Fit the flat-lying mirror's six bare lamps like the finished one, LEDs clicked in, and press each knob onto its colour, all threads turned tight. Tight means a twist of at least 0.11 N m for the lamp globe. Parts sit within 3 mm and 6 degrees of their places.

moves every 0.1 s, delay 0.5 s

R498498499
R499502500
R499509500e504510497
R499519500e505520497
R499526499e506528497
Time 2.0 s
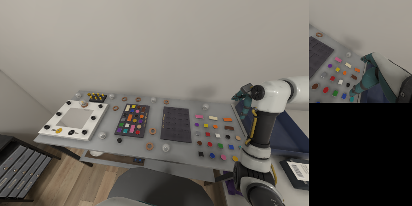C548 R593598333500600500522500598096t515488623i521606624m504606625r487607622l472604602e577614265 E512546

R499524499e508527498
R499517499e509523500
R499508499e508514501
R498500499501500500500
hold
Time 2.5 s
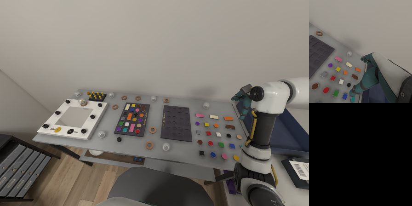C548 R593599332500600500522500598096t515488623i521606624m504606625r487607622l472604602e578613264 E512546

R498498499
hold
hold
E505500
E525502
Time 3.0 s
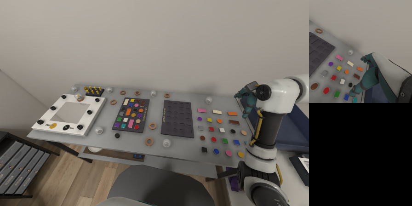C550 R592597329500600501522500598096t515488623i521606624m504606625r487607622l472604602e579614262 E512546

E556504
E592507
E619509
E634511
E632510
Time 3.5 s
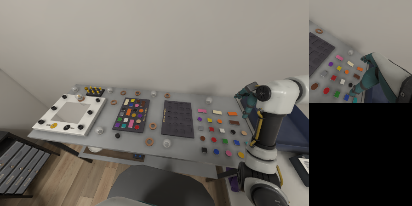C550 R593597329500600501523500597096t515488623i521606624m504606625r487607622l472604602e579614261 E513546

E614509
E581506
hold
hold
hold
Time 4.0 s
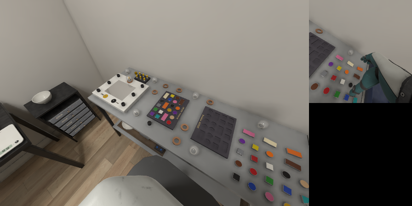C551 R630596260500600501572500569096t515488623i521606624m504606625r487607622l472604602e582613211 E546549

hold
hold
hold
hold
E494500
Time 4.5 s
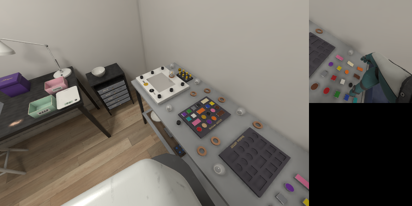C551 R632596222500600501588500547096t515488623i521606624m504606625r487607622l472604602e572613188 E562550

E475499
E445498
E411497
E381496
E357495
E342494
E338494
E343494
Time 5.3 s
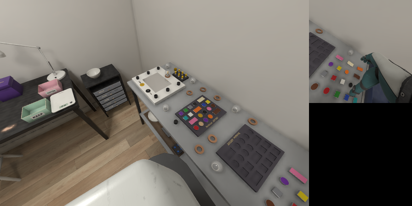C551 R633596233500600501585500553096t515488623i521606624m504606625r487607622l472604602e576613194 E557550

E359495
E385496
E417497
hold
hold
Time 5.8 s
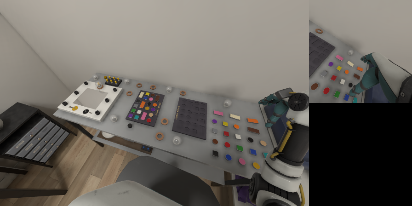C552 R600596322500600501530500595096t515488623i521606624m504606625r487607622l472604602e581613255 E517548

hold
hold
hold
hold
hold
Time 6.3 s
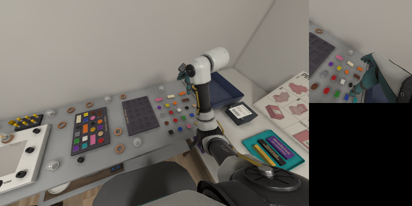C551 R534597364499600500473500596096t515488623i521606624m504606625r487607622l472604602e555614298 E484547

hold
Ri499500500m500490500r500497501
Ri497500500m500466493r500476499l501488505
Ri495500500m501445471r501442481l505457504
Ri495500500m502450457r502439455l507437481
Rm502471461r502460450l506449455
Rm501491479l502477457
Rm501497492r501499488l500497475
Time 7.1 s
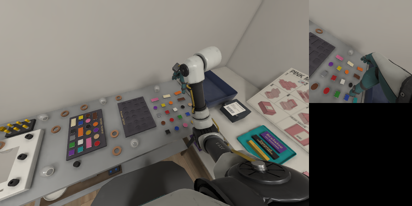C550 R530597365499600500470500595096t515488623i521606624m504601625r487605622l472604602e553614300 E482547

Rm500500494l500500494
Rr501501495l501500496
hold
Rm500500499
hold
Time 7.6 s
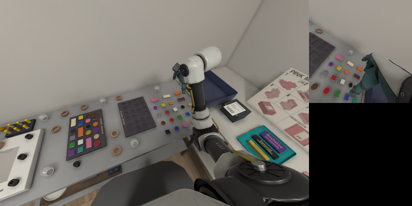C550 R530597365499600500470500595072t515488623i515605624m506544580r489540572l478539565e553614300 E482547

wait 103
R497505500t500506502i500488502
R494513502t500512502i500483502
R488527505t500511501i500484501
R484538508t500511500i500496500
R481546510t500509500i500497500
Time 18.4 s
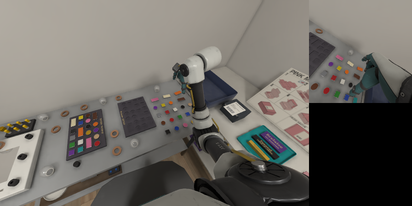C550 R530597365499600500470500595072t515488623i515605624m506544574r490541566l479539560e553614300 E482547

R481547510500500499500t500512501i501486500m500500499r500500499l500500499
R484540508t500503500i500498500m500499500r499500500l500501500
R487533506t501515499i501486499m500500499r500500499l500500499
R491522504t500498499i499507500m500500501r500500501l500500501
R494513502
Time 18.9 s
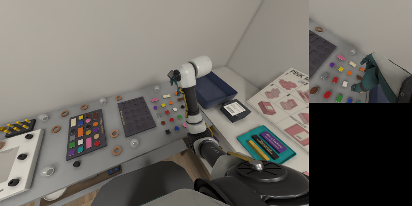C550 R526608368499600500470500595050t515502625i515589626m506544574r490541566l479539560e547618295 E482547

R497505501i499509500
hold
hold
Rr500500499
hold
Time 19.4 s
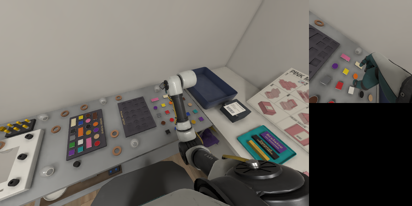C550 R520625371500600500470500595035t516513625i515581626m506544574r490540566l479539559e538624287 E482547

hold
R499498498
R499497498
R498496498
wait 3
B499500502
B495501510
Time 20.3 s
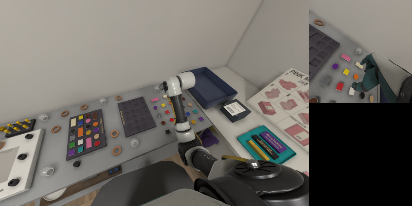C550 R520626372500600500470500595044t515507624i515587626m506544575r490540566l479539560e537625286 E482547

B488502523
B480503538
B473504552
B468505562
B464505570
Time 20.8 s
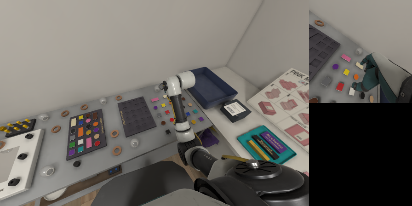C550 R520625371500600500470500595044t515507624i515587626m506544575r490540566l479539560e537624286 E482547

B461505576
B459505579
B460505578
R500499499 B461505575
B464504570
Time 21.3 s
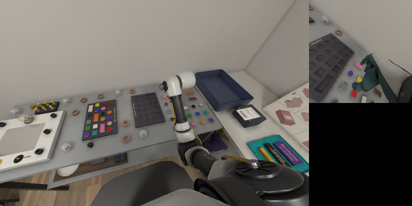C550 R520625371500600500470500595044t515507624i515587626m506544575r490540566l479539560e538625287 E482547

B469504561
B475504550
B481503537
B487502524
hold
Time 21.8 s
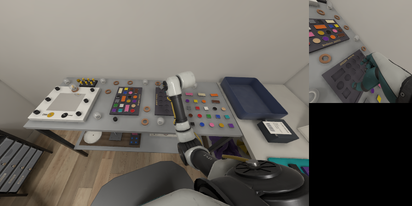C550 R520625372500600500470500595044t515507624i515587626m506544575r490540566l479539560e538625288 E482547

hold
hold
hold
hold
hold
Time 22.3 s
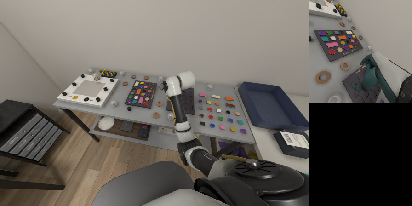C550 R520625372500600500470500595044t515507624i515587626m506544575r490540566l479539560e537625287 E482547

R494498501
R488501506
R477509512
R471518516
R472530514
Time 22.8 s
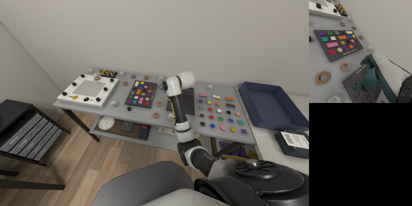C550 R520625371500600500470500595044t515507624i515587626m506544575r490540566l479539560e537625286 E482547

R480536510
R490536504
R495530501
R498520499
R499513499
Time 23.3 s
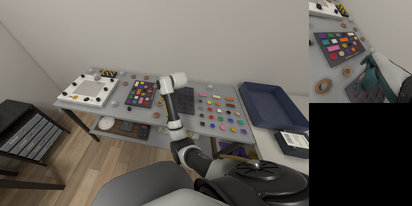C550 R511630376500600500470500595044t515507624i515587626m506544575r490540566l479539560e529623287 E482547

hold
hold
hold
hold
hold
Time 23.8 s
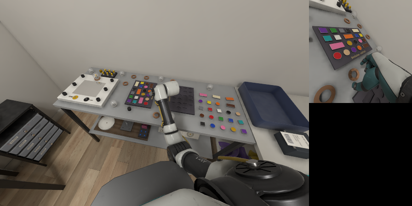C550 R507645379500600500470500595043t515507624i515587626m506544575r490540566l479539560e525625283 E482547

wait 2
R500499499
R500501500
R501503500
R500504500
R500504499
R499504499
R499504499
R499504499
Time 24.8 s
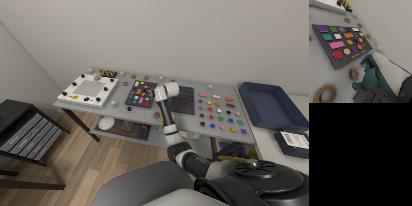C550 R508646379500600500470500595044t515507624i515587626m506544575r490540566l479539560e525626283 E482547

R499505499
R499505499
R499505499
R500504499
R500504499
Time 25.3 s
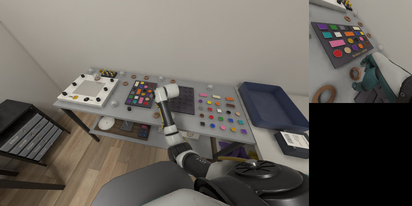C550 R508649379500600500470500595043t515507624i515587626m506544575r490540566l479539560e526626282 E482547

R500504499
R499505499
R499505499
R499505499
R500498498
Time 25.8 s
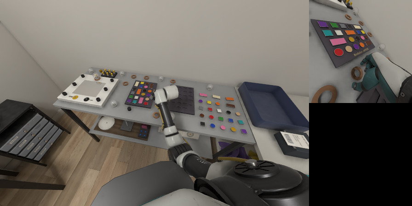C550 R508652379500600500470500595043t515507624i515587626m506544575r490540566l479539560e526626281 E482547

hold
R500498499
hold
hold
Ri500501500
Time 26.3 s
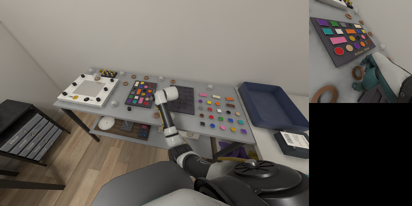C550 R508654380500600501470499595043t515507624i515586626m506544575r490540566l479539560e526627281 E482547

R499499499
hold
R499500499
hold
hold
Rt500505500i500496500
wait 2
Rt500504500i500495500
Rt500504500
hold
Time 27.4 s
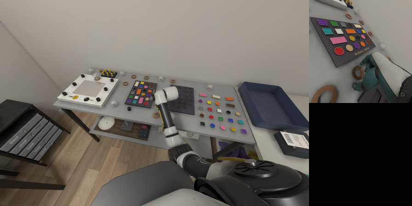C550 R508654379500600500470500595043t515507624i515587626m506544575r490540566l479539560e526627281 E482547

Rt500504500i501495500
hold
Rt500504500i500495500
Rt500504500i500495500
Rt500504500i500495500
Rt500504500i500495500
Rt500504500i500495500
Rt500504500i500494500
Rt500501500i500498500
R500497499t500505499i501494499m500500498r500500499l500500498
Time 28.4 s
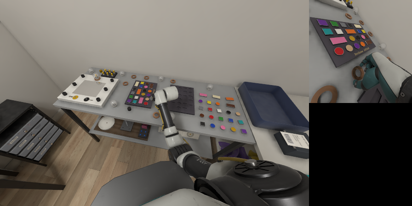C550 R508654379500600500470500595031t515515624i515579625m506544575r490540566l479539560e526627281 E482547

R500493499500502500500t500507499i501492499m500500497r500500497l501500497
R500485499500504500500t500508499i501491499m500500497
R499471498500505500500t501508499m500500497r500500497l501501497
R499458498500506500500m500500497r500500497
R500450499500506500500m500500497l500500498
R502450500500507499500m500500497r500500497l500500498
R505457501500507499500
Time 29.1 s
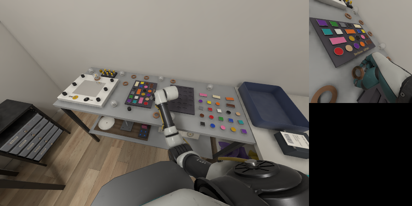C550 R508653379500600500471500596027t515518624i515576625m506544572r490540564l479539558e526626281 E482547

R507467501500506500500m500500497r500501498l500501498
R509479501500505500500
R508487501500504500500
R505495500m500501498r499501499l500501499
hold
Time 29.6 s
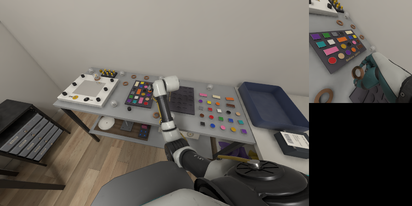C550 R509634379500600500481500598027t515518624i515575626m506544568r491540560l479540555e522623286 E482547

hold
hold
B502500503
B508501513
B517503526
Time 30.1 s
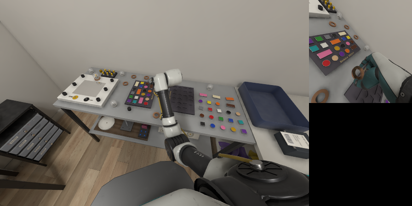C550 R512627380500600500488500599027t515518624i515575626m506544565r490542558l479541553e522621290 E482547

B526504541
B534505553
B540507562
B545509570
B547509574
B547509576
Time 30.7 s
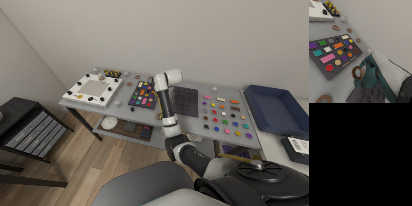C550 R512626381500600501487499599027t515518624i515575626m506545564r490542558l478541552e523621290 E482547

B545509572
R500497497500500500500 B543508568
B538507560
B531505550
B524504538
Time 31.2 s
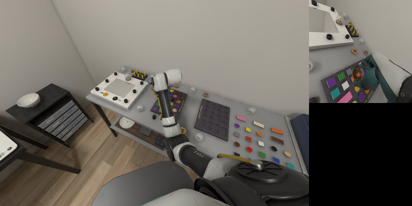C550 R512627380500600500487500599027t515518624i515575626m506545564r490542558l478541552e525621287 E482547

B515502524
hold
hold
hold
hold
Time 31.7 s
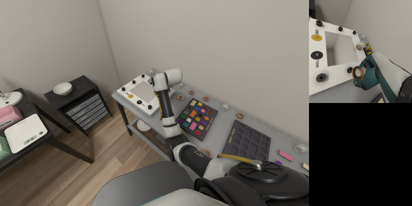C551 R512627379500600500487500599027t515518624i515575626m506545564r490542558l478541552e524621287 E482547

hold
hold
hold
hold
hold
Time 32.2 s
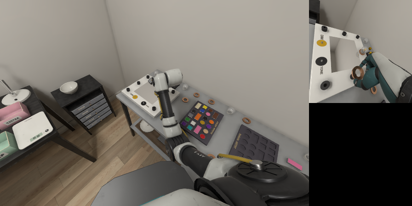C550 R512626380500600500487500599027t515518624i515575626m506545564r490542558l478541552e522621290 E482547

hold
hold
R500499499
R505503501500503500500
R510510502500506500500
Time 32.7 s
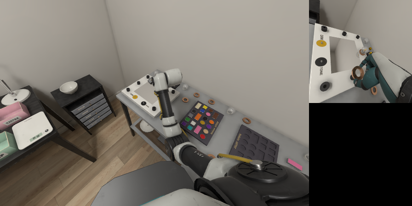C550 R512627380500600500487500599027t515518624i515575626m506545564r490542558l478541552e523621290 E482547

R511521503500510500500
R508530501500511500500
R503528500501510500500
R500519499501507500500
R499508499
hold
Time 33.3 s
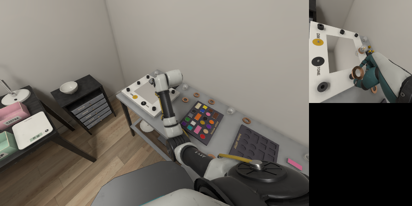C550 R514629381500600500492500600027t515518624i515575626m506545564r490542558l478541552e524621290 E482547

hold
hold
hold
hold
hold
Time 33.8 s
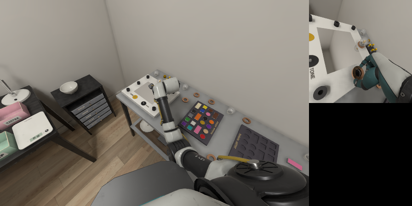C550 R516639381500600500504500600027t515518624i515575626m506545564r490542558l478541552e524624285 E482547

R500499499
R500501499
R501503499
R500504499
R500504499
R499504499
R499504499
R499503499
R500503499
R500503499
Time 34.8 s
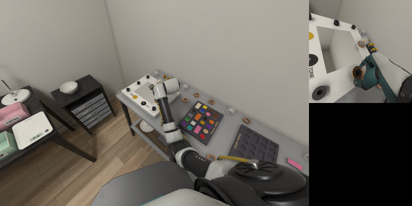C550 R516641381500600500504500600027t515518624i515575626m506545564r490542558l478541552e525624285 E482547

R500504499
R499504499
R499503499
hold
hold
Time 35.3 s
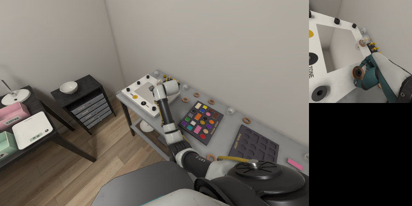C550 R516643381500600500504500600027t515518624i515575626m506545564r490542558l478541552e525625284 E482547

hold
Rt501504500i500496500
R500498499500501500500t500499500i500499500
Rt500498500i500502500
R500497499t500496500i500504500
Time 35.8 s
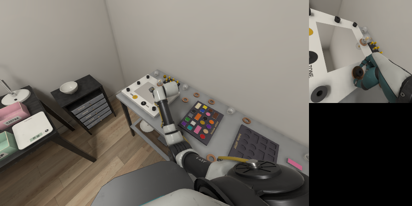C550 R516645381500600500504500600027t515518624i515575626m506545564r490542558l478541552e525625283 E482547

R499496499t500495500i500506500m500499503r500500502l500500502
Rt500496500m500499505r500499505
Rt500498500m500499507r500500504l501497503
Rm500500506r500500503l501498503
Rm500500505r500500502l500500503
R500494499t500499500i500501500r500500502l500500503
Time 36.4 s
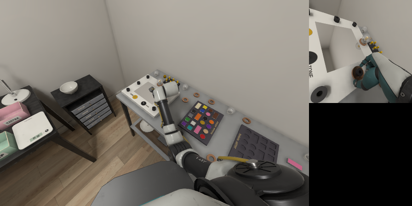C550 R516645381500600500505500600032t515515624i515578626m506545564r490542558l478541552e525625283 E482547

R500487499r500500502
R503474500m500500501l501499502
R508460501r500499501
R521455503r500499501
R538461506
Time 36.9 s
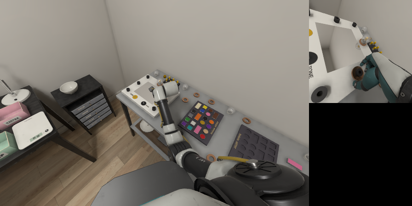C550 R516645381500600500505500600036t515512624i515582626m506543573r490541563l478540557e525625283 E482547

R552475508
R560486510
R560499509
R558510509500499499500
R550524507
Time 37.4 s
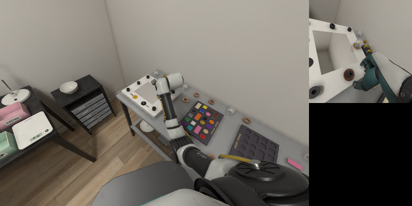C550 R521631382500600500505500600037t515511624i515583626m506543574r490540565l479539559e527623288 E482547

R539535506
R525541504
R514540502
R505531500
R501521499
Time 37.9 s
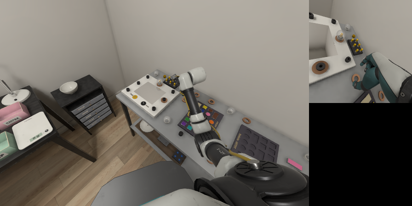C550 R548630387500600500504500600037t515511624i515583626m506543574r490540566l479539559e555618293 E482547

R500510498
R499503498
hold
R499498499
hold
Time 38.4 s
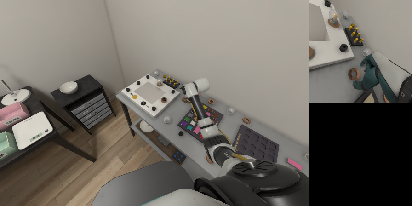C550 R557647389500600500504500600037t515511624i515583626m506543574r490540566l479539559e564619287 E482547

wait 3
R499504501
R498510502
R498513502
R499509501
R499505499
hold
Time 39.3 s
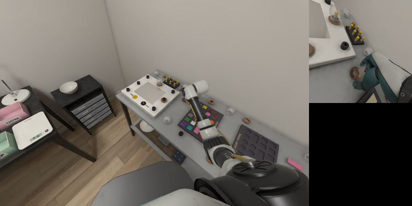C550 R558649389501600500504500600037t515511624i515583626m506543574r490540566l479539559e564619286 E482547

R499500498
Ri501500500
hold
Rt500505500i501496500
Ri500495500
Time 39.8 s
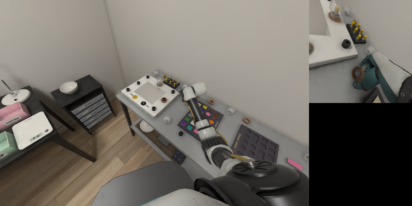C550 R557654390501600500504500600037t515511624i514583626m506543574r490540566l479539559e562620287 E482547

hold
Rt500504500i500495500
Rt500504500i500495500
Ri500495500
Rt500504500i500494500
Rt500504500i500494500
Rt500505500i500494500
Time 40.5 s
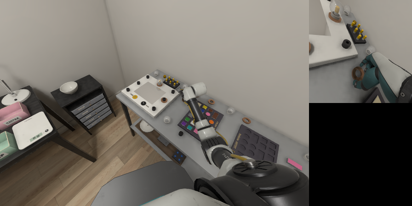C550 R557654390501600500504500600033t515514624i515580626m506543574r490540566l479539559e562620287 E482547

Rt501503499i501495499
R500500498t501507499i502491499m500500497r500500498l500500498
R499497499500500500500r500500497
R499491499t500508499i501491499m500500497l501500497
R499483498m500500497r500500497
R500467498500501500500m500500497r500500497l501501497
R498453499
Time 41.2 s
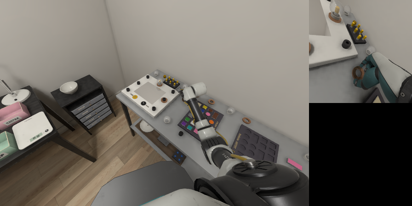C550 R557653390501600500504500600027t515517624i515576626m506543574r490540566l479539559e562620287 E482547

R492443504t501508499m500500497r500500497l500500498
R482444509499500500500m500500497r500501498l500501498
R468458516
R456475522m500501498r500501498
R452498524
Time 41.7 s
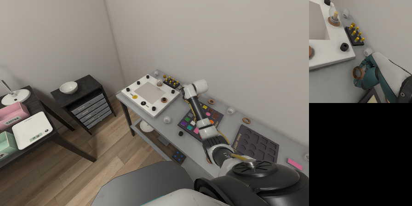C550 R557646389500600500505500600026t515518624i515575626m506544569r490540561l479540555e563619287 E482547

R456513521
R469524514
R483526507
R494523502
R498516499
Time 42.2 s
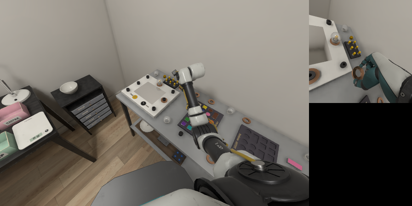C550 R545628396500600499505501600027t515518624i515575626m506544565r490541558l479541553e552614299 E482547

hold
R499501498
hold
hold
R500498499
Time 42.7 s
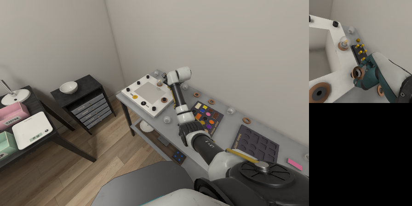C550 R535638402500600499505501600027t515518624i515574626m506545565r490541558l479541553e538613302 E482547

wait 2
R499499499
R499500499
R499501499
R500502499
R500503499
R499504499
R499504499
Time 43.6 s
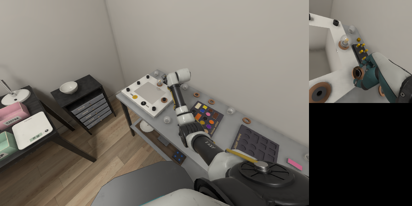C550 R535640402500600499505501600027t515518624i515574626m506545565r490541558l479541553e538614301 E482547

R499504499
R500503499
R500503499
R499503499
R499504499
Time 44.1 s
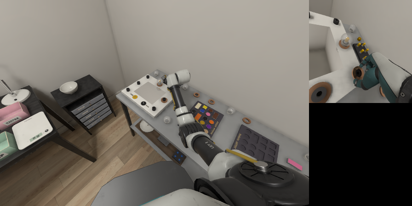C550 R534642402500600499505501600027t515518624i515574626m506545565r490541558l479541553e538614301 E482547

R499503499
hold
hold
Rt501506499i500494499r500501500
Rt500502500i500498500
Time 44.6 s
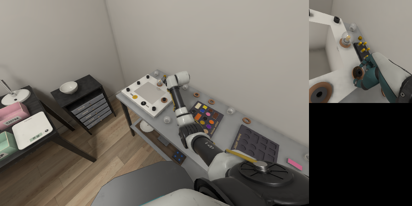C550 R534645402500600500505500600027t515518624i515574626m506545565r490541558l479541553e538615300 E482547

R500498498t500499500i500501500r500499500
R500497498t500497500i500504500r500499500
R500497499t500495500i500506500
Rt500494500i500507500m500499504r500500503l500499502
Rt500497500i500504500m500500506r500500504
Rm500499507l500499505
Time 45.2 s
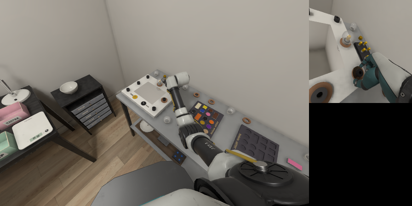C550 R534645402500600500505500600028t515517624i515574626m506545565r490542558l479541553e538615300 E482547

Rt500501500m500500505
R499494499500501500500t500499500i500501500m500500503r500500502l500499504
R499488499500503500500t500499500m500500502l500500502
R502476499500504500500r499500502
R507462499500505500500r499500502
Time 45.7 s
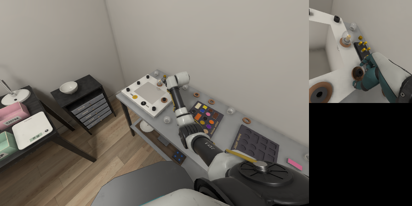C550 R534645402500600499505501600037t515511624i515582626m506544568r491541560l479540554e538615300 E482547

R519456499500506500500
R533460499500507500500r500500502l501500501
R547472500500507500500
R555483500500506500500
R558492500500506500500
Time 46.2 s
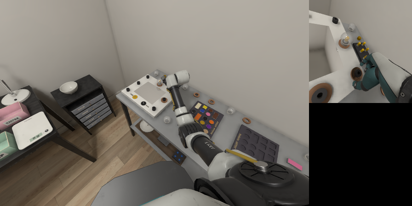C550 R535642402500600499508501600037t515511624i515583626m506544574r490541563l478539559e538614301 E482547

R559498499500507500500
R556506500501507500500
R553516500501507500500
R546528500500506500500
R534536499500506500500
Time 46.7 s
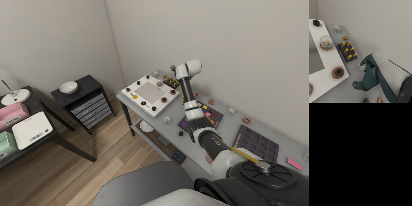C550 R551627402500600499518501598038t515511624i515583626m506543574r490541566l479539560e549610305 E482547

R521540499500506500500
R510537499501507499500
R503527499501506499500
R500518498501505500500
R500509498
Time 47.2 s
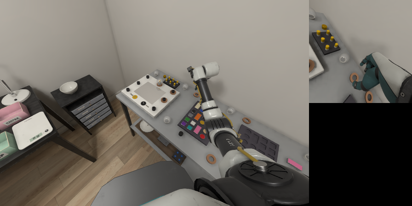C550 R576632403500600500528500596038t515511624i515583626m506543574r490541566l479539560e565606302 E482547

R499503499500501500500
R499499499
hold
hold
hold
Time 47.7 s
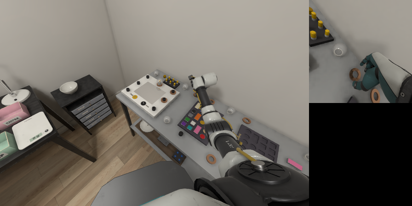C550 R582648403500600500537500593038t515511624i515583626m506543574r490541566l479539560e565609300 E482547

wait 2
R500504499
R500509499
R499512498
R499508499
R500504499
R500500499
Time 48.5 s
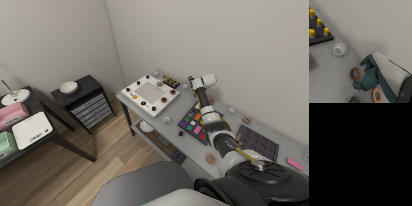C550 R582649403499600500538500592038t515511624i515583626m506543574r490541566l479539560e564609300 E482547

hold
hold
Rt500505500i500496500
hold
Ri500496500
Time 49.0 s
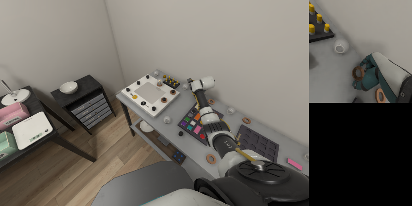C550 R582653403499600500538500592037t515511624i515582626m506543574r490541566l479539560e563610300 E482547

Rt500504500i500495500
hold
Rt500504500i501495500
Rt500504500i501494500
Rt500504500
Rt500499500i500499500
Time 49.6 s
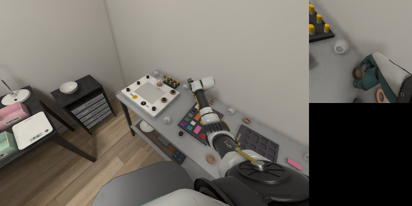C550 R582654403500600500538500592033t515514624i515581626m506543574r490541566l479539560e563610300 E482547

Rt500504499i500495499m500500499r500500499l500500499
Rt500507499i501492499m500500497r500500497l500500497
hold
R499499498500501500500t500507499i501492499m500500497r500500497
Rm500500497r500500497l501500497
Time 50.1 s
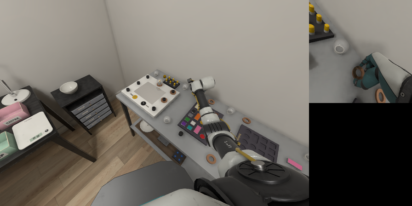C550 R583653403500600500538500592028t515518625i515578626m506543574r490541566l479539560e563610300 E482547

R499500498i500491499m500500497
Rm500500497r500500497
Rt501506499m500500497r500501497l500500498
hold
Ri501492499m500500497l500501498
hold
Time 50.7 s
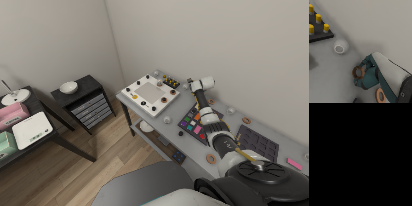C550 R582654403500600501539500592026t515519624i515577625m506544570r490540561l479539556e563610300 E482547

Rm500501498r500501499
R499495499500497500500
R499489498499493500500
R500475498499488500500
R500459499500485500500
R494448497500483500500
R485445492500483500500
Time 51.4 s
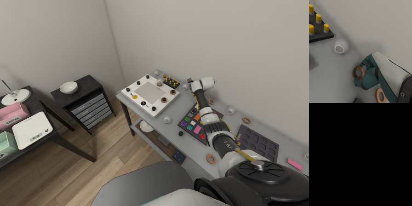C550 R582654403500600501539499592026t515519624i515577625m506544564r490541558l479540553e563610300 E482547

R472452485500482500500
R460464479500482500500
R451477475500482501500
R446488473499482501500
R445495472499482501500
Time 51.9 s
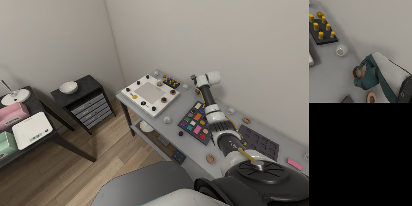C550 R582642403500600500522500598027t515519624i515576625m506545564r490542558l479540553e569607300 E482547

R444498472499482500500
R445498471500482500500
R445498471500482501500
R446499472500483501500
R446498472499483500500
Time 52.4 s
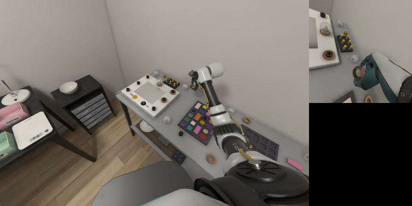C550 R564627394500600500493500600027t515519624i515576625m506545564r490542558l479540553e572609296 E482547

R445499472499482500500
R444498472500482500500
R445499472500482500500
R445501472500482500500
R448506473499482500500
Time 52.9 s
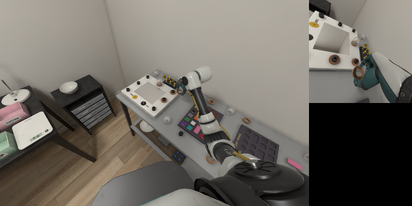C550 R539626381500600500464500593027t515519624i515576625m506545564r490542558l479540553e562617291 E482547

R452513475499482501500
R462520480500482501500
R475526487500482500500
R487524493500484500500
R495518497500488500500
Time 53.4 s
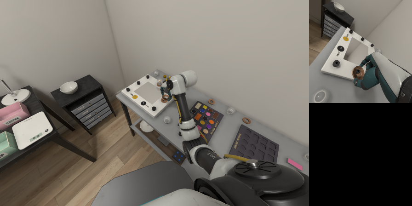C550 R514627369500600500439500580027t515519624i515576625m506545564r490542558l479540553e540624287 E482547

R499510498500493501500
hold
R500500499500499500500
R499498499
hold
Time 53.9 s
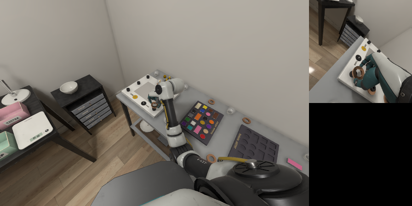C550 R498636361500600499419501559027t515519624i515576625m506545564r490542558l479540553e527626281 E482547

hold
hold
R500498499
hold
hold
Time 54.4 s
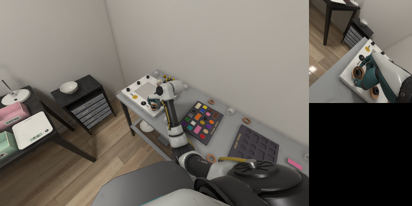C550 R498639361500600499416500554027t515519624i515576625m506545564r490542558l479540553e529627281 E482547

R499499499
R499501498
R499503498
R499504498
R499504499
R499504499
R499504499
R499504499
R500504499
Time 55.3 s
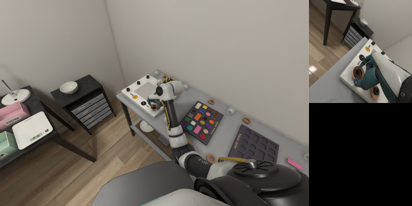C550 R498640361500600499416501554027t515519624i515576625m506545564r490542558l479540553e529627281 E482547

R500504499
R500504499
R499504498
R499503498
hold
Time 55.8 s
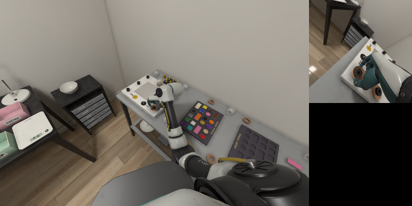C550 R498643361500600499416500554027t515519624i515576625m506545564r490542558l479540553e529627280 E482547

hold
hold
Rt500504500i500496500
Rt500501500i500499500
R500497499t500498500i500502500
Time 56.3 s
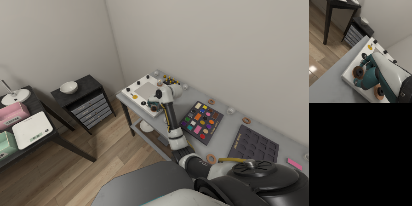C550 R498645361500600499416501554027t515519624i515576625m506545564r490542558l479540553e529628279 E482547

Rt500496500i500504500
Rt500496500i500504500
R499497499t500496500
Rm500499505r500500503l500500503
Rm500500506r500499504
Rt500499500m500500506l500499503
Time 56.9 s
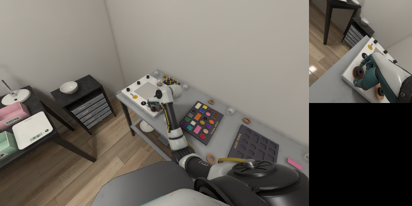C550 R498645361500600499416500554029t515517624i515578625m506545564r490542558l479540553e529628279 E482547

R500494499500502500500t500498500i500502500m500500506l500500502
R500486499500507500500r500500502l500500502
R501473499501511500500l500500502
R504459500501514500500r500500502
R512455501501516500500m500500501r500500502l500500501
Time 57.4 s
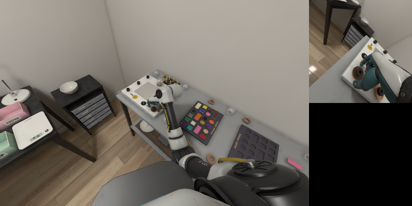C550 R498645361500600499416500554035t515513624i515581625m506544569r490541561l478540555e529628279 E482547

R521462502500517500500l501500501
R524477502500515499500r500500502
R520487502500512499500
R512494500500508500500r500499501l500499501
hold
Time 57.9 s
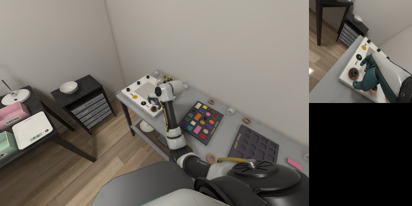C550 R499634361500600500424500565037t515511624i515583625m506544574r490541563l478540558e527627280 E482547

hold
R499499499
hold
hold
hold
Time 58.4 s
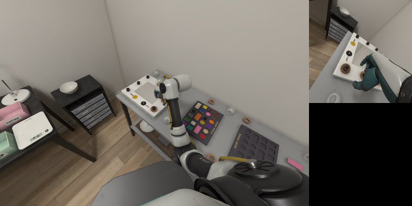C550 R507626362500600500439500579037t515511624i515583625m506544574r490541566l479539559e531626283 E482547

B498501497
B491502486
B481505471
B471508456
B463512443
B457514434
B453515427
B451516423
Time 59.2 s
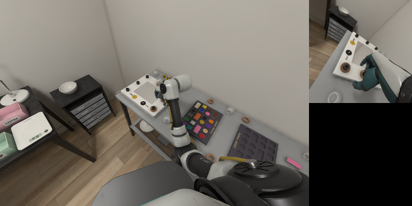C551 R508627361500600500439500579037t515511624i515583625m506544574r490540566l479539560e532626279 E482547

B452516423
B454515427
B458513434
B463512443
B472509457
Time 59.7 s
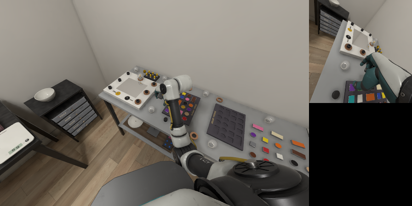C550 R508626361500600500439500579037t515511624i515583625m506544574r490540566l479539560e531626282 E482547

B481505471
B492502487
hold
hold
hold
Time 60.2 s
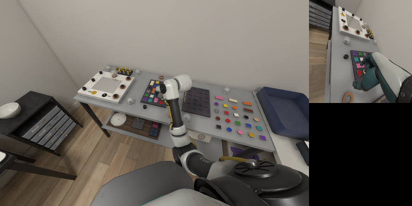C550 R507626362500600500439500579037t515511624i515583625m506544574r490540566l479539560e531626283 E482547

hold
hold
hold
hold
hold
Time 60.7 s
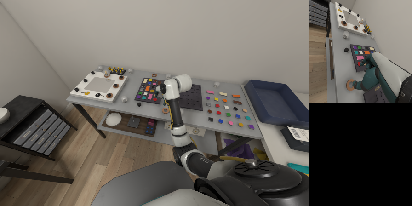C550 R508627362500600500439500579037t515511624i515583625m506544574r490540566l479539560e531626282 E482547

hold
hold
hold
R505499499500503500500
R512502500500507500500
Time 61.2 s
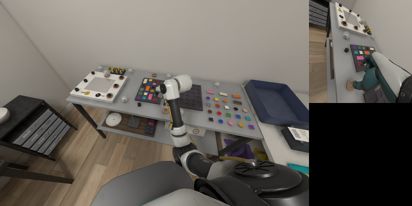C550 R508626362500600500439500579037t515511624i515583625m506544574r490540566l479539560e531626283 E482547

R521513502500510500500
R525525503500512500500
R522537502500513500500
R514540501501513500500
R506537499501513499500
R501531499500512499500
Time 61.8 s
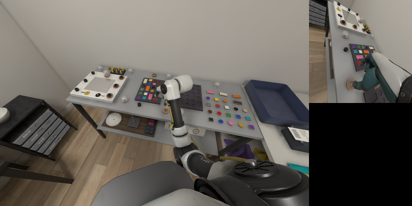C550 R510627362500600500442500582037t515511624i515583625m506544574r490540566l479539560e533627282 E482547

R499521499500510499500
R500513499500507500500
R500505499501504500500
R500501499
hold
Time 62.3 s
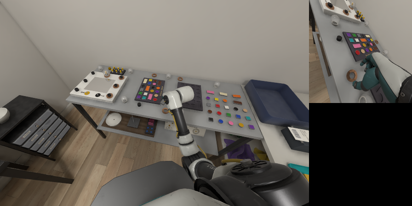C550 R518642363500600500459500591037t515511624i515583625m506544574r490540566l479539560e540630273 E482547

hold
hold
hold
hold
R499504499
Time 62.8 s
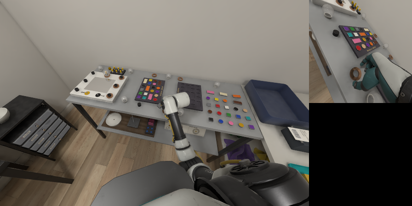C550 R518649363500600500470500595037t515511624i515583625m506544574r490540566l479539560e537632269 E482547

R499510499
R499513499
R499510499
hold
R499501499
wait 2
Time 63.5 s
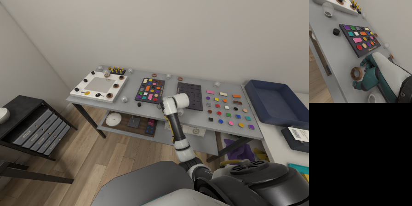C550 R518652363500600500469500595037t515511624i515583625m506544574r490540566l479539560e537632267 E482547

Rt500505500i501495500
R499500499500501500500
hold
R499499499t500504500i500495500
Rt500504500i500495500
Rt500504500
Rt500504500i500495500
R500500499t501500500i500499500
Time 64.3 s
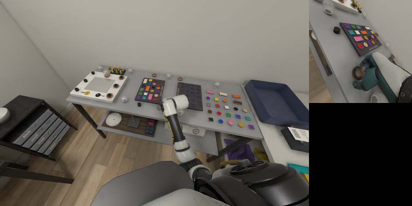C550 R518654364500600500470500595034t515513624i515580625m506544574r490540566l479539560e537632267 E482547

Rt501505499i501495499m500500499r500500499l500500499
Rt501507499i501493499m500500497r500500497l501500497
hold
R499498499t500507499i500493499m500500497r500500497
R499493499m500500497r500500497l501500497
R499485499
R499470500m500500497r500500497
R500458501m500500497l500501498
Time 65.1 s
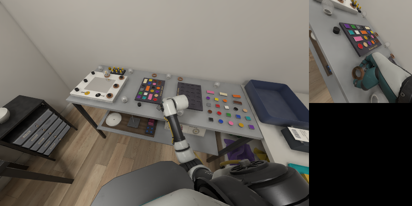C550 R518654364500600500470500595028t515516624i515575625m506544573r490540565l479539558e537632267 E482547

R501448507
R503448515m500500497r499501498
R505456526
R507468534499500500500m500501498l500501499
R507481535
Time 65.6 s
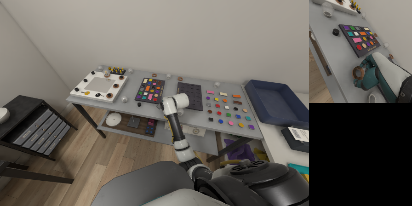C550 R518649363500600500470500595028t515517624i515575625m506544569r491540560l480539554e536632268 E482547

R506490530r500502499
R504495521
R502497513
R501498505
hold
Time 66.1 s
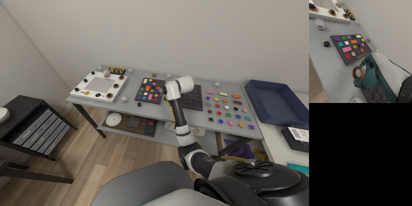C550 R520629372500600500470500595028t515517624i515575625m506544565r490541558l479540553e537625285 E482547

R499498499
R499498499
hold
B502501503
B506504511
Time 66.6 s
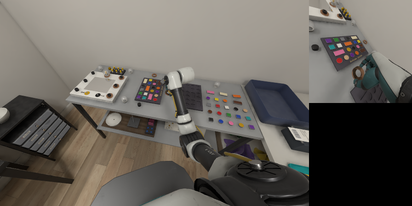C550 R522627382500600499470501595028t515517624i515575625m506545564r490542557l479541552e539620293 E482547

B513508524
B521513537
B528517550
B533521560
B537524568
R499499499500500499500 B541527575
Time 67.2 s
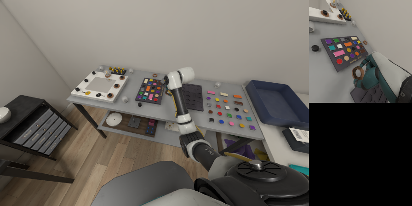C550 R522627382499600500470500595028t515517624i515575625m506545564r490542557l479541552e538620294 E482547

B543529580
B544530582
R499498499 B543529580
B542528578
B538526573
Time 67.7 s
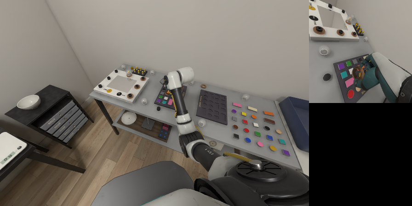C550 R521627382500600500470500595028t515517624i515575625m506545564r490542557l479541552e538620293 E482547

B535524567
B531520558
B526516547
B519511534
B512507521
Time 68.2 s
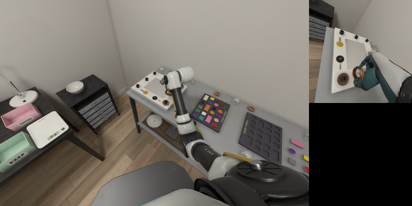C551 R522627381501600499470501595028t515517624i515575625m506545564r490542557l479541552e539620292 E482547

hold
hold
hold
hold
hold
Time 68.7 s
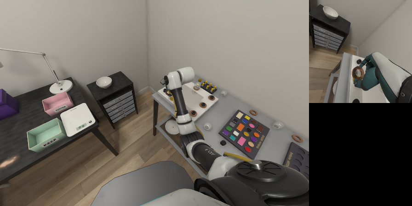C551 R523627381501600499470501595028t515517624i515575625m506545564r490542557l479541552e540620292 E482547

hold
hold
hold
hold
R500498505
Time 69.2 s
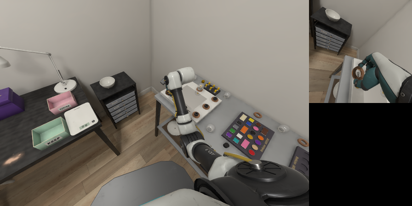C550 R522627382500600500470500595028t515517624i515575625m506545564r490542557l479541552e539621293 E482547

R501498513
R503500527t499507499i501493499
R504503538
R505510542
R505517539501500500500
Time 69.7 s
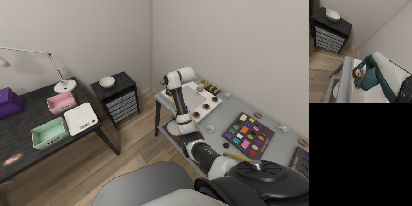C550 R522627382500600500470501595028t515517624i515575625m506545564r490542557l479541552e539620293 E482547

R503522527
R502523515
R500518505
R500512501t502507499
R499505499
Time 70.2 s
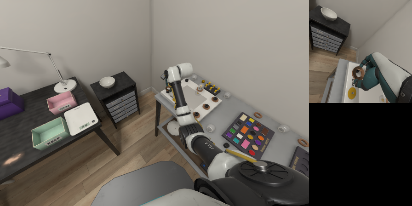C550 R523629395500600499470501595028t513517624i515575625m506545564r490542557l479541552e538614301 E482547

hold
hold
hold
hold
hold
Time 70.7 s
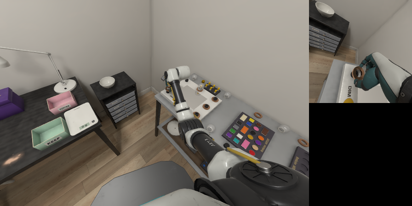C550 R525638403500600500470500595028t513517624i515575625m506545564r490542557l479541552e537612304 E482547

hold
R499499498
R498501498
R498503498
R499504498
R499504499
R499504499
R499504499
R500504499
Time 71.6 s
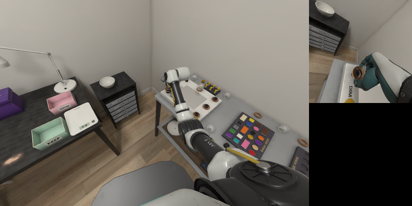C550 R524640403500600500470500595028t515517624i515575625m506545564r490542557l479541552e537612303 E482547

R500504499
R500504499
R499504498
R499504498
R499502499
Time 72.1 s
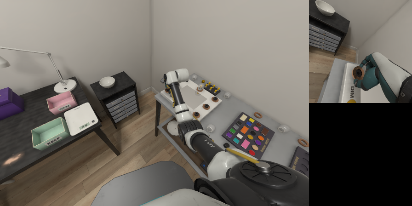C550 R524642403500600500470500595028t515517624i515575625m506545564r490542557l479541552e537613303 E482547

hold
hold
hold
Rt500504500i500497500
Rt500501500i500499500
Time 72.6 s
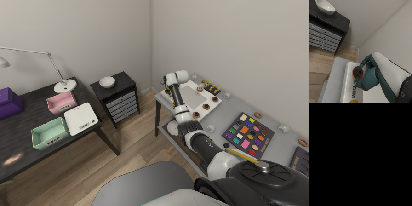C550 R524645403500600500470500595028t515517624i515575625m506545564r490542557l479541552e537613302 E482547

Rt500498500i500502500
R500497499t500496500i500504500
Ri500504500
hold
R499497499i500502500m500499504r500500502l500499502
Ri500502500m500499507r500497504l501498503
Rm500499507r500498506l500499505
Rt501500500m500500506
R499497498t501498500i500502500r500500504l500499503
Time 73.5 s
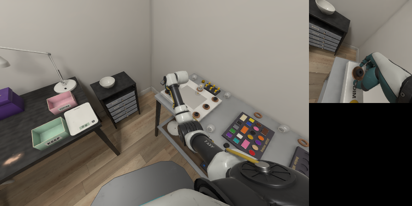C550 R524645403500600500470500595033t514514624i515578625m506545564r490542557l479541552e537613302 E482547

R500492498500502500500l500500502
R500484498500503500500m500500501r500500502
R502470499500505500500l500500501
R505460498500506500500r500500501
R516458495500507500500
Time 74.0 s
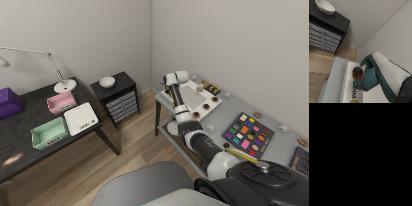C550 R524645403500600500470500595035t515512624i515581625m506544573r490540563l478539557e537613302 E482547

R525465491500506500500l501500501
R530475491500506500500
R528486491500506500500
R520494493500505500500
R513497495500504500500
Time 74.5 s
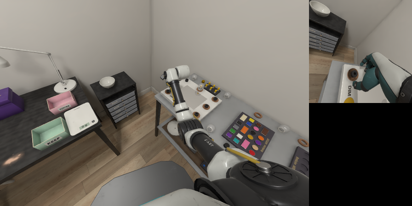C550 R526634402500600500477500597037t515511624i515583625m506544574r490540566l478539559e537612304 E482547

hold
hold
hold
R500498499 B500500499
B500496492
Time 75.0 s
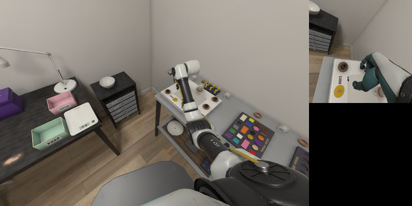C550 R537626399500600500486500599038t515511624i515583625m506544574r490540566l479539560e545612303 E482547

B499489480
B499481464
B498473450
B497467438
B496463430
B496461424
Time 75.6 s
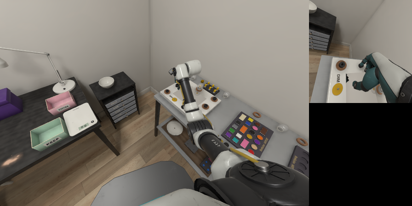C550 R539626399500600500487500599038t515511624i515583625m506544574r490540566l479539560e547612303 E482547

B496460422
B496460423
B496464430
B497468438
B498474449
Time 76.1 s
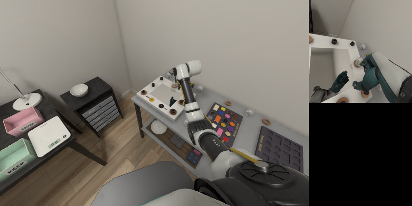C551 R539626399500600500487500599038t515511624i515583625m506544574r490540566l479539560e544612303 E482547

B499481462
B499488477
hold
hold
hold
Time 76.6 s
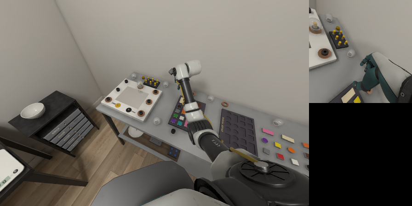C551 R538626399500600500487500599038t515511624i515583625m506544574r490540566l479539560e543612303 E482547

hold
R502499499
hold
hold
hold
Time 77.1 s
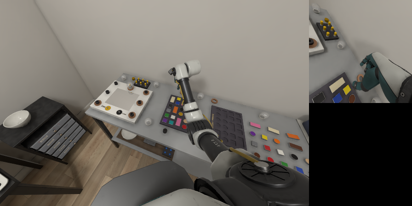C550 R538626399500600500487500599038t515511624i515583625m506544574r490540566l479539560e546612303 E482547

hold
R506498503500502500500
R516500507500503500500
R530506515500505500500
R539515520500506500500
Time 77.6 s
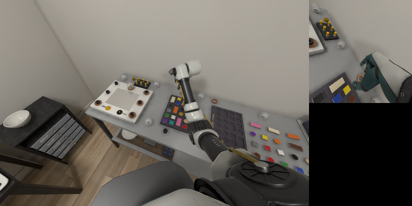C550 R538626399500600500487500599038t515511624i515583625m506544574r490540566l479539560e547612303 E482547

R539528521500507500500
R531539516501506500500
R519543509501506499500
R509538504501506499500
R502527500500506499500
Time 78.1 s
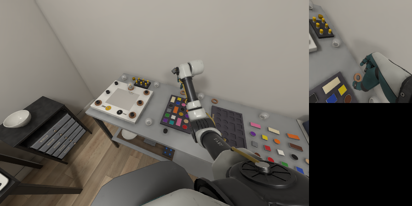C550 R546628403500600500491500600038t515511624i515583625m506544574r490540566l479539560e550610304 E482547

R500517499
R499507498501502500500
hold
hold
R500498499
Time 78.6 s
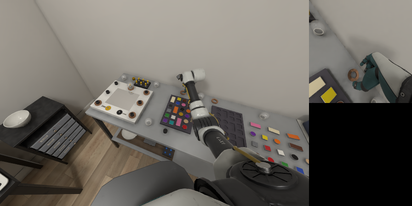C551 R557645409500600500501500600038t515511624i515583625m506544574r490540566l479539560e552608305 E482547

hold
hold
hold
R500503499
R500509499
R500512499
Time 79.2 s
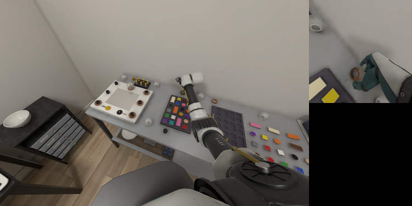C550 R557649409500600500504500600038t515511624i515583625m506544574r490540566l479539560e551609305 E482547

R499509499
hold
hold
hold
R499499499
R500500499
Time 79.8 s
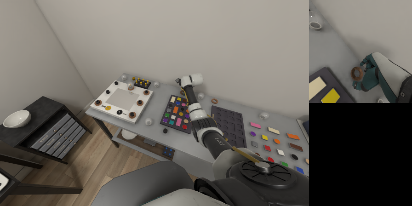C550 R557652409500600500504500600038t515511624i515583625m506544574r490540566l479539560e551609305 E482547

hold
hold
Rt500506500i500495500
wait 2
R499500498t500504500i500495500
Rt500504500i500495500
Rt500504500
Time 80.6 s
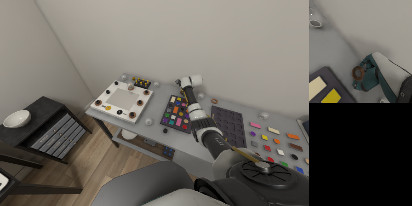C550 R557654409500600500504500600038t515510624i515582625m506544574r490540566l479539560e551609305 E482547

Rt500504500i500495500
Rt500500501i501500500
Rt500504500i501496500l500500499
R500500498t500507499i501493499m500500497r500500497l500500497
hold
Rt500508499i500492499m500500497r500500497
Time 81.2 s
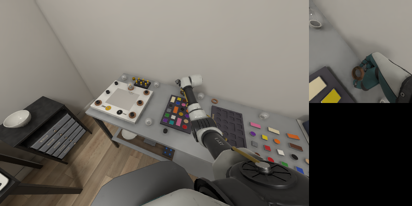C550 R557654409500600501504499600030t515515624i515576625m506544574r490540566l479539560e551609305 E482547

R499495499t501508499m500500497r500500497l501501497
R500490498m500500497r500500497
R500478498500501500500m500500497
R500465498m500500497r500501497l500500498
R497453496
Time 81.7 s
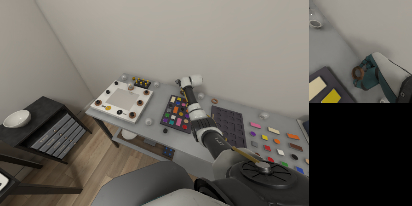C550 R557654409500600500504500600028t515516624i515575625m506544571r490540563l479539557e551609305 E482547

R493447492m500500497l500501498
R488451484
R482461475m500501498r499501499l500501499
R479474471
R478485472499500500500
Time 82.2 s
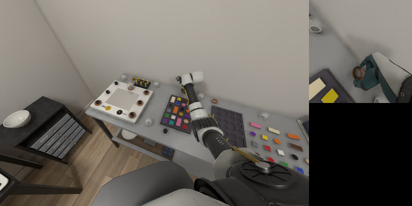C551 R557645409500600500505500600028t515516624i515575625m506544567r490540559l479540554e552609305 E482547

R482493478
R488497485
R493498491
hold
hold
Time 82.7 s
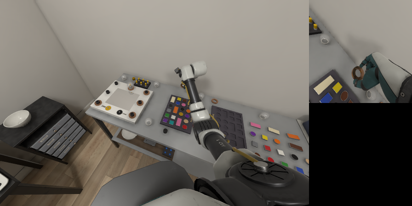C550 R550628400500600501505499600028t515516624i515575625m506545564r490542558l479541552e553611303 E482547

hold
B500500501
B503503508
B507508520
B513514536
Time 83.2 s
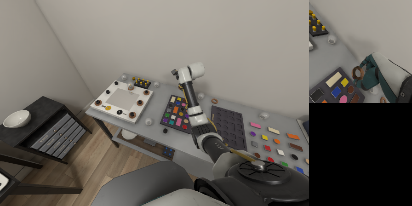C550 R546627395500600500505500600028t515516624i515575625m506545564r490542558l479541552e551614299 E482547

B517520550
B521524561
B524528569
B526530575
B526531578
B525530576
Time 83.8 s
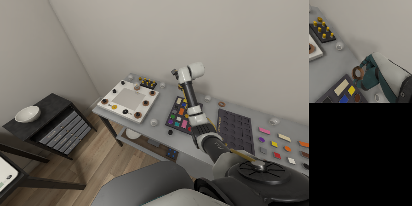C550 R545627395500600500505500600028t515516624i515575625m506545564r490542558l478541552e552614299 E482547

B524528572
B521525563
B517520552
B513515539
B508509524
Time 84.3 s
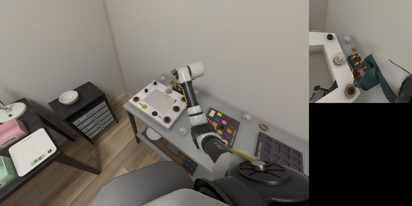C551 R546627395500600499505501600028t515516624i515575625m506545564r490542558l479541552e555614297 E482547

hold
hold
hold
hold
hold
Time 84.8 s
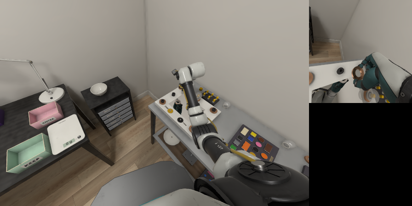C551 R547627394500600500505500600028t515516624i515575625m506545564r490542558l479541552e554614298 E482547

hold
hold
hold
hold
R503498503
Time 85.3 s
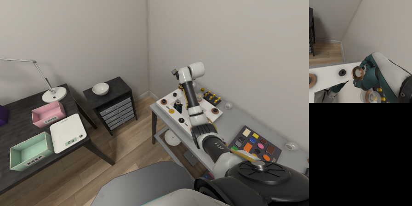C550 R546627395500600500505500600028t515516624i515575625m506545564r490542558l478541552e551614300 E482547

R508498510
R517500521
R523503529
R526510532
R524517529
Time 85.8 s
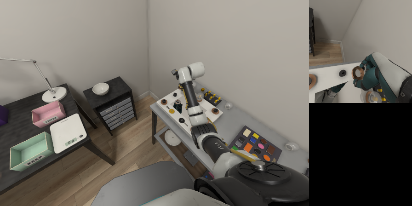C550 R546627395500600500505500600028t515516624i515575625m506545564r490542558l479541552e551614300 E482547

R517523519
R510523510
R503518503
R500512500501499500500
R499505499
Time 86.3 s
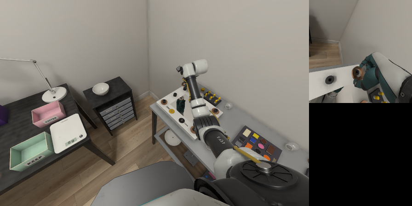C550 R556631408500600499505501600028t515516624i515575625m506545564r490542558l478541552e553606307 E482547

hold
hold
hold
hold
hold
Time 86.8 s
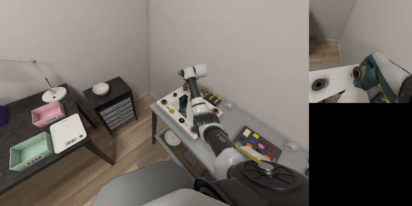C550 R559639411500600500504500600028t515516624i515575625m506545564r490542558l479541552e553605308 E482547

hold
R499499499
R499501499
R499502499
R499503499
R499504498
R499504498
R499503498
R499503499t499507499
R499504499
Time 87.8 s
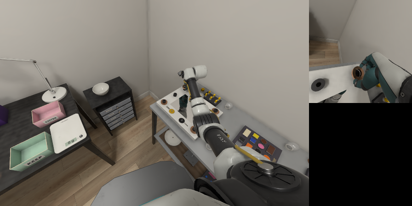C550 R559640411500600500504500600028t515516624i515575625m506545564r490542558l478541552e553605308 E482547

R499504499
R500503499
R500503498
R500502498t501507500
hold
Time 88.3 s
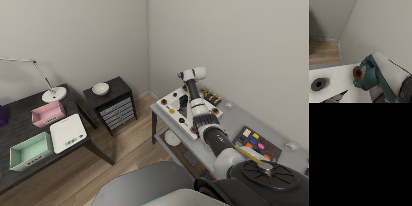C550 R559643411500600500504500600028t515516624i515575625m506545564r490542558l478541552e552606307 E482547

R499499499
hold
hold
Rt501506499i501495499
Rt500502500i500498500
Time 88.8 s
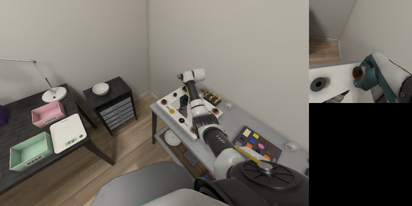C550 R559645411500600500504500600028t514516624i515574625m506545564r490542558l478541552e552606307 E482547

R499497499500501500500t500499500i500501500
R499496499t500497500i500503500
Rt500495500i500505500
Ri500506500m500499504r500500502l500499503
R500497498t501498500i500504500m500500506l500499504
Rt501500500m500500506r500499506l500499503
Rt501501500m500500506
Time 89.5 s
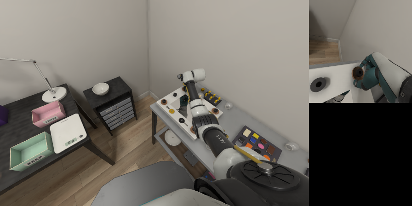C550 R559645411500600500505500600030t514515625i515575625m506545564r490542558l478541552e552606307 E482547

R500494499500501500500t500499500i500502500r500499505l500500502
R500488499500504499500t500499500m500499503r500500502l500500503
R498475497501507499500r500500502l501500502
R496462493501509500500l501500502
R492456484500509500500
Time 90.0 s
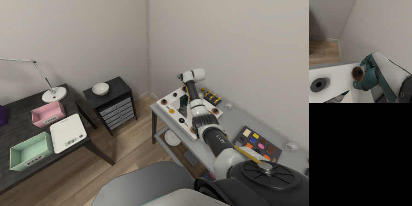C550 R559645411500600500505500600037t515511625i515581625m506544570r490541562l478540556e552606307 E482547

R487461472500510500500
R483473465500510500500
R483485465500510500500
R487492472499509500500
R490497480499507500500
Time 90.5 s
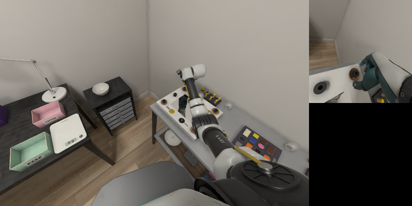C551 R558635409500600501514499599038t515511625i515583625m506543574r490540566l479540559e552606307 E482547

R495498489499505500500
R497499494
hold
hold
hold
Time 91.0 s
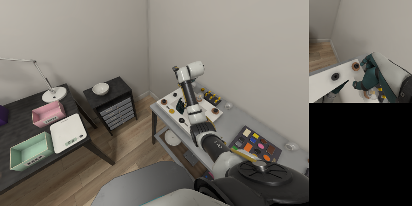C550 R552626396500600501529499596038t515511625i515583625m506543574r490540566l479540559e550613301 E482547

hold
B498498494
B494494483
B489488469
B484484457
B481480446
B477477436
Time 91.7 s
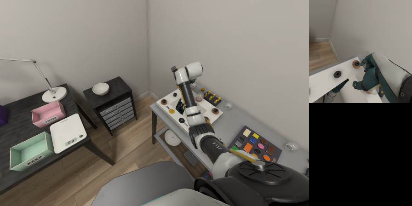C550 R551626394500600500532500595038t515511625i515583625m506543574r490540566l479540559e549614300 E482547

B474474430
B471472423
B470471419
B470472418
B470471418
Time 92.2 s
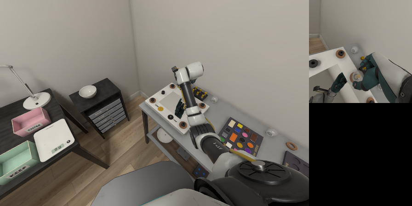C551 R552626394500600500532500595038t515511625i515583625m506543574r490540566l479540559e550614299 E482547

B471472421
B473474427
B475476433
B479479441
B483483453
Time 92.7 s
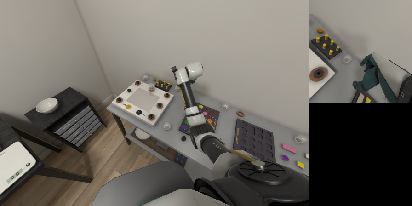C551 R551626394500600500532500595038t515511625i515583625m506543574r490540566l479540559e553614297 E482547

B487487464
B492491477
B497496488
hold
hold
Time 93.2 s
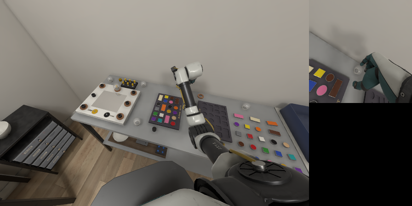C550 R550626394500600500532500595038t515511625i515583625m506543574r490540566l479540559e548614300 E482547

hold
hold
hold
hold
hold
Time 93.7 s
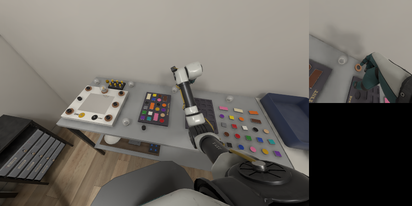C550 R550626394500600500532500595038t515511625i515583625m506543574r490540566l479540559e548614300 E482547

hold
R505498504500504500500
R513500511500508500500
R525506523500512500500
R533514531500514500500
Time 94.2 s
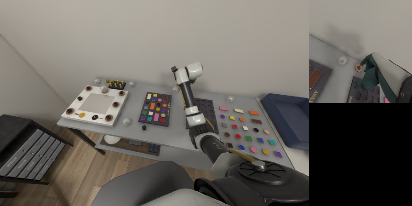C550 R551626394500600500532500595038t515511625i515583625m506543574r490540566l479540559e549614300 E482547

R534527532501515500500
R528538526501516499500
R518543516501516499500
R508539507501515499500
R502528501501512500500
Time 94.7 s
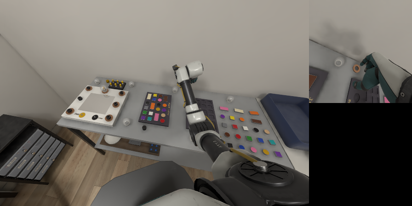C550 R556627399500600500540500592038t515511625i515583625m506543574r490540566l479540559e549612303 E482547

R499518499501509500500
hold
R500502499500502499500
hold
hold
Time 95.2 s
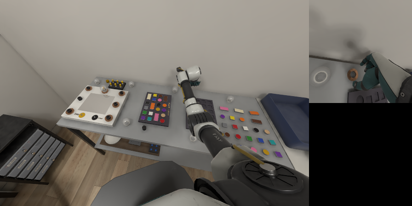C551 R567644409500600499561501579038t515511625i515583625m506543574r490540566l479540559e546605309 E482547

R499497498
hold
hold
hold
R499504499
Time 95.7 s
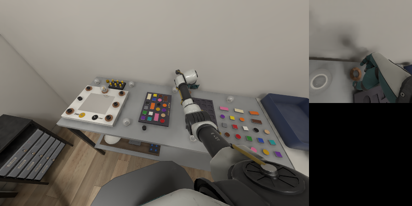C550 R567649409500600500567500574038t515511625i515583625m506543574r490540566l479540559e544604310 E482547

R499510499
R499512499
R500509498
R499504498
R499501498
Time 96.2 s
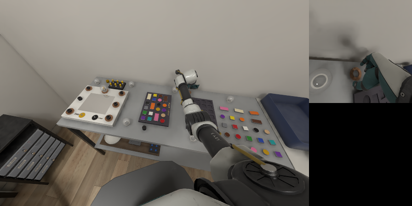C550 R567649409500600500567500574038t515511625i515583625m506543574r490540566l479540559e544605310 E482547

hold
hold
Rt500504500i500495500
hold
hold
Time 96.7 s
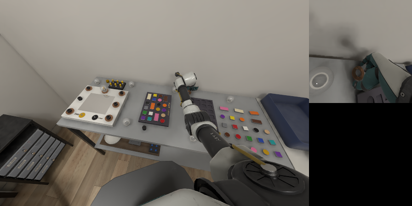C550 R567654409500600500567500574038t515511625i515583625m506543574r490540566l479540559e544605310 E482547

Rt501504500i501495500
R500499498i501495500
Rt501504500i501495500
R500500498500501500500t500504500i500495500
Rt500504500i500495500
R499500498t500505500i500495500
Rt500501500i500499500
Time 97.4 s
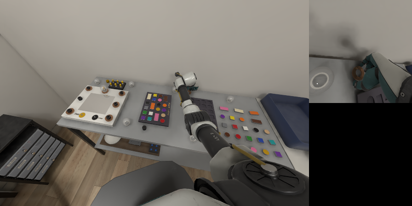C550 R567654410500600500567500574033t515513625i515579625m506543574r490540566l479540559e544605310 E482547

Rt500504499i500495499r500500499
Rt501507499i501492499m500500497r500500497l500500498
R499495499500498500500
R499489498500494500500t500508499i501492499m500500497r500500497l501500497
R499477498500490500500i501492499m500500497r500500497
R500462498500487500500m500500497l501501498
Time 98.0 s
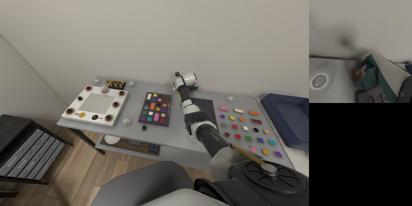C550 R567653410500600500568500573029t515515625i515575625m506543574r490540566l479540559e544604310 E482547

R495450497500485500500m500500497r500500497l500500498
R486446495500485500500
R472452490500485500500m500500497r500501497l500500498
R460463487500485500500
R450476484499484500500
R445486482499485501500m500501499r500501499l500501499
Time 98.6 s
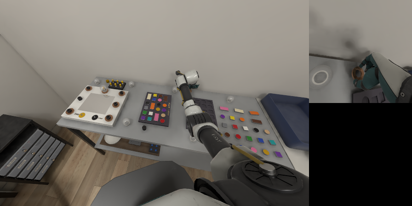C551 R567647409500600500560500580027t515516624i515573625m506543569r490540561l479540556e546606309 E482547

R446493482499485501500
R448497483500485501500
R454498485500485500500
R462498487500485500500
R471498490500486500500
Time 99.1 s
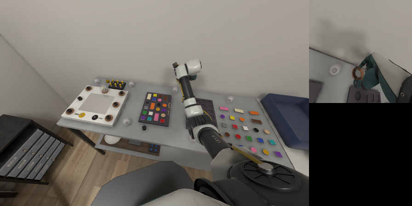C550 R554628405500600500538500592027t515516624i515573626m506543565r490541558l478540553e545608307 E482547

R480499493500489500500
R489499496500493500500
R495498498
hold
hold
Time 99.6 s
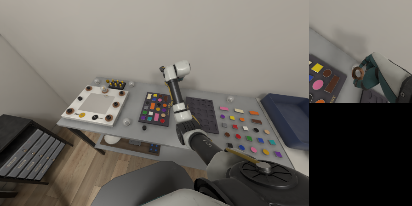C550 R531627399500600500515500599027t515516624i515573626m506544565r490542558l478541552e534613303 E482547

B502502503
B508509510
B516519521
R496499500500500500500 B524530532
B532539542
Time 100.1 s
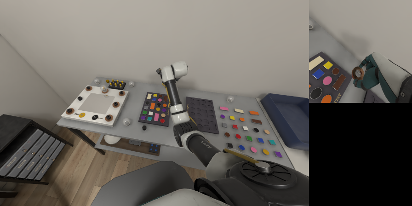C550 R526627397500600500504500600027t515516624i515573626m506544565r490542558l478541552e532613302 E482547

B537546549
B541551554
B541553556
B541552555
B539550553
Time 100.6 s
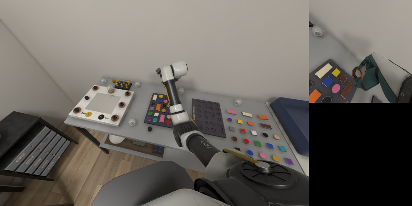C550 R525626397499600500504500600027t515516624i515573626m506544565r490542558l478541552e529613303 E482547

B535544547
Rt501508499 B529536539
B522527530
B514517519
hold
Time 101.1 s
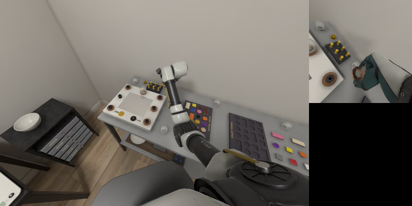C551 R526627397500600500504500600027t515516624i515573626m506544565r490542558l478541552e532614301 E482547

hold
hold
hold
hold
hold
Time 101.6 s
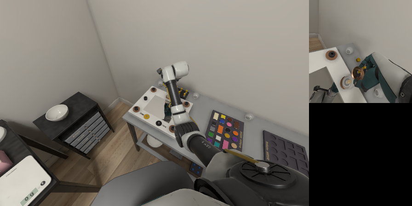C551 R527627396500600500504500600027t515517624i515573626m506544565r490542558l478541552e535614300 E482547

hold
hold
hold
R500498499
hold
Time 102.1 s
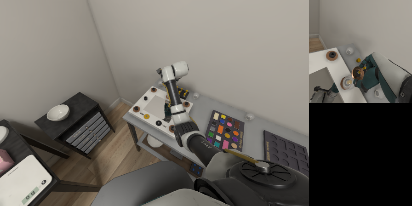C550 R526627397500600500504500600027t515517624i515573626m506544565r490542558l478541552e532614302 E482547

R499498499
R495498497500497500500
R489498495500493500500
R477498492500488500500
R464498488500485500500
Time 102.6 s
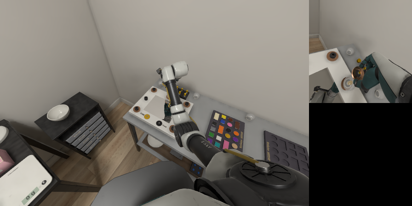C550 R526627397500600500504500600027t515517624i515573626m506544565r490542558l478541552e532614302 E482547

R451498485500483500500
R445498483500483500500
R443498482500483500500
R443501482500482500500
R446507483500482500500
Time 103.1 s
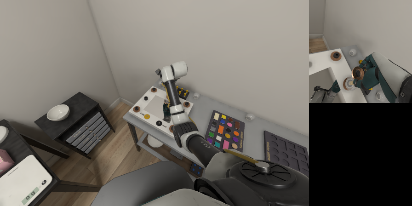C550 R523627396500600500497500600027t515517624i515573626m506544565r490542558l478541552e531614301 E482547

R452514485500483500500
R463521488500483500500
R477525492501483501500
R489523495501485501500
R497517497500488500500
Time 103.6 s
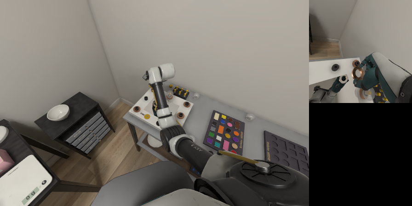C550 R498627389500600500469500595027t515517624i515573626m506544565r490542558l478541552e516614297 E482547

R499508499500493500500
hold
hold
hold
hold
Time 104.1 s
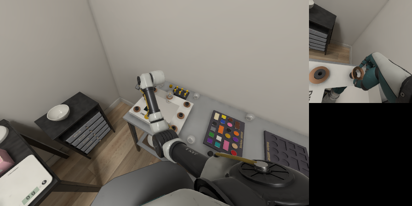C550 R483638384500600500443500582027t515517624i515573626m506544565r490542558l478541552e510615292 E482547

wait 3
R500500498500499500500
R500502498
R500504498
R499504499
R499504499
R499504499
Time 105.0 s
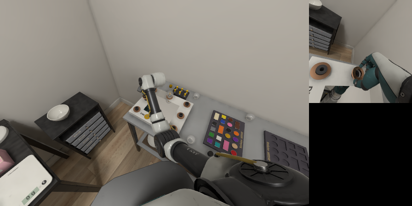C550 R483639384500600500440500580027t515517624i515573626m506544565r490542558l478541552e511616292 E482547

R500504499
R500504499
R500504499
R499504498
R499504499
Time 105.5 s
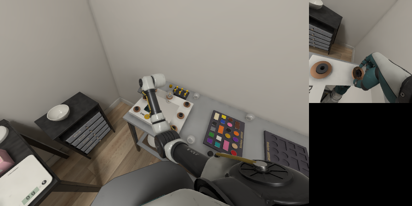C550 R483641384500600500439500579027t515517624i515573626m506544565r490542558l478541552e512616292 E482547

R499503499
hold
hold
R500499499
hold
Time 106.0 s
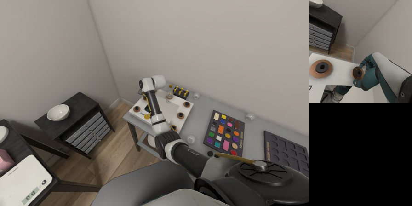C550 R483644384500600500439500579027t515517624i515573626m506544565r490542558l478541552e512617291 E482547

hold
hold
hold
hold
hold
Rt500505500i500494499
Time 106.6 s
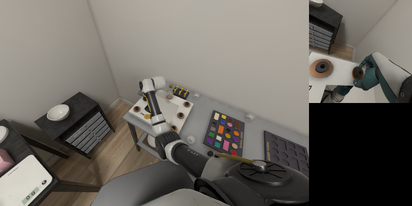C550 R483645384500600500439500579027t515517624i515573626m506544565r490542558l478541552e512617291 E482547

Rt500501500i500498500
R500498499500501500500t500499500i500501500
R500497499t500497500i500504500
Rt500495500i500507500
Rt500495500i500508500m500499504r500498503l500500502
Rt500499500i500505500m500500506r500497504l500500503
Ri500502500m500499507r500499506l501498505
Rm500500505l500499503
Ri500499500m500500504r500501503
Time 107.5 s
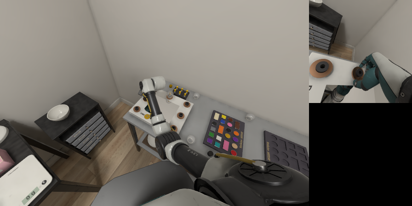C550 R483645384500600500439500580030t515515624i515575626m506544565r490542558l478541552e512617291 E482547

Rr500500502l500500502
R499497499r500500502
hold
hold
Rl501499501
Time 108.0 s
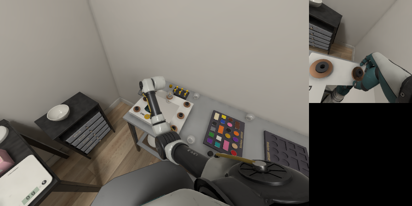C550 R483645384500600500440500580036t515512624i515582626m506543572r490540563l479540557e512617291 E482547

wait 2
R499492498500501500500
R500483499500503500500
R502467500500504500500
R506456502500505499500
R518451507501506499500
R530455512501506500500
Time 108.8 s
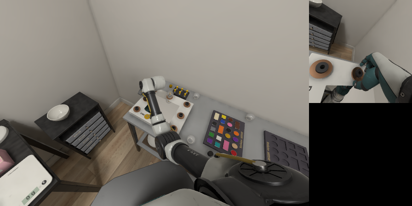C550 R483645384500600500440500580035t515512624i515581626m506544574r490540566l479539560e512617291 E482547

R543467517500506500500
R551478520499506500500
R555489522500506500500
R555495523500506500500
R555498523500506500500
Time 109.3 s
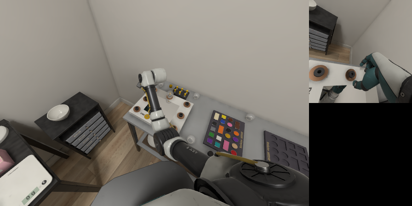C550 R486631386500600500445500583035t515512624i515581626m506544574r490540566l479539560e511614295 E482547

R554499522500506500500
R554505522500505500500
R552512521501505500500
R544524518501506499500
R534533513501506499500
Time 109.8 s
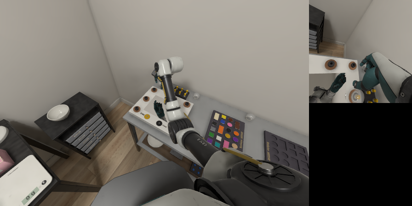C550 R509622395500600500453500588035t515512624i515581626m506544574r490540566l479539560e528610305 E482547

R520536507500506500500
R510532503501506500500
R503523500501505500500
R500514499501503499500
R500505499
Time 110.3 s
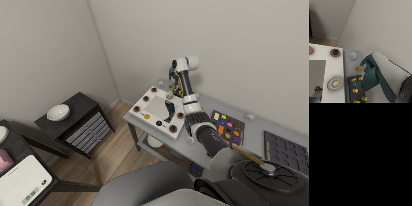C550 R533626405500600500461500592035t515512624i515581626m506544574r490540566l479539560e545605309 E482547

hold
hold
hold
hold
hold
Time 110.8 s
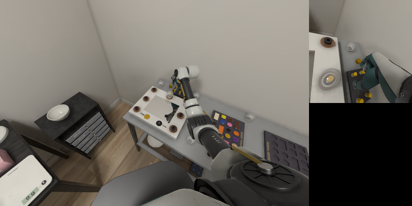C550 R539640408500600500469500595035t515512624i515581626m506544574r490540566l479539560e546608307 E482547

hold
R499498499500501500500t500512500i500488500
hold
Rt500511500i500493500
Rt501510498i501490498m500500499r500500499l500500499
Rt500502500i500498500m499500500r499500500l500501500
Rt500509498i501487497m500500499r500500499l500500499
Rt499497501i499502501m500500501r500500501l500500501
hold
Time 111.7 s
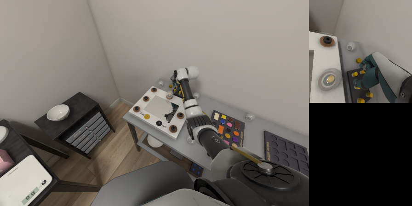C550 R539641408500600500470500595023t515520625i515573626m506544574r490540566l479539560e546608307 E482547

Rt500495501
R499502498t500504500i500495500
R500508498
R500513498t500506500
R500513498t500505500i501494500
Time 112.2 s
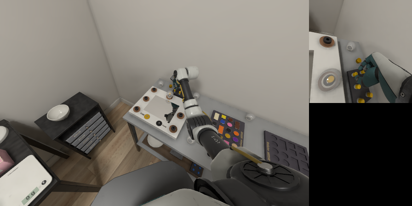C550 R539641408500600500470500595008t515530623i516562624m506544574r490540565l479539559e546608307 E482547

R499509499t500504500
R499506498t500504500i501495500
R499502499t500501500i500498500
Rt501505498i501495498m500500499r500500499l500500499
Rt501509497i501490496m500500497r500500497l501500497
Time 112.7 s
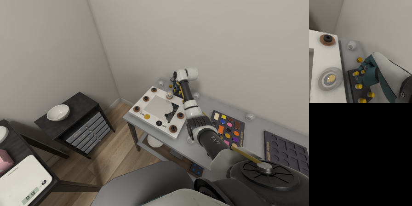C550 R539644408501600500470500595008t515530624i515562625m506544575r490540566l479539560e546609306 E482547

Rt501511496i502489495
Rm500500497r500500497
Rt501511497i502490497m500500497r500500497l501500497
Rm500500497r500500497
Rm500500497r500500497
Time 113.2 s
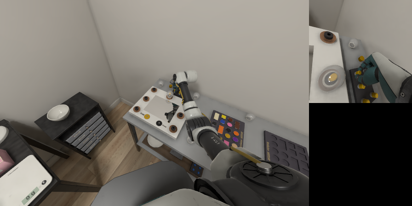C550 R539647408500600500470500595003t515533624i516558626m506544574r490540566l479539560e546609306 E482547

Rm500500497r500500497l500500498
hold
Rm500500497r500501497l500500498
hold
Rm500500497l500501499
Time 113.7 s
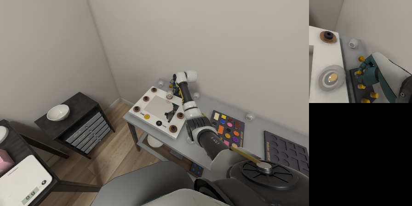C550 R539647408500600500470500595002t515534624i517557625m506544570r490540562l480539555e546609306 E482547

R499497499
R499491499m500501498r499501499l500501499
R499482499
R500466499
R501453496500499500500t502510497r500501499l500501499
R505446487
R510449476
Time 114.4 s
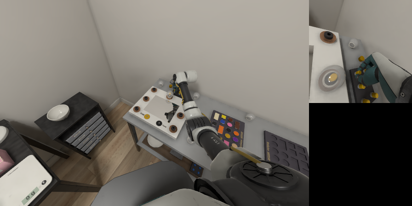C550 R539647408500600500470500595002t515534624i517557625m507544564r491541557l479540552e546609306 E482547

R517462462
R522475452
R525489445
R525499444499500501500
R523510447
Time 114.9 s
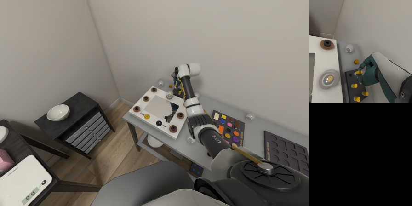C551 R539632406500600501469500595002t515534624i517557625m507545563r490542556l478541551e548607307 E482547

R519518454
R512525467
R506527480
R502523492
R500516497
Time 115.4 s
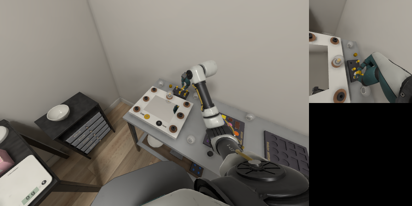C550 R549622386501600501470499595002t515534624i517557625m507545563r490542556l478541551e570612294 E482547

hold
R499502499
hold
hold
hold
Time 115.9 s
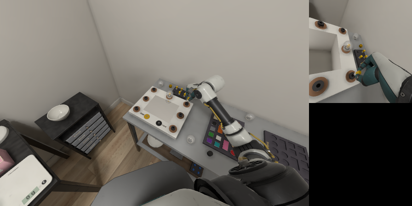C550 R554632372500600500470500595002t515534624i517557625m507545563r490542556l478541551e588609277 E482547

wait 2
R500499499
R500500499
R500502499
R499503500
R499503500
R499503500
R499503499
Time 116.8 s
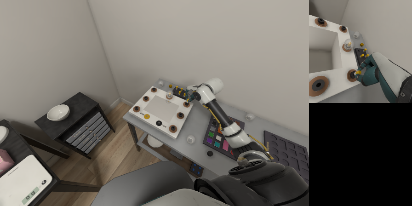C550 R555635372500600500470500595002t515534624i517557625m507545563r490542556l478541551e588610277 E482547

R499504499
hold
R500500499
hold
Rt503511497r500501500l500501500
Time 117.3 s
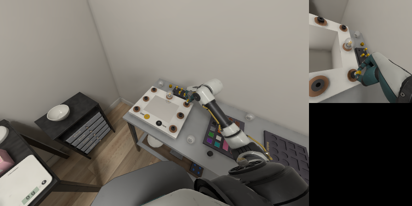C550 R555637372500600500470500595002t515534624i517557625m507545563r490542556l478541551e587611276 E482547

hold
Rt503514496i502486495
Rt503525490i504476489m500500501r500500501l501499501
Rt504533484i506467482
Rt504533483i506467481m500499500
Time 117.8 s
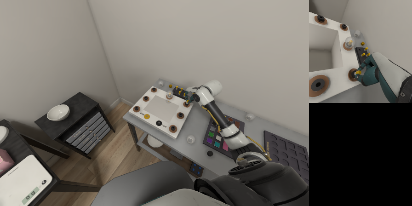C550 R555638372500600500470500595002t515534624i517557625m507545563r490542556l478541551e587611276 E482547

Rt504534483i507467481m500500499r499501499l500501500
R499499499t504533484i507466481l500501499
R499500499
R499501500
R499502500
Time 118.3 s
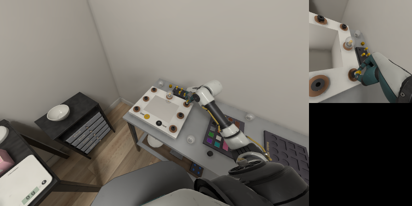C550 R555638372500600500470500595001t517535624i516557625m507545564r490542557l478541552e587611276 E482547

R499504499
R499505499
R500506499
R500508500
R500509500
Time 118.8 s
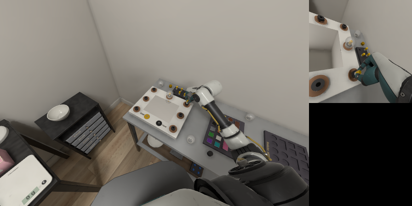C550 R555638372500600500469500595001t517535624i516557625m507545563r489543556l478542551e587612276 E482547

R499511499
R500512499
R500514499
R500515500t503534483
R500517500
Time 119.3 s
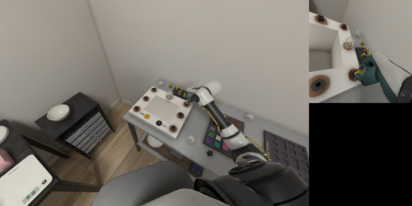C550 R555639373500600501469499595001t517535624i516557625m507545563r489543556l478542551e587612276 E482547

R499500501499500500500
hold
hold
hold
hold
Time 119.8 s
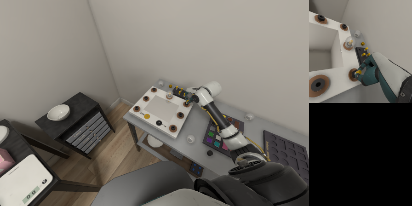C550 R555639373500600502469498595001t517535624i516556625m507545563r489543556l478542551e586612277 E482547

R499501500
R499500499499500500500
R500497499
R499496499
hold
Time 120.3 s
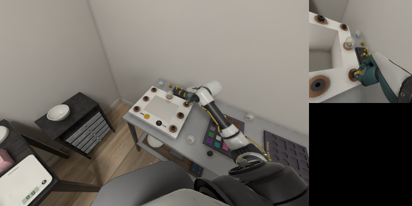C550 R555639372500600501469499595001t517534624i516555625m507545563r489543556l478542551e586612276 E482547

R499496499
hold
hold
R499498499
hold
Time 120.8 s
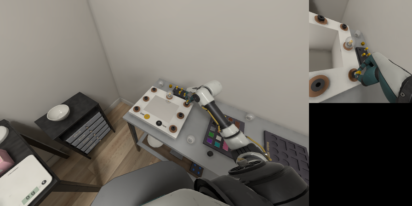C550 R555638372500600500469500595001t517534624i516556625m507545563r489543556l478542551e587611275 E482547

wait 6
R499497499t502529487i505473486
R500496499t501512496i502489496
Rt500499500i500501500
Rt500497500i499503500
Rt500496500i499504500
hold
hold
Rt499500500i500502500m500498503r500498503l500498504
Ri500502500m500497505r500499503l500499503
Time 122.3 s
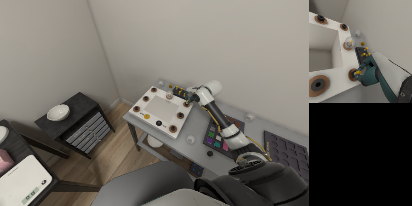C550 R555638372500600500469500595003t517533624i516557625m507545563r489543556l478542551e587611275 E482547

R499495499500499500500t499495500i500508500m500500506r500498507l501498506
R499489499500497500500t499495500m500500504r500499503l501500503
R499477501500495500500m500500503r500500502l500500503
R499464505500493500500i499502500m500500502r500500502l500500502
R500459517500492500500m500500502
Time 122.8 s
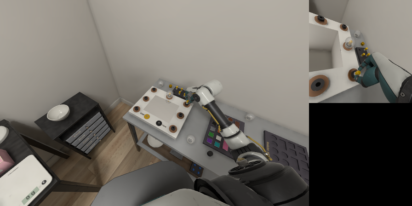C550 R555638372500600500469500595008t516529624i516561625m507544564r490542557l478541553e587611276 E482547

R501465532500491499500m500500502
R502481545500491500500m500500502r500500502l501500501
R501500551500491500500m499500502
R501518545500491500500m499500502
R500531531500491499500r500499501l500499501
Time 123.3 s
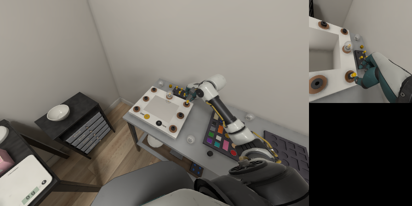C550 R555629373500600500463500593016t515525624i515569625m507543570r490541563l478540558e590607278 E482547

R500537517500492499500m500501502
R500535507501492499500m500501501
R500527502501493500500
R500518499501494500500
R500509499
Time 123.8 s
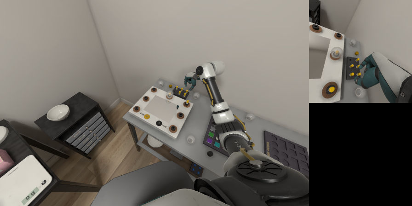C551 R556627393499600499450500586016t515524624i515569625m506543573r490541565l479540559e575605297 E482547

hold
R499499499
hold
hold
hold
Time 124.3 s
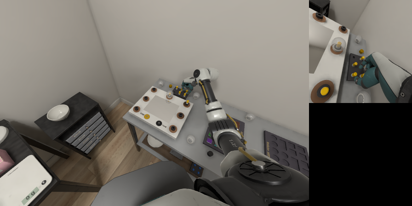C550 R556641397500600500440500580017t515524624i515569625m506543574r490540566l478539560e568606301 E482547

R500498498500499500500
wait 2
R499498499
hold
R499499499t500504500i500495500
R500505499
R500511498t500504500i501494500
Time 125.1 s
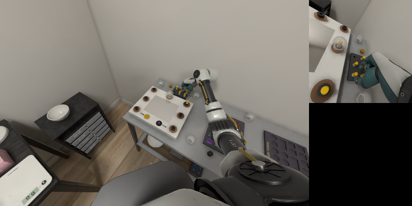C550 R556641397500600500439500579017t515524624i515569625m506543574r490540566l478539560e568606301 E482547

R500514498t500504500i501494500
R500511498i501494500
R499507499t499503500i500494500
R499503499t499503500i500494500
Rt500504500i500494500
Rt500501500i500498499
Rt501505499i501494498m500500499r500500499l501500499
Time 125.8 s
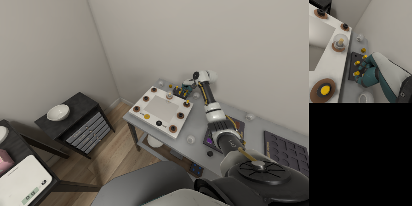C550 R556645397500600499439500579009t515529624i516563626m506544574r490540566l478539560e568607300 E482547

Rt501509497i502491496m500500497r500500497l501500497
Rt501511497i502489496
R499498498500501500500t501511497m500500497r500500497
Rt501512497i501488496m500500497r500500497l501501497
R500498498500500500500m500500497
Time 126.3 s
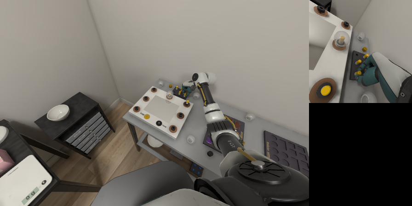C550 R556647397500600500439500579004t515531625i516557626m506544574r490540566l478539560e567608300 E482547

R500498499i502488496m500500497r500500497
Rm500500497r500501497l500500498
hold
Rm500500497r500501498l500500498
hold
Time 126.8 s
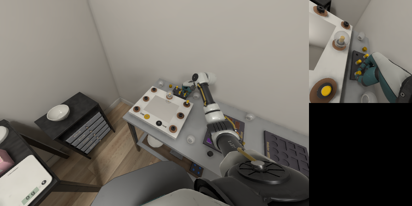C550 R556647396500600499440500580003t515532624i516556625m506544570r490540562l479539556e567608300 E482547

R499495499500497500500m500500497r500501498l500501498
R499488499500493500500
R500474499501487500500
R500459498501483499500m500501499r500502499l500501499
R497448491501481499500
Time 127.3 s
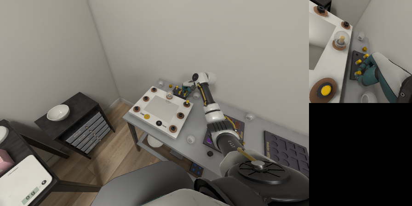C550 R556647397500600499439500579002t515533624i516556626m506544566r490541558l479540553e567608300 E482547

R492447480500480500500
R488455466499480500500
R484467453499480500500
R481482445499480500500
R480492441499480501500
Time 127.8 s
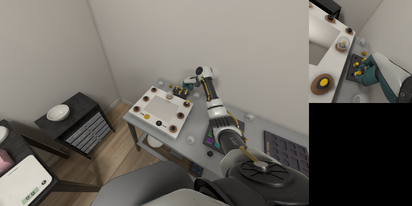C550 R556637396500600500427500568003t515533624i516556626m506545563r490542556l478541551e568604303 E482547

R479498441499480501500
R479502441499480501500
R479507443499480501500
R481515447499480501500
R485522457499480501500
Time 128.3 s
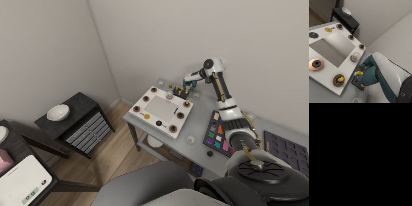C550 R550622379501600501409501541003t515533624i516556626m506545563r490543556l478542551e579601298 E482547

R490527472500480500500
R495525486500483500500
R497519495499487500500
R499510499499491500500
R499504499
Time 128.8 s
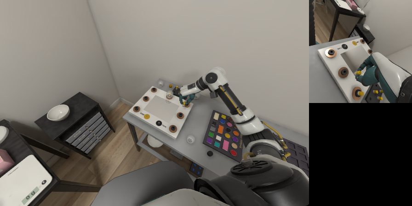C550 R541625353501600501401501510003t515533624i516556626m506545563r490543556l478542551e594598285 E482547

R499500499
hold
hold
hold
hold
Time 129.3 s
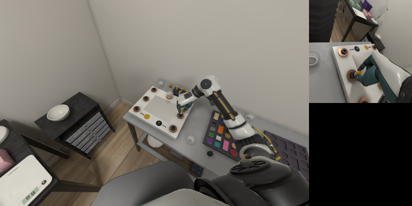C550 R539635348500600500401500487003t515533624i516556626m506545563r490543556l478542551e590605282 E482547

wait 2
R500500499
R500502498
R500503498
R499503499
R499503499
R499503499
R500503499t502512496i502489496
R500502500
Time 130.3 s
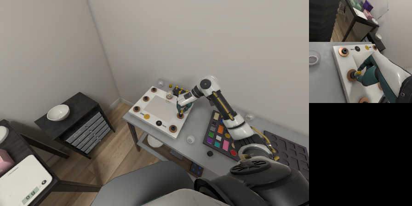C550 R540636348500600500401500487003t515533624i516556626m506545563r490543556l478542551e589605282 E482547

hold
R499499499
hold
hold
Rt503520493i503480492m500500501r499499501l501500501
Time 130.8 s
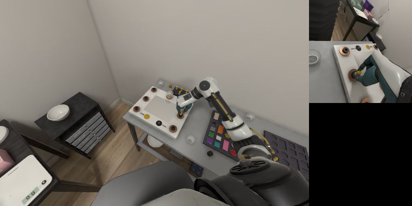C550 R540638348500600500401500487003t515533624i516556626m506545563r490543556l478542551e589606282 E482547

Rt504531486i506470484
Rt505535483i505466480r500500501
Rt508532486i502469483m500500499r500501500
R499499500t510526489i503474487r500501499l500500499
Rt512530487i505472485
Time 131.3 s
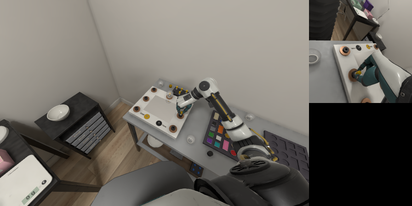C550 R540638348500600500401500487003t515533624i516556626m506545563r490543556l478542551e588607282 E482547

R499501501t512534484i506469483
R499502501t512536482i507468481
R499503500
R499504500
R500506500i507468482
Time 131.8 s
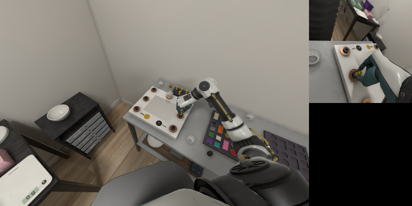C550 R540638348500600500401500487001t510534624i517554625m506545563r490543557l478541551e588607282 E482547

R500507501
R500508501
R499510501
R499511501t506534484i507466480
R500513500
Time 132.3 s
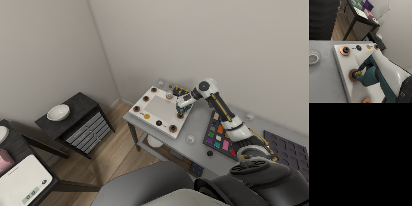C550 R540639348500600500401501487001t513534624i516554625m506545563r490543556l478541551e588607282 E482547

R499500501500500500500
hold
hold
hold
hold
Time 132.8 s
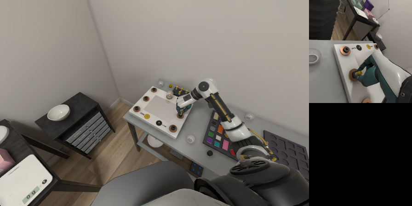C550 R540639349501600501401501487001t513533624i517554625m506545563r490543556l478541551e588608283 E482547

hold
R499498501
R499496501
R499495501500500500500
hold
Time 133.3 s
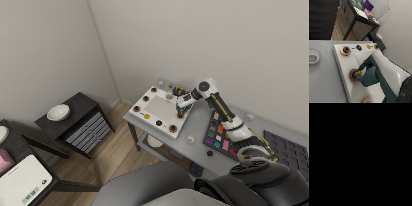C550 R539639348500600500401500487001t513533624i517554625m506545563r490543556l478541551e588607282 E482547

hold
R499498499500500500500
hold
hold
hold
R499498499
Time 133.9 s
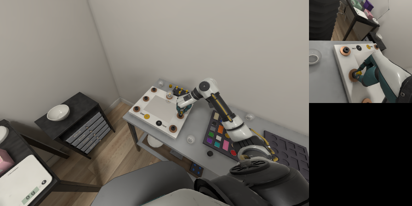C550 R539639348500600500401500487001t513533624i517554625m506545563r490543556l478541551e589607281 E482547

hold
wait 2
Rt507533485i506468482
R499497500t503517495i502484493
R499496501t500499500i500501500
R499496502501500500500t500498500i500502500
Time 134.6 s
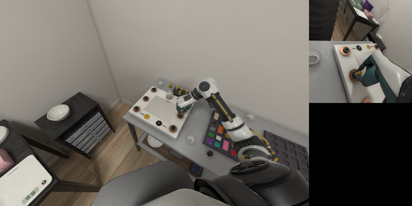C550 R539639347500600500401500487001t512533624i517554625m506545563r490543556l478541551e589607281 E482547

Rt500497500i500504500
Rt501496500i499507500m500499503r500498502l500499502
Rt502497500i499507499m500498504r500497504l500499503
Rt503500500m500499508r500498507l501498506
Rt502502500i499502500m500500505l501498505
Rm500500503r500500503l500500502
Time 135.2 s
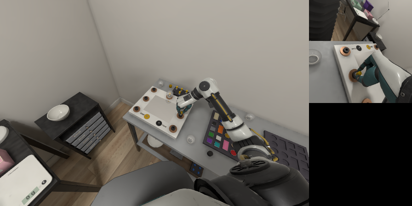C550 R539638348500600500401500487005t512531624i516556626m506545563r490543556l478541551e589607282 E482547

R499496498500503500500t501496500i500505500m500500502r500500502l500500502
R499491498500508500500i500505500m500500502r500500502
R500482500500514500500m500500502
R500472502500518500500m500500502r500500502l501500502
R501466510500520500500m500500502
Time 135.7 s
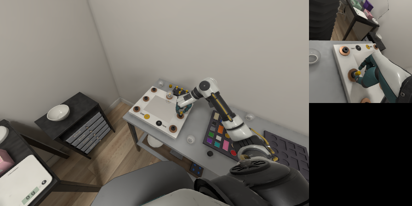C550 R539638348500600500401500487010t514529624i515564625m506544570r490541562l478539556e589606282 E482547

R502466522500521500500
R504473535500521500500
R505481543500521500500
R505489547500522500500
R506494549501522500500
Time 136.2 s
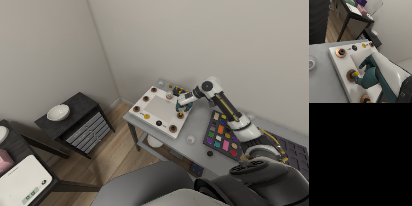C550 R540633349500600500400500502016t515525624i515569625m506543572r490541565l478539558e595601280 E482547

R506497549501521499500
R506499548501521499500
R506501548500521499500
R506505547500521499500
R506512545501521499500
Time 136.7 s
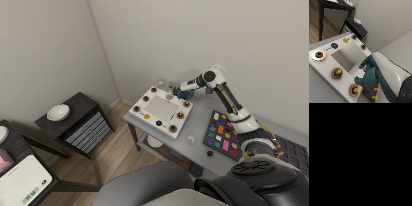C550 R542622366500600500408500539017t515525624i515569625m506543574r490541566l479539559e586603290 E482547

R505520541501522499500
R505527532501521499500
R503530522501521499500
R502530512501521499500
R501526505501521499500
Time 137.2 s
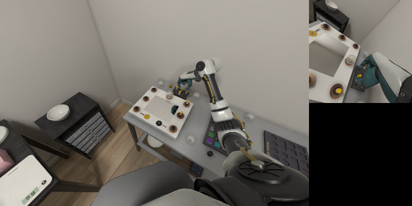C550 R545622387500600499424500565017t515525624i515569625m506543574r490541566l479539559e571605301 E482547

R500520501501519499500
R499513499501515499500
R499507498501510499500
hold
R500500499
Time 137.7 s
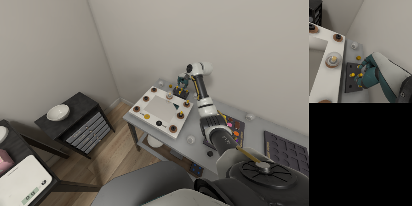C551 R548634401500600499450501587017t515525624i515569625m506543574r490541566l479539559e559606305 E482547

R500498499500500500500
hold
hold
hold
hold
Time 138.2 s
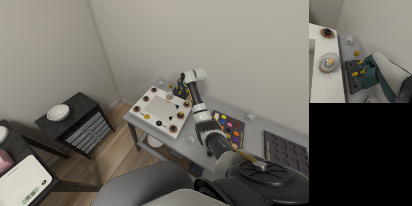C550 R548641402501600500470500595017t515525624i515569625m506543574r490541566l479539559e556611302 E482547

R499505499t500504500i500496500
R499512499
R499516499t500504500i500495500
R499512499t500504500i500495500
R499507499i500495500
R499503499t500503500i501495500
R499500499t500503500i501495500
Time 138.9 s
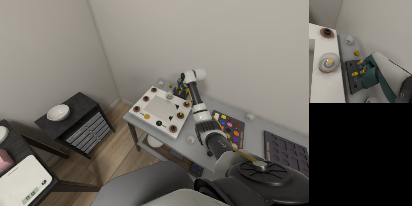C550 R548641402501600500470500595016t515525624i515569625m506543574r490541566l479539559e555611302 E482547

Rt500504500i501495500
Ri500495500
Rt500501499i500497499
Rt501506498i501494497m500500499r500500499l500500499
Rt501510497i502490496m500500497r500500497l500500497
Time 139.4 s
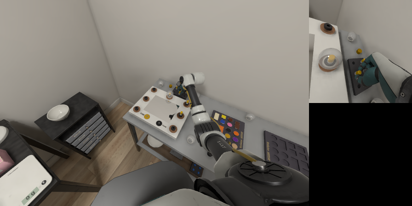C550 R548647402500600500470500595006t515531624i516561625m507544574r490541566l479539559e555612301 E482547

R500498499t501511497l501500497
Rt501511497m500500497r500500497
Ri501490497m500500497r500500497l501501498
Rm500500497l500500498
Rm500500497r500500497l500500498
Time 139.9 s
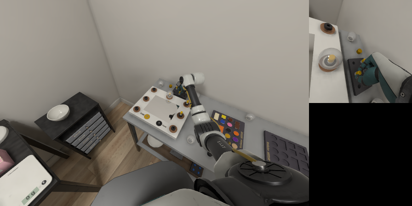C550 R548647402500600500470500595003t515532624i516557625m506544574r490541566l479539559e555612301 E482547

Rm500500497r500500497l500500498
hold
R499494499m500500497r500501497l500501498
R499488499
R499474499
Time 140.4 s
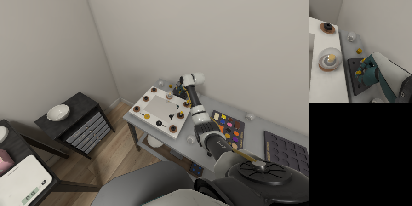C550 R548647402500600500470500595002t515533624i516557625m507544569r490541561l479540555e555612301 E482547

R499460499m500501498r500501499l500501499
R493450499
R481448500
R466455502r499501499
R452467504
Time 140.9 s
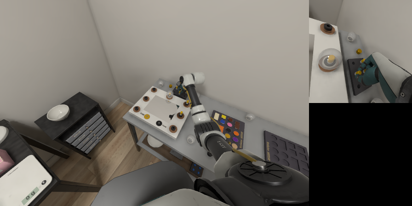C550 R548646402500600500470500595002t515533624i516557625m507544565r490541557l479540552e555612301 E482547

R443480505
R439490505
R440496505
R439501505
R442507505
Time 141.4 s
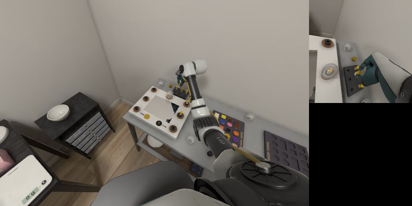C550 R542626403500600500470500595003t515533624i516557625m507545563r490542556l478541551e551608306 E482547

R446514504
R458521503
R472526501
R488524500
R496519499
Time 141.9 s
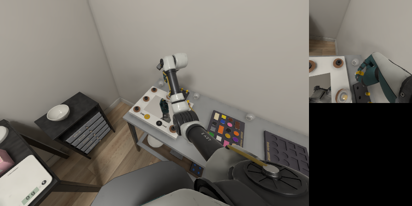C550 R515622406500600500470500595003t515533624i516557625m507545563r489543556l478541551e529604310 E482547

R499510499
hold
R499499499501500501500
hold
hold
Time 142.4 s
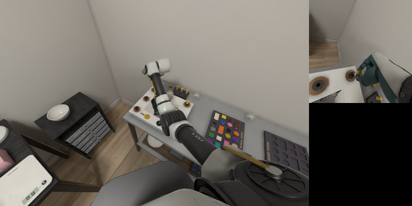C550 R498632408501600499470501595003t515533624i516557625m507545563r489543556l478541551e517603309 E482547

hold
hold
hold
R500498498
R501500498
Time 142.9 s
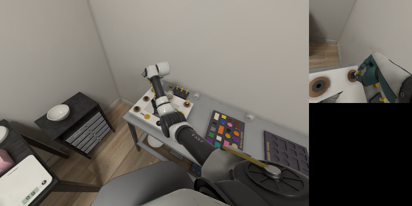C550 R498635408500600500470500595003t515533624i516557625m507545563r489543556l478541551e517604308 E482547

R501502498
R500503499
R499503499
R499503499
R499503498
R500503498
R500503499
hold
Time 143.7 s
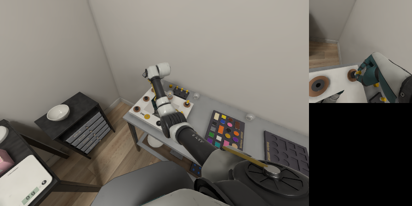C550 R498636408500600500470500595003t515533624i516557625m507545563r489543556l478541551e517604308 E482547

hold
hold
Rt501514496i502487495
Rt503525490i505477489m500500501r500500501l501500501
Rt505534484i507468482
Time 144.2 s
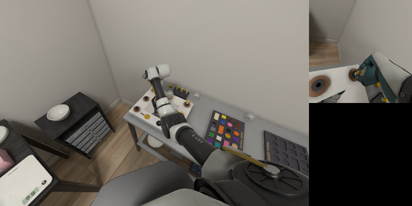C550 R498638408500600500470500595003t515533624i516557625m507545563r489543556l478541551e518605307 E482547

hold
Rt505534483i507468482m500500499r500501499l500500499
R499499498
R499500498
R499501499
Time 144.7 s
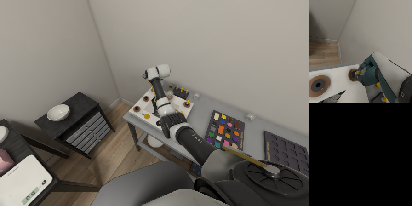C550 R498638408500600500470500595002t515534624i516556625m507545563r490542556l478541551e518604307 E482547

R500502499
R500503499
R500505499
R500506499
R500507499
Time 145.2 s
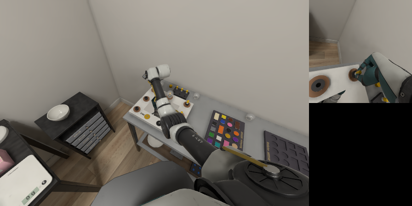C550 R498638408500600500470499595001t515535624i516556625m507545563r490543556l478541551e518605307 E482547

R500509499
R500510499
R500512498
R500514498
R500516498
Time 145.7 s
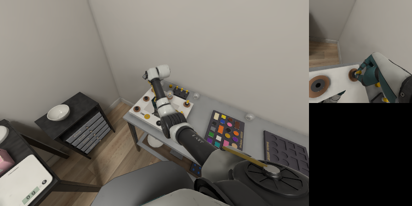C550 R498639408499600501470499595001t515535624i516556625m507545563r490543556l478541551e518605308 E482547

R500518499498500499500
R500519498
R499500501500500500500
hold
hold
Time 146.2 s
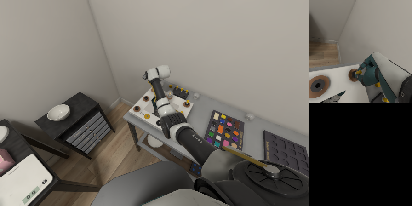C550 R498639409499600502470498595001t515535623i516556625m507545563r490543556l478541551e518605309 E482547

hold
hold
hold
R499499500
hold
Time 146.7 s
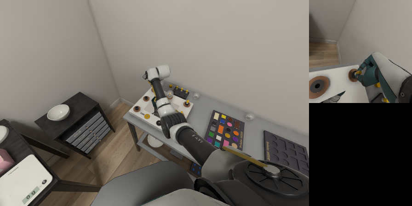C550 R498639409499600502470498595002t516534624i516555625m507545563r490543556l478541551e518605308 E482547

hold
hold
R499501500t503532486i506471485
R499502500t501515495i502486494
Rt500499500i500501500
Rt501498500i500503500
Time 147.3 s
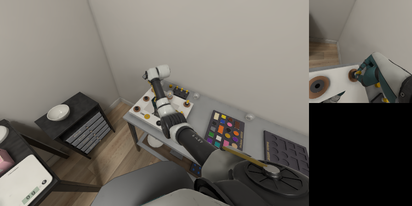C550 R498639409499600502470498595002t516534624i516555625m507545563r490543556l478541551e518605308 E482547

Rt500497500i499504500
R499500500
R499491499
R500483498i500501500
R501480497t500501499
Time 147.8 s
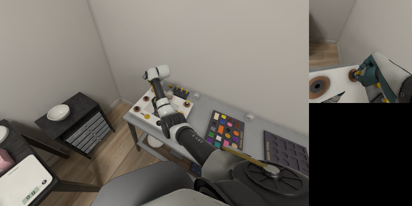C550 R498639409499600502470498595003t515532624i516555625m507545563r490543556l478541551e518605308 E482547

R501484497
R501490497t500501500i500502500m500499504r500498503l500500502
Ri500503501r500499503l500499503
Ri499503501m500499508r500498507l501498506
Rm499500505r500500504
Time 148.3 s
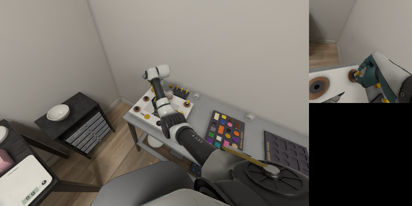C551 R498637408499600502470498595009t515528624i516559625m507545563r490543556l478541551e517604307 E482547

Rm499500504r500499503l500500503
Rt504502501i500505500m500500502
Rt526514498i499521501m499500516r500499504l500500501
Rt545531486i501551492m498527548r499505534l500499514
Rt546548469i509569476m496579548r495544557l494518541
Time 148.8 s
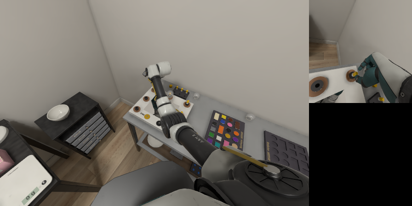C550 R498633408499600502470498595008t516530624i516562626m507544567r490542560l478540554e518604308 E482547

Rt523556457m499608514r493597535l484561541
Rt498547461i509530480r494594507l478582514
Rt492527476i505511490l485565489
Rt495509492i502501499m501506494r500517489l495528484
Rt500493504i495478517m499478514r500495504
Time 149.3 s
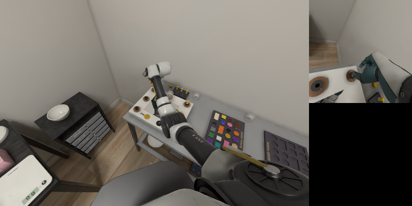C550 R499633408499600502470498595008t540541623i515585627m505544590r490539571l478539560e518604308 E482547

Rt493478513i491445528m499432519r502455517l503481512
Rt481465513i492421522m501402487r505413497l512439511
Rt468456502i497431508m503418459r507414460l517422483
Rt470463496i500460499m503458455r505447450l514442462
Rt480477493i500486498l509476461
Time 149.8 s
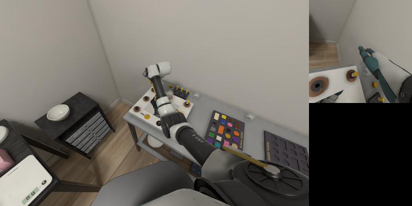C550 R498633408499600502470498595030t561601575i526640600m504651605r483638604l459619589e518604308 E482547

Rt490489495i500496499m500497492l504497481
Rt496497498i500497499m500500495r500500494l501500493
R499499499t497498498i501496499
R499501499m500501497
R499503499
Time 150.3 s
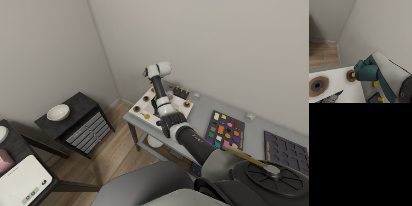C550 R498633408499600502470498595000t533556586i517555627m506545585r490541580l474541579e518604308 E482547

R500505499
R500506498
R500507498
R500509498i499500500
R500511498
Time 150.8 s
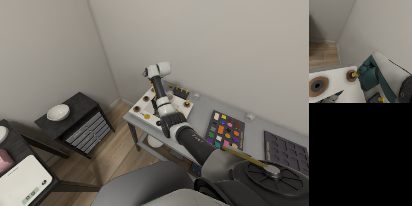C550 R498634408499600502470498595000t521545581i517549625m506544575r490540567l477539560e518604308 E482547

R500513497
R501515496i499503501
R501518496
R501520495i499505502
R501522495
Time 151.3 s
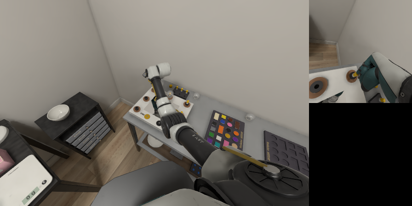C550 R498635409499600503470497595000t521544580i518547624m506544574r490540567l477539560e518604308 E482547

R501524494i498507502
R501526494i498507502
R501528494i498506502
R499500501500500500500i498510503
hold
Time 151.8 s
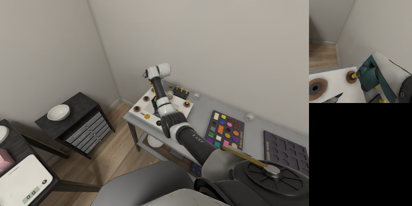C550 R498635410498600505470495595000t521544580i518544623m506544574r490540566l478539560e518604309 E482547

Ri498509503
Ri498508502
Ri499504501
Ri500498499
Ri500497499
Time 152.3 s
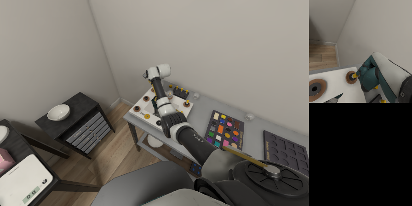C550 R498636411498600505470495595000t521544580i518544623m506544574r490540566l478539560e518604309 E482547

R500495499
R500492499i500499500
R500485499
R499480498
R499477499
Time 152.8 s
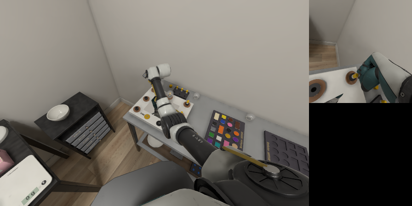C550 R498636410498600505470495595000t521544580i517550625m506544574r490540566l478539560e518605307 E482547

R499478499
R500483499
R500491499
hold
hold
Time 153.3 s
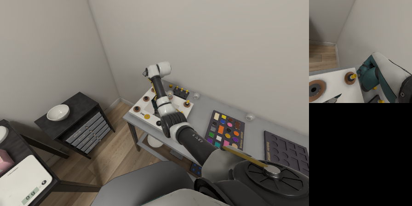C550 R498632410498600505470494595000t521544580i517548625m506544574r490540566l478539560e518604308 E482547

Ri500501500
Rt500500512i499512503
Rt497488533i497532504
Rt495462543i498548501l501500500
Rt494445530i499545496
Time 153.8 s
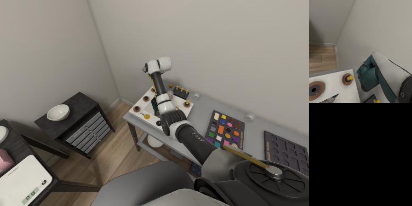C550 R498626410498600505470495595000t521544580i517548625m506544574r490540566l478539560e517602309 E482547

Rt497457513
Rt499476500l501500500
Rt500491498
Ri500505498
hold
hold
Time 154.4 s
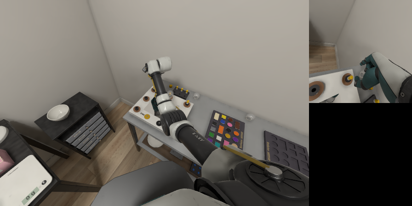C550 R498626410498600505470495595040t516513624i515593627m506544574r490540566l478539560e517602309 E482547

R504493499500501500500t500517501i500490500
R512487501499502500500
R530484504499503499500t500516501i500490500
R546486506499504499500t500513500i500491499
R560491508499505499500t500514500i500489500
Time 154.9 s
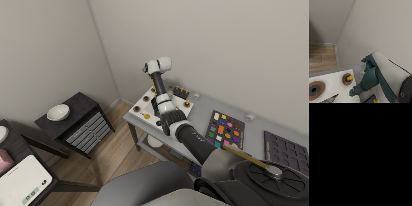C550 R498626410498600505470495595069t515488623i515601625m506544574r490540566l479539560e517602309 E482547

R564496508499504500500t500514500i500488500
R564502508499504500500t500511500i500488500
R562508508499504500500t500509500i500488500
R553520507499505499500t500506499i501491499m500500499r500500499l500500499
R544531505499504499500t500501500i500496500m500500501l501500500
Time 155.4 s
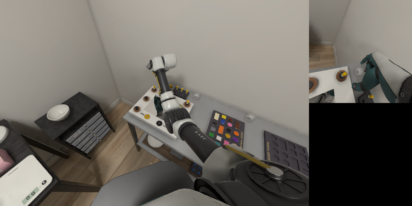C550 R508622411499600504474496596045t515507624i515589625m506544574r490540566l479539560e523601312 E482547

R528537503499504499500t501505499i501493499m501500500l501500500
R516534501499504500500t502519495i503479494m500500498r500501498l500500498
R505526500499504500500t500506499i500494499m500500499r500501500l499500500
R501517499t499495501i498506501m500500501r500500501l500500501
R499507499m500500502
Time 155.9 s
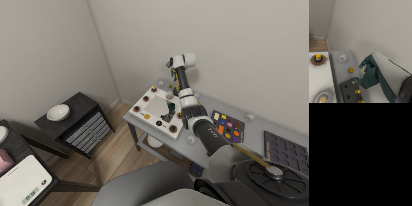C550 R536625415499600502481498598018t515524624i515571625m506544574r490540566l479539559e540599314 E482547

R499501498i499508502
hold
hold
hold
hold
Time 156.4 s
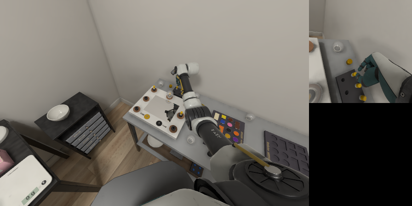C551 R544640416500600500486500599005t516532623i516561624m506543573r490541565l478539559e543600313 E482547

hold
R499505499t500505500i500494500
R500511499
R500514499i500494500
R500511498t500504500i500494500
R499507498t500503500i500494500
R499504498t500503500i501494500
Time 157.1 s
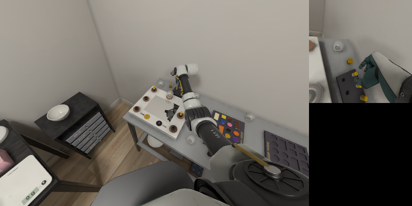C551 R544641416500600500486500599017t515524624i515569626m506544574r490540566l479539560e543601313 E482547

R499501499500501500500t500503500i501493500
Rt500504500i500496500
Rt500502499i500495498m500500499r500500499
Rt501507498i501492496m500500497r500500498l500500498
Rt501511496i502488495r500500497l501500497
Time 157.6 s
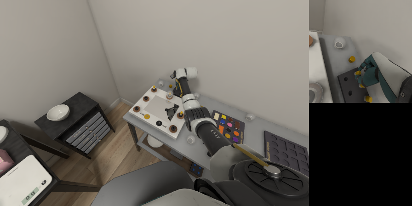C551 R544647416500600500486500599005t515531624i516559626m506544574r490540566l479539560e543601313 E482547

Ri502489496m500500497r500500497
Rt501511497m500500497r500500497l501501497
Ri502489496m500500497r500500497
Rm500500497r500500497l500500498
Rm500500497r500500497l500500498
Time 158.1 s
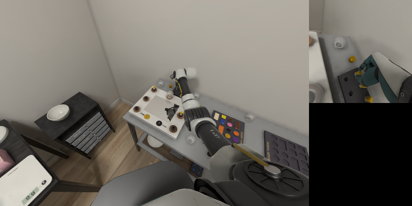C550 R544647417500600500487500599003t515532624i516556625m506544573r490540565l479539559e543601313 E482547

hold
Rm500500497r500501497l500501498
hold
R500493498500498499500t502511497m500500497r500501498l500501498
R500486498500496499500
R499471499500494500500m500501498r500501499
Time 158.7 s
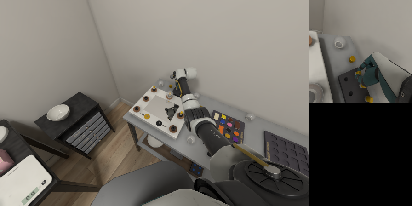C550 R544647416500600500487500599003t515532624i516556625m506544567r490540560l479540554e543601313 E482547

R498455498500493500500
R490445494501492500500
R478446487500491500500r499501499l500501499
R463458479500491500500
R451471473499491500500
R445485469499491500500
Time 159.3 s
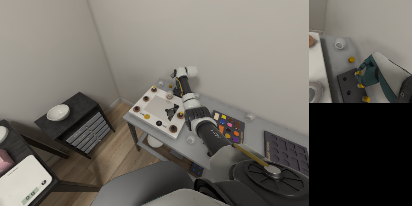C551 R544644416500600499483501599003t515532624i516556625m507544564r490541557l478541552e543600313 E482547

R443493469499491500500
R443497469500491500500
R443498469500491500500
R442500468500491501500
R442501468500491500500
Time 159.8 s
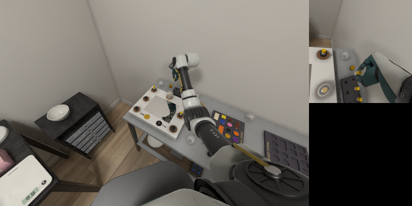C550 R533623410501600500470500595003t515532624i516556625m507545563r490542556l478542551e541601313 E482547

R443506469500491500500
R448512471499491500500
R458521477499491500500
R471527484500491500500
R485527491500492500500
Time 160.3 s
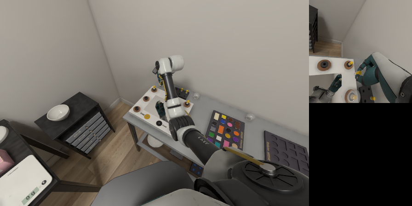C550 R507621396501600500456500590003t515532624i516556625m507545563r490542556l478542551e525609305 E482547

R494520496500494501500
R498511498500496501500
hold
hold
hold
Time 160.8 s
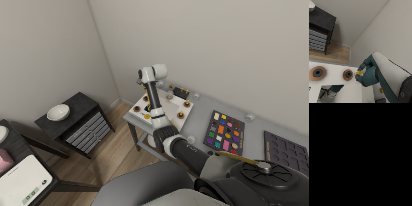C550 R485629385501600500444500583003t515533624i516556625m507545563r490542556l478542551e510613295 E482547

hold
hold
hold
hold
R500499499
R500501500
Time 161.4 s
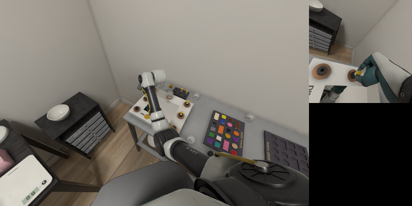C550 R483635384500600500439500579003t515533624i516556625m507545563r490542556l478542551e511615293 E482547

R501503500
R500504500
R500503499
R499503499
R499503499
R499504499
R500502499
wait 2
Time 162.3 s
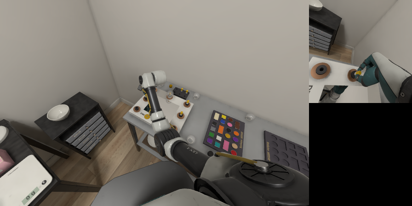C550 R483637385500600500439500579003t515533624i516556625m507545563r490542556l478542551e511615293 E482547

Rt502519493i503481492m500500501r500500501l501500501
Rt504531486i506470484
Rt504534484i507467481
Rm500500499r500501499
Ri507466481l500500499
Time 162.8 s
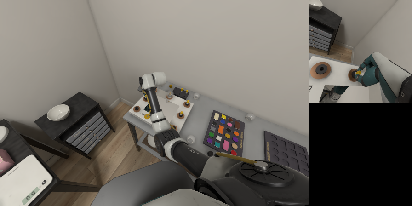C550 R483638385500600500439500579003t516533624i516556625m507545563r490542556l478542551e512615293 E482547

R499500499
R499501499
R499502499
R500504499
R500505499
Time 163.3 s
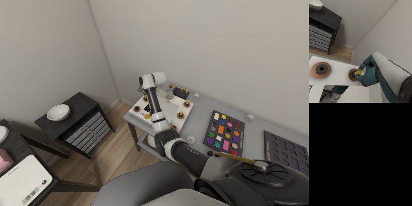C550 R484638385500600500439500579001t516534623i516556625m507545564r490542557l478542552e512615293 E482547

R500506499
R500508499
R500509499
R500511499
R500512499
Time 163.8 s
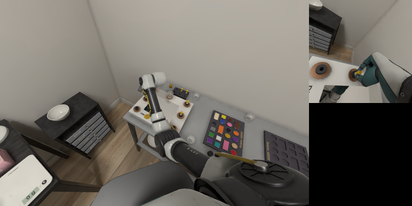C550 R483639385500600500439499579001t516534623i516555625m507545563r490543556l478542551e512615293 E482547

R500514499499500499500
R500516498
R500517499
R500519499
R499500501500500500500
R500500500499500499500
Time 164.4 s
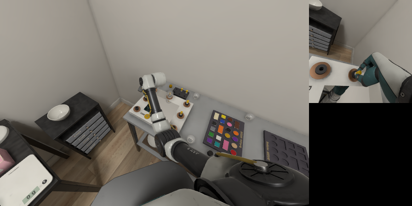C550 R483639386499600501439499579001t516534623i516555625m507545563r490543556l478542551e512616294 E482547

hold
hold
R500501500500500500500
hold
R500501499
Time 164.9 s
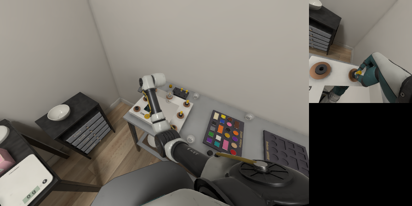C550 R483639386499600502439498579002t516533623i516555625m507545563r490543556l478542551e512616294 E482547

R500499499499500499500
R500496499
R500496499
hold
hold
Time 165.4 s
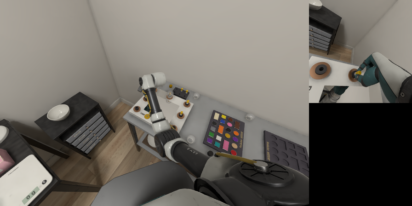C550 R483639385500600501439499579002t516533624i517554625m507545563r490543556l478542551e512616293 E482547

Rt502520493i504480491
Rt500502499i500498499
Rt500498500i500502500
Rt500496500i500504500
Rt500496500i500503500
hold
Rt501500500
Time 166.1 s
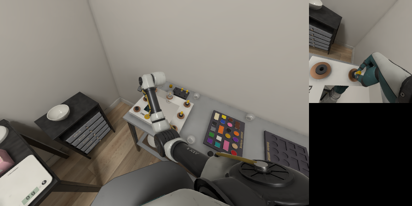C550 R483639384500600500439501579002t516533624i516555625m507545563r490543556l478542551e511615293 E482547

Rt500501500i500503500m500498503r500498503l500498504
Rt499502501i499503500m500497505r500497504l500499503
Rm500500506r500499505l501498506
R499497498t499495501i499507500m500500504r500499503
R499490498500501500500t500495500m500500503l500500503
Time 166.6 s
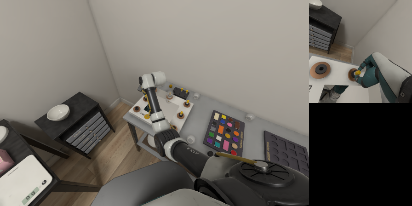C550 R484638385501600500439501579009t516528624i516560626m507545563r490543556l478542551e511615293 E482547

R501480499500503500500m500500502r500500502l500500502
R509466503501505500500m500500502r500500502l500500502
R520458507500505500500i500501500m500500502r500500502
R536462513500506500500m499500502r500500502
R549473518500506500500m499500502r500500502l501500501
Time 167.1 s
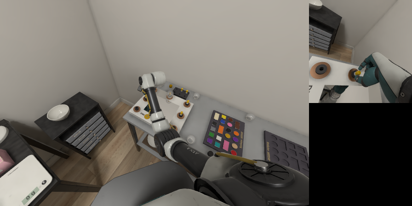C550 R483638385501600500439501579012t515528625i515565626m507543569r490541561l479539557e511615293 E482547

R558487521500506500500m500500502r500500502
R561493523500506500500m500501502
R561497522500506500500
R561497522501506500500
R561498522501506500500
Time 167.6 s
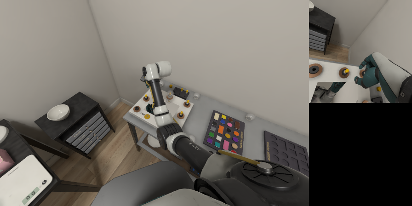C550 R493624388500600500445500584016t515525624i515569626m506543572r490540564l478540559e514612299 E482547

R560499522500506500500
R560503522500506500500
R558508522500505500500
R552521519501506500500
R543531516501506500500
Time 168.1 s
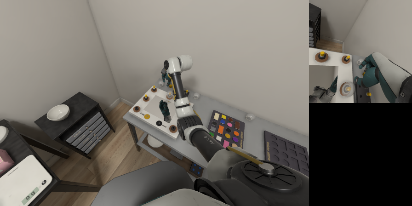C550 R521621399500600500454500589017t515525624i515569626m506544574r490540566l479540560e536609307 E482547

R528537509501506500500
R513535504501505500500
R504527500501505499500
R500517499
R499507499500502500500
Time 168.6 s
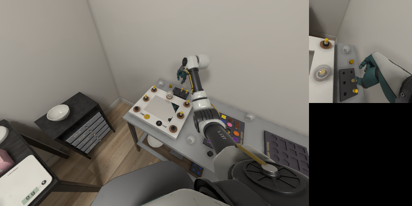C550 R547627409500600500462500593017t515525624i515569626m506544574r490540566l479540560e552601311 E482547

hold
hold
hold
hold
hold
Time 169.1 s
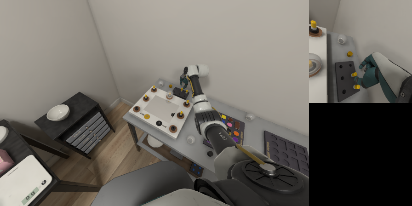C551 R553640411500600500469500595017t515525624i515569626m506544574r490540566l479540560e554603310 E482547

hold
R500505498t500505500i500494500
R500511498
R500515498t500505500i500494500
R499511498t500505500i500494500
R499507498t500504500i501494500
R500503498t500505500i501494500
R500500499t500505500i501494500
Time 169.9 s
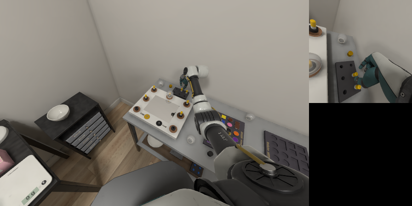C550 R553642411499600500469500595014t515527625i515567626m506544574r490540566l479540560e554603310 E482547

R500499499t500502499i500497499
Rt501506498i501493497m500500498r500500499l500500499
Rt501510496i502489495m500500497r500500497l500500497
Rt501512496i502489496
Rm500500497r500500497
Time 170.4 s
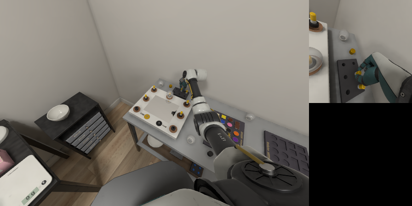C550 R553647411499600500469500595004t515533625i516559626m506544574r490540566l479540560e553604309 E482547

Rm500500497r500500497l501501498
Ri501489496m500500497l501501498
Rt501507498i501492497m500500497r500500497l501501498
Rt500504499i500495499m500500497r500501497l500500498
Rm500500497r500501498l500500498
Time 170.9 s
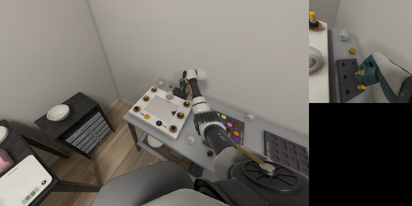C550 R553647411499600500469500595002t515534624i516557625m506544572r490540563l479540557e553604309 E482547

hold
hold
R500492498
R499483498
R499467498
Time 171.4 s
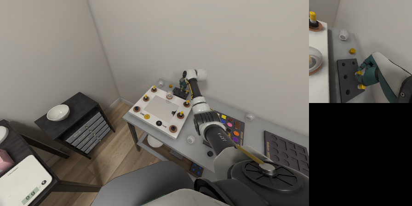C550 R553647411499600500469500595002t515534624i516558626m506544567r490541559l479541554e553604309 E482547

R498455497t501505499i501495498m500500501r500501501l500500501
R496447488500500499500
R492450477
R489462464t501506498
R487475458500500500500t500507498i501494498m500500499r500500499l500500499
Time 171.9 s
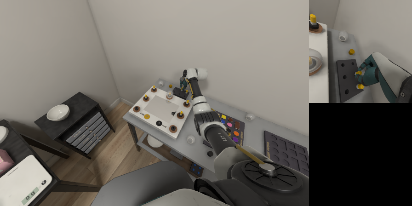C551 R553644411499600500469500595003t515533624i516557626m506544566r490541558l479541553e554604309 E482547

R486487458t500508498i501492498m500500498
R488493465t500509498i501491497m500500497r499501498l500501498
R491497475t501510497i502490496r499501498
R494498484t501511497i502489496l500501498
R497498492t501510497i502491497m500500499r500501498
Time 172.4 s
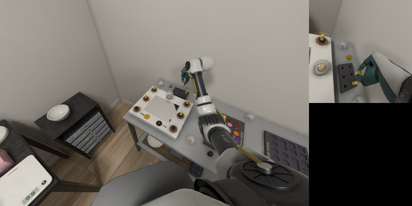C550 R550624402500600501469500595003t516533624i516557625m506544567r490542559l478541554e558605307 E482547

Rt500506498i500495498r500500499
Rt500504499i500495499m500500501r500500501l501499501
Rm500500502r500499502l501499502
Rr500499502
Rm500500502r500499502 B497502500
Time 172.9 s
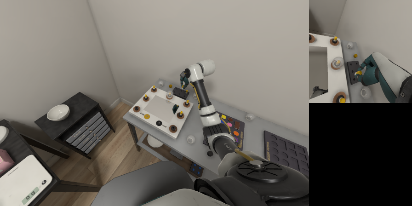C550 R546622390500600501470499595002t515534624i516557625m506544564r490543557l478542552e563611298 E482547

B488508500
B476516500
R498495494 B463524500
B454530500
B449534501
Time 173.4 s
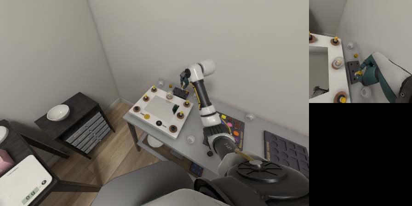C550 R546622390500600500469500595003t515533624i516557626m506544565r490542558l478541553e564611298 E482547

B449534501
R500501502 B453531500
B460526500
B470520500
B484511500
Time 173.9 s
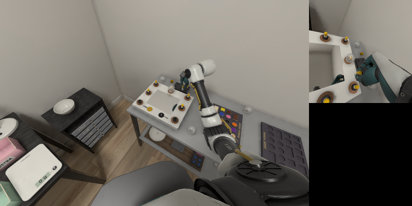C551 R546621388500600501469500595003t515533624i516557626m506544566r490542559l478541553e565612299 E482547

hold
hold
hold
hold
hold
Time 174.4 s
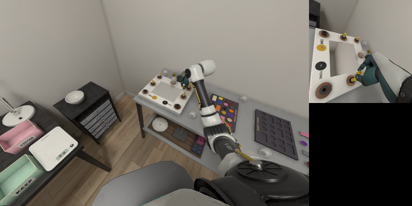C550 R546621390500600501469499595003t515533624i516557626m506544566r490542559l478541553e565612301 E482547

hold
hold
hold
hold
hold
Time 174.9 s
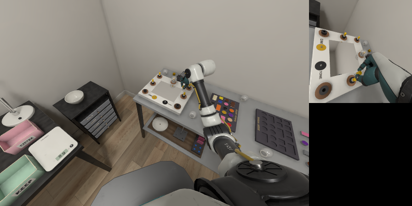C551 R546622389500600500469500595003t515533624i516557626m506544566r490542559l478541553e564611297 E482547

hold
R497498492
R494499484
R489501470
R485503459
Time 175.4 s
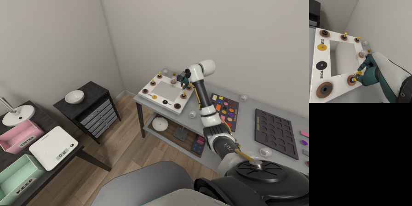C550 R546622389500600500469500595003t515533624i516557626m506544566r490542559l478541553e564612297 E482547

R483510454
R484517457t501507498i501494498
R488524468t501508498i501493497m500500499r500500499
R492526481t501509498i501492497m500500498r500501498l500500499
R496521492t501505499i501495499
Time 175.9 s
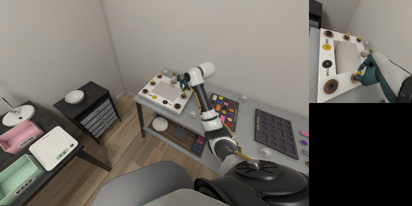C550 R544622383500600501470500595003t515533624i516557626m506544566r490542559l478541553e565614294 E482547

R498514497m500499500r500501500
R499506499i501495498m500500501r500500501l501500501
Rm500500502
hold
hold
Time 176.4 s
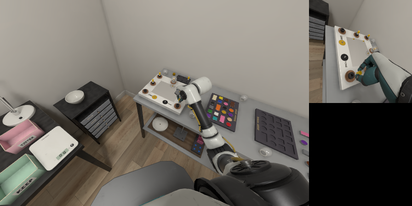C550 R538632368500600501470500595002t515534624i516557625m507545565r490542558l478541553e567622279 E482547

hold
hold
hold
R499499499
R498501499
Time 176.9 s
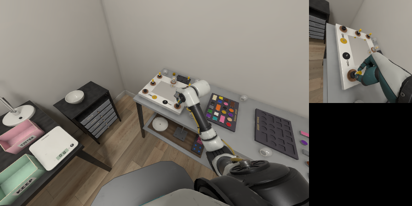C550 R538635368500600500469500595003t516533624i516557625m507544567r490542559l479541553e566623277 E482547

R498503499
R498504499
R499503499
R499503499
R500503499
R499503499
R499502499
hold
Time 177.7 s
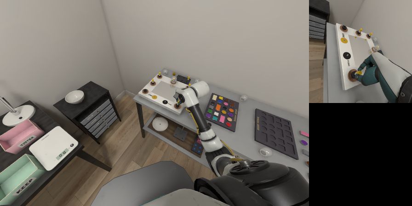C550 R537636368500600500469500595003t516533624i516557625m507544567r490542559l479541553e565624277 E482547

hold
hold
Rt500509497i501491497r500499501l500500501
R499499499500501500500t500515495i502486495m500500499r500500499l500500499
Rt501516494i503484494m500500498
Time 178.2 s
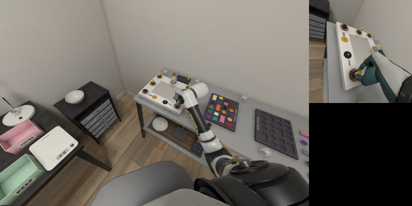C550 R537638368500600500469500595002t516533624i516557625m507544567r490542559l479541553e565624276 E482547

Rm500500497r500501498l500501498
Rr500501498
R500499499i502484494l500501499
R500500499m500501499
R499502499
R499503499t502517494i502482493r500500499
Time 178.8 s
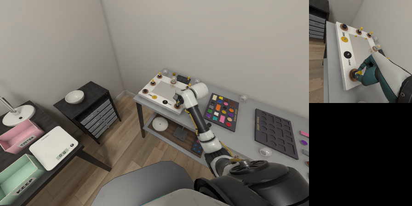C550 R537638368500600500470500595001t515535624i517557625m507544565r490542558l478541553e565625276 E482547

R499504499t502521493i503479491
R500505499t503524491i504476489
R500507499t503528488i505473486
R500508499t504531486i506470484
R500509499t505534483i507468481
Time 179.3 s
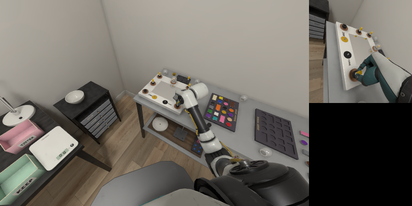C550 R537639368500600501470499595001t515535624i517557625m507545563r490543557l478542551e565625276 E482547

R500511499i506468482
R500512500t505533484
R500513500t504533484
R500515500
R501517500
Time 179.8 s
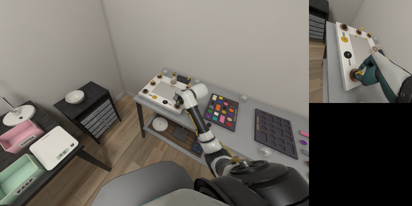C550 R537639368500600501470499595000t515535624i517556625m507545563r490543556l478542551e565625276 E482547

R499500501499500500500
R500500501
R500500501
hold
hold
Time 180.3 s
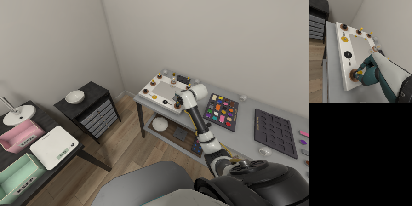C550 R537640369500600502470498595000t515535624i517555625m507545563r490543556l478542551e565625276 E482547

hold
R500498499499500500500
R500496499
hold
hold
Rt503527489i505476488
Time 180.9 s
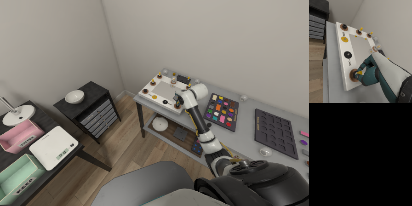C550 R537639368500600501470499595001t515535624i517555625m507545563r490543556l478542551e565625275 E482547

Rt501509497i501491497
Rt500499500i500501500
Rt500497500i500503500
Rt500495500i500504500
R500496499t500490500i499512500m500499505r500499502l501498502
R499491499t500492500i499513500m500500505r500498506l500499502
R499482501t500496500i499508500m500499505r500499505l501498506
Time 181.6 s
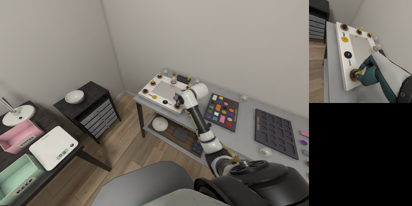C550 R537639368499600500470500595001t515534624i516556625m507545563r490543556l478542551e565624275 E482547

R500468506500500499500r500499503l500500504
R501459514m500499506r500500502l500499503
R503461529m500499504r500500502l500500502
R504471541m500499504r500500502
R505483543m499500502r500500502
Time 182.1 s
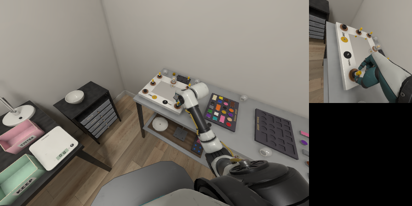C550 R537638368500600500470500595016t515525624i516567625m507545567r490542558l478540553e565624276 E482547

R503491536r500500502l500500501
R503495525
R501497515r500500502
R501498506r500499501l501500501
Rr500499501
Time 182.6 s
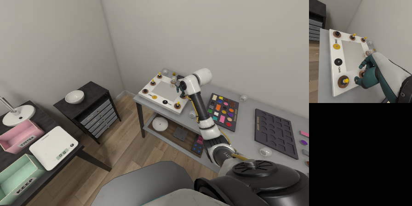C550 R539623377500600500470500595017t515525624i515569625m507543573r490541563l478540558e563618290 E482547

hold
R499498499
hold
B502500499
B508498495
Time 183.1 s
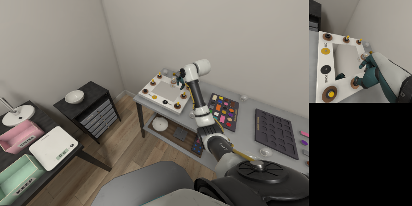C550 R540621389500600500470500595017t515525624i515569625m506543574r490541566l478540559e558613298 E482547

B517496491
B527493486
B535491481
B541489477
B544488476
B547488475
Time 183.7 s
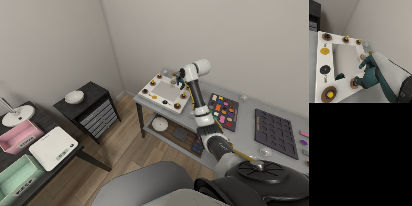C550 R540621389500600500470500595017t515525624i515569625m506543574r490540566l479540559e557613299 E482547

B547488474
B546488474
B542489477
B537491480
B530493484
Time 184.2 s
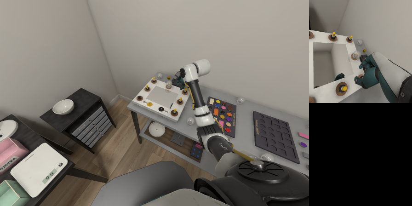C550 R540621389500600500470500595017t515525624i515569625m506543574r490540566l479540559e558613299 E482547

B522494488
B512497493
hold
hold
hold
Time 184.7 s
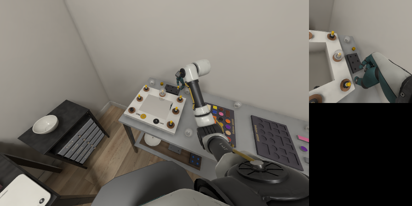C551 R540621389500600500470500595017t515525624i515569625m506543574r490540566l479540559e558613297 E482547

hold
hold
hold
hold
hold
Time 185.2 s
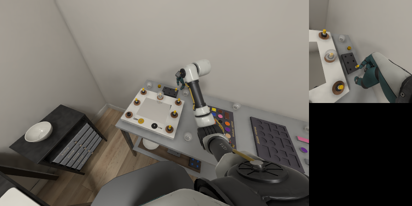C551 R540621388500600500470500595017t515525624i515569625m506543574r490540566l479540559e558613298 E482547

hold
hold
hold
R500499506
R500500516
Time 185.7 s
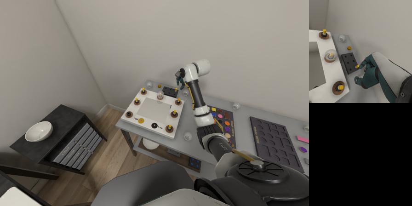C551 R540621389500600500470500595017t515525624i515569625m506543574r490540566l479540559e557613298 E482547

R501504532
R501511543
R501523545
R501533538
R501537524
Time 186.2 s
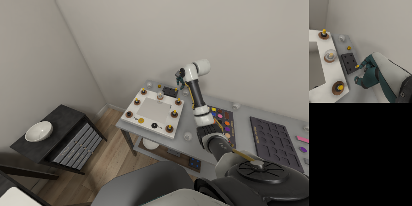C550 R540621390500600500470500595017t515525624i515569625m506543574r490540566l479540559e557613299 E482547

R501534512501500500500
R501525503
R500516500
R499507499
hold
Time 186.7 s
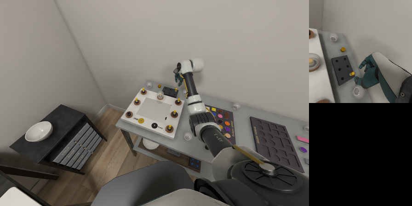C551 R541631408500600499470501595017t515525624i515569625m506543574r490540566l479540559e549605309 E482547

hold
hold
hold
hold
hold
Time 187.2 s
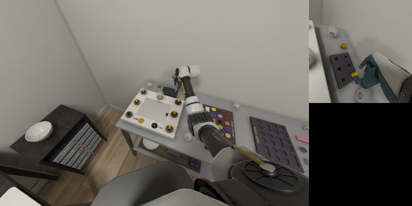C550 R542641411500600500470500595017t515525624i515569625m506543574r490540566l479540559e547605309 E482547

R499505498t500504500i500495500
R499511498
R499515497t500504500i500495500
R500511498t500504500i500495500
R500507498i500495500
R500503499t499503500i500495500
R499500499t500503500i501495500
Rt500504500i501495500
Rt500504500i500495500
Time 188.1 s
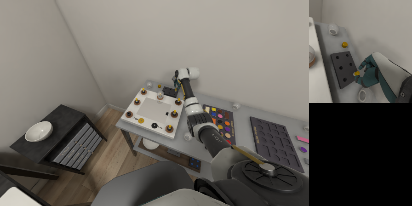C550 R541645410500600500470500595011t515528624i515565625m506543574r490540566l479540559e546606309 E482547

Rt500502500i500497499
Rt501506498i501493497m500500498r500500498l500500499
Rt501510496i502489495m501500497r500500497l500500497
Rt501511496
Rt501512497i502489497m500500497r500500497
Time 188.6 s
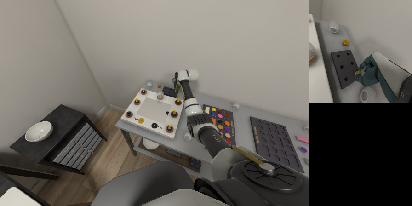C550 R541647410500600500470500595004t515532624i516559626m506543574r490540566l479540559e546606308 E482547

Rt501512497i502490497m500500497r500500497l501501498
Rm500500497l501501498
Ri501489496m500500497r500500497l500501498
hold
Rt501511497m500500497r500500497l500500498
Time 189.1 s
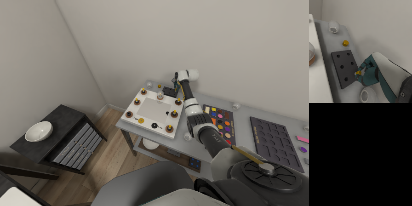C550 R541647410500600500470500595002t515533624i516557625m507544572r490540564l479540557e546606308 E482547

R500494499500499500500
R500486499500498500500i502489496m500500497r500501498l500501498
R499471498500497500500
R498455497500496500500
R496446489500496500500m500501498r499501499l500500499
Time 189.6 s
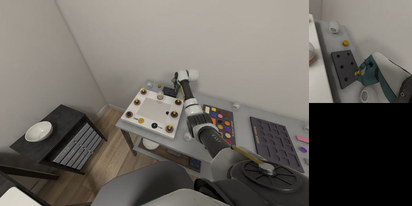C550 R541647410500600500470500595002t515534624i516557626m506544568r491540560l479541554e546606308 E482547

R493447475500496500500
R488458458500496500500
R484471446500495500500r500502499
R482485440499495500500
R482494439499495500500
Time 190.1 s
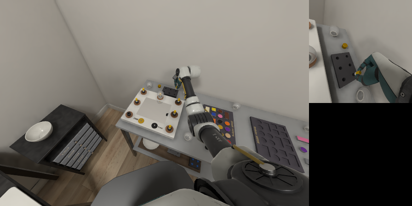C551 R541639410500600500467500594002t515533624i516557625m507544564r491541557l478542552e547605309 E482547

R483498444499495501500
R485499453499495501500
R488499464499496501500
R492500475499497500500
R495500485
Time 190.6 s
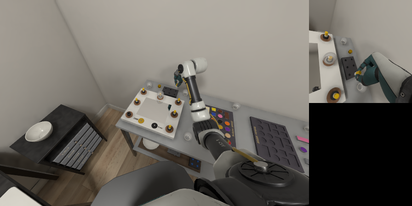C550 R536622392501600501460499592003t515533624i516557625m507545563r490543556l478542551e554612301 E482547

hold
hold
R499498499
hold
B500500501
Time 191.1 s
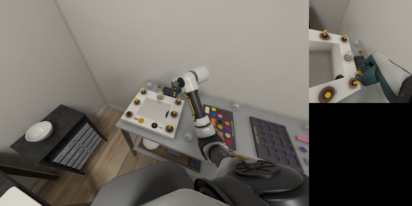C550 R530621372500600501454500589003t515533624i516557625m507545563r490543556l478542551e559620289 E482547

B500500509
B500500524
B500500542
B500500556
B499500566
B499500571
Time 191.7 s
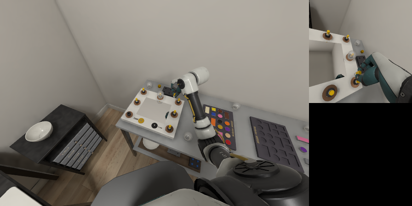C550 R530621371500600500454500589003t515533624i516557625m507545563r490543556l478542551e558620289 E482547

B499500570
B500500562
B500500551
B500500535
B500500518
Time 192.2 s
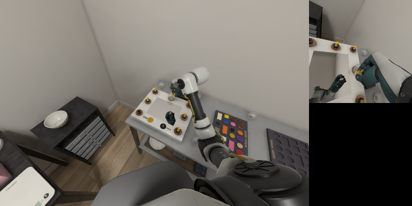C550 R530622371500600500454500589003t515533624i516557625m507545563r490543556l478542551e558620289 E482547

hold
hold
hold
hold
hold
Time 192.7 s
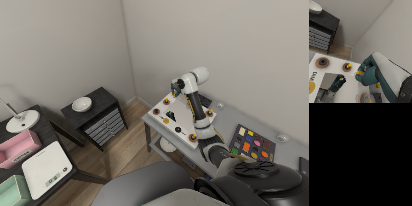C550 R530622371500600500454500589003t515533624i516557625m507545563r490543556l478542551e559620289 E482547

R492498495500498500500
R483498489500497500500
R466499480500495500500
R454501473500494500500
R446507469500493500500
R448514470500493500500
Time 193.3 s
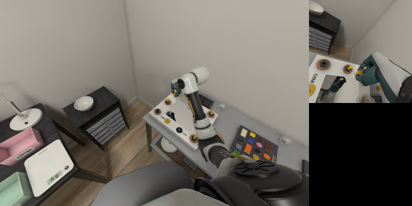C550 R530622371500600500454500589003t515533624i516557625m507545563r490543556l478542551e558620289 E482547

R461524476500494500500
R475528484500494499500
R490525492500495499500
R496517497500496500500
R499508499
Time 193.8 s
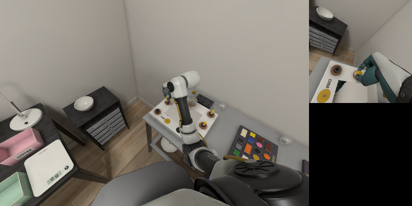C550 R514623363500600500447500585003t515533624i516557625m507545563r490543556l478542551e538626284 E482547

hold
R499499499
hold
hold
hold
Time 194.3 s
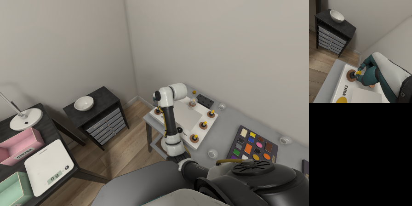C550 R504634356500600500440500580003t515533624i516557625m507545563r490543556l478542551e524629273 E482547

hold
R499499499
R500501499
R500502498
R500503498
R499503499
R499503499
R499503499
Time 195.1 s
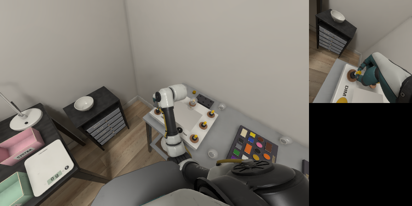C550 R503635356500600500439500580003t515533624i516557625m507545563r490543556l478542551e525629273 E482547

R499503499
R499502499
hold
R500499499t502512496i501490496
hold
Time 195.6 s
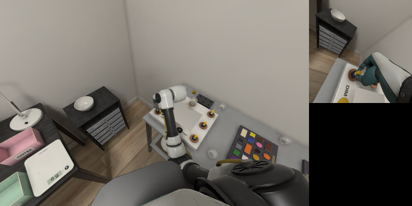C550 R504637356500600500439500580003t515533624i516557625m507545563r490543556l478542551e525630272 E482547

hold
Rt502520493i503481493m500500501r500500501
Rt504530486i506470485
Rt504534483i507467482
Rt504534483i507466481
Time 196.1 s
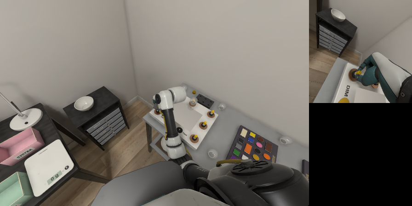C550 R504638356500600500439500579002t515534624i516557625m507545563r490543556l478542551e526630271 E482547

R499499499m500500499r500500499
hold
R499501499
R499502499
R499503499
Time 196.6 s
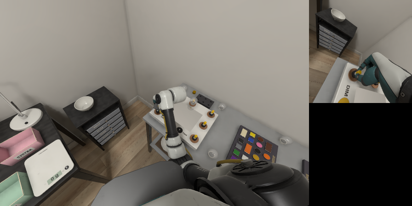C550 R504638356500600500439500580001t516535624i516557625m507545564r490543557l478542551e526630271 E482547

R499504499
R499506499
R499507499
R499508499
R499510499
R499512499
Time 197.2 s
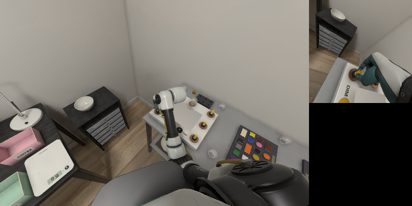C550 R504638357500600500439500580001t515535624i516557625m507545563r490543556l478542551e526630271 E482547

R500513499
R500515499
R500517499
R499500501500500500500
R499500500499500499500
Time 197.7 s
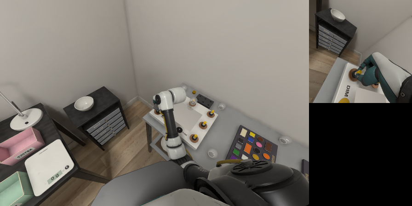C550 R503639357500600501439499580000t515536623i516557625m507545563r490543556l478542551e526630271 E482547

hold
hold
R499501500
hold
R499501500499500500500
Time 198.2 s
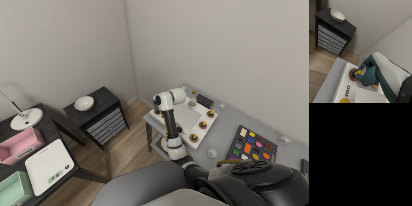C550 R504639357499600502439498580001t515535623i516557625m507545563r490543556l478542551e526631272 E482547

R499499499
R499497499
R499496499
hold
hold
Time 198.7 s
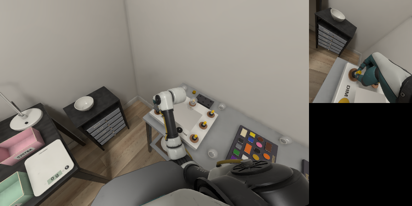C550 R504639357500600501439499580001t515534624i516556625m507545563r490543556l478542551e526630271 E482547

Rt502523491i504477490
Rt501506498i501494498
Rt500498500i500501500
Rt500497500i500503500
Rt500496500i499504500
hold
Rt500499500i499503500m500500501r500500501
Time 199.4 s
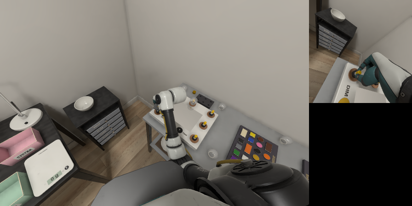C550 R504638356500600500440500580002t515534624i516557625m507545563r490543556l478542551e526630271 E482547

Rm500500502r500500503l500499504
Rt500501500m500499507r500499504l500499503
Ri500501500m500499504r500498507l501498506
R499497499t500495501i500507500m500499507r500499504
R499491499500502500500t500483501i500518500m499500505r499500503l500500503
R500483500500505500500t500477500i500523500m499500505r500500502l500500502
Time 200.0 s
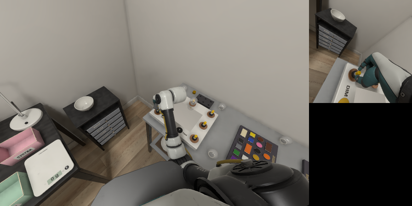C550 R504638356500600500440500580009t515529624i515561626m507545563r490543556l478542551e526630271 E482547

R504469505500508500500r500500502l500500502
R511460512500510500500m500500502
R522462524500510500500r500499501
R533472534500510499500r500499501
R540484542500510499500
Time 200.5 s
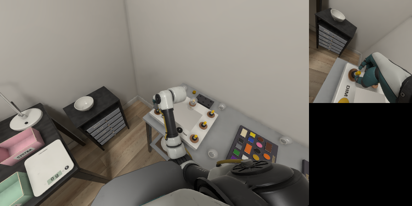C550 R504637356500600500440500580016t515525625i515569626m507543571r490541563l479539557e525630271 E482547

R541492544500511500500
R541496544500511500500
R540497544500511500500
R541497544501510500500
R541498544501510500500
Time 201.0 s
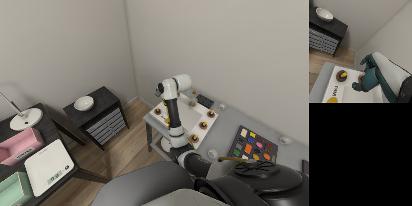C550 R511623364500600500452500588044t515506624i515587626m506544574r490541565l478539559e531625284 E482547

R541499544501511500500
R541499545501511500500
R540503545501511499500
R540508543501510499500
R535519538501510499500
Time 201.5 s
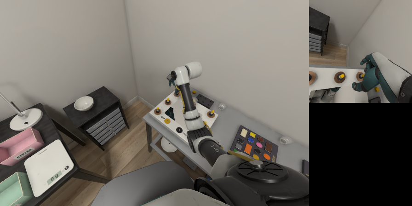C550 R530621385500600499468501595044t515506624i515587626m506544574r490540566l478539559e548616298 E482547

R529527531501510499500
R518532520501511499500
R508531510501510499500
R501525502501508499500
R499517499501506499500
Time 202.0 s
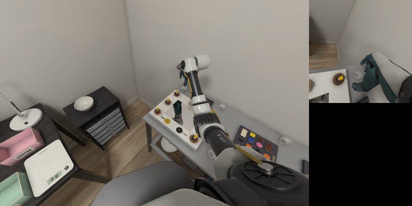C550 R550623406500600499485501599044t515506624i515587626m506544574r490540566l478539559e553604309 E482547

hold
hold
hold
hold
hold
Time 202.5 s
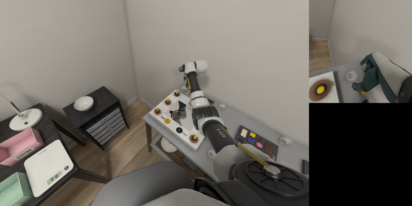C551 R559636416500600499501501600044t515506624i515587626m506544574r490540566l478539559e550599313 E482547

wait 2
R500509498t500506500i500496500
R500519497
R500525497i500496500
R500519498t500504500i500496500
R500512498t500504500i500495500
R499507498
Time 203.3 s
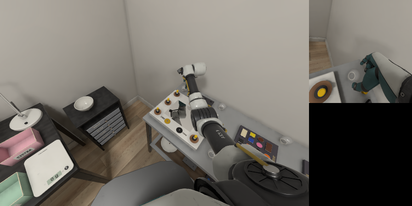C550 R559639416500600500504500600044t515506624i515587626m506544574r490540566l478539559e550600312 E482547

Rt500503500i500495500
Rt500504500i500495500
Ri500495500
Rt500502500i500497499
Rt501507500i501493499m500500498r500500498l501500498
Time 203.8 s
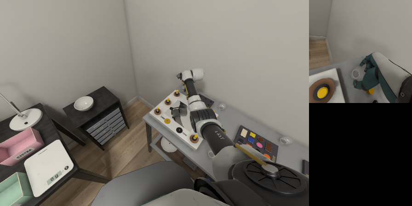C551 R559648415500600500504500600032t515514624i515579626m506544574r490540566l478539559e549602311 E482547

Rt501511499i501489498m500500497r500500497
Rm500500497l501500497
Rt501513498i501488498m500500497r500500497
Rm500500497r500500497l501500498
Rm500500497l500500498
Rt500512498m500500497r500500497l500500498
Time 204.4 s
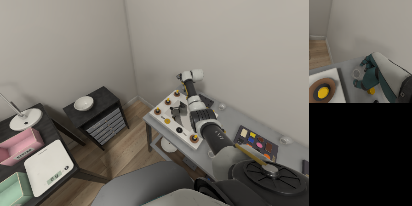C550 R559649415500600500504500600030t515515624i515576625m506544574r490540565l479539559e549602311 E482547

hold
Rm500500497r500501497l500501498
R500493499500497500500
R500486499500492500500m500500497l500501498
R500470499500486500500m500501497r499501498l500501498
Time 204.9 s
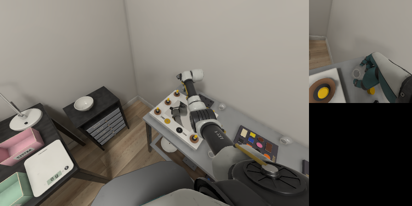C550 R559649415500600500504500600028t515517624i515576625m506544568r490540560l479539555e549602311 E482547

R499455498500481500500
R493443496500478500500
R484442492500477500500r500502499l500501499
R474453489500477501500
R469468487500477501500
R470482488500480501500
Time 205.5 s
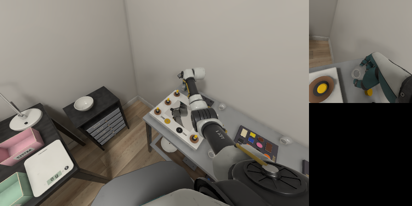C551 R559645415500600500495500600028t515517624i516576625m506544564r490541557l478541552e551601312 E482547

R477491490500484500500
R487496494500490500500
hold
R498498498
hold
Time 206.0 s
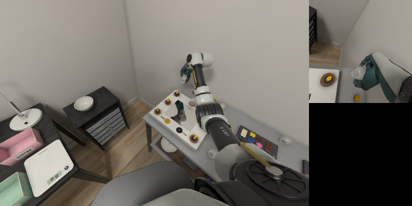C550 R551623413500600500460500592028t515517624i516576625m506545563r490543556l478542550e554596315 E482547

hold
B497498500
B488494499
B478488499
B472485498
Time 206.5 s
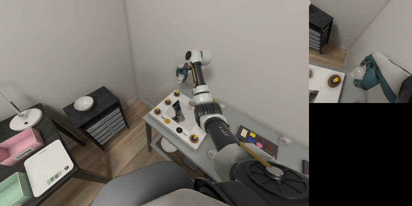C551 R545621410500600500446500584028t515517624i516576625m506545563r490543555l478542550e553596315 E482547

B475487498
B484492499
hold
hold
hold
hold
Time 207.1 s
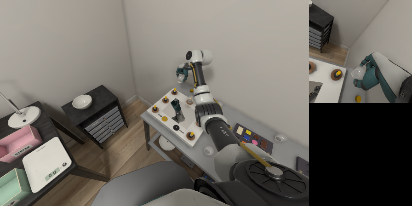C551 R546621409500600500446500584028t515517624i516576625m506545563r490543555l478542550e554596314 E482547

R503497496500500500500
hold
hold
hold
hold
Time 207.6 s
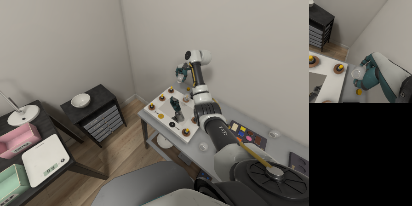C551 R545621410500600500446500584028t515517624i516576625m506545563r490543555l478542550e553596315 E482547

hold
hold
R496498497500494500500
R491498495500488500500
R481499492500482500500
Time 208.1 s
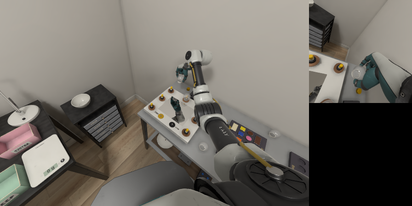C550 R545621410500600500446500584028t515517624i516576625m506545563r490543555l478542550e552596315 E482547

R474500489500479500500
R470503488500478500500
R472505489500478500500
R479510491500477500500
R487512494500478500500
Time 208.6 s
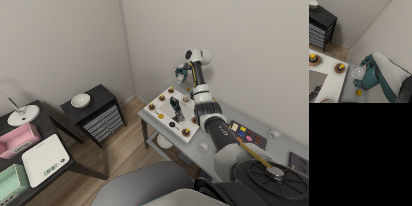C550 R544621410500600500441500581028t515517624i516576625m506545563r490543555l478542550e552595316 E482547

R495510497500482500500
R497506498500487501500
R499502498500493500500
R499500498500497500500
hold
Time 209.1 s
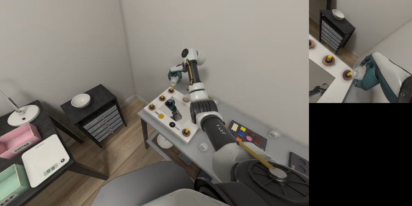C550 R532624406500600500417500555028t515517624i516576625m506545563r490543555l478542550e548593318 E482547

hold
hold
hold
hold
R500499497
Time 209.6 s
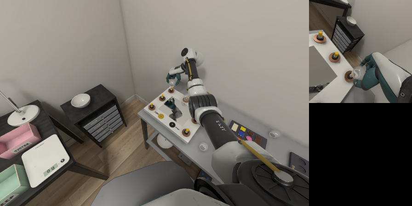C551 R531628405500600500408500538028t515517624i516576625m506545563r490543555l478542550e546588320 E482547

R500501496
R501503496
R500503497t502512498
R500503498
R499503498
R499504498
R499504498
R500504498
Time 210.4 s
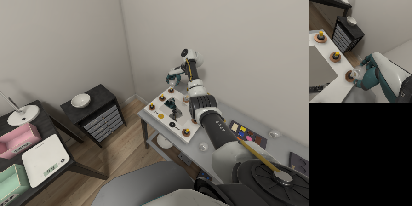C551 R531629404500600500408500538028t515517624i516576625m506545563r490543555l478542550e546589320 E482547

R500504498
R500504499
R499504499
R499503499501500500500
R499503498t500512498
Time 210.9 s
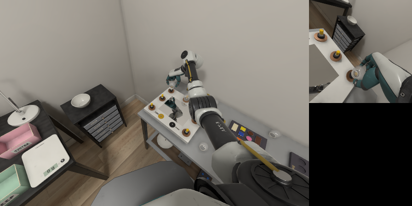C551 R531631404500600500408500538028t516517624i516576625m506545563r490543555l478542550e546590320 E482547

R499504498
R500504498
R499504498
R499503498
R499503498
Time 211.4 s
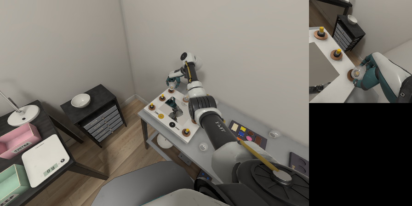C551 R531634405500600500408500538028t516517624i516576625m506545563r490543555l478542550e546590319 E482547

hold
hold
hold
hold
hold
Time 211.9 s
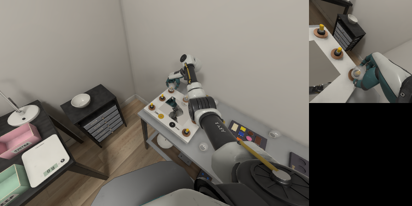C551 R531637404500600500408500538028t516517624i515576625m506545563r490543555l478542550e546591319 E482547

R499498498500510500500t500513498i501487498
R499498498500521500500i501486498
R499498498500536500500
R499498498500546500500
R499498498500552500500
R499498498501554500500
R499498499501554500500
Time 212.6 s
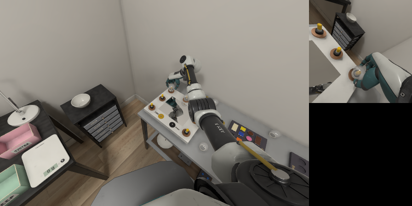C551 R531638405500600500410500544028t515517624i515576625m506545563r490543555l478542550e546592318 E482547

R498498499500554500500
R499498499500555500500
R499498499500555499500
R499498499500554499500
R499498499499554499500
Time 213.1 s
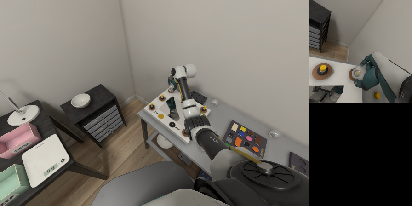C551 R531638404500600500465500594028t514518624i515577626m506545563r490543555l478542550e544609306 E482547

R499498499499554499500
R499497499499551499500
R499497498500535499500
R499497498500517499500
hold
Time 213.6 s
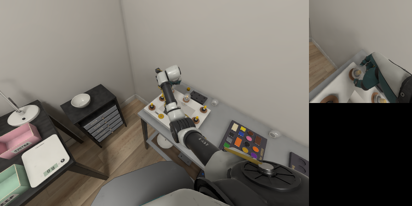C551 R531638405499600501549500587028t515518624i515577626m506545563r490543555l478542550e528610304 E482547

hold
hold
Rt501506499i501492499
Rt500501500i500499500
Rt500498500i500502500
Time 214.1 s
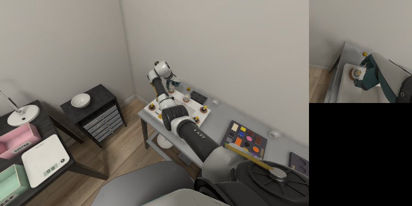C551 R531638405500600501588499547028t515518624i515577626m506545563r490543555l478542550e519598312 E482547

Rt500496500i500504500
Rt500493500i500505500m500499502r500499502l500499501
R499498499500498501500i500505500m500499506r500498504l500499503
R499498499500490500500i500502500m500498507r500496505l501498506
R500498499500479500500t500499500m500499507r500498506l501499504
R500498498500461500500m500500506l501498504
R500498498500446500500l501498503
R501498497500437500500r500500502
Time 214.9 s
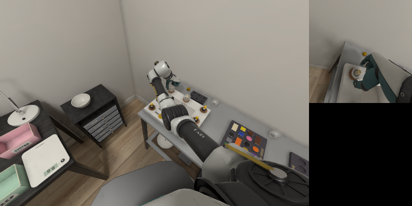C550 R531637405500600500588500547035t515513624i515582626m506544564r490543556l478542551e518598313 E482547

R501498498501435500500r500500502l500500502
R500497498501435500500r500500502
R499498499501435500500r500500502
R500497499500437501500
R500497499500439501500
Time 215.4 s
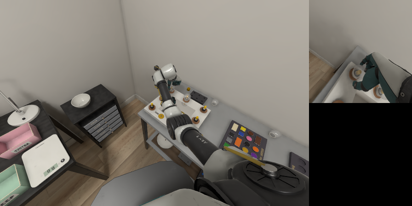C550 R531638405500600500552500585038t515511624i515583626m506543573r490540563l479539558e524607307 E482547

R501496499500446501500
R500497499500454501500
R500497499500460501500
R500497498500468501500
R500497498500481500500
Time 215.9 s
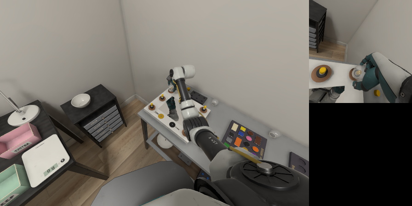C550 R531638405501600500454500589038t515511624i515583626m506543574r490540566l479539559e542609306 E482547

R499498498500493500500
R499498498
hold
hold
hold
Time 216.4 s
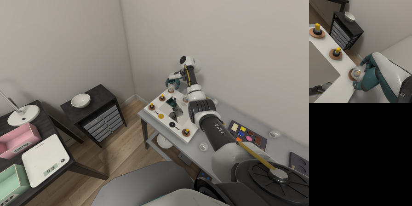C551 R531637405500600500409500540038t515511624i515583626m506543574r490540566l479539559e546593318 E482547

hold
R500498497
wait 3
Rt500505500i500496499
hold
Rt500505500i500495500
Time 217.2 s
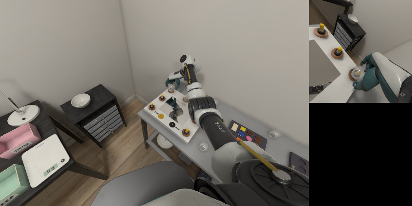C551 R531637404500600500407500538038t515511624i515583626m506543574r490540566l479539559e546591319 E482547

Rt500504500i500495500
Rt500503500
R499498498500501500500t500503500i500501500
Rt500499500i500499500
R500498498500502500500t500504500i500494500r500500499
R499498499500510500500t501509499i501489499m500500497r500500497l501501498
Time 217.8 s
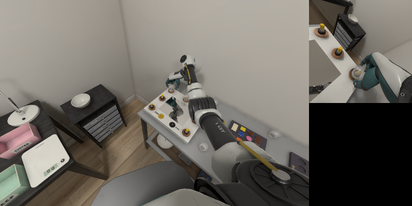C551 R531637404500600500408500538031t515516624i515579625m506543574r490540566l479539559e546591319 E482547

R499498498500521500500t501513498i501487498
R499498498500535500500m500500497r500500497l501500497
R499498498500546500500t501513498i501486498m500500497r500500497l500500498
R499498498500552500500m500500497r500500497l500500498
R499498498500555500500m500500497r500500497l500500498
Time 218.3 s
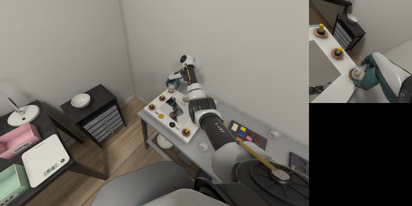C551 R531637404500600500408500540028t515517624i515577625m506543574r490540566l479539559e546592319 E482547

R499498499500555500500m500500497r500500497l500501498
R499498499500554499500
R499498499500554499500m500500497r500501498l500501498
R499498499500555499500
R499498499500555499500
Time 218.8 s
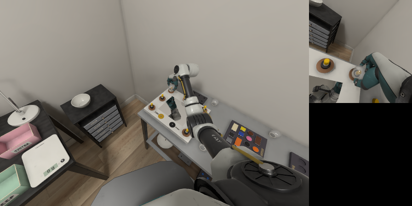C551 R531637404500600500450500587026t515519624i515577625m506543568r490540561l479540555e546606308 E482547

R499498499499555499500t500511498m500501498r499501498l500501498
R499498499499554499500
R500497499499551500500
R500497498500535499500t499511498m500501499r500502499
R500497497500517499500
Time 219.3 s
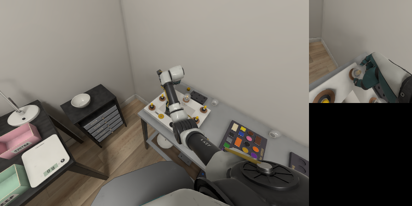C551 R531638405499600500534500594026t516519624i515577626m506543565r490541558l479541553e531611304 E482547

hold
hold
R500497498500500500500
hold
hold
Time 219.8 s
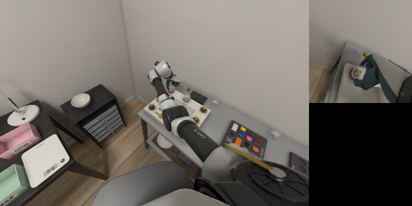C551 R531638405500600501588500547027t516519624i515577626m506545563r490542556l478542551e519599312 E482547

hold
Rt499511498i501487498
R499497497t499505499i500494499
R499497497499499500500t500499500i500501500
Rt500497500i500503500
R499498498t500495500i500504500
R499499498500498501500t500493500i500505500m500499504r500499502l500499501
R499499499500490500500m500499506r500498506l501498505
R500499499500479500500t499497500i499501500r500499505l500499504
R500499498500465500500m500500506r500499503l500499503
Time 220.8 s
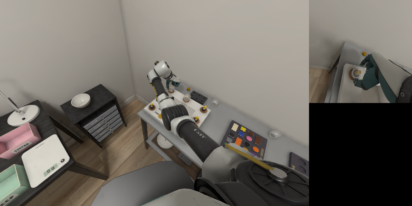C551 R531638405500600501589499545028t516518624i516578626m506545562r490543556l478542551e518598312 E482547

R500498498500454500500m500500506r500498503l501498503
R500498497500448500500r500498504l501498503
R500497498500446500500
R500498498500445500500m500500501
R500498499501445500500r500501501l500501501
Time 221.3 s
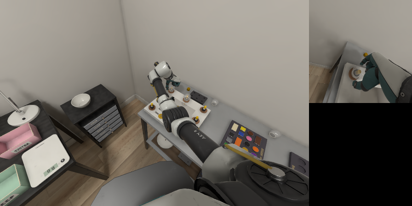C550 R531638405500600500583500555038t516511624i515584626m506544567r490541560l478540554e520601311 E482547

R500498498500446500500r500501501
R500498498500445501500r500501501l500501501
R500498499500446501500r500500501
R501498499500446501500
R501497499500452501500
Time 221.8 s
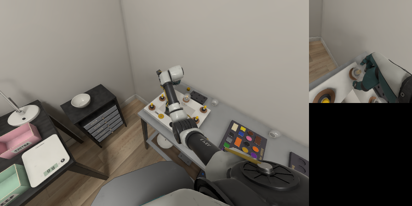C550 R531638405500600500518500598038t515511624i515583626m506544573r490539564l479538558e532611304 E482547

R500497499500458501500
R500497499500464500500
R499497498500477500500
R499497498500489500500
hold
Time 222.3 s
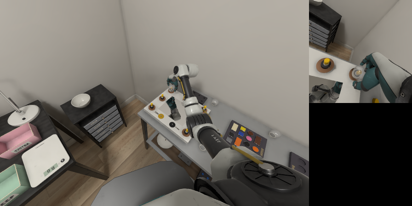C550 R531638404501600500436500577038t515511624i515583626m506544574r490540566l478539559e546605309 E482547

hold
R500498498
Rt500505500i500495500
hold
R500498498500501500500
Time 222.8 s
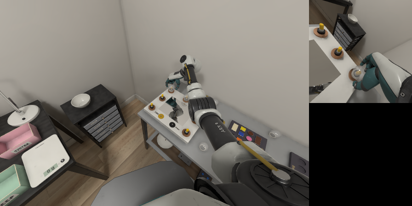C551 R531638404500600500407500538038t515511624i515583626m506544574r490540566l478539559e546591319 E482547

Rt500504500i500495500
Ri500499500
Rt500503500
Rt501501500i501497500
R499498498500501500500t500505500i501491499m500499499r500500499
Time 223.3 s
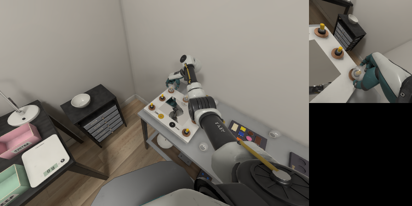C551 R531638404500600500407500538032t515515624i515579626m506544574r490540566l478539559e546591319 E482547

R499498498500506500500t501510499i502486498m500500497r500500497l501500497
R499498498500515500500t500512498i501485497
R499498498500528500500t501513498i501485498m500500497r500500497
R499498498500541500500m500500497r500500497l501501498
R499498498500550500500m500500497l501501498
R499498498500553500500m500500497r500500497l500500498
R499498498500555500500i502485497m500500497r500500497l500500498
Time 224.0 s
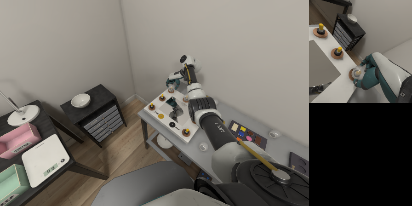C551 R531638404500600500409500540028t515518625i515577626m506544573r490540565l479539559e546592318 E482547

R499498498500555499500
R499498499500554499500t502511498m500500497r500501498l500501498
R499497499500554499500
R499497499500554499500
R499497499500555499500m500501498r499501499l500501499
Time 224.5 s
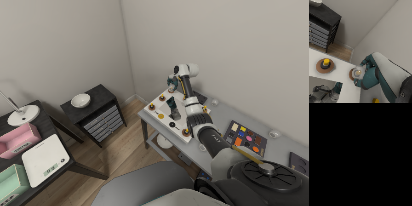C551 R531638404499600500450500587027t514519624i515577626m506544568r490540561l479540555e545608307 E482547

R499497499500554499500
R499497499499553499500
R499497498499544499500r500501499
R499496498500527499500
hold
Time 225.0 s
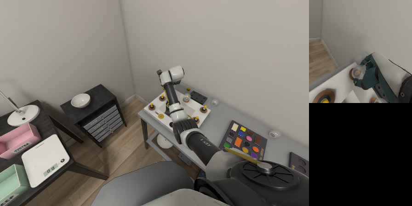C551 R531638404499600500535500594027t516519624i515578625m506544564r491541558l479541552e530611304 E482547

hold
hold
Rt500507499i500492499
R499497498499499500500t500501500i500499500
Rt500498500i500502500
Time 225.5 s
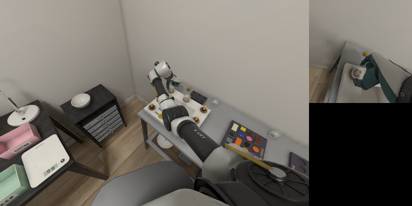C551 R531638405500600500589500546027t516519624i516577625m506545563r490542557l478542551e519598312 E482547

R499497498t500496500i500504500
Rt499492500i500505500m500499502r500499502l500499501
R499498499500498500500i500505500m500499506r500499504
R499499499500490500500t499496500i500501500m500500507l500498505
R499499498500479500500m500500506r500499506l500500504
R500499498500465500500m500500506l501499503
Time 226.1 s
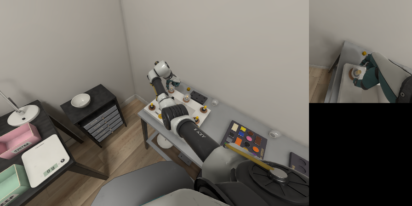C551 R531638405500600500589500545030t517517624i516580625m506545563r490542556l478542551e518597313 E482547

R500498498500454500500r500500504l501500502
R500498498501447500500m500500503r500500502l500500502
R500498498501445500500r500500502l500500502
R500498498500445500500m500500501l500500502
R500498498500445500500
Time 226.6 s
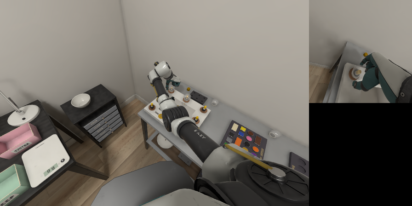C551 R531638405500600500584500555038t515511624i515583625m506544569r490541561l478540555e520600311 E482547

R500498498500445500500
R500498498500445501500l501499501
R501497499500445501500
R501497499500446501500
R501497499500452501500
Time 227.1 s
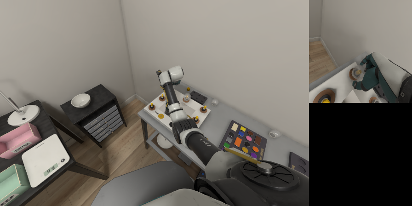C550 R531638405500600500518500598038t515511624i515583625m506544574r490540566l478540558e532612304 E482547

R500497499500459501500
R500498498500465500500
R499497498500476500500
R499498498500488500500
hold
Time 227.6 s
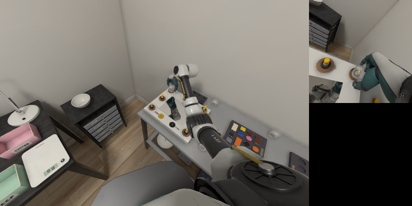C550 R531638404501600500436500577038t515511624i515583625m506544574r490540566l479539560e546605309 E482547

R500498498
hold
Rt500505500i500495500
hold
Ri500495500
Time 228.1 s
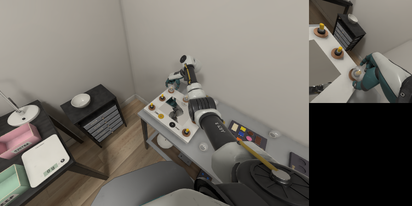C551 R531638404500600500407500537038t515511624i515583625m506544574r490540566l479539560e546591319 E482547

R499498498500501500500t500504500i500495500
Rt500504500i499500500
hold
Ri500495499
Rt500507499i501489499m500500497r500500498l500500498
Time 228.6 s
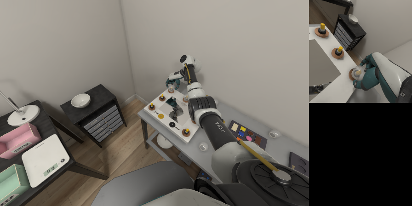C551 R531638404500600500407500537032t515515624i515579626m506544574r490540566l479539560e546591319 E482547

R499498498500505500500t501511498i502485498r500500497
R500498498500514500500t501512498m500500497l501500497
R500498498500527500500t501514498i501486498m500500497r500500497l501501497
R500498498500540500500m500500497r500500497
R499498498500549499500t501513498m500500497r500500497l500500498
R499498498500554500500m500500497r500500497l500500498
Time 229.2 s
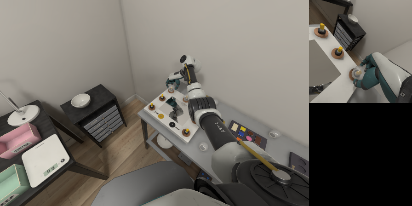C551 R531638404500600500408500538028t515517624i515577625m506544573r490540565l479539559e546591319 E482547

R499498499500555500500
R499498499500556500500t501511498m500500497r500501497l500501498
R499498499500555499500
R499498499500555499500m500500497l500501498
R499497498500554499500
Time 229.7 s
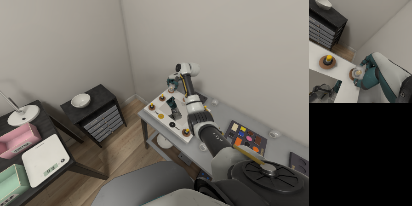C551 R531638404500600500441500580027t515518624i515577626m506544568r490540561l479539555e547605310 E482547

R499497498500555499500m500501498r499501499l500501499
R499497498499555499500
R499497499499554499500
R499497498499546499500t498511498r500501499l500501499
R500497498500528499500
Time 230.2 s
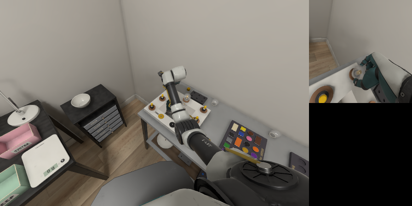C551 R531638405499600500524500597027t516518624i515577626m506544564r491541558l479541552e533612303 E482547

hold
R500497497499502500500
hold
R500498498500500500500
hold
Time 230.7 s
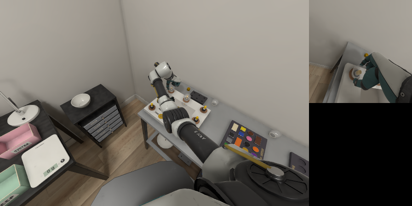C551 R531638405500600501587500549028t516518624i515577626m506545563r490542556l478542551e520600311 E482547

hold
hold
Rr500501500
R499497497t500506499i501493499
R499497497498500500500t500499500i500501500r500499500
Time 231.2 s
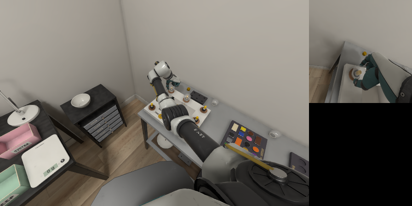C551 R531638405500600502589499545028t516518624i515576626m506545563r490542556l478542551e518598313 E482547

Rt500498500i500503500r500499500
Rt500496500i500504500
R499498498500499500500t500493500i500506500m500499503r500499502l500499502
R499499498500497500500t500495500m500499506r500499504l500499503
R499499498500490500500t499497500i499502499r500499508l501498506
R499499498500480500500m500500506l500499503
R500499498500465500500i500499500m500500506
R500498498500454500500r500500502l500500502
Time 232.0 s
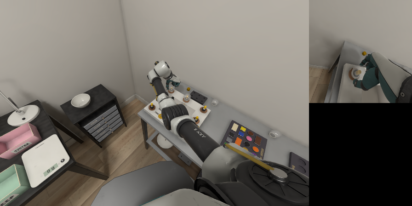C551 R531638405500600500589500545032t516516624i515580626m506545563r490542556l478542551e518597313 E482547

R500498498500447500500m500500503r500500502
R500497498500445500500
R500498498500446500500l500500502
R500498499500445500500
R500498499500445500500
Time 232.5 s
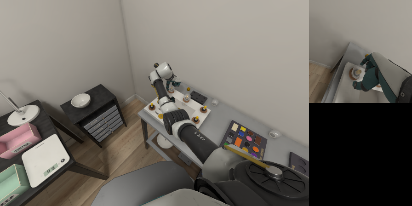C551 R531638405500600500576500564038t515510624i515583625m506544571r490540564l478540556e521604309 E482547

R500498499501445501500l501499501
R500497498500445501500
R501497498500447501500
R501497499500452501500
R500498499500458501500
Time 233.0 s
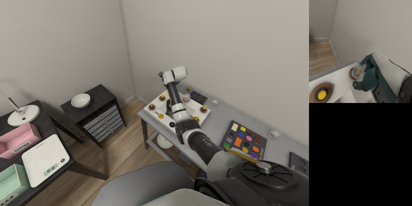C550 R531638404500600499501501600038t515510624i515583626m506544574r490540566l478540559e536612304 E482547

R500498499500464500500
R499497498500477500500
R500497498500489500500
hold
hold
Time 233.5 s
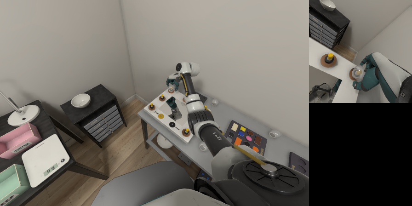C550 R531638404500600500425500566038t515510624i515583626m506544574r490540566l479539559e547602312 E482547

hold
R499498498t500505500i500496500
hold
Rt500505500i500496500
R499498498500501500500t500504500i500495500
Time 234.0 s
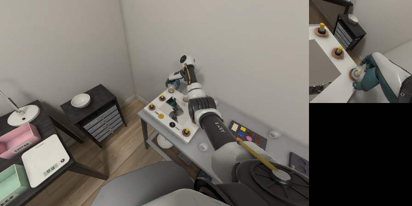C551 R531638404500600500407500538038t515510624i515583626m506544574r490540566l479539559e546591319 E482547

Rt500503500i500495500
Rt500503500i500499500
Rt500499500i500498500
R500498498500502500500t501505500i501494499m500500499r500500499l500500499
R500498498500510500500t501509499i501488498m500500497r500500497l500500497
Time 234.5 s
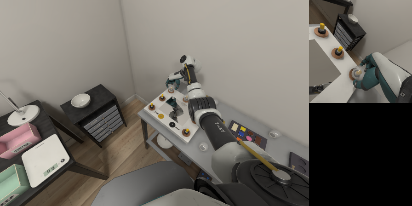C551 R531638404500600500407500538031t515515624i515579626m506544574r490540566l479539559e546591319 E482547

R500498498500521500500t501513498i501486497
R500498498500535499500m500500497r500500497
R499498498500546499500t501512498i501486498m500500497r500500497l501501498
R499498498501553500500m500500497l501501498
R499498498501555500500m500500497r500500497l501501498
R499498499501555500500m500500497r500500497l500500498
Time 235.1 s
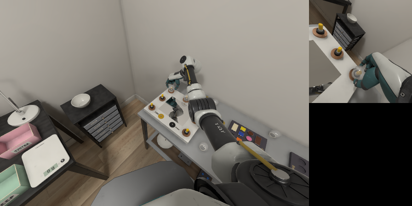C551 R531638404500600500409500542028t515517624i516577626m506544573r490540565l479539558e546593318 E482547

R499498499500554500500
R499497499500555500500m500500497r500501497l500500498
R499498499499555499500
R499497499499555499500
R499497499499554499500m500501498r499501499l500501499
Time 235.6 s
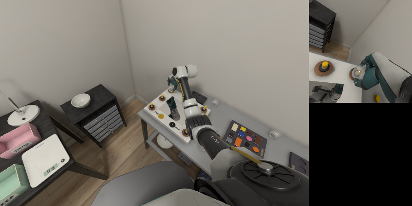C551 R531638404500600500458500591026t515520624i515578626m506544568r490540561l479540555e544609306 E482547

R499497499500554499500
R499497498500551499500
R499497498500536499500t499511498r500501499l500501499
hold
hold
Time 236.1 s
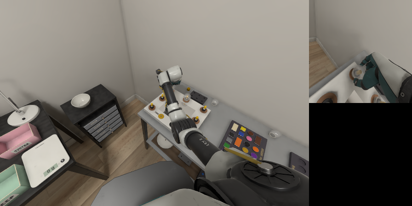C551 R531638405499600500543501590026t516519624i515578626m506544564r491541557l479540552e528610304 E482547

R500497497
hold
Rt500506499i501491499
Rt500501500i500499500
Rt500498500i500502500
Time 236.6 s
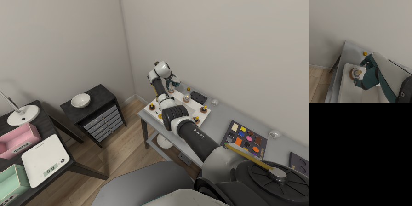C551 R531638405500600501589500545027t515519624i515577626m506545563r490542556l478542551e519598312 E482547

Rt500496500i500504500
R499498498t500493500i500506500m500499502r500499502l500499501
Rt499493500m500499506r500499504l500498504
R499500499500495500500t499496500i499502500r500497505l501497504
R499499499500486500500m500500506r500499506l501499505
R500499498500472500500m500500506
R500498498500456500500r500501503l500500503
R500498497500445500500m500500503r500500502
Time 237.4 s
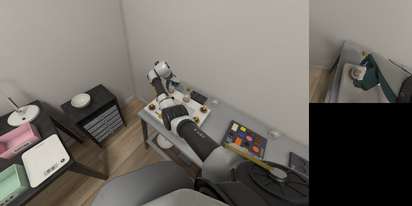C550 R531638405500600501589500545033t516515624i516581626m506545563r490542556l478542551e519598313 E482547

R500498498500438500500r500500502l500500502
R500497498500436500500m500500501r500500502
R500498498501434500500l501500501
R500498498501435500500
R500498499501437501500
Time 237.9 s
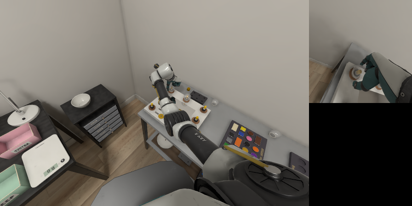C551 R531639405499600500571500570038t515511624i515583626m506544573r490540563l479540557e522605308 E482547

R500497499500441501500
R500496499500448501500
R500497499500455501500
R500497499500460501500
R500497499500472500500
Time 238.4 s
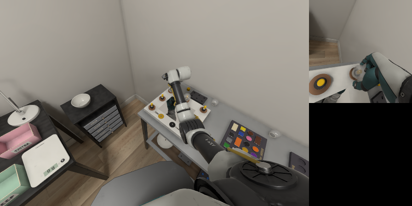C550 R531639404501600500468500595038t515511624i515583626m506544574r490540566l479539559e543609306 E482547

R499497498500486500500
hold
hold
hold
Rt500505500i500496500
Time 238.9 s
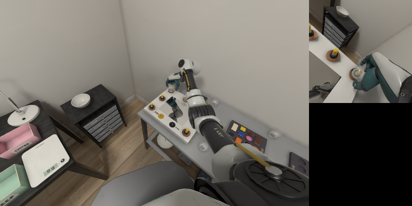C551 R531639404500600500414500550038t515511624i515583626m506544574r490540566l479539559e547596316 E482547

hold
Ri500496500
Rt500504500i500495500
R499497498500501500500i500494500
Rt500503500i500499499
R500498498i501496499
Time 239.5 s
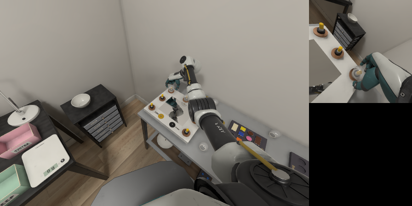C551 R531638404500600500408500539037t515512624i515583626m506544574r490540566l479539559e546592319 E482547

R500498498500502500500t501510499i501489498m500500498r500500498l500500499
R500498498500510500500t501516497i502481497m500500497r500500497l500500497
R500498498500521500500t502518496i502480496m500500497
R500498498500535500500t502519496i502479496m500500497r500500497
R499497498501546500500m500500497r500500497l501501498
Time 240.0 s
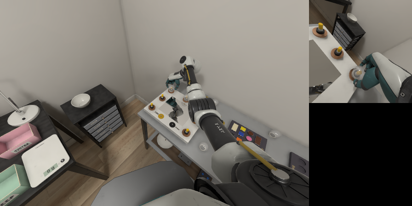C551 R531638404500600500408500540030t515516624i515578625m506544574r490540566l479539559e546592318 E482547

R499497498501552500500t501517497m500500497l501501498
R499497498501552500500m500500497r500500497l501501498
R499497499500544500500m500500497l500500498
R499497499500536500500m500500497r500501497l500500498
R500497499500530499500
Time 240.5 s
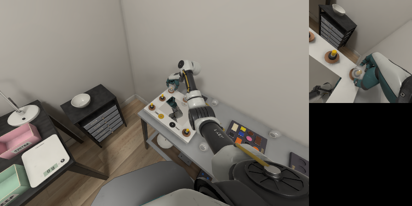C551 R531639404500600500431500572026t515519624i515577625m506544570r490540562l479540556e547604310 E482547

R500497498500528499500m500500497l500501498
R500497498500528499500r499501498
R500497498500527499500
R499497498500527499500m500501499r499501499l500501499
R499497498500527499500
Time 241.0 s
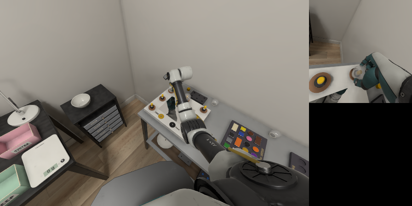C551 R531639404499600500486500599026t515519624i515578625m506544566r491541558l479540553e540612304 E482547

R499497498500528500500
R500497498499528500500
R500497498499528499500
R500497498499527499500t506516497r500501499
R499497498501492500500
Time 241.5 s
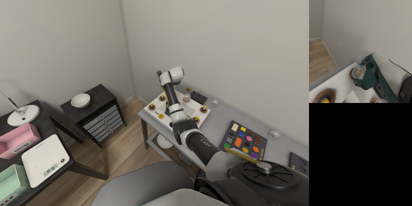C551 R531639404499600501530500596026t514520624i515578625m506544563r490542556l478542551e531612303 E482547

Rt510516497
hold
hold
hold
Rt502510498i501489498
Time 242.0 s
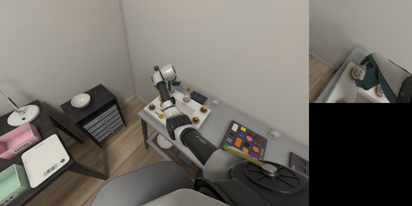C551 R531639405499600501566500575026t509520624i517577626m506545563r490542556l478542551e524607306 E482547

Rt500501500i500499500
Rt500498500i500502500
Rt501496500i500503500
R499498499t501491500i500506500m500499502r500499502l500499501
R500498499i500506500m500499506r500499504l500498504
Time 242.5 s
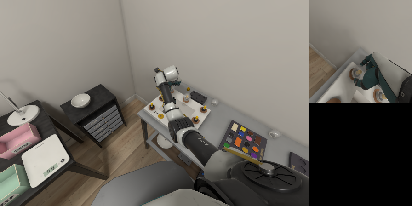C551 R531639405499600501551499586027t515519624i515577625m506545563r490543556l478542551e526610304 E482547

R500493499499498500500t500495500i500503500m500498507r500498507l501497504
R500484499499496500500i500499500m500499507l501498505
R501470500500493500500m500500506r500499503l500500503
R503460500500492499500r500500502l500500503
R515459502500491499500r500500502
R526467503499491499500r500500502l501499502
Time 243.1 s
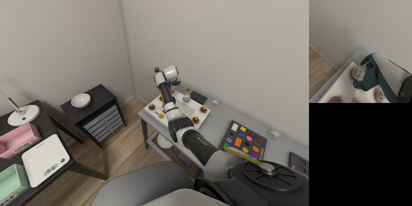C550 R530638405499600501551500586037t515512624i515584626m506544565r490542557l478541552e526609305 E482547

R532480504499491500500r500500502l501500502
R529489504499491500500r500500502
R521496502500492500500
R514497501500494499500
hold
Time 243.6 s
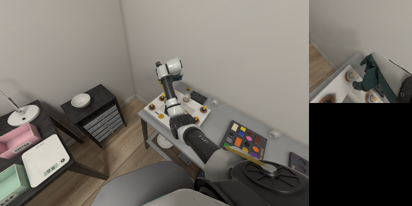C550 R532626405500600500542500591038t515510624i515583626m506543574r490540564l478539558e528607308 E482547

hold
hold
hold
hold
B498498497
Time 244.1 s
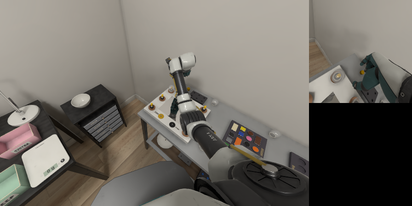C551 R544621407500600499530501595038t515510624i515583626m506543574r490540566l479539560e539605310 E482547

B490493488
B480486476
B470480466
B465476460
B464476459
B468479462
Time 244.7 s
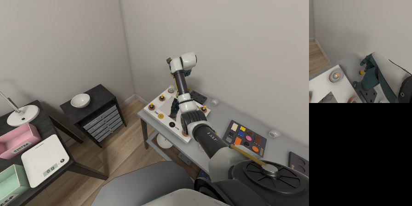C551 R545621407501600499529501596038t515510624i515583626m506543574r490540566l479539560e539604310 E482547

B476484472
B488492485
hold
hold
hold
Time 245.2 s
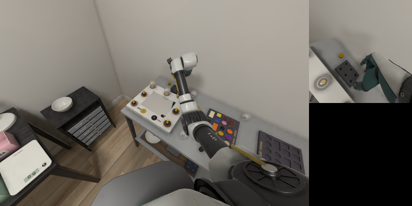C550 R545621407500600499529501596038t515510624i515583626m506543574r490540566l479539560e536605312 E482547

hold
hold
hold
hold
hold
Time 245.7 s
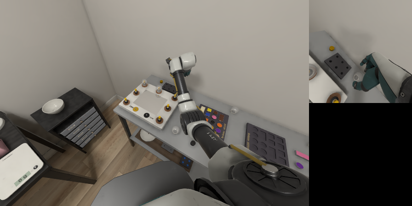C551 R544621407501600499529501596038t515510624i515583626m506543574r490540566l479539560e539604310 E482547

hold
hold
hold
R505498499500498500500t500496500i500504500
R512500500500495500500
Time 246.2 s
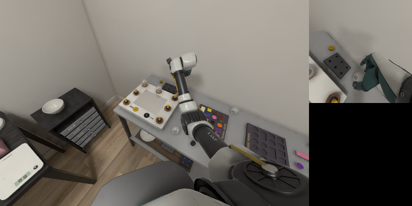C550 R545621407500600499529501596038t515510624i515583626m506543574r490540566l479539560e539604311 E482547

R525505502501493500500
R534512503501491500500
R534522502500491500500
R526530501500490500500
R514532500500491500500
R507527500501491500500
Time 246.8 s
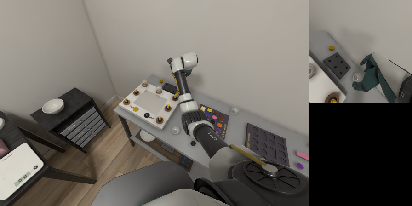C550 R547621407501600499527501596042t515508624i515586626m506543574r490540566l479539560e541604311 E482547

R501518499501493501500
R500511499501495500500
R500504498501497500500
hold
hold
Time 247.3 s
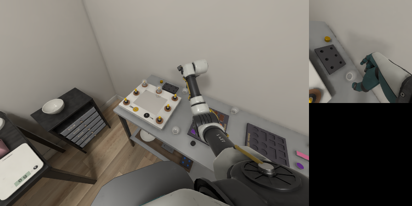C550 R559633409501600499512501599044t515507624i515587626m506543574r490540566l479539560e553605308 E482547

hold
hold
hold
R499498499
hold
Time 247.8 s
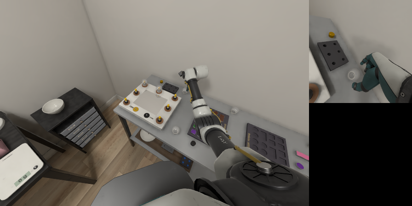C550 R560639409500600500504500600044t515507624i515587626m506543574r490540566l479539560e555607306 E482547

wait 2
R499508499t500506500i500496500
R499518499
R499524499
R499520499t500504500i500496500
R499513499t500503500i500496500
R499507498t500503500i500496500
Rt500503500i500495500
Rt500504500i500495500
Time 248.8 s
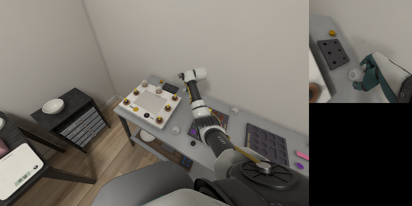C550 R560643409500600500504500600037t515511624i515584626m506543574r490540566l479539560e554607306 E482547

Ri500495500
Rt501500500i500498500
Rt501504500i501495499r500500499l500500499
Rt501509499i501491498m500500497r500500497l500500497
Rt500512498i501489498
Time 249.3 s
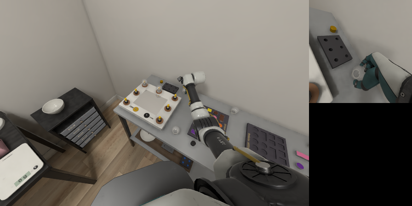C550 R560648409500600500504500600030t515515624i515578626m506543574r490540566l479539560e553608305 E482547

Rm500500497r500500497
Rt500513498i501489498m500500497r500500497l501501497
Rm500500497
Rt501512499m500500497r500500497
Rm500500497r500500497l500500498
hold
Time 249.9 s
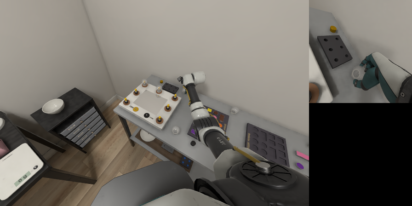C550 R560648409500600500504500600028t515516624i515575625m506543572r490540564l479539557e553608305 E482547

R499497499500497500500t501512498m500500497r500501497l500500498
R499495499500492500500
R500490499500486500500
R500485499500481500500m500501498r500501499l500501499
R500478499500478500500
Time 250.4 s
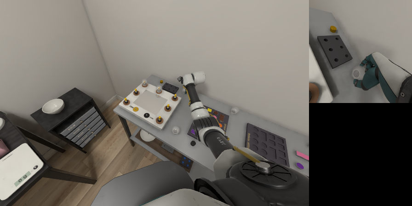C550 R560648409500600500504500600027t515517624i515575625m506543567r490540560l479540554e553608305 E482547

R499473499500477500500
R499467498500478500500m500501499r499501499l500501499
R498466497500478500500
R496464495500478501500
R493466492500478501500
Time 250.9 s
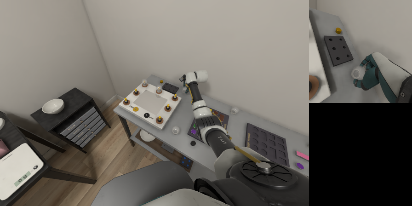C550 R560646409500600500489500599027t515517624i515575625m506544564r490541557l479540552e556607306 E482547

R488468488500478500500
R484473483500478500500
R480480479500478500500
R478485477499478500500
R476491476499478500500
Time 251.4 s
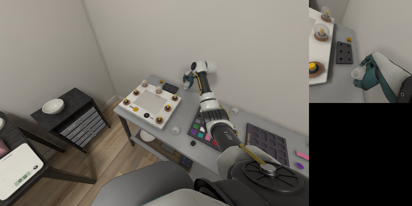C550 R559633409500600500455500589028t515517624i515575625m506545562r490542556l478542551e561599310 E482547

R475495475499478501500
R475499475500478501500
R476500476500478501500
R478501478500478500500
R480502480499478500500
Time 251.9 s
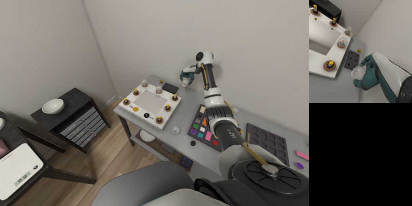C550 R552622401500600500426500567028t515517624i515575625m506545562r490543556l478542551e563597311 E482547

R483504483499478500500
R487506486500478500500
R491508490500477500500
R495508494500478500500
R497507498500480500500
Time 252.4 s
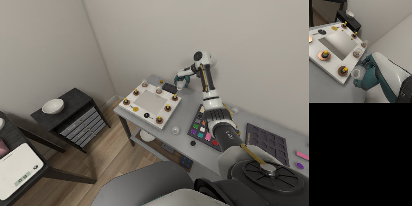C550 R541622391500600500407500537028t515517624i515575625m506545562r490543556l478542551e562599310 E482547

R499505499500485500500
R500502499500490500500
hold
R500498498
hold
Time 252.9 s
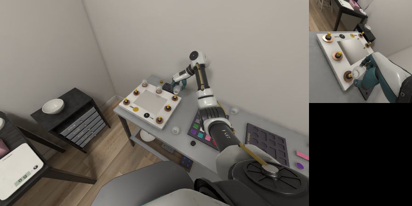C550 R535626386500600500400500502028t515517624i515575625m506545562r490543556l478542551e557598312 E482547

hold
hold
hold
hold
R500499498
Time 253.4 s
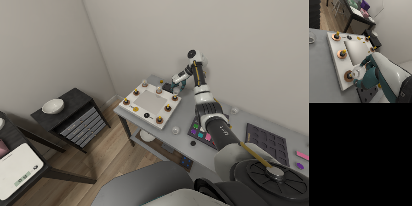C550 R535628386500600500401500487028t515517624i515575625m506545562r490543556l478542551e553595315 E482547

R501500497
R502502496
R501503497
R500504498
R499504498
R499504498
R499504498
R499504499
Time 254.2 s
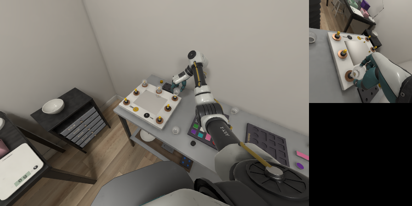C550 R536628385500600500401500487028t515517624i515575625m506545562r490543556l478542551e554596315 E482547

R499504499
R500504499
R500504498
R500504498
R499504498
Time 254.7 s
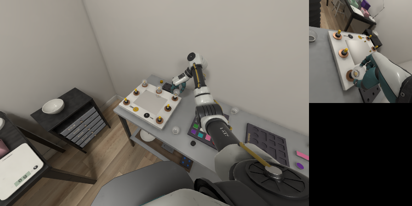C550 R536631385500600500401500487028t515517624i515575625m506545562r490543556l478542551e554597314 E482547

R499504499
R499504499
R499503499
R499503498
R499503498
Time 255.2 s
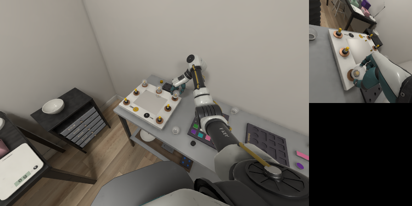C550 R536634385500600500401500487028t515517624i515575625m506545562r490543556l478542551e554597314 E482547

hold
hold
hold
R500498498500510500500
R500498498500521500500t501512498i501487498r500501500
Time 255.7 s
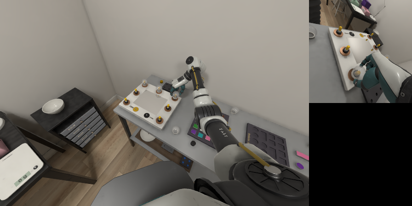C550 R536637385500600500401500487028t515517624i515575625m506545562r490543556l478542551e553598314 E482547

R500499498500538500500
R500499498500551500500
R499499498500559500500
R499498498501562500500
R499498499501562500500
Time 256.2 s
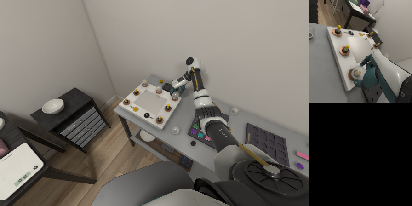C551 R536637385500600500400500494028t515518624i515576625m506545562r490543556l478542551e554599313 E482547

R499498499501561500500
R499498499501561500500
R499498499500562499500
R499498499500562499500
R499498499500562499500
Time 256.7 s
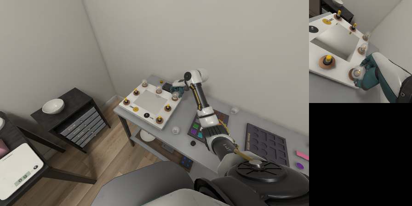C550 R536637385500600499436501577027t514519624i515577625m506545562r490543556l478542551e561616294 E482547

R499498498500561499500
R499498498500562498500
R499498499500562498500
R499498499500562498500
R499498499499562499500
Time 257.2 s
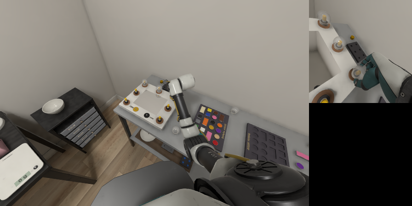C550 R536637385499600499518501598027t515519624i515577625m506545562r490543556l478542551e544622289 E482547

R499497499499558499500
R500497498500539499500
hold
hold
R499497498500501500500
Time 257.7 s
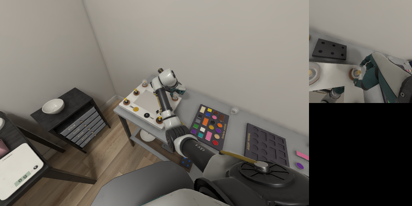C550 R536638385499600500592500539027t516519624i515577625m506545562r490543556l478542551e524616298 E482547

Rt499512498i502485498
hold
hold
R499497498500499500500t499506499i500493499
Rt501500500i499500500
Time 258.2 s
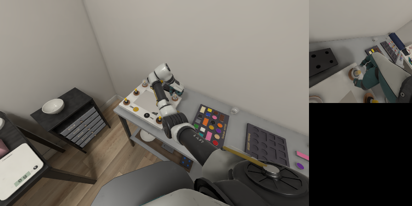C551 R536638385500600500600500496027t516518624i515576625m506545562r490543556l478542551e519605307 E482547

Rt500498500i500502500
R499498499500499500500t500496500i500504500
Rt499493500i500505500m500499503r500499502l500499501
R500499499500497500500t499494500i500505499m500499506r500500504l501497503
R500498499500490500500i500502499r500499504l500499504
R500499499500479500500t499499500m500500506r500497504l501499503
R499498499501462500500m500500506r500497504l501499506
R499499498501449500500r500500503
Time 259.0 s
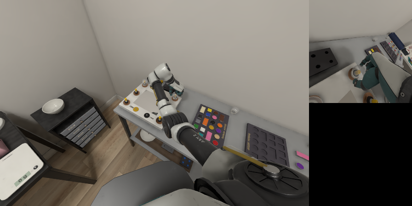C550 R536637385500600499600500496032t517516624i515580626m506545562r490543556l478542551e519605308 E482547

R500498497501441500500i500500501m500500503r500501503
R500498498500440500500r500500502
R500498498500439500500r500500502
R500498499500439500500m500500501
R500498498500439500500r500500501
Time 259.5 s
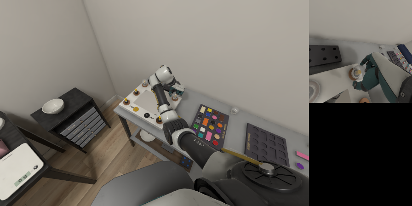C551 R536638385500600499596500529038t515511624i515583625m506544572r490540562l479539557e521610303 E482547

R500498499500439500500
R499498498500439501500
R500498498500438501500
R500498498500439501500
R501498499500439501500
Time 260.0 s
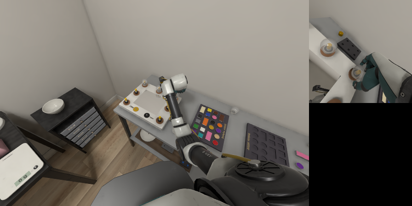C550 R536638385500600499521501598038t515511624i515583626m506544574r490541565l479539559e540623290 E482547

R500498500499439501500
R501497500499439501500
R500497500499442501500
R500497499500445501500
R499497498500459501500
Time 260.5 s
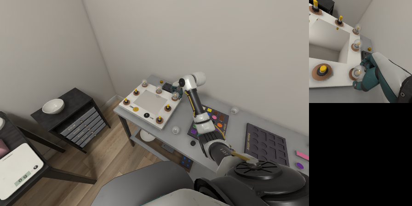C550 R536638385501600500437501578038t515511624i515583626m506544574r490540566l479539559e559617292 E482547

hold
R500498498500494500500
hold
hold
Rt500505501i500496500
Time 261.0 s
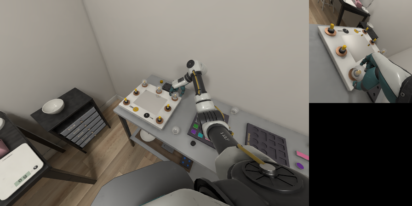C551 R536638385500600500400500496038t515511624i515583626m506544574r490540566l479539559e556602309 E482547

hold
Rt500505500i500496500
R499498498500501500500t500503500i500495500
Rt500504500i500495500
Rt500499500i500499500
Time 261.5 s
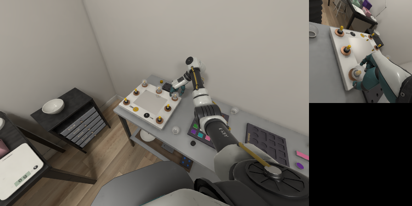C550 R536638385500600500401500485037t515511624i515583626m506544574r490540566l479539559e553597314 E482547

Rt500505499i500495499m500500499
R500498499500502500500t501510498i501490498m500500497r500500497l500500498
R500498499500510500500t501513498i501487498l501500497
R500497499500522499500m500500497r500500497
R500498498500538499500t501513498i501486498m500500497r500500497l501501497
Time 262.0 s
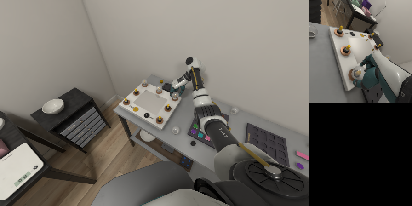C550 R536638385500600500401500486030t515516625i515578626m506544574r490540566l479539559e553598314 E482547

R500498498501551499500m500500497
R499498498501559500500m500500497r500500497l500500498
R499497498501562500500m500500497r500500497l500500498
R499497499500562500500
R499497499500563500500m500500497r500501497l500501498
R499497499501562499500
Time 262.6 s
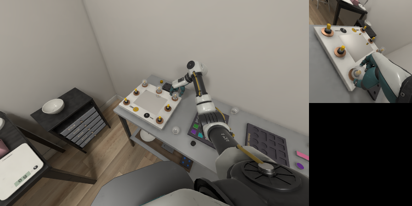C551 R536638385501600499404501528027t515518624i515577625m506544569r490540561l479539555e560607304 E482547

R499497499501562499500m500500497l500501498
R499497499500562499500
R499497499500562499500m500501498r500501499l500501499
R499497499499562498500
R499497498499562498500
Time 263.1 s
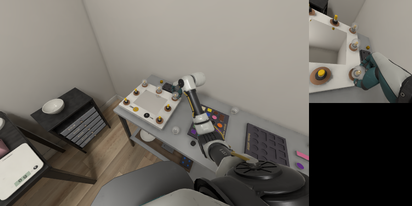C551 R536638385499600499460501592027t515518624i515577625m506544566r490541558l479540553e558618291 E482547

R499497499499563498500r499501499l500501500
R499497499500562499500
R499497499499562499500
R499496498500558499500
R500496498499540499500
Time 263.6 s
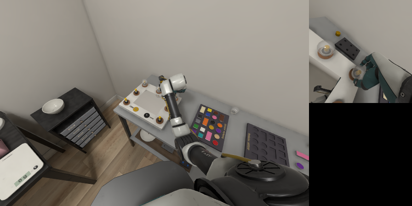C550 R536638385499600500555501584028t516518624i515577625m506545563r490542556l478541551e534622290 E482547

R499496498500518499500
hold
hold
hold
Rt499506499i500493499
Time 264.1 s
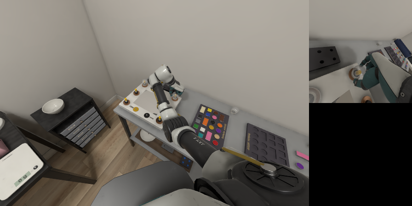C551 R536638385500600500600500502028t516518624i515577626m506545563r490543556l478542551e520608305 E482547

Rt499500500i499500500
Rt500498500i500502500
R499497498500499500500t500496500i500504500
Rt500493500i501505500m500499503r500499502l500499501
R500499499500498500500t499494500i500505500m500499506r500498506l501498505
R500499499500490500500i500502500l500499503
R500499499500479500500m500500506r501498504l501498505
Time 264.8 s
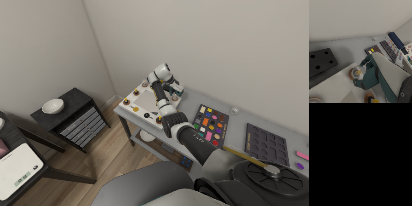C551 R536638385500600500600500494029t516518624i515578626m506545563r490543556l478542551e519604308 E482547

R499499498500462501500i500499500m500500506r500500505l501499504
R499499498500449501500
R500498498500441500500
R500497498501440500500t500501500m500500501r500500502l500500502
R500498498501439500500l500500501
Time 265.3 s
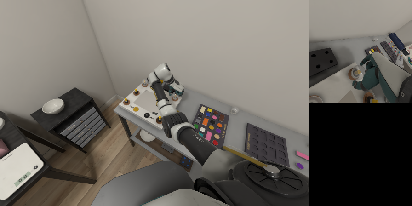C550 R536638385500600499600500498038t515511624i515584626m506544568r490541560l478540554e519605307 E482547

R500498498501439500500
R500498499500439500500m500500501
R500498499500439500500
R500498499500438501500
R500499498500438501500
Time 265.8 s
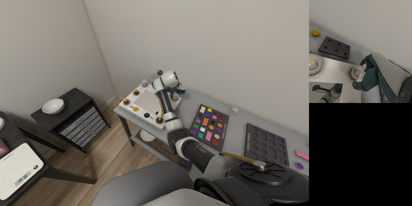C550 R536638385500600499573501569039t515510624i515583626m506544573r490540565l479539559e527619294 E482547

R500498498500438501500
R500498499499438501500
R500497500499439501500
R500497500499440501500
R500497499500441501500
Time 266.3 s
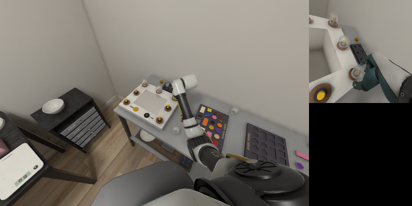C550 R536638385501600500483501599038t515511624i515583626m506544574r490540566l479539560e550622289 E482547

R500497499500444501500
R500497498500460501500
R499497498500479501500
hold
R500498498
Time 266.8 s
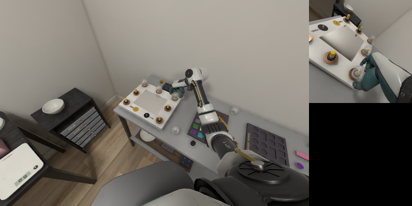C550 R536638385501600499408501540038t515511624i515583626m506544574r490540566l479539560e561609302 E482547

hold
Rt500505500i500496500
hold
Ri500496500
Rt500504500i500495500
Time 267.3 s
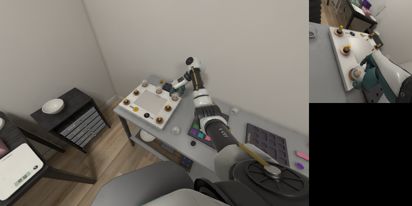C551 R536638385500600500401499486038t515511624i515583626m506544575r490540566l479539560e553598313 E482547

R499498499500501499500i500495500
Rt500504500i500494500
Rt500502500i500496500
Rt501507499i501492499m500500498r500500498l500500498
R500498498500503500500t501512498i501487498m500500497r500500497l501500497
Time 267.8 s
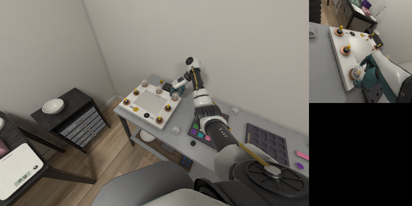C550 R536638385500600500401500486031t515515624i515579626m506544575r490540566l479539560e553598314 E482547

R500498498500512500500t501513498
R500498498500525500500t501514498i501485497m500500497r500500497l501501497
R500498498501541500500m500500497r500500497
R500498498501553500500m500500497l500500498
R500498498501559500500m500500497r500500497l500500498
R499498498500561500500
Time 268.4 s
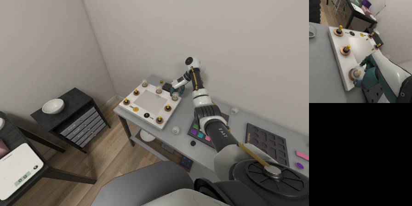C550 R536638385500600499401500488028t515517624i515576626m506544573r490540565l479539558e553598313 E482547

R499498499500561500500m500500497r500501497l500501498
R499498499500562500500
R499498499501563499500m500500497r500501498l500501498
R499498499501562499500
R499498499500562499500t500512498m500501498r500501498
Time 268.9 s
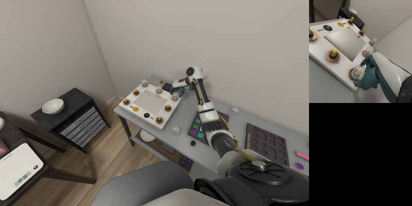C550 R536638385501600499413501550027t515518624i515577626m506544568r490540561l479540554e563611299 E482547

R499498499500562499500
R499497499500562498500
R499497498500562498500m500500499r499502499l500501499
R499497498499562498500
R500497499499562499500
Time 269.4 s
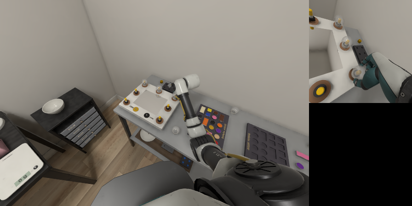C550 R536638385499600499494500600027t516518624i515577626m506544565r490541557l478541552e548622289 E482547

R500497499499562499500
R500497498500555499500
R499496498500535498500
hold
hold
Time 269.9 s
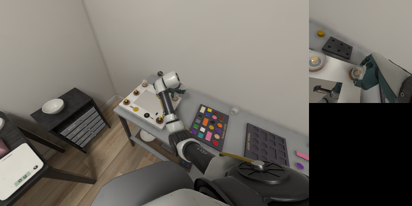C551 R536638385499600500585501552028t516518624i515577626m506545563r490543556l478542551e523615298 E482547

R499497497500500500500
Rt499512498i501486498
R499497498t499505499i500494499
Rt500499500i500501500
R499497498500499500500t500497500i500503500
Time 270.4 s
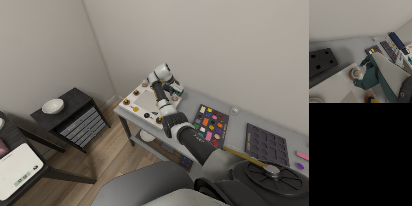C551 R536638385500600500600500494028t516518624i515576625m506545563r490543555l478542550e519604308 E482547

Rt500495500i500504500
Rt499493500i500506500m500499504r500499502l500499501
R500501499500499500500t499495500i500504500m500498507r500498506l501498505
R500501499500493500500i500502500m500498508r500498504l500498504
R500500499500483500500m500500506r501497504l501498506
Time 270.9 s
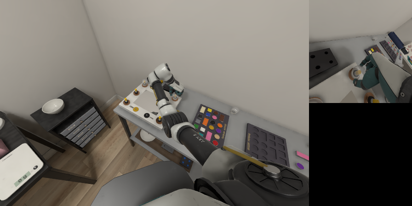C551 R536638385500600500600500494030t516517624i515578626m506545563r490543555l478542550e519604308 E482547

R499498499500467500500m500501505r501498504l500500503
R499498498500453500500l500501503
R499499498500443500500r500500502l501500502
R500498498501439500500r499501503l501499502
R500498498501438500500
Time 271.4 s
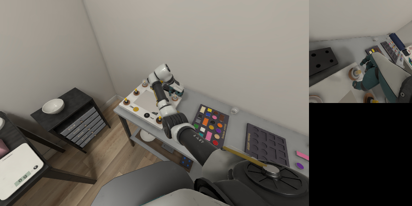C550 R536638385500600499600500499038t515511624i515583626m506543570r490541560l478540555e519605307 E482547

R500498498500439500500
R500498498500439500500
R499498499500439501500
R499498499500438501500
R500498499500438501500
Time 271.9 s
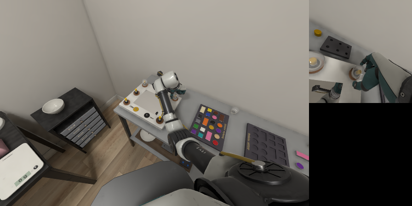C550 R536638385500600499570500572038t515510624i515583626m506544574r490540565l479539559e526618295 E482547

R500498498500439501500
R501498498499439501500
R500498499499438501500
R501497500499438501500
R500497500499441501500
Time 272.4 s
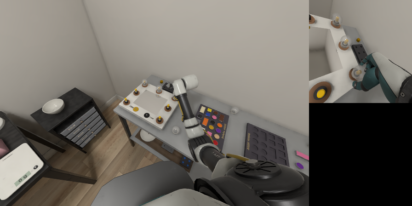C550 R536638385501600500478500598038t515510624i515583626m506544574r490540566l479539559e548622289 E482547

R500497500500444501500
R499497499500454501500
R499497498500473501500
hold
R500498497500498500500
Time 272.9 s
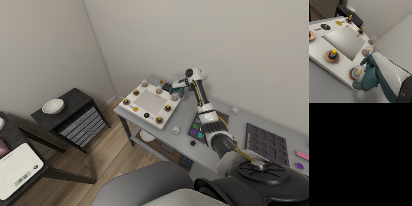C550 R536639385501600499407501536038t515510624i515583626m506544574r490540566l479539559e561610300 E482547

hold
hold
hold
hold
R499498499
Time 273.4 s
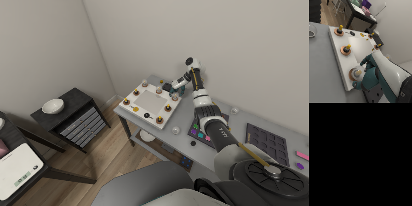C551 R536638385500600499401500486038t515510624i515583626m506544574r490540566l479539559e553598313 E482547

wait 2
R499498499t500505500i500495500
hold
R499498499500501500500
Rt500504500i500495500
Ri500495500
Rt500503500i500494500
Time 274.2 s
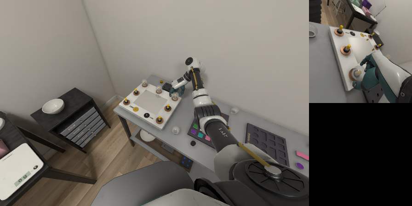C550 R536638385500600499401500486038t515510624i515583626m506544574r490540566l479539559e553598314 E482547

Ri500496499
R500498498500502499500t500510499i501489498m500500498r500500498l500500498
R500498498500511499500t501517497i502483496m500500497r500500497
R500498498501521500500t501519496i502481496m500500497l501500497
R500498498501535500500t502520496i502480496m500500497r500500497
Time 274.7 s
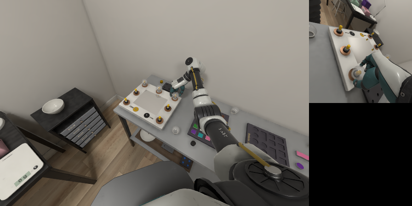C550 R536638385500600499401500487030t515516625i515577626m506544574r490540566l479539559e553598314 E482547

R500498498500546500500m500500497r500500497l501501497
R499497498500553500500m500500497
R499497498500555500500m500500497r500500497l500500498
R499497499501555500500t502518497m500500497r500501497l500500498
R499498499501555500500
R499497499501555499500i503479495m500500497r500501498l500501498
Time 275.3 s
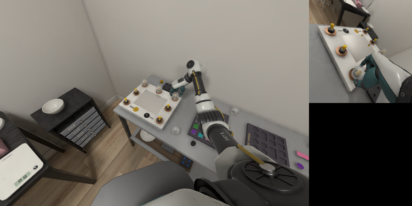C551 R536638385500600500401500510027t515518624i515575625m506544571r490540563l479539557e558604308 E482547

R499497499500555499500
R499497499500556499500m500501498r500501498
R499497499500555499500
R499497498500555499500m500501499r500501499l500501499
R498497498500554499500
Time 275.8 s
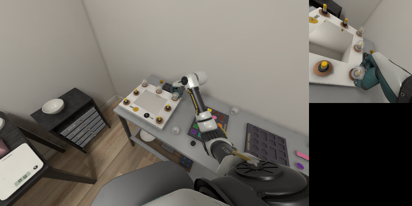C550 R536638385499600500450500587026t515518624i515576625m506544566r490541558l479540553e557619290 E482547

R498497498500546499500r500501499
R498497499500536499500
R499497499499529499500
R499496498499527499500
R498496498499527499500
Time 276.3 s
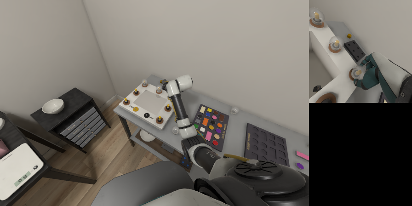C551 R536639385499600500526501596027t515518624i516576625m506545563r490542557l478541552e539623289 E482547

R498497499500527499500
R498496499500527499500
R498496498500527500500t503518496i501479496r499501500
R499496498500528500500
R499496498500527500500
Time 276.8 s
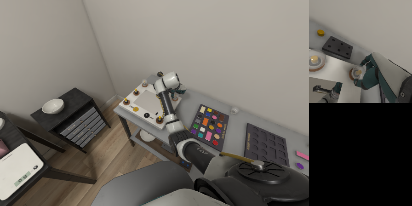C550 R536639385499600500576501565027t515518624i516576625m506545563r490542556l478542551e526619294 E482547

R499498498500500500500t506518496
R499498498
Rt510518496
hold
hold
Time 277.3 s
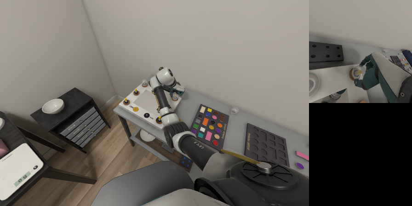C551 R536639385500600500596500527027t513519624i516576626m506545563r490543556l478542551e521612301 E482547

Rt505517497i502481496
Rt502508499i500491499
Rt500499500i500501500
Rt500498500i500502500
Rt501496500i500504500
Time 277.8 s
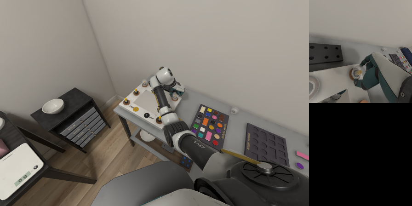C550 R536639385500600500596500527027t515518624i515576626m506545563r489543556l478542551e521612301 E482547

Rt501492500i500507500m500499503r500498502l500499502
Rt501493500i500507499m500500506r500497504l501498503
R500496499500496500500t500496500i500504499m500500506r500498507l501498505
R500492499500490500500i500500499m500500506l501499503
R500487499500484500500i500499500m500499505r500500504
R500482498500482500500m500499504l500500502
R500475498500480499500m500499503r500500502
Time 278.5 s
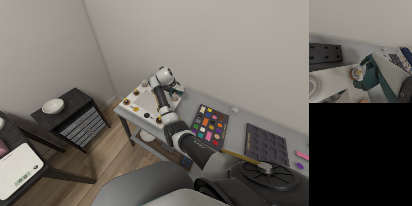C550 R536639385500600500596500527036t515512624i515582626m506545564r490542557l478541552e521612301 E482547

R499472498500480499500r500500502
R498471497501480500500r500500502l501500502
R497473495500480500500
R496478491500480500500
R495484488500480500500l500500501
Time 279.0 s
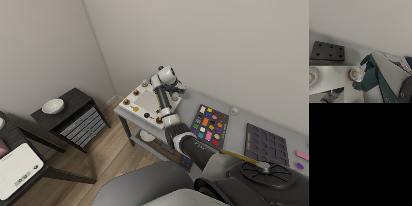C550 R536634385499600500589501545039t515510624i515584625m506544573r490540564l478539557e523614300 E482547

R496490487500480500500
R496494488500481500500
R497496491500484500500
R497498494500488500500
hold
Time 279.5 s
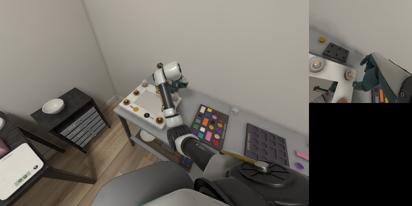C550 R535622383500600500567500574039t515510624i515584625m506543574r490540566l479539559e525616297 E482547

R499498498
hold
hold
hold
B497501500
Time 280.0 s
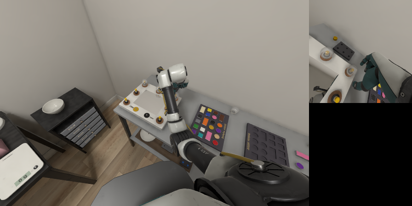C550 R534621380500600500549500587039t515510624i515584625m506543574r490540566l478539559e528619294 E482547

B487504500
B473509500
B459514500
B448518500
B442520500
R499500500 B439521500
B442520500
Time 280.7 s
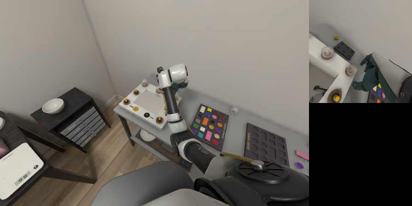C551 R534622379500600499548501588039t515510624i515584625m506543574r490540566l478539559e529619292 E482547

B448518500
B458514500
B468511500
B483506500
hold
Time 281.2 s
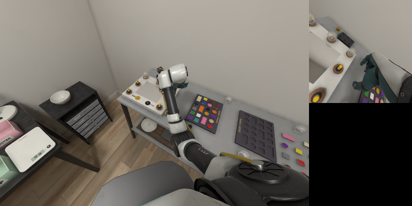C550 R534621379500600500548500588039t515510624i515584625m506543574r490540566l478539559e529620294 E482547

hold
hold
hold
hold
hold
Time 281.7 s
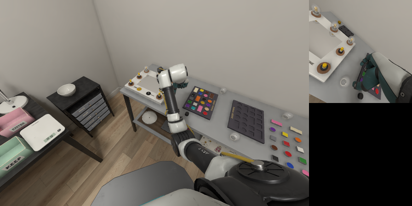C550 R534621381500600500548500588039t515510624i515584625m506543574r490540566l478539559e529619296 E482547

hold
hold
hold
hold
hold
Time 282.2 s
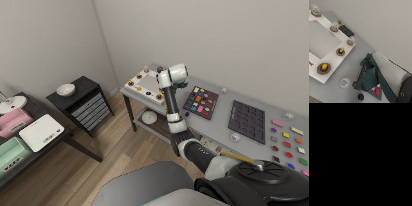C551 R534621379500600500548500588039t515510624i515584625m506543574r490540566l478539559e529619293 E482547

R499498496500495500500t500497500i500503500
R498500494500489500500
R496503491500484500500t500497500
R495507488500481500500
R495514487500480500500
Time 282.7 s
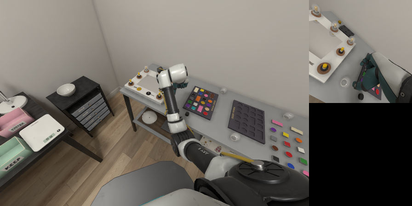C550 R534621380500600500548500588039t515510624i515584625m506543574r490540566l478539559e529619294 E482547

R496520489500480500500
R497523492500480500500
R498522495501480500500
R499520497501480500500
R499517498500480501500
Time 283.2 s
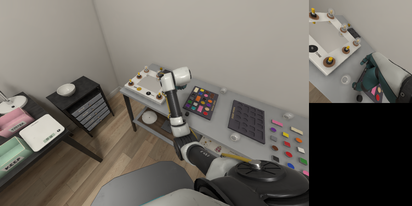C550 R532623376500600499529500596043t515507624i515587625m506543574r490540566l478539559e532622291 E482547

R499513498500480501500
R499510498500480501500
R499506499501484500500
R500503499500488500500
R499501499
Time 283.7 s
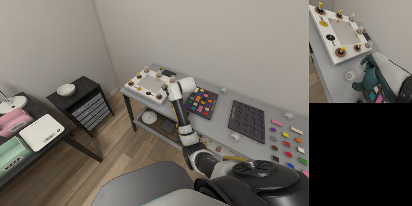C550 R531634374501600500497500600043t515507624i515587625m506543574r490540566l478539559e542626283 E482547

R500499499500497500500
hold
R499498499
hold
hold
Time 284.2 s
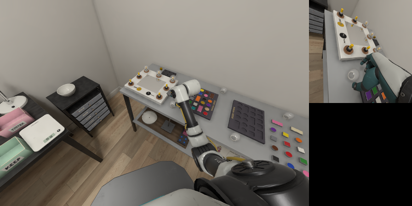C550 R531638374500600500471500596043t515507624i515587625m506543574r490540566l478539559e552626281 E482547

hold
R499509499t500505500i500494500
R499519499
R499524499t500505500i500494500
R500520499t500504500i500495500
R500512499t500503500i500495500
R500508499t500503500i500495500
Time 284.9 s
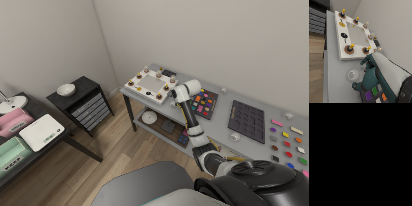C550 R531639374500600500470500595043t515507624i515587625m506543574r490540566l478539559e553625281 E482547

Rt500504500i500495500
R499500499t500504500i500496500
Rt500503500i500498500
Rt501507499i501494499m500500498r500500498l501500498
Rt501511499i501489499m500500497r500500497
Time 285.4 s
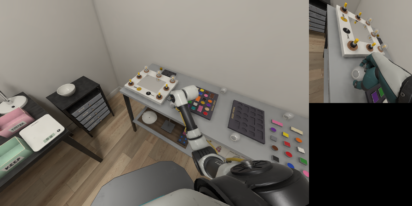C550 R531648374500600500470500595032t515514624i515577625m506543574r490540566l478539559e552627278 E482547

Rm500500497l501500497
Rt501512499i501488498m500500497r500500497
Ri501488498m500500497r500500497l501500498
Rm500500497l501500498
Rt501513498m500500497r500500497l500500498
hold
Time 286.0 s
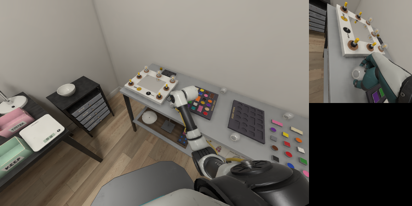C550 R531649374500600500470500595029t515516624i515575625m506543572r490540565l479539558e552627278 E482547

Rm500500497r500501497l500500498
hold
R499497499500497500500m500500497r500501498l500501498
R499494499500492500500
R500489499500487500500m500501498r500501498
R500482499501482500500
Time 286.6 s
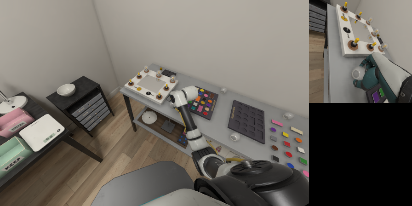C550 R531649374500600500470500595028t515516624i515574625m506543567r490540560l479539554e552627278 E482547

R500474499500480500500t500512499m500502499r500501499l500501499
R499467499500479500500
R498463500500479500500
R496461501500478501500
R492462504500478501500
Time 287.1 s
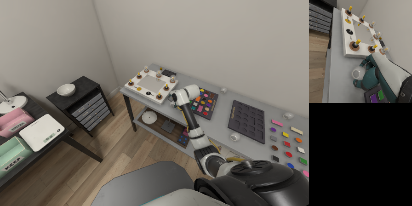C550 R531647374500600500459500591028t515516624i515575625m506544563r490541557l478540552e554626279 E482547

R487465507500479500500
R480471511500480500500
R474478515500479500500
R469486517500479500500
R468493518500479500500
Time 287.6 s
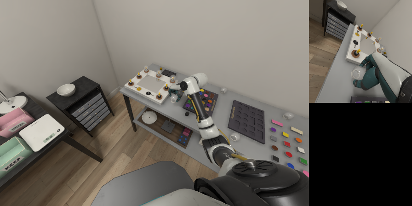C550 R530630375500600500428500570029t515516625i515574625m506545563r490542556l478541551e564617290 E482547

R469497517500479500500
R472500516500479500500
R476503513500479500500
R480506510500479500500
R485509507501479500500
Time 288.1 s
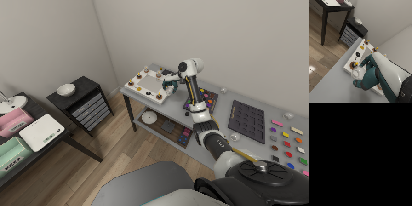C550 R520622381500600500411500545029t515516625i515574625m506545563r490542556l478541551e553611302 E482547

R491510503501479500500
R496509500501481500500
R499505499500485500500
R500502498500491500500
hold
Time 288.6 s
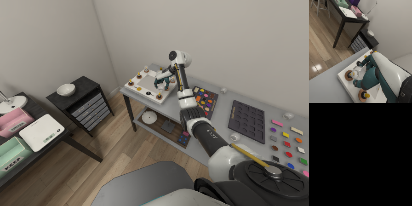C550 R509624388500600499401500512029t515516625i515574625m506545563r490542556l478541551e538601313 E482547

R499499498
hold
R499498499500500500500
hold
hold
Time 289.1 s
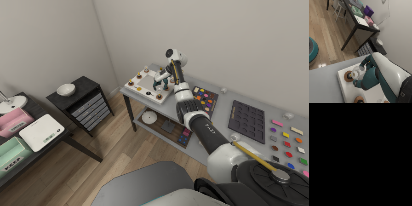C551 R507627389500600500401500488029t515516625i515574625m506545563r490542556l478541551e534594318 E482547

hold
R500499498
R500501498
R500504498
R500504498t499513498r499501499
R500504498
R500504498
R499504499
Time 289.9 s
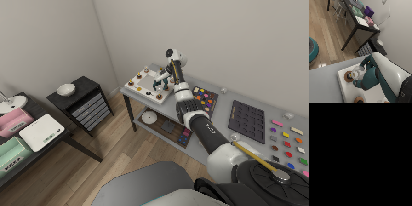C551 R507628389500600500401500487029t515516625i515574625m506545563r490542556l478541551e534594318 E482547

R499504499
R499504499
R500504498
R500504498
R499504498
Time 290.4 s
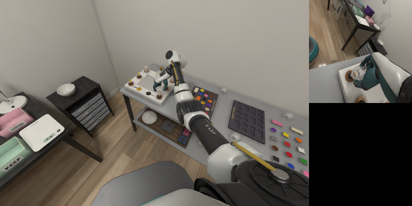C551 R507630389500600500401500487029t514516625i515574625m506545563r489543556l478541551e534595317 E482547

R499504499t502512498
R499504498
R500503499
R500504498
R500504499
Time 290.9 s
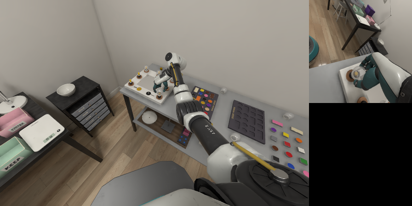C551 R507633389500600500401500487029t513516625i515574625m506545563r489543556l478541551e534595317 E482547

R499504498
R499503499
hold
R499498499
hold
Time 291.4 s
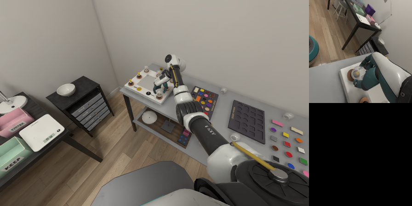C550 R507636389500600500401500487029t515516624i515574625m506545563r489543556l478541551e534596317 E482547

hold
hold
hold
hold
R500498499500509500500
R500498499500521500500t499513498i501487497
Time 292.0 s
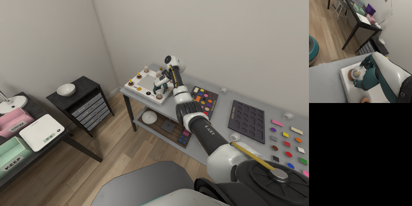C550 R507637389500600500401500487029t515516624i515575625m506545563r489543556l478541551e533596317 E482547

R500499499501538500500
R500499499501551500500
R500498499500559500500
R499498499500561500500t500513498i502486498
R499498500500561500500
R500498500500562500500
R500498499500562500500
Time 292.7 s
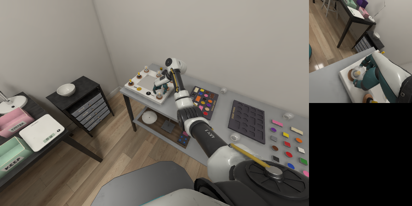C550 R507637389500600500402500519029t515516624i515575625m506545563r489543556l478541551e537607308 E482547

R500498499500561500500
R500498499500561499500
R500498499500561499500
R500498498500561499500
R499498498500561499500
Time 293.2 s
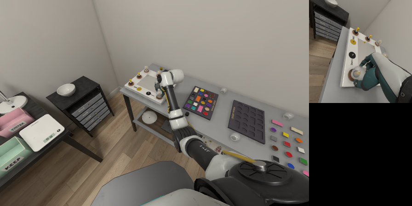C550 R507637389500600499452500588029t514516624i516575625m506545563r489543556l478541551e529618296 E482547

R499498498500561499500
R499498499499560499500
R500497498500555499500t503513498
R500497498500549500500
R500498498500540500500
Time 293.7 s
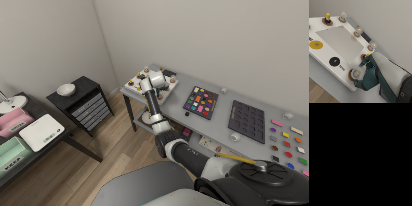C550 R508637389499600500546501589029t514516624i516575626m506545563r489543556l478541551e511615293 E482547

R500497498500526500500
hold
hold
hold
Rt500509499i500490498
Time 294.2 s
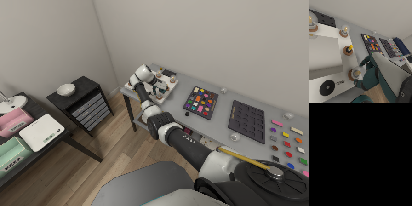C550 R508637389500600501599500512029t515517624i516575626m506545563r489543556l478541551e503594309 E482547

Rt500503500i500497500
Rt500499500i500501500
Rt500497500i501503500
R499499499t500495500i500506500m500500501r500500501
R499500499500498500500t500494500i500507500m500499505r500499502l501498503
R499500499500490500500t500497500i499505500m500499506r500498506l501498505
R500499499500479500500m500500506r500499504l500499504
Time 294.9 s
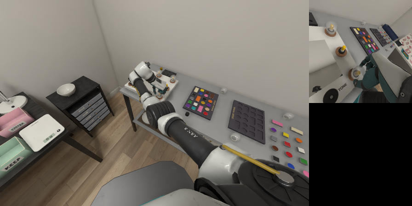C551 R508637389500600500600500496030t515515624i515576626m506545563r489543556l478541551e503590311 E482547

R500499498500465500500m500500506l500500502
R500498498500455500500m500499505r501498504l500500502
R499498498500447500500m500499504
R499498499500442500500
R500499499501439500500r500500502l501500502
R500498499501439500500r499501502l501500503
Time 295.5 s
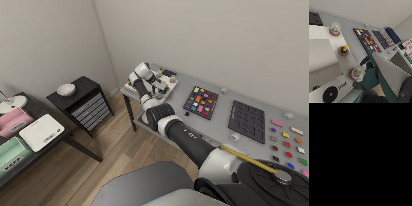C551 R508638389500600500600500508039t515510624i515583626m506545568r490541560l478539555e503594309 E482547

R500498499501440499500l500500502
R499497499501439499500l500500501
R499498499501439500500
R499498499500438500500
R499498499500439500500
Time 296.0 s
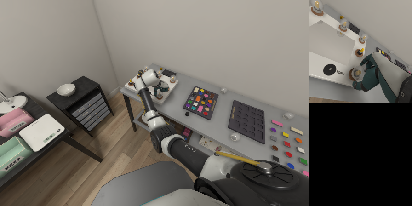C550 R508638389499600499561501579038t515510624i515583626m506544574r491539564l478539557e509613295 E482547

R499498498500439500500
R499498498499438501500
R500498498499439501500
R500497499499442501500
R500497498499446501500
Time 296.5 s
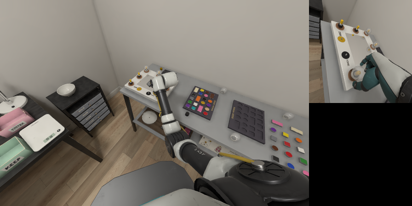C550 R508638389501600500460500592038t515510624i515583626m506544574r490540566l478539559e529618296 E482547

R499497498500455501500
R499497498500471500500
hold
hold
hold
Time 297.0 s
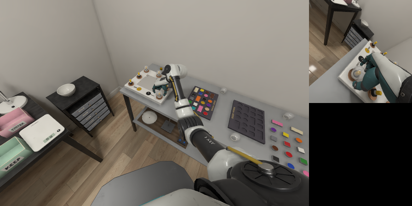C550 R507638389500600500404500528038t515510624i515583626m506544574r490540566l478539559e536607308 E482547

R500498498
hold
Rt500505500i500496500
hold
R500498499t500505500i500496500
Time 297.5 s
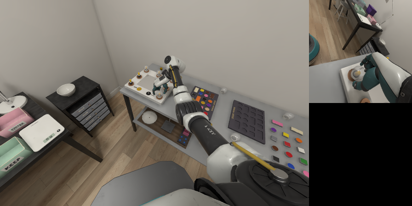C551 R507638389500600500401500486038t515510624i515583626m506544574r490540566l478539559e533595317 E482547

Rt500504500i500495500
R500498499500501500500i500495500
Rt500499500i500494500
Rt500499500i500498500
Rt500505500i500494499r500500499
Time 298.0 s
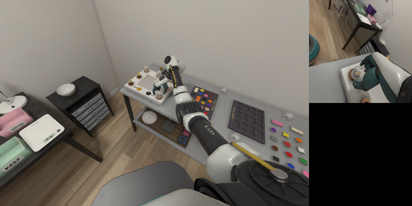C551 R507638388500600500401500486034t515513624i515581626m506544574r490540566l478539559e533596317 E482547

R499498499500504500500t500511499i501489498m500500497r500500497l501500498
R499498499500512500500t501514498i502486497
R500498499501524500500m500500497r500500497l501500497
R500498499501540500500t501514498i501486498m500500497r500500497
R500498498500553500500m500500497l501500498
R499498498500560500500m500500497r500500497l500500498
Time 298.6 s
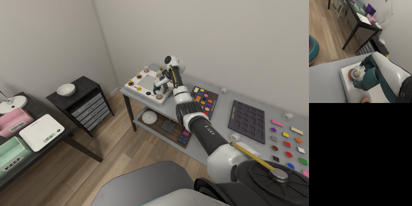C550 R507638389500600500401500487030t515515624i515576626m506544574r490540566l478539559e533596317 E482547

R499498499500561500500i501486497m500500497l500500498
R499498499500562500500
R499498499500562500500m500500497r500501497l500501498
R499498499500562500500
R500497499500562499500
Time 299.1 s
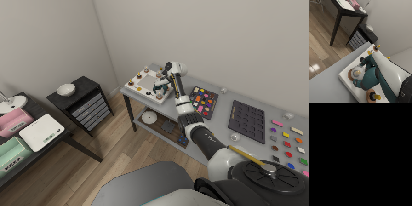C551 R508638389500600500405500532027t515517624i515575626m506544569r490540562l479540556e537608307 E482547

R500497499500561499500m500501498r500501498l500501498
R499497499500561499500
R499497499500562499500
R499497499499562499500r500502499
R499497499499562499500
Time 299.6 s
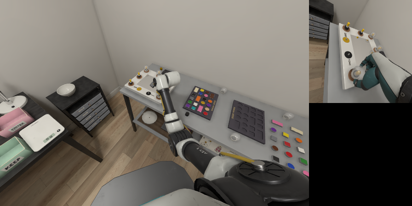C550 R508638389499600500475500597027t515517624i515575625m506544565r490540558l478540553e524619293 E482547

R499497499499559499500
R499497498500553499500
R499497498500546500500
R499496498500538500500
R500496498499524500500
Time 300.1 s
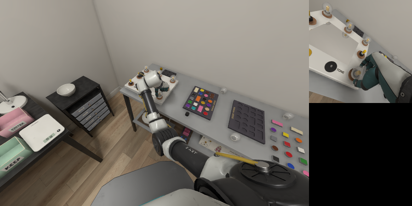C550 R508638389499600500567501574028t515517624i515574625m506545563r490541556l478541551e508612295 E482547

hold
hold
hold
hold
hold
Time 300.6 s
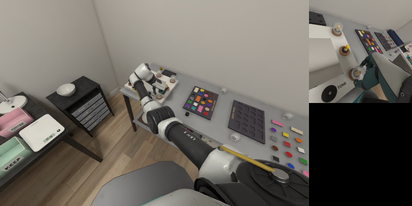C550 R508638389500600501600500503028t514517624i514575625m506545563r490543556l478541551e503593310 E482547

R499495498
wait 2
Rt501512498i502487498
Rt500505499i501494499
Rt500499500i500501500
Rt500497500i500502500
Rt500496500i500504500
R500499498500498500500t500493500i500507500m500499504r500498502l501499502
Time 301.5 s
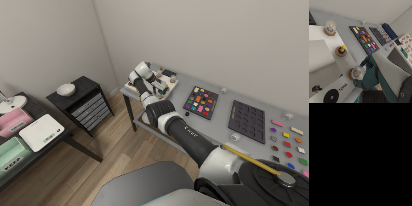C551 R508638388500600500600500494028t515517624i515575626m506545563r490543556l478541551e503589312 E482547

R500501499500490500500t500496500m500500506r500498506l501498505
R500500499500479500500i500504500m500500506r500499505l500499504
R499499499500465500500i500501500m500500506r500499503l500499503
R500498498500455500500m500499505r500500502l500500502
R500499498501446500500m500499504r500500502
R500499498501442500500r500500502l500500502
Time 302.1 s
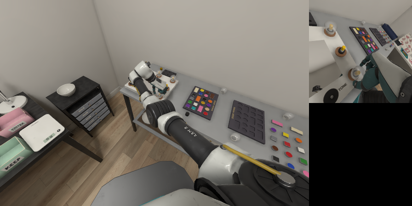C550 R508637389500600500600500496037t515511624i515581626m506544565r490542557l478541552e503589312 E482547

R500499499501440500500m500500501r500500502
R500498499501439499500r500500502l500500502
R499497499501439499500r500500502
R499498499501438499500r500500502
R499498499500438500500l501500501
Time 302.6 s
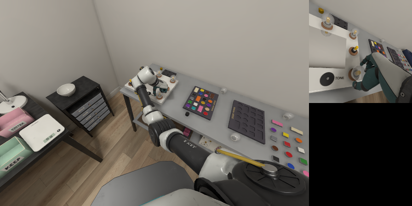C550 R508637389499600500582501557038t515510624i515583626m506543573r490541562l478540557e505606300 E482547

R499498499500438500500
R499497498500439501500
R499497498500438501500
R499498498499439500500
R499498499499438500500
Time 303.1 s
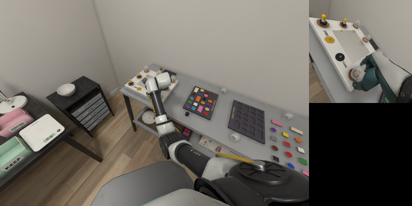C550 R508638389500600500499500600038t515510624i515583626m506543574r490540565l478540559e517618292 E482547

R499498499499442501500
R500497498499446501500
R500497498500454501500
R500496497500471501500
hold
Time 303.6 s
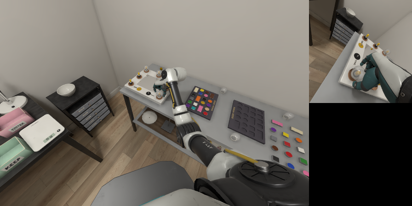C550 R507638389501600500416501554038t515510624i515583626m506543574r490541566l479539559e535614301 E482547

hold
hold
hold
hold
R499499499
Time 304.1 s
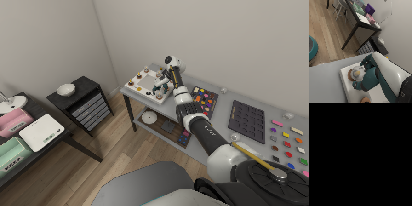C551 R507637388499600500401499486038t515510624i515583626m506543574r490541566l479539559e534596316 E482547

R499500500
R499500500
hold
hold
Rt500501500i500499500
Rt500505500i500495500
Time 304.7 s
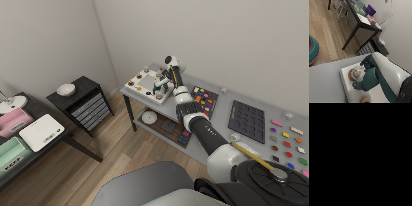C551 R508637388499600500401499486038t515510624i515583626m506543574r490541566l479539559e534596317 E482547

hold
Ri500496500
Rt500504500i500495500
R499498498500501499500t500499500i500495500
Ri500494500
Rt500503500i500497500
R500498499500502500500t501510499i501493499m500500498r500500498l500500499
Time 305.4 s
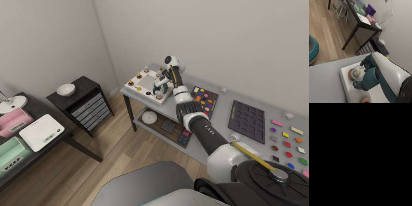C550 R507638389499600500401499486033t515513624i515580626m506543574r490541566l479539559e533595317 E482547

R500498499500510500500t501514498i502488497m500500497r500500497l500500497
R500498499500521500500i502487497m500500497
R500499499501537500500t500514498i501485497m500500497r500500497
R500498499501549500500t501514498m500500497r500500497l501501498
R500498498501557500500m500500497l501501498
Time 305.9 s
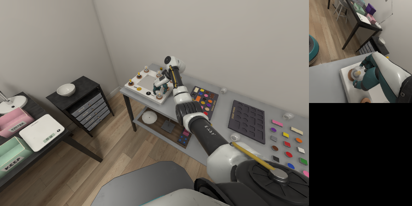C550 R507638389500600500401500487031t515514625i515575626m506543574r490541566l479539559e533596317 E482547

R499498499500559500500i501486498m500500497r500500497l501501498
R499498499500561500500m500500497l500500498
R499498499500561500500m500500497r499500497l500500498
R500498499500561500500
R500498499500562500500m500501498r499501498l500501498
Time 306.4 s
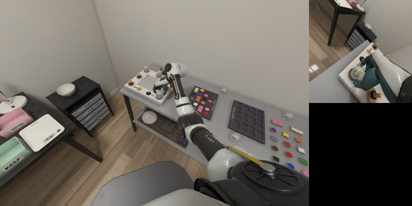C550 R507638389500600500407500537028t515516624i515575625m507544569r491540561l479540556e537607308 E482547

R499498499500561499500
R499498499500562499500
R499498499500561499500m500501499r500501499l500501499
R499497499499561499500
R499497499499561499500
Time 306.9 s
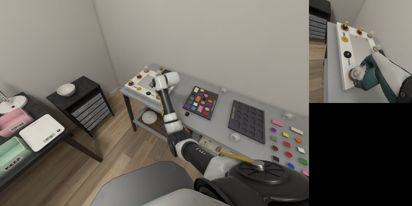C550 R508638389499600500478500598028t515516624i515575626m507544565r490540558l479541553e525619294 E482547

R499497499499561499500r500502499
R499497499500555499500
R499497499500547500500
R499497499500540500500
R500497498499529500500t504513498
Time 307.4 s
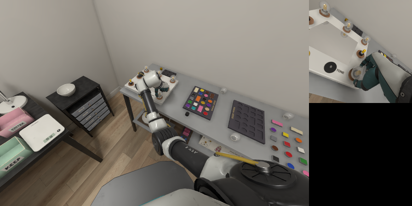C550 R508638389499600500569501573029t514516624i515575626m506545563r490542556l478542551e509613294 E482547

hold
hold
hold
Rt503511499i502488498
Rt501505500i501495500
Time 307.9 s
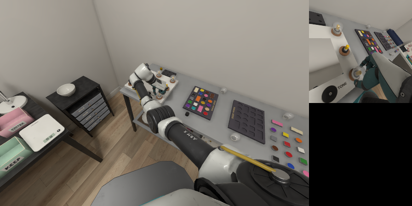C550 R508638389500600501600500502029t513516624i514575626m506545563r490543555l478542551e503594309 E482547

Rt500499500i500501500
R499497499t500497500i500503500
Rt500496500i500504500
R499498499500498500500t500493500i500508500m500499504r500498504l501498502
R500499498500490500500t500497500i500506500m500498507l500499502
R500499498500479500500i500503500m500498507r500498507l500499504
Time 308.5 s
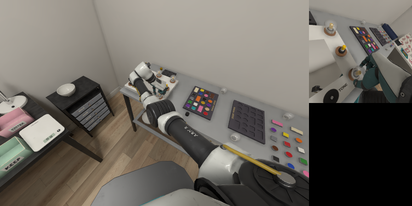C550 R508638389500600500600500495030t515515624i515576626m506545563r490543555l478542551e503589312 E482547

R500499498500466500500m500499507r500500504l500499503
R499499499501457500500r500500503l501497504
R499499498501448500500r500500502l501498503
R499498498501443500500r500500502l501499504
R500498499500440500500m500500501r500500502
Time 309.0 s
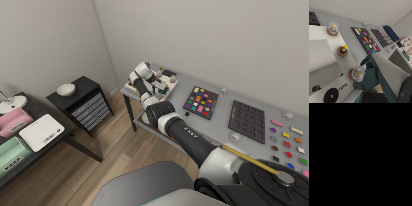C551 R508638389500600500600500507039t514510624i514584626m506543569r490541560l478541553e504594309 E482547

R500498499500439499500r500500502
R500498499501438499500
R499498499501438500500r500499501
R499498499501439500500
R499498499500438500500
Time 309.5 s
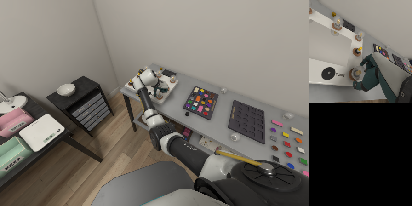C550 R508638389499600500571501570038t515510624i514583626m506543573r490541564l479538558e507610297 E482547

R499498498500438500500
R499497499500438501500
R499498498499439501500
R500498499499438501500
R500497498499442501500
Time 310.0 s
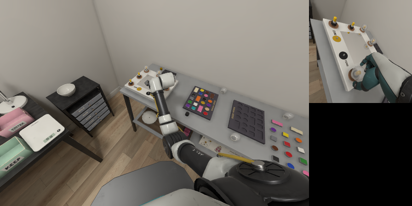C550 R508638389500600500481500598038t515510624i514583626m506543574r490540566l479539559e520619292 E482547

R500497498500447501500
R499497498500454500500
R499497498500469500500
R499497498500485500500
hold
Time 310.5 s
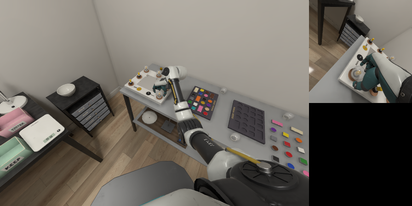C550 R507638389500600500408500538038t515510624i514583626m506543574r490540566l479539559e536611304 E482547

hold
hold
hold
Rt501504500i501497499
Rt501505500
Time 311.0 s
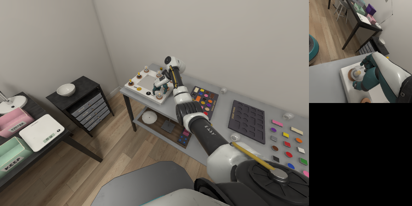C551 R507638389500600500401500486038t515510624i514583626m506543574r490540566l479539559e534596316 E482547

Ri500496500
Rt500504500i500495500
R499498498500501500500t500504500i500495500
Rt500499500i500495500
Rt500501500i500499500
R500498499500502500500t501508499i501493499m500500499r500500499l500501499
R500498499500510500500t501516498i501486498m500500497r500500497l500500498
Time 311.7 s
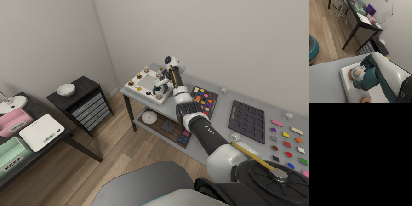C551 R507638389500600500401500486032t515514624i515580625m506543574r490540566l479539559e533596317 E482547

R500498499500521500500t502520496i502482496l501500497
R500498499500535500500t501519497m500500497r500500497l501500497
R499498499500547500500t501520496i502481496m500500497r500500497
R499498499500553500500m500500497r500500497l500500497
R499498499500555500500m500500497r500500497
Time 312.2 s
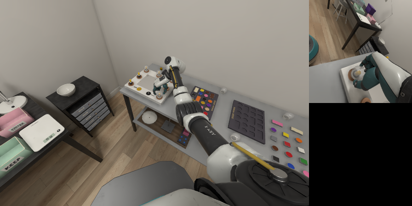C550 R507638389500600500401500488030t515515624i515576625m506543574r490540566l479539559e534596316 E482547

R499498499500556500500m500500497r500500497l500500498
R499498499500556500500i502480496m500500497r500501497l500501498
R499498499500556500500
R499498499500556500500m500500497
R499498499500555499500m500501498r499501499l500501499
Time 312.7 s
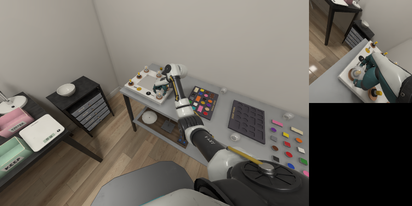C550 R507638389500600500410500543027t515517624i515575625m507543569r490540561l479539555e537610305 E482547

R499498499500556499500
R499497499500555499500
R499497499500553499500m500501499r500501499l500501499
R499497499500545499500
R499497499500536499500
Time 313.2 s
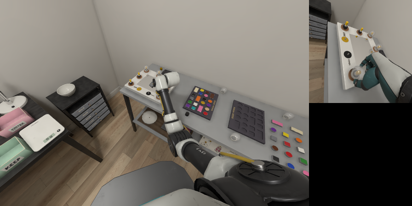C550 R508638389499600500477500597027t515517624i515575625m507543565r490541558l479540552e524619293 E482547

R499497499499529499500
R499497499499526499500
R500497499500526500500
R500497499500526500500
R500497499500526500500
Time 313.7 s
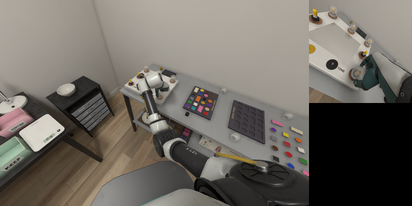C550 R508638389499600500558500582028t515517624i515575625m507545563r490542556l478541551e509614293 E482547

R499497499500526500500
R500497499500526500500
R500497499500526500500
R500497498500526500500t506520497r500501499
R499497498500525500500
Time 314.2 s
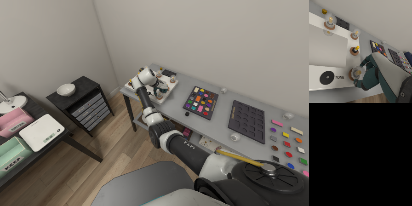C550 R508638389500600500587500549028t514517624i515575625m507545563r490542556l478542551e505607300 E482547

R500498498500492500500t510520497
hold
Rt513520497i501481496
hold
hold
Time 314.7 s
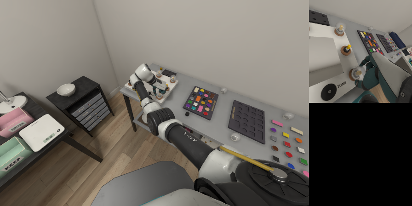C551 R508638389500600500600500510028t510517624i516575625m507545563r490542556l478542551e504595308 E482547

R499498500t503511499i500490499
Rt499500500i500499500
Rt500498500i500502500
Rt501496500i501504500
Rt502493500i500507500m500499503r500499502l500499501
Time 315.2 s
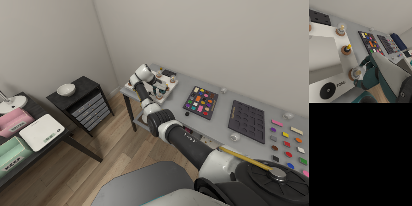C550 R508638389500600500598500517028t514517625i515575625m507545563r490543556l478542551e504598307 E482547

R500498498500499500500t502494500m500499507r500498506l501497503
R500496498500495500500t501497500m500498507r500499504l501498505
R500493498500489500500m500499507r500498504
R499486499500483500500m500500505r500499505l500500502
R499480498500479499500t500501500r500499505l500501503
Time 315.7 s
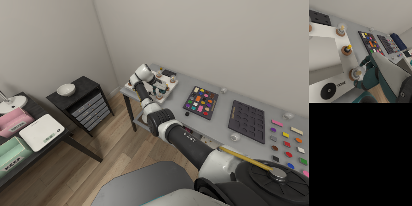C550 R508638389500600500599500517033t513513625i515578626m507545563r490543556l478542551e504597307 E482547

R500473498500478499500r500500504
R501469496500478500500m500500501l500500503
R507469490500478500500
R512475483500478500500
R517483479500478499500
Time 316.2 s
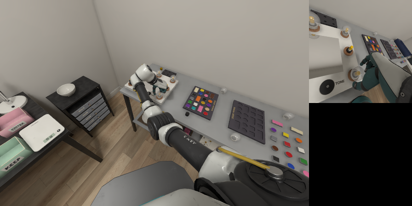C550 R508635389499600500595501532039t515509625i515583626m507543573r490540563l479539556e504601305 E482547

R517489479500478500500l501500501
R516493480500478500500
R514496482500478500500
R511497486500478499500
R508498489500479499500
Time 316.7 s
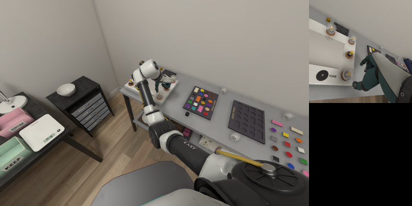C550 R511623385500600500578500563039t515510625i515583626m506543574r490540566l478539559e506608299 E482547

R505498492500482500500
R503498494500487500500
R501498496500493500500
R500498498
hold
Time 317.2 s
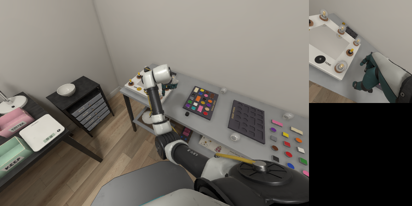C550 R518621378500600500551500586039t515510625i515584626m506543574r490540566l479539560e512617291 E482547

hold
B499499497
B498496487
B495493472
B492489456
B489486443
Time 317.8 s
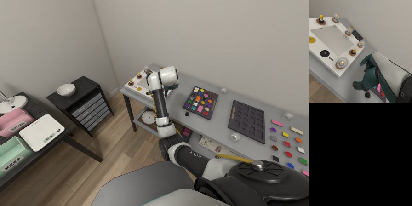C550 R519621376500600500537500593039t515510625i515584626m506543574r490540566l479539560e516620289 E482547

B487483434
B485481428
B484480423
B485481424
B486482427
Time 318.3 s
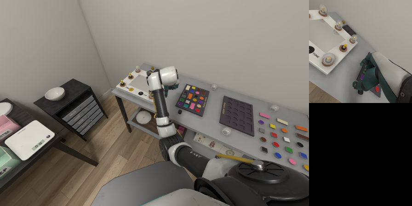C551 R520621376500600500537500593039t515510625i515584626m506543574r490540566l479539560e515620289 E482547

B487483433
B489485443
B491489456
B494492470
B497496486
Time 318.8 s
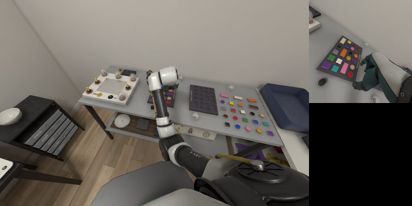C550 R519621376500600500537500593039t515510625i515584626m506543574r490540566l479539560e513620290 E482547

hold
hold
hold
hold
hold
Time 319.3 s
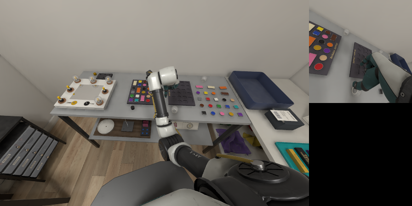C550 R519621376500600500537500593039t515510625i515584626m506543574r490540566l479539560e515620290 E482547

hold
hold
hold
R501498497500494500500t500497500i500504500
R503498495500488500500
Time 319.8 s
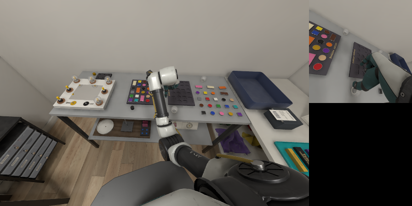C550 R519621376500600500537500593039t515510625i515584626m506543574r490540566l479539560e516620289 E482547

R508499490500482500500
R512500486500480500500
R518503481500478500500
R520506478500478500500
R521512477500478500500
R519516479500478500500
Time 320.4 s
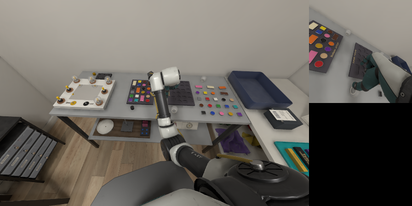C550 R520621375500600500528500596042t514508625i515587626m506543574r490540566l479539560e518620289 E482547

R514520483500478500500
R509521488500477501500
R505521492500477501500
R503519495500478501500
R501516497500478500500
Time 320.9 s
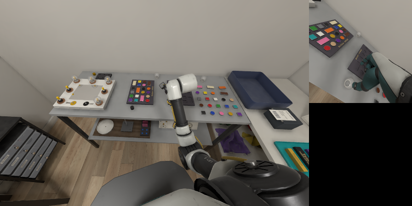C550 R528625367501600500494500600043t514507625i515587626m506543574r490540566l479539560e537626283 E482547

R500512499500479500500
R499507500500483500500
R499504500500487501500
R499501499
hold
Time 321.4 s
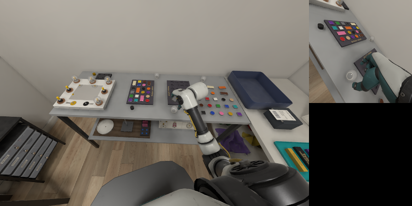C550 R532635362500600500458500591043t514507625i515587626m506543574r490540566l479539560e562626275 E482547

hold
hold
hold
hold
hold
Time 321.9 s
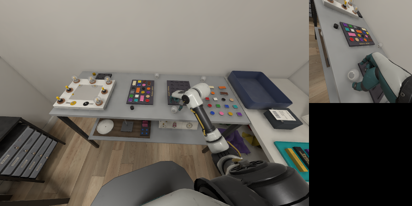C550 R532639362500600500439500579043t514507625i515587626m506543574r490540566l479539560e571622275 E482547

R499509500t500504500i500497500
R499520500
R499525499i500497500
R499520499t501503500i500497500
R499513499t501503500i500496500
R499507499
Rt500503500i500496500
R500500500t500503500i500495500
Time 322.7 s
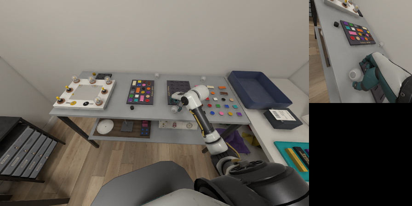C550 R532645362500600500439500580038t514511625i515585626m506543574r490540566l479539560e569624273 E482547

Rt500503500i500495500
Rt500504500i500495500
R499498499t500504500i500494500
Rt500501500i500497500
Rt500506499i501493499m500500499r500500499l500500499
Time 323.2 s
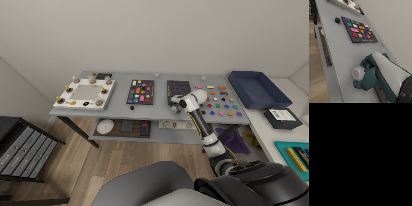C550 R532649362500600500439500580032t515514625i515579626m506543574r490540566l479539560e568625271 E482547

Rt500511498i501489498m500500497r500500497l500500497
Rt501512498i501488498
Rt501513498i501487497m500500497r500500497
Rm500500497r500500497l501500498
Rm500500497l501501498
Rm500500497r500500497l501501498
R499495499500497499500m500500497r500500497l500500498
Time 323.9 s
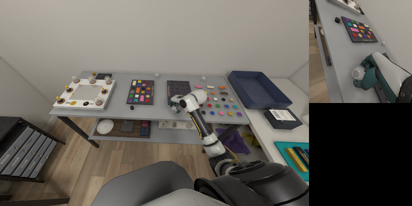C550 R532649363500600500439500580028t515516624i515575626m507543573r490540565l479539559e568625271 E482547

R499489499500493499500
R499477499500489500500m500500497r500501497l500500498
R499464499500487500500
R497453502500485500500
R492447507500485500500m500501498r499501499l500501499
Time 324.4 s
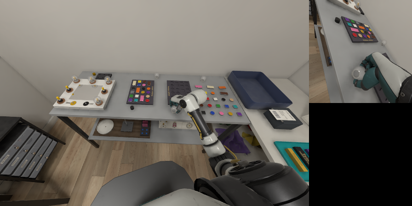C550 R532649363500600500439500580027t515517624i515574625m507543568r490540561l479540555e568625271 E482547

R486451515500484500500
R479461523500484500500
R476475526500484500500m500501499r500502499l500501499
R476486524500484500500
R482492519500486500500
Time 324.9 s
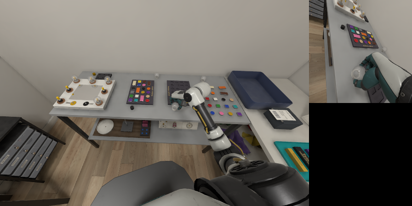C550 R532638363501600500427500569027t515517624i515574625m507543564r491541557l479540552e574619278 E482547

R487495512500489500500
R493497506500493500500
hold
R499498500501499500500
R499498499
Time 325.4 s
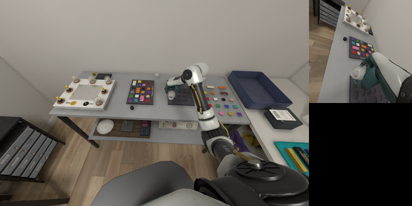C550 R524622372500600500412500548028t515517624i515574625m507545562r490543556l478542551e560614296 E482547

hold
B500500501
B504501508
B510502521
B518504536
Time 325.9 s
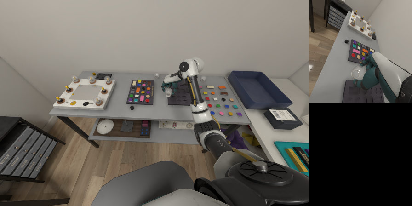C550 R520621376500600500407500538028t515517624i515574625m507545562r490543556l478542551e554611302 E482547

B524505550
B530507562
B533508570
B536509575
B537509577
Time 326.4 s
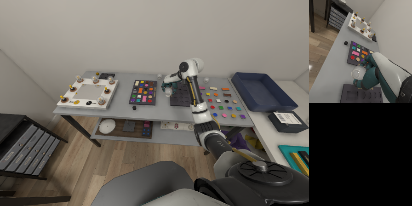C550 R520621377500600501407500538028t515517624i515574625m507545562r490543556l478542551e555612301 E482547

B536509576
B533508570
B529507562
B524505550
B517504536
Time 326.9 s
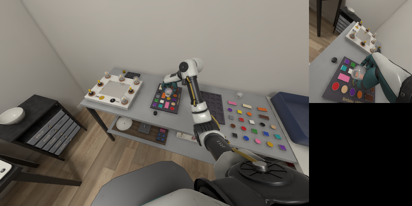C550 R520621376500600500407500538028t515517624i515574625m507545562r490543556l478542551e557612298 E482547

B510502521
hold
hold
hold
hold
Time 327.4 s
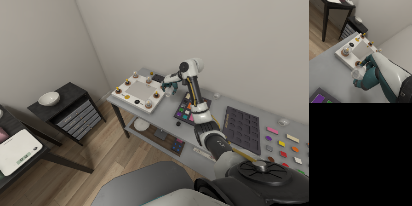C551 R521621375501600500407500538028t515517624i515574625m507545562r490543556l478542551e556612299 E482547

hold
hold
hold
hold
hold
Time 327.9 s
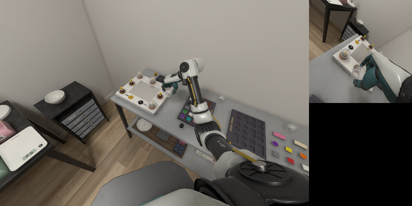C550 R520621376500600501407500538028t515517624i515574625m507545562r490543556l478542551e554612302 E482547

R496498502500495500500
R492498507500490500500
R485499516500485500500
R480500522500483500500
R476502525500481500500
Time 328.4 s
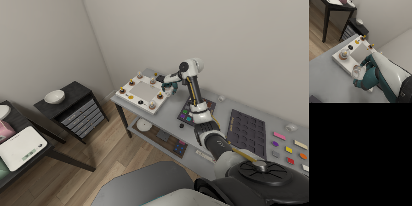C550 R520621376500600500407500538028t515517624i515574625m507545562r490543556l478542551e554612301 E482547

R477505524500481500500
R482509518500480500500
R489512511501481500500
R495510504501485500500t500513498i502488498
R498507500501489500500
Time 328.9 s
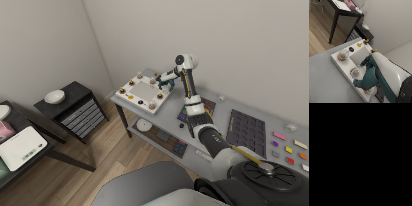C550 R515622383500600500402500519028t515517624i515574625m507545562r490543556l478542551e547607308 E482547

hold
R499500498
hold
hold
hold
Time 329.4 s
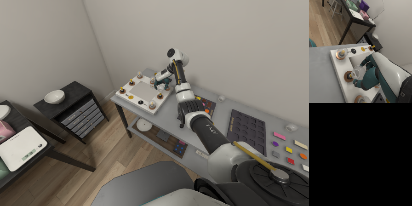C551 R509627389500600500400500490028t515517624i515574625m507545562r490543556l478542551e535594318 E482547

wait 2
R500499498
R501501498
R501503498
R501504499
R500504499
R500504499
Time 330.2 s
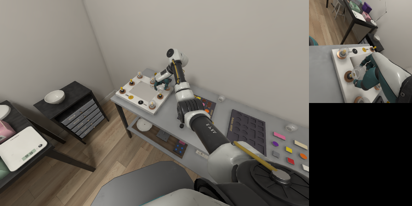C551 R509628389500600500401500487028t515517624i516574625m507545562r490543556l478542551e534593318 E482547

R499504498
R499505498
R499504498
R499504498t502513498
R499504498
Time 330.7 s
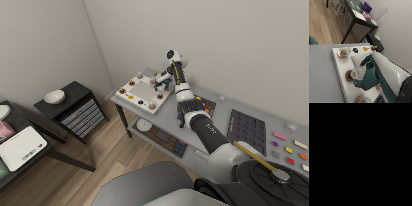C551 R509630389500600500401500487028t515517624i516574625m507545562r490543556l478542551e535594318 E482547

R499504499
R500504499
R500504499
R500504498
R500504498
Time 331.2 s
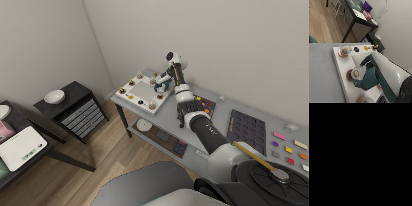C551 R509633389500600500401500487028t515517624i516574625m507545562r490543556l478542551e535594318 E482547

R499504498
R499504499
R499503499
hold
hold
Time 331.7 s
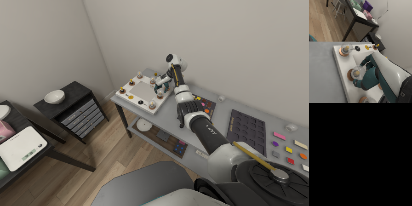C551 R509636389500600500401500487028t515517624i516574625m507545562r490543556l478542551e535595317 E482547

R500499498500509500500
R500499498500521500500t501514498i501486498
R500499498500537500500
R500499498500549500500
R500499498500557500500
R499499499500560500500
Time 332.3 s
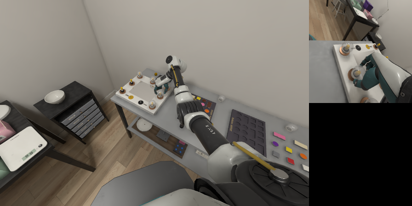C550 R509638389500600500401500487028t515517624i516575625m507545562r490543556l478542551e534595317 E482547

R499499499500562500500
R499499499500562500500
R499499499500562500500
R499498499500562499500
R499498499500562499500
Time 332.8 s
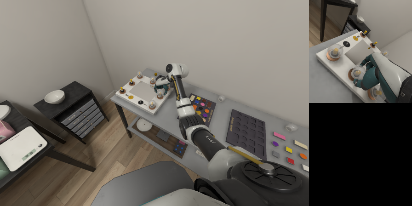C550 R509638389500600500410500544027t515518624i515575626m507545562r490543556l478542551e538610305 E482547

R499498499500562499500
R499498499500561499500
R499498499500561499500
R499498499500561499500
R499498499500561499500
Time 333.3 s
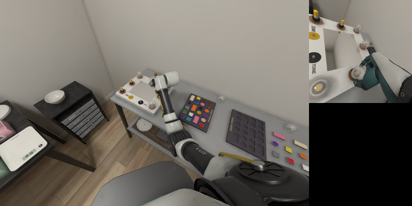C550 R509638390499600499486501599027t515518624i515575626m507545562r490543556l478542551e523619293 E482547

R499498499500555499500
R499498499500548499500
R499498499500541500500
R500497498500528500500
R500497498500514500500
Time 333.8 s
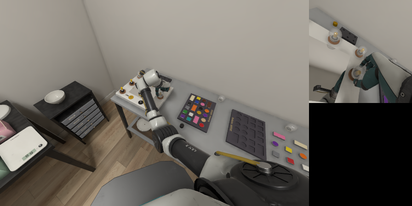C550 R510638390499600500575501567027t515518624i515575626m507545562r490543556l478542551e508610297 E482547

hold
hold
hold
hold
hold
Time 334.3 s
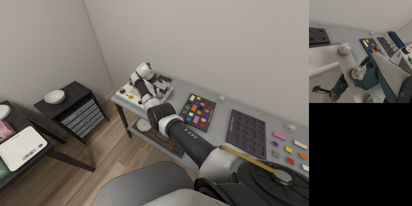C550 R510638390500600500600500500027t514518624i515575626m507545562r490543556l478542551e504591311 E482547

hold
R499496498
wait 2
Rt502511499i501488498
Rt501504500i500495500
Rt500499500i500501500
Rt499497500i500503500
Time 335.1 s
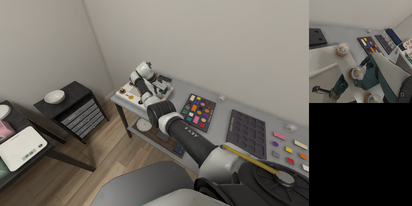C551 R510638389500600500600500496028t515518624i515575626m507545562r490543556l478542551e504590312 E482547

R500497499500499500500t499495500i500505500
R500498499500498500500t499492499i500508499m500499505r500499502l500500502
R500499499500490500500t500496500i500506500m500499506r500498506l501498505
R500499498500480500500i500503500r500498504l500499503
R499499498500465500500i500499500m500500506r500497504l501498505
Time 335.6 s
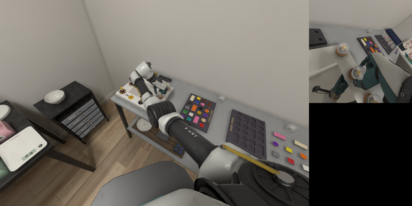C551 R510638389500600500600500496030t516516625i515577626m507545562r490543556l478542551e504590312 E482547

R499499498500455500500m500500506r500499505l500500503
R499499498500447500500
R500498498500442500500m500500503l500500502
R500498499501440499500r500500502
R500498499501439499500
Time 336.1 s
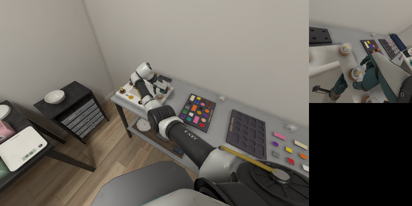C551 R510637390500600500598500520039t515510625i515584626m507544569r490541561l478540555e505598307 E482547

R500498499501439500500
R500498499500439500500l500499501
R500498499500440500500
R499498499500439500500
R499498498500438500500l501500500
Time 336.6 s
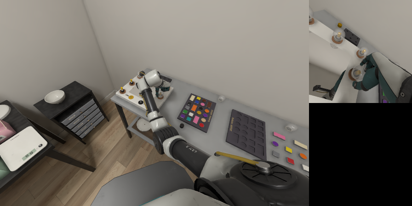C550 R509638390500600500553500585038t515510625i515583626m507544574r490540566l478540559e510613295 E482547

R499497498500438501500
R500498498499439501500
R500497499499439501500
R500497499499444501500
R500497499500449501500
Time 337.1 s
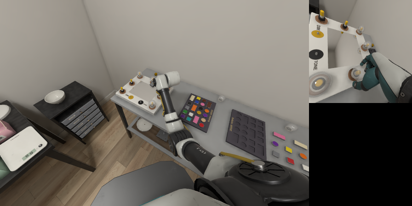C550 R509638390501600500460500592038t515510625i515583626m507544574r490540566l478539560e526619294 E482547

R500498498500456500500
R500497498500470500500
hold
hold
R500498498500500500500
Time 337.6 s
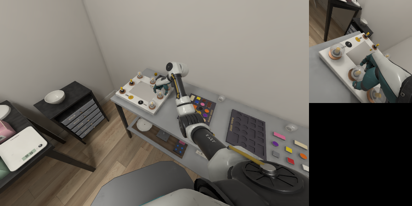C550 R509638389500600500402500520038t515510625i515583626m507544574r490540566l479539560e537607309 E482547

hold
Rt500504500i500495500
hold
Rt500504500i500495500
Rt500504500i500495500
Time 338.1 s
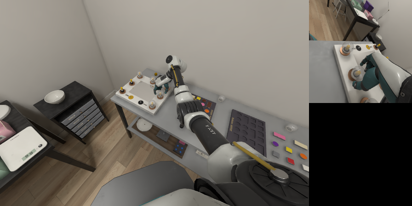C551 R509637389500600500401500486038t515510625i515583626m507544574r490540566l479539560e534595317 E482547

R499498499500501500500t500504500i500494500
Rt500504500i500499500
Rt500502499i500497499
Rt500507499i501492499m500500498r500501498l500500499
R500498498500505500500t501511498i502487498m500500497r500500497l500500497
R500498498500514500500t501512498i502486498
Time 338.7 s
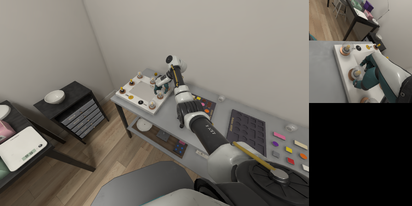C551 R509637389500600500401500486031t515515625i515578626m507544574r490540566l479539560e534595317 E482547

R500498498500527500500t501514498i501486497m500500497r500500497
R500498499501542499500m500500497r500500497l501501498
R500498498501553499500m500500497r500500497l501501498
R499498498501559500500i501486498m500500497r500500497l501501498
R499498499500560501500t501512498m500500497r500500497l500500498
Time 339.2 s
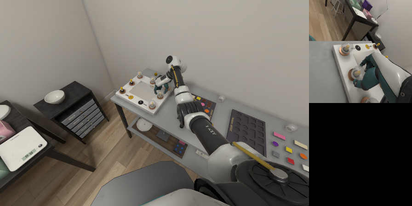C551 R509637389500600500400500491028t515516624i516576625m507544572r490540564l479539558e535595317 E482547

R499498499500561501500
R499498499500562500500m500500497r500501497l500500498
R499498499500562499500
R499498499500561499500
R500497499500561499500m500501498r499501499l500501499
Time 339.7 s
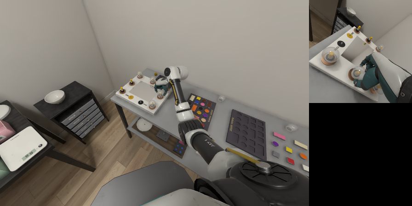C550 R509638389500600500420500560028t515518624i515576625m507544568r491540560l479540555e537612303 E482547

R500497499500561499500
R499497499500561499500
R499497499500561499500i502485497r500502499l500501499
R499497499500562499500
R500497499500559499500
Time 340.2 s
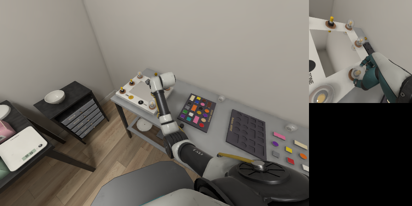C550 R510638389499600500516500599028t516518624i515576625m507544564r490541557l479540552e517618292 E482547

R500497498500551500500
R500497498500544500500
R500497498500536500500
R499496498500523500500
hold
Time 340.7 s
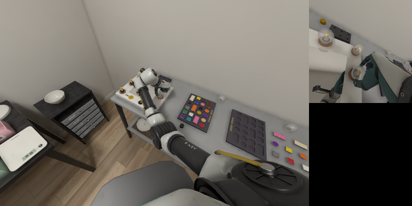C550 R510638390500600500586500550028t515517624i516576625m507545563r490543556l478542551e507609298 E482547

hold
hold
Rt501509499i500491499
Rt500502500i500498500
Rt500498500i500501500
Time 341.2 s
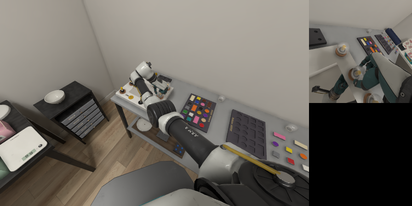C551 R510638389500600500600500494029t515517624i516575625m507545563r490543556l478542551e504590312 E482547

Rt500496500i501503500
R500498499500499500500t500494500i500505500m500500501r500499501l500500501
R500500499500498500500i500506500m500499505r500498504l500498504
R500500499500490500500t500497500i499504500m500499506l500499503
R500499498500480500500m500500506r500498507l501498505
R500498498501466500500m500500506r500499505l500500503
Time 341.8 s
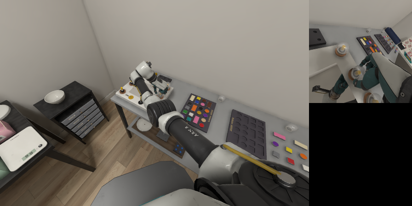C551 R510637389500600500600500494031t515515624i516578626m507545563r490543556l478542551e504589312 E482547

R499499498501456500500m500499505r500500504l500500503
R499499498501448499500r500500502l500500502
R499498498500443499500m500500502r500500502
R500498499500441499500r500500502
R501498499500439500500l501500501
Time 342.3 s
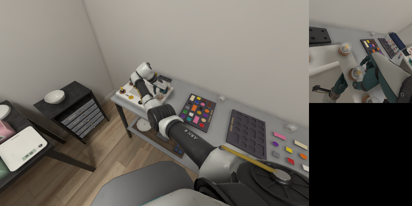C551 R510638389499600500599501511038t515510624i515583626m507544569r490540562l478540555e504593310 E482547

R500498499501439500500
R500498499501438500500
R499498499501439500500l500499501
R499498499500438500500
R499498498500438500500
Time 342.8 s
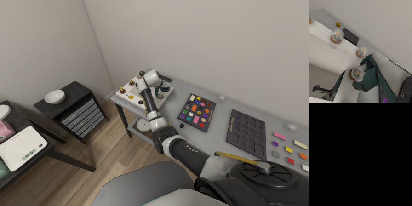C550 R509638390500600499556501583038t515510624i515583626m507544574r490540566l478540558e509613295 E482547

R499497499500438500500
R500498498499438500500
R500498499499439501500
R500497499499442501500
R500497499499448501500
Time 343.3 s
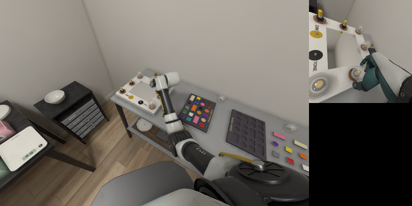C550 R509638390501600500462500593038t515510624i515583626m507544574r490540566l479539560e526619294 E482547

R500497498499454500500
R500497498500468500500
hold
R500498497500496500500
hold
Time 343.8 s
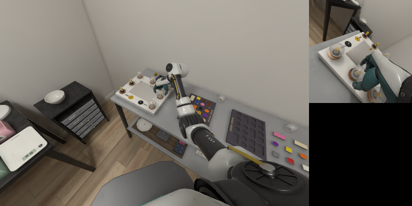C550 R509638390500600500402500522038t515510624i515583626m507544574r490540566l479539560e538607308 E482547

hold
R499498499
Rt500504500i500497500
Rt500505500i500495500
hold
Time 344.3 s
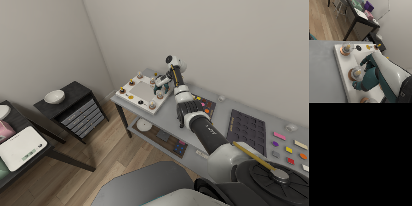C551 R509638389500600500401500486038t515510624i515583626m507544574r490540566l479539560e534595317 E482547

Rt500504500i500495500
Rt500504500i500495500
R500498499500501500500i500495500
Rt500501500i500497500
Rt500506500i500493499m500500498r500500498l500500499
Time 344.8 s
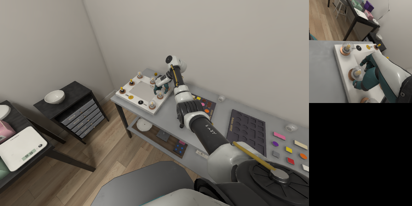C551 R509638389500600500401500486033t515514624i515580626m507544574r490540566l479539560e534595317 E482547

R500498498500501500500t500511499i501488498m500500497r500500497l501500497
R500498498500508500500t500513498i501487497m500500497
R500498499500518500500t501514498i502485497m500500497r500500497l501501497
R500498499501534500500m500500497r500500497l501500497
R500498499501547500500m500500497
R499498498501556500500m500500497r500500497l500500498
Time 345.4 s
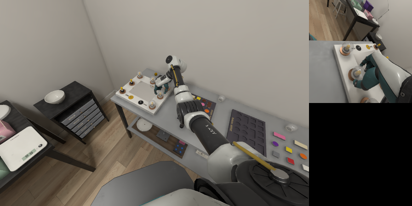C550 R509638389500600500401500487029t515516625i515576626m507544573r490540565l479539559e534595317 E482547

R499498499500560500500
R499498499500561500500m500500497r500500497l500500498
R499498499500561500500
R499498499500561500500m500500497r499501498l500501498
R500498499500561500500
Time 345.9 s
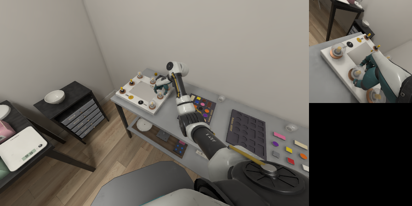C551 R509638389500600500405500532028t515517624i516576625m507544568r490540561l480539555e538606309 E482547

R500498499500562499500
R499498498500561499500m500501499r500501499l500501499
R499498498500561499500
R499498499500561499500
R499498499500561499500r500502499l500501500
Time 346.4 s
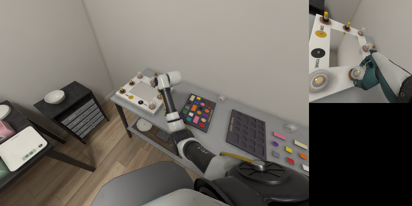C550 R509638390499600499474500597028t515517624i516576625m507544564r490541557l479540552e528619295 E482547

R499497499500561499500
R500497498500556499500
R500497499500549499500
R500497499500543500500
R500497498501531500500
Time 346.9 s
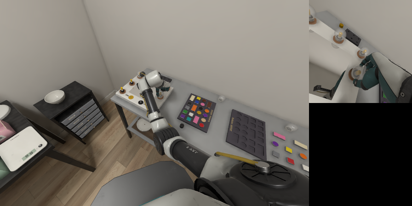C550 R510638390499600499566501575028t516517625i516576625m507545563r490542556l478541551e510614294 E482547

hold
R500497498500505500500
hold
hold
hold
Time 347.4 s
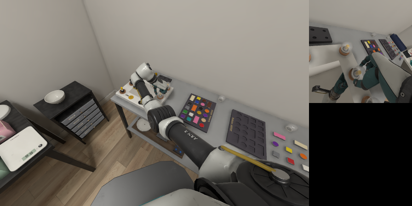C551 R510638389500600500600500503028t515517625i515576625m507545563r490543556l478542551e504595309 E482547

Rt500509499i500490499
Rt500503500i500497500
Rt500499500i500501500
Rt500497500i500503500
R499499498t500495500i500505500m500500501
R499500498500498499500t500494500i500506500m500499505r500499502l500500503
R499501499500490500500t500496500i500504500m500500506r500498506l501498505
R499500499500479500500t500499500m500500506r500498504l501498506
R500499498500466500500m500500506r500498506l500499503
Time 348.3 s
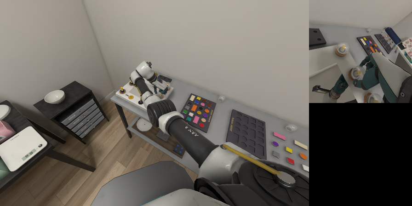C551 R510638389500600500600500494030t515516625i515577626m507545563r490543556l478542551e504589312 E482547

R499498498501456500500r500499505l500500502
R500498498501449500500m500499504l500500502
R499498499501443500500
R500498499500440499500r500500501
R500498499500439499500
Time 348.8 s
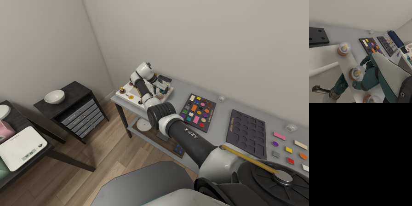C550 R510638390500600500600500506039t515510625i515583626m507545569r490541560l478540555e504593310 E482547

R500498499501439499500l500499501
R500498498501439500500
R499498498500439500500l501499501
R499498499500438500500
R499498499500438500500
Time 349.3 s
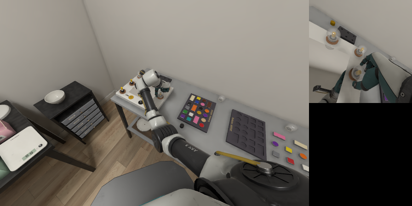C550 R510638390499600500564501577038t515510625i515583626m507543574r490540565l478540558e509613295 E482547

R500498499500438501500
R500497498499438501500
R500498499499438501500
R500497499499442500500
R500497499499448500500
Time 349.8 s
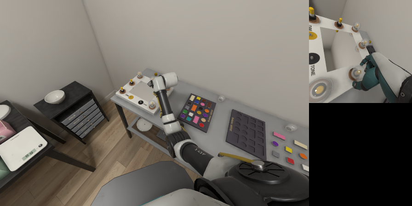C550 R509639390501600500472500596038t515510625i515583626m507543574r490540566l479539560e525619294 E482547

R499497498500454500500
R500497498500469501500
R499497498500484501500
R500498498
hold
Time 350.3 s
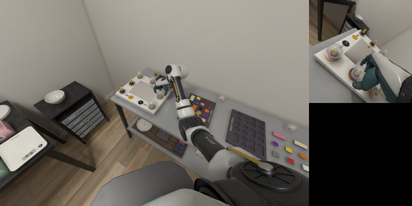C550 R509639390501600500405500530038t515510625i515583626m507543574r490540566l479539560e537607308 E482547

hold
hold
hold
hold
R499499498
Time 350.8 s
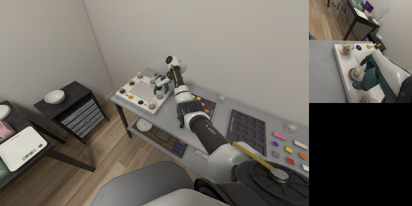C551 R509638389500600500401500486038t515510625i515583626m507543574r490540566l479539560e534595317 E482547

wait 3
Rt500503500i500497500
Rt500504500i500495500
hold
R500498499500501500500t500503500i500495500
Rt500504500i500495500
Ri500495500
Rt500504500i500499500
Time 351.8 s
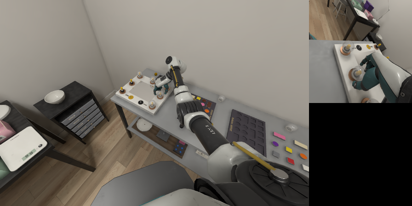C550 R509639389500600500401500486037t515511625i515582626m507543574r490540566l479539560e534595317 E482547

R500498498500502499500t500503499i501495499
R499498498500510500500t500511498i501488498m500500497r500500498l500500498
R499498498500521500500t501517497i502480496r500500497
R500498499500536500500t502519497m500500497l501500497
R500497499500547499500t502520496i502480495m500500497r500500497
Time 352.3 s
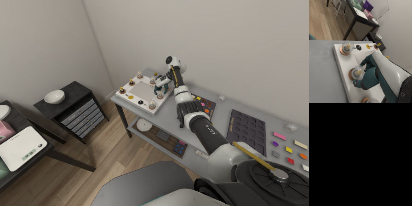C550 R509639389500600500401500487029t515516625i515576626m507543574r490540566l479539560e534595317 E482547

R500497498501553500500m500500497r500500497l501501497
R499497498501555500500m500500497
R499497498501556500500m500500497r500500497l500500498
R499497499500556500500m500500497r500500497l500500498
R499497499500556500500
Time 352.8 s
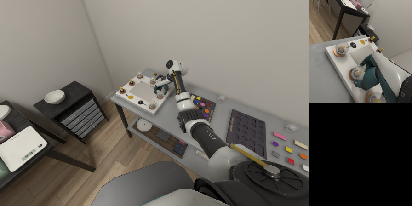C551 R509639389500600500402500519027t515517624i515574625m507543571r490540563l479539557e537603312 E482547

R499497499500555500500m500500497r500501498l500501498
R499497499500556499500
R499497499500555499500
R499497499500555499500m500501498r499501499l500501499
R499496498500554499500
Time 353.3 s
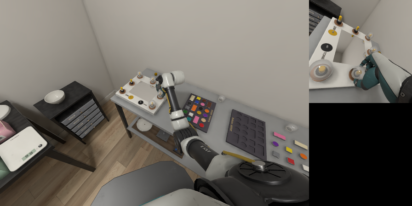C551 R509639389499600500452500588026t515518624i515575625m507544566r491540559l479540554e532618296 E482547

R499496498500545499500
R499496499499535499500r500501499l500501499
R499496499499528499500
R499496498499527499500
R499496498500526500500
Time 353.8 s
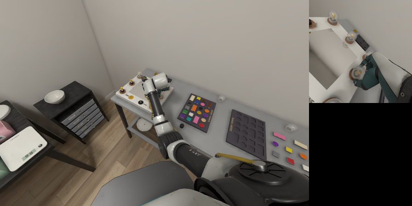C550 R510639389499600500538500592026t516518624i515575625m507544563r490541557l479541552e515618291 E482547

R499496498500526500500
R499496498500526500500
R499496498500526500500
R500496498500526500500
R500496498500525500500
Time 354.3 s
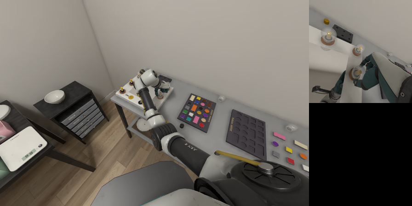C551 R510639389500600500581500559027t516518624i515575625m507545563r490542556l478542551e507610297 E482547

R500496498500520500500
R500498498500496500500t506518496r500501500
hold
Rt509519497
hold
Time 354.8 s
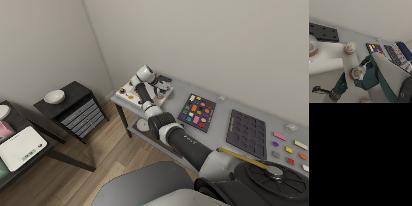C551 R510639389500600500598500522027t513518624i516575625m507545563r490542556l478542551e505601304 E482547

hold
R499497498500501500500t503515498i501485497
Rt501505499i500495499
Rt500499500i500501500
Rt500497500i500503500
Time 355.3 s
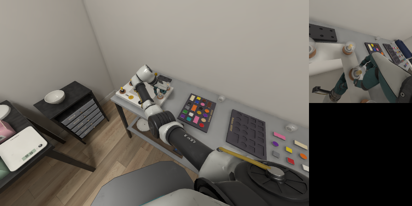C551 R510639389500600501598500522027t515517624i516574625m507545563r490543556l478542551e505600306 E482547

Rt501495500i500505500
Rt501493500i500508500m500499505r500499502l500498503
Rt500495500i499506500m500498507r500498506l500499503
Rm500499509r500499504l501498506
Ri499500500r500499503l500499503
Rm500501505r500500502
R500497499500499500500t500497500i500503500l500500502
R500491499500496500500r500500502
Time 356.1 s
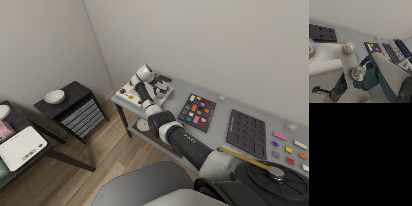C550 R510639389500600501598500521035t515512624i516580625m507544563r490543556l478542551e505599306 E482547

R500482499500492500500r500500502
R503467499500488500500r500500502l500500502
R510457499500486500500i500501500r500500502
R529459499500485500500
R546471498500485500500r500499501l501499501
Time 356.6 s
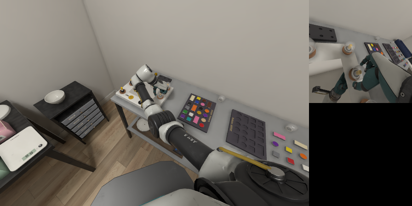C550 R510639389500600500598500521040t515509624i515584625m507544574r490541562l478540556e505599306 E482547

R559485498500485500500r500499501
R562491499500485500500
R563496499500484499500
R562497499500484499500
R562498499501484500500
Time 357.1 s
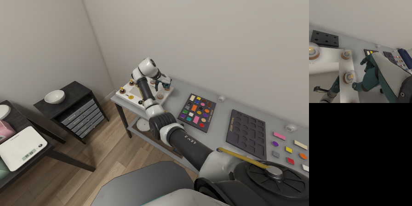C550 R514625390500600500592500539044t515506624i515587625m507544574r490541565l478540559e507602305 E482547

R561497499501485500500
R562498499500485500500
R562498499500485500500
R562498499500485500500
R561498498500485500500
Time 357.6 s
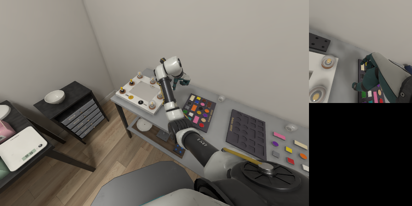C550 R542622389500600500580500560044t515506624i515587625m507544574r490540566l479539560e529611304 E482547

R561497498500485500500
R562498498500485500500
R562498499501485500500
R561499499501485500500
R561501499501485500500
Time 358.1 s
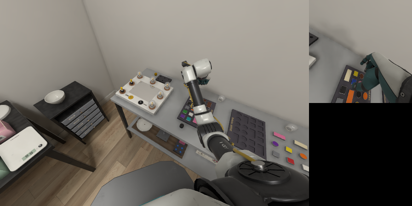C550 R571622389500600500562500578044t515506624i515587625m507544574r490540566l479539560e561611299 E482547

R559506499500485500500
R553517499500485500500
R544527499501485500500
R529533498501485500500
R516531498501485500500
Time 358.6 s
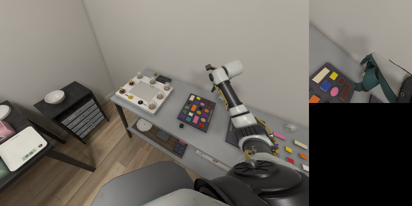C550 R600622389500600500541500591044t515506624i515587625m507544574r490540566l479539560e592597289 E482547

R504523499500487500500
R500515499500491499500
R498507499500495499500
hold
hold
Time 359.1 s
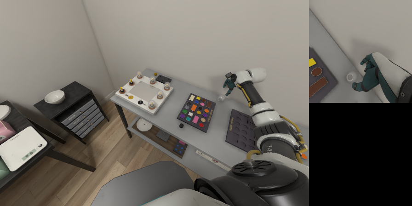C550 R623631389500600500518500598044t515506624i515587625m507544574r490540566l479539560e599588287 E482547

hold
hold
hold
hold
R498508497t500505500i500495500
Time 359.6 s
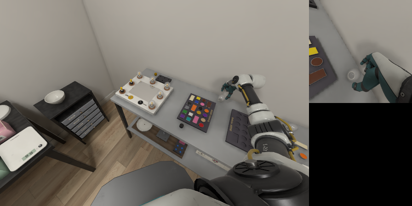C550 R625639389500600500504500600044t515506624i515587625m507544574r490540566l479539560e597590289 E482547

R498518497
R498523497i500495500
R499518498t500504500i500495500
R499511499t500504500i500495500
R499506498i500495500
Rt500503500i500495500
R499499498t500504500i500495500
Ri500495500
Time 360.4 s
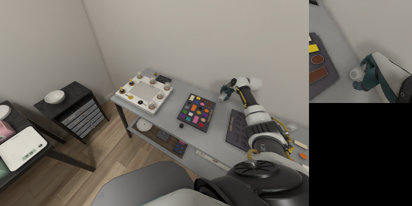C550 R624645389500600500504500600037t515511624i515582625m507544574r490540566l479539560e595592290 E482547

Rt500502500i500498500
Rt501506499i501494499m500500498r500500499l500501498
Rt501511499i501490498m500500497r500500497l501500497
Rt501512499i501489498
Rt501513498i501488498m500500497r500500497l501500497
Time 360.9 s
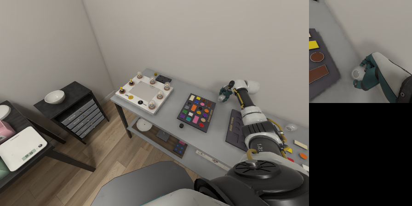C550 R624649389500600500504500600030t514515624i515576626m507544574r490540566l479539560e593593291 E482547

Rm500500497r500500497
Rm500500497l500500498
Rm500500497r500500497l500500498
hold
Rm500500497r500500497l500501498
hold
Rm500500497r499501498l500501498
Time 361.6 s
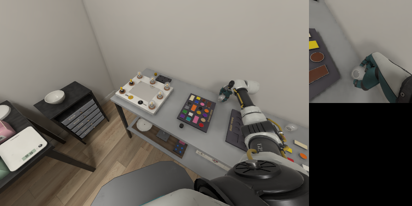C550 R624649389500600500504500600028t515516624i515574625m507544569r491540561l479539555e593594291 E482547

R499497498
hold
Rm500501498r500502499l500501499
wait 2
R499491498500495500500
R499482498500490500500
R499467498501485500500
R497455498501483500500
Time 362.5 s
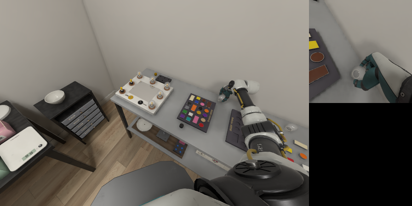C550 R624649389500600500504500600028t515516624i515574625m507544563r490541557l478541551e593593291 E482547

R489447498500482500500
R478447499500481501500
R463456500500481501500
R452468500500481501500
R444482500500481500500
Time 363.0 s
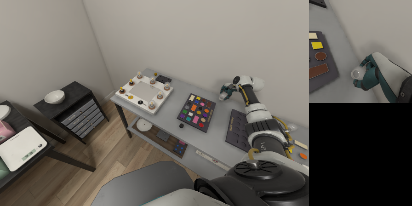C550 R624641389500600500491500600028t515516624i515574625m507545562r490542556l478541551e595590291 E482547

R442490501500481500500
R443496501500482500500
R447497501500481501500
R455498501500481501500
R464497501500482501500
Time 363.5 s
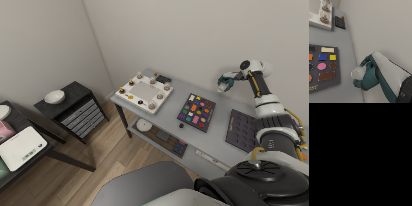C550 R610622390500600500462500592028t515516624i515574625m507545562r490542556l478541551e599583292 E482547

R474498500500485500500
R484498499500489500500
R492498498
hold
hold
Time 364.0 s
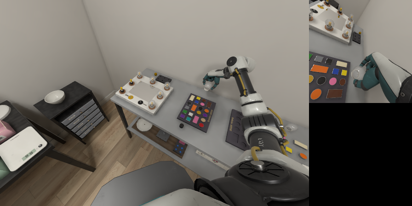C550 R585621391500600500433499575028t515516624i515574625m507545562r490542556l478541551e590590297 E482547

R500498498500500500500
hold
B502501503
R499498499 B509503513
B520506527
B530510541
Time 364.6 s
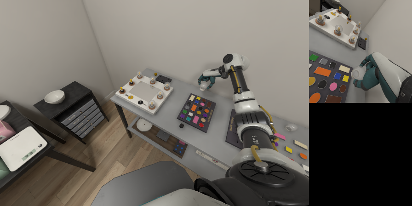C550 R581621391499600500426499568028t515516624i515574625m507545562r490542556l478541551e587590300 E482547

Rt500512499r500501499 B538513552
B543515560
B545516563
B544516561
B540514556
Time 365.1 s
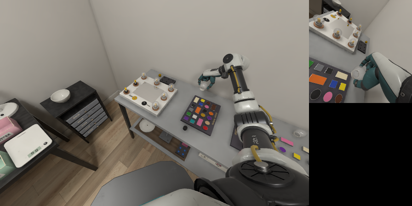C550 R580620392499600501426499568028t515516624i515574625m507545562r490542556l478541551e588590299 E482547

B534512548
B525509536
B515505521
hold
hold
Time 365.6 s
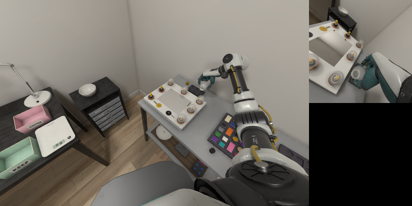C551 R581621391500600500426500568028t514516625i515574625m507545562r490543556l478541551e590590295 E482547

hold
hold
hold
hold
hold
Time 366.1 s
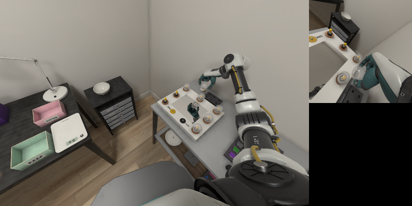C551 R582621390500600500426500568028t514516625i515574625m507545562r490543556l478541551e589590298 E482547

hold
hold
hold
hold
R493498499500494500500
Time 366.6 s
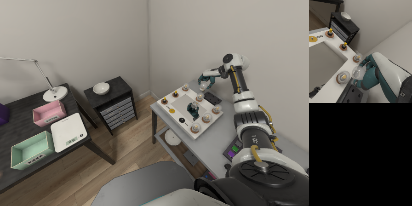C551 R581621391500600500426500568028t514516625i515574625m507545562r490543556l478541551e587590300 E482547

R486498499500489500500
R472498500500483500500
R461498501500480500500
R450498502500478500500
R446498502500478499500
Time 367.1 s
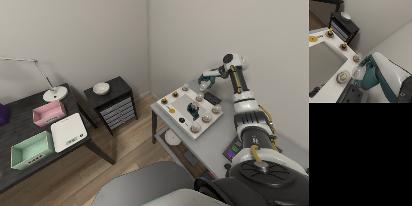C550 R581621391500600500426499567028t514516625i515574625m507545562r490543556l478541551e587590300 E482547

R444499502500478499500
R444499502500478500500
R448501502500478500500
R453504502500478500500
R465508501500479500500
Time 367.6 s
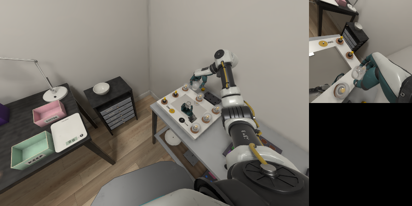C550 R565621392499600500410499543028t514516625i515574625m507545562r490543556l478541551e577591307 E482547

R475511500500479500500
R487511499500483500500
R494508498501487500500
R499504498501493500500
hold
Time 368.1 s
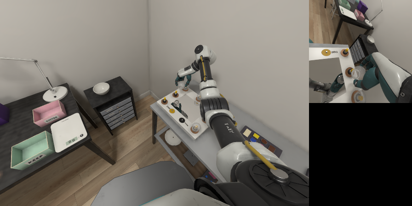C551 R542623394500600500400500509028t514516625i515574625m507545562r490543556l478541551e557590317 E482547

hold
hold
hold
hold
hold
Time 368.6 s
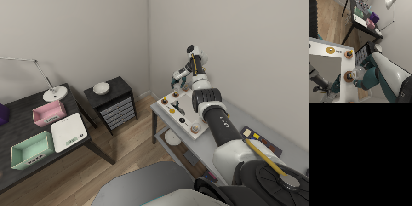C551 R538628394500600500401500487028t514516625i515574625m507545562r490543556l478541551e548582323 E482547

R500499497
R500501495
R501503495
R500503496
R500503498
R499504498
R499504498
R499504497
R500504497
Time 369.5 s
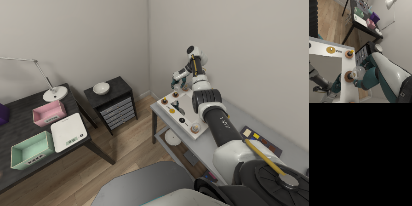C551 R538629394500600500401500487028t514516625i515574625m507545562r490543556l478541551e549583322 E482547

R499504497
R499503498
R499503498
R499503498
R499504498
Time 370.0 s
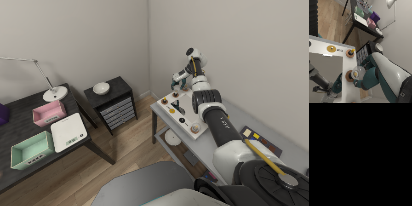C551 R538631394500600500401500487028t514516625i515574625m507545562r490543556l478541551e548583322 E482547

R499504498
R500503498
R500503497
R499503498
R499503497
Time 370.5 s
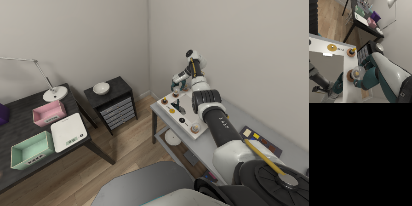C551 R538634394500600500401500487028t514516625i515574625m507545562r490543556l478541551e548583322 E482547

hold
hold
hold
R500499498500508500500t502513498i502487498
R499499498500517500500
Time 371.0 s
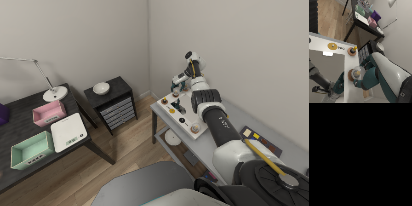C551 R538637394500600500401500487028t514516625i515574625m507545562r490543556l478541551e548583323 E482547

R500499498500527500500
R500499498500534500500
R499499498500539500500t502513498
R499499498500546500500
R499499498500552501500
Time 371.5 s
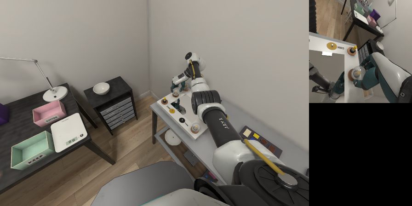C551 R538637394500600500400500492028t514517624i515574625m507545562r490543556l478541551e548584322 E482547

R499499498500558501500
R499499498501560500500
R498499498501561500500
R498499498501561500500
R499499499500562500500
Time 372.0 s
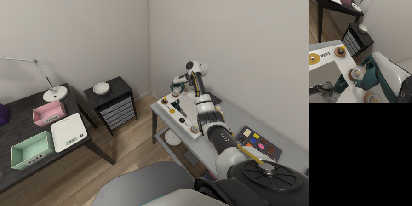C551 R538637394501600500418501557028t514517624i516575626m507545562r490543556l478541551e558607305 E482547

R499498499500562500500
R499498499500562499500
R499498498500562499500
R499498498500563499500
R499498498500563500500
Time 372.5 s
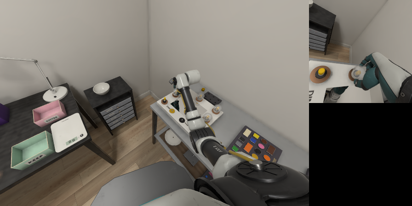C550 R538637394499600500490500599028t514518624i516576626m507545562r490543556l478541551e550617296 E482547

R499498498500560499500
R499498498499554499500
R499498498499547499500
R499497498500531500500
hold
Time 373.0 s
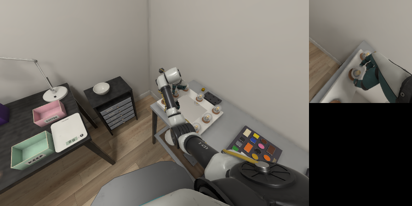C550 R538637394499600500577500563028t515518624i516576626m507545562r490543556l478541551e529614300 E482547

hold
hold
Rt501508499i500490498
Rt500502500i500497500
R499498499500499500500t500499500i500501500
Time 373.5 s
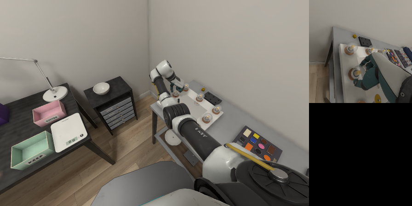C551 R538638394500600500600500496028t515518624i516576626m507545562r490543556l478541551e520597314 E482547

Rt499497500i500503500
Rt499495500i500505500m500500501r500500501
R500498499500498500500t499493500i500506500m500499505r500499502l501498503
R500498499500490500500t500496500m500499506r500498506l500498505
R500499499500479500500t500498500i500502500m500500506r500499504l500499504
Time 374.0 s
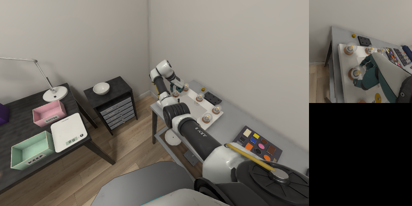C551 R538637394500600500600500496029t516517624i516576626m507545562r490543556l478541551e520596314 E482547

R500499498500464500500m499500506r500499503l500499502
R499498498500451500500m499500506r500498503l500500502
R499498498501443500500i499499500r500498504
R499497499501441500500
R499498499501440500500l501500502
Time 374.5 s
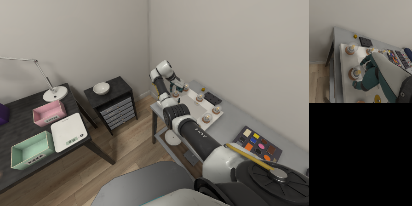C551 R538638394500600500600500503038t515511624i516583626m507544567r490541560l478539554e520597314 E482547

R500498499500439499500r500501502l501500503
R499498498500438500500l500500502
R499498499500438500500l500500501
R499497499500439501500
R499498498500439501500
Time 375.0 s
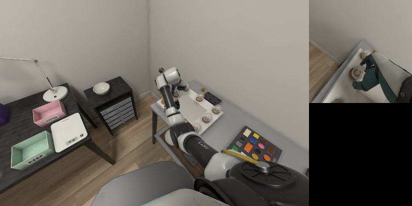C550 R538638394500600500566500575038t516510624i515583626m506544574r490539564l478539557e528614301 E482547

R499497498500440501500
R500498498500440501500
R500498499500441501500
R500497499500444501500
R500497499500454501500
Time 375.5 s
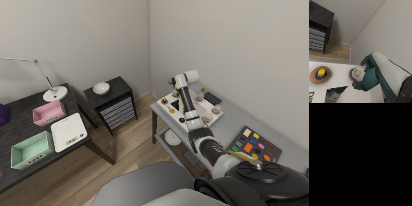C550 R538638394501600500464501593038t516510624i515583626m506544574r490540566l479539559e553616297 E482547

R499497498500465501500
R499498498500473500500
R500497498500477500500
R500497498500479499500
R500497498500480500500
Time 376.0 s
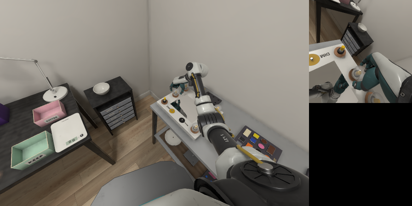C550 R538638394500600500407500536038t516510624i515583626m506544574r490540566l479539559e557604308 E482547

R499497498500486500500
R499497498
hold
R499498497500500499500
hold
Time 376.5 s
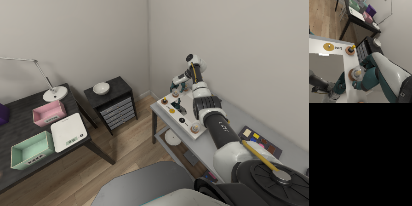C551 R538638394500600500400500495038t516510624i515583626m506544574r490540566l479539559e550589319 E482547

R499498497
Rt499505500i500496500
hold
Ri500496500
Rt500504500i500494500
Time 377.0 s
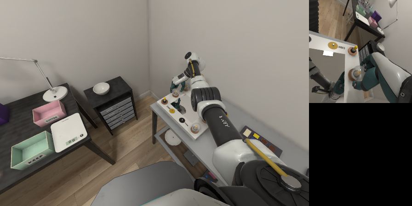C551 R538638394500600500401500486038t516510624i515583626m506544574r490540566l479539559e547581323 E482547

R499498497500501500500t500499500i500494500
Ri500494500
Rt500503499i500496499
Rt501509499i501491498m500500498r500500498l500500499
R500498498501505500500t501514498i502487497m501500497r500500497l501500497
R500497498501513500500i502487498
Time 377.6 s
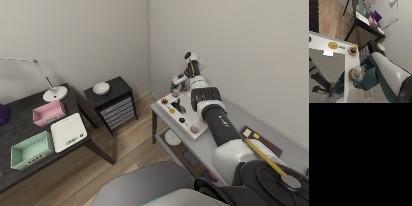C551 R538638394500600500401500486031t515515624i515578626m506544574r490540566l479539559e547581323 E482547

R500497498500521500500t500513499i501486498m500500497r500500497
R500497498500529500500t501513499m500500497r500500497l500500498
R499497498500535500500m500500497l500500498
R499497498501541500500m500500497r500500497l500500498
R499498498500548500500t502512498m500500497r500500497l500501498
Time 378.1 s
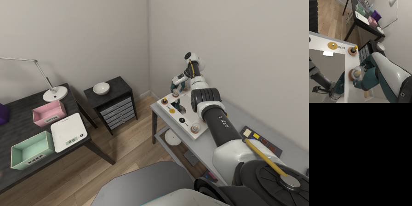C551 R538638394500600500401500488029t515515624i515575625m506544572r490540565l479539558e547583323 E482547

R499498498500554500500
R499498498500558500500m500500497r499501498l500501498
R499497499501560500500
R499497499501561500500
R499497499501562500500m500501498r500501499l500501498
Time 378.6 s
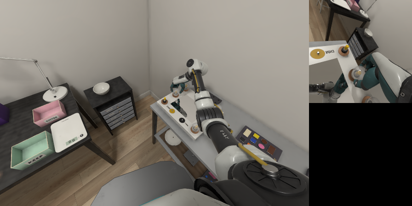C551 R538638393501600500409501542028t514517624i515575626m506544567r491540560l479539554e558605306 E482547

R499497499500562499500
R500497499499562499500
R499497498499562499500t502510499r500501499
R499497498500562499500
R499497498499561498500
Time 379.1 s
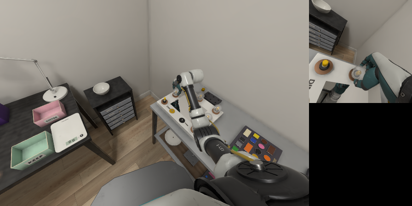C551 R538638394499600500470500595028t514517624i514576626m506544564r490541558l479541552e552616296 E482547

R499497498499561499500
R499496498499557499500
R499496498499553499500
R499496498499541499500
R499496498499523499500t499511498i502485497r500501499
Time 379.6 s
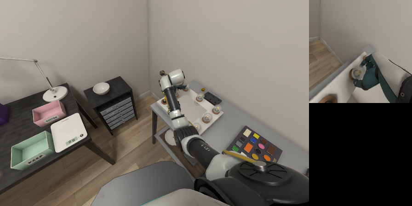C551 R538638394498600500563501577028t516517624i515576626m506545562r490542556l478542551e531616298 E482547

hold
hold
hold
R498496498t500506499i501493499
Rt500501500i499500500
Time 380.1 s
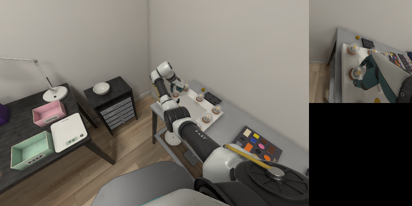C551 R539638394500600500600500498029t516517625i515575626m506545562r490542556l478542551e520596314 E482547

Rt500498500i500502500
Rt500496500i500504500
Rt499492500i500507500m500499503r500499502l500499501
R500498499500498500500t500495500i500507499m500499506r500498506l500499503
R500499499500490500500t500498500i500504499r500499504l501497504
R500499499500479500500i500500499m500500506r500497504l501499506
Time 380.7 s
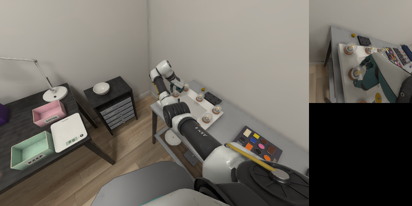C551 R538638394500600500600500494030t516516624i515577626m506545562r490543556l478542550e520595314 E482547

R499499498500463500500i500499500m500500506r500499505l500499503
R499498499501451500500m500500505l500500502
R500498498501443500500l500500502
R500498498501440500500m500500502r500500502
R499498498500439500500
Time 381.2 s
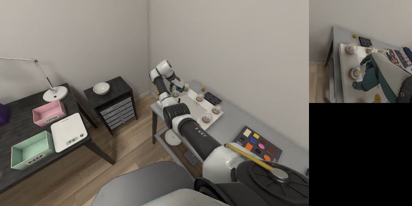C551 R538638394500600500600500502039t515510624i515584625m506544568r490541560l479539554e520596314 E482547

R499498499500438500500r500500501l500500502
R499497499500439500500
R499498499501439500500
R499498499501438500500
R499498498500439501500
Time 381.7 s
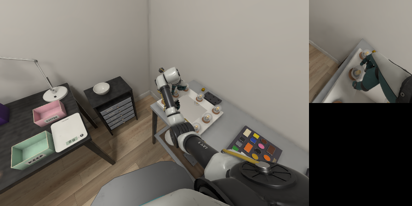C550 R538638394500600500567500574038t515510624i515583625m506544574r490540565l478539558e528614301 E482547

R499497498499438501500
R499497498499439501500
R500497499500441501500
R500497499500445501500
R500497499500453501500
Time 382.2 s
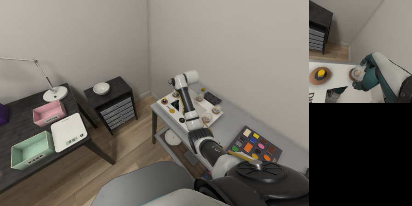C550 R538638394501600500475500597038t515510624i515583625m506544574r490540566l478539560e548618296 E482547

R499497498500464501500
R499498498500473500500
R500497498500478500500
R500497498500479500500
R500497498500479500500
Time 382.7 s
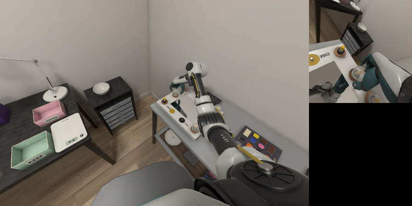C550 R538638394501600500407500537038t515510624i515583625m506544574r490540566l478539560e557604308 E482547

R499498498500485499500
hold
hold
hold
hold
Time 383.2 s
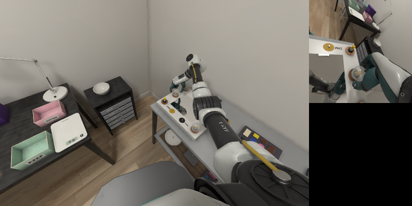C550 R538638394499600500400499495038t515510624i515583625m506544574r490540566l478539560e550589319 E482547

hold
Rt500504500i500495500
R499498497500501500500
Rt500504500i500495500
Rt500504500i500495500
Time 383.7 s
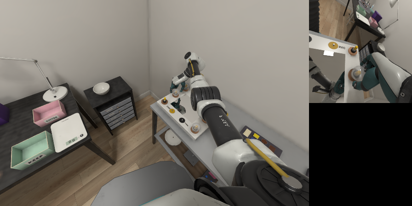C551 R538638394500600500401500486038t515510624i515583625m506544574r490540566l478539560e546580324 E482547

Ri500495500
Rt500504500i500495500
R499498497500501500500t500502500i500498500
R499498497500502500500t500507499i501493499m500500498r500501498l501500498
R499498498501509500500t500512498i501488498m500500497r500500497
R499497498501516500500t501513498m500500497l501501497
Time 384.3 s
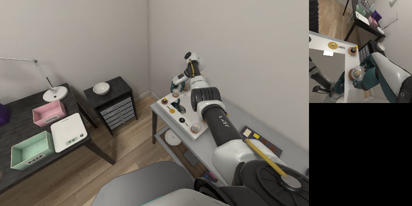C551 R538638394500600500401500486031t515514624i515578625m506544574r490540566l478539560e547581323 E482547

R499498498501525500500t501514498i501487498m500500497r500500497
R500497498500533500500i501487498m500500497r500500497l501500498
R499497498500538501500m500500497l500500498
R499497498500544501500m500500497r500500497l500500498
R499498498500551500500
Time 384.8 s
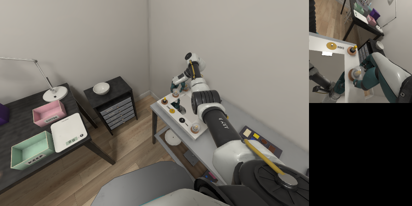C551 R538638394500600500400500493028t515516624i515575625m506544572r490540564l479539558e548584322 E482547

R499498499500557500500t502513498m500500497r500500497l500500498
R498497499501560500500
R499497499501561500500m500500497r499501498l500501498
R499497499500562500500
R499497499500562500500
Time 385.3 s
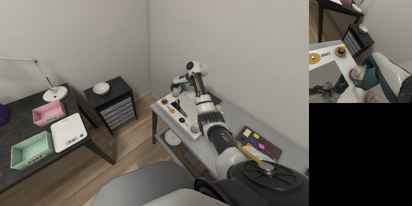C551 R538638393500600500413500549028t514517624i515576625m506544568r491540560l479540555e557603308 E482547

R499497499500562499500m500501498r500501499l500501499
R499497499500562499500
R499497499499562499500
R499497499499562499500t501511498r500501499l500500499
R499497499499562498500
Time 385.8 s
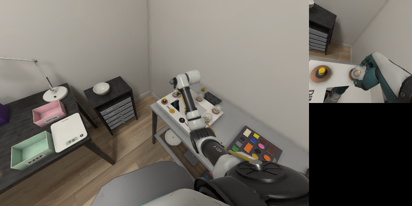C551 R538638394499600500490500599028t515518624i515576625m506544564r490541557l479541552e550617296 E482547

R499497498499559498500
R499496498499555499500
R499496498499549499500
R500496498500532499500
R500496497500515499500
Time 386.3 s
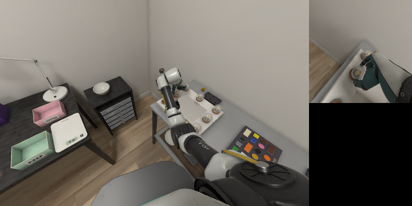C550 R538638394498600500578501563028t516517624i515576625m506545562r490542556l478542551e529615300 E482547

hold
R499496498
hold
Rt498512498i501485497r500501500
R499496498
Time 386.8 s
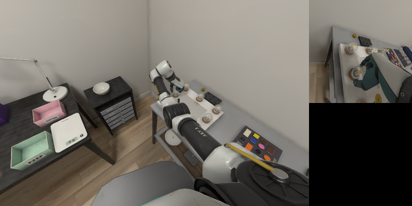C551 R538638394500600500600500495028t516517624i515576625m506545562r490542556l478542551e520596314 E482547

Rt499506499i501493499
Rt501500500i501500500r500499500
R499496498500499500500t500498500i500502500r500499500
Rt500496500i500504500
R499498499t499494500i499506500m500499503r500499502l500499501
R500500499t499495500i500506500m500499507r500497503l501497503
R500500499500494500500i500503500m500499509r500499506l501498505
R500500499500485500500t499499500m500499507r500499504
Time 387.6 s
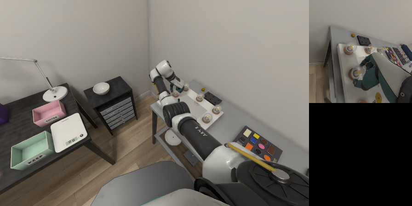C551 R538638394500600500600500493029t517516624i515576626m506545562r490543556l478542551e520595314 E482547

R499499499500471500500t499500500m500500505r500500503
R499498499500458501500r500500502l500501503
R499498498500448500500r500500502
R500498498501443500500m500500501r500500502
R499498498501440500500r500500502l500500502
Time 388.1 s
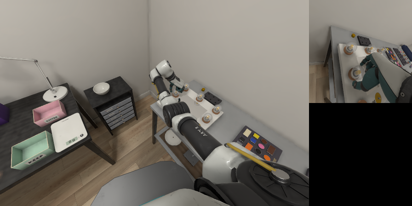C550 R538638394500600500600500496038t516511624i515584626m506544569r490540559l478539554e520596315 E482547

R499498499500439500500r500500502
R499498499500439500500
R499498499500439500500r500500501l501499501
R499498498500438500500
R499498498500438501500
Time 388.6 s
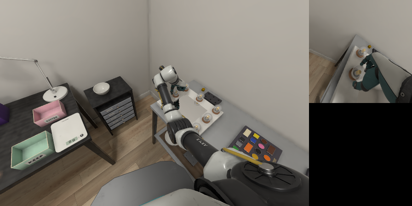C550 R538638394500600500581500558038t515510624i515583626m506543574r490540563l478540558e526612302 E482547

R499498498500439501500
R500497499500439501500
R500497499500441501500
R500497499500444501500
R500497499499447501500
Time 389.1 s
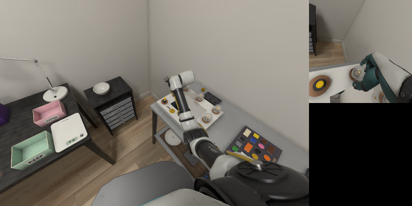C550 R538638394501600499497501600038t515510624i515583626m506543574r490540566l479539560e545618296 E482547

R499497498500457501500
R499497498500468501500
R499498498500477500500
R500497498500479500500
R500497498500480500500
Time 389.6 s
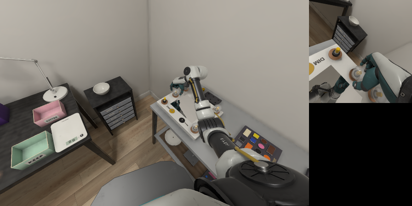C550 R538638394501600500416501555038t515510624i515583626m506543574r490540566l479539560e558607305 E482547

R500498498500481500500
R499497498500486499500
hold
hold
R500498497500500500500
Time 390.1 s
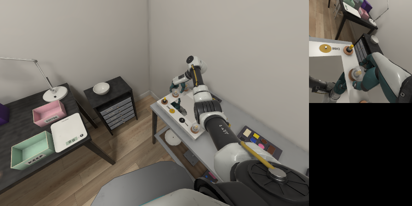C550 R538638394500600500400500501038t515510624i515583626m506543574r490540566l479539560e550589319 E482547

hold
hold
hold
Rt500505500i500495500
hold
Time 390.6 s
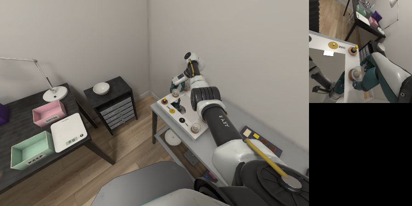C551 R538638394500600500401500485038t515510624i515583626m506543574r490540566l479539560e547581324 E482547

Rt500505500
R499498497500501500500t500504500i500495500
Rt500504500i500495500
Rt500499500i500495500
Rt500503500
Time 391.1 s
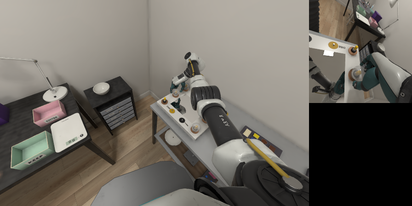C551 R538638394500600500401500485033t515514624i515580626m506543574r490540566l479539560e546580324 E482547

R499498497501502500500t501510499i501490498m500500498r500501498l500500498
R500498498501509500500t501518497i502483496m500500497r500500497l500500497
R500498497500516500500t501520497i502482496m500500497
R500498498500524500500t501521496i502481496m500500497r500500497l501500497
R499497498500530500500t502520496m500500497r500500497
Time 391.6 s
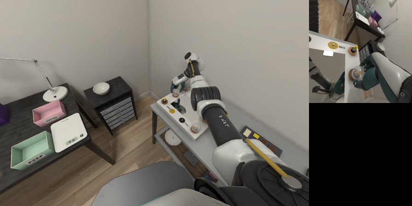C551 R538638394500600500401500486030t515515624i515576626m506543574r490540566l479539560e547580324 E482547

R499497498500536500500m500500497l501501498
R499497498500543500500m500500497r499500497l500500498
R499498498500549500500
R499498498501553500500m500500497r500501497l500500498
R498497498501555500500
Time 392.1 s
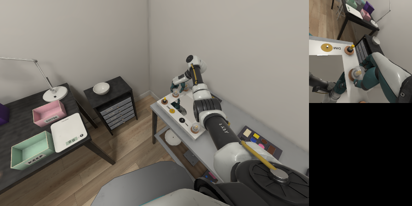C551 R538638394500600500400500509027t514517624i515575625m506543570r491540562l479539556e551592318 E482547

R499497499501555500500m500500497r500501498l500501498
R499497499500555500500
R499497499500556500500
R499497499500555500500t504518497m500501499r500501499l500501499
R499497499500556499500
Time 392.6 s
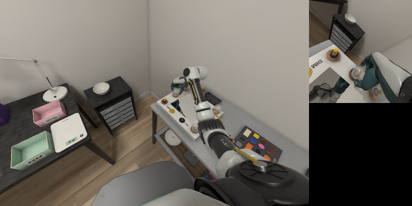C551 R538638393500600500432500573027t514518624i515575625m506543566r490540558l479539553e558609302 E482547

R499497499500555499500
R499497499500548499500r499502499l500501499
R499497499500539499500
R499497498499530499500
R499497498499527499500
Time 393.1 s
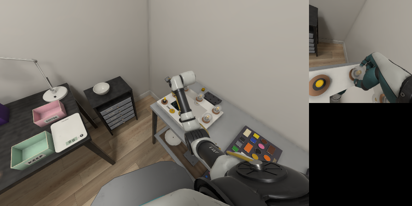C551 R538638394499600500513500599027t515518624i515576626m506544563r490541556l478541552e544619295 E482547

R499496499499527499500
R498496499500527499500
R498496499500527499500
R499497498500527500500
R499496498500527500500
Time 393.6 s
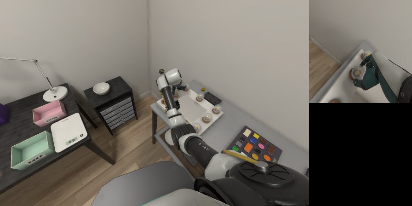C551 R538638394499600501572500570027t516518624i515576626m506544563r490543555l478542551e529615299 E482547

R499496498500527500500
R499496498499523499500
R499498498500496500500
Rt508518497m500501500
hold
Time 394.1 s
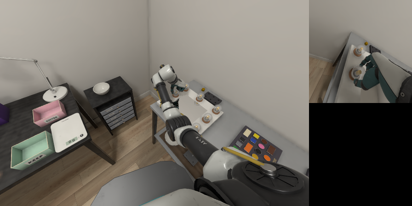C551 R538638394500600501594500533027t514518624i516576626m506544563r490543555l478542551e523608305 E482547

hold
hold
Rt504514498i501484497
R499497499500501500500t501505499i500495499
Rt500499500i500501500
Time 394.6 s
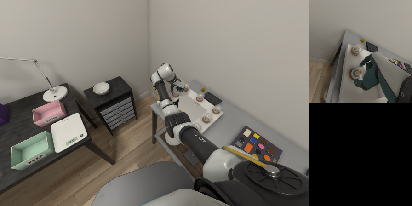C551 R538638394500600501597500525027t514518624i516576626m506545563r490543555l478542551e522605308 E482547

Rt500497500i500503500
Rt501495500i500505500
R500497498500499500500t501492500i499507500m500499505r500498504l501498504
R500493498500495500500t501494500i499505500m500498507r500499503l500499503
R500487498500489500500m500498507r500498507l501498506
R500474499500483500500i500500499m500500506r500499503
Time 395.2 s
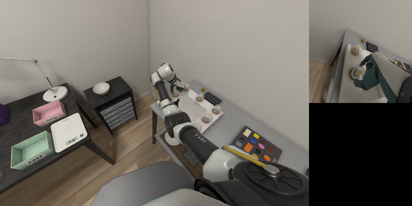C551 R538638394500600501597500524029t514517624i516577626m506545563r490543555l478542551e522605308 E482547

R503464499500480499500t500501500i500499500m500500504r501497504l501499502
R516461498500479499500t500501500m500500503r500499503l500500502
R530467496500478500500r500499503
R540478495500478500500m500500501
R541488495500478500500r500500502l500500502
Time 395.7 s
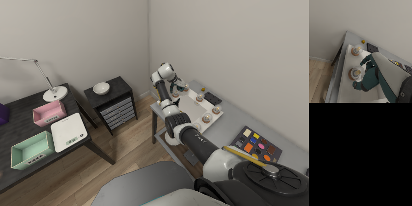C550 R538636394499600501595500530039t515510624i515584626m506543569r490542559l478540554e523606308 E482547

R535493496500478500500r500501501
R528496497500479500500r500501501l501500501
R518496498500483500500
R511498498500488499500
R505498498500493500500
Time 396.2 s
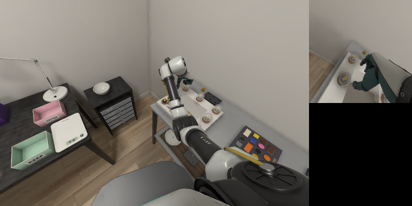C550 R548622393500600500580500560038t515510624i515583626m506543574r490539565l478540558e533609306 E482547

R501498498500497500500l500499500
R500497499
hold
hold
hold
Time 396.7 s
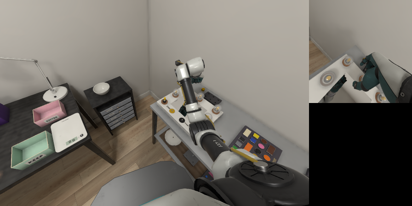C550 R560621392500600500558500581038t515510624i515583626m506543574r490540566l479540559e550612302 E482547

hold
R500499499
hold
hold
R499498499
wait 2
B499499499
B496497495
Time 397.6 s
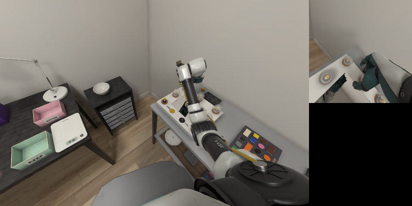C550 R560621392500600500556500583038t515510624i515583626m506543574r490540566l479539559e551612302 E482547

B492493489
B487489483
B482485478
B477482472
B473480467
B469477462
B466475459
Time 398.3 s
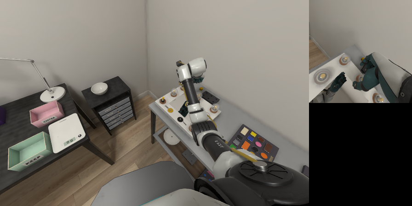C551 R561621392500600500556500583038t515510624i515583626m506543574r490540566l479539559e551612302 E482547

B463472455
B461470452
B459469450
B457468448
B456468446
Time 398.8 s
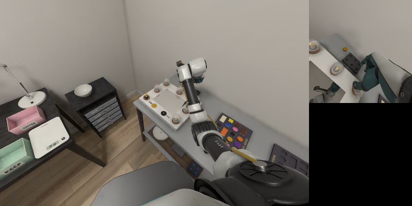C551 R561621392500600500556500583038t515510624i515583626m506543574r490540566l479539559e549612303 E482547

B456467446
B456467446
B456467447
B458469449
B460470451
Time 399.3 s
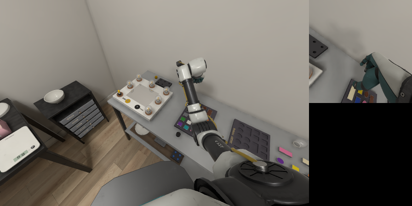C551 R560621392500600500556500583038t515510624i515583626m506543574r490540566l479539559e548612304 E482547

B462472453
B464473456
B468476461
B472478466
B476481470
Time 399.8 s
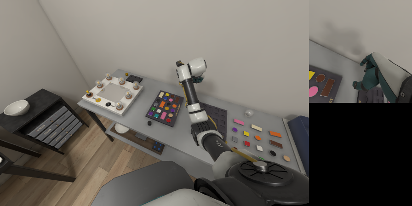C550 R560621392500600500556500583038t515510624i515583626m506543574r490540566l479539559e547612304 E482547

B480484475
B484488480
B489492486
B494495492
hold
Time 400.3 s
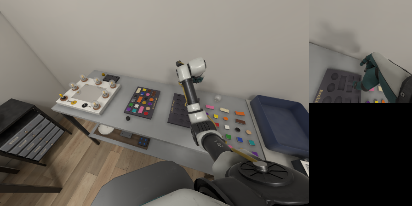C550 R560621393500600500556500583038t515510624i515583626m506543574r490540566l479539559e548612304 E482547

hold
hold
hold
hold
hold
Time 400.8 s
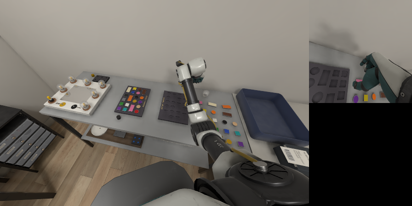C550 R560621393500600500556500583038t515510624i515583626m506543574r490540566l479539559e550612303 E482547

hold
hold
R505498500500497500500t500496500i500504500
R513498502500493500500
R529498505500489500500
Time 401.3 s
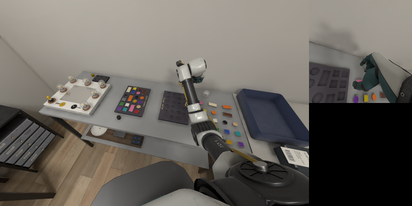C550 R560621392500600500556500583038t515510624i515583626m506543574r490540566l479539559e551612302 E482547

R541498508500487500500
R551498510501486500500
R554499511501486500500
R554504511501486500500
R552510511500486500500
R544520509500487500500
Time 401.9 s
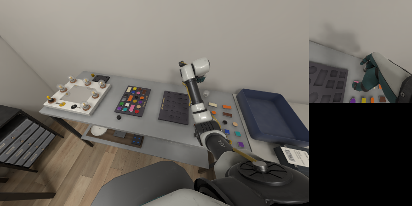C550 R565621393500600500550500587043t515507624i515587626m506543574r490540566l479539559e557611301 E482547

R534527507501487500500
R521531504501486500500
R511528501501487500500
R504520499501489499500
R500513498501492499500
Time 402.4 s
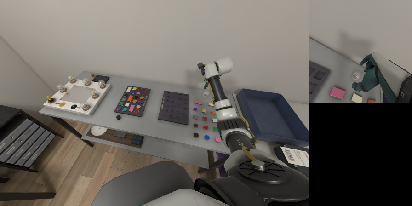C550 R589624399500600499529501596043t515507624i515587626m506543574r490540566l479539559e577601300 E482547

R499506498
R499501499500498500500
hold
hold
hold
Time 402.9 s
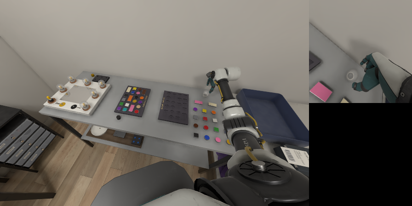C550 R599637401500600500508500600044t515507624i515587626m506543574r490540566l479539559e581598299 E482547

hold
hold
R499509498t500506500i500497500
R498519498
R498524497
R499518498t500504500i500497500
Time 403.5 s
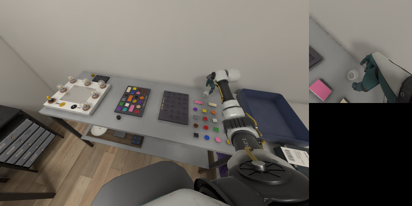C550 R599639401500600500504500600044t515507624i515587626m506543574r490540566l479539559e581599299 E482547

R499512498t500503500i500496500
R499506499t500503500
R499501499t500503500i500496500
Rt500503500i500495500
Rt500503500
Rt501504500i500494500
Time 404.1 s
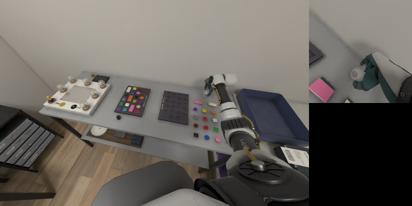C550 R599646401500600500504500600036t515513624i515584626m506543574r490540566l479539559e579601299 E482547

Rt501502500i500497500
Rt501507499i501493499m500500498r500500498l500501499
Rt500511498i501489498m500500497r500500497l501500497
Rt500511498i501489498m500500497
Rt500513498i501488498m500500497r500500497l501501497
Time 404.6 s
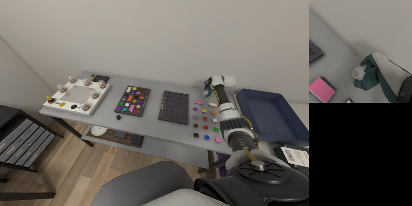C550 R599649401500600500504500600029t514516624i515578626m506543574r490540566l479539559e578601299 E482547

Rt501513498m500500497r500500497l501501497
Rm500500497
Rm500500497r500500497l500500498
hold
R499494498500497500500m500500497r500501497l500500498
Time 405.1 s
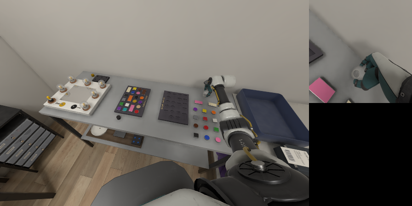C550 R599649401500600500504500600027t515517624i515576625m506543571r490540563l479539557e578601299 E482547

R499487498500492500500
R499473499500486500500m500500497l500501498
R499456499500481500500
R492446496500479500500m500501498r499501499
R481443492500478500500
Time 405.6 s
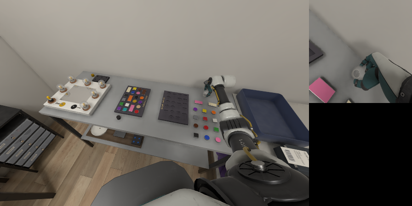C550 R599649401500600500504500600027t514517624i515576625m506544567r490540559l479540554e578601299 E482547

R465453487500478500500
R453465484500478501500r500501499l500501499
R445480481500478501500
R443490480500478501500
R447496482500478500500
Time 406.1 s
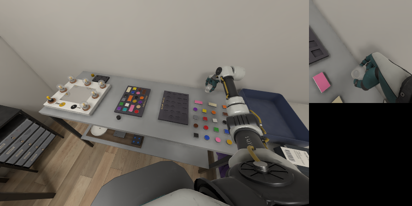C550 R598633401500600500479500598028t514517624i515576625m506544563r490541557l478541551e582595301 E482547

R455498484499478500500
R466498488499480501500
R477498492500485501500
R487499495500490501500
hold
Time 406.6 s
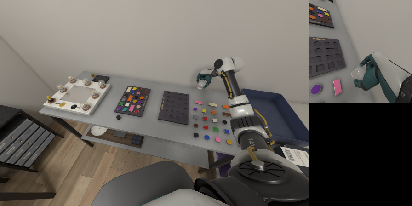C550 R576621394501600501446500584028t514517624i515576625m506545563r490542556l478542551e586595298 E482547

R498498498
hold
hold
B501501502
B505505510
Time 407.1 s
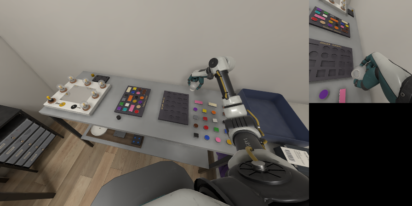C550 R563621390500600500426500568028t514517624i515576625m506545563r490542556l478542551e582598299 E482547

B511510521
B518516532
B524521543
B528526553
B532531562
B536534568
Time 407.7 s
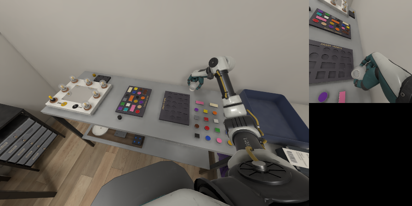C550 R563621390499600500426499567028t514517624i515576625m506545563r490542556l478542551e581597299 E482547

B539537575
B541540580
B542542583
B543542583
B543542584
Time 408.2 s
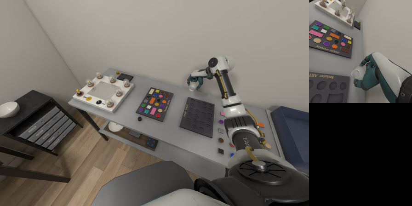C550 R562621390499600500426500567028t514517624i515576625m506545563r490542556l478542551e580598300 E482547

B542542583
B540540579
B538537574
B535534568
B530529559
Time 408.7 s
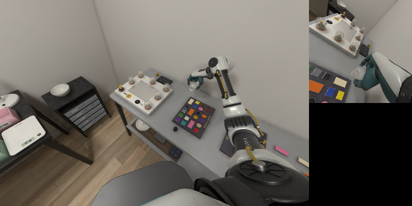C551 R563621389500600500426500567028t514517624i515576625m506545563r490542556l478542551e586597295 E482547

B527525551
B522519541
B516514529
B510509519
hold
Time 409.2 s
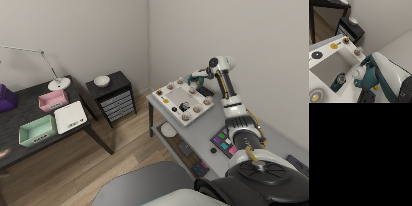C551 R563621389500600500426500567028t514517624i515576625m506545563r490542556l478542551e586597295 E482547

hold
hold
hold
hold
hold
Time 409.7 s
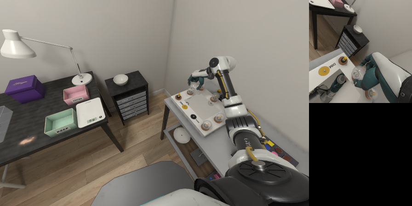C551 R564621389500600500426500567028t514517624i515576625m506545563r490542556l478542551e584597298 E482547

hold
hold
hold
R497498498500494500500
R493498498500489500500
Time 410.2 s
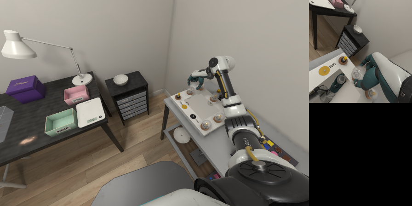C550 R563621390500600500426500567028t514517624i515576625m506545563r490542556l478542551e581597300 E482547

R486498498500483500500
R480498497500480500500
R473499497500478500500
R469500496500478500500
R468501496500478500500
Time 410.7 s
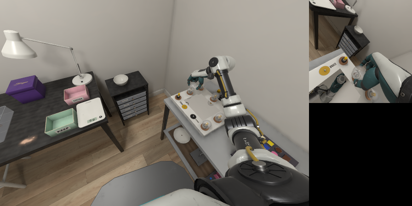C550 R563621390500600500424500564028t514517624i515576625m506545563r490542556l478542551e581597300 E482547

R470502495500478500500
R474504496500479500500
R479506496500479500500
R487508497500479500500
R493509498500479500500
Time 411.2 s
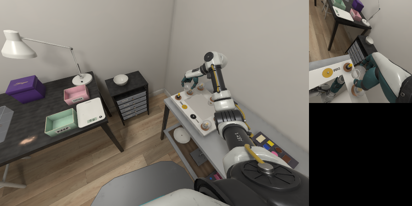C550 R552622389500600500407500536028t514517624i515576625m506545563r490542556l478542551e572597307 E482547

R498507499500482499500
R499504499501487500500
R500500498501493500500
R500499498
hold
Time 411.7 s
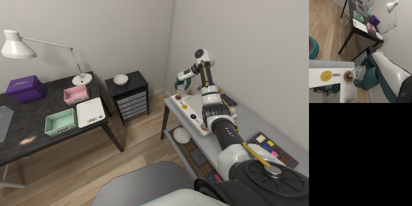C550 R543625388500600500400500502028t514517624i515576625m506545563r490542556l478542551e560595313 E482547

hold
hold
hold
hold
R499499498
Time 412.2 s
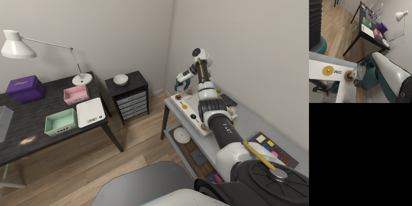C551 R543628388499600500401499487028t514517624i515576625m506545563r490542556l478542551e556591317 E482547

R500501497
R500503496
R500504497
R500504498
R499504498
R499503498
R499504498
R500504498
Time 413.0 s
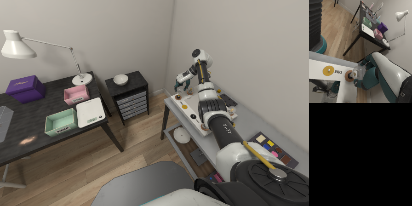C551 R543629387500600500401500487028t514517624i515576625m506545563r490542556l478542551e556592317 E482547

R500504498
R499504498
R499503499
R499504499
R499503499
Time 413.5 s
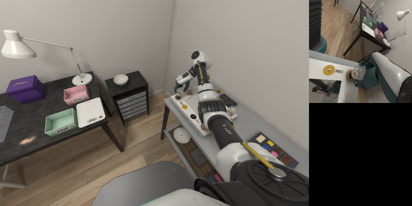C550 R543631387500600500401500487028t514517624i515576625m506545563r490542556l478542551e556592316 E482547

R499504498
R499504498
R500504498
R500503498
R500502498
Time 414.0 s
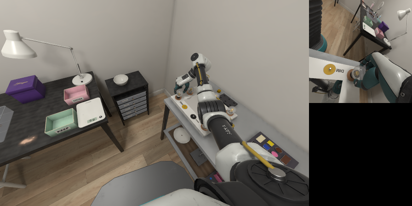C550 R543634388500600500401500487028t514517624i515576625m506545563r490542556l478542551e555593316 E482547

hold
hold
hold
hold
R499499499500510500500
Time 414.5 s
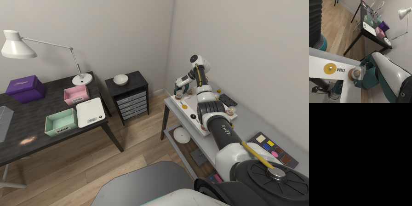C551 R543637387499600500401500487028t514517624i515576625m506545563r490542556l478542551e555593316 E482547

R499499499500521499500t502513498i501486498m500501500r500501500
R499499498500536500500t502514498
R499498498500547500500
R499499498500554501500
R498499498500557500500
R498499498500558500500
R498498499501560500500
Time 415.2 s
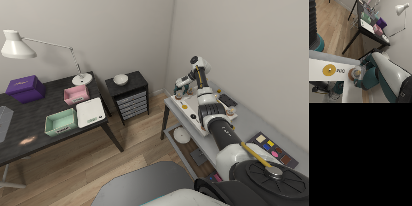C550 R543637388500600500400500498028t515518624i515576625m506545563r490543556l478542551e558597313 E482547

R498498499501561500500
R498498499501562500500
R499498499500562500500
R499498500500562500500
R499498500500562499500
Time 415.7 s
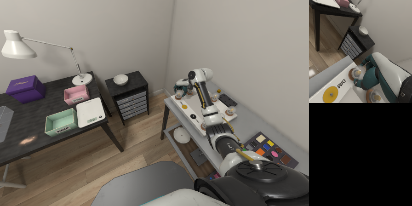C550 R542637388500600499431501573027t515518624i515576626m506545563r490543556l478542551e566612296 E482547

R499498499500561499500
R499498499499562499500
R499498499499561499500
R499498500499562499500
R499498499500560499500t500513498
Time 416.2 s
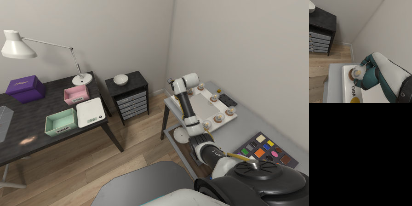C550 R542637388499600500522500598028t515518624i515576626m506545563r490543556l478542551e546621291 E482547

R499497499500545499500
R500497498500525499500
hold
hold
hold
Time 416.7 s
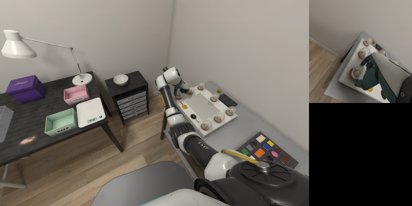C550 R543638388499600500596501527028t515518624i515576626m506545563r490543556l478542551e525609306 E482547

Rt500508499i501490499
Rt500502500i500498500
R499497499500499500500t500499500i500502500
R499498499t500497500i500504500
Rt500494500i500506500m500500501r500499501l500500501
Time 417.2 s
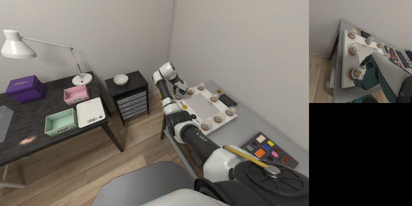C551 R543637388500600500600500496028t515518624i515576626m506545563r490543556l478542551e523604309 E482547

R499499499500498500500t500493500i500506500m500499505r500498503l500498504
R499499499500490500500t500495500i500503500m500498507r500499503l501497504
R499499498500479500500t500498500m500498508r500498506l500499504
R499499498500463500500m500500506r500499505l500500502
R499498498500450500500m500500504r500500504l500500502
R500498498500441500500r500500503
R500497498501440500500l501500502
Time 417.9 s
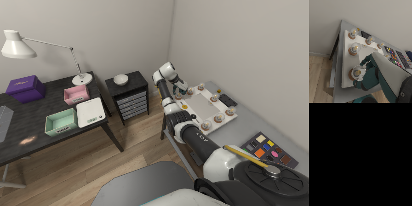C550 R543637388500600500600500497037t515512624i515583626m506545564r490542557l478541552e523604310 E482547

R500498498501439500500m500500501r500500502
R499498498501439500500r500500501l500500502
R499498498500439500500r500500501
R499498498500438500500i500499499
R500498498500438500500l501500501
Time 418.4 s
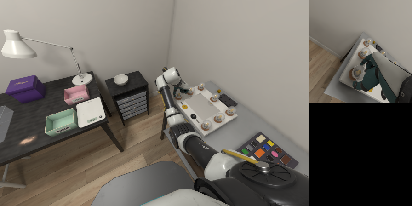C550 R543638388499600500584501554038t515510624i515584626m506544573r490541564l478540556e529616299 E482547

R500499498500439501500
R500498499500440501500
R500497499500440501500
R501497499500440501500
R501497499499441501500
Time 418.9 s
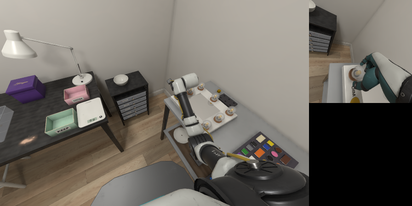C550 R542638388500600500501500600038t515510624i515583626m506543574r490540566l478540559e551621291 E482547

R501497499499446501500
R500497499500452500500
R499497498500458500500
R499497498500473500500
R499497498500488500500
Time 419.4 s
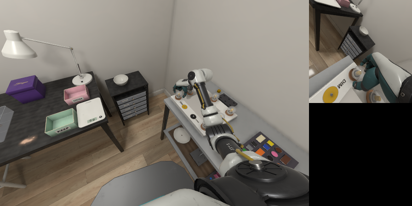C550 R542638388501600500418501557038t515510624i515583625m506543574r490540566l479540559e566609299 E482547

hold
hold
Rt500501500i500498500
Rt500505500i500495500
hold
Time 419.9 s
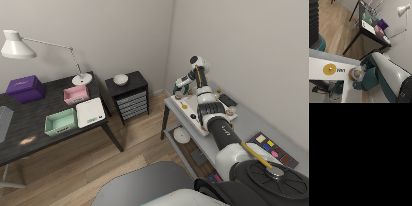C551 R542637387500600500401500488038t515510624i515583625m506543574r490540566l479540559e555593316 E482547

Ri500495500
Rt500504500i500495500
R499498498500501500500i500500501
Rt500499500i500501500
Rt501504500i501495500
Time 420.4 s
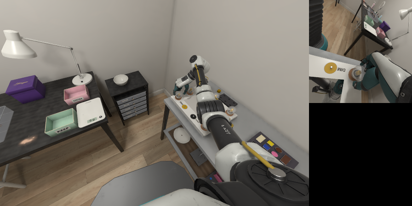C550 R543637387500600500401500486036t515511624i515581625m506543574r490540566l479540559e554593316 E482547

R499498498500502500500t501509499i501490499m500500497r500500497l500500498
R499498499500510500500t501514498i501486498
R500498499501521500500m500500497r500500497l500500497
R500498498501535500500t501515498i501487498m500500497r500500497
R500498498500545500500t500514498m500500497r500500497l501501498
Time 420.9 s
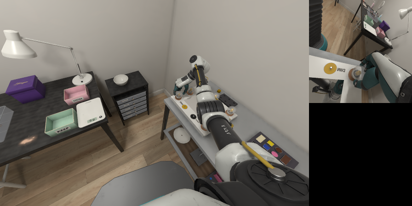C550 R543638387500600500401500487031t515515624i515578625m506543574r490540566l479540559e555593316 E482547

R499498498500553500500i501486498m500500497r500500497l501501498
R499498499500556500500m500500497r500500497l500501498
R498498499501559500500
R498498499500561500500m500500497r500501497l500500498
R498498499500561500500
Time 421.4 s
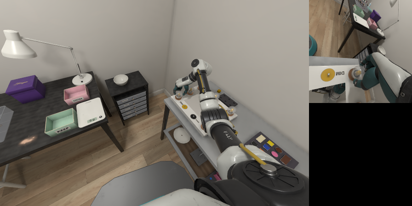C551 R543638387500600500402500518028t515517624i515576625m506544570r490540562l479540556e560600310 E482547

R499498500500561500500m500500497l500501498
R499498499500561500500
R499498499500562500500m500501498r499501499
R499498499500561499500
R500498499499562499500
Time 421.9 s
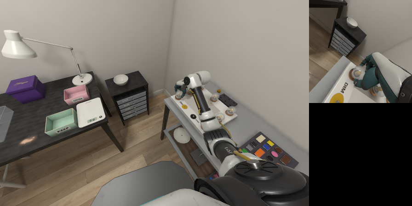C550 R542638388500600500455500589028t515518624i515577626m506544566r490541558l479541553e564615293 E482547

R500497499499562499500
R500497499499562499500
R499497499499561499500
R500497499499562500500
R500497498500548500500
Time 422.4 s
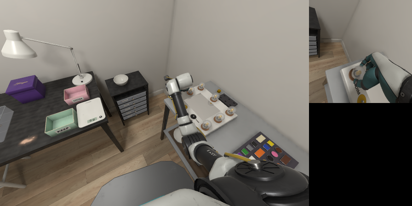C550 R542638388499600501548500588028t515518624i515577626m506545563r490542557l478542552e541621291 E482547

R499496498500527499500
R499497498
hold
hold
Rt499509499i501490499r500501499
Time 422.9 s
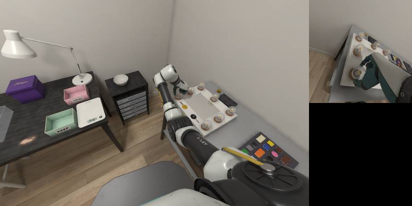C551 R543638388499600500600501509028t515518624i515576626m506545563r490542557l478542552e525609305 E482547

Rt499503500i500497500r500501500
Rt500499500i500501500r500499500
Rt500497500i500503500r500499500
Rt500495500i500505500m500500501r500499501
R499499499500498500500t499493500i500506500m500499505r500499502l500499501
R499499499500490500500t500496500i500504500m500499506r500499506l501497503
R499499499500479500500t500498500i500501500m500500506r500499505l500499503
R499499498500462501500m500500506l501499506
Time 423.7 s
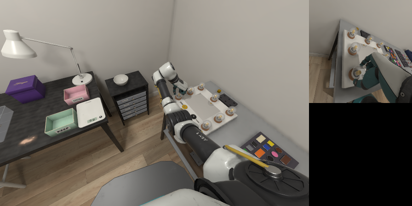C551 R543638388500600500600500494030t516517625i515578626m506545563r490542556l478542552e523603310 E482547

R500499498500449501500m500500505r500500502
R500498498501441500500m500500504r500500502l501499504
R500497498501439500500r500500502l500500502
R499498498501439500500r500500502l500500501
R499498498501439500500r500500502
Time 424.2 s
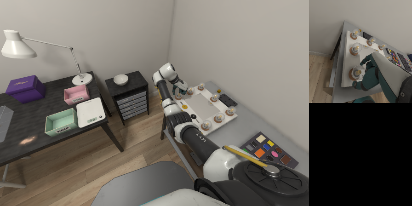C551 R543638388500600500600500506038t515510625i515584626m506544568r490540561l478540554e524606308 E482547

R499498498501439500500
R500498498500439500500
R500498498500438500500
R500498499500439500500
R500498499500440501500
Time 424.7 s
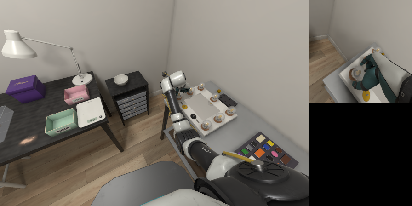C550 R542638388499600500557501582038t515510625i515583626m506544574r490540564l479539559e536620294 E482547

R500498499500441501500
R501498499499441501500
R501497499499442501500
R501497499499445501500
R500497499500451501500
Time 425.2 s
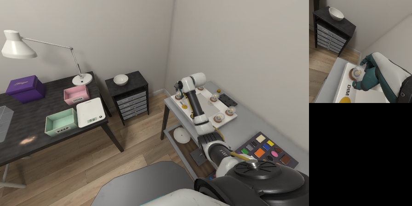C550 R542638388501600500463500593038t515510625i515583626m506544574r490540566l479539559e560617292 E482547

R499497499500457500500
R499497498501471500500
hold
hold
hold
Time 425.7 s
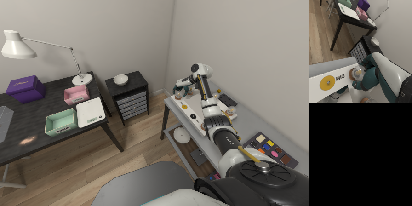C550 R543638388500600500404500526038t515510625i515583626m506544574r490540566l479539559e562603306 E482547

hold
hold
Rt499504500i500497500
hold
hold
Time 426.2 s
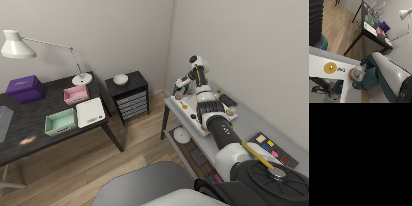C551 R543638387500600500401500486038t515510625i515583626m506544574r490540566l479539559e555593316 E482547

R499497498500501500500t500503500i500495500
Rt500503500
Rt500503500i500494500
Rt500504500i500493500
R500498498500502500500t500501499i500496499
R500498498500510500500t501506499i501492498m500500499r500500499l500500499
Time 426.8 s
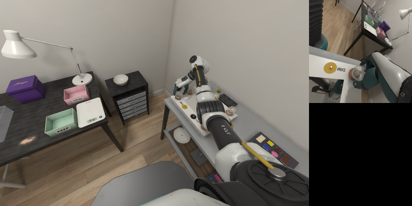C551 R543638388500600500401500486034t515514625i515581626m506544574r490540566l479539559e555593316 E482547

R500499499500521500500t501512498i501488497m500500497r500500497l500500497
R500498498500535500500t501514498i501486497l501500497
R500498498500545500500m500500497r500500497
R499498498500553500500m500500497r500500497l501501498
R499497498500556500500i502485498m500500497l501500498
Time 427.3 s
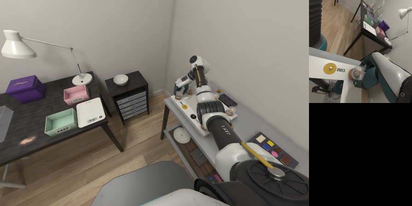C551 R543638387500600500401500488029t514515624i515576626m506544574r490540566l479539559e555594316 E482547

R499497498500559500500m500500497r500500497l500500498
R499497499501560500500m500500497r500500497l500500498
R498498499501562500500
R498497499501562500500m500500497r500501498l500501498
R499497499500562500500
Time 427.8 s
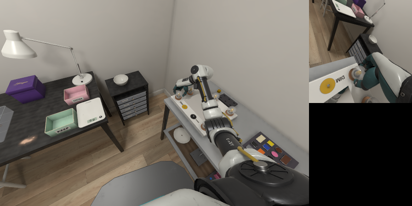C550 R542638387500600500413501550027t514517624i514575625m507544569r490540561l479540556e565606303 E482547

R499497499500562499500
R499497499500562499500t502511498m500501498r500501499l500501499
R499497499500561499500
R499497499500562499500
R499497499499562499500r499501499
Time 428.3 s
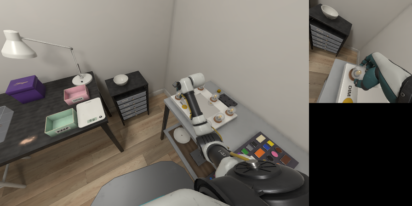C550 R542638388499600500491500600027t514518624i515576626m507544565r490540558l479540553e557619290 E482547

R499497499499562499500
R499497499499562499500
R499496499500548499500
R499496498500527499500
hold
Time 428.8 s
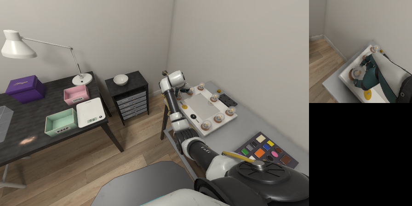C550 R543638388499600501578501562028t515517624i515576626m507545563r490541557l478542552e533619295 E482547

hold
Ri501486497r500501499l500500499
R498496499t500506499i500493499
Rt499500500i500501500r500499500l500500501
Rt500497500i500502500r500499501l500500501
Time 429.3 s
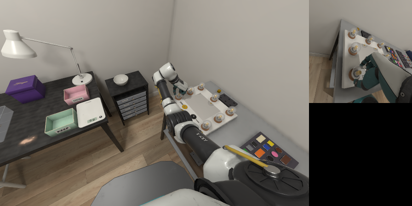C551 R543638388500600500600500495028t515517624i515575626m507545563r490542556l478542552e524604309 E482547

R499497499t500495500i501504500
Rt500493500i500506500m500499503r500499502l501499502
R500500499500498500500t500496500i500506499m500499506r500500504l501498503
R500500499500490500500i500503499r500499503l501497504
R500499498500479500500m500500506r500499506l501498503
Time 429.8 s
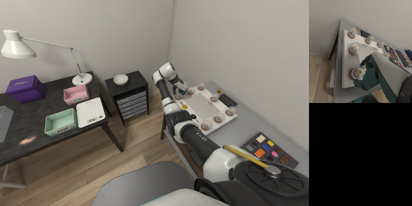C551 R543638388500600500600500494029t515517624i515577626m507545563r490542556l478542551e523603310 E482547

R499499498500462500500i500499500m500500506l501499503
R499498498500449500500r500500504
R499499498500441500500r500500502l500500502
R500498498500439500500r500500502
R500498498501438500500l500500501
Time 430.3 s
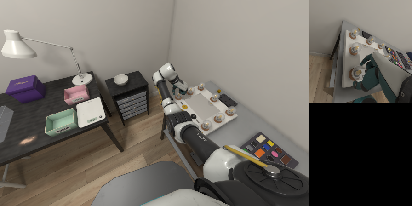C551 R543638388500600500600500502038t515511624i515584625m507544568r490541560l478539555e524604309 E482547

R500498498501438500500l500501501
R499498498501439500500
R499498498500439500500
R499498498500438500500
R500498498500439500500
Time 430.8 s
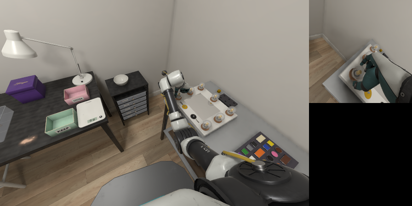C550 R543638388500600499566501575038t515511624i515583625m507544574r490540565l478538558e532618296 E482547

R500498498500440501500
R501497499499440501500
R501497499499442501500
R501497499500442501500
R500498499500446501500
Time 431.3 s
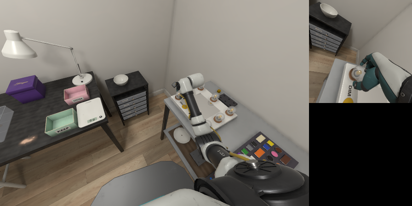C550 R542638388501600500473500596038t515511624i515583625m507544574r490540566l478539559e556620291 E482547

R500497499500450501500
R499497499500457500500
R499497498500471500500
hold
hold
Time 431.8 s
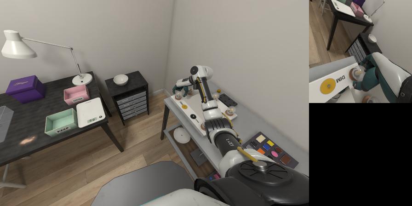C550 R543638387501600500406501535038t515511624i515583625m507544574r490540566l478539559e565607302 E482547

hold
hold
Rt500505500i500494500
hold
Rt500505500
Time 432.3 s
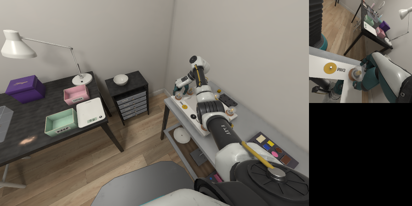C551 R543638387500600500401500486038t515511624i515583625m507544574r490540566l478539559e555593316 E482547

Rt500504500i500495500
R500498498500501500500t500503500i500500501
Rt500499500i500499500
Rt501507499i501492499m500500499r500500499l501500499
R499498499500502500500t501513498i501484497m500500497r500500497l501500497
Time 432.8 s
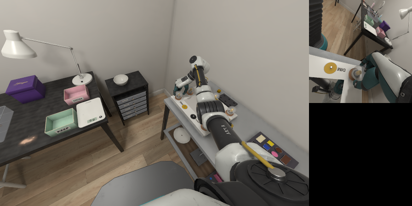C551 R543638387500600500401500487031t515515624i515578625m507544574r490540566l478539559e555593316 E482547

R499498499500510500500t502518497i502481496
R499498498500521500500t501517497m500500497r500500497
R500498498501534500500t501520496i502481496m500500497r500500497l501501498
R500497498500545500500m500500497l501501498
R499497498500552500500t502519497m500500497r500500497l500501498
R499498498500554500500m500500497r500500497l500500498
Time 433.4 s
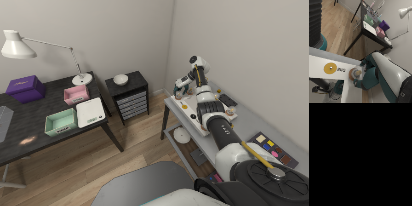C551 R543638387500600500401500489028t515517624i515576625m507544572r490540564l479539557e556594315 E482547

R499498499501555500500
R498498499501556500500m500500497r500501497l500501498
R498497499501556500500
R499497499501556500500
R499497499500556500500m500501498r500501499l500501499
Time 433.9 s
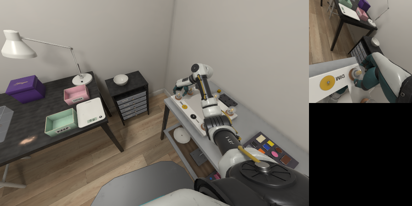C551 R542638387500600499409501542027t514518624i515576625m507544568r490540561l479540554e565606303 E482547

R499497499500556499500
R499497499500556499500
R499497499500554499500r499501499
R499497499500546499500
R499497499500537499500
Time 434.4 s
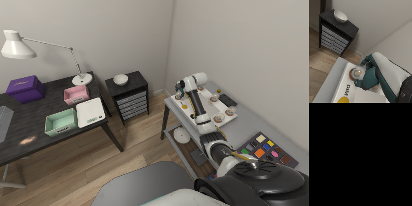C550 R542638388500600500475500597027t514518624i515576625m507544564r490541557l478541552e558619291 E482547

R499497499500529499500
R499497499500527499500
R499497499500526499500
R499497499500526499500
R499497499500526499500
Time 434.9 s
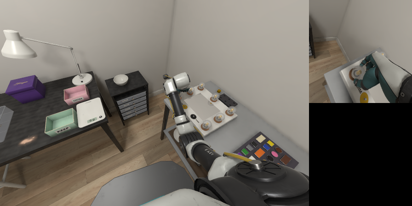C551 R542638388499600500556501583027t515519624i515576625m507545563r490542556l478542551e537620293 E482547

R499496499500527500500
R499496498500526500500
R499497498500526500500
R499497498500526499500
R499498498500496500500t507518497r500501500
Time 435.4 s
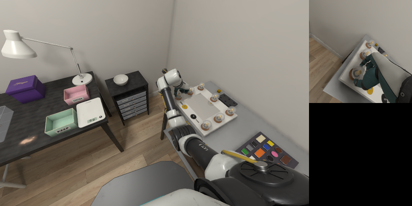C550 R543638388500600500586500550027t515518624i515576625m507545563r490542556l478542551e529615299 E482547

hold
Rt510517497
hold
R499498499
Rt503514498i500485498
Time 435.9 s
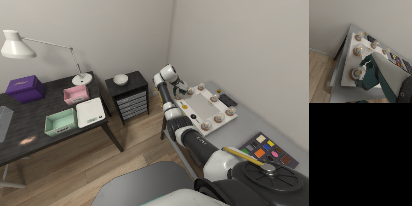C551 R542638388500600501599500511027t510519624i517576625m507545563r490542556l478542551e524607306 E482547

Rt501505499i500495499
Rt500499500i500501500
Rt501497500i501503500
Rt501495500i501504500
Rt501491500i500507500m500499505r500499502l501498503
R500497499t500494500i499505500m500499506r500498506l500499503
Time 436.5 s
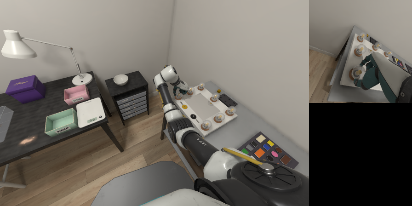C550 R543638388499600500597501523028t514518624i515577625m507545563r490543556l478542551e525610304 E482547

R500491499500497500500i499502500m500500506r500499504l501498505
R500483499500493500500i499499500m500500506l500499502
R503469500500489500500m500500505r500500502l500500502
R509460501500487499500m500499504l500500502
R526463505500486499500r500500502
R542475508500486500500m500500501r500500502
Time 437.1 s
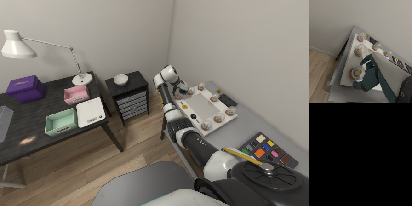C550 R543638388499600500597501522039t515510624i516585626m507544567r490541560l478541554e525610304 E482547

R553486511500486500500r500500502l500500502
R551492511500486500500r500500502
R543496509500486499500
R534496506500486499500r500499501l501499501
R523497504501489500500r500499501
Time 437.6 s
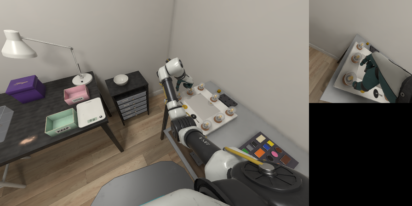C550 R549625390500600500592500540039t515510624i515583626m507543573r490541563l478540557e529609306 E482547

R514497502501492500500
R506498501
R502498499500498500500
hold
hold
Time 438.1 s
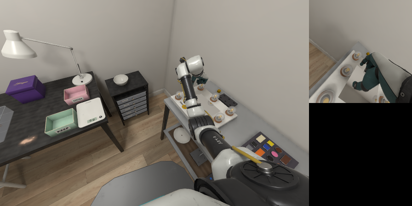C550 R569622394500600499580500560039t515510624i515583626m507544574r490541565l478539559e548608306 E482547

hold
B503499498
B510497492
B521494483
B531490474
B538488469
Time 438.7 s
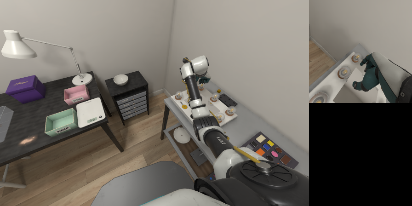C550 R572622395500600500577500564039t515510624i515583626m507544574r490540566l479539560e553608305 E482547

B541486466
B541487466
B536488470
B529491476
B518494485
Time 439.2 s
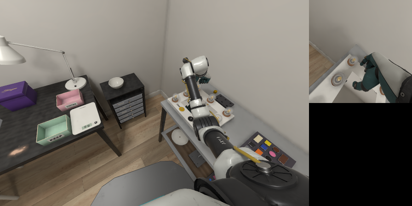C550 R572622396500600500577500564039t515510624i515583626m507544574r490540566l479539560e552608306 E482547

B508498493
hold
R499497497
hold
hold
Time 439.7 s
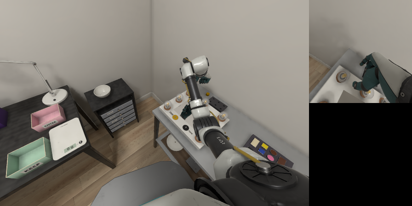C551 R572623394500600500577500564039t515510624i515583626m507544574r490540566l479539560e553608303 E482547

hold
hold
hold
hold
hold
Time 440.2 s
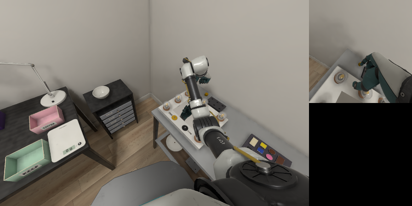C550 R572622395500600500577500564039t515510624i515583626m507544574r490540566l479539560e553608306 E482547

hold
R501498499t500501500i500499500
R507498501500496500500t500505500i500495500
R516498503500492500500
R533499507500489500500i500495500
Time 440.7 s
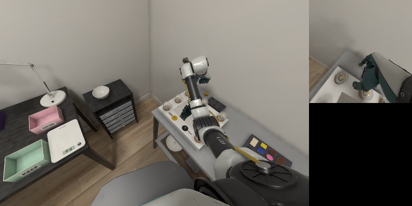C550 R572622395500600500577500564039t515510624i515583626m507544574r490540566l479539560e553608306 E482547

R547501511500487500500t500504500i500495500
R555509513501486500500
R554519513501485500500t500504500
R544533511501486500500t501508499i501491498r500500499l500500499
R532541508501486500500t500502500i500500499r500500501l501500500
R518543504501486500500i500502500
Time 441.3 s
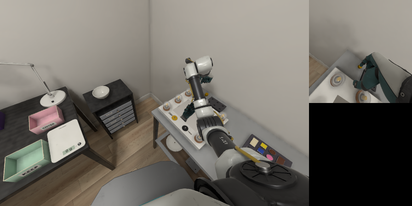C550 R577623396500600500571500570032t515514624i515579626m507544574r490540566l479539560e559607305 E482547

R509538501501486499500r500500501
R502527499501488499500
R499516499501491500500t500499500
R499507499
hold
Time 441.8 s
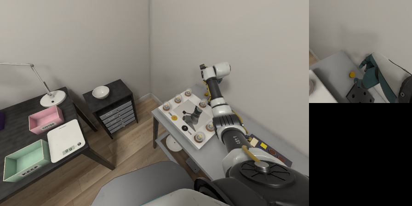C550 R599634402499600499554501584021t515521624i516570624m507544574r490540565l479539559e572601303 E482547

hold
R499498498
hold
hold
hold
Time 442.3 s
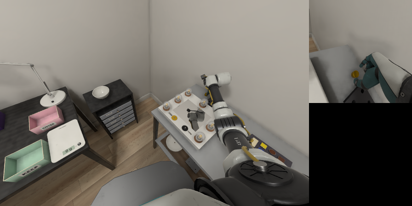C550 R602647403500600500538500592026t515519624i515575625m507544574r490540566l479539560e573602302 E482547

R499504498t500505500i500496500
R499510498
R499513498i500495500
R499510498t500504500i500496500
R499506498t500503500i500496500
R499503498t500504500i500496500
Rt500504500i500496500
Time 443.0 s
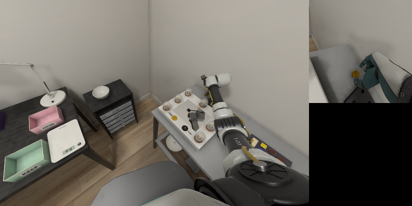C550 R602648403500600500539500592023t515521624i515574625m507544574r490540566l479539560e573602302 E482547

Rt500504500i500495500
Rt500504500i500495500
Rt500502499i500497499
Rt501508498i501492498m500500498r500500498l500500498
Rt501514496i502487496m500500497r500500497l500500497
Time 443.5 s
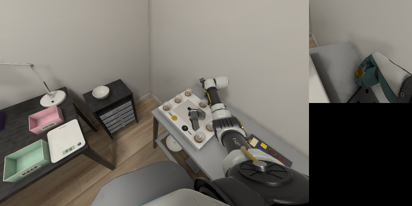C550 R602653403500600500538500592014t515526624i515568625m507544574r490540566l479539560e572603302 E482547

Rt501516496i502486496m500500497
Rt501517495i502485495m500500497r500500497l501500497
Ri502484495m500500497r500500497
Rm500500497l501501498
Rt502517495i503483495m500500497r500500497l500500498
Rm500500497l500500498
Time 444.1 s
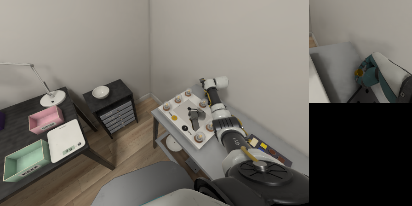C550 R602653403500600500539500592011t515529624i515564625m507544572r490540565l479539558e571603302 E482547

Rt502518495i503482494m500500497r500501497l500500498
R499494499500498499500t502518494m500500497l500501498
R499488499500496499500t502519494i502481493m500500497r500501498
R499475499500494500500m500501498r500501498l500501499
R499461498500493500500l500501499
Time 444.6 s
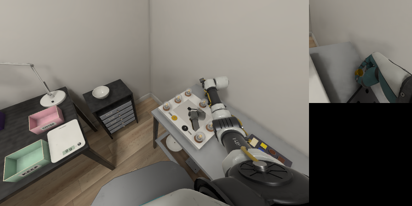C550 R602653403500600500539500592010t515530624i515564625m507544568r490540561l479540555e571603302 E482547

R495451496500492500500t502520493r499501499
R487447491500491500500i503480493r499501499l500501499
R475452485500491500500
R463463478499491500500r500502499
R455476474499491500500
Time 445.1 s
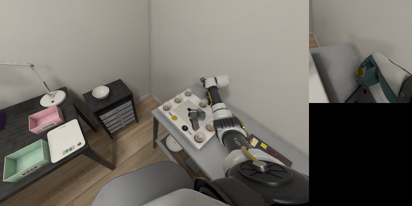C550 R602648403500600500534500594010t515530624i515564625m507545563r490541557l479541552e575602301 E482547

R453487473499491501500
R457494475500491501500
R464498479500491501500
R473499484500492500500
R481499489499494500500
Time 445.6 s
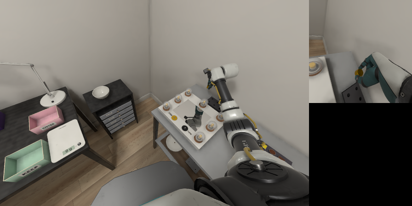C550 R594629398501600500522499598010t515530624i515564625m507545563r490542556l478542551e581601296 E482547

R489498493
R495498497500498501500
hold
hold
hold
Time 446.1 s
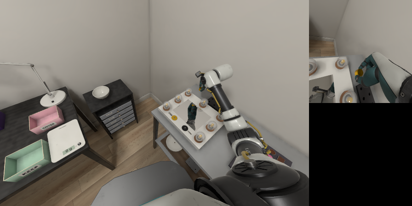C550 R576626388501600500508500600010t515530624i515564625m507545563r490543556l478542551e585605289 E482547

R499498499 B499501500
B495506500
B486516499
B476528499
B469536498
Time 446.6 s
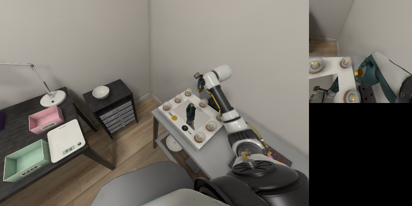C550 R574626387500600500504500600010t515530624i515564625m507545563r490543556l478542551e585605288 E482547

B465540498
B467538498
B472532499
B481522499
B491510500
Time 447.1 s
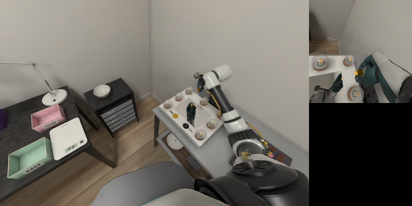C551 R573626386500600500504500600010t515530624i515564625m507545563r490543556l478542551e584605285 E482547

hold
hold
hold
hold
hold
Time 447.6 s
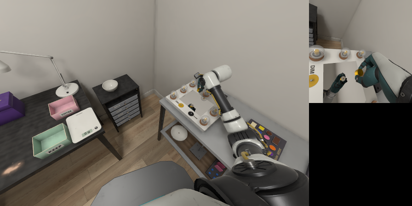C550 R574625388500600500504500600010t515530624i515564625m507545563r490543556l478542551e586605290 E482547

hold
hold
hold
hold
hold
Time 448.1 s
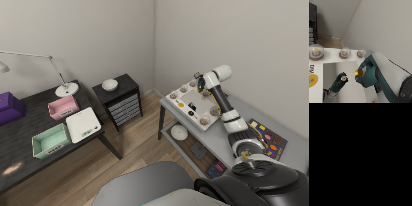C551 R574626387500600500504500600010t515530624i515564625m507545563r490543556l478542551e585605287 E482547

hold
R493498495500497500500
R486498491500495500500
R474498484500492500500
R462499478500490500500
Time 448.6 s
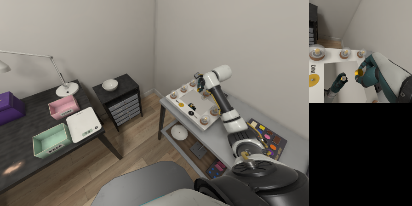C550 R574626387500600500504500600010t515530624i515564625m507545563r490543556l478542551e585605288 E482547

R454502473500489500500
R451506471500490500500
R455514474500490500500
R462523478500490500500
R475528485500490500500
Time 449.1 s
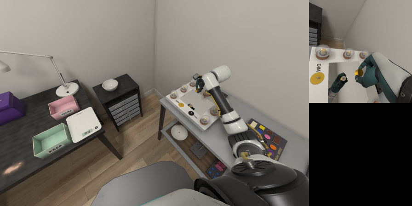C550 R569626385500600500499500600010t515530624i515564625m507545563r490543556l478542551e585606286 E482547

R486528491499490501500
R495520496500491501500
R498514498500494500500
R499505499500497500500
hold
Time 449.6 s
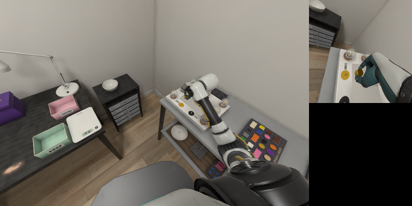C550 R549631373501600501482500598010t515530624i515564625m507545563r490543556l478542551e576617280 E482547

hold
hold
hold
hold
hold
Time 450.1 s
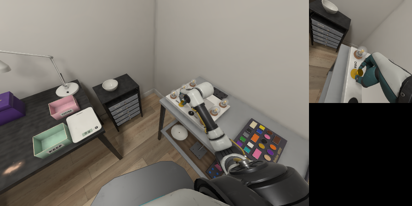C550 R545641371500600500470500596010t515530624i515564625m507545563r490543556l478542551e574620276 E482547

R499500500
R498502500
R498503500
R498504499
R499504499
R499504499
R499504499
R499504499
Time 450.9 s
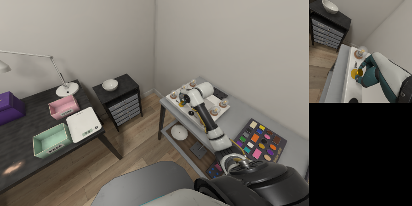C550 R545641371500600500470500595010t515530624i515564625m507545563r490543556l478542551e574620276 E482547

R499503499
hold
hold
hold
hold
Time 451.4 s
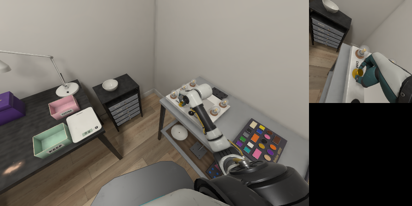C550 R545644371500600500470500595010t515530624i515564625m507545563r490543556l478542551e572621276 E482547

R500500499
Rt501520494
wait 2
Rt501510497i502489497
Rt501500500i500500501
Rt500498500i500502500
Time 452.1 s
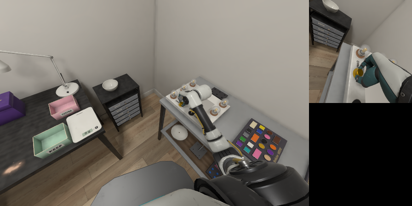C550 R545645371500600500470500595010t515530624i515564625m507545563r490543556l478542551e572621275 E482547

Rt500496500i500504500
Rt500496500i500504499
R499498500
R499491500m500499504r500499502l500499501
R499485500m500498507r500498506l501498505
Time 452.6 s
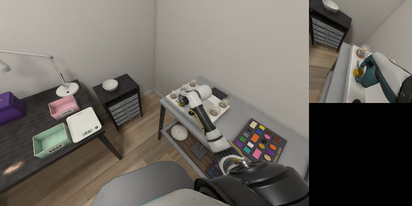C550 R545645371500600500470500595012t515529624i515565626m507545563r490543556l478542551e572621275 E482547

R501483500t500499500m500498508r500498504l500499504
R502486500m499500506r500497504l500499503
R502491500m499501504r500498504l501498503
Rm500500502l501498503
Rm500500502
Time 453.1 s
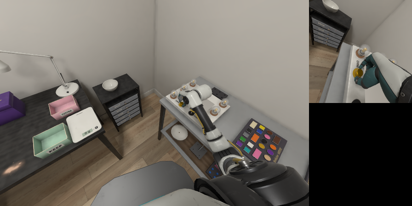C550 R545644371500600500470500595017t515525624i515569625m507544565r490543557l478541551e572621275 E482547

Rr500500502l500500502
hold
Rt504502501i500504501m500500502
Rt529515498i500521500m499500514r500499505l501500502
Rt548535485i503549491m498528545r498509534l500500514
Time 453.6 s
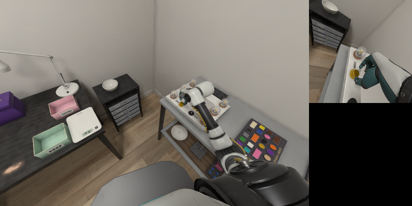C550 R546640372500600500470500595018t515524624i515570625m506543573r490539564l479538558e574619277 E482547

Rt548553468i505560479m496580545r494550555l492522541
Rt522561456i509551473m499602517r492595534l482564538
Rt495550462i509530479m500581489r492597499l481578515
Rt487530477i506526480m501537481r498562477l487564487
Rt490511491i503515490m501508493l495528484
Rt497494505i498496503m500479512r501497503l500508494
Rt494477513i497464514m500432515r503451522l502480512
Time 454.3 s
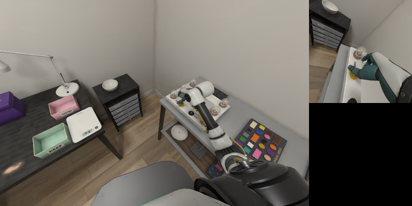C550 R546640372500600499470500595021t562553613i517611620m504567619r489547600l479539576e574619277 E482547

Rt483463513i498435511m501403483r506408503l511439511
Rt470455502i500432504m502421456r507408464l517422482
Rt472463494i501459498m502462453r506444450l514441461
Rt480476493i501484497m501492476l510477461
Rt490489495i500496499m500499492
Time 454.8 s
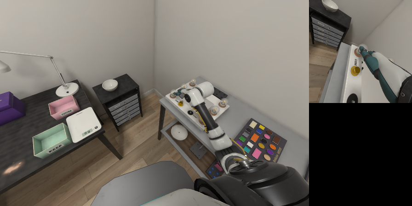C550 R546641371500600498471502596015t558601576i519620616m504643611r482643600l459620588e574619277 E482547

Rt496498498i500498500r500500494l501501494
R499499499t498499499i500498499r500501495
R499502499l500500499
R499504499
R500505499i500502501
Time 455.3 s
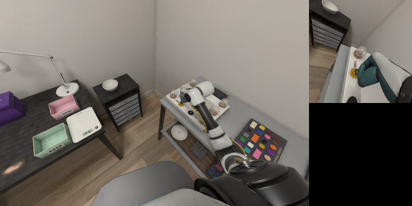C550 R546640372500600500470500595000t526548583i517552626m506544577r490540573l477538566e574619277 E482547

R500505499i500502501
R500506499i500502501
R500509499
R500511498i499503501
R500513498i499504501
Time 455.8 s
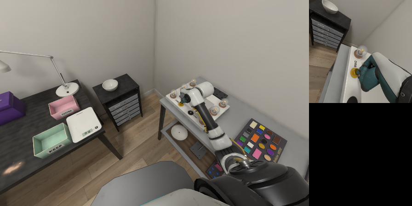C550 R546641372500600500470500595000t521544580i517546624m506544575r490540566l478539560e574620277 E482547

R500515497i499505502
R501517498
R501519497i498508503
R501521497
R501524496i498508503
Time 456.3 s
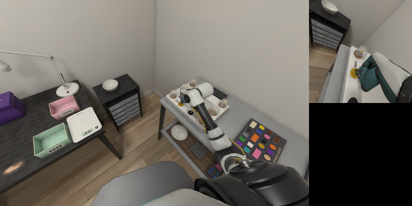C550 R546641373499600501470499595000t521544580i518544623m506544575r490540566l478539560e574620277 E482547

R499500501499500500500i498511504
hold
hold
Ri498508502
hold
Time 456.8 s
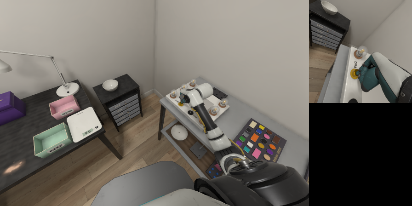C550 R546642374499600503470497595000t521544580i518543623m506544575r490540566l478539560e574620277 E482547

Ri498509503
R499499499
R499493500i498511503
R499483500i498509502
R499470500i499500500
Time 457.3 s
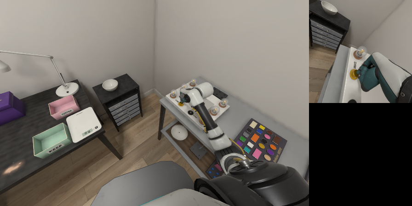C550 R546641374499600502470498595000t521545580i517547624m506544575r490540566l478539560e574620277 E482547

R499462499i502490497
R499462499i501491498
R499470498
R499483499i500498500
hold
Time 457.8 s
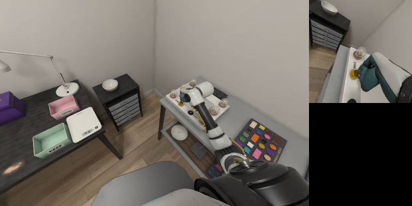C550 R546639373499600502470498595000t521545580i516557627m506544575r490540566l478539560e574619277 E482547

hold
hold
hold
Rt500500506i499509502
Rt498494526i497527505
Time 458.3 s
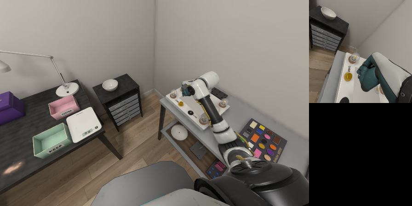C550 R546625373499600502470498595000t521545580i517549625m506544575r490540566l478539560e578615282 E482547

Rt496472542i497546503
Rt495449536i499551498l501500500
Rt496452519i500536495
Rt498467503
Rt499486498
hold
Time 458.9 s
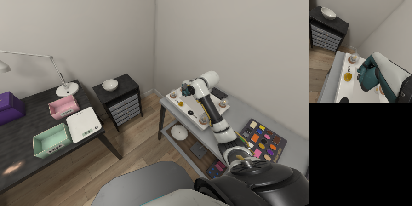C550 R546625373499600502470498595000t520543596i516561628m506544575r490540566l478539560e577615283 E482547

R499498498t500506501i500496502
R496498496500497500500t500516501i500489502
R491498493500494499500i500489501
R486498490500490499500t500512500i500487500
R482499488499489499500t500511500i500489500
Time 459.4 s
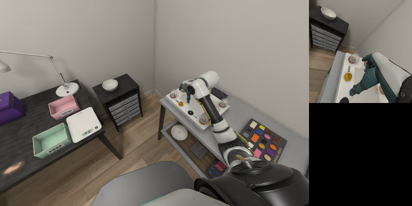C550 R546625373499600502470498595070t515489623i515605624m506544575r490540566l478539560e577615283 E482547

R484499489499490500500t500514500i500488500
R488499492499493500500i500488500
R494498496500496500500t500504500i500490500
Rt500502500i500495500
R499498499500499500500i500497500
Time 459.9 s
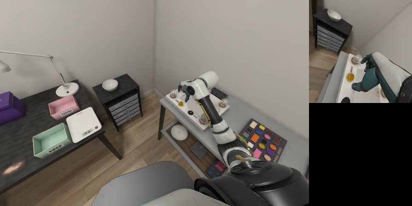C550 R542625371500600502462498592046t515506624i515590625m506544575r490540566l478539560e577615282 E482547

Rt501514497i501486497m500500498r500500498l501501498
Rt500504499i500494499m501500500r499500500l501500500
Rt500499500i500502500 B499500497
Rm500500501r500500501l500500501 B494498488
B486496473
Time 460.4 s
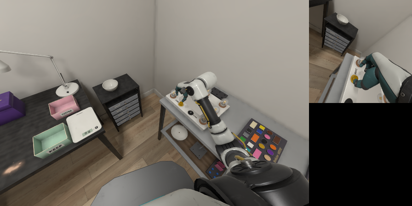C550 R539626368500600501454499589028t515517625i515576625m506544574r490540566l478539560e575616282 E482547

B477494457
B469493444
B464491434
B461491427
B459491422
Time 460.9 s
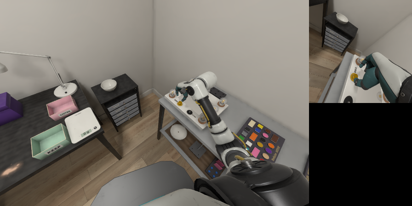C551 R539626368500600500454500589024t515520624i515574625m506543574r490540566l479539560e575616282 E482547

B460491424
B461491426
B465492435
B470493444
B478495457
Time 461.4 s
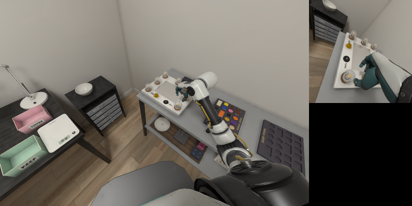C550 R539626368500600500454499589026t515519624i515575625m506543574r490540566l479539560e573616286 E482547

B486497473
B494498488
hold
hold
hold
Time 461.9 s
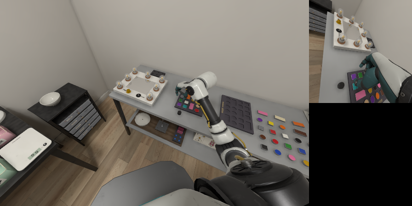C550 R538625369499600501454499589026t515519624i515575625m506543574r490540566l479539560e573616285 E482547

hold
hold
hold
hold
hold
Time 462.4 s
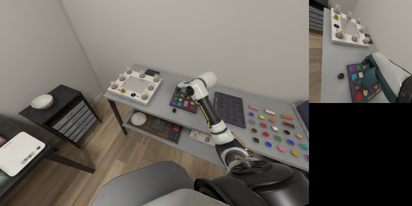C551 R539626368500600500454500589026t515519624i515575625m506543574r490540566l479539560e575616282 E482547

R494502494500498500500
R489508489500496500500
R485524485500493500500
R486537486500492500500
R490544490500491500500
R495540494500492500500
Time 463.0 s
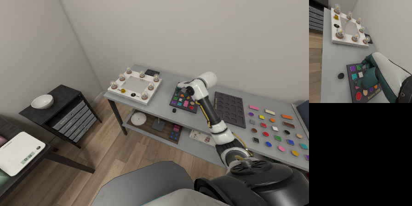C550 R539626368500600500454500589026t515519624i515575625m506543574r490540566l479539560e575616282 E482547

R498529498500493500500
R499518499500495500500
R499508499
hold
R499499499
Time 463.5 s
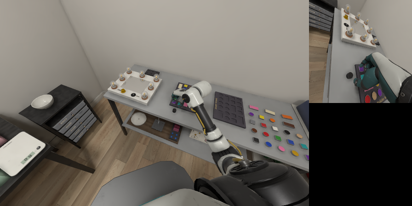C550 R534638364500600500445500583026t515519624i515575625m506543574r490540566l479539560e571622275 E482547

hold
hold
hold
hold
hold
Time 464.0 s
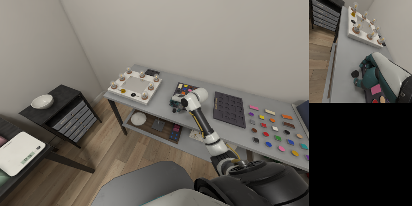C550 R533647363500600500439500579026t515519624i515575625m506543574r490540566l479539560e570623272 E482547

R499504499t500505500i500496500
R500510500
R500514499t500505500
R500511500t500504500i500496500
R499507499t500504500
R499504499i500496500
Rt500504500i500496500
Rt500504500
Ri499496500
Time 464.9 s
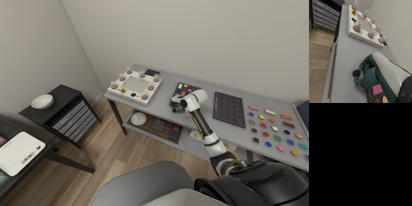C550 R533650363500600500439500579019t515523624i516572625m506543574r490540566l479539560e569624271 E482547

Rt499500500i500499500
Rt500507498i501492498m500500499r500500499l500500499
Rt501516495i502484495m500500497r500500497l500500497
Rt502521493i502480493l501500497
Rm500500497r500500497
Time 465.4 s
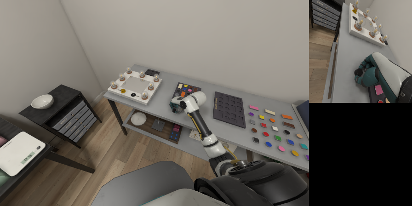C550 R533653363500600500439500579012t515528624i516567625m506543574r490540566l479539560e568625271 E482547

Rt502520493i503481493m500500497r500500497l501501497
Rm500500497
Rm500500497r500500497
Ri503481494m500500497r500500497l500500498
hold
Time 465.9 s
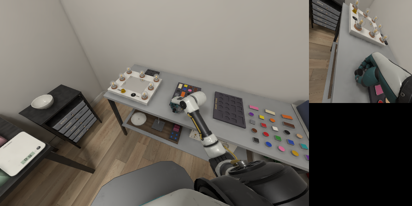C550 R533653363500600500439500579009t515530624i515565625m506543572r490540564l479539557e568625271 E482547

R499494499m500500497r500501497l500500498
R499487499500499499500
R499472500500498499500
R498456500500498500500t502519494i504480493m500501498r499501499l500501499
R490445503500497500500
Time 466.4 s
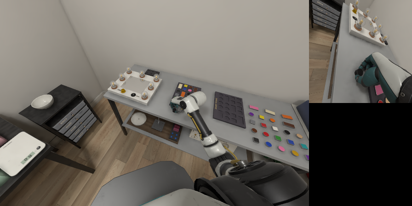C550 R533653363500600500439500579009t515531624i515565625m506544567r490540559l479540554e568625271 E482547

R479445507500497500500
R464454514500497500500i502480493m500501499r500501499l500501499
R451469520500498500500
R442482523500497500500
R440492523
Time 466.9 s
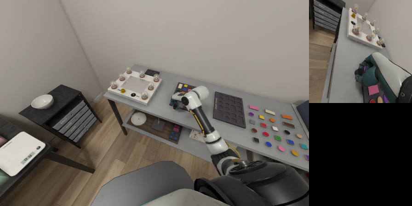C550 R533642363500600500438500578009t515531624i516565625m506544564r490541557l479541552e571623274 E482547

R440496523500497500500
R440498523500497500500
R440498523500497499500
R438498524501497499500
R438499524
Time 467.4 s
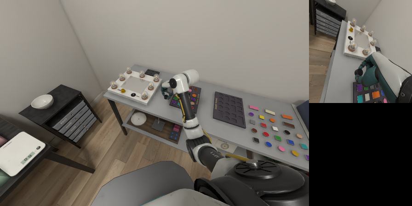C550 R514626371500600500434500575010t515531624i515565625m506545562r490542556l478542551e546622289 E482547

R440501524501498500500
R443508522501498501500
R448517521501497501500
R459526516501497500500
R473530511
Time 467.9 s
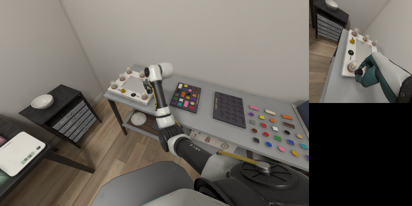C550 R486626383501600499430501572010t515531624i515565625m506545562r490542556l478542551e516614297 E482547

R487528505501499500500
R496521502501499501500
R500513499
hold
hold
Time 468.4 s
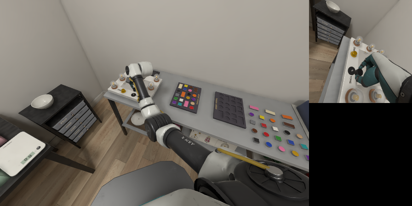C550 R463633393501600499427501568010t515531624i515565625m506545562r490542556l478542551e502600303 E482547

hold
hold
hold
hold
hold
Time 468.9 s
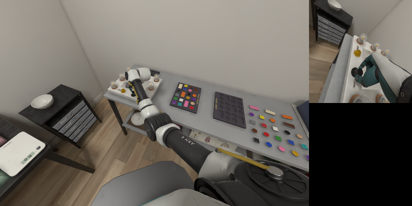C550 R461641394500600500426500568010t515531624i515565625m506545562r490542556l478542551e501600303 E482547

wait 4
R498498499
R497500500
R495501500
R496503499
R497503499
R499503499
R499503499
R500504498
R499505499
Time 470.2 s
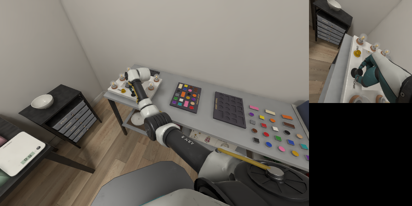C550 R460641394500600500426500568010t515531624i515565625m506545562r490542556l478542551e501599304 E482547

R500502499
hold
hold
hold
Rt501513496i502487496
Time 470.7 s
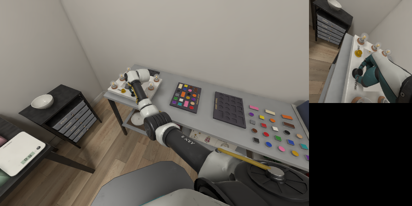C550 R459644394500600500426500568010t515531624i515565625m506545562r490542556l478542551e501599304 E482547

Rt500503499i500497499
Rt500498500i500502500
Rt500496500i500503500
Ri500503500
R499498499
R499492499t500498500i500501500m500499503r500499502l500499501
R499486499t500498500m500499506r500498506l501497503
R500484500r500499505l500499504
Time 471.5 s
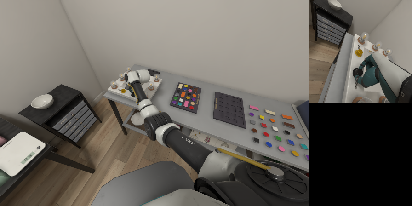C550 R460644394500600500426500568013t515529624i515567625m506545562r490542556l478542551e501599304 E482547

R500487500i500501500m500500506r500499503l500499503
R500491500m500500503r500500502l500500506
R500495500m500500502r500500502
Rm500500502r500500502
Rm500500502r500500502
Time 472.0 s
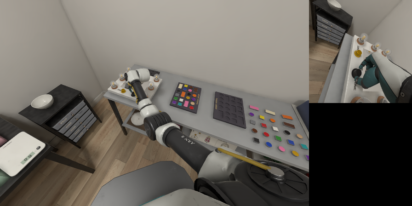C550 R460642395500600500426500568017t515525624i515569625m506544566r490541559l478540553e501599304 E482547

Rm500500502r500500502
Rt504501501i500503501m500500502
Rt528515498i500524500m499501517r500497505l501500501
Rt548535485i503548491m497524545r499506533l500500516
Rt548553468i510563476m496575548r494546555l493521541
Rt522561456i508546476m499605515r494593537l481562538
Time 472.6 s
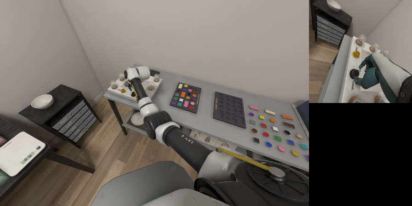C550 R460640395500600500426500568018t515524624i515570625m506544572r490540564l478540559e501598305 E482547

Rt495549462i508523484m501586486r497595505l480580511
Rt487529477i504507493m502542477r495560483l485559490
Rt493509493i501499502m501509492l496524487
Rt497494505i494478517m499479514r498495503l499503497
Rt493479513i491444527m499431519r501451517l502483510
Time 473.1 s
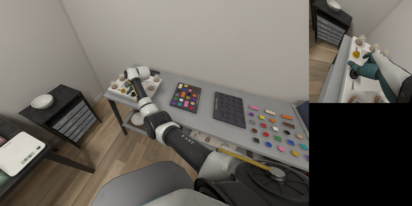C550 R460640395500600500426500568028t568563605i521626613m503587626r490559612l477546589e501598305 E482547

Rt481465512i492422520m501401487r505411495l512441508
Rt470455502i498431506m503418458r506415462l518425479
Rt472464494i501459497m503459455r505450446l515443460
Rt480476493i502481496l509478464
Rt490489496i500495499m500498493l504497485
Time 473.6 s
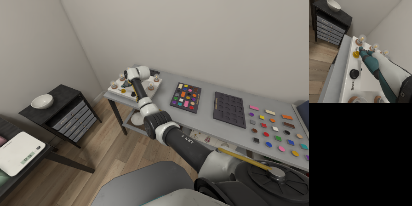C550 R460640395500600500426500568020t559598579i522628612m504639614r483634608l458616591e501598305 E482547

Rt496496499m500500495l501500494
R499499499t498498499
R499502499
R499504498
R500505498
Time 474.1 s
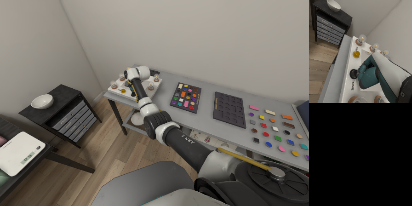C550 R460640395500600500426500568000t524547582i517550625m506543579r490541568l477539564e501598305 E482547

R500505498
R500506498
R500509498
R501511498
R501513498
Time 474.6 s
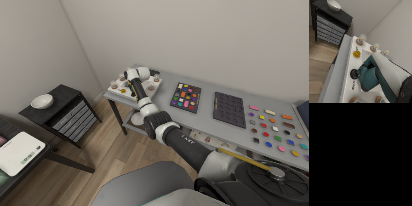C550 R460641395500600500426500568000t521544581i517548625m506543575r490540566l478539560e501598305 E482547

R502515497
R503517497i499503501
R503519496i499504501
R504521496i499505502
R504523496i499505502
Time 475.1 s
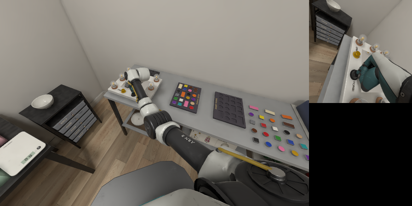C550 R459641396499600501426499568000t521544581i518546624m506543575r490540566l478539560e501598305 E482547

R504526496i498508503
R504528495
R499500501500500500500i498508503
Ri498512504
R499500501500500500500i498510503
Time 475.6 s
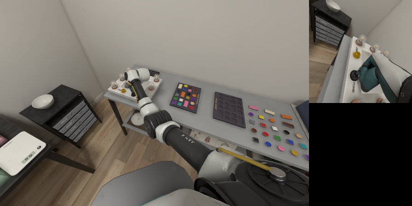C550 R458642397498600502426497568000t521544580i518543623m506543575r490540566l478539560e501598307 E482547

Ri498509503
hold
hold
R499494499i500502500
R499486499i500501500
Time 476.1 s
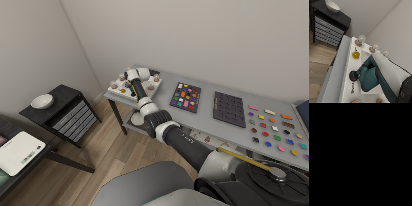C550 R458641397498600502426497568000t521544580i518545624m506543575r490540566l478539560e501597306 E482547

R499473499i500501500
R500464499i500499500
R500461498i500501500
R500466498i500501500
R499478498i500499500
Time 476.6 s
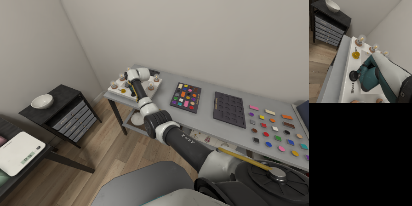C550 R458641397498600502426497568000t521544580i517550625m506543575r490540566l478539560e501598305 E482547

R499489499i500498500
hold
Ri500499500
Ri500501500
Rt500500502i499505501
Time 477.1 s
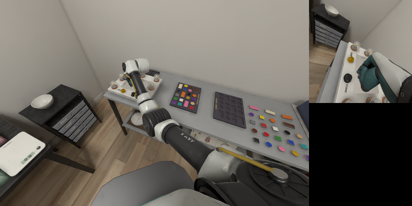C550 R458626397498600503426497568000t521544580i517549625m506543575r490540566l478539560e500595306 E482547

Rt499498517i498518504
Rt496481538i497538504
Rt495458541i498549500l501500500
Rt495448526i500542496
hold
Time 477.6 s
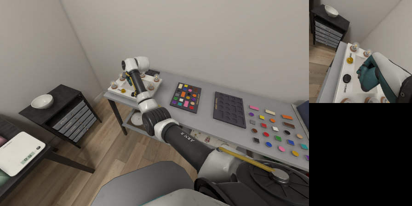C550 R458625397498600502426497568000t521544580i517547624m506543575r490540566l478539560e499594306 E482547

Rt499480498
Rt500492498
hold
hold
R503492498500502500500t500503501i500498501
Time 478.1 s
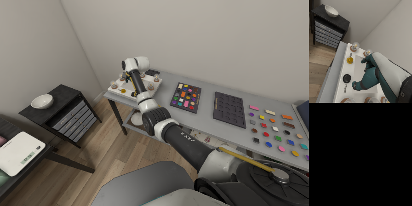C550 R458625397498600502426497568056t516501625i515601625m506543575r490540566l478539560e499594306 E482547

R510486497500504500500t500517501i500488501
R526481496500506500500
R543482494500507499500t500513500i500488500
R556485492499508499500t500505500i500489500
R561490491499508499500t500506500i500495500
R562493491499508500500i500495500
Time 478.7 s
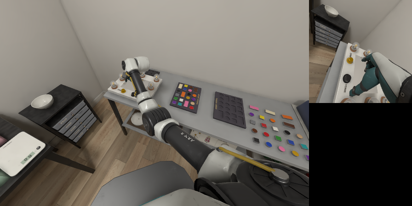C550 R459625397498600502427497568070t515488623i515604624m506543575r490540566l478539560e499595306 E482547

R562495492500508500500t500507500i500497500
R563495491499508500500t501518499i501483499m500500497r500500497l501501498
R563495491499508499500t500507500i500493500m500500499r500500499l501500499
R564495491499508499500t499497500i499503500m500500501r500500501l501500500
R563495491499508500500m500500502r500500501l500500501
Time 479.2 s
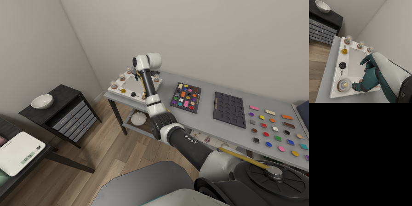C550 R478618394499600502435498576043t515506624i515585626m506543575r490540566l478539560e508602305 E482547

R563495491499508500500m500500501r500500501
R562495491500507500500t500497500
R562495492500507499500
R562495492500508500500
R561495492499508500500
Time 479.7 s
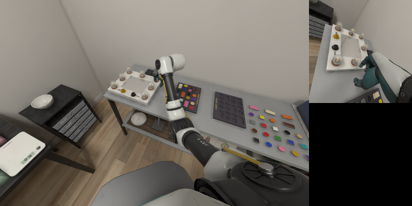C550 R507617390500600502446498584027t515518624i516576626m506543573r490540565l479539559e529611304 E482547

R558496491499508500500
R550496492499508500500
R539496494500508500500
R527496496500506500500
R517497497500504499500
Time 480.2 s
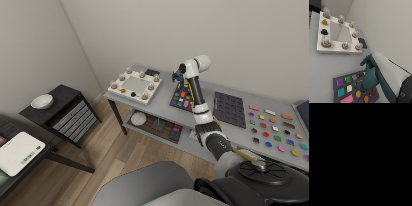C550 R537615387500600501456499590037t515511624i515583626m506543575r490540566l479539560e559611300 E482547

R508498498
R502498499500501500500
R499498499
hold
hold
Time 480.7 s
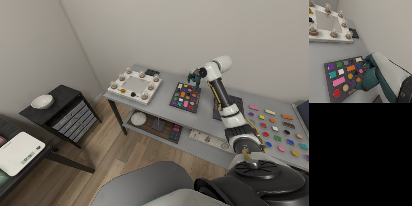C550 R558614384500600500468500595037t515511624i515583626m506543575r490540566l479539560e584603292 E482547

hold
hold
hold
hold
hold
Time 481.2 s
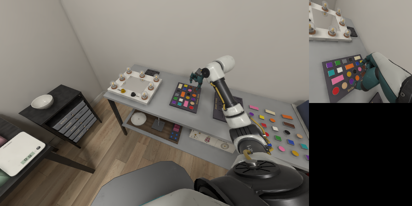C550 R561614384500600500470500595037t515511624i515583626m506543575r490540566l479539560e586601291 E482547

hold
hold
hold
hold
hold
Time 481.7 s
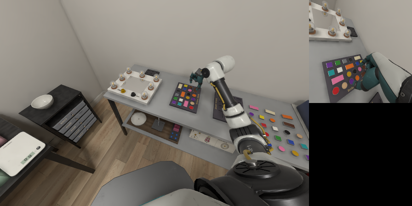C550 R561614384500600500470500595037t515511624i515583626m506543575r490540566l479539560e586601291 E482547

done
